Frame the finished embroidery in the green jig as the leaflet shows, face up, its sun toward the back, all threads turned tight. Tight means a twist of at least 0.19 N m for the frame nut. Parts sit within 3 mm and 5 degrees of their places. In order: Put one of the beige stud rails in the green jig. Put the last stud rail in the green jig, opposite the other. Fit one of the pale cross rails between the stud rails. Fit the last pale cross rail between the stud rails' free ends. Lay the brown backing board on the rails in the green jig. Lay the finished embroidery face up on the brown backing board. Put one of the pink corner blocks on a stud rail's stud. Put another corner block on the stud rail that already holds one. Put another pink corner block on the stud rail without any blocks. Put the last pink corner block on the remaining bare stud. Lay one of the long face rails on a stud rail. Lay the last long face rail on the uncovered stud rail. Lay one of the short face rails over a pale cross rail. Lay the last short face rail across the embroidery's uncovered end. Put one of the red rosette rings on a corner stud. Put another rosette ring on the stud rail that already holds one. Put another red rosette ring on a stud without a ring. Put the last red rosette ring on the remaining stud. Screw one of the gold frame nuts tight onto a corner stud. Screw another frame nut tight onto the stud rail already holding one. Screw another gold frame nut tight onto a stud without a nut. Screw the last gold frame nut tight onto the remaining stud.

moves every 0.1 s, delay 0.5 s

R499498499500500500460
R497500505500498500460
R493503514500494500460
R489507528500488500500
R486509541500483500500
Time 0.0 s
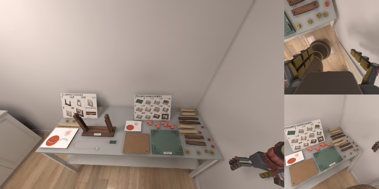C538 R651673288499600500595501467132e581539246

R483512550501479500460
R481514554501477500460
R480514556501476500460
R480514557502476500460
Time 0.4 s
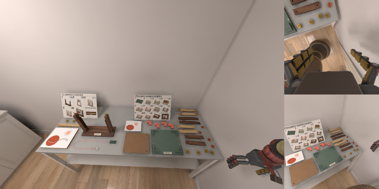C538 R649675293499600499596501474131e581540248

R480514557502475500460
R480514556501475500461
R480514557501476500500
R480514557502476500500
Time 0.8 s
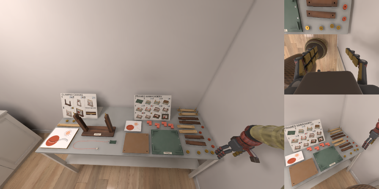C539 R642681315499600498600501506100e584544258

R480514557502475500500
R480514556502475500500
R481515556502476500500
R481515557502476500500
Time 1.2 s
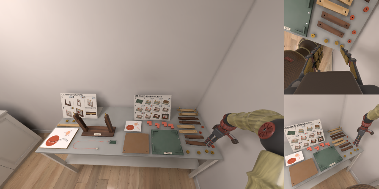C539 R634688339500600498591501542063e586551273

R481514557501475500500
R481514557501475500500
R481514556502476500500
R482514556502476500500
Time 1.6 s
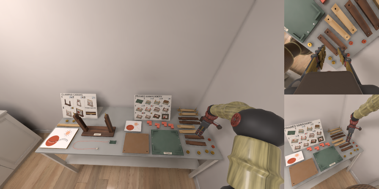C539 R625695364500600498569501572047e585560289

R483513552502477500500
R485512547502479500500
R489509536502484500500
R493505523502490500500
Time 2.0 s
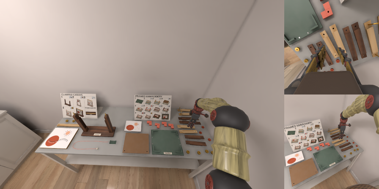C539 R617702389500600498539502592047e584574305

R497501511502494500500
hold
hold
hold
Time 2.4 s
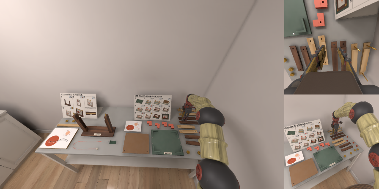C539 R610708411500600499507501600047e581591319

hold
hold
hold
R501497498
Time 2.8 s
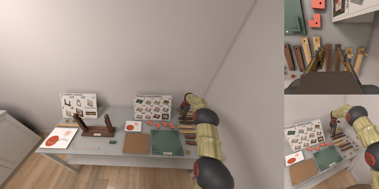C539 R608709415500600500499500600047e580597323

hold
R501497498
hold
R500498498
hold
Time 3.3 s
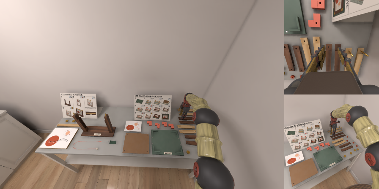C539 R608710416500600500499500600047e580597323

B503498500
B509494500
B515490500
B520486500
B524483500
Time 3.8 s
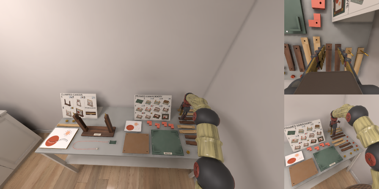C539 R608709415500600500499500600047e580596323

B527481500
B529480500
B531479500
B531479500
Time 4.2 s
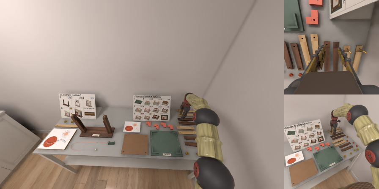C539 R609709416501600500499500600047e580597323

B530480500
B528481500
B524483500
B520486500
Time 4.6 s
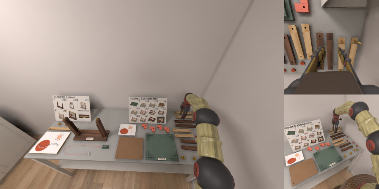C539 R609709416500600500499500600047e579596322

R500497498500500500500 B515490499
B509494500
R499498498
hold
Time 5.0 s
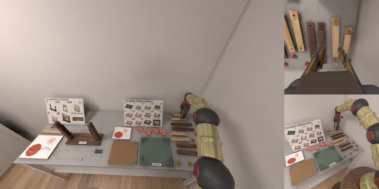C539 R608709415500600500499500600047e578596321

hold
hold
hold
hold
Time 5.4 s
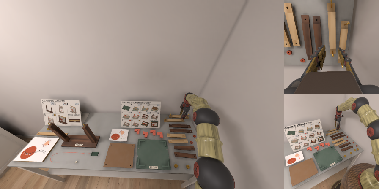C539 R608709415500600500499500600047e579596322

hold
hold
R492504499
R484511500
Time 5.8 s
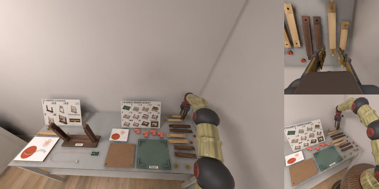C539 R608709415500600500499500600047e580596323

R476517500
R472519501500501500500
R474518501
R481517500
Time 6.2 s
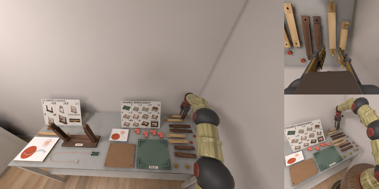C539 R608709415500600500499500600047e580596323

R490515499
R497515498
R500514499
R500512499
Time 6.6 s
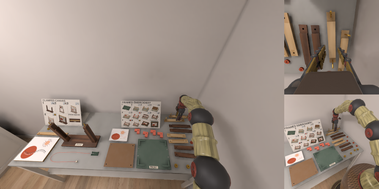C539 R597718416500600500500500600047e576599325

R500506499
hold
hold
R501498498500500500460
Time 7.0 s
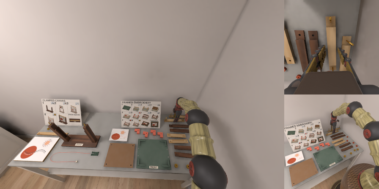C539 R593725416500600499500501600047e573603327

R501498499500500500460
R501498499500500500460
hold
R500498498501500501460
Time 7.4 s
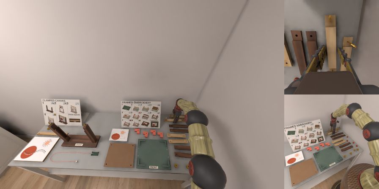C539 R593728416500600500500500600047e573605327

R500498498501500501460
R501498498500500500500
hold
hold
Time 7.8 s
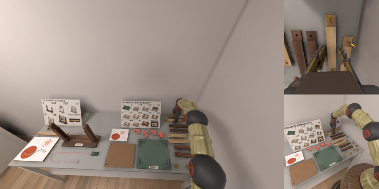C539 R593728417500600500500500600043e573605327

hold
hold
hold
R500488498
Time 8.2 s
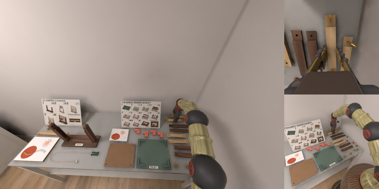C539 R593728417500600500500500600033e574605327

R499478495
R493469484
R487467470
R482468459500501500500
R477473452
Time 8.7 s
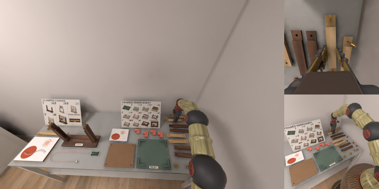C539 R593728416500600500500500600033e574605327

R471482450
R466489452
R461498455498501501500
R457504458
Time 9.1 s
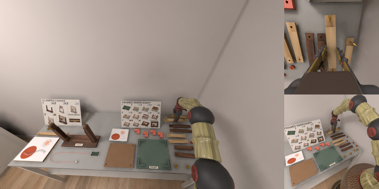C539 R590716408500600501500499600033e571592321

R455507461
R454507462
R452508464
R450508467500501501500
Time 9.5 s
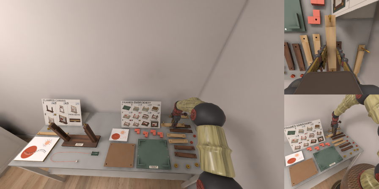C539 R576709388501600501501499600033e565573309

R450508468
R451508469
R455508471
R462506476499501501500
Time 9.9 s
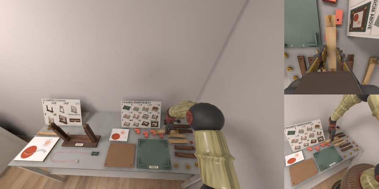C539 R557713371501600500502500600033e555566301

R473504482
R484501489500500501500
R493500495
hold
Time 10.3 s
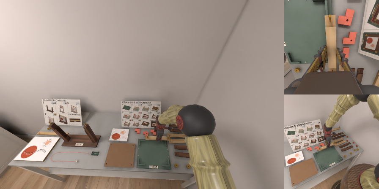C539 R536717357501600501503499600033e544563296

hold
hold
R501498498
R501499497
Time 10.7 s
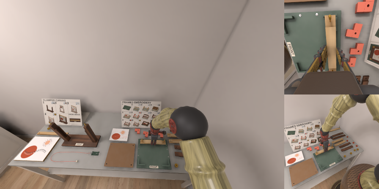C539 R525719351500600500503500600033e538562294

R501499496
R502499496
R502500497
R501502498
R501503498
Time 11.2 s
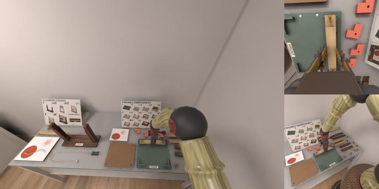C539 R525719351500600500503500600033e537563294

R501503499
R501503499
R500503499
R500503500
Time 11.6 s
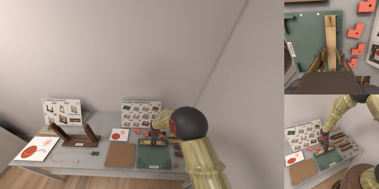C539 R526720350500600500504500600033e537563294

R500503501
R501503501
R501503500
R501502499
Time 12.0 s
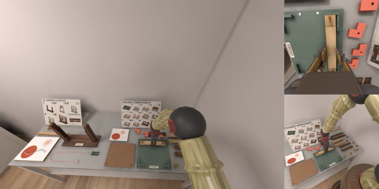C539 R526722350500600500504500600033e537564295

R501498499
hold
R500498499
hold
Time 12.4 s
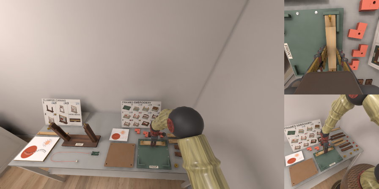C539 R526725350500600500503500600033e537566297

hold
hold
R501498499500500500514
hold
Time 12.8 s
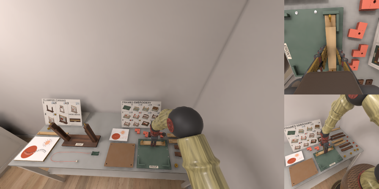C539 R526725351500600500504500600033e537566297

hold
hold
hold
hold
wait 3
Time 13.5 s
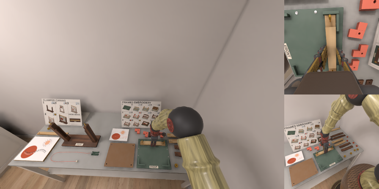C539 R526725351500600500503500600033e537566297

hold
R501488499
R504477501500500500540
R513467509500500500540
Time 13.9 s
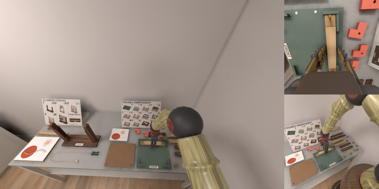C539 R526725351500600500503500600047e537566297

R524462516500500500540
R532459523500500500540
R536464526500500500540
R540479531500501500540
R544495533500501499535
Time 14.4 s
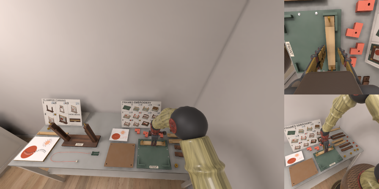C539 R527719351500600500503500600047e538563294

R546505535
R548508536
R549509536
R549510535501501499500
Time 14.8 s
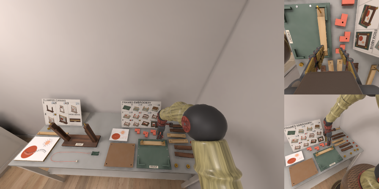C539 R540703363499600500504500600060e545557291

R548509535
R548509535
R548510536501501499500
R548511536
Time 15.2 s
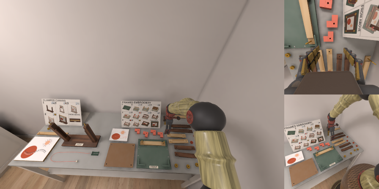C539 R560706378500600500504501600091e555563300

R548510536
R547509536
R544509533
R539509528501501500500
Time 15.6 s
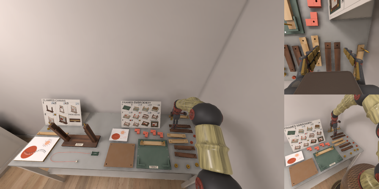C539 R580710394500600499505501600091e565575310

R527510519
R516511510
R506507504
hold
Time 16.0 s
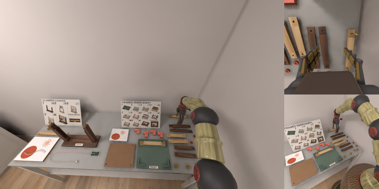C539 R600715410500600499506501600091e575591320

R499499498501500499500
R500499498
R500499499
R500499501
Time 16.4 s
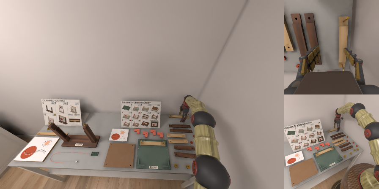C539 R610720418499600499506501600091e582606326

R500499503
R500499504
R500498504
R500498504
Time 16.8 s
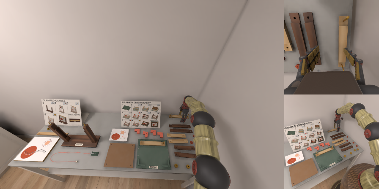C539 R611720418500600500506500600091e582607326

R500499504
R500499504
R499499504
R499499503
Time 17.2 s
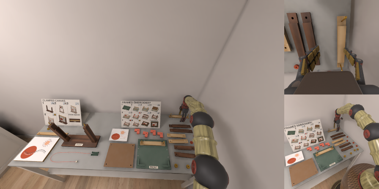C539 R610720420500600500506500600091e582609327

R500499503
R501501502
R500504500
R500503500
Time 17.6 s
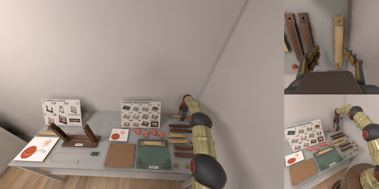C539 R610721422500600500506500600091e582612328

R500503499
R500504498
R500504498
R501504498
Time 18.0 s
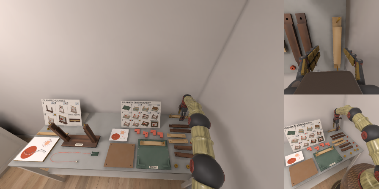C539 R610722424500600500506500600091e582615329

R501504498
R500504498
R500503498
R500503498
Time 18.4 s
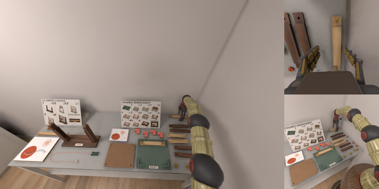C539 R610724425500600500506500600091e582617330

R500504498
hold
hold
R501497498501500500460
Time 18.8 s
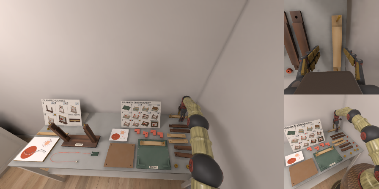C539 R610727425500600500506500600091e582619330

R501498497500500500460
R500498497500500500460
hold
R500498498500500500460
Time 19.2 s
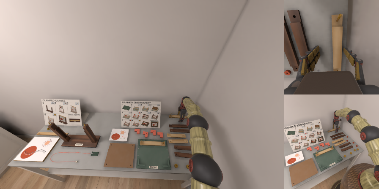C539 R610729425500600500506500600091e582620330

R500498498500500500460
R500499498500500500460
R500498498500500500460
R501498498500500500460
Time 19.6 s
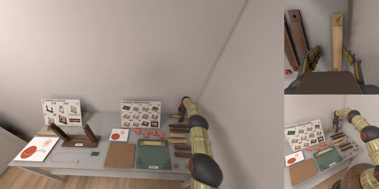C539 R610729425500600500506500600082e582620330

R501498498500500500460
R500498497500500500466
hold
R500498498
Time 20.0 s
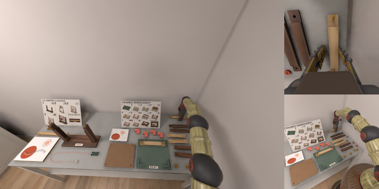C539 R610729425500600500506500600047e582620330

hold
hold
hold
R500488498
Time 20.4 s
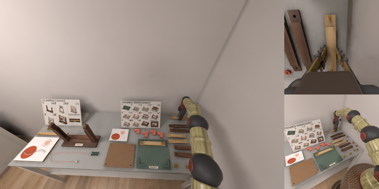C539 R610729425500600500506500600033e582620330

R498477495
R490470485
R480470471
R471473462
R467479456
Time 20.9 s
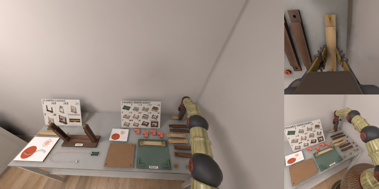C539 R610729425500600500506500600033e582620330

R464484453
R464483452
R464483451499499501500
R463484451
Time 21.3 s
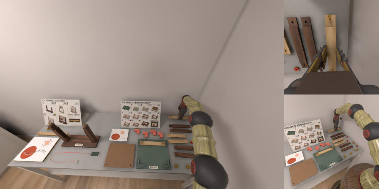C539 R605719418501600500506500600033e579604325

R462486450
R462487451
R462488451
R463488450499499501500
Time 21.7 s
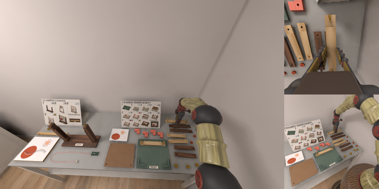C539 R590711399501600501506499600033e571581314

R462490450
R462492450
R462496450
R462500451
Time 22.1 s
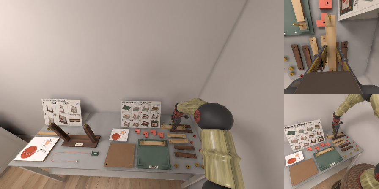C539 R574705378501600501506499600033e562565300

R462507451
R463513452499499501500
R464521453
R465526455
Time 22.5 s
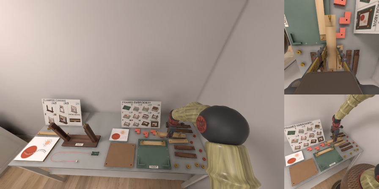C539 R558702357501600501505499600033e554554286

R468526459
R472523464499499501500
R480516472
R487510482
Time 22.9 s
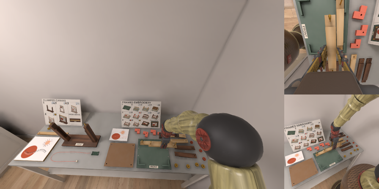C539 R542705336501600501504499600033e547549276

R494504491
R498501497
hold
hold
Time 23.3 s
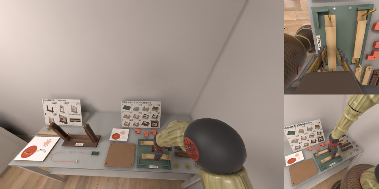C539 R528716318501600500504500600033e539552275

hold
R500499500
R501501502
R501503502
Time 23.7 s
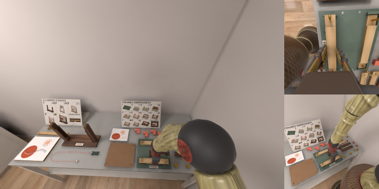C539 R525719313500600500503500600033e537553275

R501504500
R501504498
R501503498
R500503499
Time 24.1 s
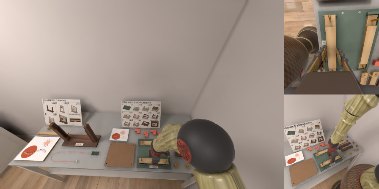C539 R524720314500600500503500600033e536554275

R500503499
R500503498
R501503497
R501503497
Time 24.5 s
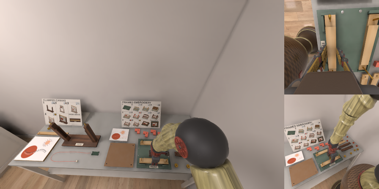C539 R525722314500600500503500600033e536555277

R501503498
R500502499
R501498499
hold
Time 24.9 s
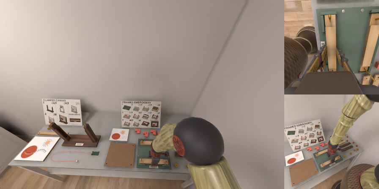C539 R525724314500600500503500600033e535557279

hold
hold
hold
hold
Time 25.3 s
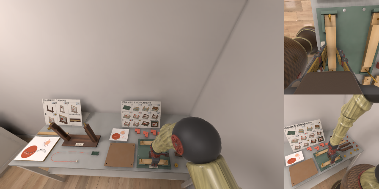C539 R525725314500600500503500600033e535558280

R500499499500500500514
hold
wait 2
R500498498
hold
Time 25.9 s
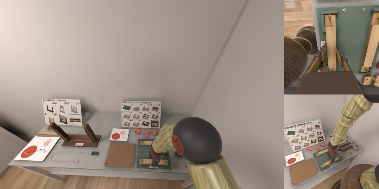C539 R525725314500600500503500600033e535558280

hold
hold
R502487500
R506474502
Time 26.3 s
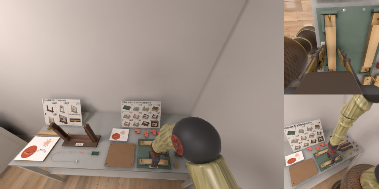C539 R525725314500600500503500600047e535558280

R517463510
R529459517
R538459524500499500500
R542465528
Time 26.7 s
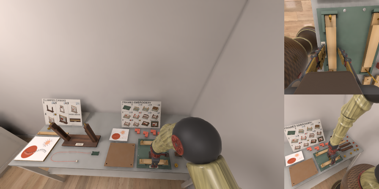C539 R525725313501600500503500600047e535558280

R548479532
R553493534500499499500
R555505535
R555511535
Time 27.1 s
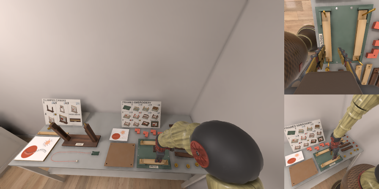C539 R533709320500600500503500600047e542549271

R555517535500499498500
R554521534
R550522532501499499500
R545520528
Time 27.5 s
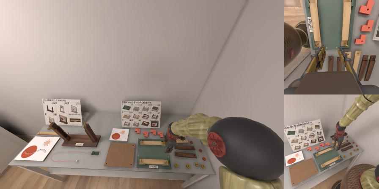C539 R554702334499600500501500600047e551547272

R533518519
R519516510
R508509504
R502502500
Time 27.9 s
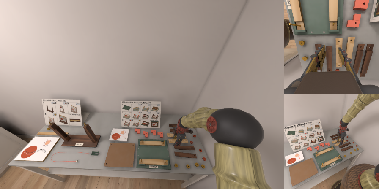C539 R576711349499600499500501600047e562556286

hold
hold
R500506500
R499513500
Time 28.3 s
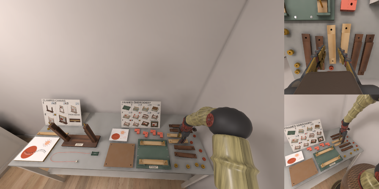C539 R588718356499600499500501600047e570565295

R499516499
R499514499
R500512499
R500510499
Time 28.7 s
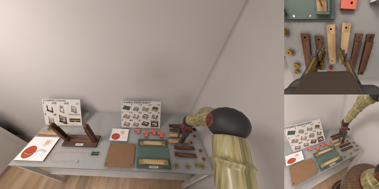C539 R588719357500600500500500600047e571566296

R501505499
hold
hold
R500498498500500500460
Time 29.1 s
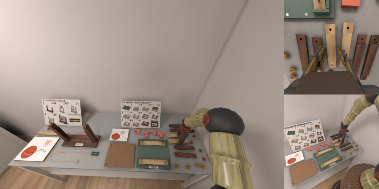C539 R587726357500600500500500600047e571570299

R500498499500500500460
R500498499500500500460
hold
hold
R501499499501500500460
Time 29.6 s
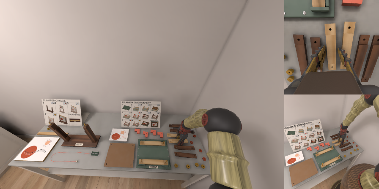C539 R587729357500600500500500600047e572572301

R501499499501500500462
R501499499500500500500
hold
R500499499
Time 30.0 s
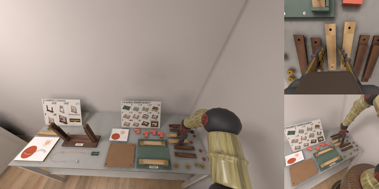C539 R587728357500600500500500600045e572572301

hold
hold
R500488498
R499478498
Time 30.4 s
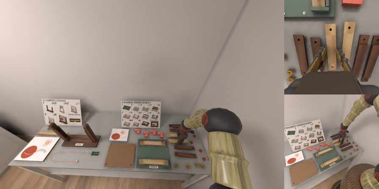C539 R587728357500600500500500600033e572572301

R497472497500503500500
R493473493500507500500
R488474491500514500500
R484475488500522500500
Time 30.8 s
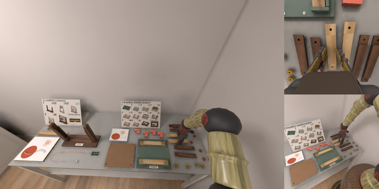C539 R587728357500600500500500600033e572572301

R480473485499528501500
R478472483499529501500
R480476485500526501500
R484482487500523501500
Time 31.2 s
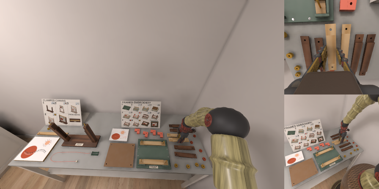C539 R586719356500600500505500600033e569565295

R485488488499520501500
R484492488499519501500
R481496487500521501500
R479499484500523501500
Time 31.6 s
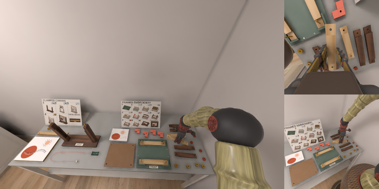C539 R577707350501600500542499591033e563556286

R480502484500524500500
R482504485500525501500
R480505486500527501500
R477507483500529501500
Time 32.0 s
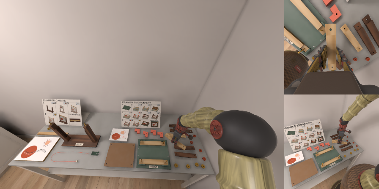C539 R570702345500600500569500573033e559551280

R478507484500527501500
R482505485500523501500
R489504491500516501500
R494505494500508501500
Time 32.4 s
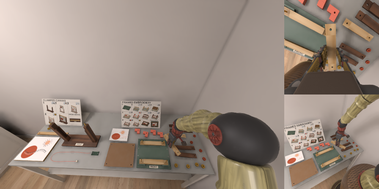C539 R561703339500600500590499543033e556550277

R498503497500503500500
R500500499500501500500
hold
hold
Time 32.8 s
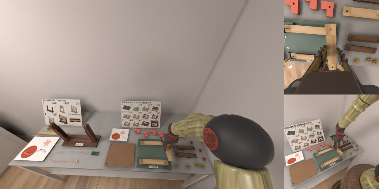C539 R552707333500600500600500504033e552550275

hold
hold
R500499499
R499501499
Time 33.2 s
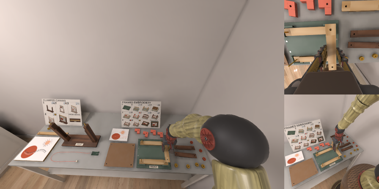C539 R550709332500600500600500496033e551550276

R500503498
R501504498
R501504499
R500504499
R500504498
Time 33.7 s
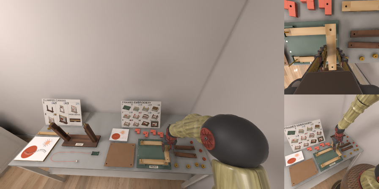C539 R550709332500600500600500496033e551551276

R500504498
R500504499
R500504499
R500504499
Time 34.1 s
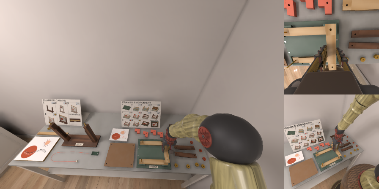C539 R550711332500600500600500496033e551552278

R500503499
R500503499
R500504499
R501505499
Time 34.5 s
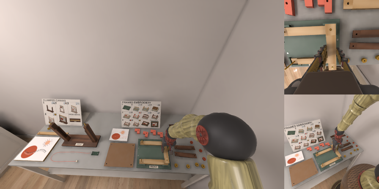C539 R550714332500600500600500496033e551553280

R501504499
R501504499
R501503498
R502504498
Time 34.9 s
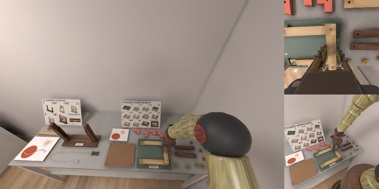C539 R550716332500600500600500497033e550555281

R501504499
R501504499
R501504499
R500504499
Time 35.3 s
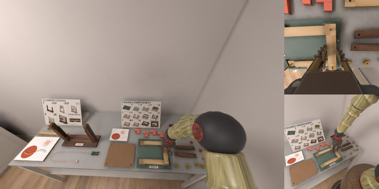C539 R550719332500600500600500496033e550556283

R500503498
R501503498
R501504499
R501504499
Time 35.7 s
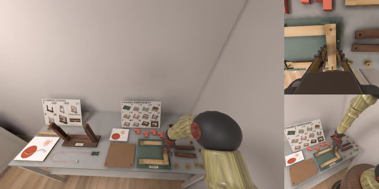C539 R550721331500600500600500497033e551558285

R500505499
R500506499
R500498499
hold
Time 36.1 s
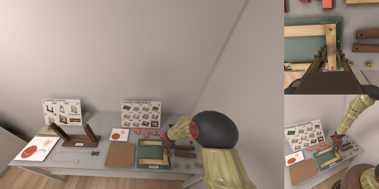C539 R550724331500600500600500496033e551559287

hold
hold
hold
hold
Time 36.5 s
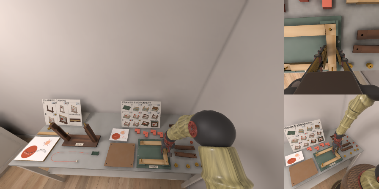C539 R550724332500600499600500496033e550560289

R501498500
hold
R501499501
R501500501
hold
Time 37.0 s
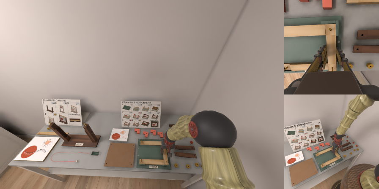C539 R550724331500600500600500497033e551560287

R501500500
hold
R500500499
hold
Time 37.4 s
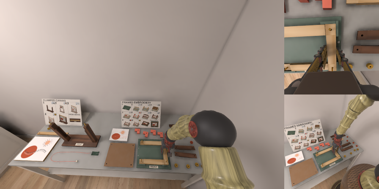C539 R550724332500600500600500497033e551560288

R500500498
hold
hold
hold
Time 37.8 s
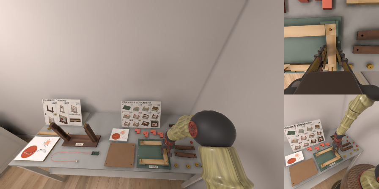C539 R550725332500600500600500497033e551560288

hold
R500498499
R500498500
R500499500
R500500500
hold
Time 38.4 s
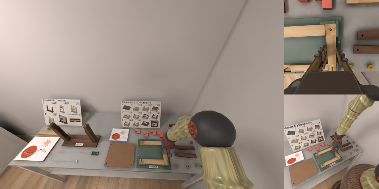C539 R550725332500600501600500496033e551560288

hold
R501499499
hold
R501500498
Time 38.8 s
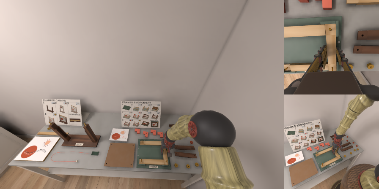C539 R550725332500600500600500496033e550560288

hold
hold
hold
R501499498499500500514
hold
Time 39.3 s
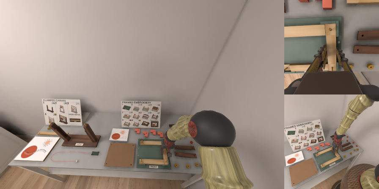C539 R550725332500600500600500497033e551561288

hold
hold
R500499498
hold
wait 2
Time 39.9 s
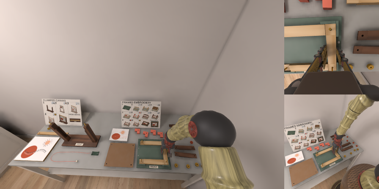C539 R550725332500600501600500497033e551561288

hold
hold
R503488499
R505478500500499500500
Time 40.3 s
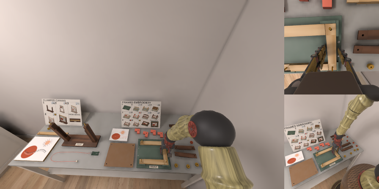C539 R550725331500600500600500497047e551561288

R510478502500494500500
R516485503500487500500
R525490508500479500500
R532492511500474500500
R532494512500474499500
R529495512500476499500
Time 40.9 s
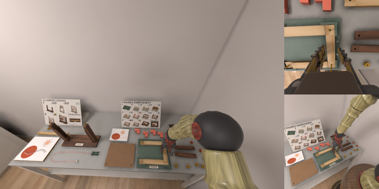C539 R551720332500600500600500499047e551558285

R528496516501474499500
R530497521501472499500
R530499526500470499500
R527499529500469499500
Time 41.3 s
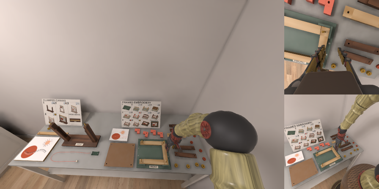C539 R563716336499600500595501531047e557556284

R522499530501471499500
R517499529501474499500
R513499531501473499500
R511500533501472499500
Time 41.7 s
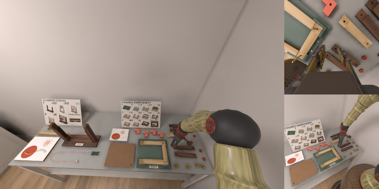C539 R575715345499600500575500566047e563558287

R509500528500475499500
R507500521500480500500
R504504513501488500500
R503506507
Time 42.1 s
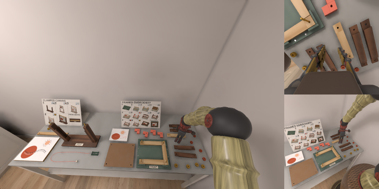C539 R583716356499600500545501589047e567563294

R501504502
R501500500501500500500
hold
hold
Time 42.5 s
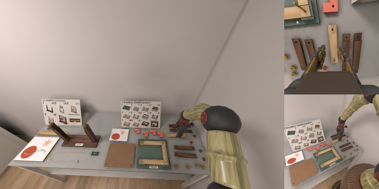C539 R587717369500600499507501600047e569569300

R499506498
R498513499
R499516499
R500513500
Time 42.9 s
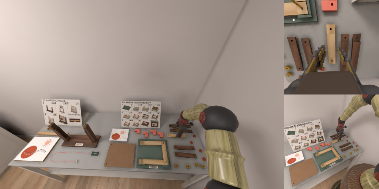C539 R587719371500600500505500600047e570571302

R500512498
R500510498
hold
R500500499
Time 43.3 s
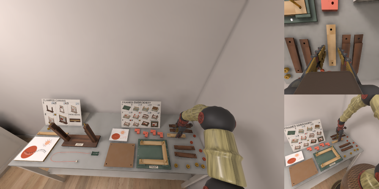C539 R587723371500600500505500600047e570573304

hold
R501499499500500500460
R501499499500500500460
R500499499500500500460
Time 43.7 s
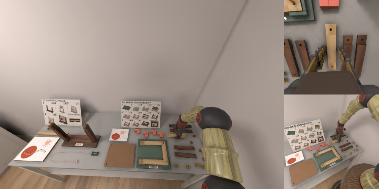C539 R587728371500600500505500600047e571577306

R500498499
R500498498500500500460
R501498498500500500465
hold
hold
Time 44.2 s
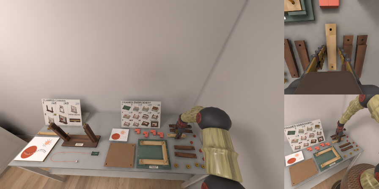C539 R587728371500600500505500600047e571577307

hold
hold
R500488499
R498477498500501500500
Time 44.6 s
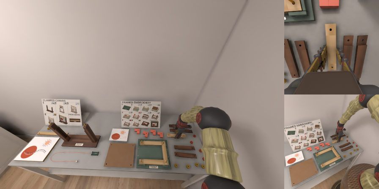C539 R586728371500600500505500600034e571577307

R493472496500503500500
R487473492500506500500
R475473489500513500500
R464472484500519501500
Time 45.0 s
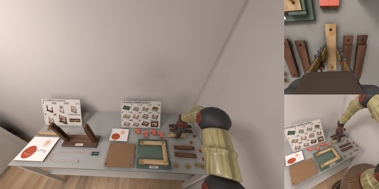C539 R587728371500600500505500600033e571577307

R456470480500522501500
R452469477500524501500
R449475476499526501500
R447482476499527502500
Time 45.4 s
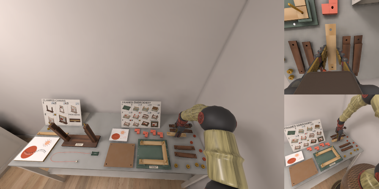C539 R583718369500600500510500600033e568570301

R445491476499528502500
R443497475499530502500
R442500474499530501500
R443500473500529501500
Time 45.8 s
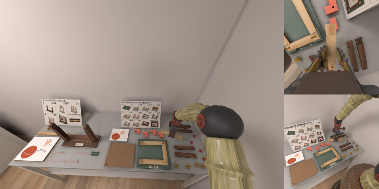C539 R565706362501600501541498591033e558558291

R447500475500528502500
R452501477500527502500
R458503481499522502500
R463506482499518502500
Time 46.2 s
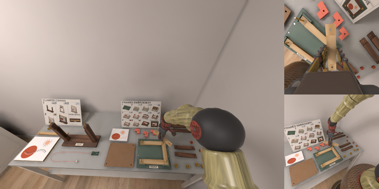C539 R542702352501600501575499566033e547553283

R465508484500517502500
R467509485500516501500
R476508488500511501500
R488507493500506501500
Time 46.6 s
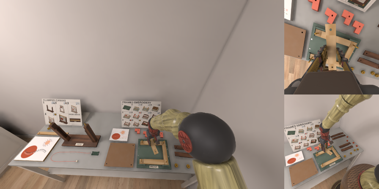C539 R519702341501600501596498528033e537551278

R497504496
R500500498500501501500
R500498499
hold
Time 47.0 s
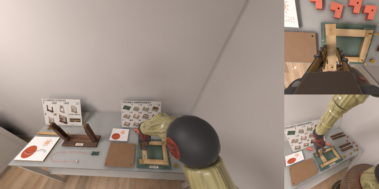C539 R504706335501600500600499502033e529553277

hold
hold
hold
R502499500
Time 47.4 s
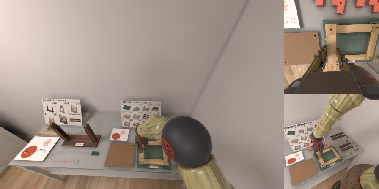C539 R500709333500600500600500497033e527554277

R503500500
R502502500
R501503499
R500504499
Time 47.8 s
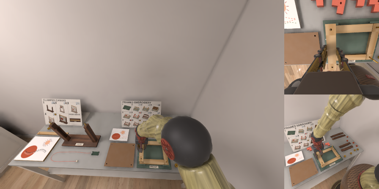C539 R500709333500600500600500497033e527554278

R500504499
R501504498
R501503498
R502503499
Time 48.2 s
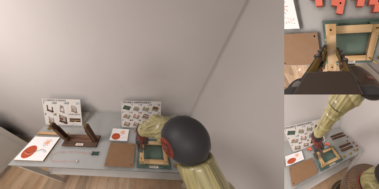C539 R501710333500600500600500497033e527555278

R502504499
R501504499
R501504499
R501504499
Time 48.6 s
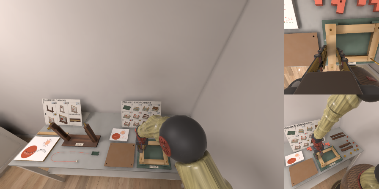C539 R501712333500600500600500497033e526556280

R501504498
R501503498
R500503499
R500504499
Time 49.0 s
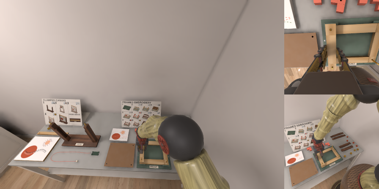C539 R501715333500600500600500497033e526557281

R500504499
R500504499
R500504499
R500504498
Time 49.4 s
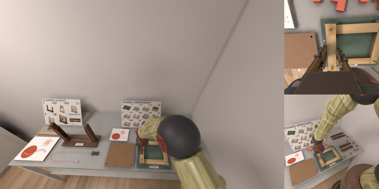C539 R501717333500600500600500497033e525559282

R500503499
R500503499
R501504499
R501504499
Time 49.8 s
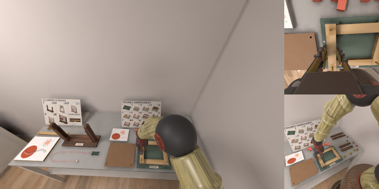C539 R501720333500600500600500497033e525560284

R501504498
R501504498
R500504499
R500503499
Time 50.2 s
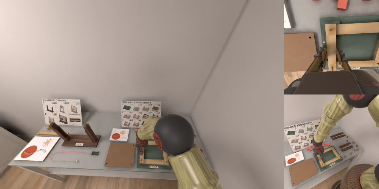C539 R501722333500600500600500497033e524562285

R500502499
R501498499500500500500
hold
hold
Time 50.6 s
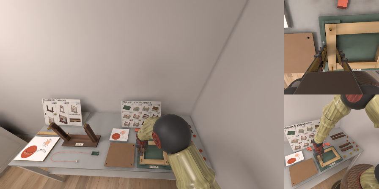C539 R501725333500600500600500497033e523563287

hold
hold
hold
R500498499501500500514
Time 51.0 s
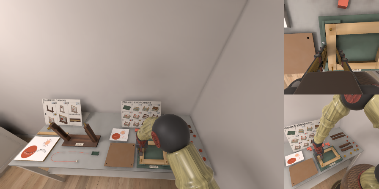C539 R501725333500600500600500497033e523564288

hold
hold
hold
hold
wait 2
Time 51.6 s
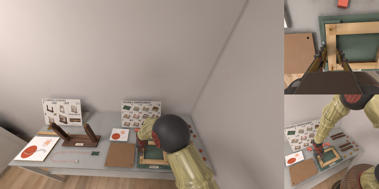C539 R501725333500600500600500497033e523564287

hold
hold
hold
R501490499
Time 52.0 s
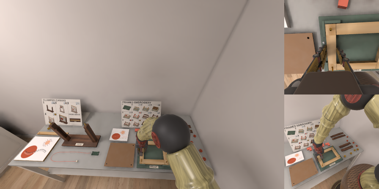C539 R501725333500600500600500497038e523564287

R501483499
R500486499
hold
hold
hold
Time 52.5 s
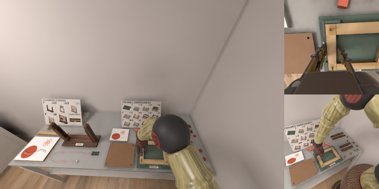C539 R501725333500600500600500497047e523564287

R501498499
hold
hold
hold
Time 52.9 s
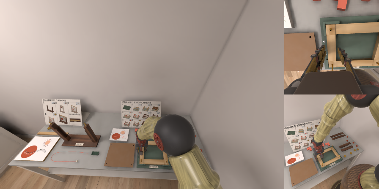C539 R501721333500600500600500497047e524561285

R499496499501498501469
R498492499504493502500
R493489500508487503500
R486490501512481504500
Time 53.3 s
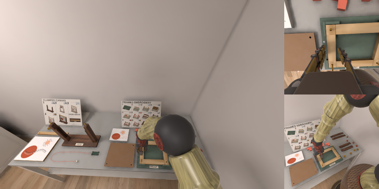C539 R501721333500600500600500497047e524561285

R480491502515477504500
R477492503517475504500
R476493503517474503500
R475494505518474502500
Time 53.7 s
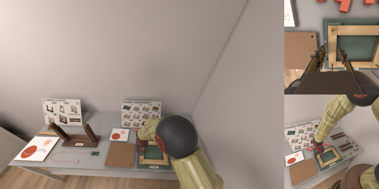C539 R500719333498600504600502504046e525560283

R475494505519476502500
R476494505519478501500
R478494504518481500500
R482497503513486501500
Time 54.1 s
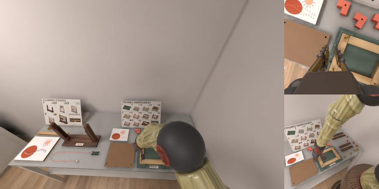C539 R491716335487596524592502539017e524557276

R490498504508491500500
R496497504506495499500
R497496503506496500500
R496497502506495500500
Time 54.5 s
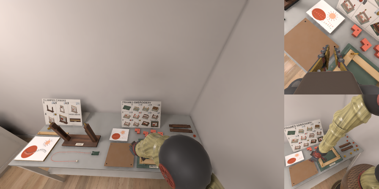C538 R480714339474587542573489568016e525561269

R495498502506494500500
R494498502506495500500
R494497503506495500500
R489496507512490499500
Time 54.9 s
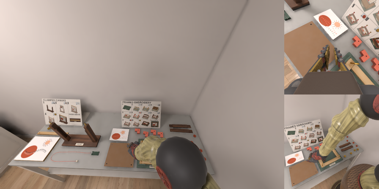C539 R476714340468581549563480575016e524563269

R483496512519485497500
R483496513520486496500
R485495512518489497500
R487495514515492494500
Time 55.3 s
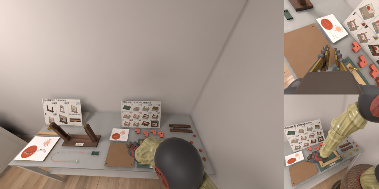C539 R473714342464577554557473577016e523565269

R487496517514495489500
R483494524515500485500
R482495528516504481500
R484499529515508478500
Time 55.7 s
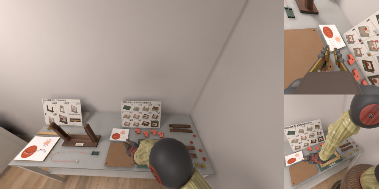C539 R466712347456564563541451577016e520570272

R489504527513511476500
R493509520510512477500
R497512512507511481500
R501513506504508487500
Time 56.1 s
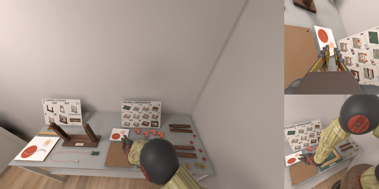C539 R459711357463556575526429566016e513576274

R502512503502505493500
R502508502
hold
R501499499
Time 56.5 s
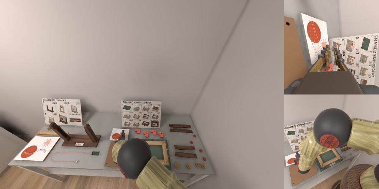C539 R455714368493549587507413550016e496584277

hold
hold
hold
hold
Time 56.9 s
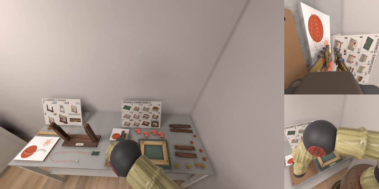C539 R456719370503547588501412547016e489591280

hold
B497499500
B489497500
B479493500
B468489500
B458486500
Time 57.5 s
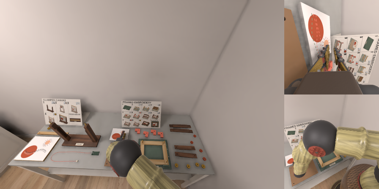C539 R456719370503547588501412547016e488592280

B449484500
B443482501
B440480501
B439480500
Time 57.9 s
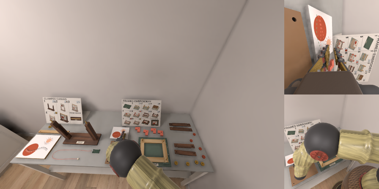C539 R456719368503547588501412547016e489591280

B440480500
B444481501
B450483501
B457486500
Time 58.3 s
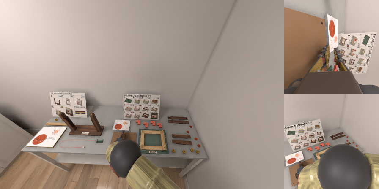C539 R456719369503547588501412547016e488591283

B466489500
B477493500
B489496500
hold
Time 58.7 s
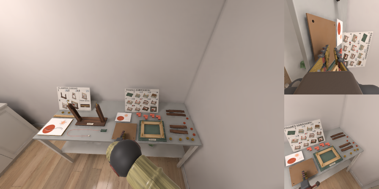C538 R456719371503547588502412547016e488592284

hold
hold
hold
hold
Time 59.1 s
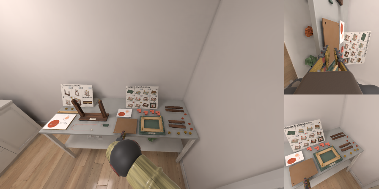C538 R456719371503547588501412547016e488592283

hold
hold
R501505502
R501511504
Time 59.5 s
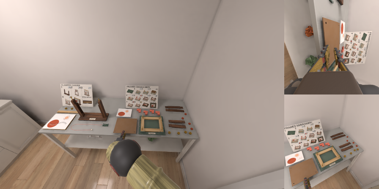C539 R456720370503547588502412547016e488592280

R501515506
R500515506
R501513504
R501508503
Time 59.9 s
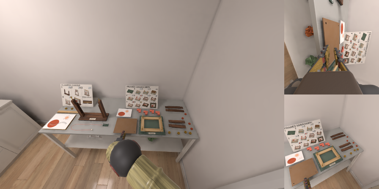C539 R456719370503547588502412547016e488592280

R501502504
R501499506
R501496505502500500500
R500494502505500499500
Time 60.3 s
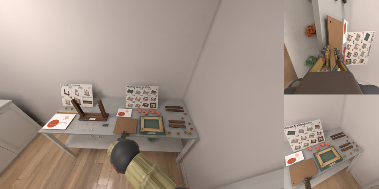C539 R456727373503547588501412547016e487598283

R500493499508500496500
R500492498511502493500
R499493499512508493500
R498493502512515494500
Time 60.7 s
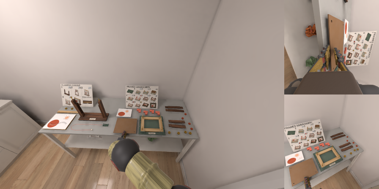C539 R456728375503547588502412547016e486600285

R498493503509519495500
R500494502506519499500
R501495499507513507500
R502497498508506514500
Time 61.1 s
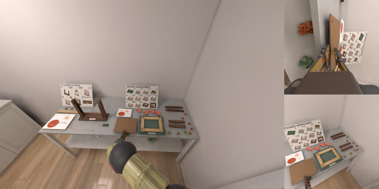C539 R456726376508535593496406535016e483605284

R503497500506496512500
R502496502504487506500
R502497503502482502500
R501497503501482499500
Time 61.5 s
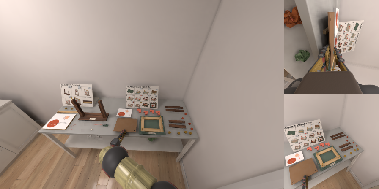C539 R456724377534523591500403524016e475616284

R500496502500485495500
R499496501500489492484
hold
R500498499500498498500
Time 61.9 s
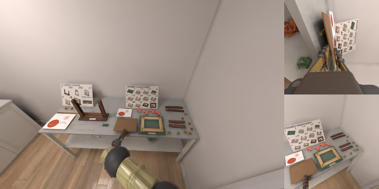C539 R456724378522520596512402517016e477616284

hold
hold
R501497499
hold
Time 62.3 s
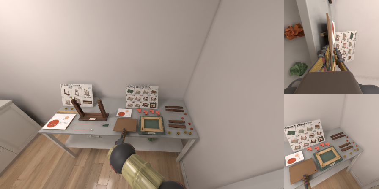C539 R455723379504519598501402519016e482613286

hold
hold
hold
hold
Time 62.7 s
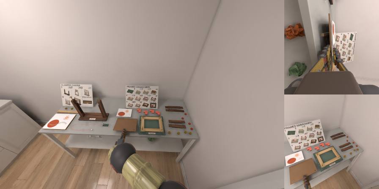C539 R455723379503519598500402519005e483612286

hold
hold
hold
R500497499
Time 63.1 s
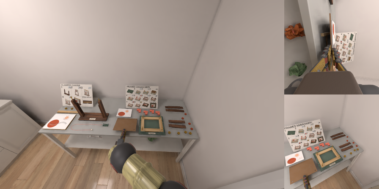C539 R455723379503519598500402519004e483612286

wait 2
R501497499
hold
R501496499
R501491498504500500500
R501485496508500500500
R500480495510500500500
R500477496511500500500
R502477497512501500500
R505479497511501499500
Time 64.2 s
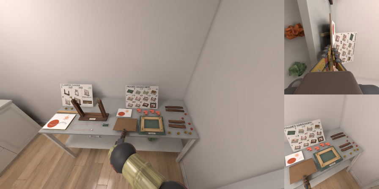C539 R455723379503520598500402520003e483611286

R508479499507500499500
R514477502
R524478503
R534482503e520487506
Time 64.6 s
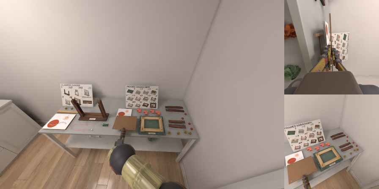C539 R455715378503507600500400507003e482612285

R543490502e524493507
R547495500
R549498499
R549499500
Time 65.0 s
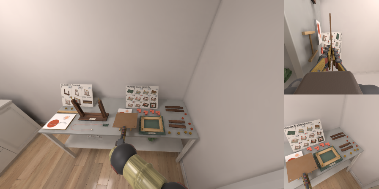C539 R458708378503497600499400497003e485610285

R550500500
R550500499
R549501499
R549502500
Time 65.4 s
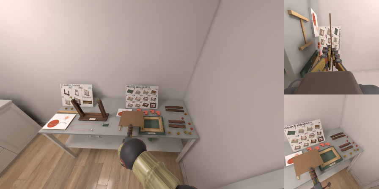C539 R476703379503497600500400497003e495604288

R548503500
R545504499
R537504499
R528505499
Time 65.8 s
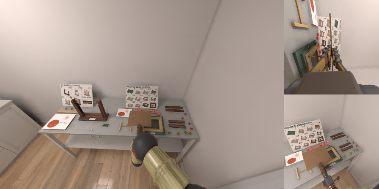C539 R497703379503497600500400497003e507603294

R519508499501501500500
R512509498
R505506499
hold
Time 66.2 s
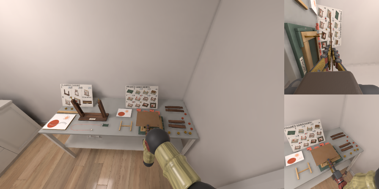C539 R517706380503497600500400497003e520604300

hold
R501497498
hold
hold
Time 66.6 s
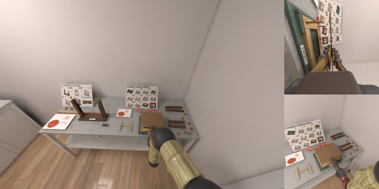C539 R526710380503497600500400497003e526608303

R500499499
R500501499500499500500
R501502499
R501502499
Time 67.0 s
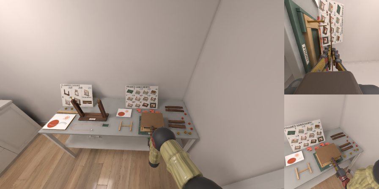C539 R526710380504497600500400497003e526608303

R501502499500499500500
R500502499
R501502498
R501502498500500501500
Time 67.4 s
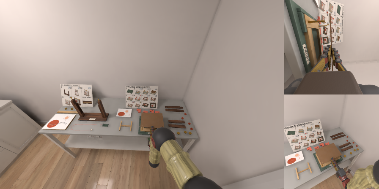C539 R526711380503497600500400497003e527609303

R500502499
R500502499
R501502499
R501502499
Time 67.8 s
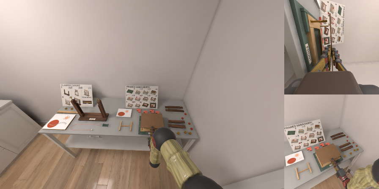C539 R526713380502498600500400498003e527610304

R500501499
R500501498
R501502498
R501502499
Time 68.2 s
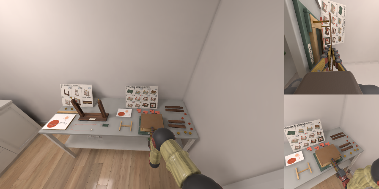C539 R526715380502498600501400498003e527612304

R501501499
hold
hold
hold
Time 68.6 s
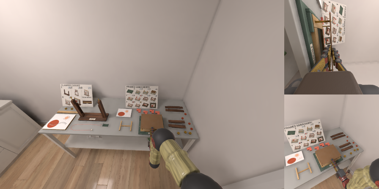C539 R526716380502498600501400498003e527613305

R500502499499500500500
R500506499497500500500
R500507499496500500500
R501506499496500500500
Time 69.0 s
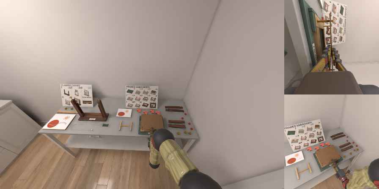C539 R526718380502498600501400498003e527615305

R501504499496500500500
R501503499496500500510
R500501499497500500507
R500499499
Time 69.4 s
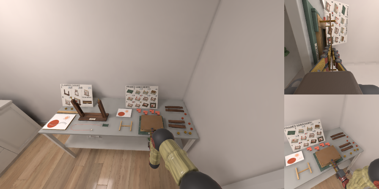C539 R526720380502502600501400502003e527615305

hold
hold
hold
R501499499
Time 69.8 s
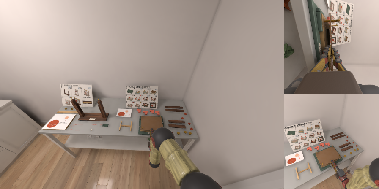C539 R526723380502508600500400508003e527613305

hold
hold
R501498498495500500500
R501498497490500500500
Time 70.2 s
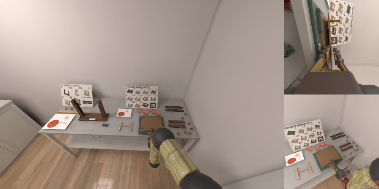C539 R526722380502509600500400509013e527612305

R501496496488500500500
R501497496488500500500
R500497497488500501500
R500498497488500501500
R500499497487500500500
R500500497487500500500
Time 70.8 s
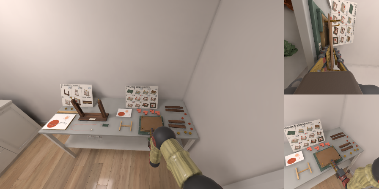C539 R526722379502516599500401516013e527607304

R500502496489500500500
R501503495491500500500
R501501494493500500500
R500498494495500500500
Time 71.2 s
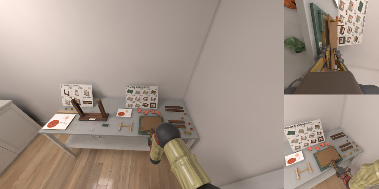C539 R526722378502533594501406533013e529595301

R500498494497500500500
hold
hold
hold
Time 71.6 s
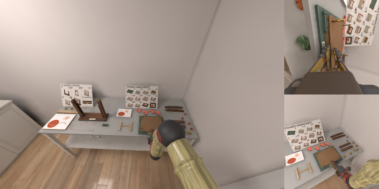C539 R526724377502549587501413549013e530587299

hold
R501491492
R500481486499499501540
R499465486496495504540
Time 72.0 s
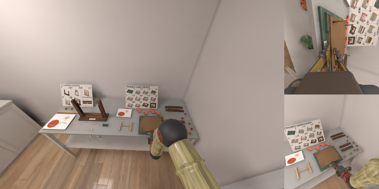C539 R526724375502553585501415553013e530584298

R495454490492491506540
R480460497487490507540
R462475503483491507540
R448491508481493505540
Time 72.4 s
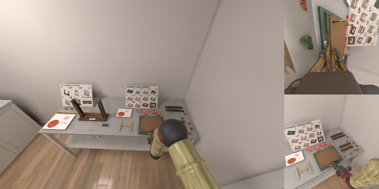C539 R526723374502553585501415553013e531583297

R443502511480496503540
R442508511480498502540
R442509510481499501540
R443510508481499499540
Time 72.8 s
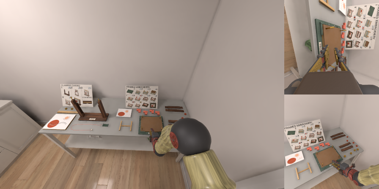C539 R521707371489562578501422562023e537565285

R442511508481500498540
R440512509482502496540
R441512509483502496540
R445512508484502496539
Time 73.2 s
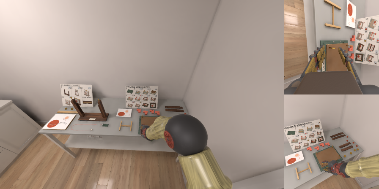C539 R499708375481581556500443582057e530561286

R447512508485503495500
R450511508486503494500
R454510507488503494500
R464508505492503496500
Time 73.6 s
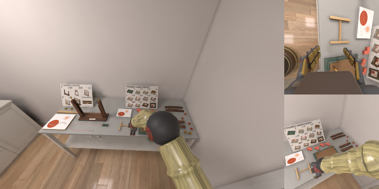C539 R474713379485594531500468595093e516569295

R476505503496502498500
R488501501
hold
hold
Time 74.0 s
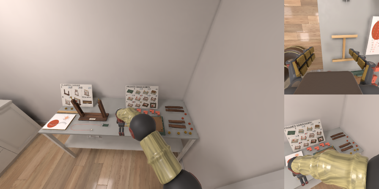C539 R451719383495600508502492600128e501587306

hold
hold
hold
hold
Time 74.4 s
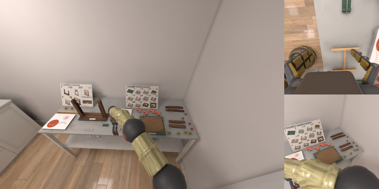C539 R439722385501600499505501600132e493601309

hold
R501498499
hold
hold
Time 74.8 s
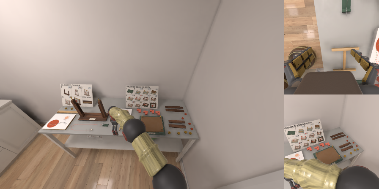C539 R439722385500600500505500600132e493601310

hold
hold
B504501500
B511503500
B517506500
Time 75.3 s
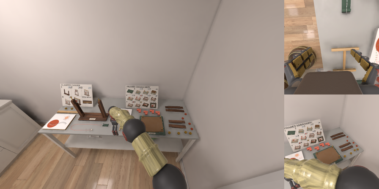C539 R439722385500600500505500600132e493601310

B522507500
R500499499 B527509500
B531510500
B535511500
B538512500
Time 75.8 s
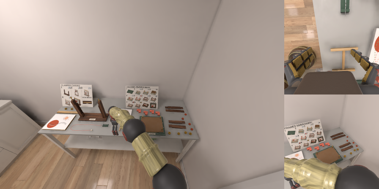C539 R439722386500600500505500600132e493601311

B540513499
B540513499
B540513500
B539513500
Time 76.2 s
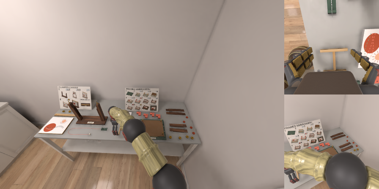C539 R439722386500600500505500600132e493601310

B537512500
B534510500
B530509499
B526508499
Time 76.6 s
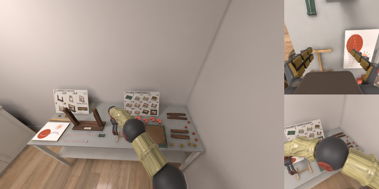C539 R439723385500600500505500600132e493601310

B521507500
B514505500
B508503500
hold
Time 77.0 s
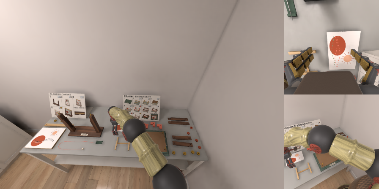C539 R439722385500600500505500600132e493601309

hold
hold
hold
hold
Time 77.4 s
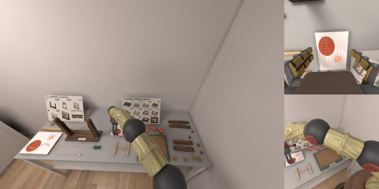C539 R439722384500600500505500600132e493600308

hold
hold
hold
R501499498
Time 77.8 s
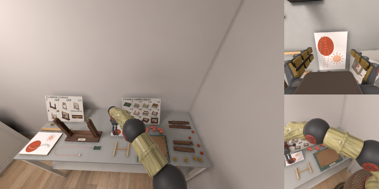C539 R439722385500600500505500600132e493601310

R501501498
R502503498
R501504498
R501504498
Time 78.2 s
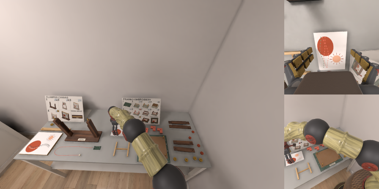C539 R439722385500600500505500600132e493601310

R501503498
R502503498
R502503498
R501503498
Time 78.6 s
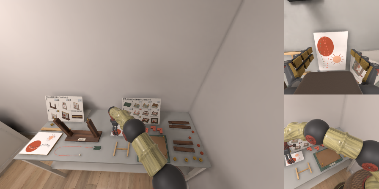C539 R439724385500600500505500600132e493602310

R500503499
R500504499
R501504499
R501503498
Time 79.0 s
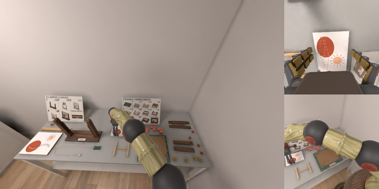C539 R439726385500600500505500600132e493603310

R501503498
R501503499
R501503499
R500503499
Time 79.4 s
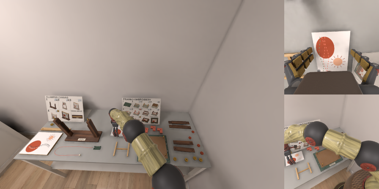C539 R439729385500600500505500600132e492604311

R500502498
hold
hold
R501498499500500500460
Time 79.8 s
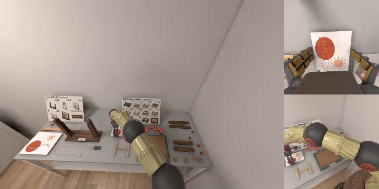C539 R439731384500600500505500600132e492606311

R501498499500500500460
R501498499500500500460
R501498498
R501498498500500500460
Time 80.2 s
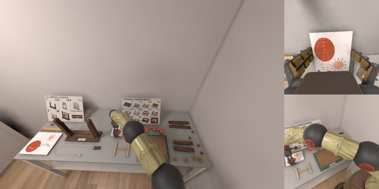C539 R439733384500600500505500600132e492607311

R501498498500500500490
R501498498500500500490
R501498499500500500490
hold
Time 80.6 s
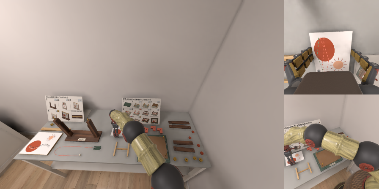C539 R439733385500600500505500600128e492607311

hold
hold
hold
R501488498
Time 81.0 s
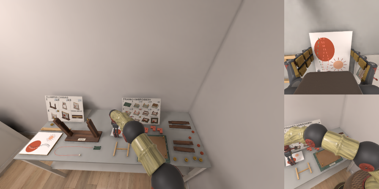C539 R439733384500600500505500600126e492607311

R503477497
R510465494
R521460488
R535463482
R547470476
R552475474
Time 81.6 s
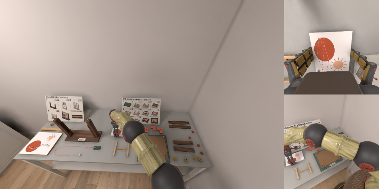C539 R440732384500600500505500600126e492606311

R552475473499499499500
R553478473
R554482473
R555486472
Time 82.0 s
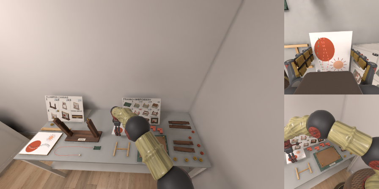C539 R448717380499600501505499600126e499589306

R556490472
R556494472499499499500
R556499472
R554510472
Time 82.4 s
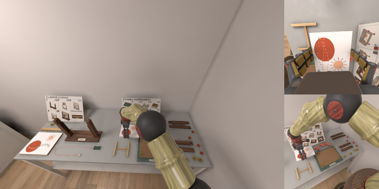C539 R470707369499600501504499600126e512571297

R550521474
R541530479
R532531484
R521525489
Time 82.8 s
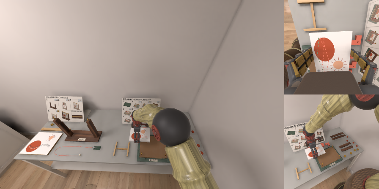C539 R494703358499600500503500600126e525559289

R512517493
R505507496501499499500
hold
hold
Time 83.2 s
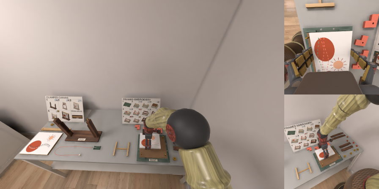C539 R514712348499600500503500600126e533558288

hold
hold
hold
R501499499
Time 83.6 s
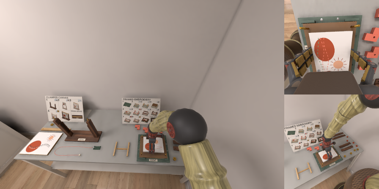C539 R521721344500600500503500600126e535562291

R501501498500501500500
R500503497
R500503498
R500502498
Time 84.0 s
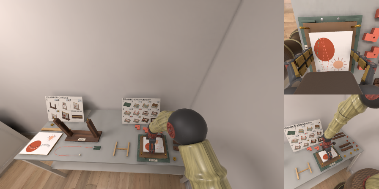C539 R521720344500600500502500600126e535562291

R501502498
R501502498
R501502499
R500502499
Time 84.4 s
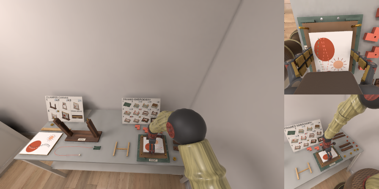C539 R521722344500600500503500600126e535562291

R500502499
R501501499
hold
hold
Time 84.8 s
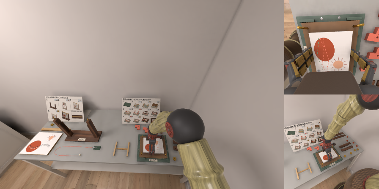C539 R521723344500600500503500600126e534563292

hold
R500500498501500501510
hold
hold
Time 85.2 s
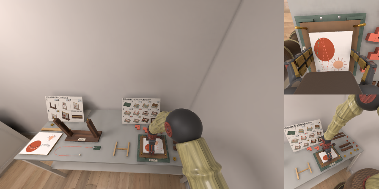C539 R521725344501600500503500600126e534564293

hold
R501498499
hold
hold
hold
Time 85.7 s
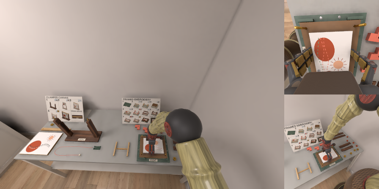C539 R521725344501600500503500600126e534565293

R500487499
R500476500500500500460
R499471504500498500460
R498473509500495500460
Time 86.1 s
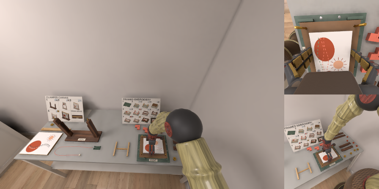C539 R521725344500600500503500600132e534565293

R497481516500488500500
R496489521500479500500
R494494528500473500460
R492494534500469500460
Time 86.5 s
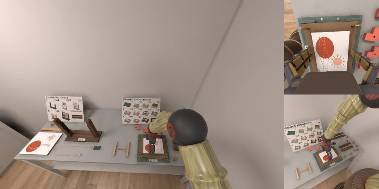C539 R521719344500600500503500600132e535561290

R492495535500468499460
R492497535501468499460
R492500536501468500467
R492502537501468501500
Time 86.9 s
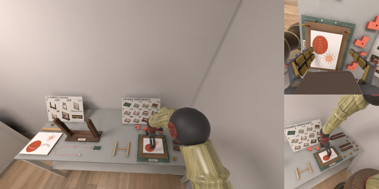C539 R519712352500600500479500598122e535559290

R492505538501468501500
R492507535501469500500
R493506528501474500500
R495504519501480500500
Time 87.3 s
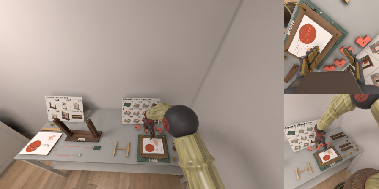C539 R515711368501600499435501576086e533565297

R498505511501488500500
R499508506
R500506502501499501500
hold
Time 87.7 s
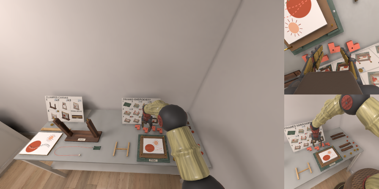C539 R511714382500600499409501543067e531574307

hold
hold
hold
hold
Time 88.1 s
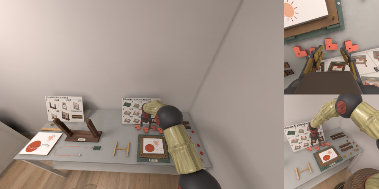C539 R510718389500600499403501524067e530580312

R501505498
R501512497
R501515497
R500513499501499500500
R500512499
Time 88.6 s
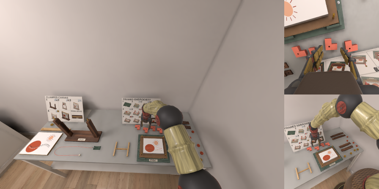C539 R510718389500600500403500523067e530580312

R501510498
R501505499
hold
hold
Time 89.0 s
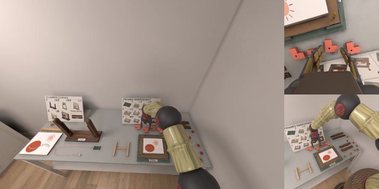C539 R510723389500600499403500523067e530583313

R500497498500500500460
R500498498500500500460
R500498499500500500460
hold
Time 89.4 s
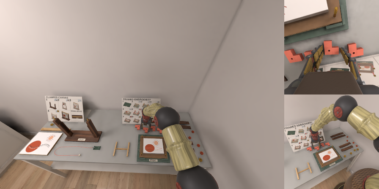C539 R510728389500600500403500522067e529586315

R501498499500500500460
R501498499500500500460
R501498499501500500460
R501498499501500500490
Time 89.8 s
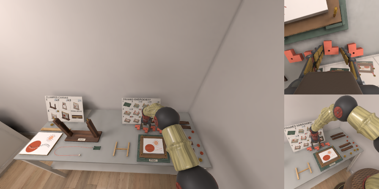C539 R510728389500600500403500522066e529586315

R500498498500500500490
R500498498500500500490
hold
R501498499
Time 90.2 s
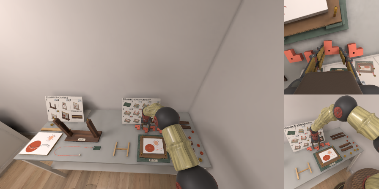C539 R510728389500600500403500522052e529586315

hold
hold
hold
hold
hold
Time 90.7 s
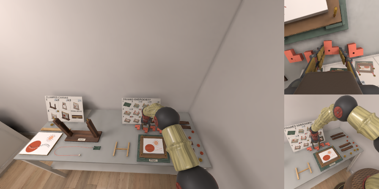C539 R510728389500600500403500522052e529585315

R501488498
R502476496500502500500
R507465488500507500500
R513463476500514500500
R520467465500521500500
R523476458499525500500
R521486462498522500500
R518492469498518500500
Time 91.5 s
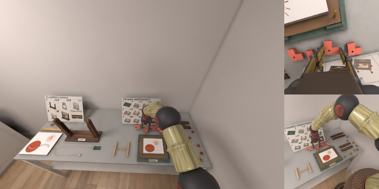C539 R510724388500600501403500523052e530582312

R518496469499519500500
R520496464499523500500
R524496456499528500500
R528495451500531500500
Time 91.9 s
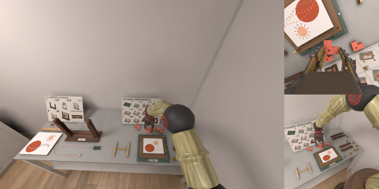C539 R518710375500600502413499550052e535567301

R529495448500531500500
R529495450499530500500
R526496455499528500500
R522497461499525500500
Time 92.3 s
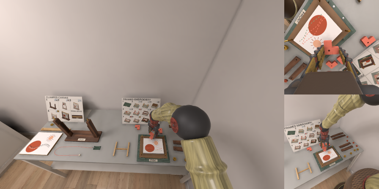C539 R526709361500600500433500574052e539560292

R516497471499518499500
R510498482499510499500
R505498491499504500500
R502499497499501500500
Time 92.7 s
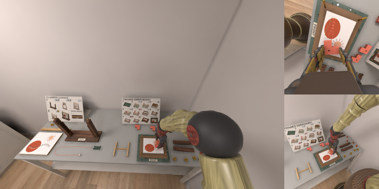C539 R538707340499600501474499597052e545552280

hold
hold
hold
R503498498
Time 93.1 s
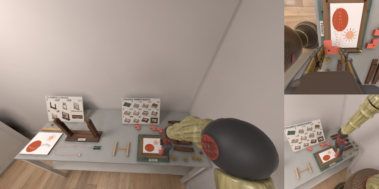C539 R544706328500600501501499600052e548548272

R506498499
R507498499
R506499499
R506499498
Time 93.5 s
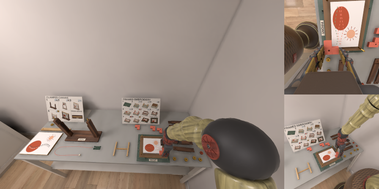C539 R545707327500600500503500600052e548548272

R506499498
R506499499
R506499499
R506499498
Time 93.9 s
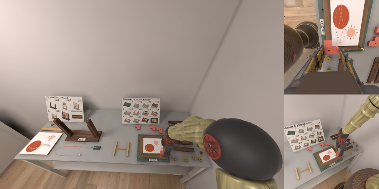C539 R547706327500600500503500600052e549548272

R506499498
R503500499
R500502499
R498504498
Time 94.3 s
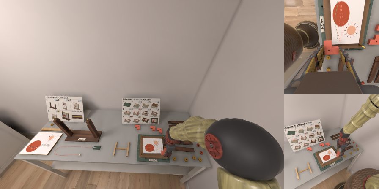C539 R549707327500600500503500600052e550548272

R498504498
R499504499
R501504499
R501504499
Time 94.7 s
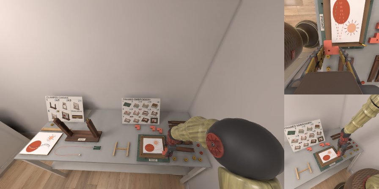C539 R551707327500600500503500600052e551549272

R501503500
R501503499
R501504499
R501504498
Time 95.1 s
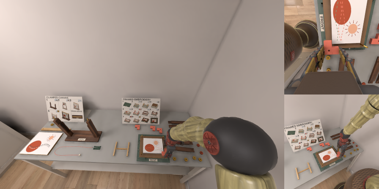C539 R550710326500600500503500600052e551550274

R501504498
R502504498
R502505498
R503505498
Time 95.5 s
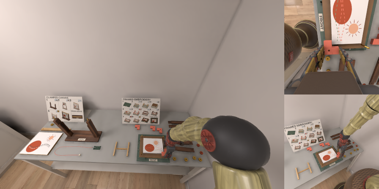C539 R550712327500600500503500600052e551551276

R503505498
R502504499
R502505499
R502505499
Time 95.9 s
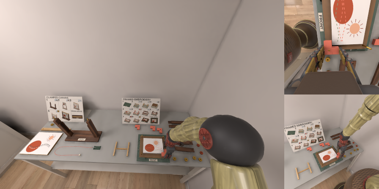C539 R551714326500600500503500600052e551552277

R501505499
R501505499
R500504499
R500504499
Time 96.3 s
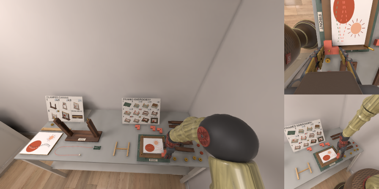C539 R551716326500600500503500600052e552554279

R500504499
R500502499
R500501499
hold
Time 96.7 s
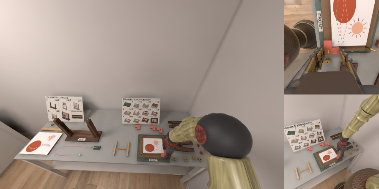C539 R551719327500600500503500600052e551555281

hold
R500499499
hold
hold
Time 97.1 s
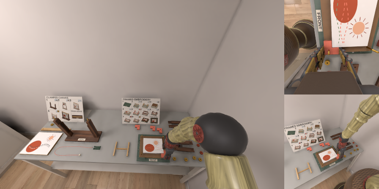C539 R550721327500600500503500600052e551557283

hold
R501498499
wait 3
R500498499500500500514
hold
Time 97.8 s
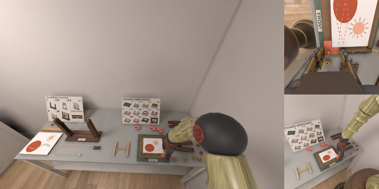C539 R550721327500600500503500600052e551557283

hold
hold
hold
hold
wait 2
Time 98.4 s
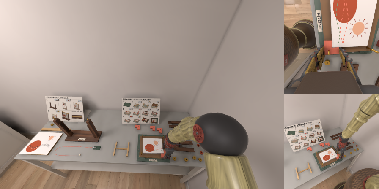C539 R550721327500600500503500600052e551556282

hold
hold
R500490499
R499480500500499500500
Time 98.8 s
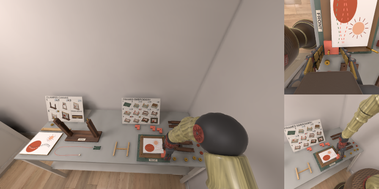C539 R550721327500600500503500600066e551556282

R492469508500494500500
R484464517500489500500
R477469526500485500500
R474481529500483500500
R478492525500484500500
R482498520500485500500
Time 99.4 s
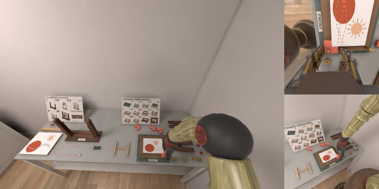C539 R550717327500600500502500600066e550554279

R479501524500482501500
R472502532500479501500
R465504539501475501500
R461506543501472500500
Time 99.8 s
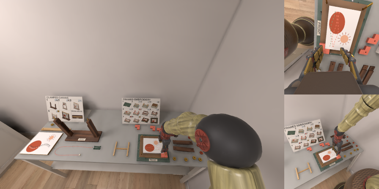C539 R541705337501600500482500598066e546550277

R460505544501472500500
R461505544501472501500
R464504540501472501500
R468504536501474501500
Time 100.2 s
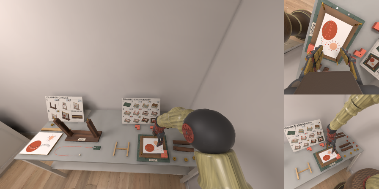C539 R531705349501600499456501590066e541554285

R472504531501478501500
R475505528501482501500
R473508530501482501500
R470509534501480501500
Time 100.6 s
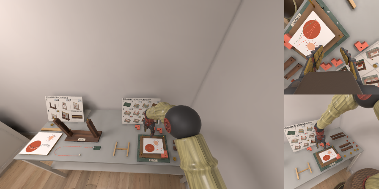C539 R514709368501600499422501563066e533564297

R474509528501482501500
R482507520501486501500
R491506511502492501500
R496507504
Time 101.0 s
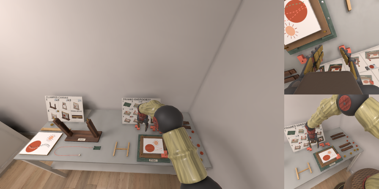C539 R501711383501600499406501533066e526574306

R499504500501500500500
R500501500
hold
hold
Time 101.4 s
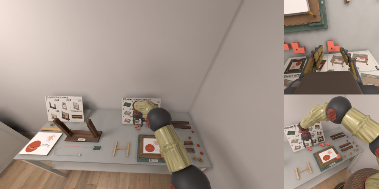C539 R490716395500600499400501507066e520586314

hold
hold
R501497498
hold
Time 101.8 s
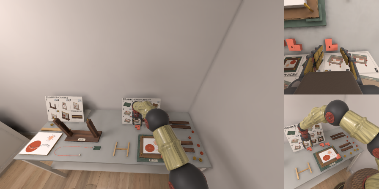C539 R488719397500600500400501504066e519589315

hold
hold
R501505499
R500511499
R500515498
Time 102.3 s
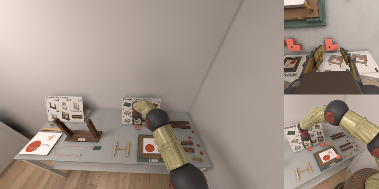C539 R488718397500600500400500504066e519589315

R500513498
R501512498
R501509499
R501505499
hold
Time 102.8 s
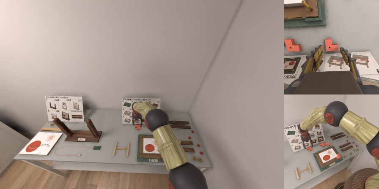C539 R488721397500600500400500504066e518591316

hold
R501497498500500500460
R500498498500500500460
R500498499500500500460
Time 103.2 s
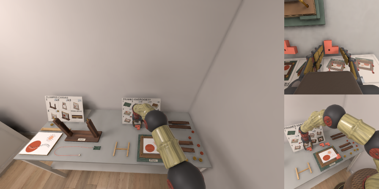C539 R488727397500600500400500504066e518594317

hold
R501498499500500501460
R501498498500500501460
R501498498500500500490
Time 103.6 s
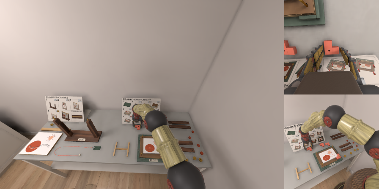C539 R488728397500600500400500504066e518595318

R501498499500500500490
R500498499501500500490
hold
R500498498500500500500
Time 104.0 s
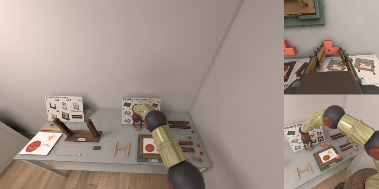C539 R488728397500600500400500504052e518595318

hold
R501498499
hold
hold
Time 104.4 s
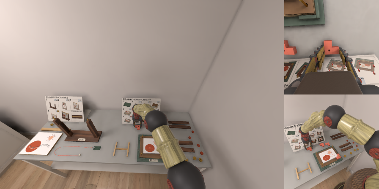C539 R488728397500600500400500504052e518594318

R501487498
R501476496500501500500
R502472493500505500500
R503476488500510500500
R503479485500519500500
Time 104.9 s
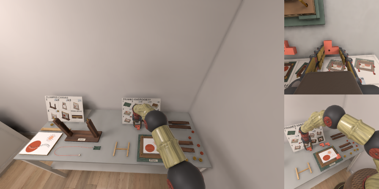C539 R488728397500600500400500504052e518595318

R503481482500527500500
R504481478499531500500
R506480475499532500500
R506480474499532500500
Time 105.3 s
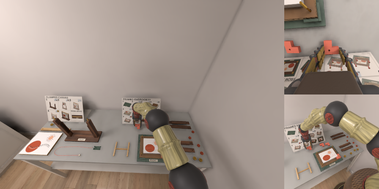C539 R489721395500600500400500508052e519589315

R506480475500532500500
R505482476499532500500
R505483477499531500500
R504487481499526500500
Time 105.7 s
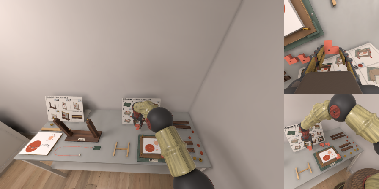C539 R490713388500600501410500543052e520579309

R504491483500522500500
R505495480499524500500
R505495477500527501500
R505496475500530501500
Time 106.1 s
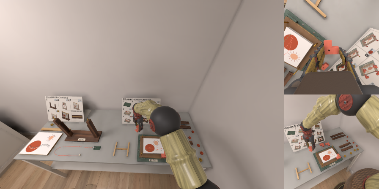C539 R492705378500600501441500581052e523569301

R505497474500532500500
R506499474499532500500
R505499475499532500500
R505500475499532500500
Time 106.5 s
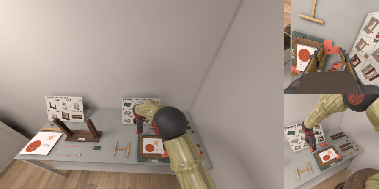C539 R494702370500600500476500597052e524564295

R506500474499532500500
R506500475500532501500
R506501475500533501500
R506503474499533500500
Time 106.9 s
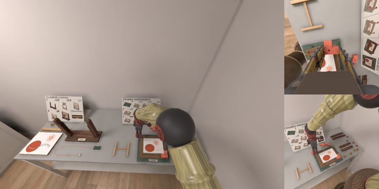C539 R496701359500600501523499597052e526559289

R505504475499532500500
R505505476500532500500
R505505475500531500500
R505503478499527501500
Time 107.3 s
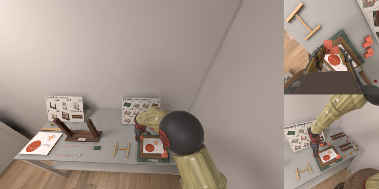C539 R498702349500600500566500575052e527555283

R504502482499522501500
R503501488499515500500
R502500493500509500500
R501499496500504500500
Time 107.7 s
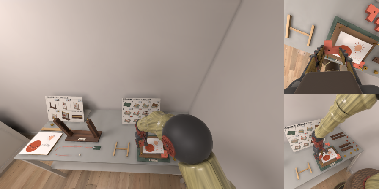C539 R500704338500600500594500534052e528553278

hold
hold
hold
R501499497
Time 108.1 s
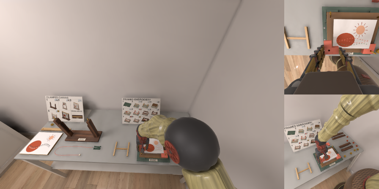C539 R502706331500600500600500501052e529552276

R501499495
R501498494
R501497494
R501498493
R501498493
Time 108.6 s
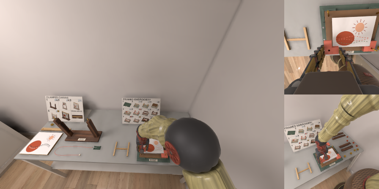C539 R502706330500600500600500497052e529552275

R501498493
R501498493
R501499493
R501498493
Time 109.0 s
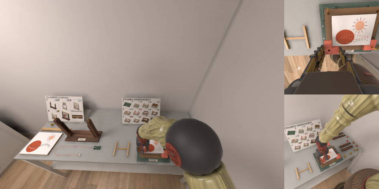C539 R502706328500600500600500497052e529552274

R501499495
R501501499
R500504501
R500504502
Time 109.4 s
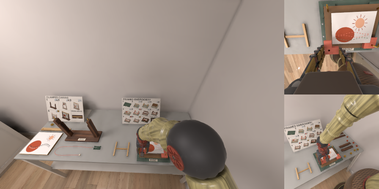C539 R503706326500600500600500497052e529551272

R501504501
R501503499
R501504497
R500504497
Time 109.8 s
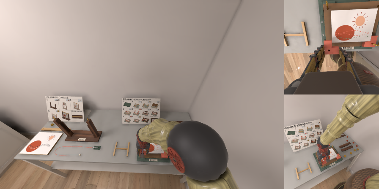C539 R503707325500600500600500497052e529551272

R500504498
R501503499
R501503499
R501504499
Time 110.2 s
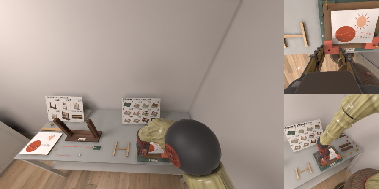C539 R503709325500600499600500497052e528552274

R501504498
R500504498
R500504498
R501504498
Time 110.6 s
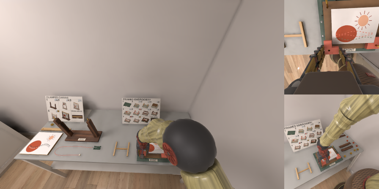C539 R503712325500600499600500497052e528554275

R501504498
R501504498
R501504498
R500504498
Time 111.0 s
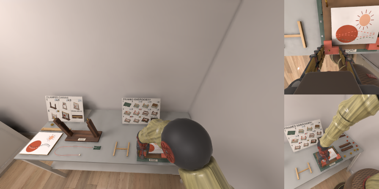C539 R503714325500600500600500497052e527555277

R500504499
R500504499
R501504499
R501503499
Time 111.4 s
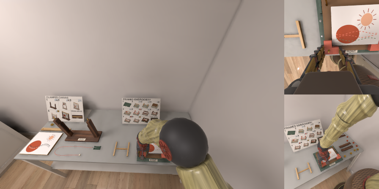C539 R503717325500600500600500497052e526556278

R500503499
R500501499
hold
hold
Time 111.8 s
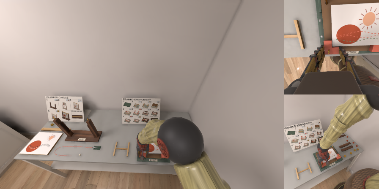C539 R503719325500600499600500497052e525558280

R500498499
hold
hold
hold
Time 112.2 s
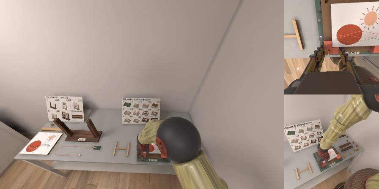C539 R502721325500600499600500497052e525559281

R501499499500500500514
hold
hold
hold
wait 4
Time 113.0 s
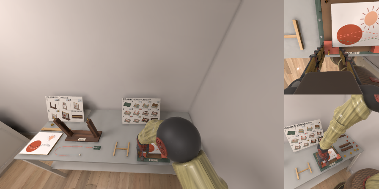C539 R502720325500600499600500497052e525559281

hold
hold
hold
hold
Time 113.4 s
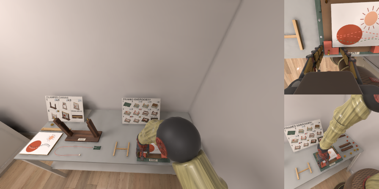C539 R503721325500600499600500497066e525559281

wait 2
R501489500
R502480501500501500500
R504473507501506500500
R507472513501511500500
R510474520500514500500
R513480525500516500500
R513487526500518500500
R513492525500520500500
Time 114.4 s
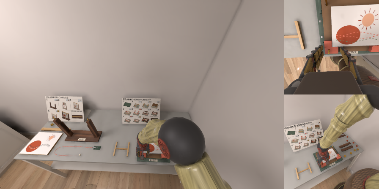C539 R503717325500600499600500497066e526556278

R516493530500524500500
R520493537500528500500
R522495542500530500500
R522499542501531499500
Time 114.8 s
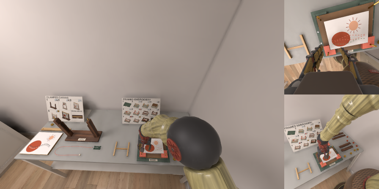C539 R507706334500600500597500477066e531553277

R521503542501531499500
R521507541501530500500
R521512541501530500500
R521515541501530500500
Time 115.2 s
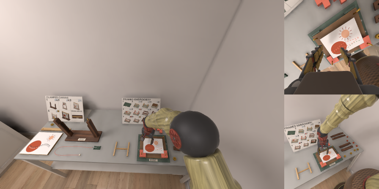C539 R513704348499600500582500443066e534555283

R520517538501529500500
R518515535502527500500
R513511526501521500500
R509507517501515500500
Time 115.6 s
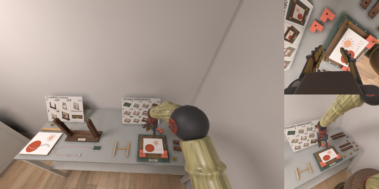C539 R522706367500600499548499412066e538561295

R505507510502508499500
R503509505
R501506501501500500500
hold
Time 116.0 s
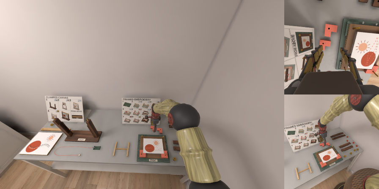C539 R531713384500600499505499400066e541573307

R501498499
hold
hold
R499500499
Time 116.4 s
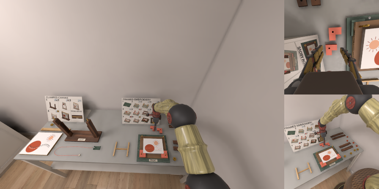C539 R533717390500600500491500400066e542578311

R499503499
R499504499
R499504499500501500500
R500503499
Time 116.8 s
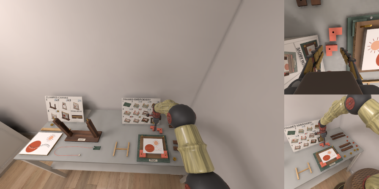C539 R533718390500600500491500400066e542578312

R500504498
R500504499
R500504499
R500503499
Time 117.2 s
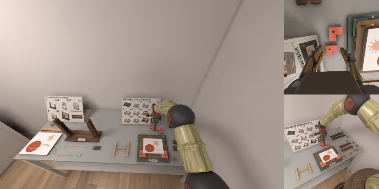C539 R533720390500600500491500400066e542579312

R501504498
R501504499
R501503499
R500503499
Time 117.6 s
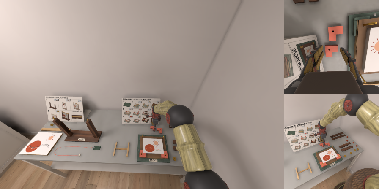C539 R533723390500600500490500400066e541581313

R500504498
R501505498
R501504498
hold
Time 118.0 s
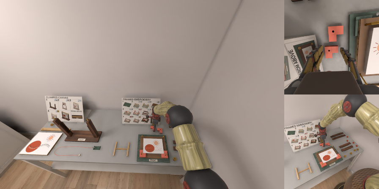C539 R533725390500600500490500400066e541582314

hold
R500498499500500500460
R500498499500500500460
R501498499500500500460
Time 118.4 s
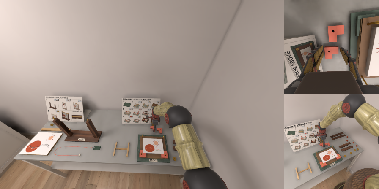C539 R533727390500600500490500400066e541584315

R501498499
hold
R500498499501500500460
R500498499501500500460
R501498498500500500490
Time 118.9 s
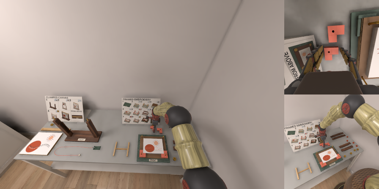C539 R532728390500600500490500400066e541585316

R501498498500500500490
R501498499500500500490
hold
R500498499
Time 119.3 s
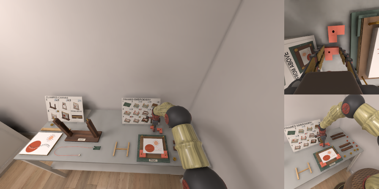C539 R532728390500600500490500400052e541584315

hold
hold
hold
hold
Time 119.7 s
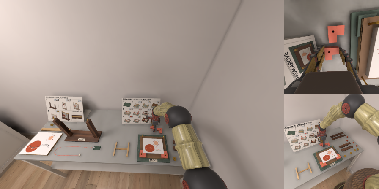C539 R533728390500600500490500400052e541584315

hold
R501488498
R503476496
R511465487500499500500
R520461476500498500500
R529461467500498500500
R534466460499497500500
R535477459498497500500
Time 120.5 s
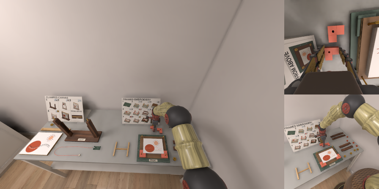C539 R533727390500600500490500400052e541583314

R534488461498498500500
R527497469499498500500
R518501479499498499500
R509502489
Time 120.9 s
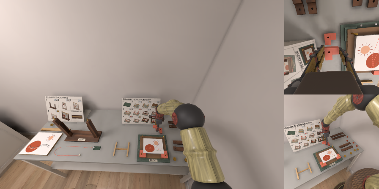C539 R539714383500600501492502400052e546569304

hold
hold
hold
hold
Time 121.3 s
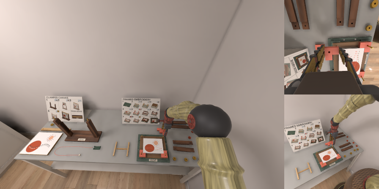C539 R553706367499600501496501400052e552560293

hold
R500498498
R498498497
R497498496
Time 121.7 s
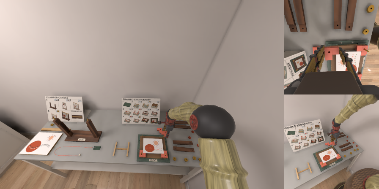C539 R556707363500600500497500400052e553559292

R496499495
R496499495
R497499495
R497498496
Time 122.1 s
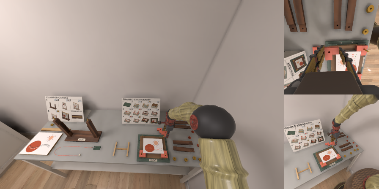C539 R556706363500600500497500400052e553559292

R496498496
R496499496500501500500
R496499495
R497499495
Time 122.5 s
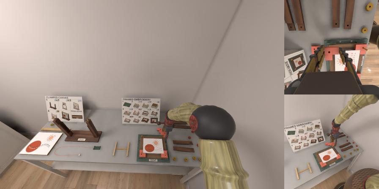C539 R554707362501600500497500400052e552559292

R497498495
R498500496
R500502498
R502503499
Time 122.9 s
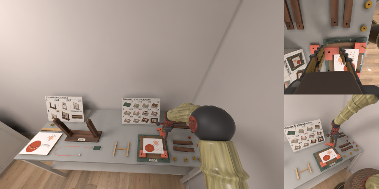C539 R552707360501600500496500400052e551558291

R503503499
R503504499
R502504498
R500504498
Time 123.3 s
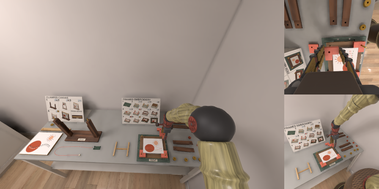C539 R551707359501600500496500400052e551558290

R500504498
R500504499
R500503499
R501503499
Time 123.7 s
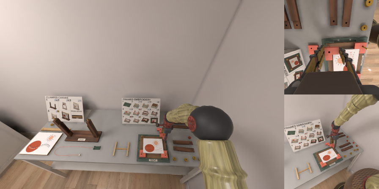C539 R552710359500600500496500400052e551559292

R501503499
R501504499
R501504499
R502504499
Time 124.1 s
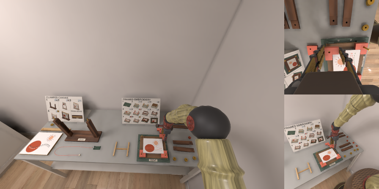C539 R551712359501600500496500400052e551561293

R502503499
R501503499
R501504498
R501504498
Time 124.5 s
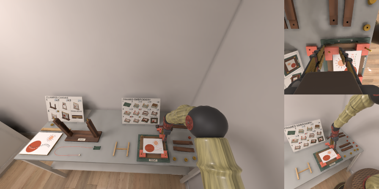C539 R551714359501600500496500400052e551562294

R500504499
R500504499
R499504499
R499504498
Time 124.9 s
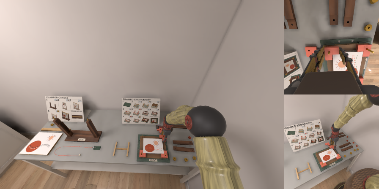C539 R552717359500600500496500400052e552563295

R499504498
R500503499
R501501499
hold
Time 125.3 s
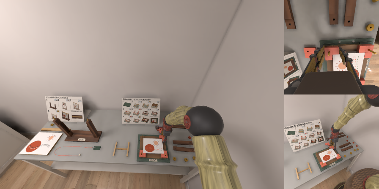C539 R552719359501600500496500400052e551565297

hold
R501498499
hold
hold
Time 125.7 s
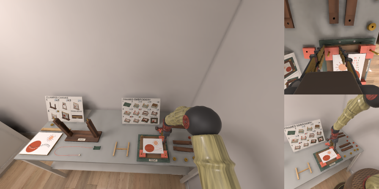C539 R551721359500600500496500400052e551566298

hold
R500499499500500500514
hold
hold
hold
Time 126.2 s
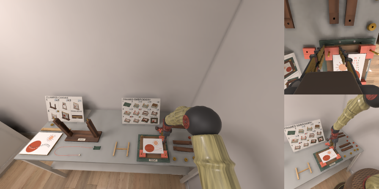C539 R551721359500600500496500400052e551566298

hold
hold
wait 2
R501490498
R501480500
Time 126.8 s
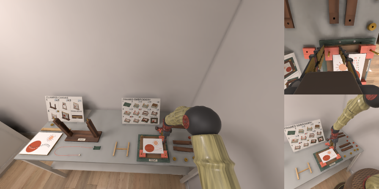C539 R551721359500600500496500400057e551566298

R500468509
R499463519500501500500
R498471536500502501500
R498489546500502501500
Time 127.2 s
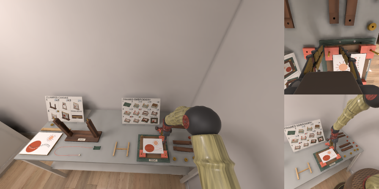C539 R551721359501600500496500400066e551566298

R498511544500502500500
R499526533
R499527517501501500500
R500519506
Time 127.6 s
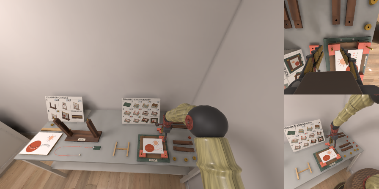C539 R551709364501600500496500400066e551561294

R500508500
hold
hold
R500507500
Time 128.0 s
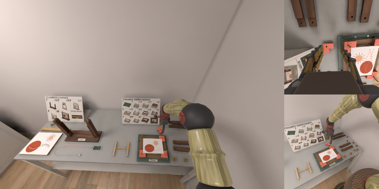C539 R550713381500600499493499400066e551570305

R501514501
R501516500
R500513499
R500512498
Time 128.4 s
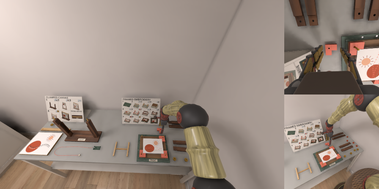C539 R550718383500600500492500400066e550574308

R501510499
R501505499
hold
hold
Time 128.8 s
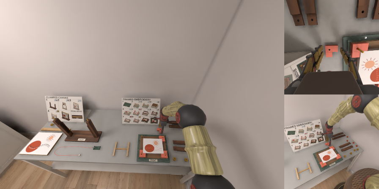C539 R550723384500600500492500400066e551578311

R500498498500501500460
R500499499500501500460
R500499499500500500460
R501498499
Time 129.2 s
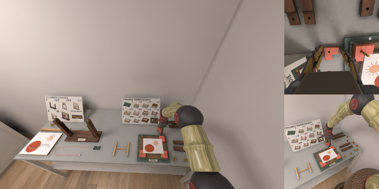C539 R550728384500600500492500400066e551581313

hold
R501498499500500500460
R500498498500500500460
R500498499500500500490
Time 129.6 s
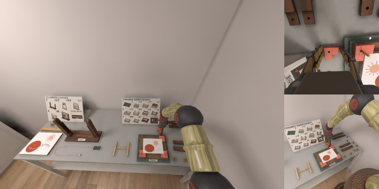C539 R550728384500600500491500400066e550581313

R500498499500500500490
R501498499500500500490
hold
hold
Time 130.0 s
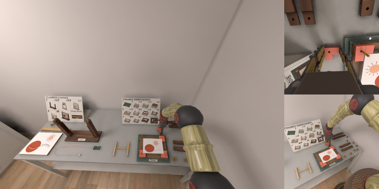C539 R550728384500600500492500400052e550581313

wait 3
R500488498
R499477498501499500500
R495472498501496500500
R490474495500492500500
R482475493499485500500
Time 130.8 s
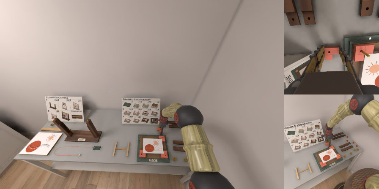C539 R550728384500600500492500400052e550581313

R475477491499479500500
R475481491500478500500
R478486491500478500500
R475486491499474500500
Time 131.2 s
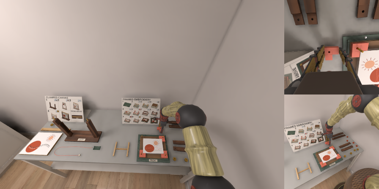C539 R549721383500600501494501400052e550576309

R470485489499471500500
R466484488500469500500
R466486487500468501500
R467489488500469501500
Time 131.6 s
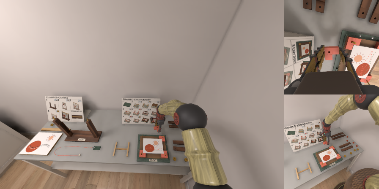C539 R539712380501600501522501402052e545569304

R468493489500469500500
R465497488499469500500
R463500487499469500500
R467503488500472500500
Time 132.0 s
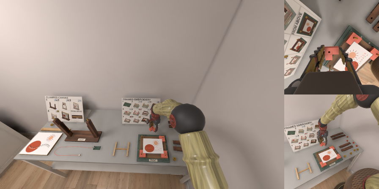C539 R527706376501600501561500421052e539565299

R474505490500476501500
R483503493500483501500
R490501496500490501500
R496499497
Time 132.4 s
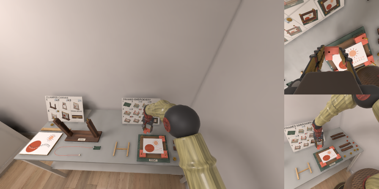C539 R512704372501600500591500458052e532563296

R499499498
hold
hold
R501498498
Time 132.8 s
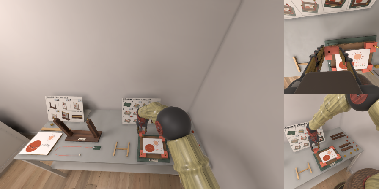C539 R500706368501600500600499493052e527564295

R503498496
R504498495
R505498495
R505498496
R504498496
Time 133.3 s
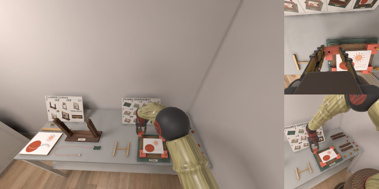C539 R499706367500600500600500496052e526565295

R504498495
R505499495
R505498495
R504498495
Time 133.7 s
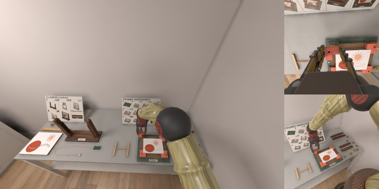C539 R500706366500600500600500496052e527564295

R504498496
R505499496
R504500497
R502501499
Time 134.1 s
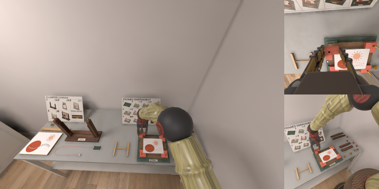C539 R502706365500600500600500496052e528563294

R500502501
R500503501
R500504500
R501504499
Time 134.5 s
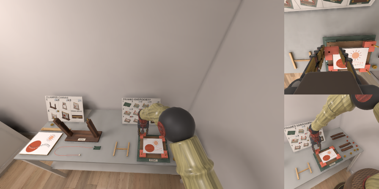C539 R503707363500600500600500496052e528563293

R501503498
R501503498
R500503498
R500504499
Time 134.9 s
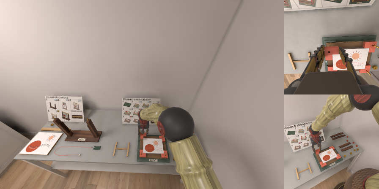C539 R504708364500600500600500496052e528564294

R500504499
R501504499
R500503499
R500503498
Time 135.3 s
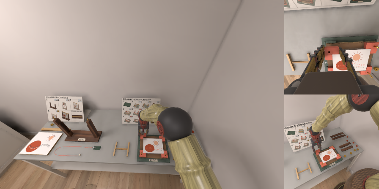C539 R504710364500600500600500496052e528565295

R500504498
R500504499
R500503499
R500503499
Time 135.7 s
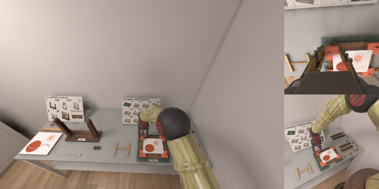C539 R504713364500600500600500496052e527566296

R501504499
R501504499
R501503499
R501503499
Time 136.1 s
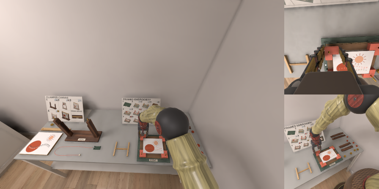C539 R503716364500600500600500496052e527568297

R501504499
R501504498
R501503498
hold
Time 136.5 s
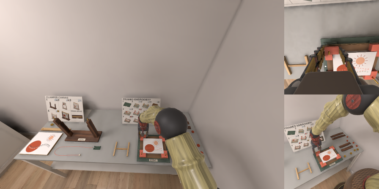C539 R503718364500600500600500496052e526569299

R500500499
hold
hold
R500498499500500500500
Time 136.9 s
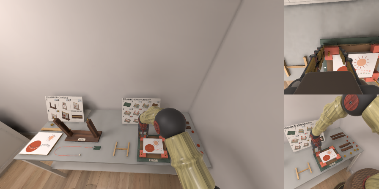C539 R503721364500600500600500496052e526571300

hold
hold
hold
R501498498500500500514
hold
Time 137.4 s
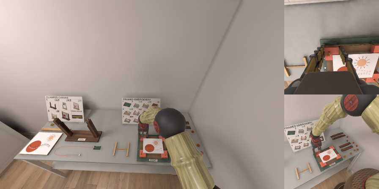C539 R503721364500600500600500496052e526571300

hold
hold
hold
hold
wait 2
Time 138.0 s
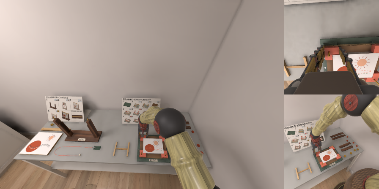C539 R503721364500600499600500496052e526571300

hold
hold
R501489499501500500500
R502479499501499500481
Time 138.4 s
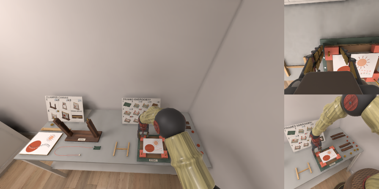C539 R503721364500600499600500496066e526571300

R507467501501498500500
R515463505500495500500
R527469511500490499500
R537481514500486499500
R535490514499486500500
R531496512499487500500
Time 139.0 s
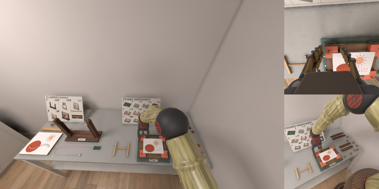C539 R504715363500600500600500497066e527568297

R535501514500485499500
R542503516501481499500
R551505519501478499500
R556505522501477499500
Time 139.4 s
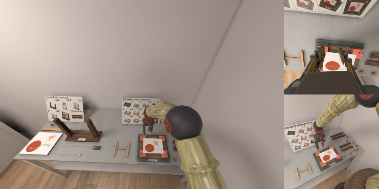C539 R516704369500600501599500514047e534562295

R558506523500477499500
R558506524501476499500
R558507523501476499500
R558506523501476499500
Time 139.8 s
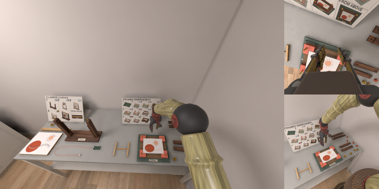C539 R532705376499600500592501539047e541564299

R558506523501476499500
R557507523501476499500
R557506523501476499500
R557506523501476498500
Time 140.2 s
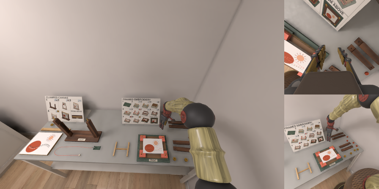C539 R557709387499600500573501569047e553570306

R555506522501478498500
R550505519501480499500
R538503514501483499500
R525502510501487499500
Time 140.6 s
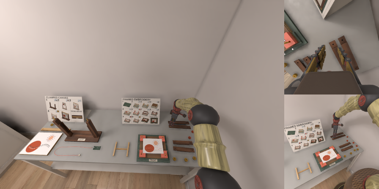C539 R581712397499600499543501590047e565579313

R514505506501493499500
R508508502
R504506500
R501501500501500500500
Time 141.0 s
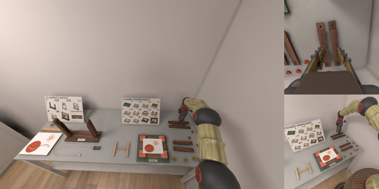C539 R604716407499600499512501599047e577591319

hold
hold
R499504499
R498511500500501500500
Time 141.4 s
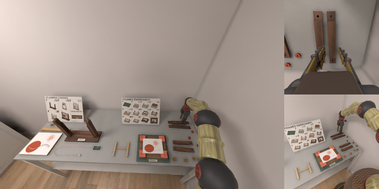C539 R610719409500600499503501600047e581598321

R498515500
R500514500
R500511499
R500508498
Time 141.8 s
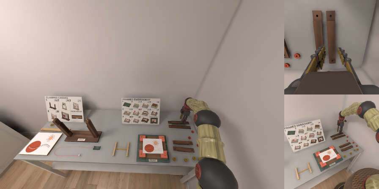C539 R610719410500600500503500600047e581598321

R500505498
hold
hold
R500498498500500500460
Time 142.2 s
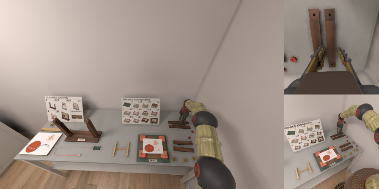C539 R609726410500600500503500600047e581602323

R500498498500500500460
R500498498501500500460
hold
R501498499500500500500
R501498499500500500460
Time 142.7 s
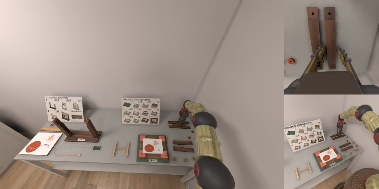C539 R609728410500600500503500600047e581604324

hold
hold
hold
hold
hold
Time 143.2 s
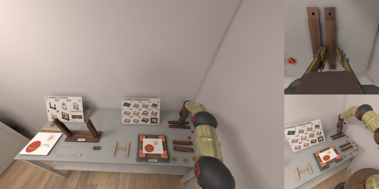C539 R609728410500600500503500600034e581604324

hold
R500488498
R497477496
R484469489500500500500
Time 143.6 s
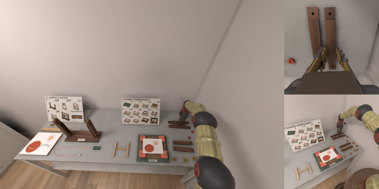C539 R609728410500600500503500600033e581604323

R468470479
R456474473
R450480469
R447483467
R447483467
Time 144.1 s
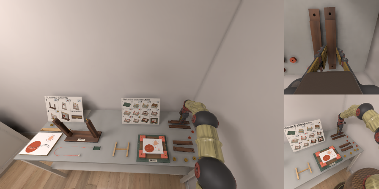C539 R608724409500600501503499600033e581600322

R448483467
R448483467
R447483467
R447484467
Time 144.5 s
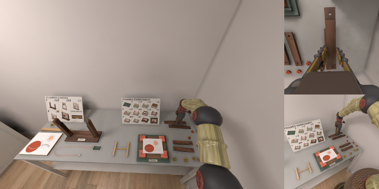C539 R591713399501600501503499600033e571583314

R447490466
R447496466
R451503469
R458507474
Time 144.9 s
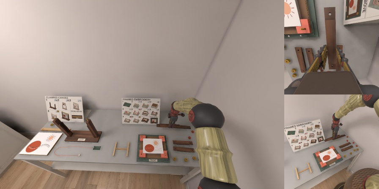C539 R568707385501600501503499600033e559569304

R470507481499499502500
R481504487
R492501494500500501500
R498499498
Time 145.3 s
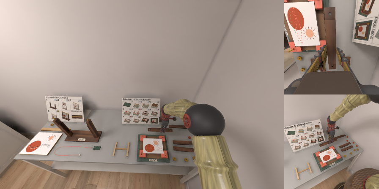C539 R545703371501600501503499600033e548560294

R500498499
hold
hold
R500499499
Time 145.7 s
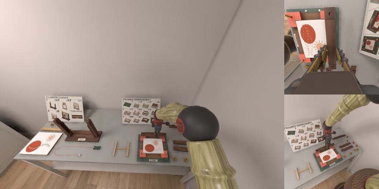C539 R532706362500600500503500600033e542559292

R499500498
R500501498
R500502499
R501504499
R501504499
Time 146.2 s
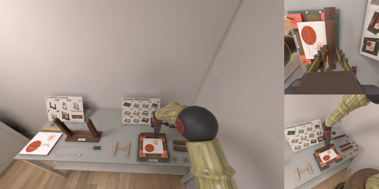C539 R531706362500600500503500600033e542559291

R501503499
R500503499
R500504499
R500504499
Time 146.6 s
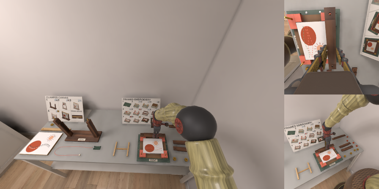C539 R531708362500600500503500600033e541560292

R501504499
R501503499
R501503499
R501503499
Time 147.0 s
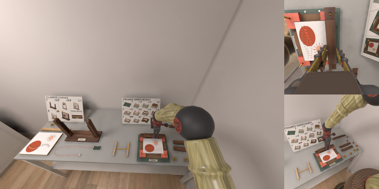C539 R530710362500600500503500600033e541561293

R500503499
R500503499
R500504499
R501504499
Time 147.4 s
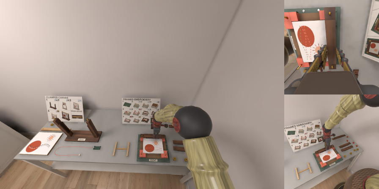C539 R531713362500600500503500600033e541563295

R501503499
R501503499
hold
R501498499
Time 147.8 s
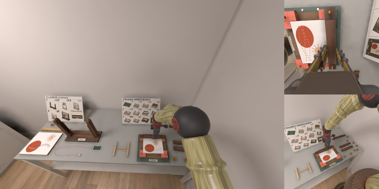C539 R531715362500600500503500600033e541564296

hold
hold
hold
hold
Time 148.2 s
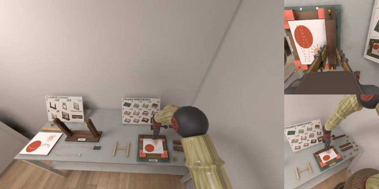C539 R531716363500600500503500600033e541565297

hold
R500498498500500500514
hold
hold
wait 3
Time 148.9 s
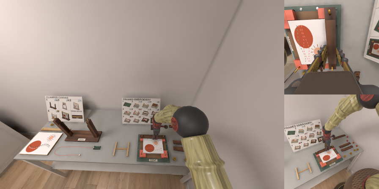C539 R531716362500600500503500600033e541565297

hold
hold
R503487500
R509476503
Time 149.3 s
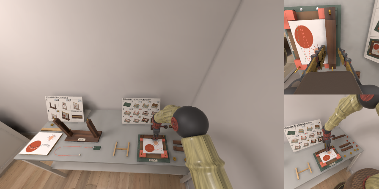C539 R531716362500600500503500600047e541565297

R524471510
R540473516500501500500
R551478522
R556485525
R558496525500501500500
R558504526
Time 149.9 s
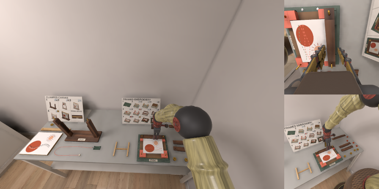C539 R532711363500600500503500600047e542562294

R557512524
R556515525
R556517524500501499500
R556517524
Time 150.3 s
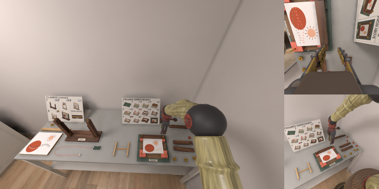C539 R552703373500600500504500600047e552561296

R553517523501501498500
R547516520
R533515513
R518513507
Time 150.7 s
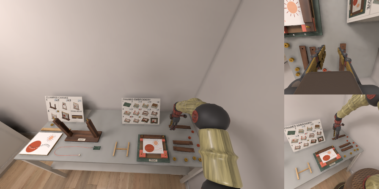C539 R576707384499600500505501600047e564570304

R507507502
hold
R500499499
hold
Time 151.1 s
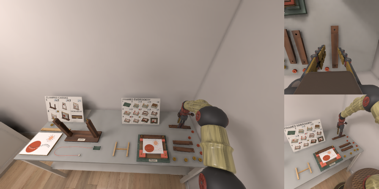C539 R599715394500600499506501600047e575583313

hold
hold
R499505499
R498512499500501501500
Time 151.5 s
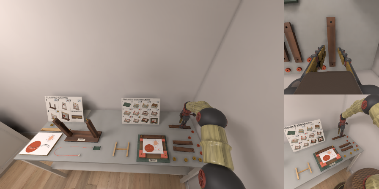C539 R603719396500600500506500600047e578587315

R498515499
R500513500
R500511499
R500509498
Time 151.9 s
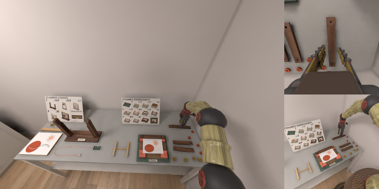C539 R604719396500600500506500600047e578587315

R501504499
hold
hold
R500498499501500500460
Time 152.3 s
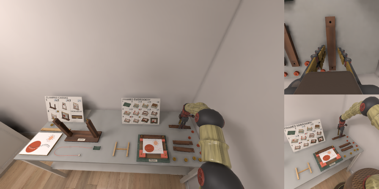C539 R603725397500600500507500600047e579591317

R500498499501500500460
R500498498500500500460
hold
hold
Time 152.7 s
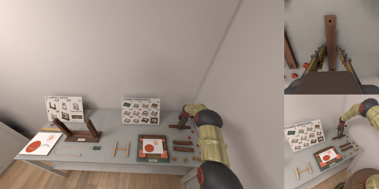C539 R603729397500600500507500600047e579593318

hold
R501498499500500500460
hold
hold
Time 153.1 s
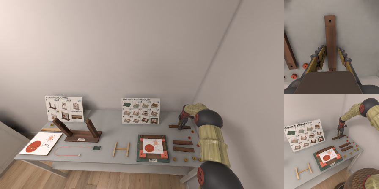C539 R603728397500600500507500600047e579593318

hold
hold
hold
R499487498
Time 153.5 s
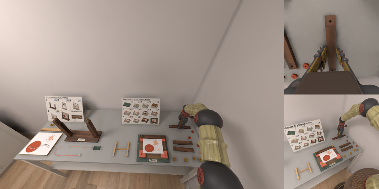C539 R603728397500600500507500600034e579593318

R497476496
R486466487
R473465474
R464466465500499500500
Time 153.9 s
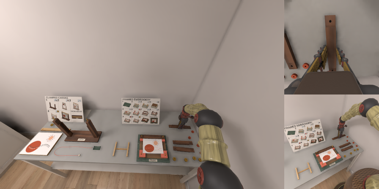C539 R603728397500600500507500600033e579593318

R459470460
R456473459
R455475459
R455481457498499501500
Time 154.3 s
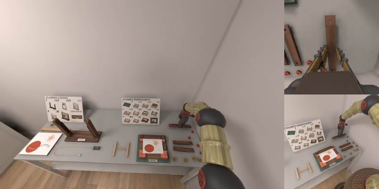C539 R600720394500600500507500600033e576586313

R454487456
R452493455499499501500
R452497455
R452501455
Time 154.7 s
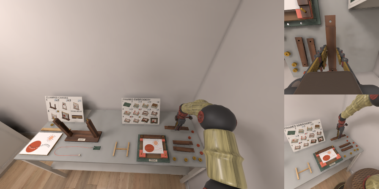C539 R583707379501600502506498600033e567568301

R452504455499499501500
R452506455
R453507455
R456507459499499501500
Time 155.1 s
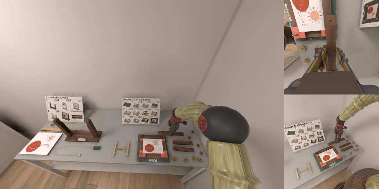C539 R566702363501600501505499600033e556556287

R462506464
R472504474
R483502483
R493501491
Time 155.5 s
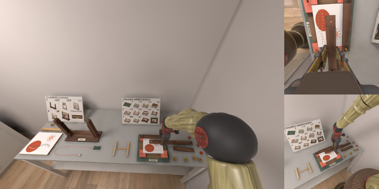C539 R542703342501600501504499600033e547551277

hold
R500499498
hold
hold
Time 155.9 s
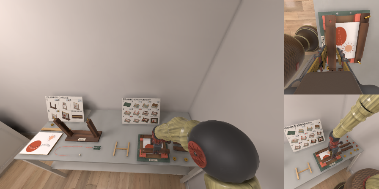C539 R527706327501600501503499600033e540549271

hold
hold
R501499499
R502501499
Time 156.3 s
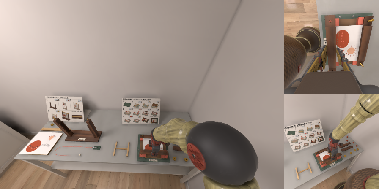C539 R524707325500600500503500600033e539549270

R501503499
R500503499
R500503499
R501503499
R501504499
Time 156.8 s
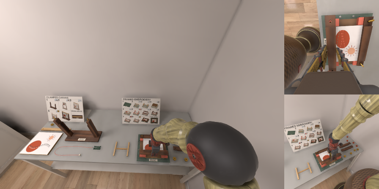C539 R524707325500600500503500600033e539549270

R501504499
R500504499
R500503499
R500503499
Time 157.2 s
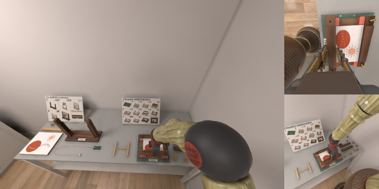C539 R524709325500600500503500600033e539550272

R501504498
R501504498
R501504499
R500503499
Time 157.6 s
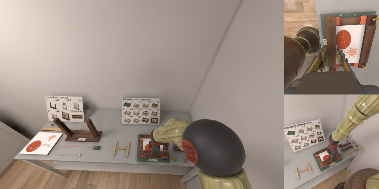C539 R525711325500600500503500600033e538552274

R500503499
R501503499
R501504499
R501504499
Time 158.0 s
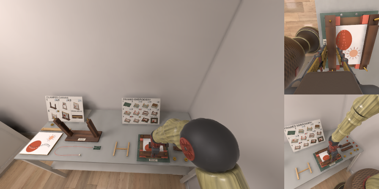C539 R525714325500600500503500600033e538553275

R500502499
R500498499
hold
hold
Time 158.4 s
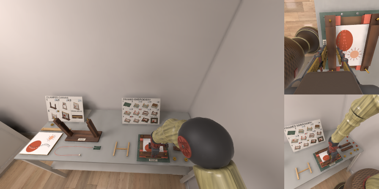C539 R525716325500600500503500600033e538554277

hold
hold
hold
hold
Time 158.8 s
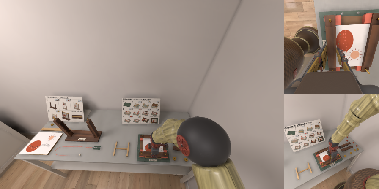C539 R524717325500600500503500600033e537555278

R501499499500500500514
hold
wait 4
R500498498
hold
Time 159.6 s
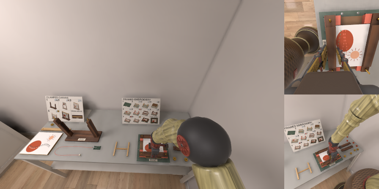C539 R525717325500600500503500600033e537555278

hold
hold
R503488500
R508478500
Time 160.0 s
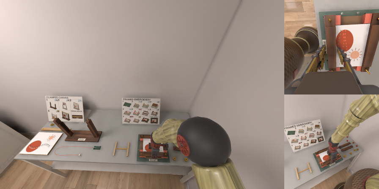C539 R525717325500600500503500600047e537555278

R522472503
R538473505
R549478509500501500500
R556484510500502500500
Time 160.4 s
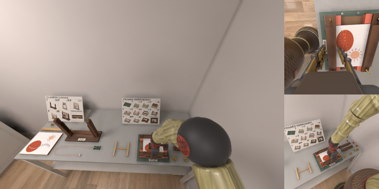C539 R524717325500600500503500600047e537555278

R559492510
R559499511500502499500
R558508510
R558515509500502498500
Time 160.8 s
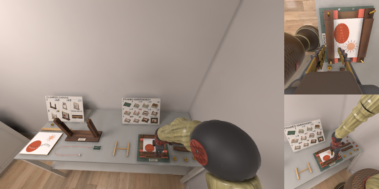C539 R534707327500600500503500600047e544549271

R557519509
R556520509500502498500
R552520508
R545519507501501499500
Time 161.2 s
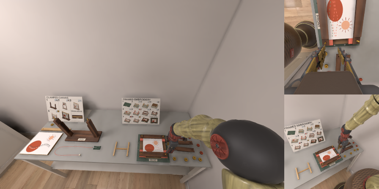C539 R557703332498600500506500600047e554548271

R531517504501501499500
R517514502
R507508500
hold
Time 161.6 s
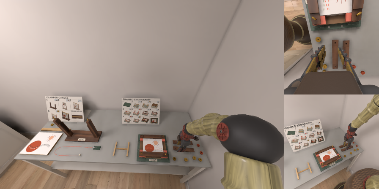C539 R581711336499600500508500600047e566555280

hold
hold
R498508500
R496517500
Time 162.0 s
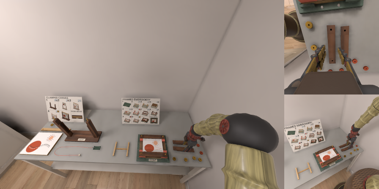C539 R594719339499600500509500600047e574561286

R497520499
R499516499
R500509499
hold
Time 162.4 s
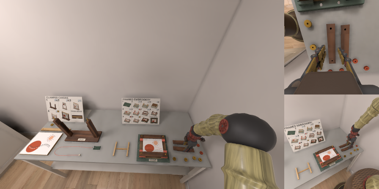C539 R595719339500600500509500600047e575562286

hold
R500498499500500500460
R501498499500500500460
R501498499500500500460
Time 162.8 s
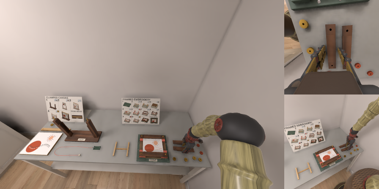C539 R594727339500600500509500600047e576567291

hold
R500499499500500500460
hold
hold
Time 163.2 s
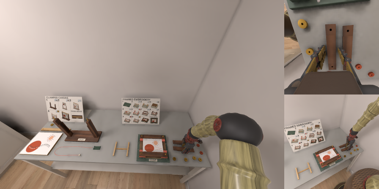C539 R594728339500600500509500600047e576567292

hold
hold
hold
hold
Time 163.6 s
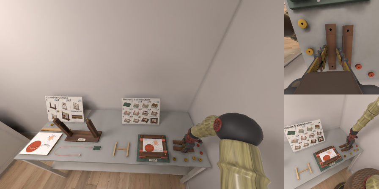C539 R594728339500600500509500600034e576567291

hold
R500489499
R497477499500501500500
R488464500500505500500
R477459500500510500500
R466461501500515500500
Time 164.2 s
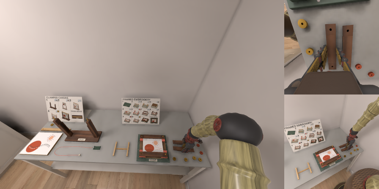C539 R594728339500600500509500600033e576567292

R457468501500519501500
R450474503500523501500
R444479504499525502500
R441485503499526502500
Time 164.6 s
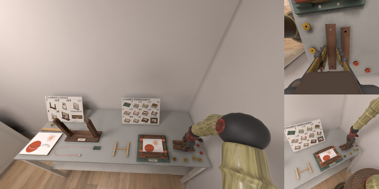C539 R592720339500600500513500599033e572562286

R440490503500528502500
R439495502500528502500
R438498502500528502500
R438501502500528502500
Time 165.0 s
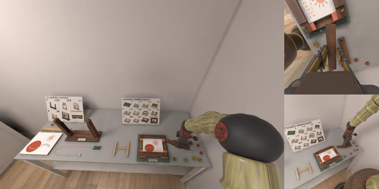C539 R575706341501600501540499592033e561552278

R438503503500528502500
R438506503500528502500
R440508502501527502500
R445508501501525502500
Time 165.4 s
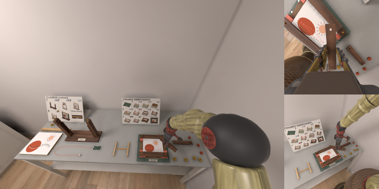C539 R549701342501600500573499568033e550550276

R453506501500522502500
R466504501500516502500
R479502500500510501500
R491500499
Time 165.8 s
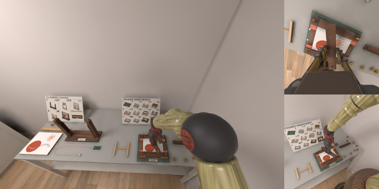C539 R522703344501600500595499532033e538552279

R498499499
hold
hold
R501500499
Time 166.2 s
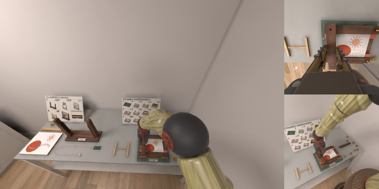C539 R503706344501600500600499501033e529556282

R502502499
R502503499
R501503499
R501503499
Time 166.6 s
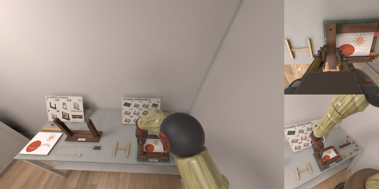C539 R500707345500600500600500497033e527557283

R501503498
R500503498
R500504499
R500504499
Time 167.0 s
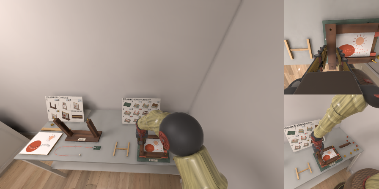C539 R501708345500600500600500497033e527558284

R500503499
R500503499
R500503498
R500503498
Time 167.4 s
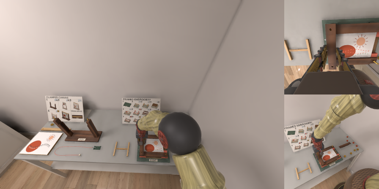C539 R501710345500600500600500497033e527559285

R500503499
R500503500
R500503499
R501503499
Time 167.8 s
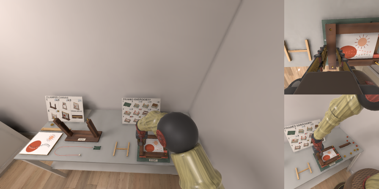C539 R500713345500600500600500497033e526560286

R501504499
R501503499
hold
R501498499
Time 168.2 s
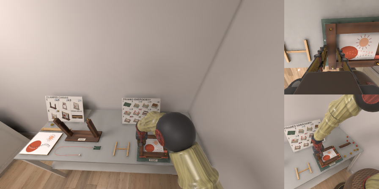C539 R500715345501600500600499497033e525561287

hold
hold
hold
hold
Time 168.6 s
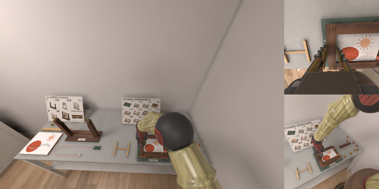C539 R500717345501600500600499497033e525562288

hold
R500498498500501500514
hold
hold
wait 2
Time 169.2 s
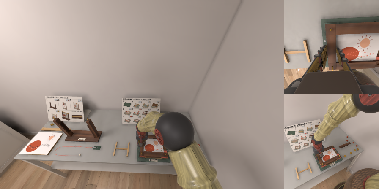C539 R500717345500600500600500497033e525562288

hold
hold
hold
R504488499
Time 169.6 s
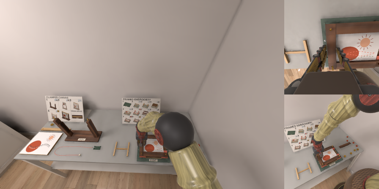C539 R500717345500600500600500496038e525562288

R508478500500499500500
R513478500501495500500
R520485500500490500500
R532488501500484500500
R544488504500480500500
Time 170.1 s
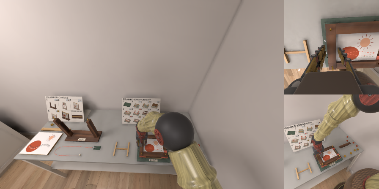C539 R501716344500600499600500496047e525562288

R555488504500476499500
R559487504500474499500
R552488503500476499500
R542491502500479499500
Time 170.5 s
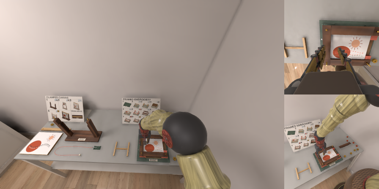C539 R507708345500600500600500507047e530557284

R540494502500481498500
R542497503501483498500
R540500503501485499500
R538503502500485499500
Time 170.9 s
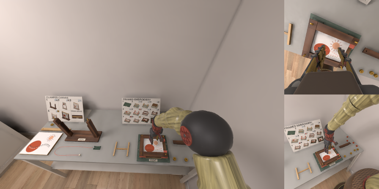C539 R530704347499600500591501542047e541554282

R542507503500482499500
R548512504500478499500
R555516504500475499500
R560517504501473499500
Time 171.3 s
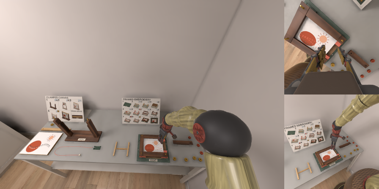C539 R548702349499600500575500566047e549552281

R560517503501473498500
R557516503501475498500
R545512503501480499500
R532509502500485499500
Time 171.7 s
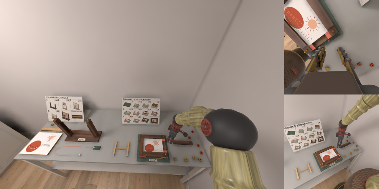C539 R567707351499600499553501585047e557555285

R519509500500491498500
R510510500501496498500
R504506499
R501501499
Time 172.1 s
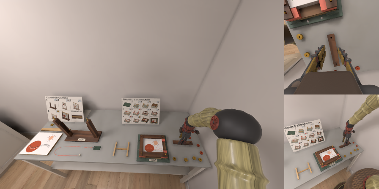C539 R591715353499600500516500599047e570562290

hold
hold
R498505500
R496512500
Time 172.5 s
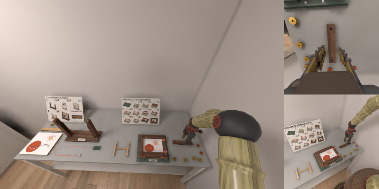C539 R598719354500600500504500600047e576566293

R496515499
R498513500
R500511499
R501509499
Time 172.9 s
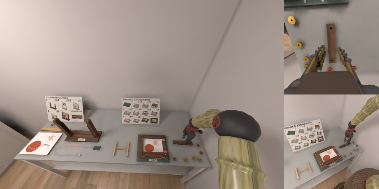C539 R598719354500600500505500600047e576566294

R501506498
hold
R500498499
R500498499500500500460
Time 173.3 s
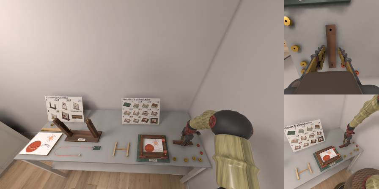C539 R597726354500600500505500600047e576570297

R500498499500500500460
R500499499500500500460
hold
R500498499500500500460
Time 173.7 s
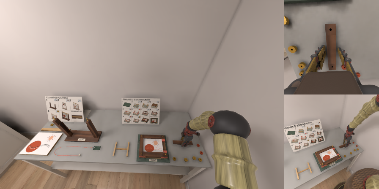C539 R597729354500600500505500600047e577572298

R501498499500500500462
hold
hold
hold
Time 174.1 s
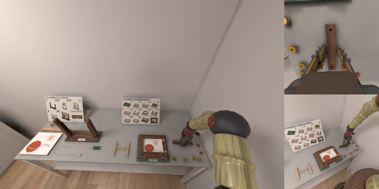C539 R597729354500600500505500600041e577572298

hold
R499487499
R498476498500501500500
R494471497500505501500
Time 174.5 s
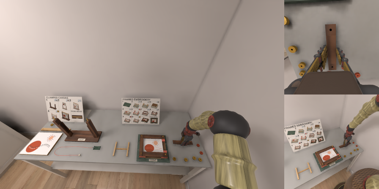C539 R597729354500600500505500600033e577572298

R489473496500510501500
R481474495500518500500
R474475493500526500500
R469475492500531501500
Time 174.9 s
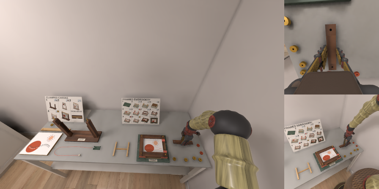C539 R596725354500600500505500600033e576571297

R467475491500532501500
R466478491499533501500
R466484491499533502500
R466491491500533502500
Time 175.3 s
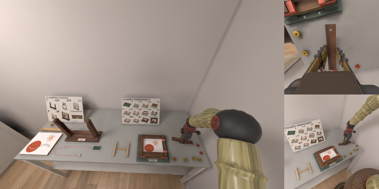C539 R592716353500600501521499598033e571563291

R466496491500533501500
R466501491500533501500
R466504491500532501500
R470505491500529502500
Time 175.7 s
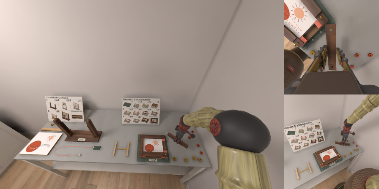C539 R578705350501600501564499577033e563555284

R475504493500525502500
R483503495500518501500
R490502496500510501500
R496500497500504501500
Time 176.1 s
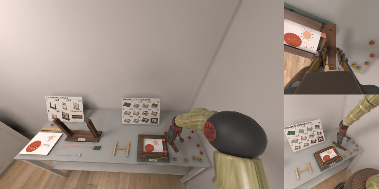C539 R561704346501600500595499530033e556553281

hold
hold
R500498499
R499500500
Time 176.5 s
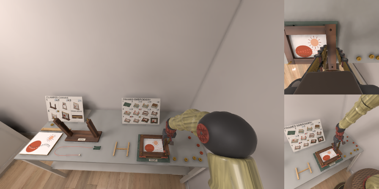C539 R551706343500600500600500498033e551553281

R499502500
R499503499
R499503499
R499503499
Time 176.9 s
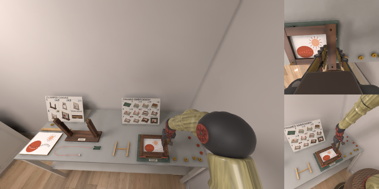C539 R551707343500600500600500496033e551553281

R500503499
R500503499
R501503499
R501503499
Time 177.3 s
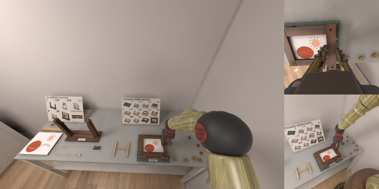C539 R550708343500600500600500496033e551554282

R501504499
R501505499
R501504499
R502503499
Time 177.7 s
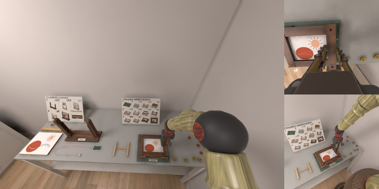C539 R550710343500600500600500496033e551555283

R502503499
R501503499
R501503499
R500503499
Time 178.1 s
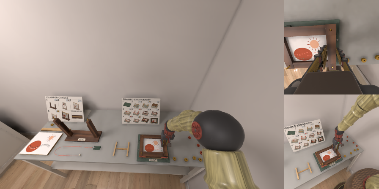C539 R550713343500600500600500496033e551556285

R500504499
R500504498
R500503498
R500501498
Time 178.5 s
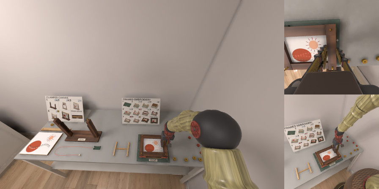C539 R550715343500600500600500497033e551558286

R500498499
hold
hold
hold
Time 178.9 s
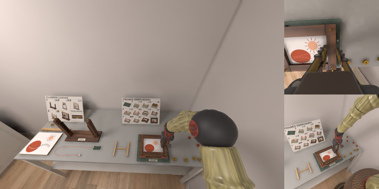C539 R550717343500600500600500496033e551559287

hold
hold
R501499498500500500514
hold
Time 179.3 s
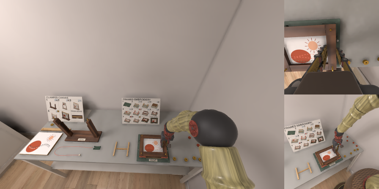C539 R550717344500600500600500496033e551559288

hold
hold
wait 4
R504487500
R510476502501500500492
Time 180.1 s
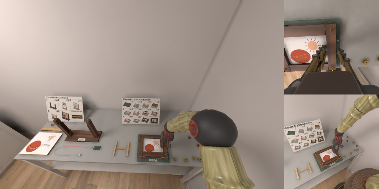C539 R550717343500600500600500496046e551559288

R529476508
R548484514500500500500
R560492519
R564498520
R564504519
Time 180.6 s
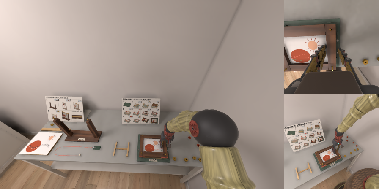C539 R551715343500600500600500496047e551558286

R563509518
R563512519
R563513519
R560513518
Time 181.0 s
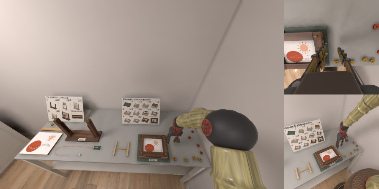C539 R568708350499600500600501497042e560557286

R553512516
R538512511
R522512506
R508507502
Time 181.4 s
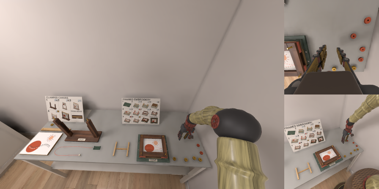C539 R595712358498600500600502497039e574564293

hold
R499499499
R500499499500500499500
hold
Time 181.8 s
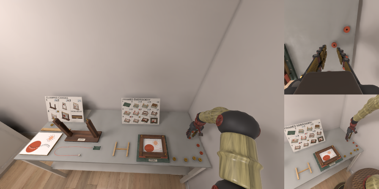C539 R617719365498600500600502496039e585574299

hold
hold
R499498499
R498498499
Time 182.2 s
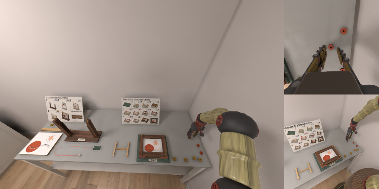C539 R619721366499600500600501496039e587576300

hold
R499498499
hold
hold
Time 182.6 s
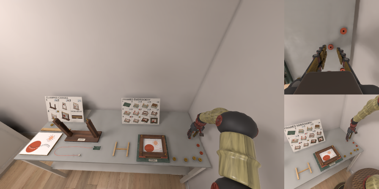C539 R619721366500600500600500496039e587576300

R499507500
R498515501
R498518500
R500514500
R500508499
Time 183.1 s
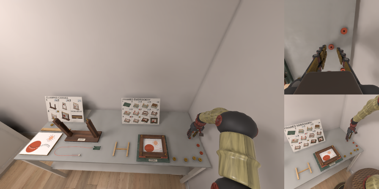C539 R619721366500600500600500496039e587576300

hold
hold
R500498499500500500461
hold
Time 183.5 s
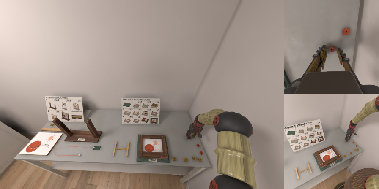C539 R618727366500600500600500496039e587579302

hold
hold
hold
hold
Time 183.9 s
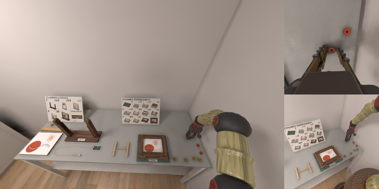C539 R618729367500600500600500496039e588581303

hold
hold
hold
hold
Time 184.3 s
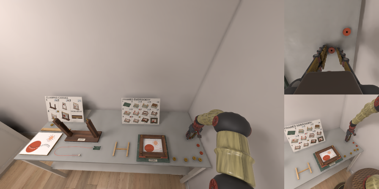C539 R618729367500600500600500496035e588581303

hold
hold
hold
hold
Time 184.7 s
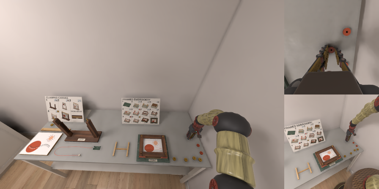C539 R618729367500600500600500496024e588581303

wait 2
R500488499
R496477498
R479470499
R460472499500500500500
R447476499
R440481499
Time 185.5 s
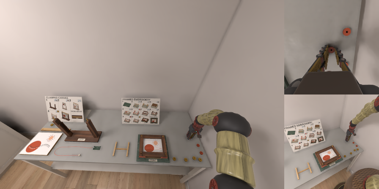C539 R618728366500600500600500496023e588581303

R438483499
R437482499
R437483499
R438484499
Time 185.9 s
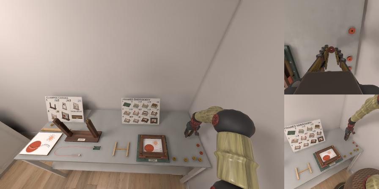C539 R607717367501600501600499496023e581572299

R441489499
R446495499
R459499499
R473500499
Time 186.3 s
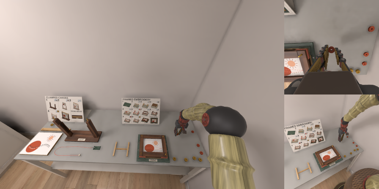C539 R580710366501600500600499496023e567564296

R487500499
hold
hold
hold
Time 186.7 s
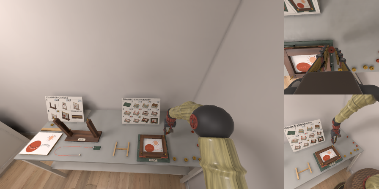C539 R556706366501600500600499496023e554561294

hold
R500499497
R500499494
R501498493
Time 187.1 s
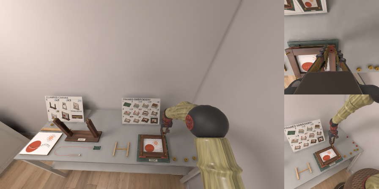C539 R551707366500600500600500496023e551561294

R501498494
R500499494
R500499494
R501498494
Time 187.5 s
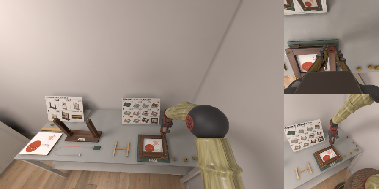C539 R551707365500600500600500496023e551561294

R501498493
R500499493
R500499494
R501501497
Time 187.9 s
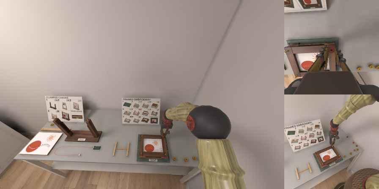C539 R550707363500600500600500496023e551560293

R501503500
R501504501
R501503501
R500503500
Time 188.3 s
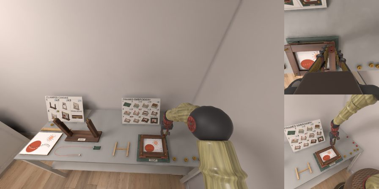C539 R550707361500600500600500496023e551559291

R500503499
R500504498
R501504498
R501504499
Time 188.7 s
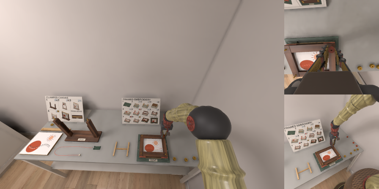C539 R551709361500600500600500496023e551560292

R501504499
R500504499
R500504499
R500503499
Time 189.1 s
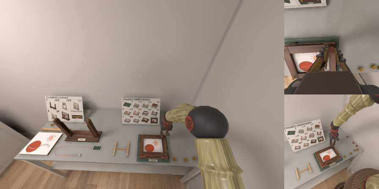C539 R551712361500600500600500496023e551561294

R501498499
hold
hold
hold
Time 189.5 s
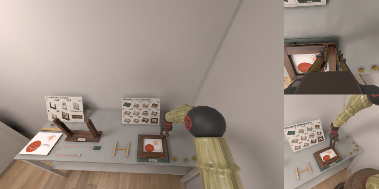C539 R551714361500600500600500496023e551563295

hold
hold
R500499498500500500516
hold
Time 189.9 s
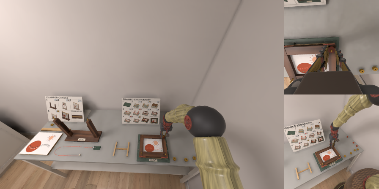C539 R551714362500600500600500496023e551563295

hold
hold
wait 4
R503488499500500500540
R507479501500500500540
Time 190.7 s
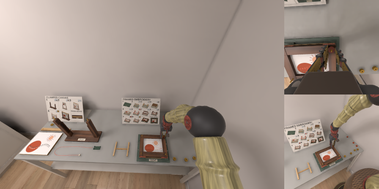C539 R551714361500600500600500496028e551563295

R523476505501500500540
R540480509500500501540
R553487514500500501538
R558495516
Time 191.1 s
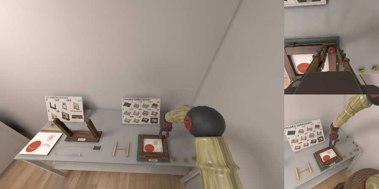C539 R551714361500600500600500496039e551563295

R558503515500500499500
R557510514
R558514514
R558515515
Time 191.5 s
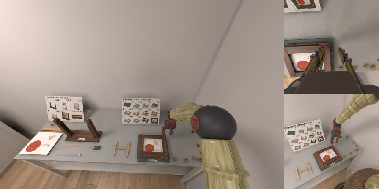C539 R560706364500600500600500497053e556560293

R558516515
R557516514
R553515513
R546514511
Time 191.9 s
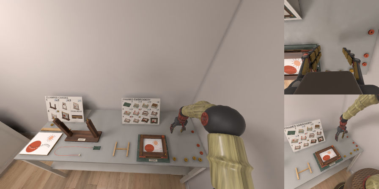C539 R584707371499600500600501496083e568565297

R532513508
R518512504
R506507501
R501501500
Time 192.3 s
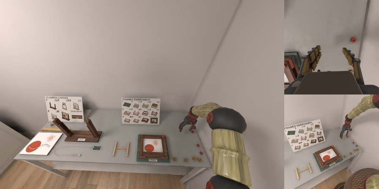C539 R606714377499600500600501496083e581576304

hold
hold
R505502499
R509505500
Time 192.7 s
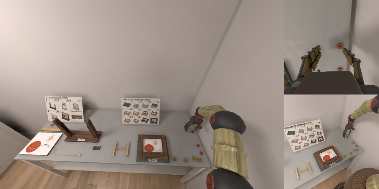C539 R624721382499600500600501496083e589585308

R508509500
R504511500
R500512498
R499509499
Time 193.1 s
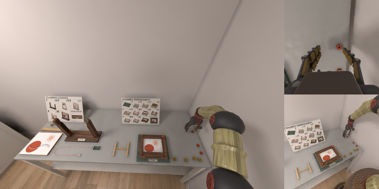C539 R624722382500600500600500497083e590585308

R499504499
R500500499
hold
R500499499500500500460
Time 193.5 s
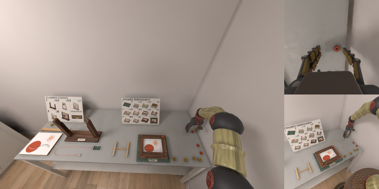C539 R627726383499600500600501496083e591589310

R500499499500500500460
R500498499500500500460
hold
hold
R499498499500500500460
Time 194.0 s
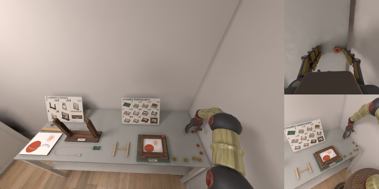C539 R627729383500600500600500496083e592591310

R499498499500500500460
R500499499500500500460
R500499499500500500460
R500498499500500500460
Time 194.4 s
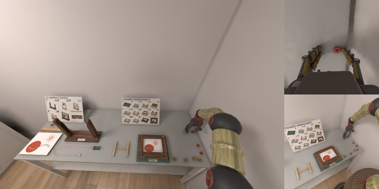C539 R627729383500600500600500496081e592591310

R500497499500500500465
hold
hold
hold
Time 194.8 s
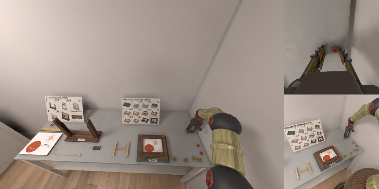C539 R627729383500600500600500496044e592591311

hold
hold
R499489499
R496479499
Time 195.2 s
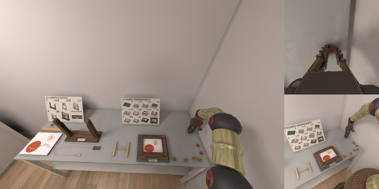C539 R627729383500600500600500496024e592591311

R482472497
R465473494500500500500
R451477493
R443482493
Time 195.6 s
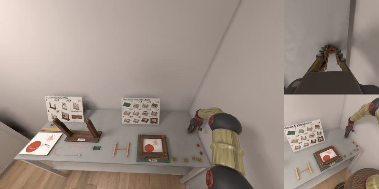C539 R627729383500600500600500496023e592591311

R440485493
R440486493
R441486492
R441485492
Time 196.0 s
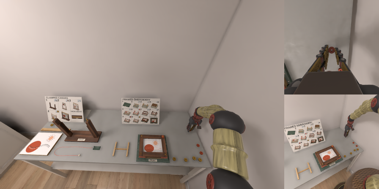C539 R622721382500600500600500496023e586582307

R441484492
R441485492
R440487492
R440490492
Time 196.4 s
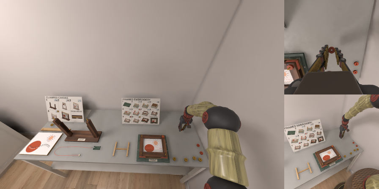C539 R595712379501600500600499496023e573572303

R440493492
R440497492
R439501492
R439503492
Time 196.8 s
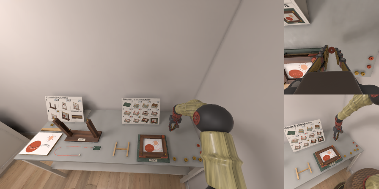C539 R569706376501600500600499496023e559565299

R439503492
R440502493
R446502493
R454502494
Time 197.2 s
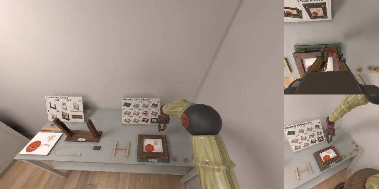C539 R543704373501600500600499496023e547562296

R467502495
R480500497
R491499498
R498498499
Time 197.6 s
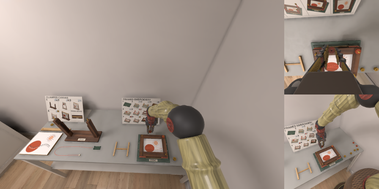C539 R520705370501600500600499496023e534563295

hold
hold
R500499498
R500499496
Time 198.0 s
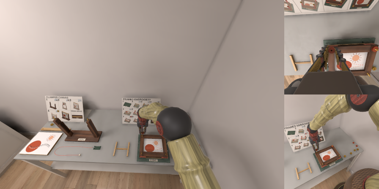C539 R502707367501600500600499496023e527565295

R501498494
R501498494
R501498494
R500498494
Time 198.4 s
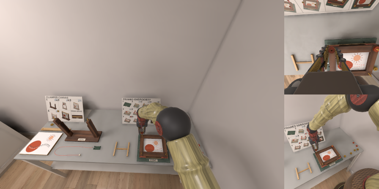C539 R501707367500600500600500496023e527565295

R500498494
R501498493
R501499493
R501498494
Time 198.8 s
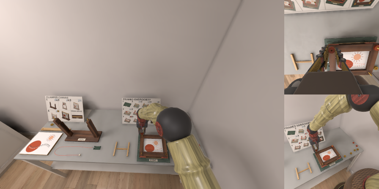C539 R501707366500600500600500496023e527564295

R500499496
R500501499
R501504500
R501504501
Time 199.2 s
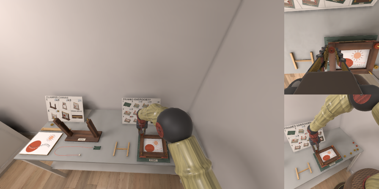C539 R501707363500600500600500496023e527564293

R501504501
R501503499
R501504498
R500504498
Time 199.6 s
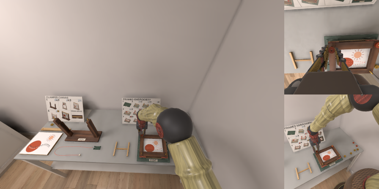C539 R501708363500600500600500496023e527564293

R500504499
R500503499
R501504499
R501504498
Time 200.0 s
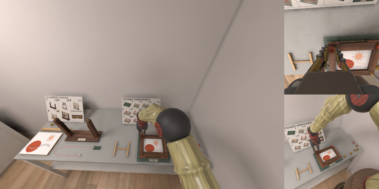C539 R501710363500600500600500496023e526565294

R501503498
R500501499
hold
hold
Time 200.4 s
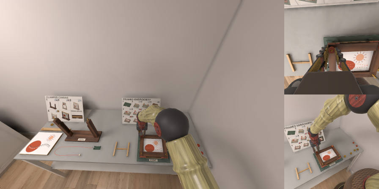C539 R501713363500600500600500496023e526566296

R500500499500500500516
hold
hold
hold
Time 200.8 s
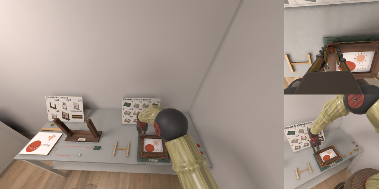C539 R501714363500600500600500496023e526567297

hold
hold
hold
hold
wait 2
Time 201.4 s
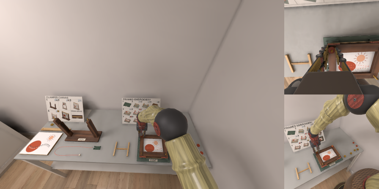C539 R501715363500600500600500496027e525568297

R503487498500500500540
R507477497500500500540
R524472493501501501540
R544475488500503501540
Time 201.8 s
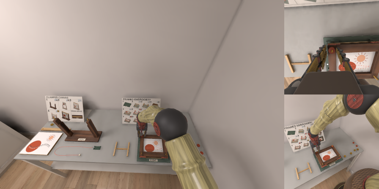C539 R501715363500600500600500496039e526568297

R558481486500504500540
R563487485500504500536
R564494484500504499500
R565497484500504499500
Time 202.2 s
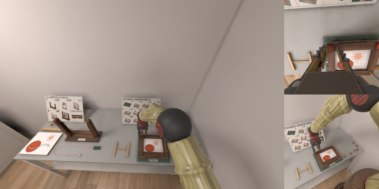C539 R503709362500600500600500496040e527565294

R566499483499504499500
R566499484499504499500
R566503484500504498500
R565507484500504498500
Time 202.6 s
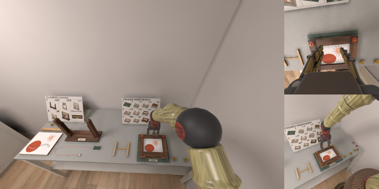C539 R527702357499600501600501491068e539556287

R564512482499503499500
R564514484500503499500
R565515484500504498500
R565515484500504498500
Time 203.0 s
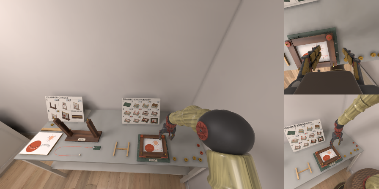C539 R555702350498600500599502485083e552553282

R564516484500504498500
R563516483500504498500
R561515484500504499500
R555514485500503499500
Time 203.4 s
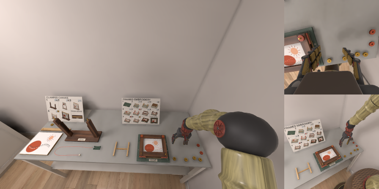C539 R582708344498600500598502480083e565555282

R539514490500502498500
R522513494
R508508497
R502502499500501499500
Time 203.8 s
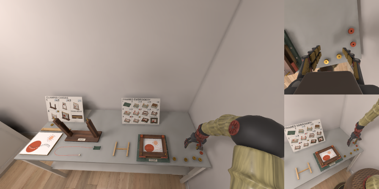C539 R609715337499600500597501474083e579560283

hold
hold
R505504500
R509511500
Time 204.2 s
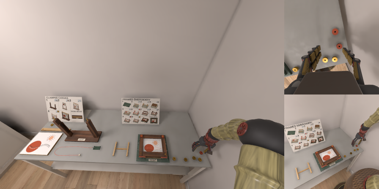C539 R623721334499600500596501472083e589565284

R507515499
R503515499
R500508499500500499500
hold
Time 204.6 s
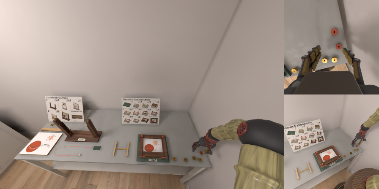C539 R624722334500600500596501471083e590566284

hold
R499498499500500500460
R500499500500500500460
R500499500500500500460
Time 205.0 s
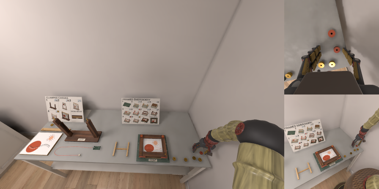C539 R626729334499600500596501471083e593571287

hold
hold
R499498499500500500460
R499498499500500500460
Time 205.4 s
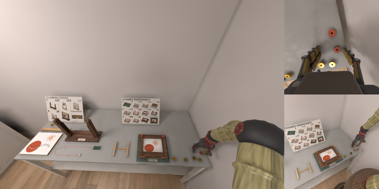C539 R626729334500600500596500471083e593571287

R500498499500500500460
R500499499500500500460
R499499499500500500460
R499498499500500500462
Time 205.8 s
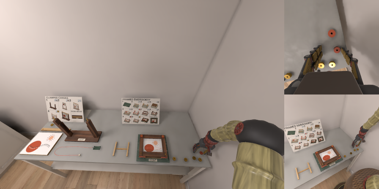C539 R626729334500600500596500471069e593571287

hold
hold
hold
hold
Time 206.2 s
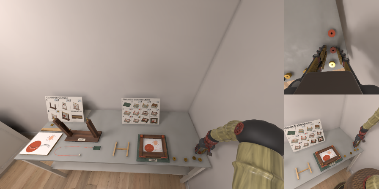C539 R626729334500600500596500471034e593571287

hold
R499489500
R496479499
R482473498
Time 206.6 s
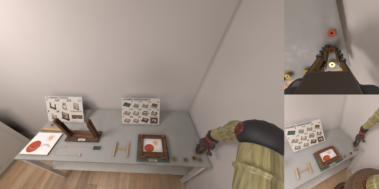C539 R626729334500600500596500471023e593571287

R466473497
R452478497500500500500
R443484497
R439487496
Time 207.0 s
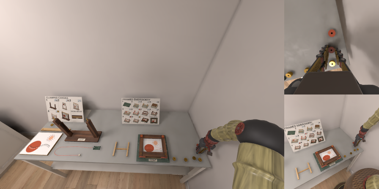C539 R626726334500600500596500471023e593570286

R439487496
R440487495
R440487495
R440487495
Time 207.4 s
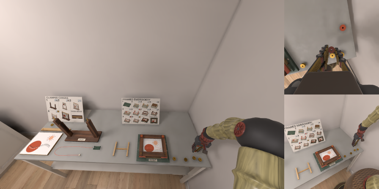C539 R610716333501600500596499471023e583561282

R440488495
R444491495
R450494495
R462497496
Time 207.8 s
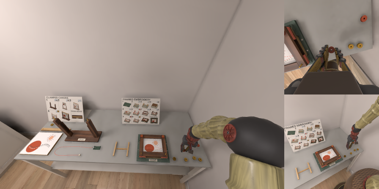C539 R585711331502600500596498471023e568554277

R475499498
R488500498500500502500
hold
hold
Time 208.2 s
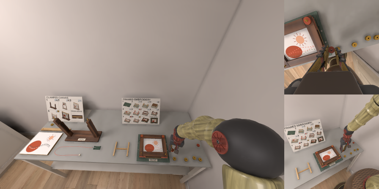C539 R560707329502600500596498471023e556550273

hold
hold
R499499497
R499499495
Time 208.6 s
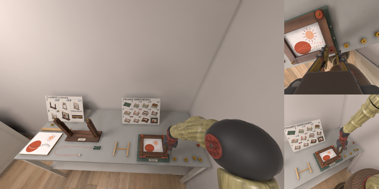C539 R551707329500600500596500471023e551549272

R499499494
R499499494
R499499494
R499499494
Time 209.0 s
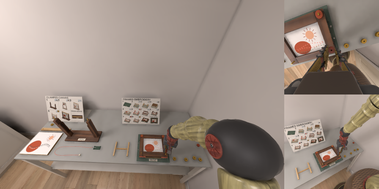C539 R551707329500600500596500471023e551549272

R499499494
R499499495
R499499495
R499499494
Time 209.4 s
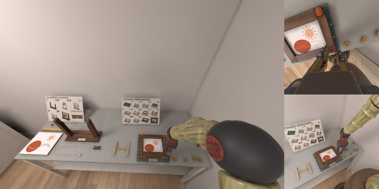C539 R550707326500600500596500471023e551549271

R500501496
R501503499
R502504501
R502504502
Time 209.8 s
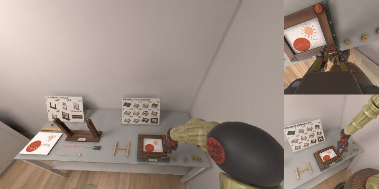C539 R549707325500600500596500471023e550549270

R501504500
R500504498
R500504498
R500504498
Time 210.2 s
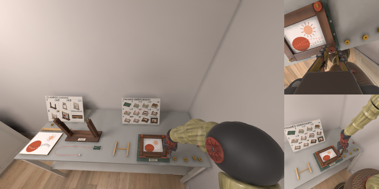C539 R549708324500600500596500471023e550549270

R500504499
R500504499
R501504499
R501504499
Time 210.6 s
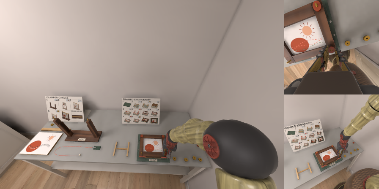C539 R549711324500600500596500471023e550550272

R500503499
R501498499
hold
R500499498
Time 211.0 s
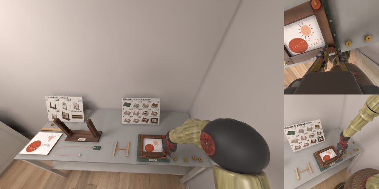C539 R549713324500600500596500471023e550552274

R500499498
hold
hold
R501499499500500500516
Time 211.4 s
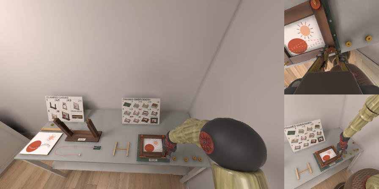C539 R549714324500600500596500471023e550552275

hold
hold
hold
R500498498
hold
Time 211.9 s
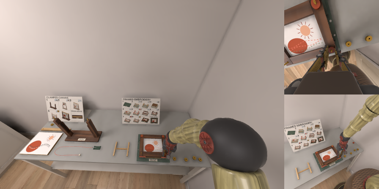C539 R549714324500600500596500471023e550552275

hold
hold
R505488501500499500540
R512478503500498500540
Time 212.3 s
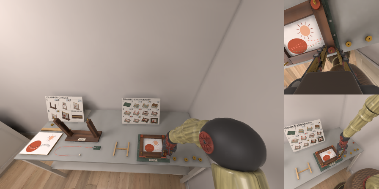C539 R549714324500600500596500471039e550553275

R529476508501495500540
R546481512500491500540
R558491516500489500540
R562502518500488499539
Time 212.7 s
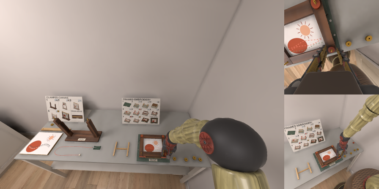C539 R550714324500600500596500471039e550552275

R563511518500488499500
R562514517500488498500
R562515516500488498500
R562514516500488498500
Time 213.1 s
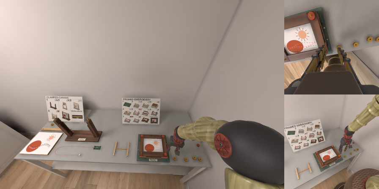C538 R561706328500600500598500479044e556549271

R561515516501488498500
R558515516501488498500
R548512513500490499500
R536509510500492499500
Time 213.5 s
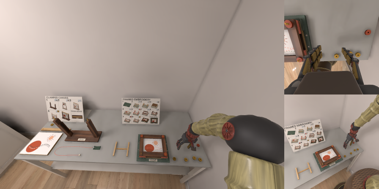C539 R590710337499600500600501499082e568554279

R522509506501495498500
R511510503
R504506501
hold
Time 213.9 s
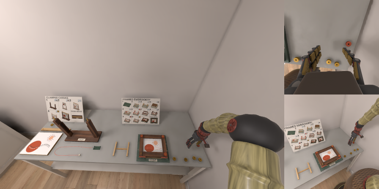C539 R612716343499600500599501515083e583564287

hold
hold
R499499499
hold
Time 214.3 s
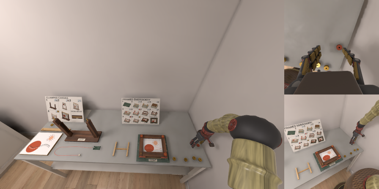C539 R623722347499600500597501523083e589570291

R499499499
R499499499
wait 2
R505504500
R510510501
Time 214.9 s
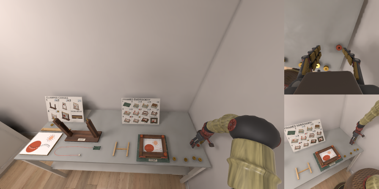C539 R624722347500600500597500523083e590570291

R508515500
R503515500
R500508499
R499501499
hold
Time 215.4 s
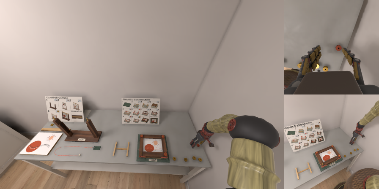C539 R625724347500600500597500523083e590571292

R499498499500500500460
R500498499500500500460
R500499499500500500460
hold
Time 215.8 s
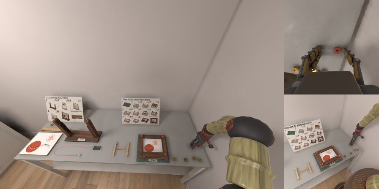C539 R626729347500600500597500523083e593575294

R500498499500500500460
R500498499500500500460
R499498500500500500460
R499498499500500500460
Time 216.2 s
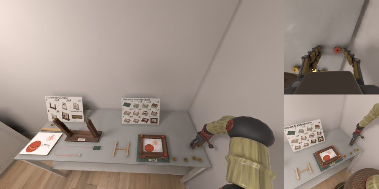C539 R626729347500600500597500523081e593575294

R500498499500500500460
R500499499500500500465
hold
hold
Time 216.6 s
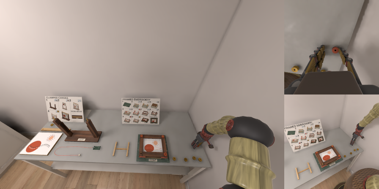C539 R626729347500600500597500523048e593575294

hold
hold
hold
hold
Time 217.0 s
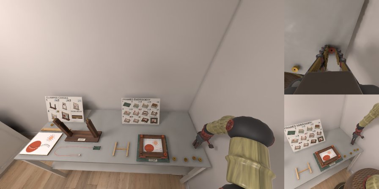C539 R626729347500600500597500523024e593576294

R498487499
R494476499
R477471497
R458474493
R443478492
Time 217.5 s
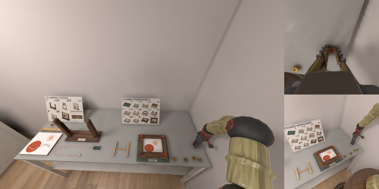C539 R626729347500600500597500523023e593576294

R436483492
R435486492
R435486491
R435485491
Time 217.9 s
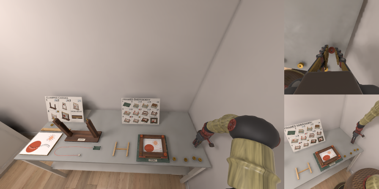C539 R622722347500600500597500522023e588569290

R434485491
R434487490500500502500
R434490490
R434493491
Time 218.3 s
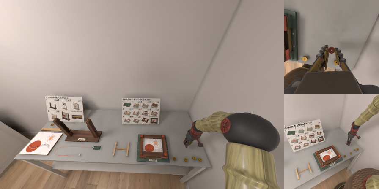C539 R597714343501600500597499522023e573560285

R434495491
R433496491
R433496490
R433496490
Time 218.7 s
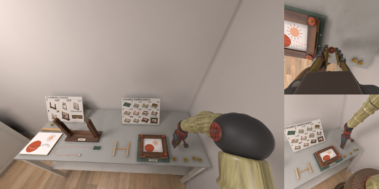C539 R568708340502600500597498523023e559553279

R434497490
R437499491
R442501491
R455502493
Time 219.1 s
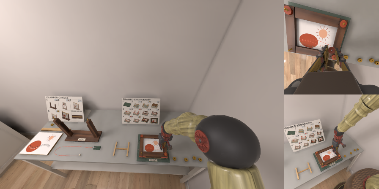C539 R540706336502600500597498523023e546551276

R471503495
R486501498
hold
hold
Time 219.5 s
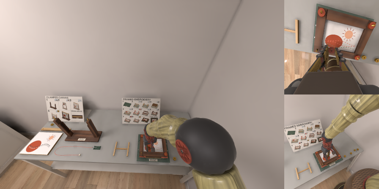C539 R512706332502600500597498522023e533551274

hold
R500499498
hold
hold
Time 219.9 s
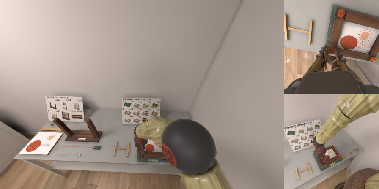C539 R499707330501600500597499523023e527553275

hold
R502498498
hold
hold
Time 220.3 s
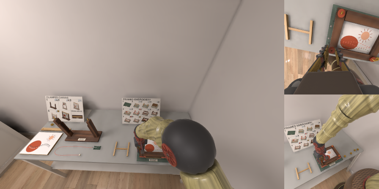C539 R498707330500600500597500523023e527553275

hold
R500499498
R501499496
R502498494
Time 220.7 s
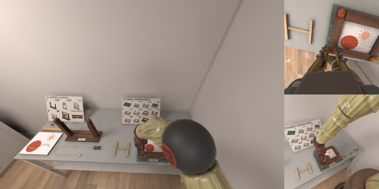C539 R499707330500600500597500523023e527553275

R503498493
R503498493
R502498493
R502498494
R502499494
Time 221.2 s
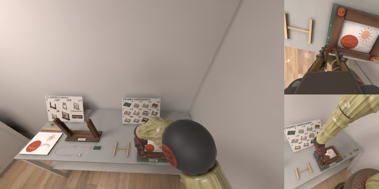C539 R499707329501600500597500523023e527553274

R502500495
R501501498
R500503500
R500504501
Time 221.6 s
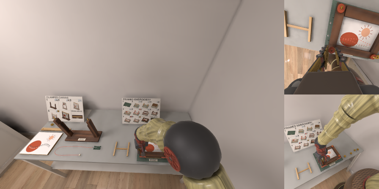C539 R500707326500600500597500523023e528552273

R500504501
R501503500
R501504498
R501504498
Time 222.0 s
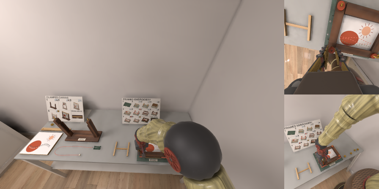C539 R500708326500600500597500523023e528552273

R500504498
R500504498
R501504498
R501504499
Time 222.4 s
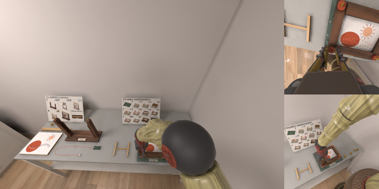C539 R500710326501600500597500523023e527554274

R500504499
R500502499
R501498499
hold
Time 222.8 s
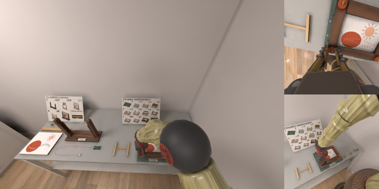C539 R500713326501600500597499523023e526555276

R500499499
hold
hold
hold
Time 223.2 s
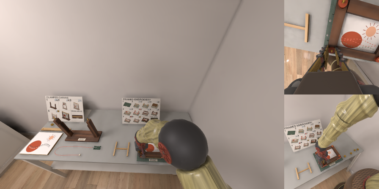C539 R500714326501600500597499523023e525556277

R500498499500500500516
hold
hold
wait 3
R501499499
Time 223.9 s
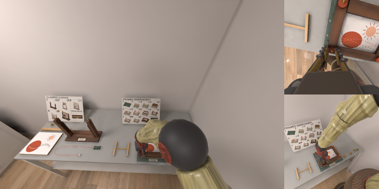C539 R500714326501600500597499523023e525556277

hold
hold
hold
hold
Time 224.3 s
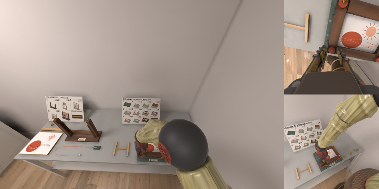C539 R500714326501600500597499523039e526556277

hold
R501497499
hold
R501498499
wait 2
R503488499500499500500
R506478498500497500500
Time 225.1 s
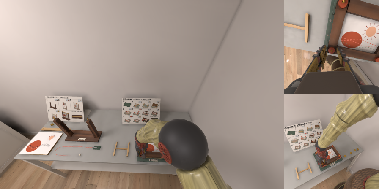C539 R500714326501600500597499523039e526556277

R513478497500494501500
R520484497500490501500
R531487497500485500500
R539488496500481499500
R538491496500481499500
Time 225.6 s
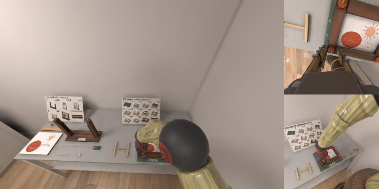C539 R501713326501600500597499523039e527555275

R535494496501481499500
R543496495501476499500
R554496495500472499500
R557496494500471499500
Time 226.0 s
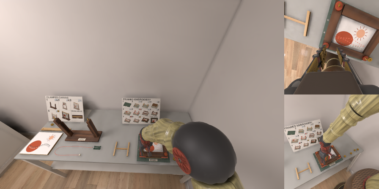C539 R509705325499600500593501538039e533550270

R552497494500473498500
R538498495500480498500
R525500497500486498500
R524503497501487498500
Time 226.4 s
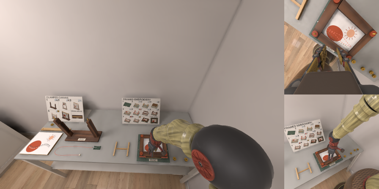C539 R526703324499600500576501565039e541547266

R530508496500486499500
R535516495500484499500
R536523496500482499500
R532523497500482499500
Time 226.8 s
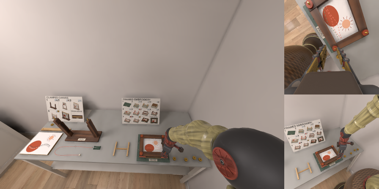C539 R546702322498600500546501589039e549546264

R526520497501485499500
R517517497501491498500
R509514497
R503507499
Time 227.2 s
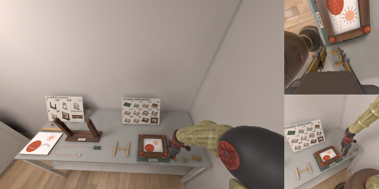C539 R559706321499600500525501597039e555548267

hold
hold
hold
R498506499
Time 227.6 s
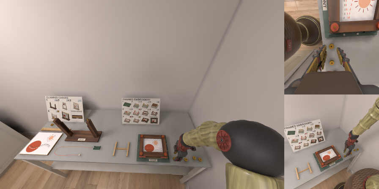C539 R569716320499600500504500600039e560553274

R496513499
R497516499
R499515499
R500513499
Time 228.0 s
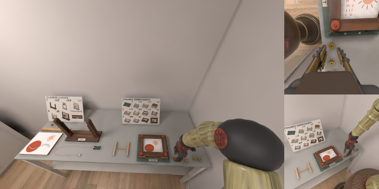C539 R570718320500600500503500600039e561554276

R501511498
R501506498
hold
R500498499
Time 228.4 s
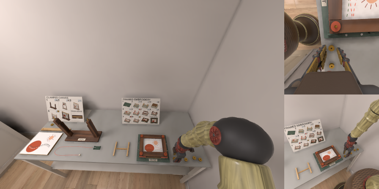C539 R569723320500600500503500600039e561557280

R500499498500500501461
hold
R501498499500500500500
hold
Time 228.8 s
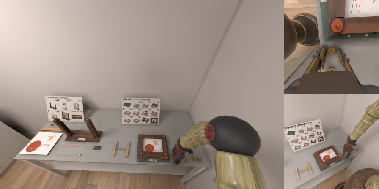C539 R569728320500600500503500600039e562561283

hold
hold
hold
hold
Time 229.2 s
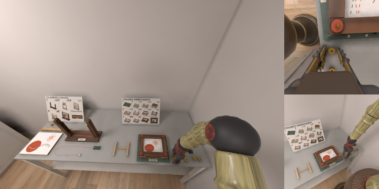C539 R569728320500600500504500600039e562561284

hold
hold
R500488499
R499476499500499500500
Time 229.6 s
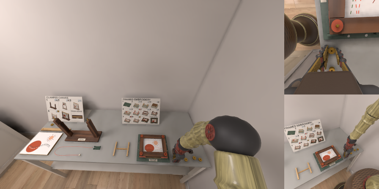C539 R569728320500600500503500600025e562561284

R492464499500494500500
R484456499500487500500
R474454500500479500500
R466458500499474501500
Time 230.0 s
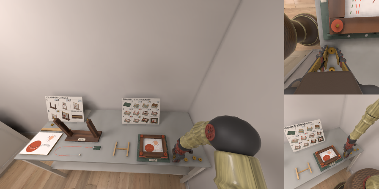C539 R569728320500600500503500600024e562561284

R463472501499475501500
R465486501499477501500
R473495500500479501500
R478498500500479501500
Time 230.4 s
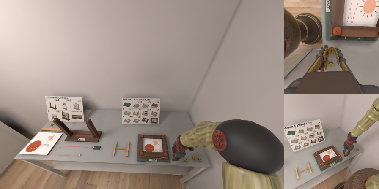C539 R565714320501600501494500600024e557552272

R473500500500475501500
R464502500500471501500
R459503500500469501500
R458503499500469501500
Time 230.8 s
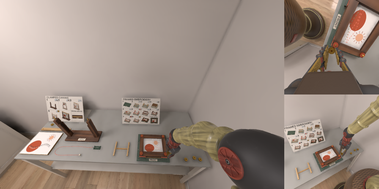C538 R552702321501600500463500593024e551545264

R458503499500468501500
R459502500500468501500
R459502499500468501500
R459503500500469501500
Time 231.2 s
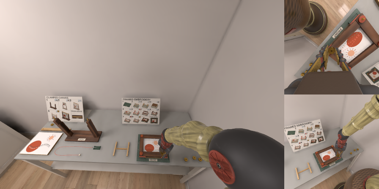C539 R540702321501600500432501574024e545546264

R463502500500472501500
R469502500500477502500
R479500499500484502500
R488500499500490501500
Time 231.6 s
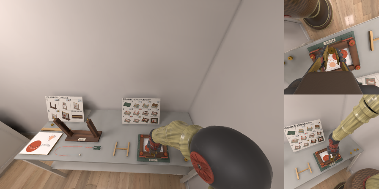C539 R522704321501600500406501534024e538547267

R495499499500495501500
hold
hold
hold
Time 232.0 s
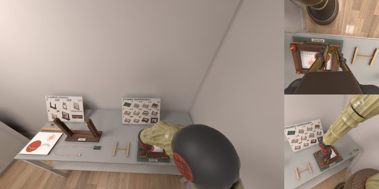C539 R506705322501600500400501491024e531550269

R500498501
R499498503
R499499504
R500499503
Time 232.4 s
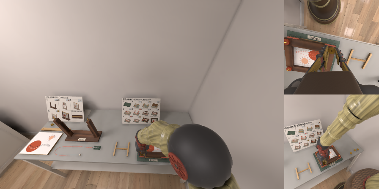C539 R501706322500600500402500478024e529550269

R500498503
R500498503
R500499504
R499499504
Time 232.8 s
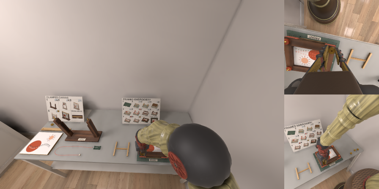C539 R501706323500600500402500478024e529551270

R499498504
R500499503
R500501500
R501503498
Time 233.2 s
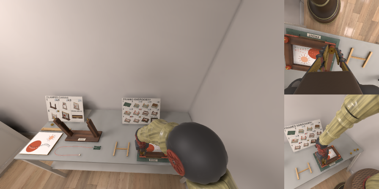C539 R500706324500600500402500478024e529551271

R501503497
R501503496
R501503497
R501504499
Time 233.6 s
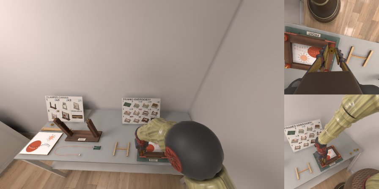C539 R500706327500600500402500478024e528552273

R500503500
R500503499
R500502499
R501498499
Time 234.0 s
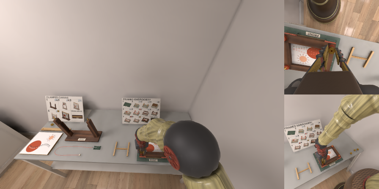C539 R500708326500600500402500478024e528553273

hold
hold
hold
hold
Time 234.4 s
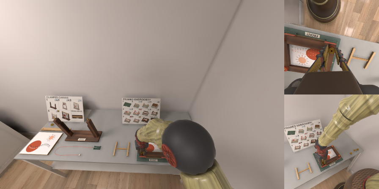C539 R500711326500600500402500478024e527554275

hold
R500499499500525500500
R500499499500550500500
R501500499500558500500
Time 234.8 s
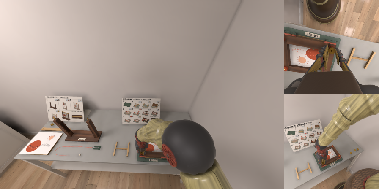C539 R500711326500600500402500478024e527554275

R501500499500558501500
R501500499500559501500
R501500499499559501500
R501500499499559501500
R501500498500559500500
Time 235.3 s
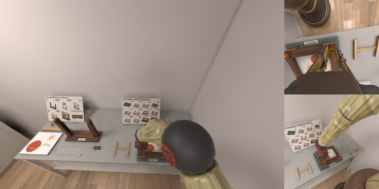C539 R500711326500600500403500526024e527554275

R501500498500559500500
R501500498499559501500
R501500498499560501500
R501499498499560500500
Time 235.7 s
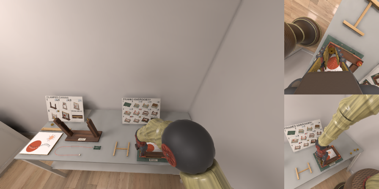C539 R500711326499600500459500591024e527554275

R501499498499559500500
R501500498499559501500
R501500498499559501500
R501499498499559501500
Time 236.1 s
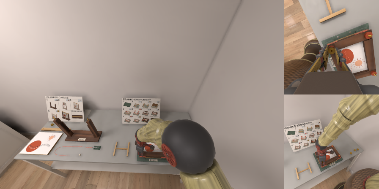C539 R500711326499600500546500589024e527554275

R501499498499559501500
R501499498500559501500
R500499498500559501500
R500499498499559501500
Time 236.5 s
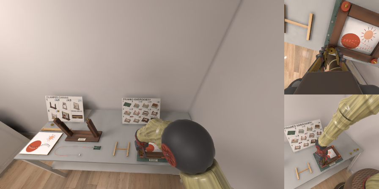C539 R500711326500600500598500519024e527554275

R500499498499559501500
R500499498500559501500
R500499498500559500500
R500500499499559500511
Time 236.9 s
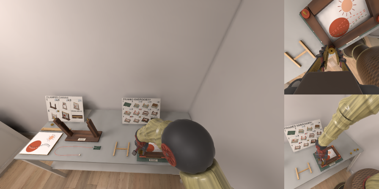C539 R500711326500600500577500436024e527554275

R500500499499559501500
R500499499500551501500
R500499499500510500500
R500498499500465500500
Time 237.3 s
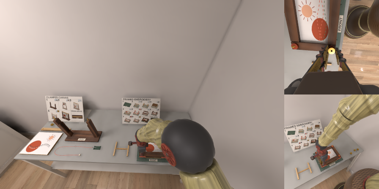C539 R500711326500600500498500400024e527554275

R501497499500444500500
R501497499501441500500
R501498499501441500500
R501499498500440500500
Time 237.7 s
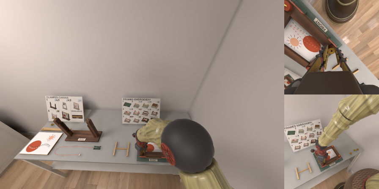C539 R500711326500600500430500429027e526554275

R501499499500440500500
R500498499500441500500
R500498499501441500500
R501498499501441500500
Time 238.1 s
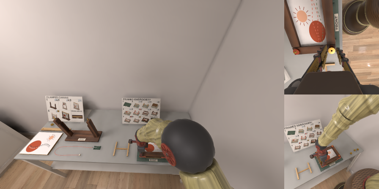C539 R500711326500600500503500400035e527553275

R501498498500441500500
R501498499500441500500
R501499499501441500500
R500499499501441500500
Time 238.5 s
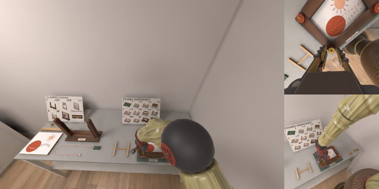C539 R500711326500600499580500441035e527554275

R500498499501441500500
R501498499501440500500
R501498499501440499500
R501498499501441499500
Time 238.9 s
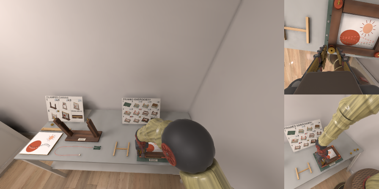C539 R500711326499600499597501526035e527554275

R500498499501441500500
R500499499500441500500
R501499499500441500500
R501498499501441500500
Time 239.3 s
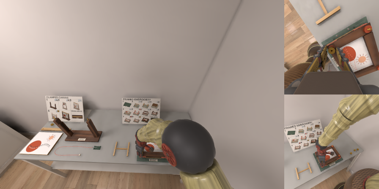C539 R500711326499600500539501592035e527554275

R501498498501441500500
R500498498501441500465
R500498499501441500500
R500498499501445500500
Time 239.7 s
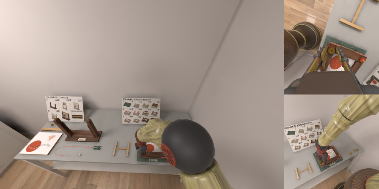C539 R500711326500600499453501588035e527554275

R501499499500466500500
R501499499500488500500
hold
hold
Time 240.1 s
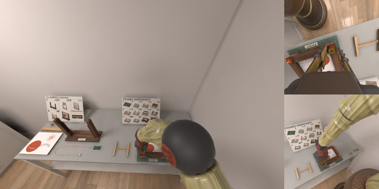C539 R500711326499600500402499518035e527554275

hold
hold
R501498498500525500500
R501498498500550500500
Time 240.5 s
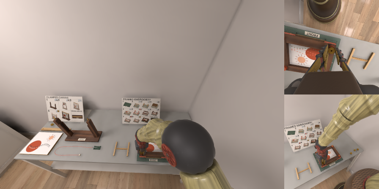C539 R500711326499600500403499476025e527554275

R501498499499558500500
R501498499499559500500
R501498498499560500500
R501498498500559500500
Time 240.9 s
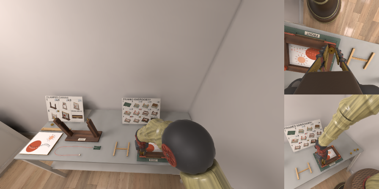C539 R500711326499600500402499481024e527554275

R500498498500559500500
R500498498499559501500
R500499498499560501500
R500499499499560501500
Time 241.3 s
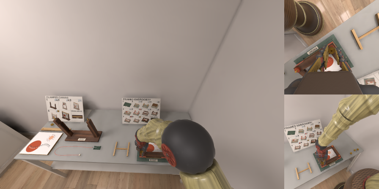C539 R500711326500600500423500564024e527554275

R500498498499559500500
R500498498499559500500
R500498499499559501500
R500498499500559501500
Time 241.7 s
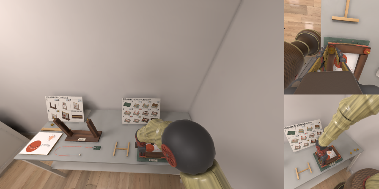C539 R500711326500600500502500600024e527554275

R500498499500560501500
R500498499500560501500
R500498499500559501500
R500498499500559501500
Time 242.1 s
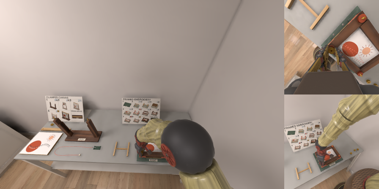C539 R500711326500600500579500561024e527554275

R500498499500559501500
R500498499500559501500
R501498499500560501500
R501498499500560501500
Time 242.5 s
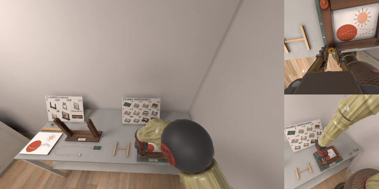C539 R500711326500600500597499476024e527554275

R501498499500559501500
R501498499500559500511
R501498499500559500500
R501498498500551500500
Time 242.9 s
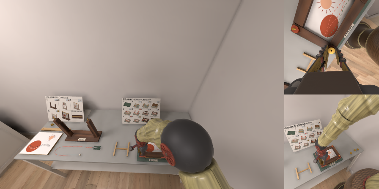C539 R500711326500600499541499409024e526554275

R501498498500509500500
R501498499500465500500
R500498499501445500500
R500499499501441500500
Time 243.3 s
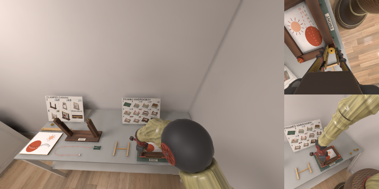C539 R500711326500600499454499411024e527554275

R501499498500440500500
R501498499500440500500
R501498499501441500500
R501498499501441500500
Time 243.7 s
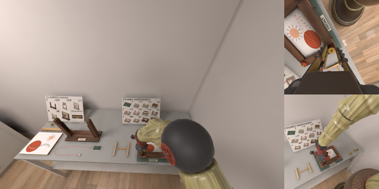C539 R500711326500600500459500409035e527554275

R500498498500441499500
R500498499500441499500
R500499499501441500500
R501499499501441500500
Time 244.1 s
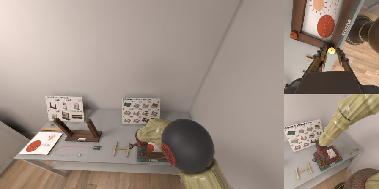C539 R500711326499600500547500412035e527554275

R501498499500441500500
R501498499500441500500
R501498499501440500500
R501498499501440500500
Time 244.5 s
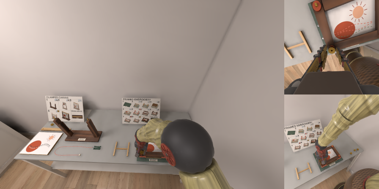C539 R500711326500600499598500481035e527554275

R500498499501441500500
R500499499501441500500
R500499499501441499500
R501498499501441499500
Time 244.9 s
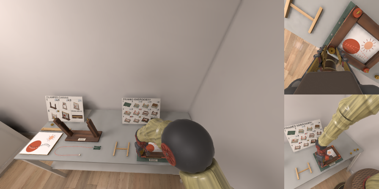C539 R500711326500600499576501565035e527554275

R501498498500441500500
R501498498500441500500
R501498499501441500500
R500498499501441500465
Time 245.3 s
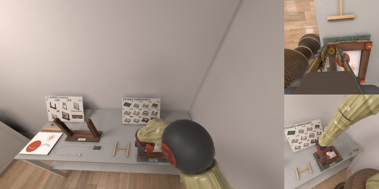C539 R500711326499600500496500600035e527554275

R500499498501441500500
R500499499501445500500
R501498499500465500500
hold
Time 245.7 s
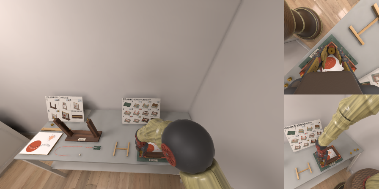C539 R500711326500600499419500559035e527554275

hold
hold
hold
hold
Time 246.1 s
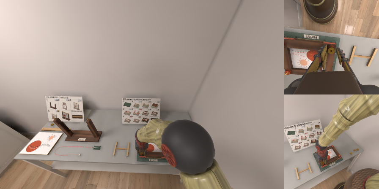C539 R500711326499600500402499481035e527554275

R501499499500525500500
R501499499500550500500
R501499498500558500500
R501499498500559500500
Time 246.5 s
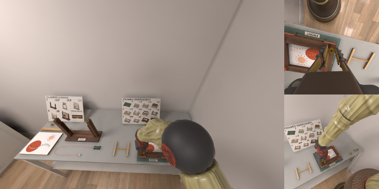C539 R500711326499600499403499476025e527554275

R501499498499559500500
R500499498499559501500
R500499498499559501500
R500499498499560500500
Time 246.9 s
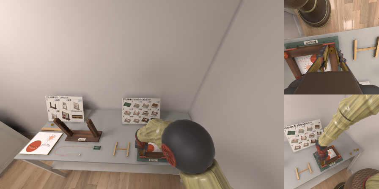C539 R500711326500600500403500524024e527554275

R500499498499560500500
R500499498499559501500
R500499498499559501500
R500499498499559501500
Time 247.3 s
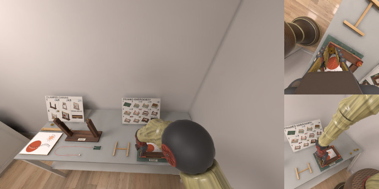C539 R500711326500600500458500591024e527554275

R499499498499559501500
R499499498499560501500
R499499499499560501500
R500499499500559501500
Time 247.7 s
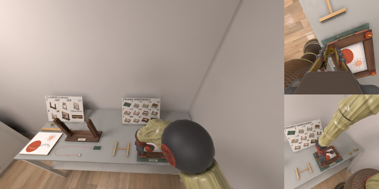C539 R500711326500600500545500589024e527554275

R500499499500559501500
R500499499500559501500
R500499499500559501500
R500499499500560501500
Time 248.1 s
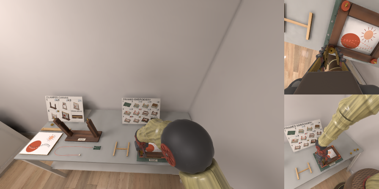C539 R500711326500600500598500520024e526554275

R500499499500560501500
R500499499500559501500
R500499499500559501500
R500499499500559500511
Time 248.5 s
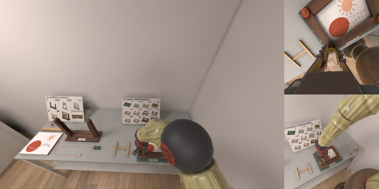C539 R500711326501600499577499436024e526554276

R500499499500559500500
R501499499500551500500
R501499499500510500500
R501499499500465500500
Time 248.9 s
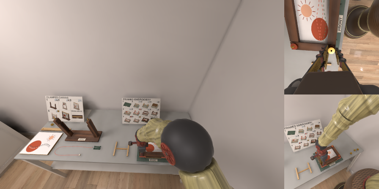C539 R500711326500600499497499400024e527554276

R501498499501444500500
R501498499501440500500
R500498498500441500500
R500498499500441500500
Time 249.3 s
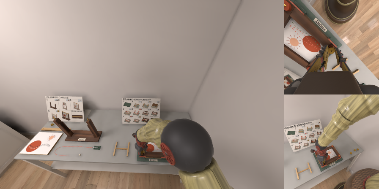C539 R500711326500600500430500429024e527554276

R500498499501441500500
R501498499501441500500
R501499499500440500500
R501499499500440500500
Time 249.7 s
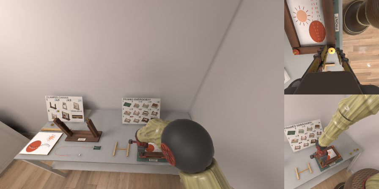C539 R500711326500600500504500400035e527554275

R501498499501441500500
R501498499501441500500
R501498498501441499500
R500498499501441499500
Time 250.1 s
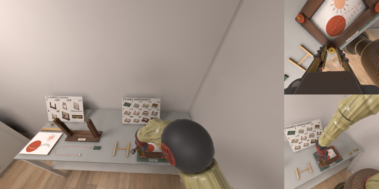C539 R500711326499600500580500441035e527554275

R500498499500441500500
R500499499500441500500
R501499499501441500500
R501498499501441500500
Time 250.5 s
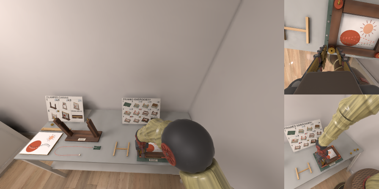C539 R500711326499600500597501526035e527554275

R501498499501441500500
R500498499501440500500
R500498499501440499500
R501498499501441499500
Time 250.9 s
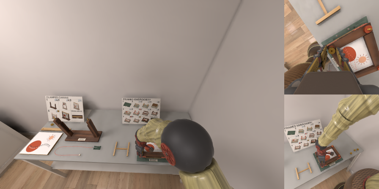C539 R500711326500600499540501592035e527554275

R501499498500441500500
R501499498500441500465
R500498499501441500500
R500498499501445500500
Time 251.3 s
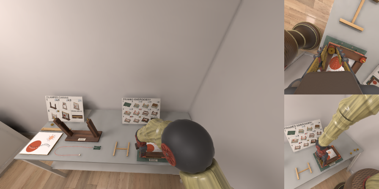C539 R500711326499600500452500588035e527554275

R501498498500466500500
R501498498500488500500
hold
hold
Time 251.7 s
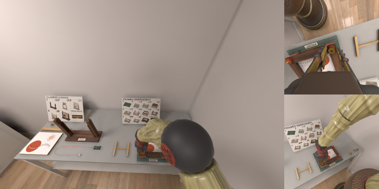C539 R500711326500600500402500518035e527554275

hold
hold
R501499499500525500500
R501499499500550500500
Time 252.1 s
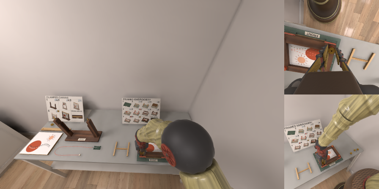C539 R500711326500600500403500476025e527554275

R501499499500559500500
R501499499499559501500
R501499499499559501500
R501499499500559500500
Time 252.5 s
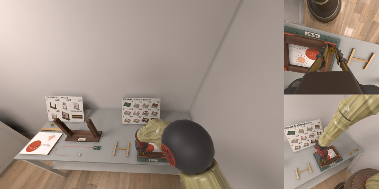C539 R500711326500600500402500481024e527554275

R501499499500559500500
R501499498499560500500
R501499498499560500500
R501499498499559501500
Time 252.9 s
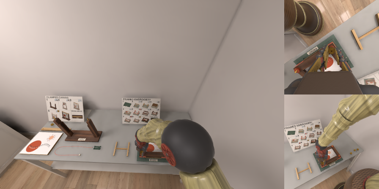C539 R500711326499600499423500564024e527554275

R501499498499559501500
R500499498499559500500
R500499498499559500500
R500499498499560501500
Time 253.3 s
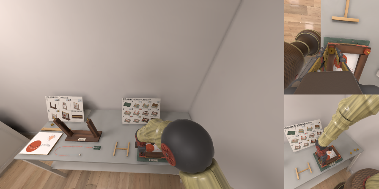C539 R500711326500600500491500600024e527554275

R500499498500560501500
R500499498500559501500
R500499498500559501500
R500499499499559501500
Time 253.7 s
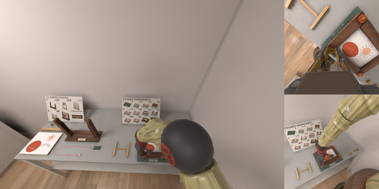C539 R500711326500600500579500561024e526554275

R499499499500559501500
R499499499500560501500
R499499499500560501500
R500499499500559501500
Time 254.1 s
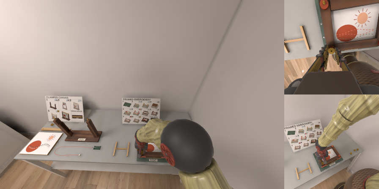C539 R500711326501600500597499476024e526554275

R500499499500559501500
R500499499500560501511
R500499499500560501500
R500499499500551500500
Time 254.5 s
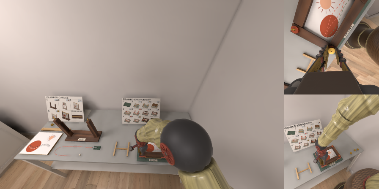C539 R500711326500600499541499409024e526554276

R500499499500509500500
R500498500500465500500
R501498499501444500500
R501498499501440500500
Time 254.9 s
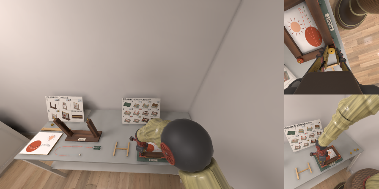C539 R500711326500600499454499411024e526554276

R501498498500441500500
R500498499500441500500
R500498499500441500500
R501498499501441500500
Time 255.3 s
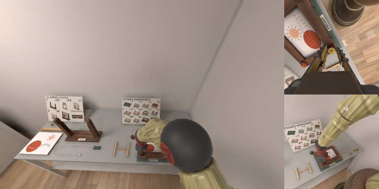C539 R500711326500600499459500409035e526554276

R501498499501441500500
R501499499500440500500
R500499499500440500500
R500498499501441500500
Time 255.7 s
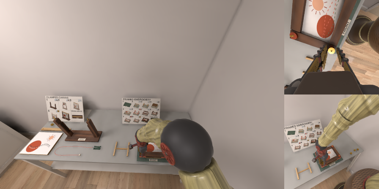C539 R500711326500600500547500412035e526554276

R501498499501441500500
R501498499501441499500
R501498499501441499500
R500498499500441500500
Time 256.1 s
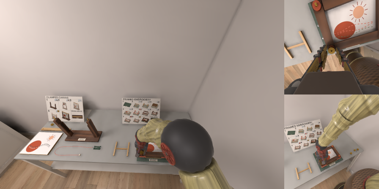C539 R500711326499600499598500482035e527554276

R500499499500441500500
R501499499501441500500
R501498498501441500500
R501498498501441500500
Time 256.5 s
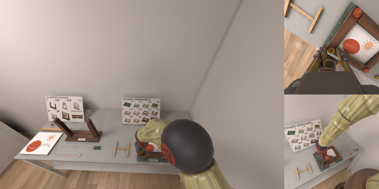C539 R500711326500600500576500565035e527554275

R500498499501440500500
R500499499501440499500
R501499499501441499500
R501498498500441500500
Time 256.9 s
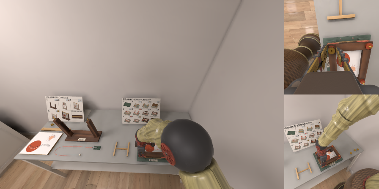C539 R500711326499600500496500600035e527554275

R501498499500441500500
R501498499501445500465
R500499499500466500500
R500498498500488500500
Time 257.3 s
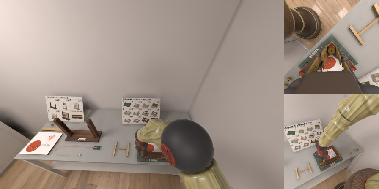C539 R500712326500600500419500558035e527554275

hold
hold
hold
hold
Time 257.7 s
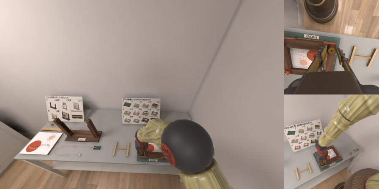C539 R500711326500600500402500480035e527554275

hold
hold
hold
R501499499500522500500
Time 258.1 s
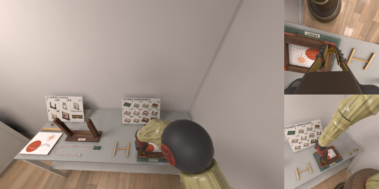C539 R500711326500600500403500476025e527554275

R501499499500545500500
R501499499500553500500
R501499499500553500500
R501499499500553501500
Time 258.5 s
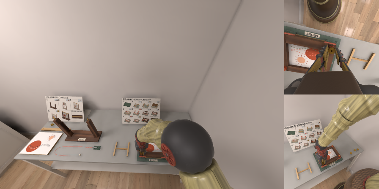C539 R500711326500600500403500476024e527554275

R501499499499553501500
R501499499499553501500
R501499499500553500500
R501499499500553500500
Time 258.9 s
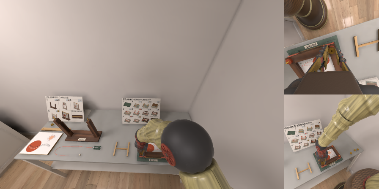C539 R500711326500600500408500538024e527554275

R501499499500553500500
R501499499499553500500
R501499498499553500500
R501499498500553500500
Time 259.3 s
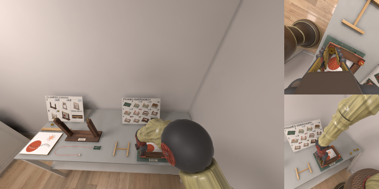C539 R500711326499600500463500593024e527554276

R501499498500553501500
R501499498499553501500
R501499498499553501500
R501499498499554500500
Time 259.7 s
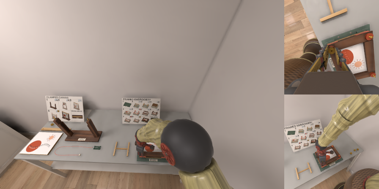C539 R500711326500600500542500591024e527554276

R500499498500554500500
R500499498500553501500
R500499498500551501500
R500498499500493500500
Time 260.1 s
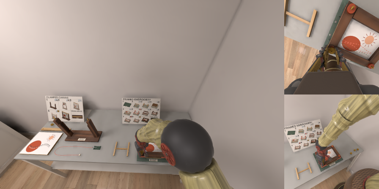C539 R500711326500600500594500533024e527554275

hold
hold
hold
hold
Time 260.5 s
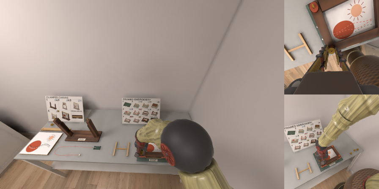C539 R500712326500600500590500456024e526554275

R501498500501503500500
R500498500501506500500
R500498498500507500500
R501498498500507500500
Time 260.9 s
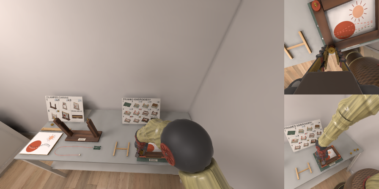C539 R500712326500600500596500470024e526554276

R501498499500500500500
hold
hold
hold
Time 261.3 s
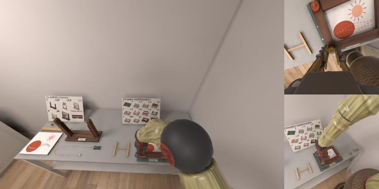C539 R500712326500600500594500466024e526554275

hold
R501498499501502500500
R501498499500504500500
R501498499500504500500
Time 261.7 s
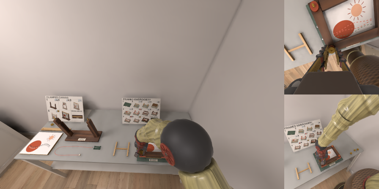C539 R500711326500600500594500465024e526554276

hold
hold
R501498499501502500516
hold
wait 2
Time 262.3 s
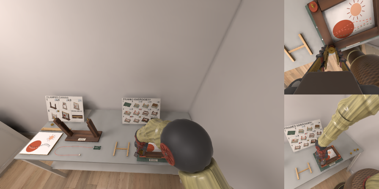C539 R500711326500600500593500463024e526554276

R501498499500501500500
hold
hold
hold
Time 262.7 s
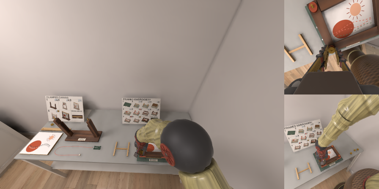C539 R500711326500600500593500462024e527554275

hold
hold
R502489498
R505480498
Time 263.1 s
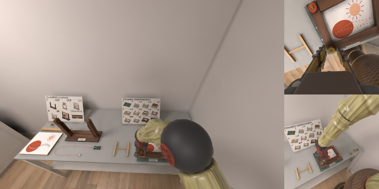C539 R500711326500600500592500462040e526554275

R511479498500495500500
R517485497500490500500
R530489496500483500500
R541491495500477500500
R543494495500476499500
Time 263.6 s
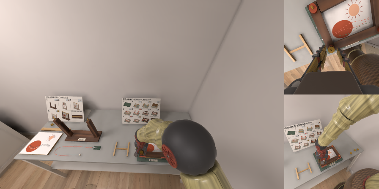C539 R500709326500600500592500461040e527553274

R542496495500476499500
R544498495500474499500
R547498494500472498500
R551499494501470498500
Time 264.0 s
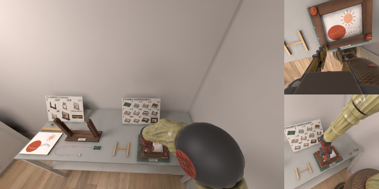C539 R510703325500600500598500481040e533549269

R553499494501469498500
R553500493500469498500
R553502494500470498500
R553506494500470498500
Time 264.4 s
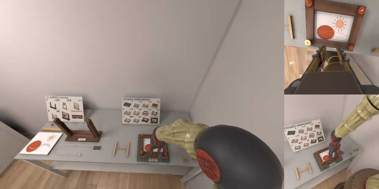C539 R529702323499600500598501519040e542546266

R554510494500470498500
R554514494500469498500
R554517494500470498500
R551519493500471498500
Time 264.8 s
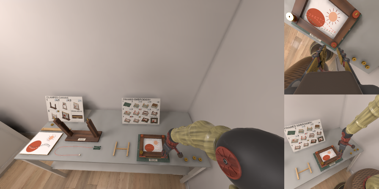C539 R551702321499600501579501561040e550545264

R546517494501474498500
R534512495501479498500
R523509497500485498500
R514509498500492498500
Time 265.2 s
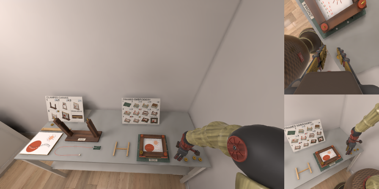C539 R573707319498600500544501590040e560547267

R508511498500497498500
R504507499
hold
R500498499
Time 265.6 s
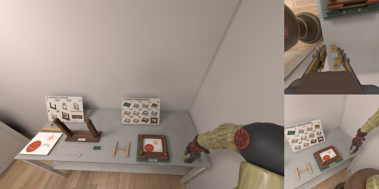C539 R590715317498600501509500600040e570552272

hold
hold
hold
R500499500
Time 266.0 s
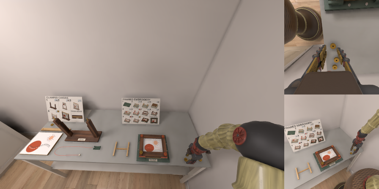C539 R593718317500600500504500600040e573555275

hold
hold
hold
R498505502500499500500
R496512504
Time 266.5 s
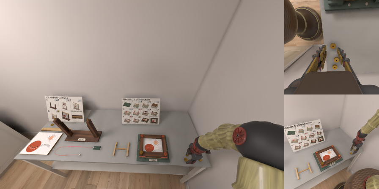C539 R593718317500600500505500600040e573555275

R497515503500499501500
R499514501
R500513499
R500511498
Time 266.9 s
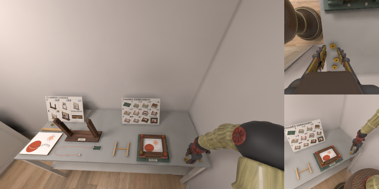C539 R593719317500600500504500600040e573555275

R500506499
hold
hold
R500499499500500500460
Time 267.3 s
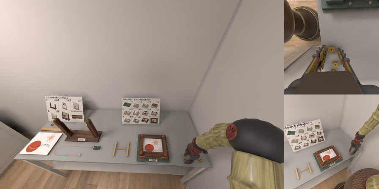C539 R592725319499600500503500600040e575560280

R500499499
hold
hold
hold
hold
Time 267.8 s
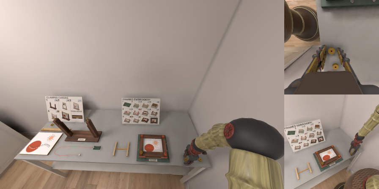C539 R592728319499600500503500600040e576562282

hold
hold
hold
hold
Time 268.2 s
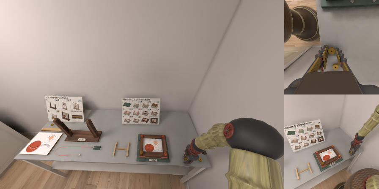C539 R592728319499600500503500600026e576562282

R500488499
R498478499
R494475499500497500500
R488478499500493500500
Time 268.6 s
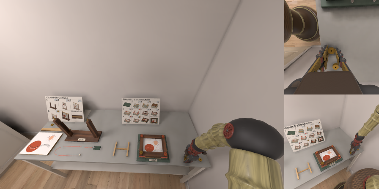C539 R592728319499600500503500600024e576562282

R483482500500485500500
R479485500500477500500
R473485501500473500500
R467483500500470500500
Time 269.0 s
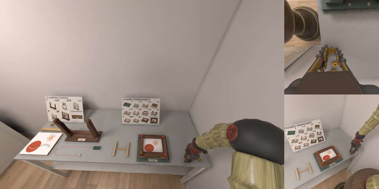C539 R591723319500600500503500600024e574559279

R465483500500469500500
R466484499500469501500
R471487500500471501500
R476490500500473501500
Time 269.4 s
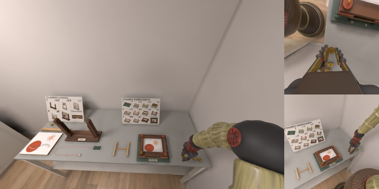C539 R583715319500600500476500597024e568553274

R476493500499475501500
R473494500500478501500
R470495500500478501500
R470497500500477501500
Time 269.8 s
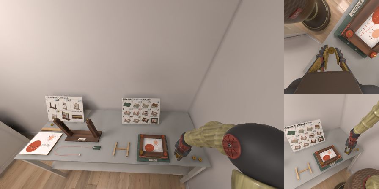C539 R569709319501600501435500576024e560549269

R477499500500482501500
R486499499500488501500
R494499499500494501500
hold
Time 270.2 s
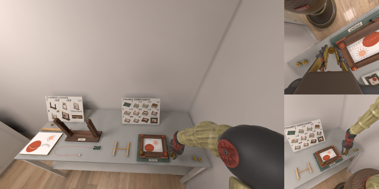C539 R557706320501600500412501548024e554547267

hold
hold
hold
R501498501
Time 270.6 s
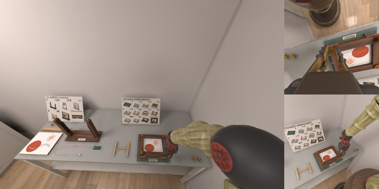C539 R549706320500600500403500525024e550547267

R501499503
R501499504
R501499504
R502498503
R502499503
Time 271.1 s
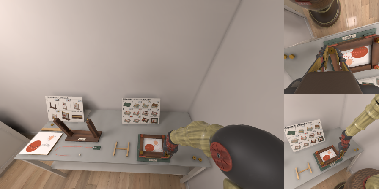C539 R548706320500600500403500525024e550547267

R501499503
R501499503
R501498504
R501498504
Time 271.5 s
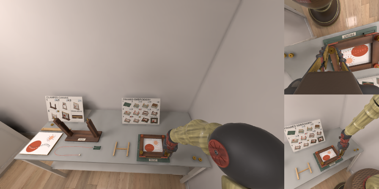C539 R549706322500600500403500525024e550547268

R501501501
R500503497
R500504496
R500504496
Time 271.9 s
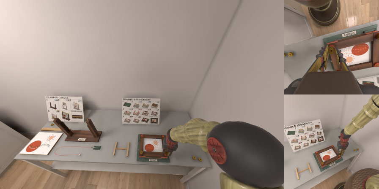C539 R549707324500600500403500525024e550548270

R500504497
R500503499
R501503500
R501503500
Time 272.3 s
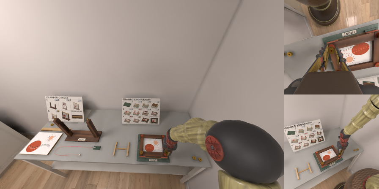C539 R549708325500600500403500525024e550549271

R500502500
R500498499
hold
hold
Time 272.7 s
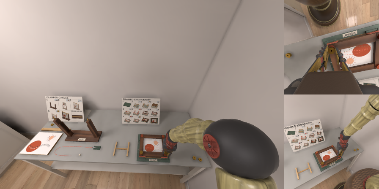C539 R549710324500600500403500525024e550550272

hold
hold
hold
R500499499501525500500
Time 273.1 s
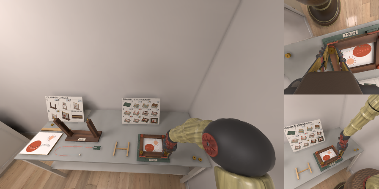C539 R549711325500600500403500525024e550550273

R500500499501549501500
R500500499500558501500
R500500499500559501500
R500500499500560501500
R500500499500560501500
R500500499501559502500
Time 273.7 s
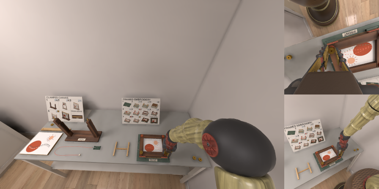C539 R549711324500600500408500539024e550550273

R500500499501559502500
R500500499500560501500
R499500499500560501500
R499500499500559501500
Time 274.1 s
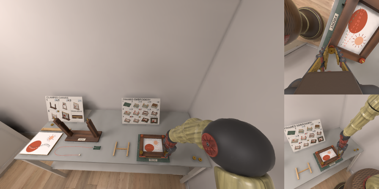C539 R549711325501600500471500596024e550550274

R500500499500559501500
R500500499501559501500
R499500500501560501500
R499500500501560502500
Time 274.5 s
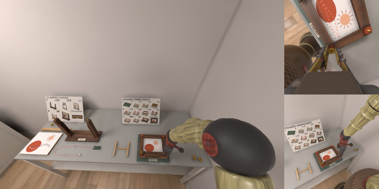C539 R549711325500600500557500582024e550550274

R500500500501559502500
R500499500501559501500
R500499500501560501500
R500499500501560502500
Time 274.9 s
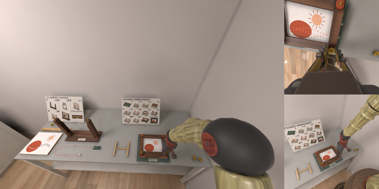C539 R549711325501600500598499519024e550550274

R500499500501559502500
R500499500501559501500
R500499500501560501500
R500499499501560501500
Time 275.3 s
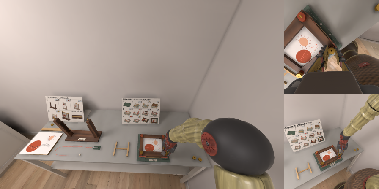C539 R549711325501600500569499427024e550550274

R500500499501559501511
R501500499500559500500
R501499499500551500500
R501499499500509500500
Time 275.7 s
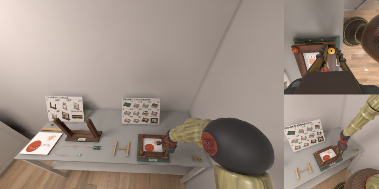C539 R549711325500600500486500401024e550550274

R501498498501465500500
R500498498501445500500
R500498498500441500500
R500498499500440499500
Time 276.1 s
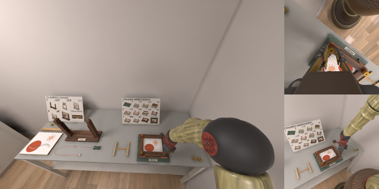C539 R549711325500600500420500440024e550550274

R501498499500440499500
R501499499500441500500
R501499499500441500500
R501498499500441499500
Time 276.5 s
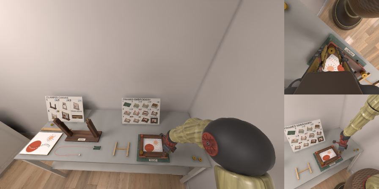C539 R549711324500600500431500427035e550550273

R500498499500441499500
R500498499500441500500
R501499498500441500500
R501499498500441500500
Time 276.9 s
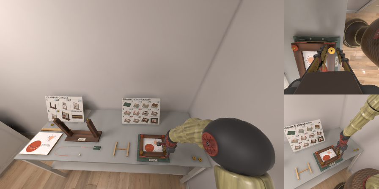C539 R549711325500600500515500401035e550550274

R501499499501440499500
R501498499501440499500
R500498499500441499500
R500498499500441500500
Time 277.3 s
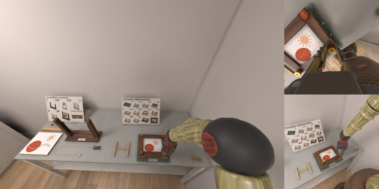C539 R549711325500600500587500450035e550550274

R500499499500441500500
R501499499500441499500
R501498499501441499500
R500498499501441500500
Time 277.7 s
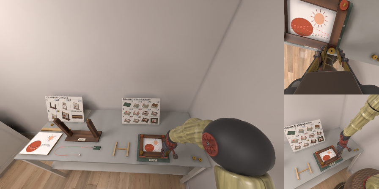C539 R549711324500600500593500537035e550550273

R501498498500441500500
R501499499500441499500
R500499499501440499465
R500499499500440499500
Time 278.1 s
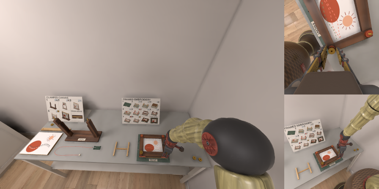C539 R549711325500600500529500596035e550550274

R501498499500445500500
R501498499500466500500
hold
hold
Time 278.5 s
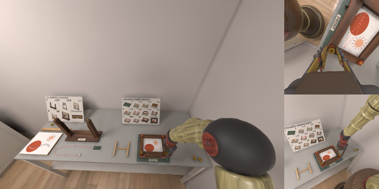C539 R549711325500600500443500582035e550550274

hold
hold
hold
hold
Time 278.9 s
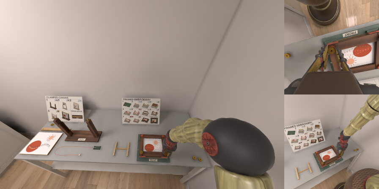C539 R549711325500600500402500522025e550550274

hold
R501498498
R501498497
hold
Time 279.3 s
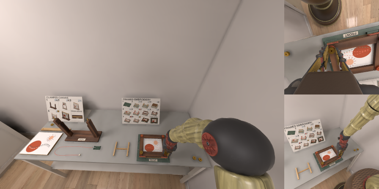C539 R549711325500600500402500521024e550550273

hold
R501498499500499500500
R501498499500503500500
R500498499500525500500
R500498499500547501500
R501498499500557501500
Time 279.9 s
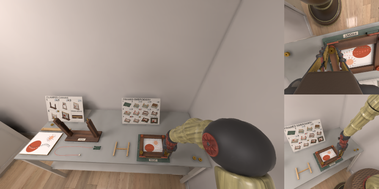C539 R549711324500600500402500521024e550550273

R500498499500559501500
R500498499500560501500
R500498499500560501500
R500498498500559501500
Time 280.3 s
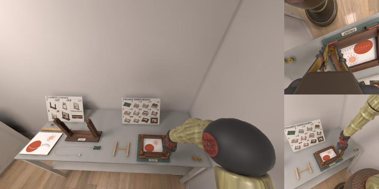C539 R549711324500600500411500545024e550550273

R500498498501559501500
R500498499500559501500
R500498499500559501500
R500498499500560501500
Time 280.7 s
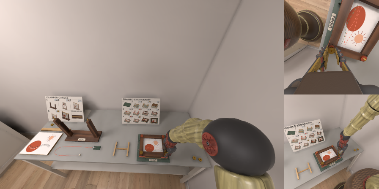C539 R549711324500600500480500598024e550550273

R500498499500560501500
R500498499500559501500
R500498499501559501500
R500498499501559501500
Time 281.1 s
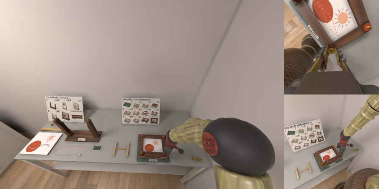C539 R549711324500600500563500577024e550550274

R500498499501559501500
R500498500500560502500
R500498500501560502500
R500498499501559501500
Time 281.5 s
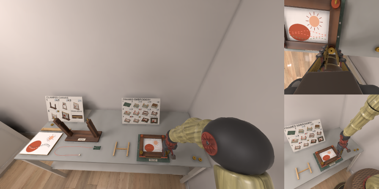C539 R549711324501600500600499498024e550550274

R500498499501559501500
R500498499501559501500
R501498499501559501500
R501498499501559501500
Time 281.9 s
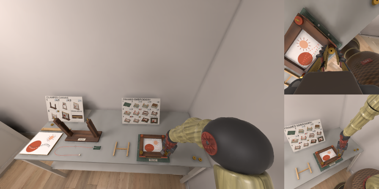C539 R549711324500600499560500420024e550550274

R501498499500560500511
R501498498500560500500
R500498498500551500500
R500498498500509500500
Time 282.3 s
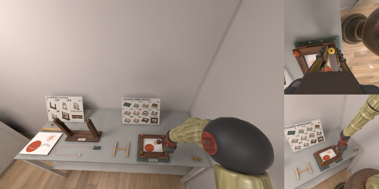C539 R549711324500600500476500403024e550550274

R501498499500465500500
R501499499501444500500
R500499499501440500500
R500498498500441499500
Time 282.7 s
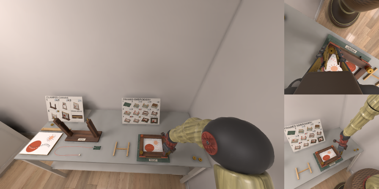C539 R549711324500600500409500458024e550550274

R501498499500441499500
R501499499500441500500
R501499499500441500500
R501498499500441499500
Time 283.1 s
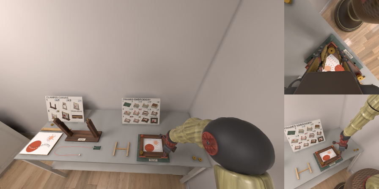C539 R549711324500600500440500420035e550550274

R500498499500440499500
R500498499500440500500
R501499499500441500500
R501499498501441499500
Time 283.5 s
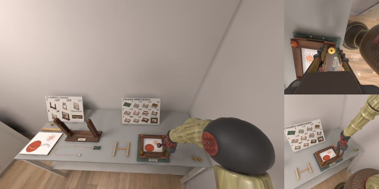C539 R549711324500600500525500403035e550550274

R501499498501441499500
R500498499500441499500
R500498499500441499500
R501498499500441500500
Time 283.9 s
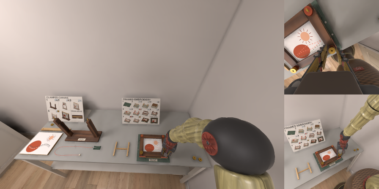C539 R549711324500600500592500460035e550550274

R501499499500441500500
R501499499500441499500
R500499498500441499500
R500498499501441500500
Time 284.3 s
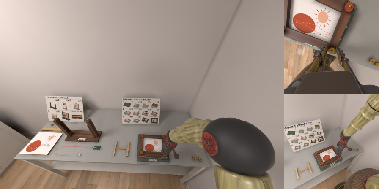C539 R549711324500600500588500547035e550550274

R500498499501440500500
R501498499500440499500
R501498499500441499465
R500499499500441500500
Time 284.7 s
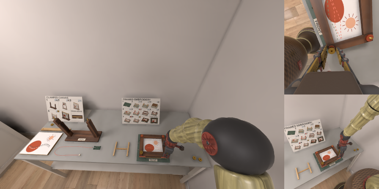C539 R549711324500600500529500596035e550550274

R500499498500445500500
R501498498501466500500
R501498499501488500500
hold
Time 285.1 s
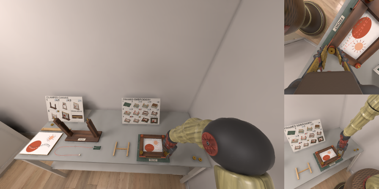C539 R549711324500600500434500575035e550550274

hold
hold
hold
R501499499500525500500
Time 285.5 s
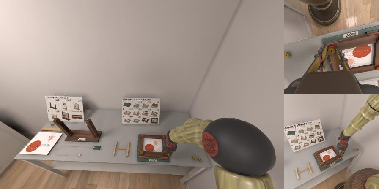C539 R549711324500600500402500521028e550550273

R501499499500550500500
R501499499500559501500
R501499499500559501500
R501499499500559501500
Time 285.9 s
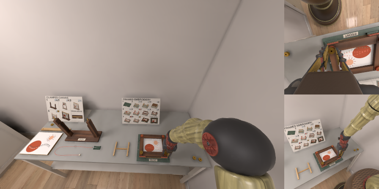C539 R549711324500600500402500521024e550550274

R500499498500559501500
R500499498500560501500
R500499498500560501500
R500499498500559501500
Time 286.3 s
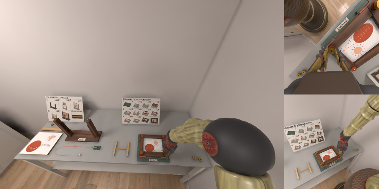C539 R549711324500600500439500579024e550550274

R500499498500559501500
R500499498500559501500
R500499498500559501500
R500499498500560501500
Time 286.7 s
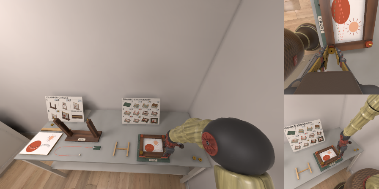C539 R549711324500600500524500597024e550550274

R500499499500560501500
R500499499500559502500
R500499499501559502500
R500499499501559501500
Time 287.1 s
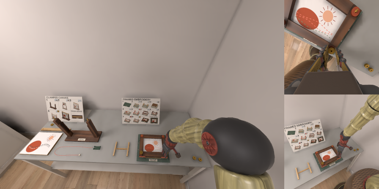C539 R549711324500600500591499542024e550550274

R500499499500559501500
R500499499500559502500
R500499500501560501500
R500499500501560501500
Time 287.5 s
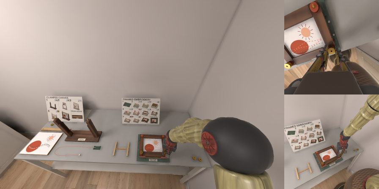C539 R549711324500600500589500455024e550550274

R500499500501559501500
R500499500501559501500
R500499500501559500511
R500499500500559500500
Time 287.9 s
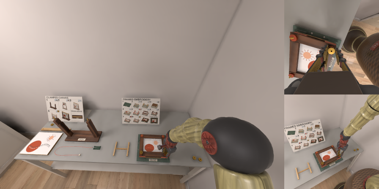C539 R549711324500600499520499402024e550550274

R500499500500551501500
R501498500501510500500
R501498498501465500500
R500498498501444500500
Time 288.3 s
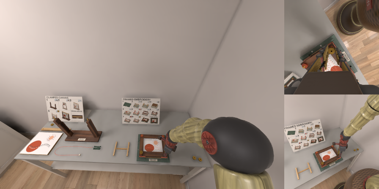C539 R549711324500600500436500423024e550550274

R501498499500441499500
R501498499500441499500
R500499499500440500500
R501499499500440500500
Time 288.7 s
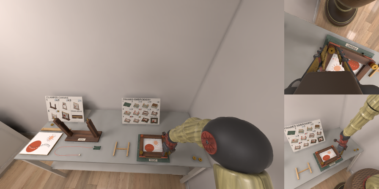C539 R549711324500600500412500453035e550550274

R501498499500441499500
R501498498500441499500
R500499498500441500500
R501499499500441500500
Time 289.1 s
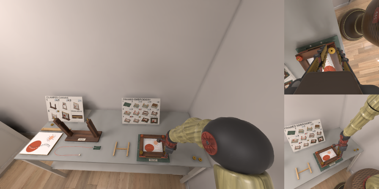C539 R549711324500600500481500402035e550550274

R501499499500441500500
R500498499500441500500
R500498499501441499500
R501498499501441499500
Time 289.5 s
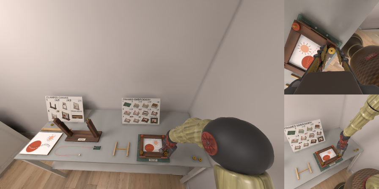C539 R549711324500600500565500424035e550550274

R501499498500441499500
R501499499500441500500
R500499499500440500500
R500498499500440499500
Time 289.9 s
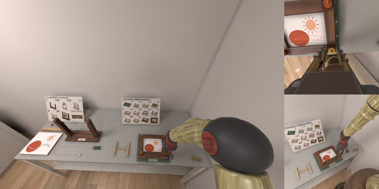C539 R549711324500600500600500504035e550550274

R500498499501441499500
R501498499501441500500
R501499498500441500500
R501499499500441499500
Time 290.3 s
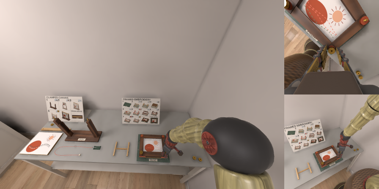C539 R549711324499600500559500581035e550550274

R500499499500441499465
R500498499500441500500
R501498499501445500500
R501498499501466500500
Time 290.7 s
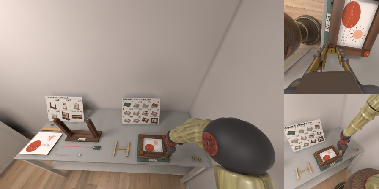C539 R549711324500600500473500596035e550550274

R500498498500488500500
hold
hold
hold
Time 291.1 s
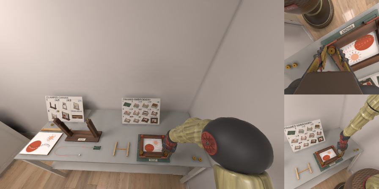C539 R549711324500600500408500540035e550550274

hold
R501499499500525500500
R501499499500550500500
R501499499500558500500
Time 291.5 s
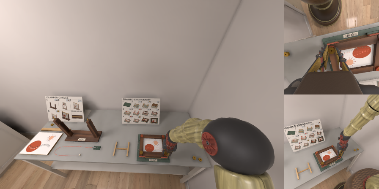C539 R549711324500600500402500521025e550550274

R501499499500559501500
R500499499500559501500
R500499499500559501500
R500499499500560501500
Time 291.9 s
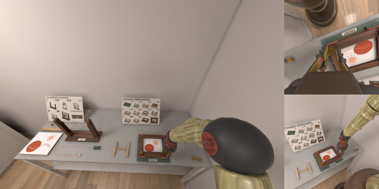C539 R549711324500600500411500545024e550550274

R500499499500560501500
R500499499500559501500
R500499499500559501500
R500499499500559501500
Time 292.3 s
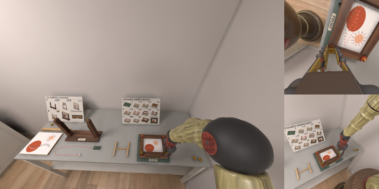C539 R549711324500600500479500598024e550550274

R500499499500560501500
R500499499501560501500
R500499499501559501500
R500499499500559501500
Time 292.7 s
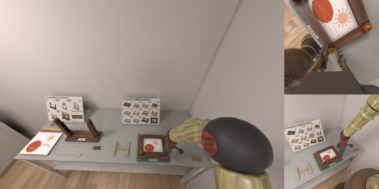C539 R549711324500600500564500577024e550550274

R500499499500559502500
R500499500501559502500
R500499500501560501500
R500499500501560501500
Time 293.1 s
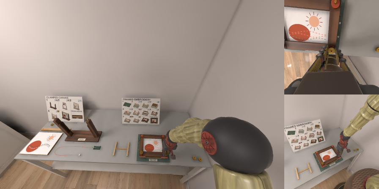C539 R549712324501600500600499498024e550550274

R500499500501559501500
R500499500501559501500
R500499500501559501500
R500499500501560501500
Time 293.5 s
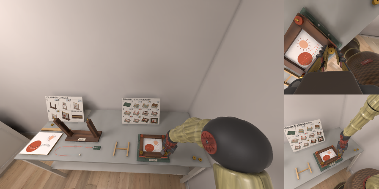C539 R549712324500600500561500421024e550550275

R500499500501560500511
R501499500500559500500
R501499500500551501500
R501499499501510500500
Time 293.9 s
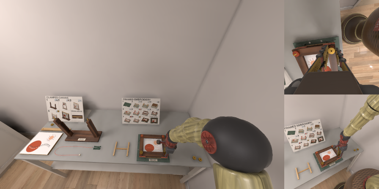C539 R549712324500600500476500403024e550550275

R501498499501465500500
R500498499500444500500
R500498499500441499500
R501499499501441499500
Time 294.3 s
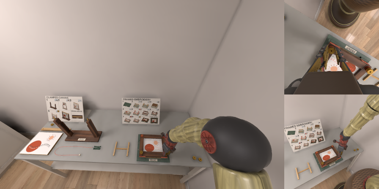C539 R549712324500600499410500457024e550550275

R501498499500441500500
R501498498500441500500
R500498499500440500500
R500499499500440499500
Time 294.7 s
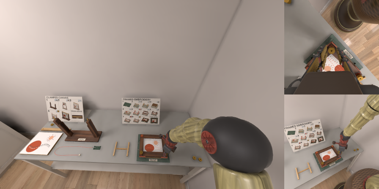C539 R549712324500600500440500420035e550550274

R501499499500441499500
R501499498500441500500
R501498499500441500500
R501498499501441499500
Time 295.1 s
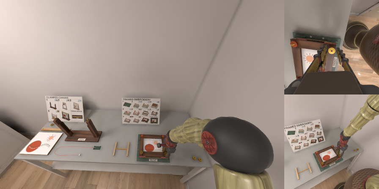C539 R549712324500600500526500403035e550550274

R500498499501441499500
R500499498500441499500
R501499499500441499500
R501499499500441500500
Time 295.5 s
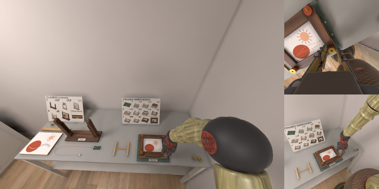C539 R549712324500600500592500460035e550550274

R500498499500441500500
R500498499500440499500
R501498499500440499500
R501499498500441499500
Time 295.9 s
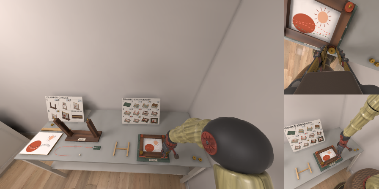C539 R549712324500600500588500547035e550550274

R501499498501441500500
R500499499501441500500
R500498499500441499500
R500498499500441499500
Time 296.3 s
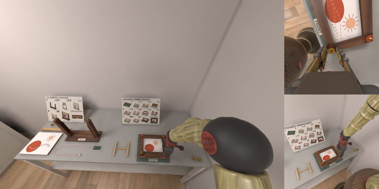C539 R549711324500600500518500598035e550550274

R500499499500445500465
R501499499500466500500
R501498499500488500500
hold
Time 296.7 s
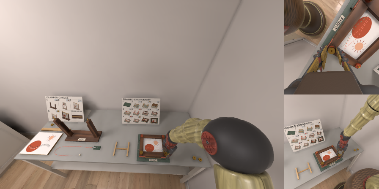C539 R549712324500600500434500575035e550550274

hold
hold
hold
hold
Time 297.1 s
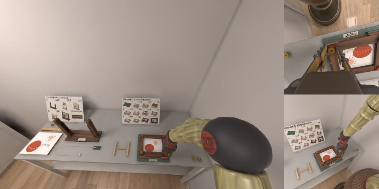C539 R549712324500600500402500521035e550550274

hold
hold
R500499498501522500500
R500499498500545501500
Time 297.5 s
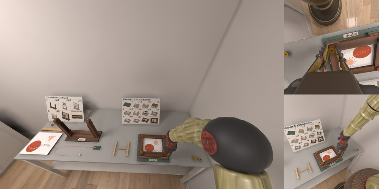C539 R549712324500600500402500521025e550550274

R500499499500553501500
R500499499500554501500
R500499499500554501500
R500499499500553501500
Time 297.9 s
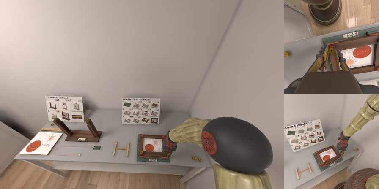C539 R549712324500600500403500525024e550550274

R500499499501553501500
R500499499501553501500
R500499499501554501500
R500499499500554501500
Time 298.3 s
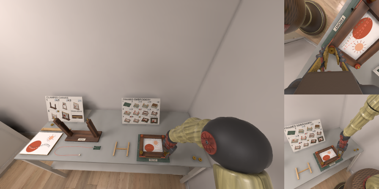C539 R549712324500600500450500586024e550550274

R500499499500553501500
R500499499501553501500
R500499499501553501500
R500499500501553501500
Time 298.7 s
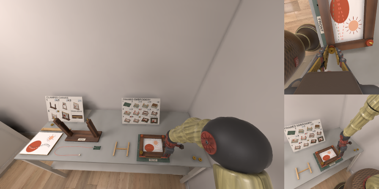C539 R549712324500600500527500596024e550550274

R501499500500554501500
R501499500500554501500
R501499499501553501500
R501499499501553501500
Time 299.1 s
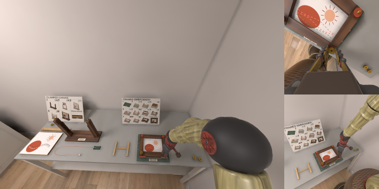C539 R549712324500600500588500547024e550550274

R501499499501554501500
R501499499501552501500
R501498499500482500500
hold
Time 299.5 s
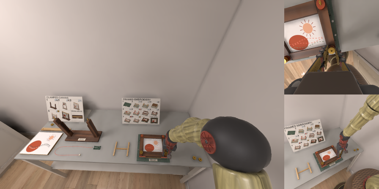C539 R549712324501600499595499469024e550550275

hold
hold
hold
R500499497500501500500
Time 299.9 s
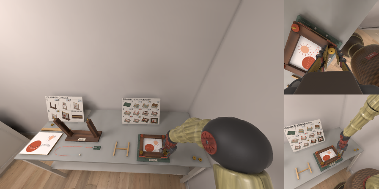C539 R549712324500600500555500416024e550550274

R500499498500504500500
R500498498500507500500
R500498498500508500500
R500499498500508500500
R500499498500508500500
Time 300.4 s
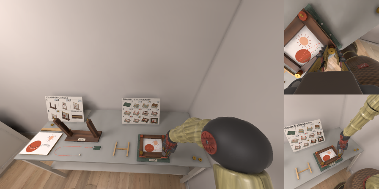C539 R549712324500600500579500438024e550550274

R500499498500506500500
R500498498499504501500
R500498499499504501500
R500499499500504500500
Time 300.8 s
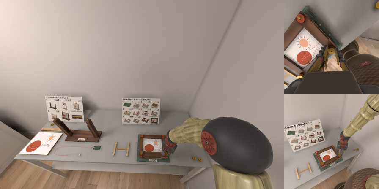C539 R549712324501600500573500432024e550550274

hold
R500498499500503500500
R500498499500504501500
hold
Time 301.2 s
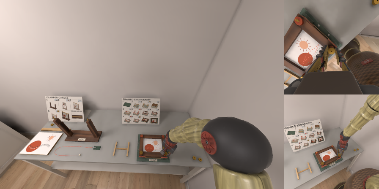C539 R549712324500600500569500427024e550550274

R500498499500503500500
R500498499500504500500
hold
R500499499501503500500
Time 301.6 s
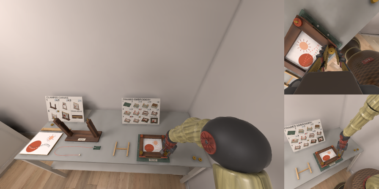C539 R549712324501600499566499425024e550550274

R500499499501506500500
R500498499500507500500
R500498499500508501500
R500499499500508501500
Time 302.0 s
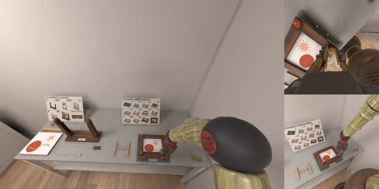C539 R549712324500600499563499422024e550550274

R500499499500508500500
R500498499500508500500
R500498499500508500500
R500498499501507500500
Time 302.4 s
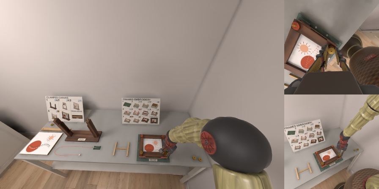C539 R549712324501600500558499418024e550550274

R501498499501507500500
R501498500500508501500
R501498500500508501500
R501498500500507500500
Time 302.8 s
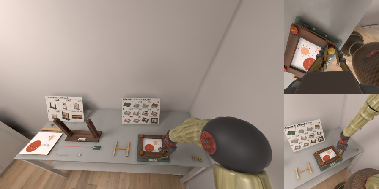C539 R549712324500600499548499412024e550550274

R501499499501507499500
R500499499501508500500
R500498499500508500500
R501498499500508500500
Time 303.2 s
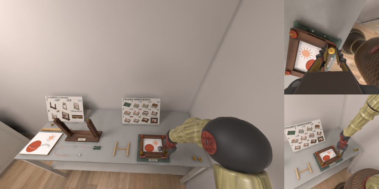C539 R549712324500600499539499408024e550550275

R501498499500507500500
R501498499500507500500
R501498499500508500500
R501498499500507500500
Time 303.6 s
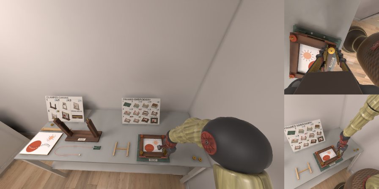C539 R549712324500600500529500404024e550550274

R501498499500505500500
R501498498501504500500
R502499498501503500500
R501499499500503500500
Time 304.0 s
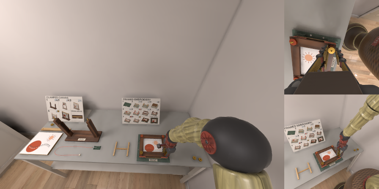C539 R549712324500600499520499402024e550550274

R501499499500503500500
R501499499500503500500
R501498499500504500500
R501498499500500500500
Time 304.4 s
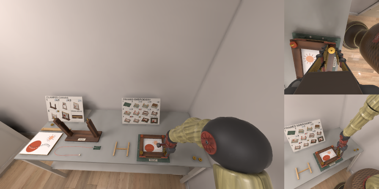C539 R549712324500600500512500401024e550550274

hold
hold
hold
hold
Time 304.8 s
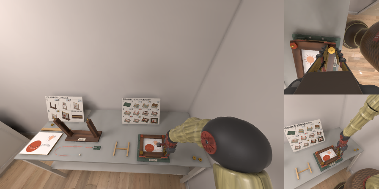C539 R549712324500600499509499400024e550550275

hold
R500499499500502500500
R500499499500504500500
R500499499500504500500
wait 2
R501499498500502500516
hold
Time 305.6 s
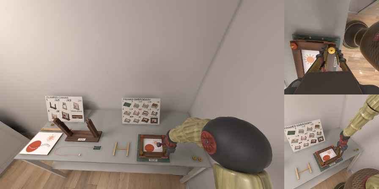C539 R549712324500600499509499400024e550550274

hold
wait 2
R500498499
hold
hold
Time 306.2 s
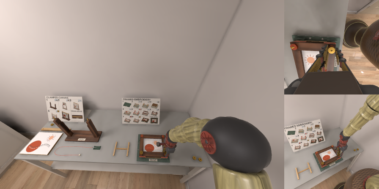C539 R549712324500600499506499400024e550550275

hold
hold
R503488499
R505479498501499500500
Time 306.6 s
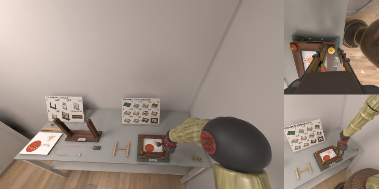C539 R549712324500600499505499400040e550551275

R509480498501494500500
R513486498500488500500
R520491497499481500500
R527493497500475500500
R532495496500472500500
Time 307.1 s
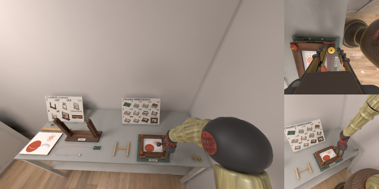C539 R549710324500600499505499400040e550549273

R534497495500470499500
R535500495501469499500
R535502495500469499500
R536505495500469499500
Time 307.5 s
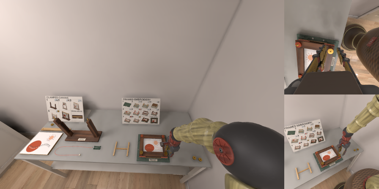C539 R555704324500600500523500403040e553546268

R537507495500470498500
R535507495500472498500
R531507496500474499500
R529507496500473499500
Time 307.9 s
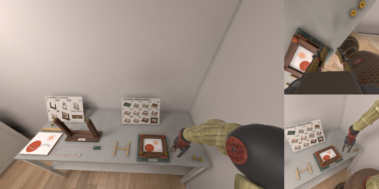C539 R569703322499600501563501422040e559546266

R530507496500471498500
R532507496500470498500
R534507495500470499500
R535507495500469499500
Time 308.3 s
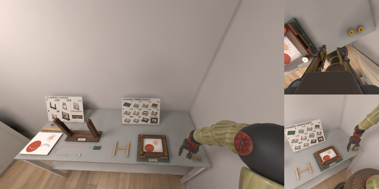C539 R584706321499600500590501457040e566548269

R535507495500469499500
R534507496500470499500
R532507496501472499500
R524505497501476498500
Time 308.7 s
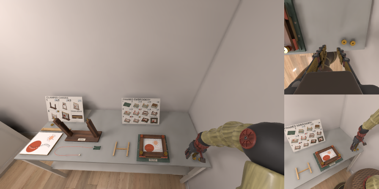C539 R597710320499600500600501499040e573551271

R515504497500482498500
R509506498500490499500
R506508499500496499500
R504506499
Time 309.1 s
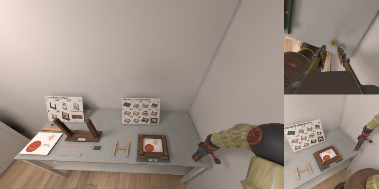C539 R612714318499600500590501544040e582555273

hold
hold
hold
hold
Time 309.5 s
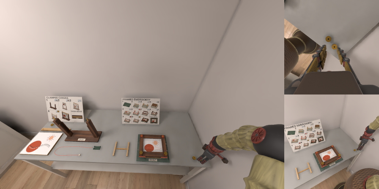C539 R620717317499600500575500566040e587558274

R499498500
R498499501
hold
hold
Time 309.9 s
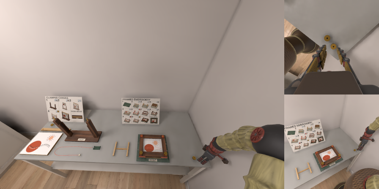C539 R621719317500600500574500567040e588559275

hold
R503503502
R505509505500499500500
R504514504
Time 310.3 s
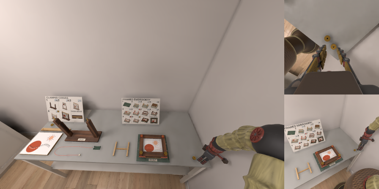C539 R620718317500600500574500567040e588559275

R502515502
R499514499
R499511498
R499506499
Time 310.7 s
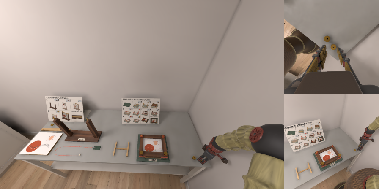C539 R621719318500600500574500567040e588560276

hold
hold
R499498499500500500460
hold
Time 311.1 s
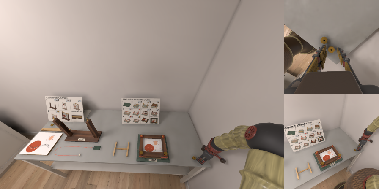C539 R622725319500600500574500568040e591565280

hold
hold
hold
hold
hold
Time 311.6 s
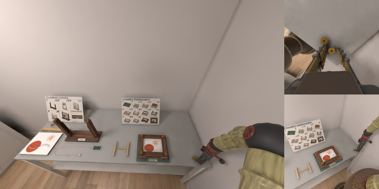C539 R622728319500600500574500568040e592566281

hold
hold
hold
hold
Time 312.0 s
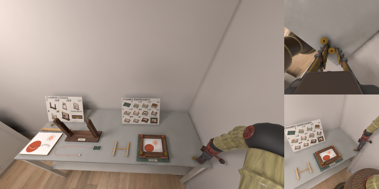C539 R622728319500600500574500568027e592566281

hold
R499487500
R497477500500499500500
R491475502500496500500
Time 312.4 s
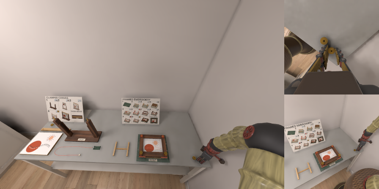C539 R622728319500600500574500568024e592566281

R484480504500493500500
R475485508500486500500
R467488512500479500500
R456489514500473500500
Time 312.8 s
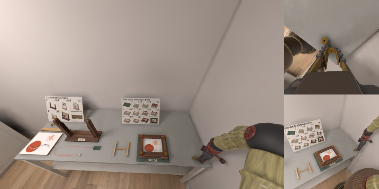C539 R621725319500600500573500568024e591565280

R448487517500469501500
R444486518500468501500
R443486518500468501500
R443486518500467501500
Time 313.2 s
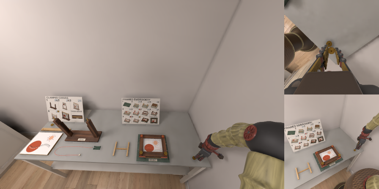C539 R613717322500600500561500579024e585559277

R444486518500467502500
R444488518500467502500
R444489518501467502500
R444492518501467501500
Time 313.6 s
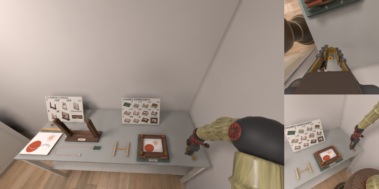C539 R591712329501600500520500598024e572555278

R444495517500467501500
R444497518500467501500
R444498518500467502500
R444498518500467502500
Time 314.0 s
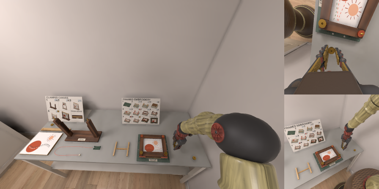C539 R567707338501600500470501595024e560552278

R445499518500468502500
R445499518500467501500
R445499517501467501500
R449498516501470501500
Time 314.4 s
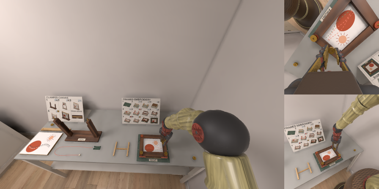C539 R543706346502600500428501569024e548553281

R456498514500474501500
R469499509500481502500
R481499506501488502500
R492498502
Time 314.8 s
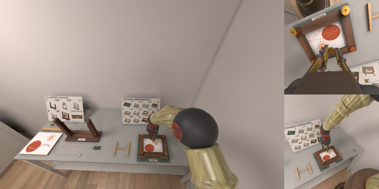C539 R519706353501600499404501527024e537556287

hold
R500498499500500500500
hold
hold
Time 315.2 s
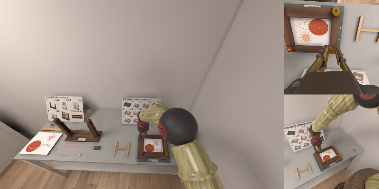C539 R503706359500600500400500493024e529560290

hold
hold
R502498498
R503498498
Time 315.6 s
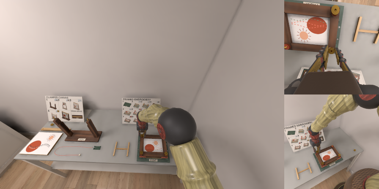C539 R501706359500600500401500490024e527561291

hold
hold
hold
R500498500
R500498502
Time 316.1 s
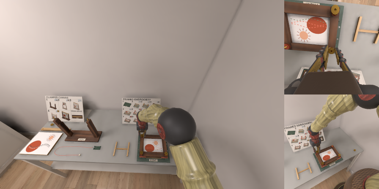C539 R501706359500600500401500490024e527561291

R500498503
R500499504
R500499504
R500498504
R500498504
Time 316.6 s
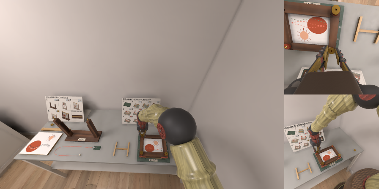C539 R501706360500600500401500490024e527561291

R500498504
R500500502
R501502499
R501503497
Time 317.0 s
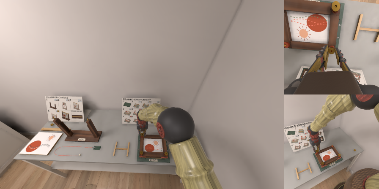C539 R501706362500600500401500490024e527562292

R501503496
R501504496
R501504498
R500503499
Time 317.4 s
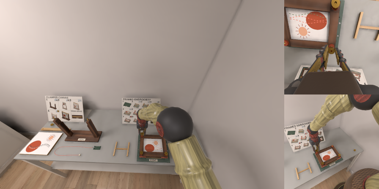C539 R501707364500600500401500490024e527563293

R500503499
R500502499
hold
hold
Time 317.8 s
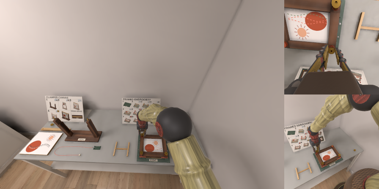C539 R501709363500600500401500490024e527564294

R501501499500525500500
R501501499500550501500
R501501498500559501500
R501501498500559500500
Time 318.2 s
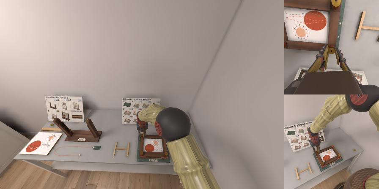C539 R501711363500600500401500490024e526565295

R501501498500559501500
R501501498500560501500
R501501498499560501500
R501501498499560501500
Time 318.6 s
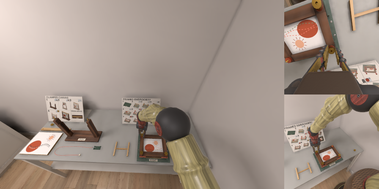C539 R501711363500600500407500537024e526565295

R501501497500560501500
R501501497500560501500
R500501497499559501500
R500501497499559501500
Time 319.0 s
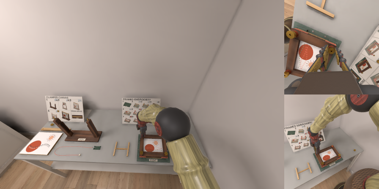C539 R501711363500600501470500595024e526565295

R500501497500560501500
R500501497500560501500
R500501497500560501500
R500501498500559502500
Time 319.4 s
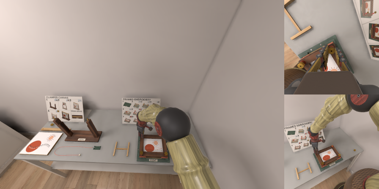C539 R501711363500600501556499583024e526565295

R500501498500559502500
R499501498500560502500
R499501498500560501500
R499501498500560501500
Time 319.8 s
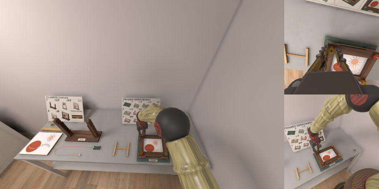C539 R501711363501600501600499508024e526565295

R500501498500560502500
R500501499500559502500
R500501499500559501500
R500501499500560500511
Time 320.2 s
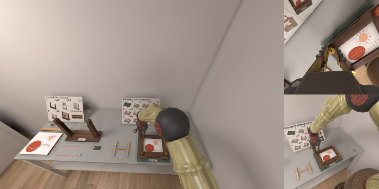C539 R501711363501600500569500427024e526565295

R500501499500560501500
R500501499501552501500
R500500499501510500500
R500498498500465500500
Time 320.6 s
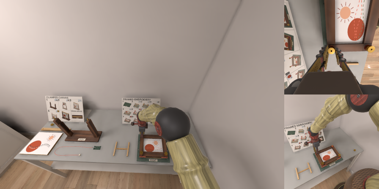C539 R501711363500600500487500401024e526565296

R501497498500445500500
R501497498500441500500
R501498499501440499500
R501498499501441500500
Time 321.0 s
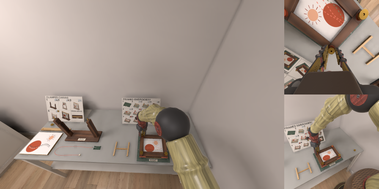C539 R501712363500600500422500437029e526565296

R501498499500441500500
R501498499500441499500
R500498499500441499500
R500498499500440500500
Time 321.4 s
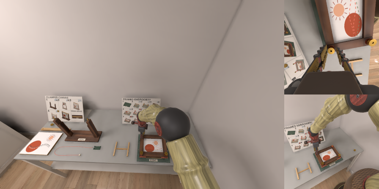C539 R501711363500600500492500400035e526565295

R501498499500440500500
R501498498501441500500
R501498499501441499500
R501498499500441499500
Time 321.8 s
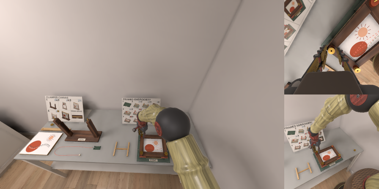C539 R501711363500600500565500424035e526565295

R500499499500441499500
R500499499500441500500
R500498498500441500500
R501497499501441500500
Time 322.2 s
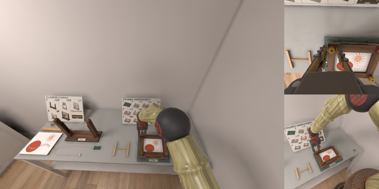C539 R501711363500600500599500515035e526565295

R501498499501441500500
R501498499500441499500
R500498499500441499500
R500498499501441500500
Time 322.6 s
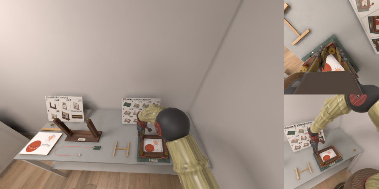C539 R501711363500600500550500587035e526565295

R501499498501440500500
R501498498500440500465
R500498499500441499500
R500498499501445499500
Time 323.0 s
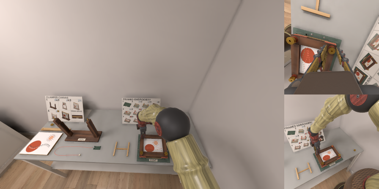C539 R501711363500600500463500593035e526565295

R501498498500466500500
R501498498500488500500
hold
hold
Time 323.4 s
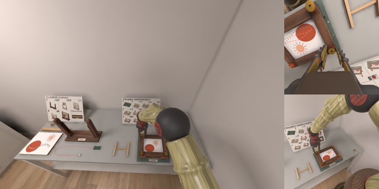C539 R501711363500600500404500529035e526565295

hold
hold
R501498499500525501500
R501499499500550501500
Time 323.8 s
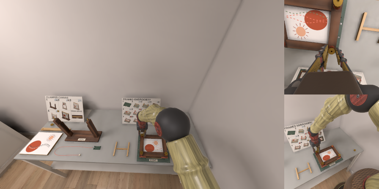C539 R501711363500600500401500487025e526565295

R501499499500559501500
R501498499500559501500
R501498499500559501500
R501498498500559501500
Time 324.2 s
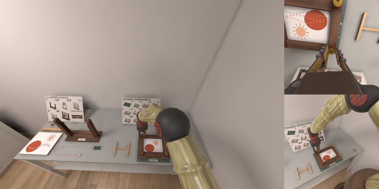C539 R501711363500600500400500492024e526565295

R501499498500559501500
R501499498500559501500
R501499498499560500500
R500499498499560500500
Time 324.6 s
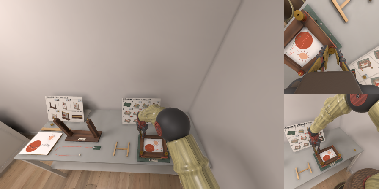C539 R501711363500600500430500572024e526565295

R500499498500559501500
R500499498500559501500
R500499498500559501500
R500499498499559501500
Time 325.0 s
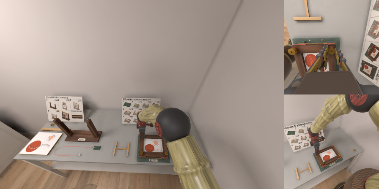C539 R501711363500600501513499599024e526565295

R500499498500559501500
R499499498500559501500
R499499498500559501500
R499499498500559502500
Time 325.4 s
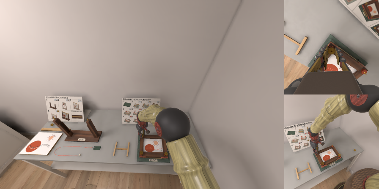C539 R501711363500600501586499552024e526565295

R499499498500559502500
R499499499500560501500
R499499499500560501500
R499499499501559501500
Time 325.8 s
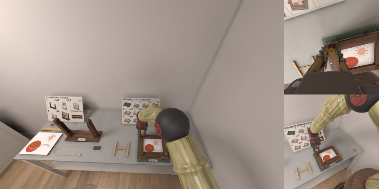C539 R501711363501600500594499465024e526565295

R500498499501559501500
R500498499501559501511
R500498499501559501500
R500498500500551501500
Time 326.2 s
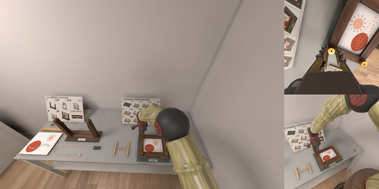C539 R501711363501600499531499405024e526566295

R500498500500510500500
R500498499501465500500
R500498498501444500500
R501498498500440500500
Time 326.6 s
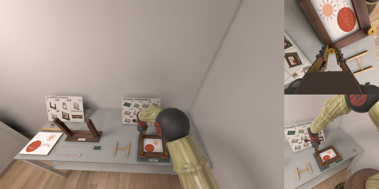C539 R501711363500600500445500416024e526565295

R501498499500441500500
R501498499500441500500
R501498499501441499500
R501498499501441499500
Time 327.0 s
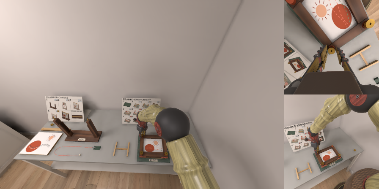C539 R501712363500600500450500413035e526565295

R500498498500441500500
R500498499500440500500
R501499499500440499500
R501499499500441499500
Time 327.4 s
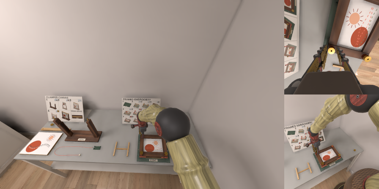C539 R501711363500600500537500407035e526565295

R500498499500441500500
R501498499500441500500
R501498499501441500500
R501498498501441500500
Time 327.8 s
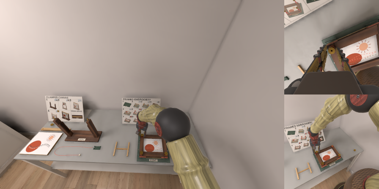C539 R501711363500600500596500471035e526565295

R501498498501441499500
R500498499500441499500
R500498499500441499500
R500498499500441500500
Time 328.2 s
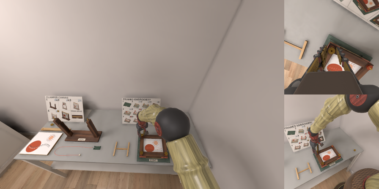C539 R501712363500600500582500557035e526566295

R501498498500441500500
R501498499501441500500
R501498499501440500500
R500498499501440499465
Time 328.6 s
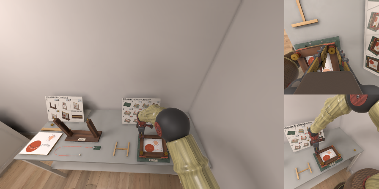C539 R501711363500600500507500600035e526566295

R500498499500441499500
R500498499500445500500
R501498499500466500500
R501498498500488500500
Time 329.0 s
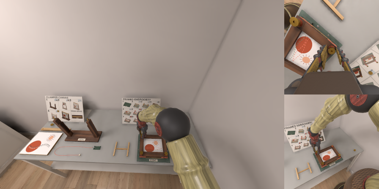C539 R501711363500600500426500567035e526565295

hold
hold
hold
hold
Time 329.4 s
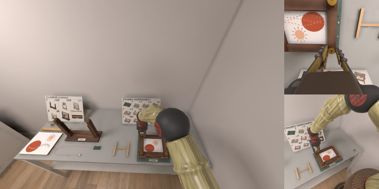C539 R501711363500600500400500491026e526566295

R501499498500525500500
R501499498500550501500
R501499498500559501500
R501499499500559501500
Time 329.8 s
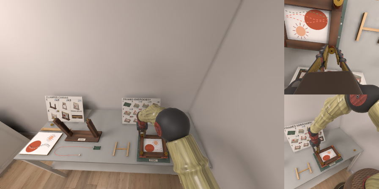C539 R501711363500600500401500486024e526565295

R500499499500559501500
R500499499500560501500
R500499499500560501500
R501499499500559501500
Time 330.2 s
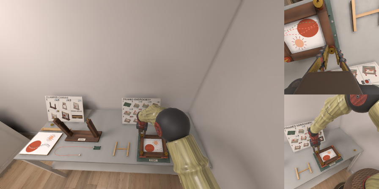C539 R501711363500600500406500534024e526565295

R501499499500559501500
R501499498501559501500
R501499498501559501500
R501499499500559501500
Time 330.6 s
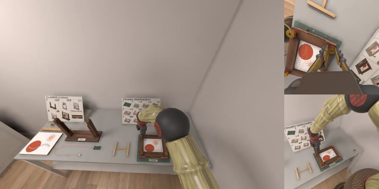C539 R501711363501600500468500595024e526566295

R501499499500560501500
R501499499500560501500
R501499498500559501500
R501499498500559501500
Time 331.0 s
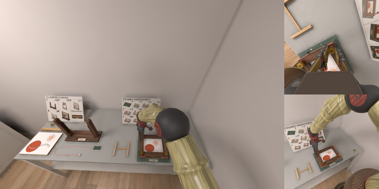C539 R501711363500600500545500590024e526566295

R501499498500559501500
R501499499500559501500
R501499499500559501500
R501499498501560501500
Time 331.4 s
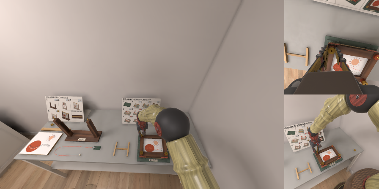C539 R501712363500600500600500509024e526566295

R501499498501560501500
R501499499500559501500
R501499499500559501500
R501499499500559500511
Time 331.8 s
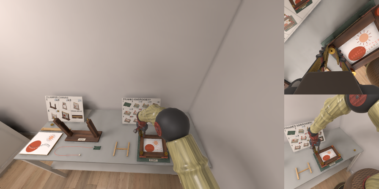C539 R501712363500600499570499428024e526566295

R501499498500559500500
R500499498500551501500
R500498498500510500500
R500498498500465500500
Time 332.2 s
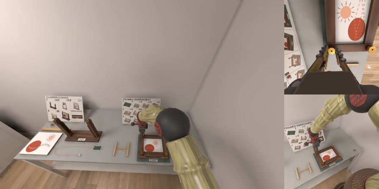C539 R501712363500600500487500401024e526566295

R500498500501444500500
R501498499501441500500
R501498499500441499500
R501497499500441499500
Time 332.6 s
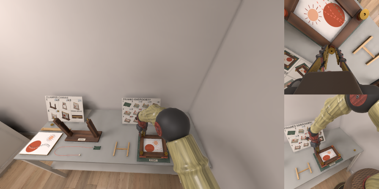C539 R501712363500600500423500437026e526566295

R500498499500440500500
R500498499500440500500
R501498499500441500500
R501498499501441500500
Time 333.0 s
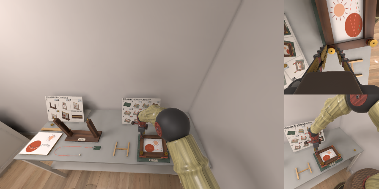C539 R501712363500600500492500400035e526566295

R501498499501441500500
R501498498500441499500
R500498499500441499500
R500499499500441500500
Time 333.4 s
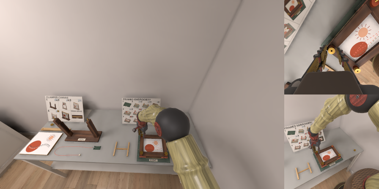C539 R501712363500600500574500433035e526566295

R501498499500441500500
R501498499501441499500
R500498499501441499500
R500498498500441500500
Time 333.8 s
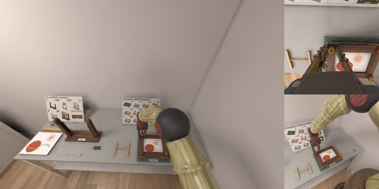C539 R501712363500600500600500504035e526566295

R501498499500440500500
R501498499501440500500
R501498499501441500500
R500498498501441499500
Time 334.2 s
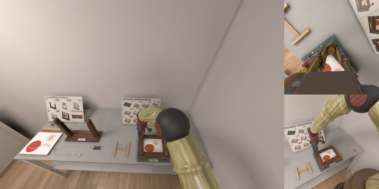C539 R501712363500600500549500587035e526566295

R500498499500441499500
R500498499500441499465
R501499499500441500500
R501499498500445500500
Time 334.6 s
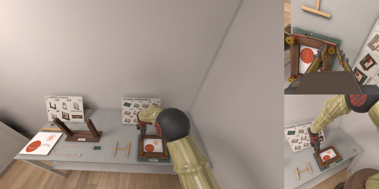C539 R501712363500600500462500593035e526566295

R501498498500466500500
R500497499501488500500
R500498499
hold
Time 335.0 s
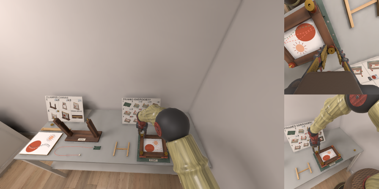C539 R501712363500600500404500528035e526566295

hold
hold
R501498499500525500500
R501498499500550501500
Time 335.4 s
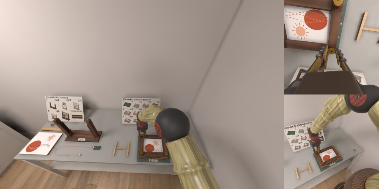C539 R501712363500600500401500486025e526566295

R501498499500559501500
R501498498500559501500
R501498498500559501500
R501498498500559501500
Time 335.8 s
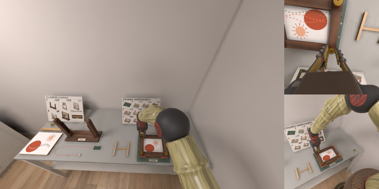C539 R501712363500600500400500491024e526566295

R500498498500559501500
R500498498500559501500
R500498499500560501500
R500498499500560501500
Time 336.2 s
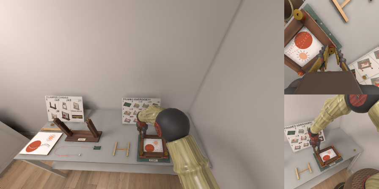C539 R501712363500600500430500571024e526566295

R500498499500559501500
R500498499500559501500
R500498499500559501500
R500498499500559501500
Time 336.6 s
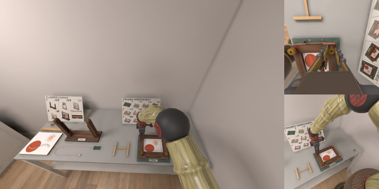C539 R501712363501600500512499599024e526566295

R500498499501559501500
R500498499501560501500
R500498499500560501500
R500498499500559501500
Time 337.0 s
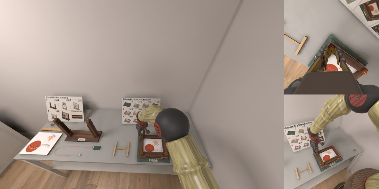C539 R501712363501600500585500552024e526566295

R500498499501559501500
R500498499501559501500
R500498499500559501500
R501498499500560501500
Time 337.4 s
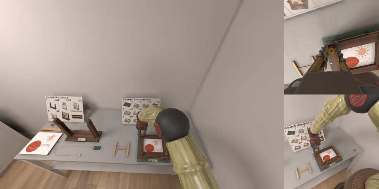C539 R501712363501600500594499465024e526566295

R501498499501560501500
R501498499501559501511
R501498498500559501500
R501498498500551501500
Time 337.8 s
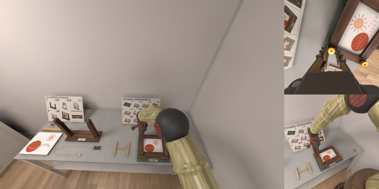C539 R501712363501600500532500405024e526566295

R501498498500510500500
R501497498500465500500
R500498499501444500500
R500498499501441500500
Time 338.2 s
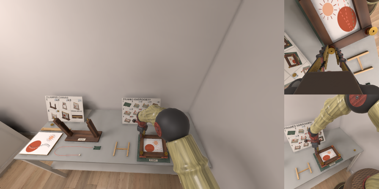C539 R501712363500600500445500416024e526566295

R500498499500441499500
R500498499500441499500
R501499499500441500500
R501498499500441500500
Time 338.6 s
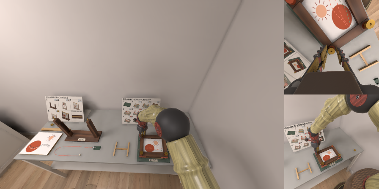C539 R501712363500600500450500413035e526566295

R501498499500440500500
R501498499501440499500
R501498499501441499500
R500498498500441500500
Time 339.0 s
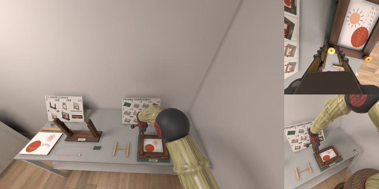C539 R501712363500600500537500407035e526566295

R500498499500441500500
R501498499500441499500
R501498499501441499500
R500498499501441500500
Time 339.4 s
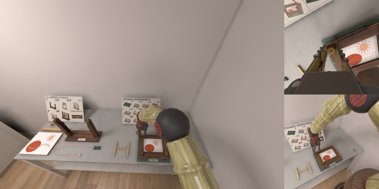C539 R501712363500600500596500471035e526566295

R501498498500441500500
R501498499500441499500
R500499499501441499500
R500498499501441500500
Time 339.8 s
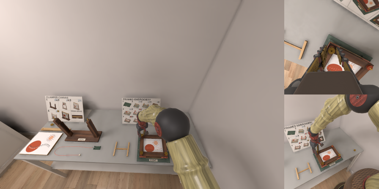C539 R501712363500600500582500557035e526566295

R501498498500441500500
R501498499500440499500
R501498499501440499500
R500498499501441500500
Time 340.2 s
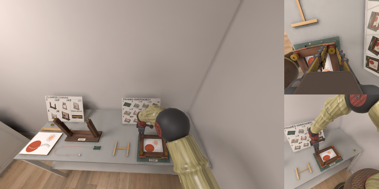C539 R501712363500600500507500600035e526566295

R500498498500441500500
R501498498500445499465
R501498499500466500500
R500498499500488500500
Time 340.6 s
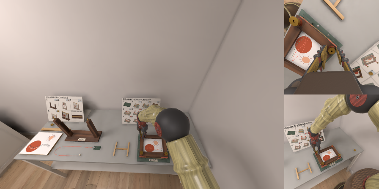C539 R501712363500600500426500567035e526566295

hold
hold
hold
hold
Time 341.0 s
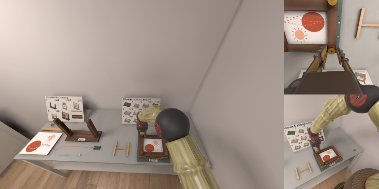C539 R501712363500600500400500491035e526566295

hold
hold
hold
R501498498500522500500
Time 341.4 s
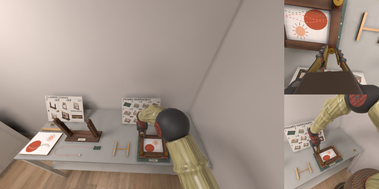C539 R501712363500600500401500487025e526566295

R501498498500545501500
R501499498500553501500
R501499498500553501500
R501499498500553501500
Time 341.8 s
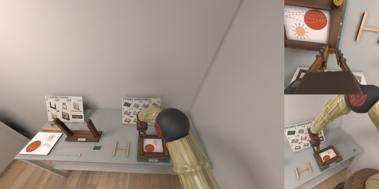C539 R501712363500600500401500487024e526566295

R501499498500554501500
R501499498499554501500
R501499498499553501500
R500499498500553501500
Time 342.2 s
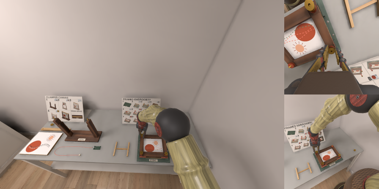C539 R501712363500600500412500548024e526566295

R500499498500551500500
R500499498500539500500
R500499498500525501500
R500499498500519501500
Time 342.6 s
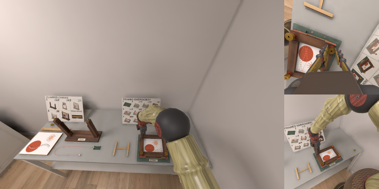C539 R501712363500600500473500596024e526566295

R500499498500518500500
R500499498500518500500
R500499498500518501500
R500499498500518501500
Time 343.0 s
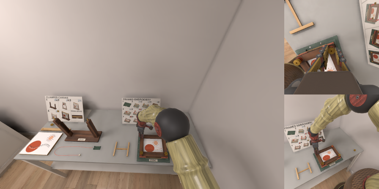C539 R501712363500600500537500593024e526566295

R500498498500518500500
R500498498500518500500
R500499498500518501500
R500499498500518501500
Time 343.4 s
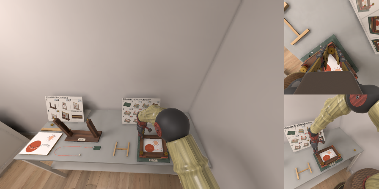C539 R501712363500600500561500579024e526566295

R500498498500518500500
R499498498500518500500
R499499499500518501500
R500498499500517501500
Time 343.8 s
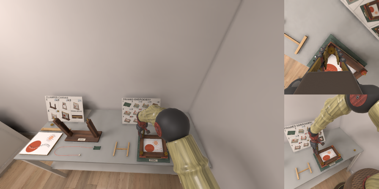C539 R501712363500600500580500560024e526566295

R500498499500518500500
R500498500500518500500
R500498500500520501500
R500498500500533501500
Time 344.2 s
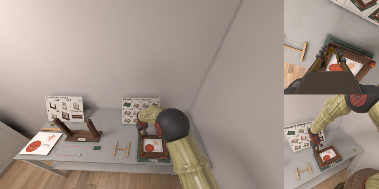C539 R501712363500600500593500537024e526566295

R500498499500544501500
R500498499500538501500
R501498498500526501500
R501498498500493500500
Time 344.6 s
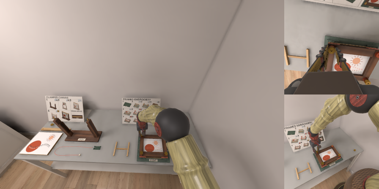C539 R501712363500600500599500511024e526566295

hold
hold
hold
hold
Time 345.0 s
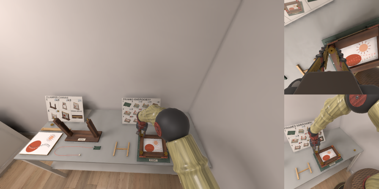C539 R501712363500600500592500460025e526566295

R501498499500504500500
R501498499500507500500
R501498499500500500500
hold
hold
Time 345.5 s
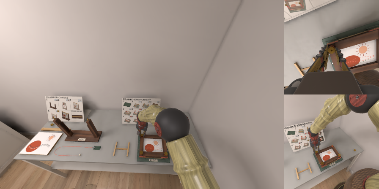C539 R501712363500600500595500470024e526566295

hold
hold
hold
R500498499500502500500
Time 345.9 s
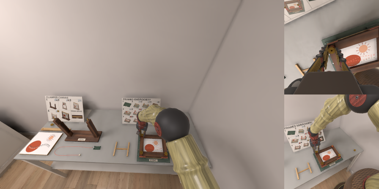C539 R501712363500600499595500468024e526566295

R500498499500505500500
hold
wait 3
R501498498500502500515
hold
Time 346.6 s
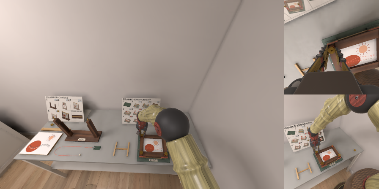C539 R501712363500600499594499467024e526566295

hold
hold
hold
R500498499
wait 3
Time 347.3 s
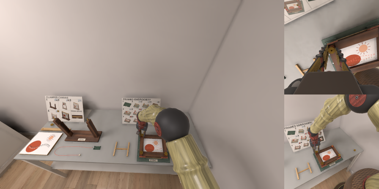C539 R501712363500600499594499465025e526566295

hold
R502488498
R504478497501499500500
R509477496501496500500
R517483492500491500500
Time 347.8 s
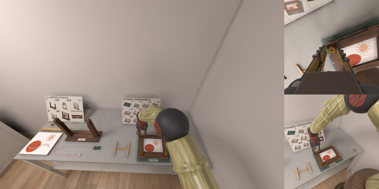C539 R501712363500600499593499464040e526566295

R530487488500484500500
R542490483500478500500
R545493481500476500500
R544494481500477500500
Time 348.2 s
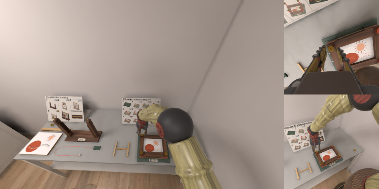C539 R502706362500600500594500466040e527563293

R545496481500475499500
R549498480500472499500
R553499479500470499500
R554499478500470499500
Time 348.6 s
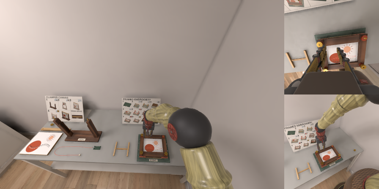C539 R516702357500600500600500492039e534557287

R547499480500473498500
R538499484500478498500
R530498487500483499500
R526499489500487499500
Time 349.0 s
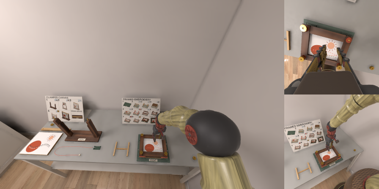C539 R536701349499600500595501531040e544553281

R528500488500488498500
R530501487500487499500
R530503488500485499500
R530506488500482499500
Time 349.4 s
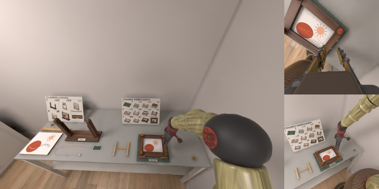C539 R554701342499600500577501564040e552550277

R538510484500478499500
R548514479500474499500
R555515477500471499500
R556515477500470498500
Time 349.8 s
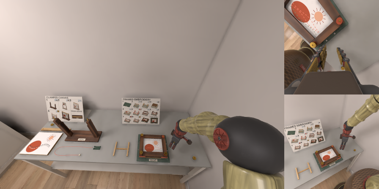C539 R567702337499600501563500578040e557549274

R553515478500471498500
R547514479500473498500
R536510485500479498500
R524506490500485498500
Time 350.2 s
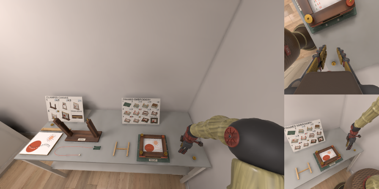C539 R584708330498600500531500595039e565551274

R514507494500492499500
R508509496500497499500
R503506498
R501501499
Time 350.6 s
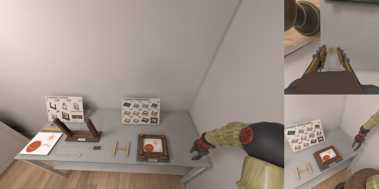C539 R605715321499600500489499599040e577555274

hold
hold
hold
hold
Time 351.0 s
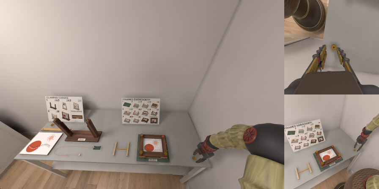C539 R611718319499600500479499598040e582558275

R499499500
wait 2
R499499499
hold
R499499500
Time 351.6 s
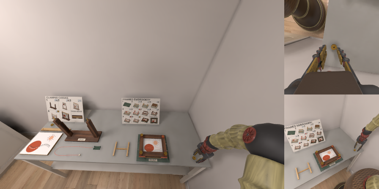C539 R611719319500600500479499598040e583558275

R499503504500499500500
R499509508499498500500
R499513506
R499514502
R499514499
R499512498
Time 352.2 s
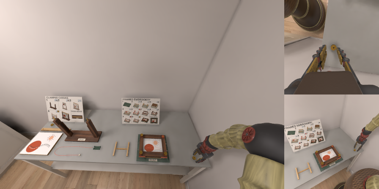C539 R611719320500600501479499598040e582559276

R500506498
hold
hold
R499499499501500500461
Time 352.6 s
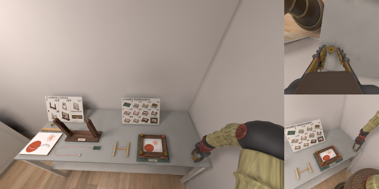C539 R610725322500600499477501597040e584563280

hold
hold
hold
hold
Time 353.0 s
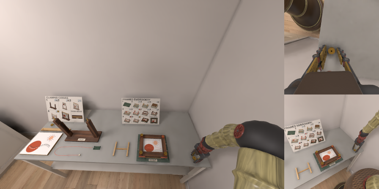C539 R610728322500600499477500597039e585565282

hold
hold
hold
hold
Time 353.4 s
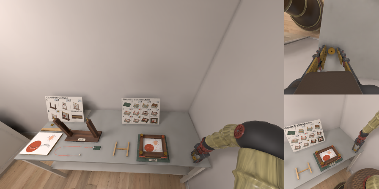C539 R610728322500600500477500597039e586565282

hold
hold
hold
R500488500
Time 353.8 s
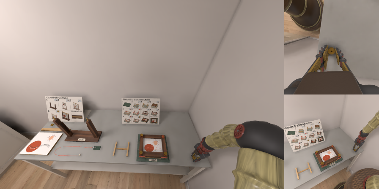C539 R610728322500600500477500597025e586565282

R498479500
R493475503500498500500
R487478506499495500500
R480482512499490500500
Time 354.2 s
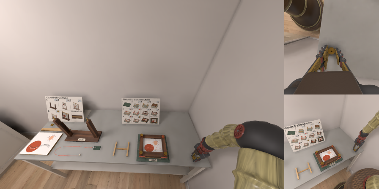C539 R610728322500600500477500597024e586565282

R471488516500485500500
R461488522500480500500
R453486526500476501500
R449484529500474501500
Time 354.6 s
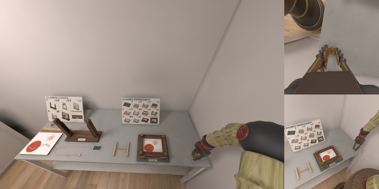C539 R608720323500600500475500597024e582561279

R449484529501474501500
R451485527501474502500
R454487526500474502500
R459489524500478501500
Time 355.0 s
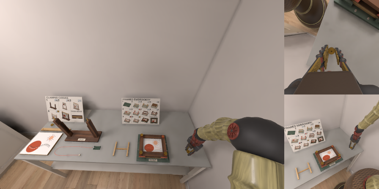C539 R595715331501600499452501587024e574557279

R461492522501481501500
R461494522501482502500
R463496521500483501500
R472498516500487501500
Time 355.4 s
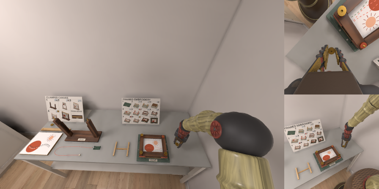C539 R573709343501600500421501562024e562555282

R483499510501491501500
R493498504
R499497500501499501500
hold
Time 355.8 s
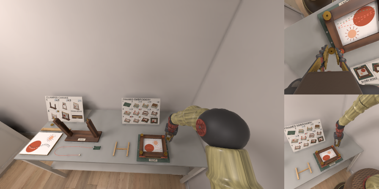C539 R556706354501600500407501536024e554556286

hold
R500499500
R500499502
R501498504
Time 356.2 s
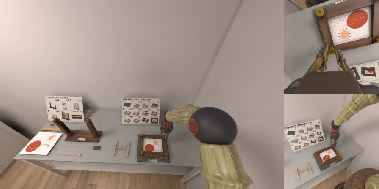C539 R549706357500600500403500526024e550557288

R502498504
R502499504
R502499504
R502499504
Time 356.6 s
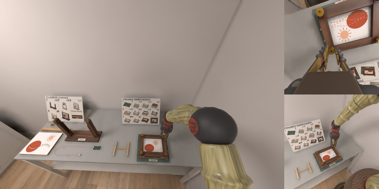C539 R549706358500600500403500526024e550557289

R502498504
R502499503
R501501500
R500503498
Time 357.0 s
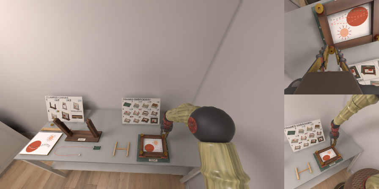C539 R550706360500600500403500526024e550558290

R500503497
R500503496
R500503497
R500503499
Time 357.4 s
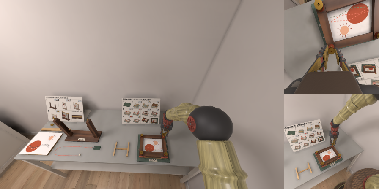C539 R550707362500600500403500526024e551559291

R500504499
R500504499
hold
R500498499
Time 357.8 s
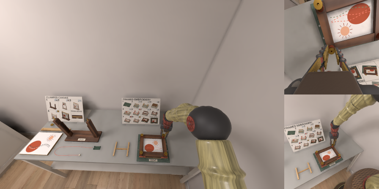C539 R550709361500600500403500526024e551560292

hold
hold
hold
hold
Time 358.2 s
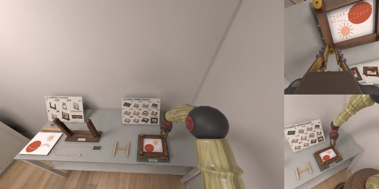C539 R550711361500600500403500526024e550561293

hold
R500499499500525500500
R500499499500550500500
R501499499500558501500
R501499498500558501500
R501499498500559501500
R501500498500559500500
R501500498500559500500
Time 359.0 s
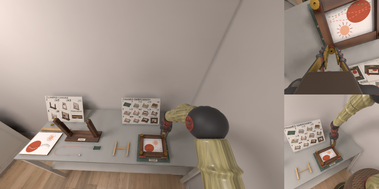C539 R550711361500600500408500540024e550561293

R500500497500559501500
R500500497500559501500
R500500497500559501500
R500500497500559501500
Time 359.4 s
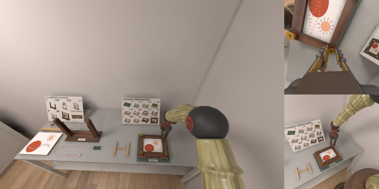C539 R550711361500600500473500596024e551561293

R500499497500559501500
R499499497500559501500
R499500497500559501500
R499500497500559502500
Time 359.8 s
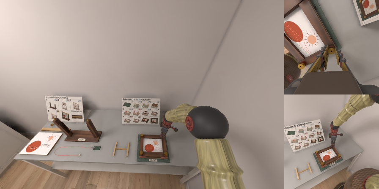C539 R550711362500600500558500581024e550561293

R499499497500559502500
R499500497500559502500
R498500497500558501500
R498500498500558501500
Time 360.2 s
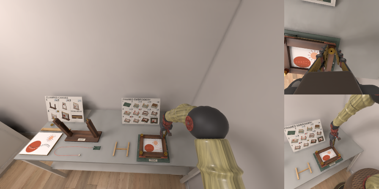C539 R550711362501600501600499506024e550561293

R498500498500559502500
R499500498500559502500
R499500498500559501500
R499500498500559501500
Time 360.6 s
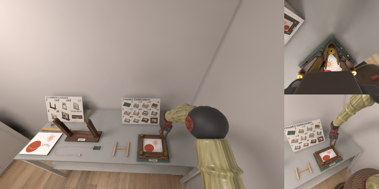C539 R550711362501600500567500426024e550561293

R499500498501559501511
R499500498501559501500
R500499498500551501500
R500499498500509500500
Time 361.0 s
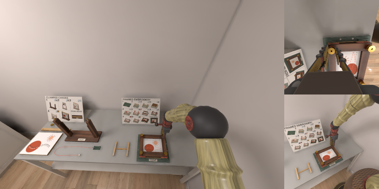C539 R550711362500600500485500401024e550562294

R500498499500465500500
R501497499500444500500
R501497499500440500500
R501498499500441500500
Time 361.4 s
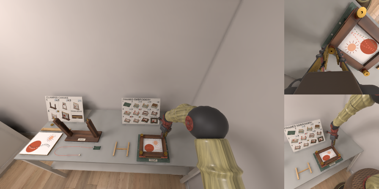C539 R550711362500600500413500450024e550561293

R500498499500441500500
R501498499500441500500
R501498499500441500500
R501498499500441500500
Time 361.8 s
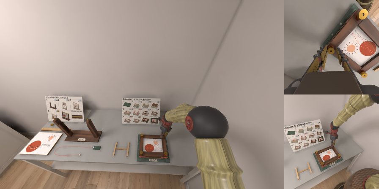C539 R550711361500600500431500428035e551561293

R500498499501440499500
R500498499501440499500
R501499498500441500500
R501499499500441500500
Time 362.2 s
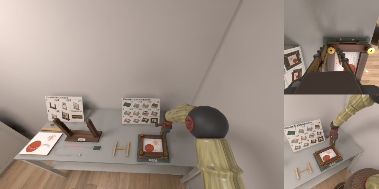C539 R550711361500600500513500401035e551561293

R501499499500441500500
R500498499500441499500
R500498499500441499500
R500498499500441500500
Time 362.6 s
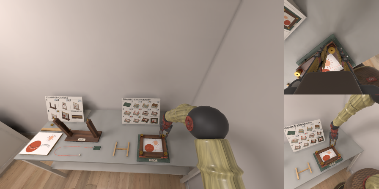C539 R550711361500600500586500449035e550561293

R501498498500441500500
R501498499501441500500
R501498499501441500500
R501498498500441499500
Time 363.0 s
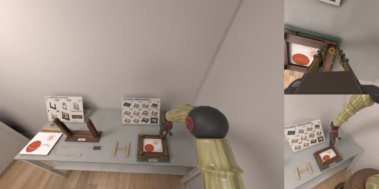C539 R550711361500600500597500525035e551561293

R501498498500441499500
R500499499500440500500
R500499499500440500465
R500498499501441500500
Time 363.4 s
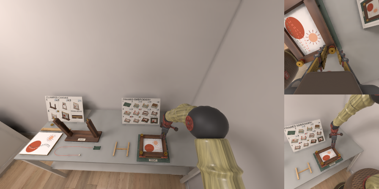C539 R550711361500600500530500595035e551561293

R500498499501445500500
R501498498500466500500
R501498499500488500500
hold
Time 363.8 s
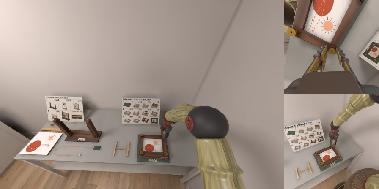C539 R550711361500600499444500583035e551561293

hold
hold
hold
R501498499500525500500
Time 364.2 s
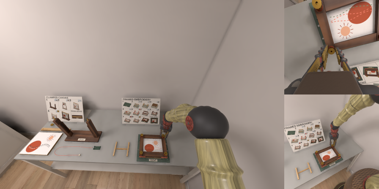C539 R550711361500600500403500523026e551561293

R501499499500550500500
R501499499500559500500
R501499499500560500500
R501499498500560500500
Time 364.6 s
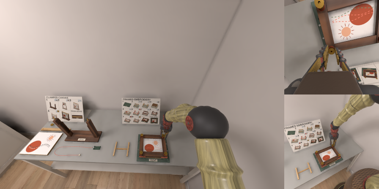C539 R550711361500600500402500522024e551561293

R501499498500559500500
R501499498500559501500
R501499498500560501500
R501499497500560500500
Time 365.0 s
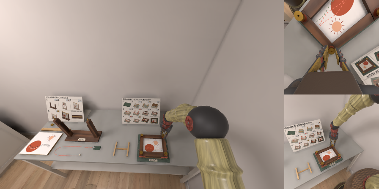C539 R550711361500600500431500572024e551561294

R501499497500559500500
R500499497500559501500
R500499497500559501500
R500499497499559501500
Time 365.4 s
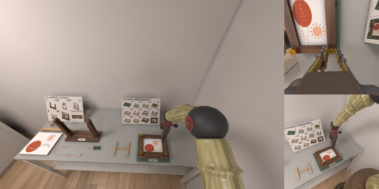C539 R550711362500600500514500599024e551561293

R499499497499560501500
R499499497500560501500
R499499497500559501500
R499499497500559501500
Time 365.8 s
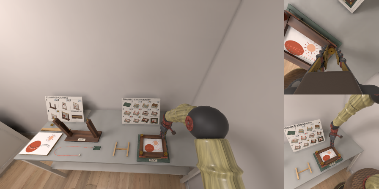C539 R550711362500600500586500550024e550561293

R498499497500559501500
R498499497500559501500
R498499498500559501500
R498499498501559501500
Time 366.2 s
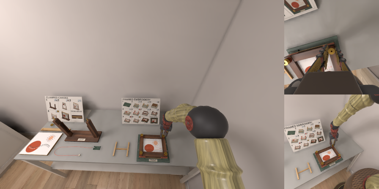C539 R550711361501600500593499463024e550561293

R498499498501559501500
R499499498501560501500
R499499499501560501511
R499499499501559501500
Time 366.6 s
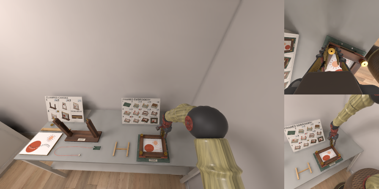C539 R550711361501600500530499405024e550562293

R499498499501551501500
R499498499501509501500
R500498499500465500500
R501498499500445500500
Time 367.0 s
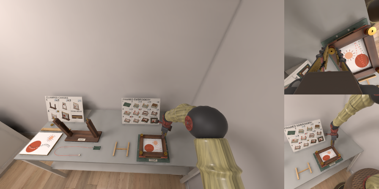C539 R550711361501600499443500418024e550562294

R501498499500441500500
R501498499500440500500
R501498499500440500500
R501498499500441500500
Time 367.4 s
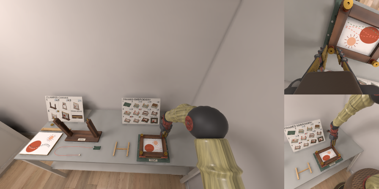C539 R550711361500600500408500462035e551561293

R501498498501441500500
R500499499501441500500
R500499499500441499500
R501499499500440499500
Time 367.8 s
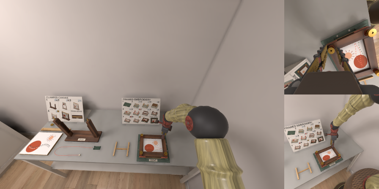C539 R550711361500600500469500405035e551562293

R501498499500440500500
R501498498500441500500
R501498498500441499500
R500498499500441499500
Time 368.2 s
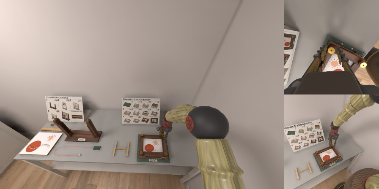C539 R550711361500600500555500416035e551561293

R500498499500441500500
R501498499500441500500
R501498499500441500500
R500498499501441500500
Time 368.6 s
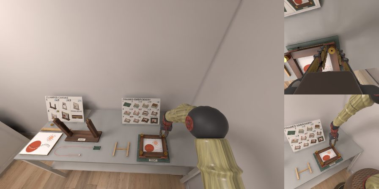C539 R550711361500600500600500492035e551562293

R500499499501441500500
R501499498500441499500
R501498498500441499500
R500498499500441500500
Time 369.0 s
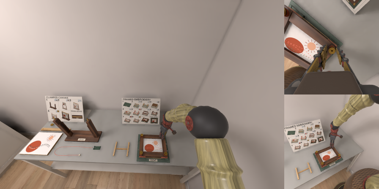C539 R550711361500600499569500573035e551562293

R500498499500440500465
R501498499500440500500
R501498499501445500500
R501498499501466500500
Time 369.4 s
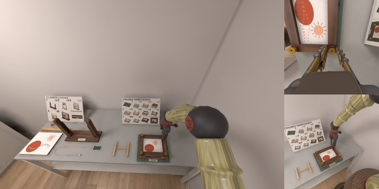C539 R550711361500600500486500599035e551562294

hold
hold
R500498498500500500500
hold
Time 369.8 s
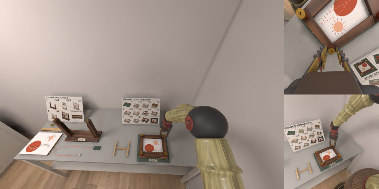C539 R550711361500600499413500550035e551562294

hold
R500499498500525500500
R500499499500550500500
R500499498500559501500
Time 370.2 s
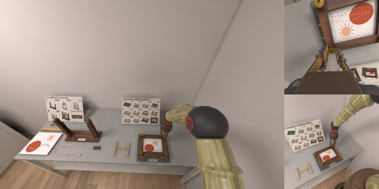C539 R550711361500600500402500522025e551561293

R500499498500559501500
R500499498500559501500
R500499498500559501500
R500499498500559501500
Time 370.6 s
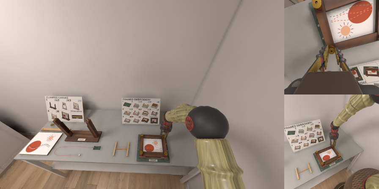C539 R550711361500600500407500536024e550561293

R500499498500560501500
R500499498500560501500
R500499498500559501500
R500499497500559501500
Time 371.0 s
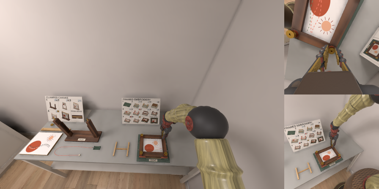C539 R550711361500600500470500595024e550561293

R500499497500559501500
R500499497500560501500
R500499497500560501500
R499499497500559501500
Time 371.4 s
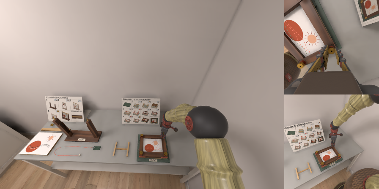C539 R550711361500600500556500583024e550562293

R499499497500559501500
R499499498500559501500
R499499498500559501500
R499499498500559501500
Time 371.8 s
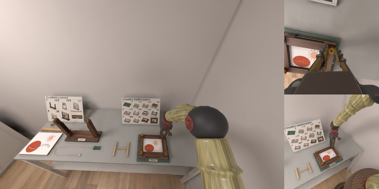C539 R550711361500600500600500508024e550562293

R499499498501560501500
R499499498501560501500
R499499498501559501500
R499499498501559501500
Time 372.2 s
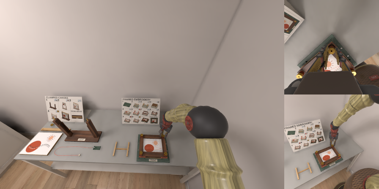C539 R550711361501600500568499427024e550562293

R499499499501559501511
R499499499501559501500
R499499499500551501500
R500499499500510500500
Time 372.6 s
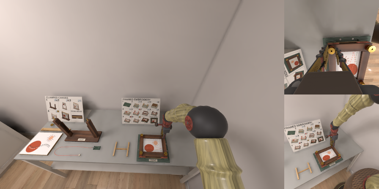C539 R550711361501600499485500401024e550562294

R500498499500465500500
R501497499501444500500
R501498499501441500500
R501498498500441500500
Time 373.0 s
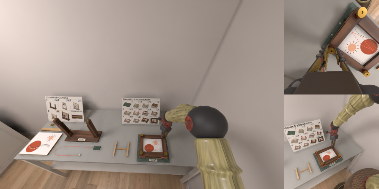C539 R550711361500600500413500450024e550562294

R501498499500441500500
R501498499500441500500
R500499499500441499500
R500498499500440499500
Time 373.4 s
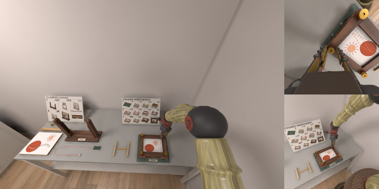C539 R550711361500600500431500428035e551561293

R501498499500440500500
R501498499500441500500
R501499498500441500500
R500498499500441499500
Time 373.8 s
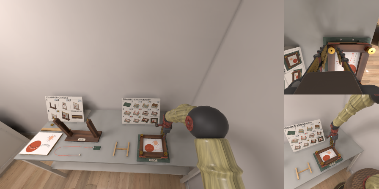C539 R550711361500600500513500401035e551562293

R500498499500441499500
R500498499500441500500
R501499499500441500500
R501498499500441500500
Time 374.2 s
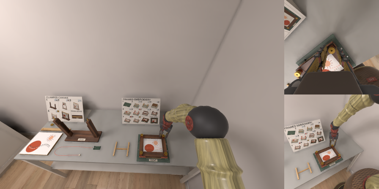C539 R550711361500600500586500449035e551562294

R501498498500441500500
R501498499501441500500
R501498499501440499500
R500498499500440499500
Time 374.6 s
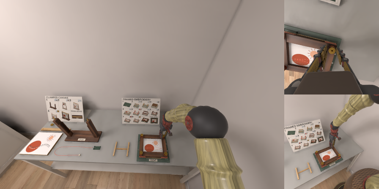C539 R550711361500600500593500535035e551562294

R500499498500441500500
R500499499500441500500
R501498499500441500465
R501498499500441500500
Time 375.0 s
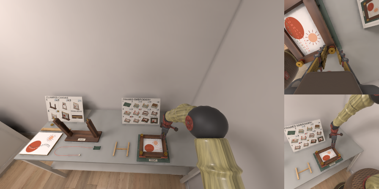C539 R550711361500600500531500595035e551562294

R501498498501445500500
R500498499501466500500
R500498499500488500500
hold
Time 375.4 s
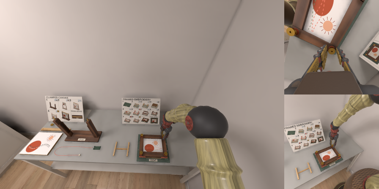C539 R550712361500600500444500583035e551562294

hold
hold
hold
R500498499500525500500
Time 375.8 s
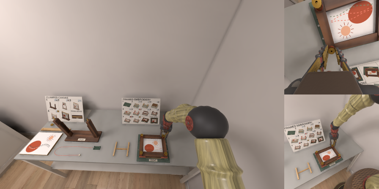C539 R550711361500600500403500524025e551562293

R500499499500550500500
R500499499501559500500
R500499499501560500500
R500499498500559501500
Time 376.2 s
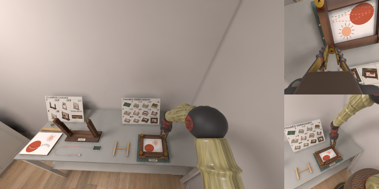C539 R550711361500600500402500522024e550562294

R501499498500559501500
R501499498500560501500
R501499498500560501500
R500499498500559501500
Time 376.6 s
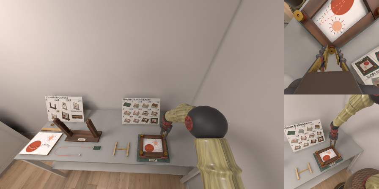C539 R550711361500600500431500573024e550562294

R500499498500559501500
R500499498500559501500
R500499498500559501500
R500499497500560501500
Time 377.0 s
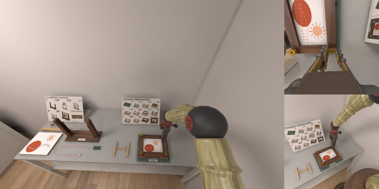C539 R550711361500600500514500599024e551562294

R500499497500560500500
R500499497500559500500
R500499497500559501500
R500499497500560501500
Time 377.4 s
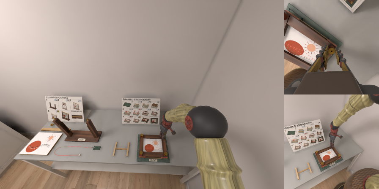C539 R550711361500600500586500551024e550562294

R499499498500560501500
R499499498500559501500
R499499498501559501500
R499499498501559501500
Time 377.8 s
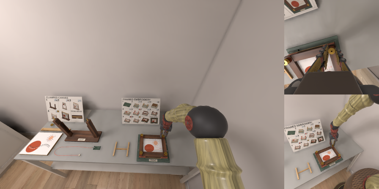C539 R550712361500600500593500464024e550562294

R499499498501560501500
R499499498500560501500
R499499498500559501511
R499499498501559501500
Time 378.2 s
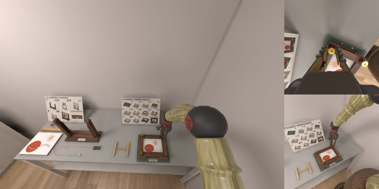C539 R550712361500600499530499405024e550562294

R499499499501551501500
R499498499500510501500
R499498499500465500500
R500498499500444500500
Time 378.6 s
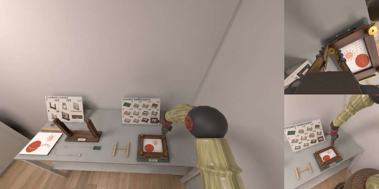C539 R550712361500600500443500418024e550562294

R501498499500441500500
R502498499500441500500
R501498499500441500500
R501498499500441500500
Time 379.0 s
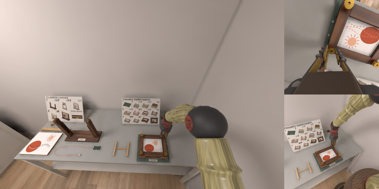C539 R550712361500600500407500462028e550562294

R500498499500441500500
R500499498500440500500
R501499498500440500500
R501498499501441499500
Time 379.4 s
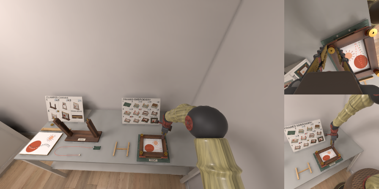C539 R550712361500600500469500405035e551562294

R501498499501441499500
R500498498500441500500
R501498499500441500500
R501498500500441499500
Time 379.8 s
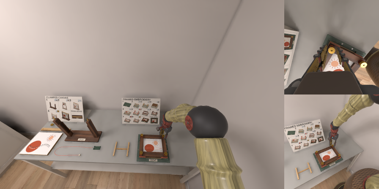C539 R550712361500600500555500417035e551562294

R501499499500441499500
R500499498500441500500
R500498498500441500500
R501498499500441500500
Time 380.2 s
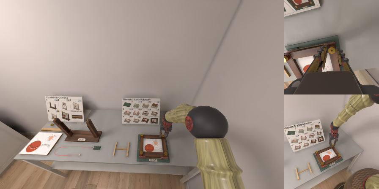C539 R550712361500600500600500491035e551562294

R501498499500441499500
R500498499501441499500
R500498499501440500500
R501498499500440500500
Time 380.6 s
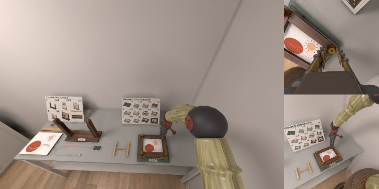C539 R550712361500600500569500573035e551562294

R501498499500441500500
R500499499500441500500
R500499498500445499465
R501498498500466499500
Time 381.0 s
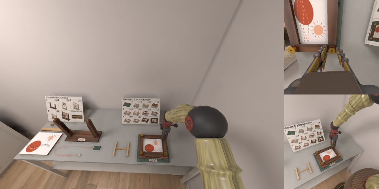C539 R550712361500600500486500599035e550562294

R501498499500488500500
R501498499
hold
hold
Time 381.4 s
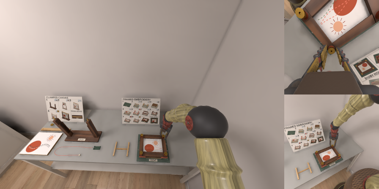C539 R550712361500600500414500550035e551562294

hold
hold
hold
hold
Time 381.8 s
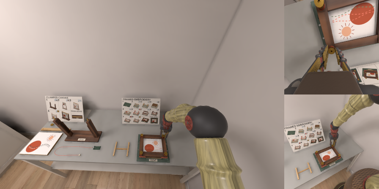C539 R550712361500600499402500522026e551562294

hold
hold
R501497498
hold
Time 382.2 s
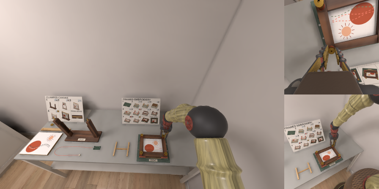C539 R550712361500600500402500522024e551562294

hold
R501497498500522500500
R501497498500545500500
R501498498500553501500
R501498497500554501500
R501498497500554500500
R501498497500554500500
R501498497500554500500
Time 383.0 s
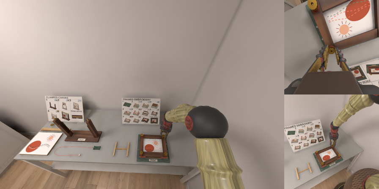C539 R550712361500600500410500543024e551562293

R501498497500554501500
R500498497500554501500
R500498497499554501500
R500498497499554501500
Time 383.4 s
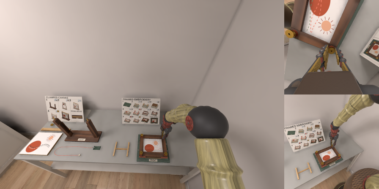C539 R550712361500600500468500595024e551561293

R500498497500554501500
R500498497500554501500
R500498498500554501500
R500498498500554501500
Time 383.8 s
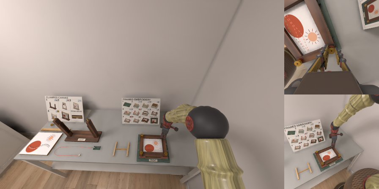C539 R550712361500600501546499589024e551561293

R500498498500552501500
R500498499500539501500
R501498499500525501500
R501498499500520500500
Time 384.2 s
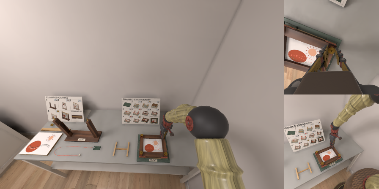C539 R550712361500600500596500528024e551561293

R501498499500494500500
hold
hold
hold
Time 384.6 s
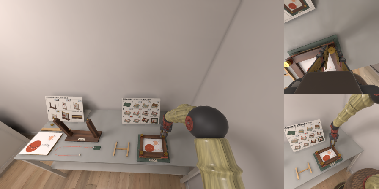C539 R550712361500600500593500464024e551562293

hold
R500498499500502500500
R500498499500505500500
R500498498500506500500
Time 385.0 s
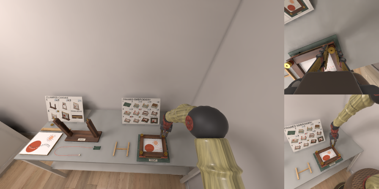C539 R550712361500600500594500465024e551562294

R500498498500507500500
R500498498500508500500
R500498499500507500500
R500498498500506500500
R501498499500498500500
hold
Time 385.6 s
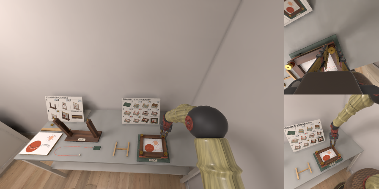C539 R550712361500600500592500460024e551562294

R501498499
hold
hold
R501498499500502500500
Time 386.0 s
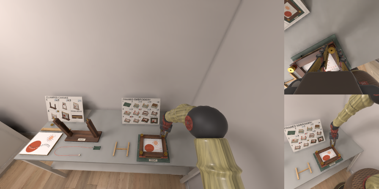C539 R550712361501600500588499453024e550562294

R501498499500504500500
R501498499501504500500
hold
R500498499500502500500
hold
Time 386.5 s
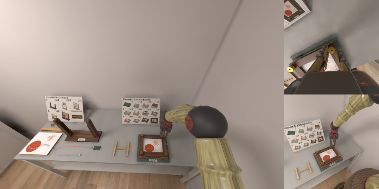C539 R550712361500600499589499455024e551562294

hold
hold
hold
R501498499500501500516
hold
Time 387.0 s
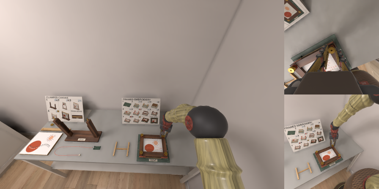C539 R550712361501600500588499453024e551562294

hold
hold
hold
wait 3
R500490498
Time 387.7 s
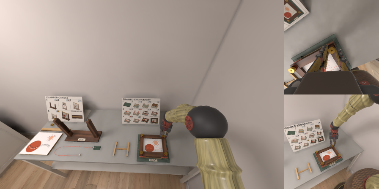C539 R550712361500600500588499452026e551562294

R500479498
R498469498
R495466496500500500540
R489463494
R484463491
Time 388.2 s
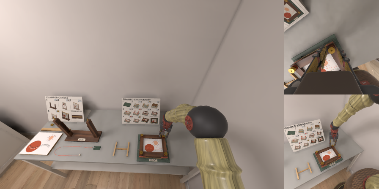C539 R550712361501600499588499452040e551562294

R480463489500500501500
R477463488
R477463488
R477464488
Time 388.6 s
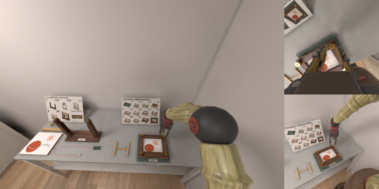C539 R549701360501600500588499452040e550556287

R477465488
R479467489
R485475491
R491484495
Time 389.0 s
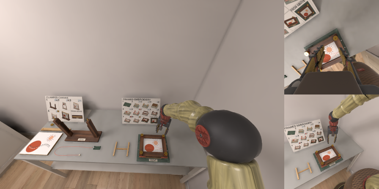C539 R541685357500600501588500452059e547547276

R496492497
hold
hold
hold
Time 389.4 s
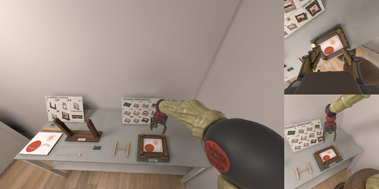C539 R531670352500600501588500452080e545542266

R500498498
hold
hold
hold
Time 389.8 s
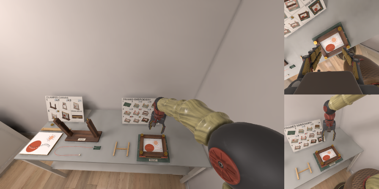C539 R528666351500600500588500452080e544541264

hold
hold
hold
hold
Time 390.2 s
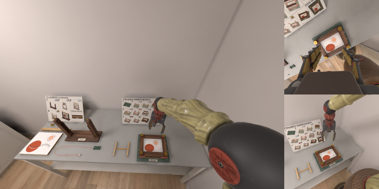C539 R528666351500600500588500452080e544541264

hold
hold
hold
hold
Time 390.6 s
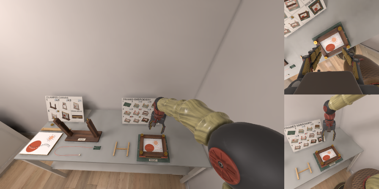C539 R528666351500600500588500452080e544541264

done
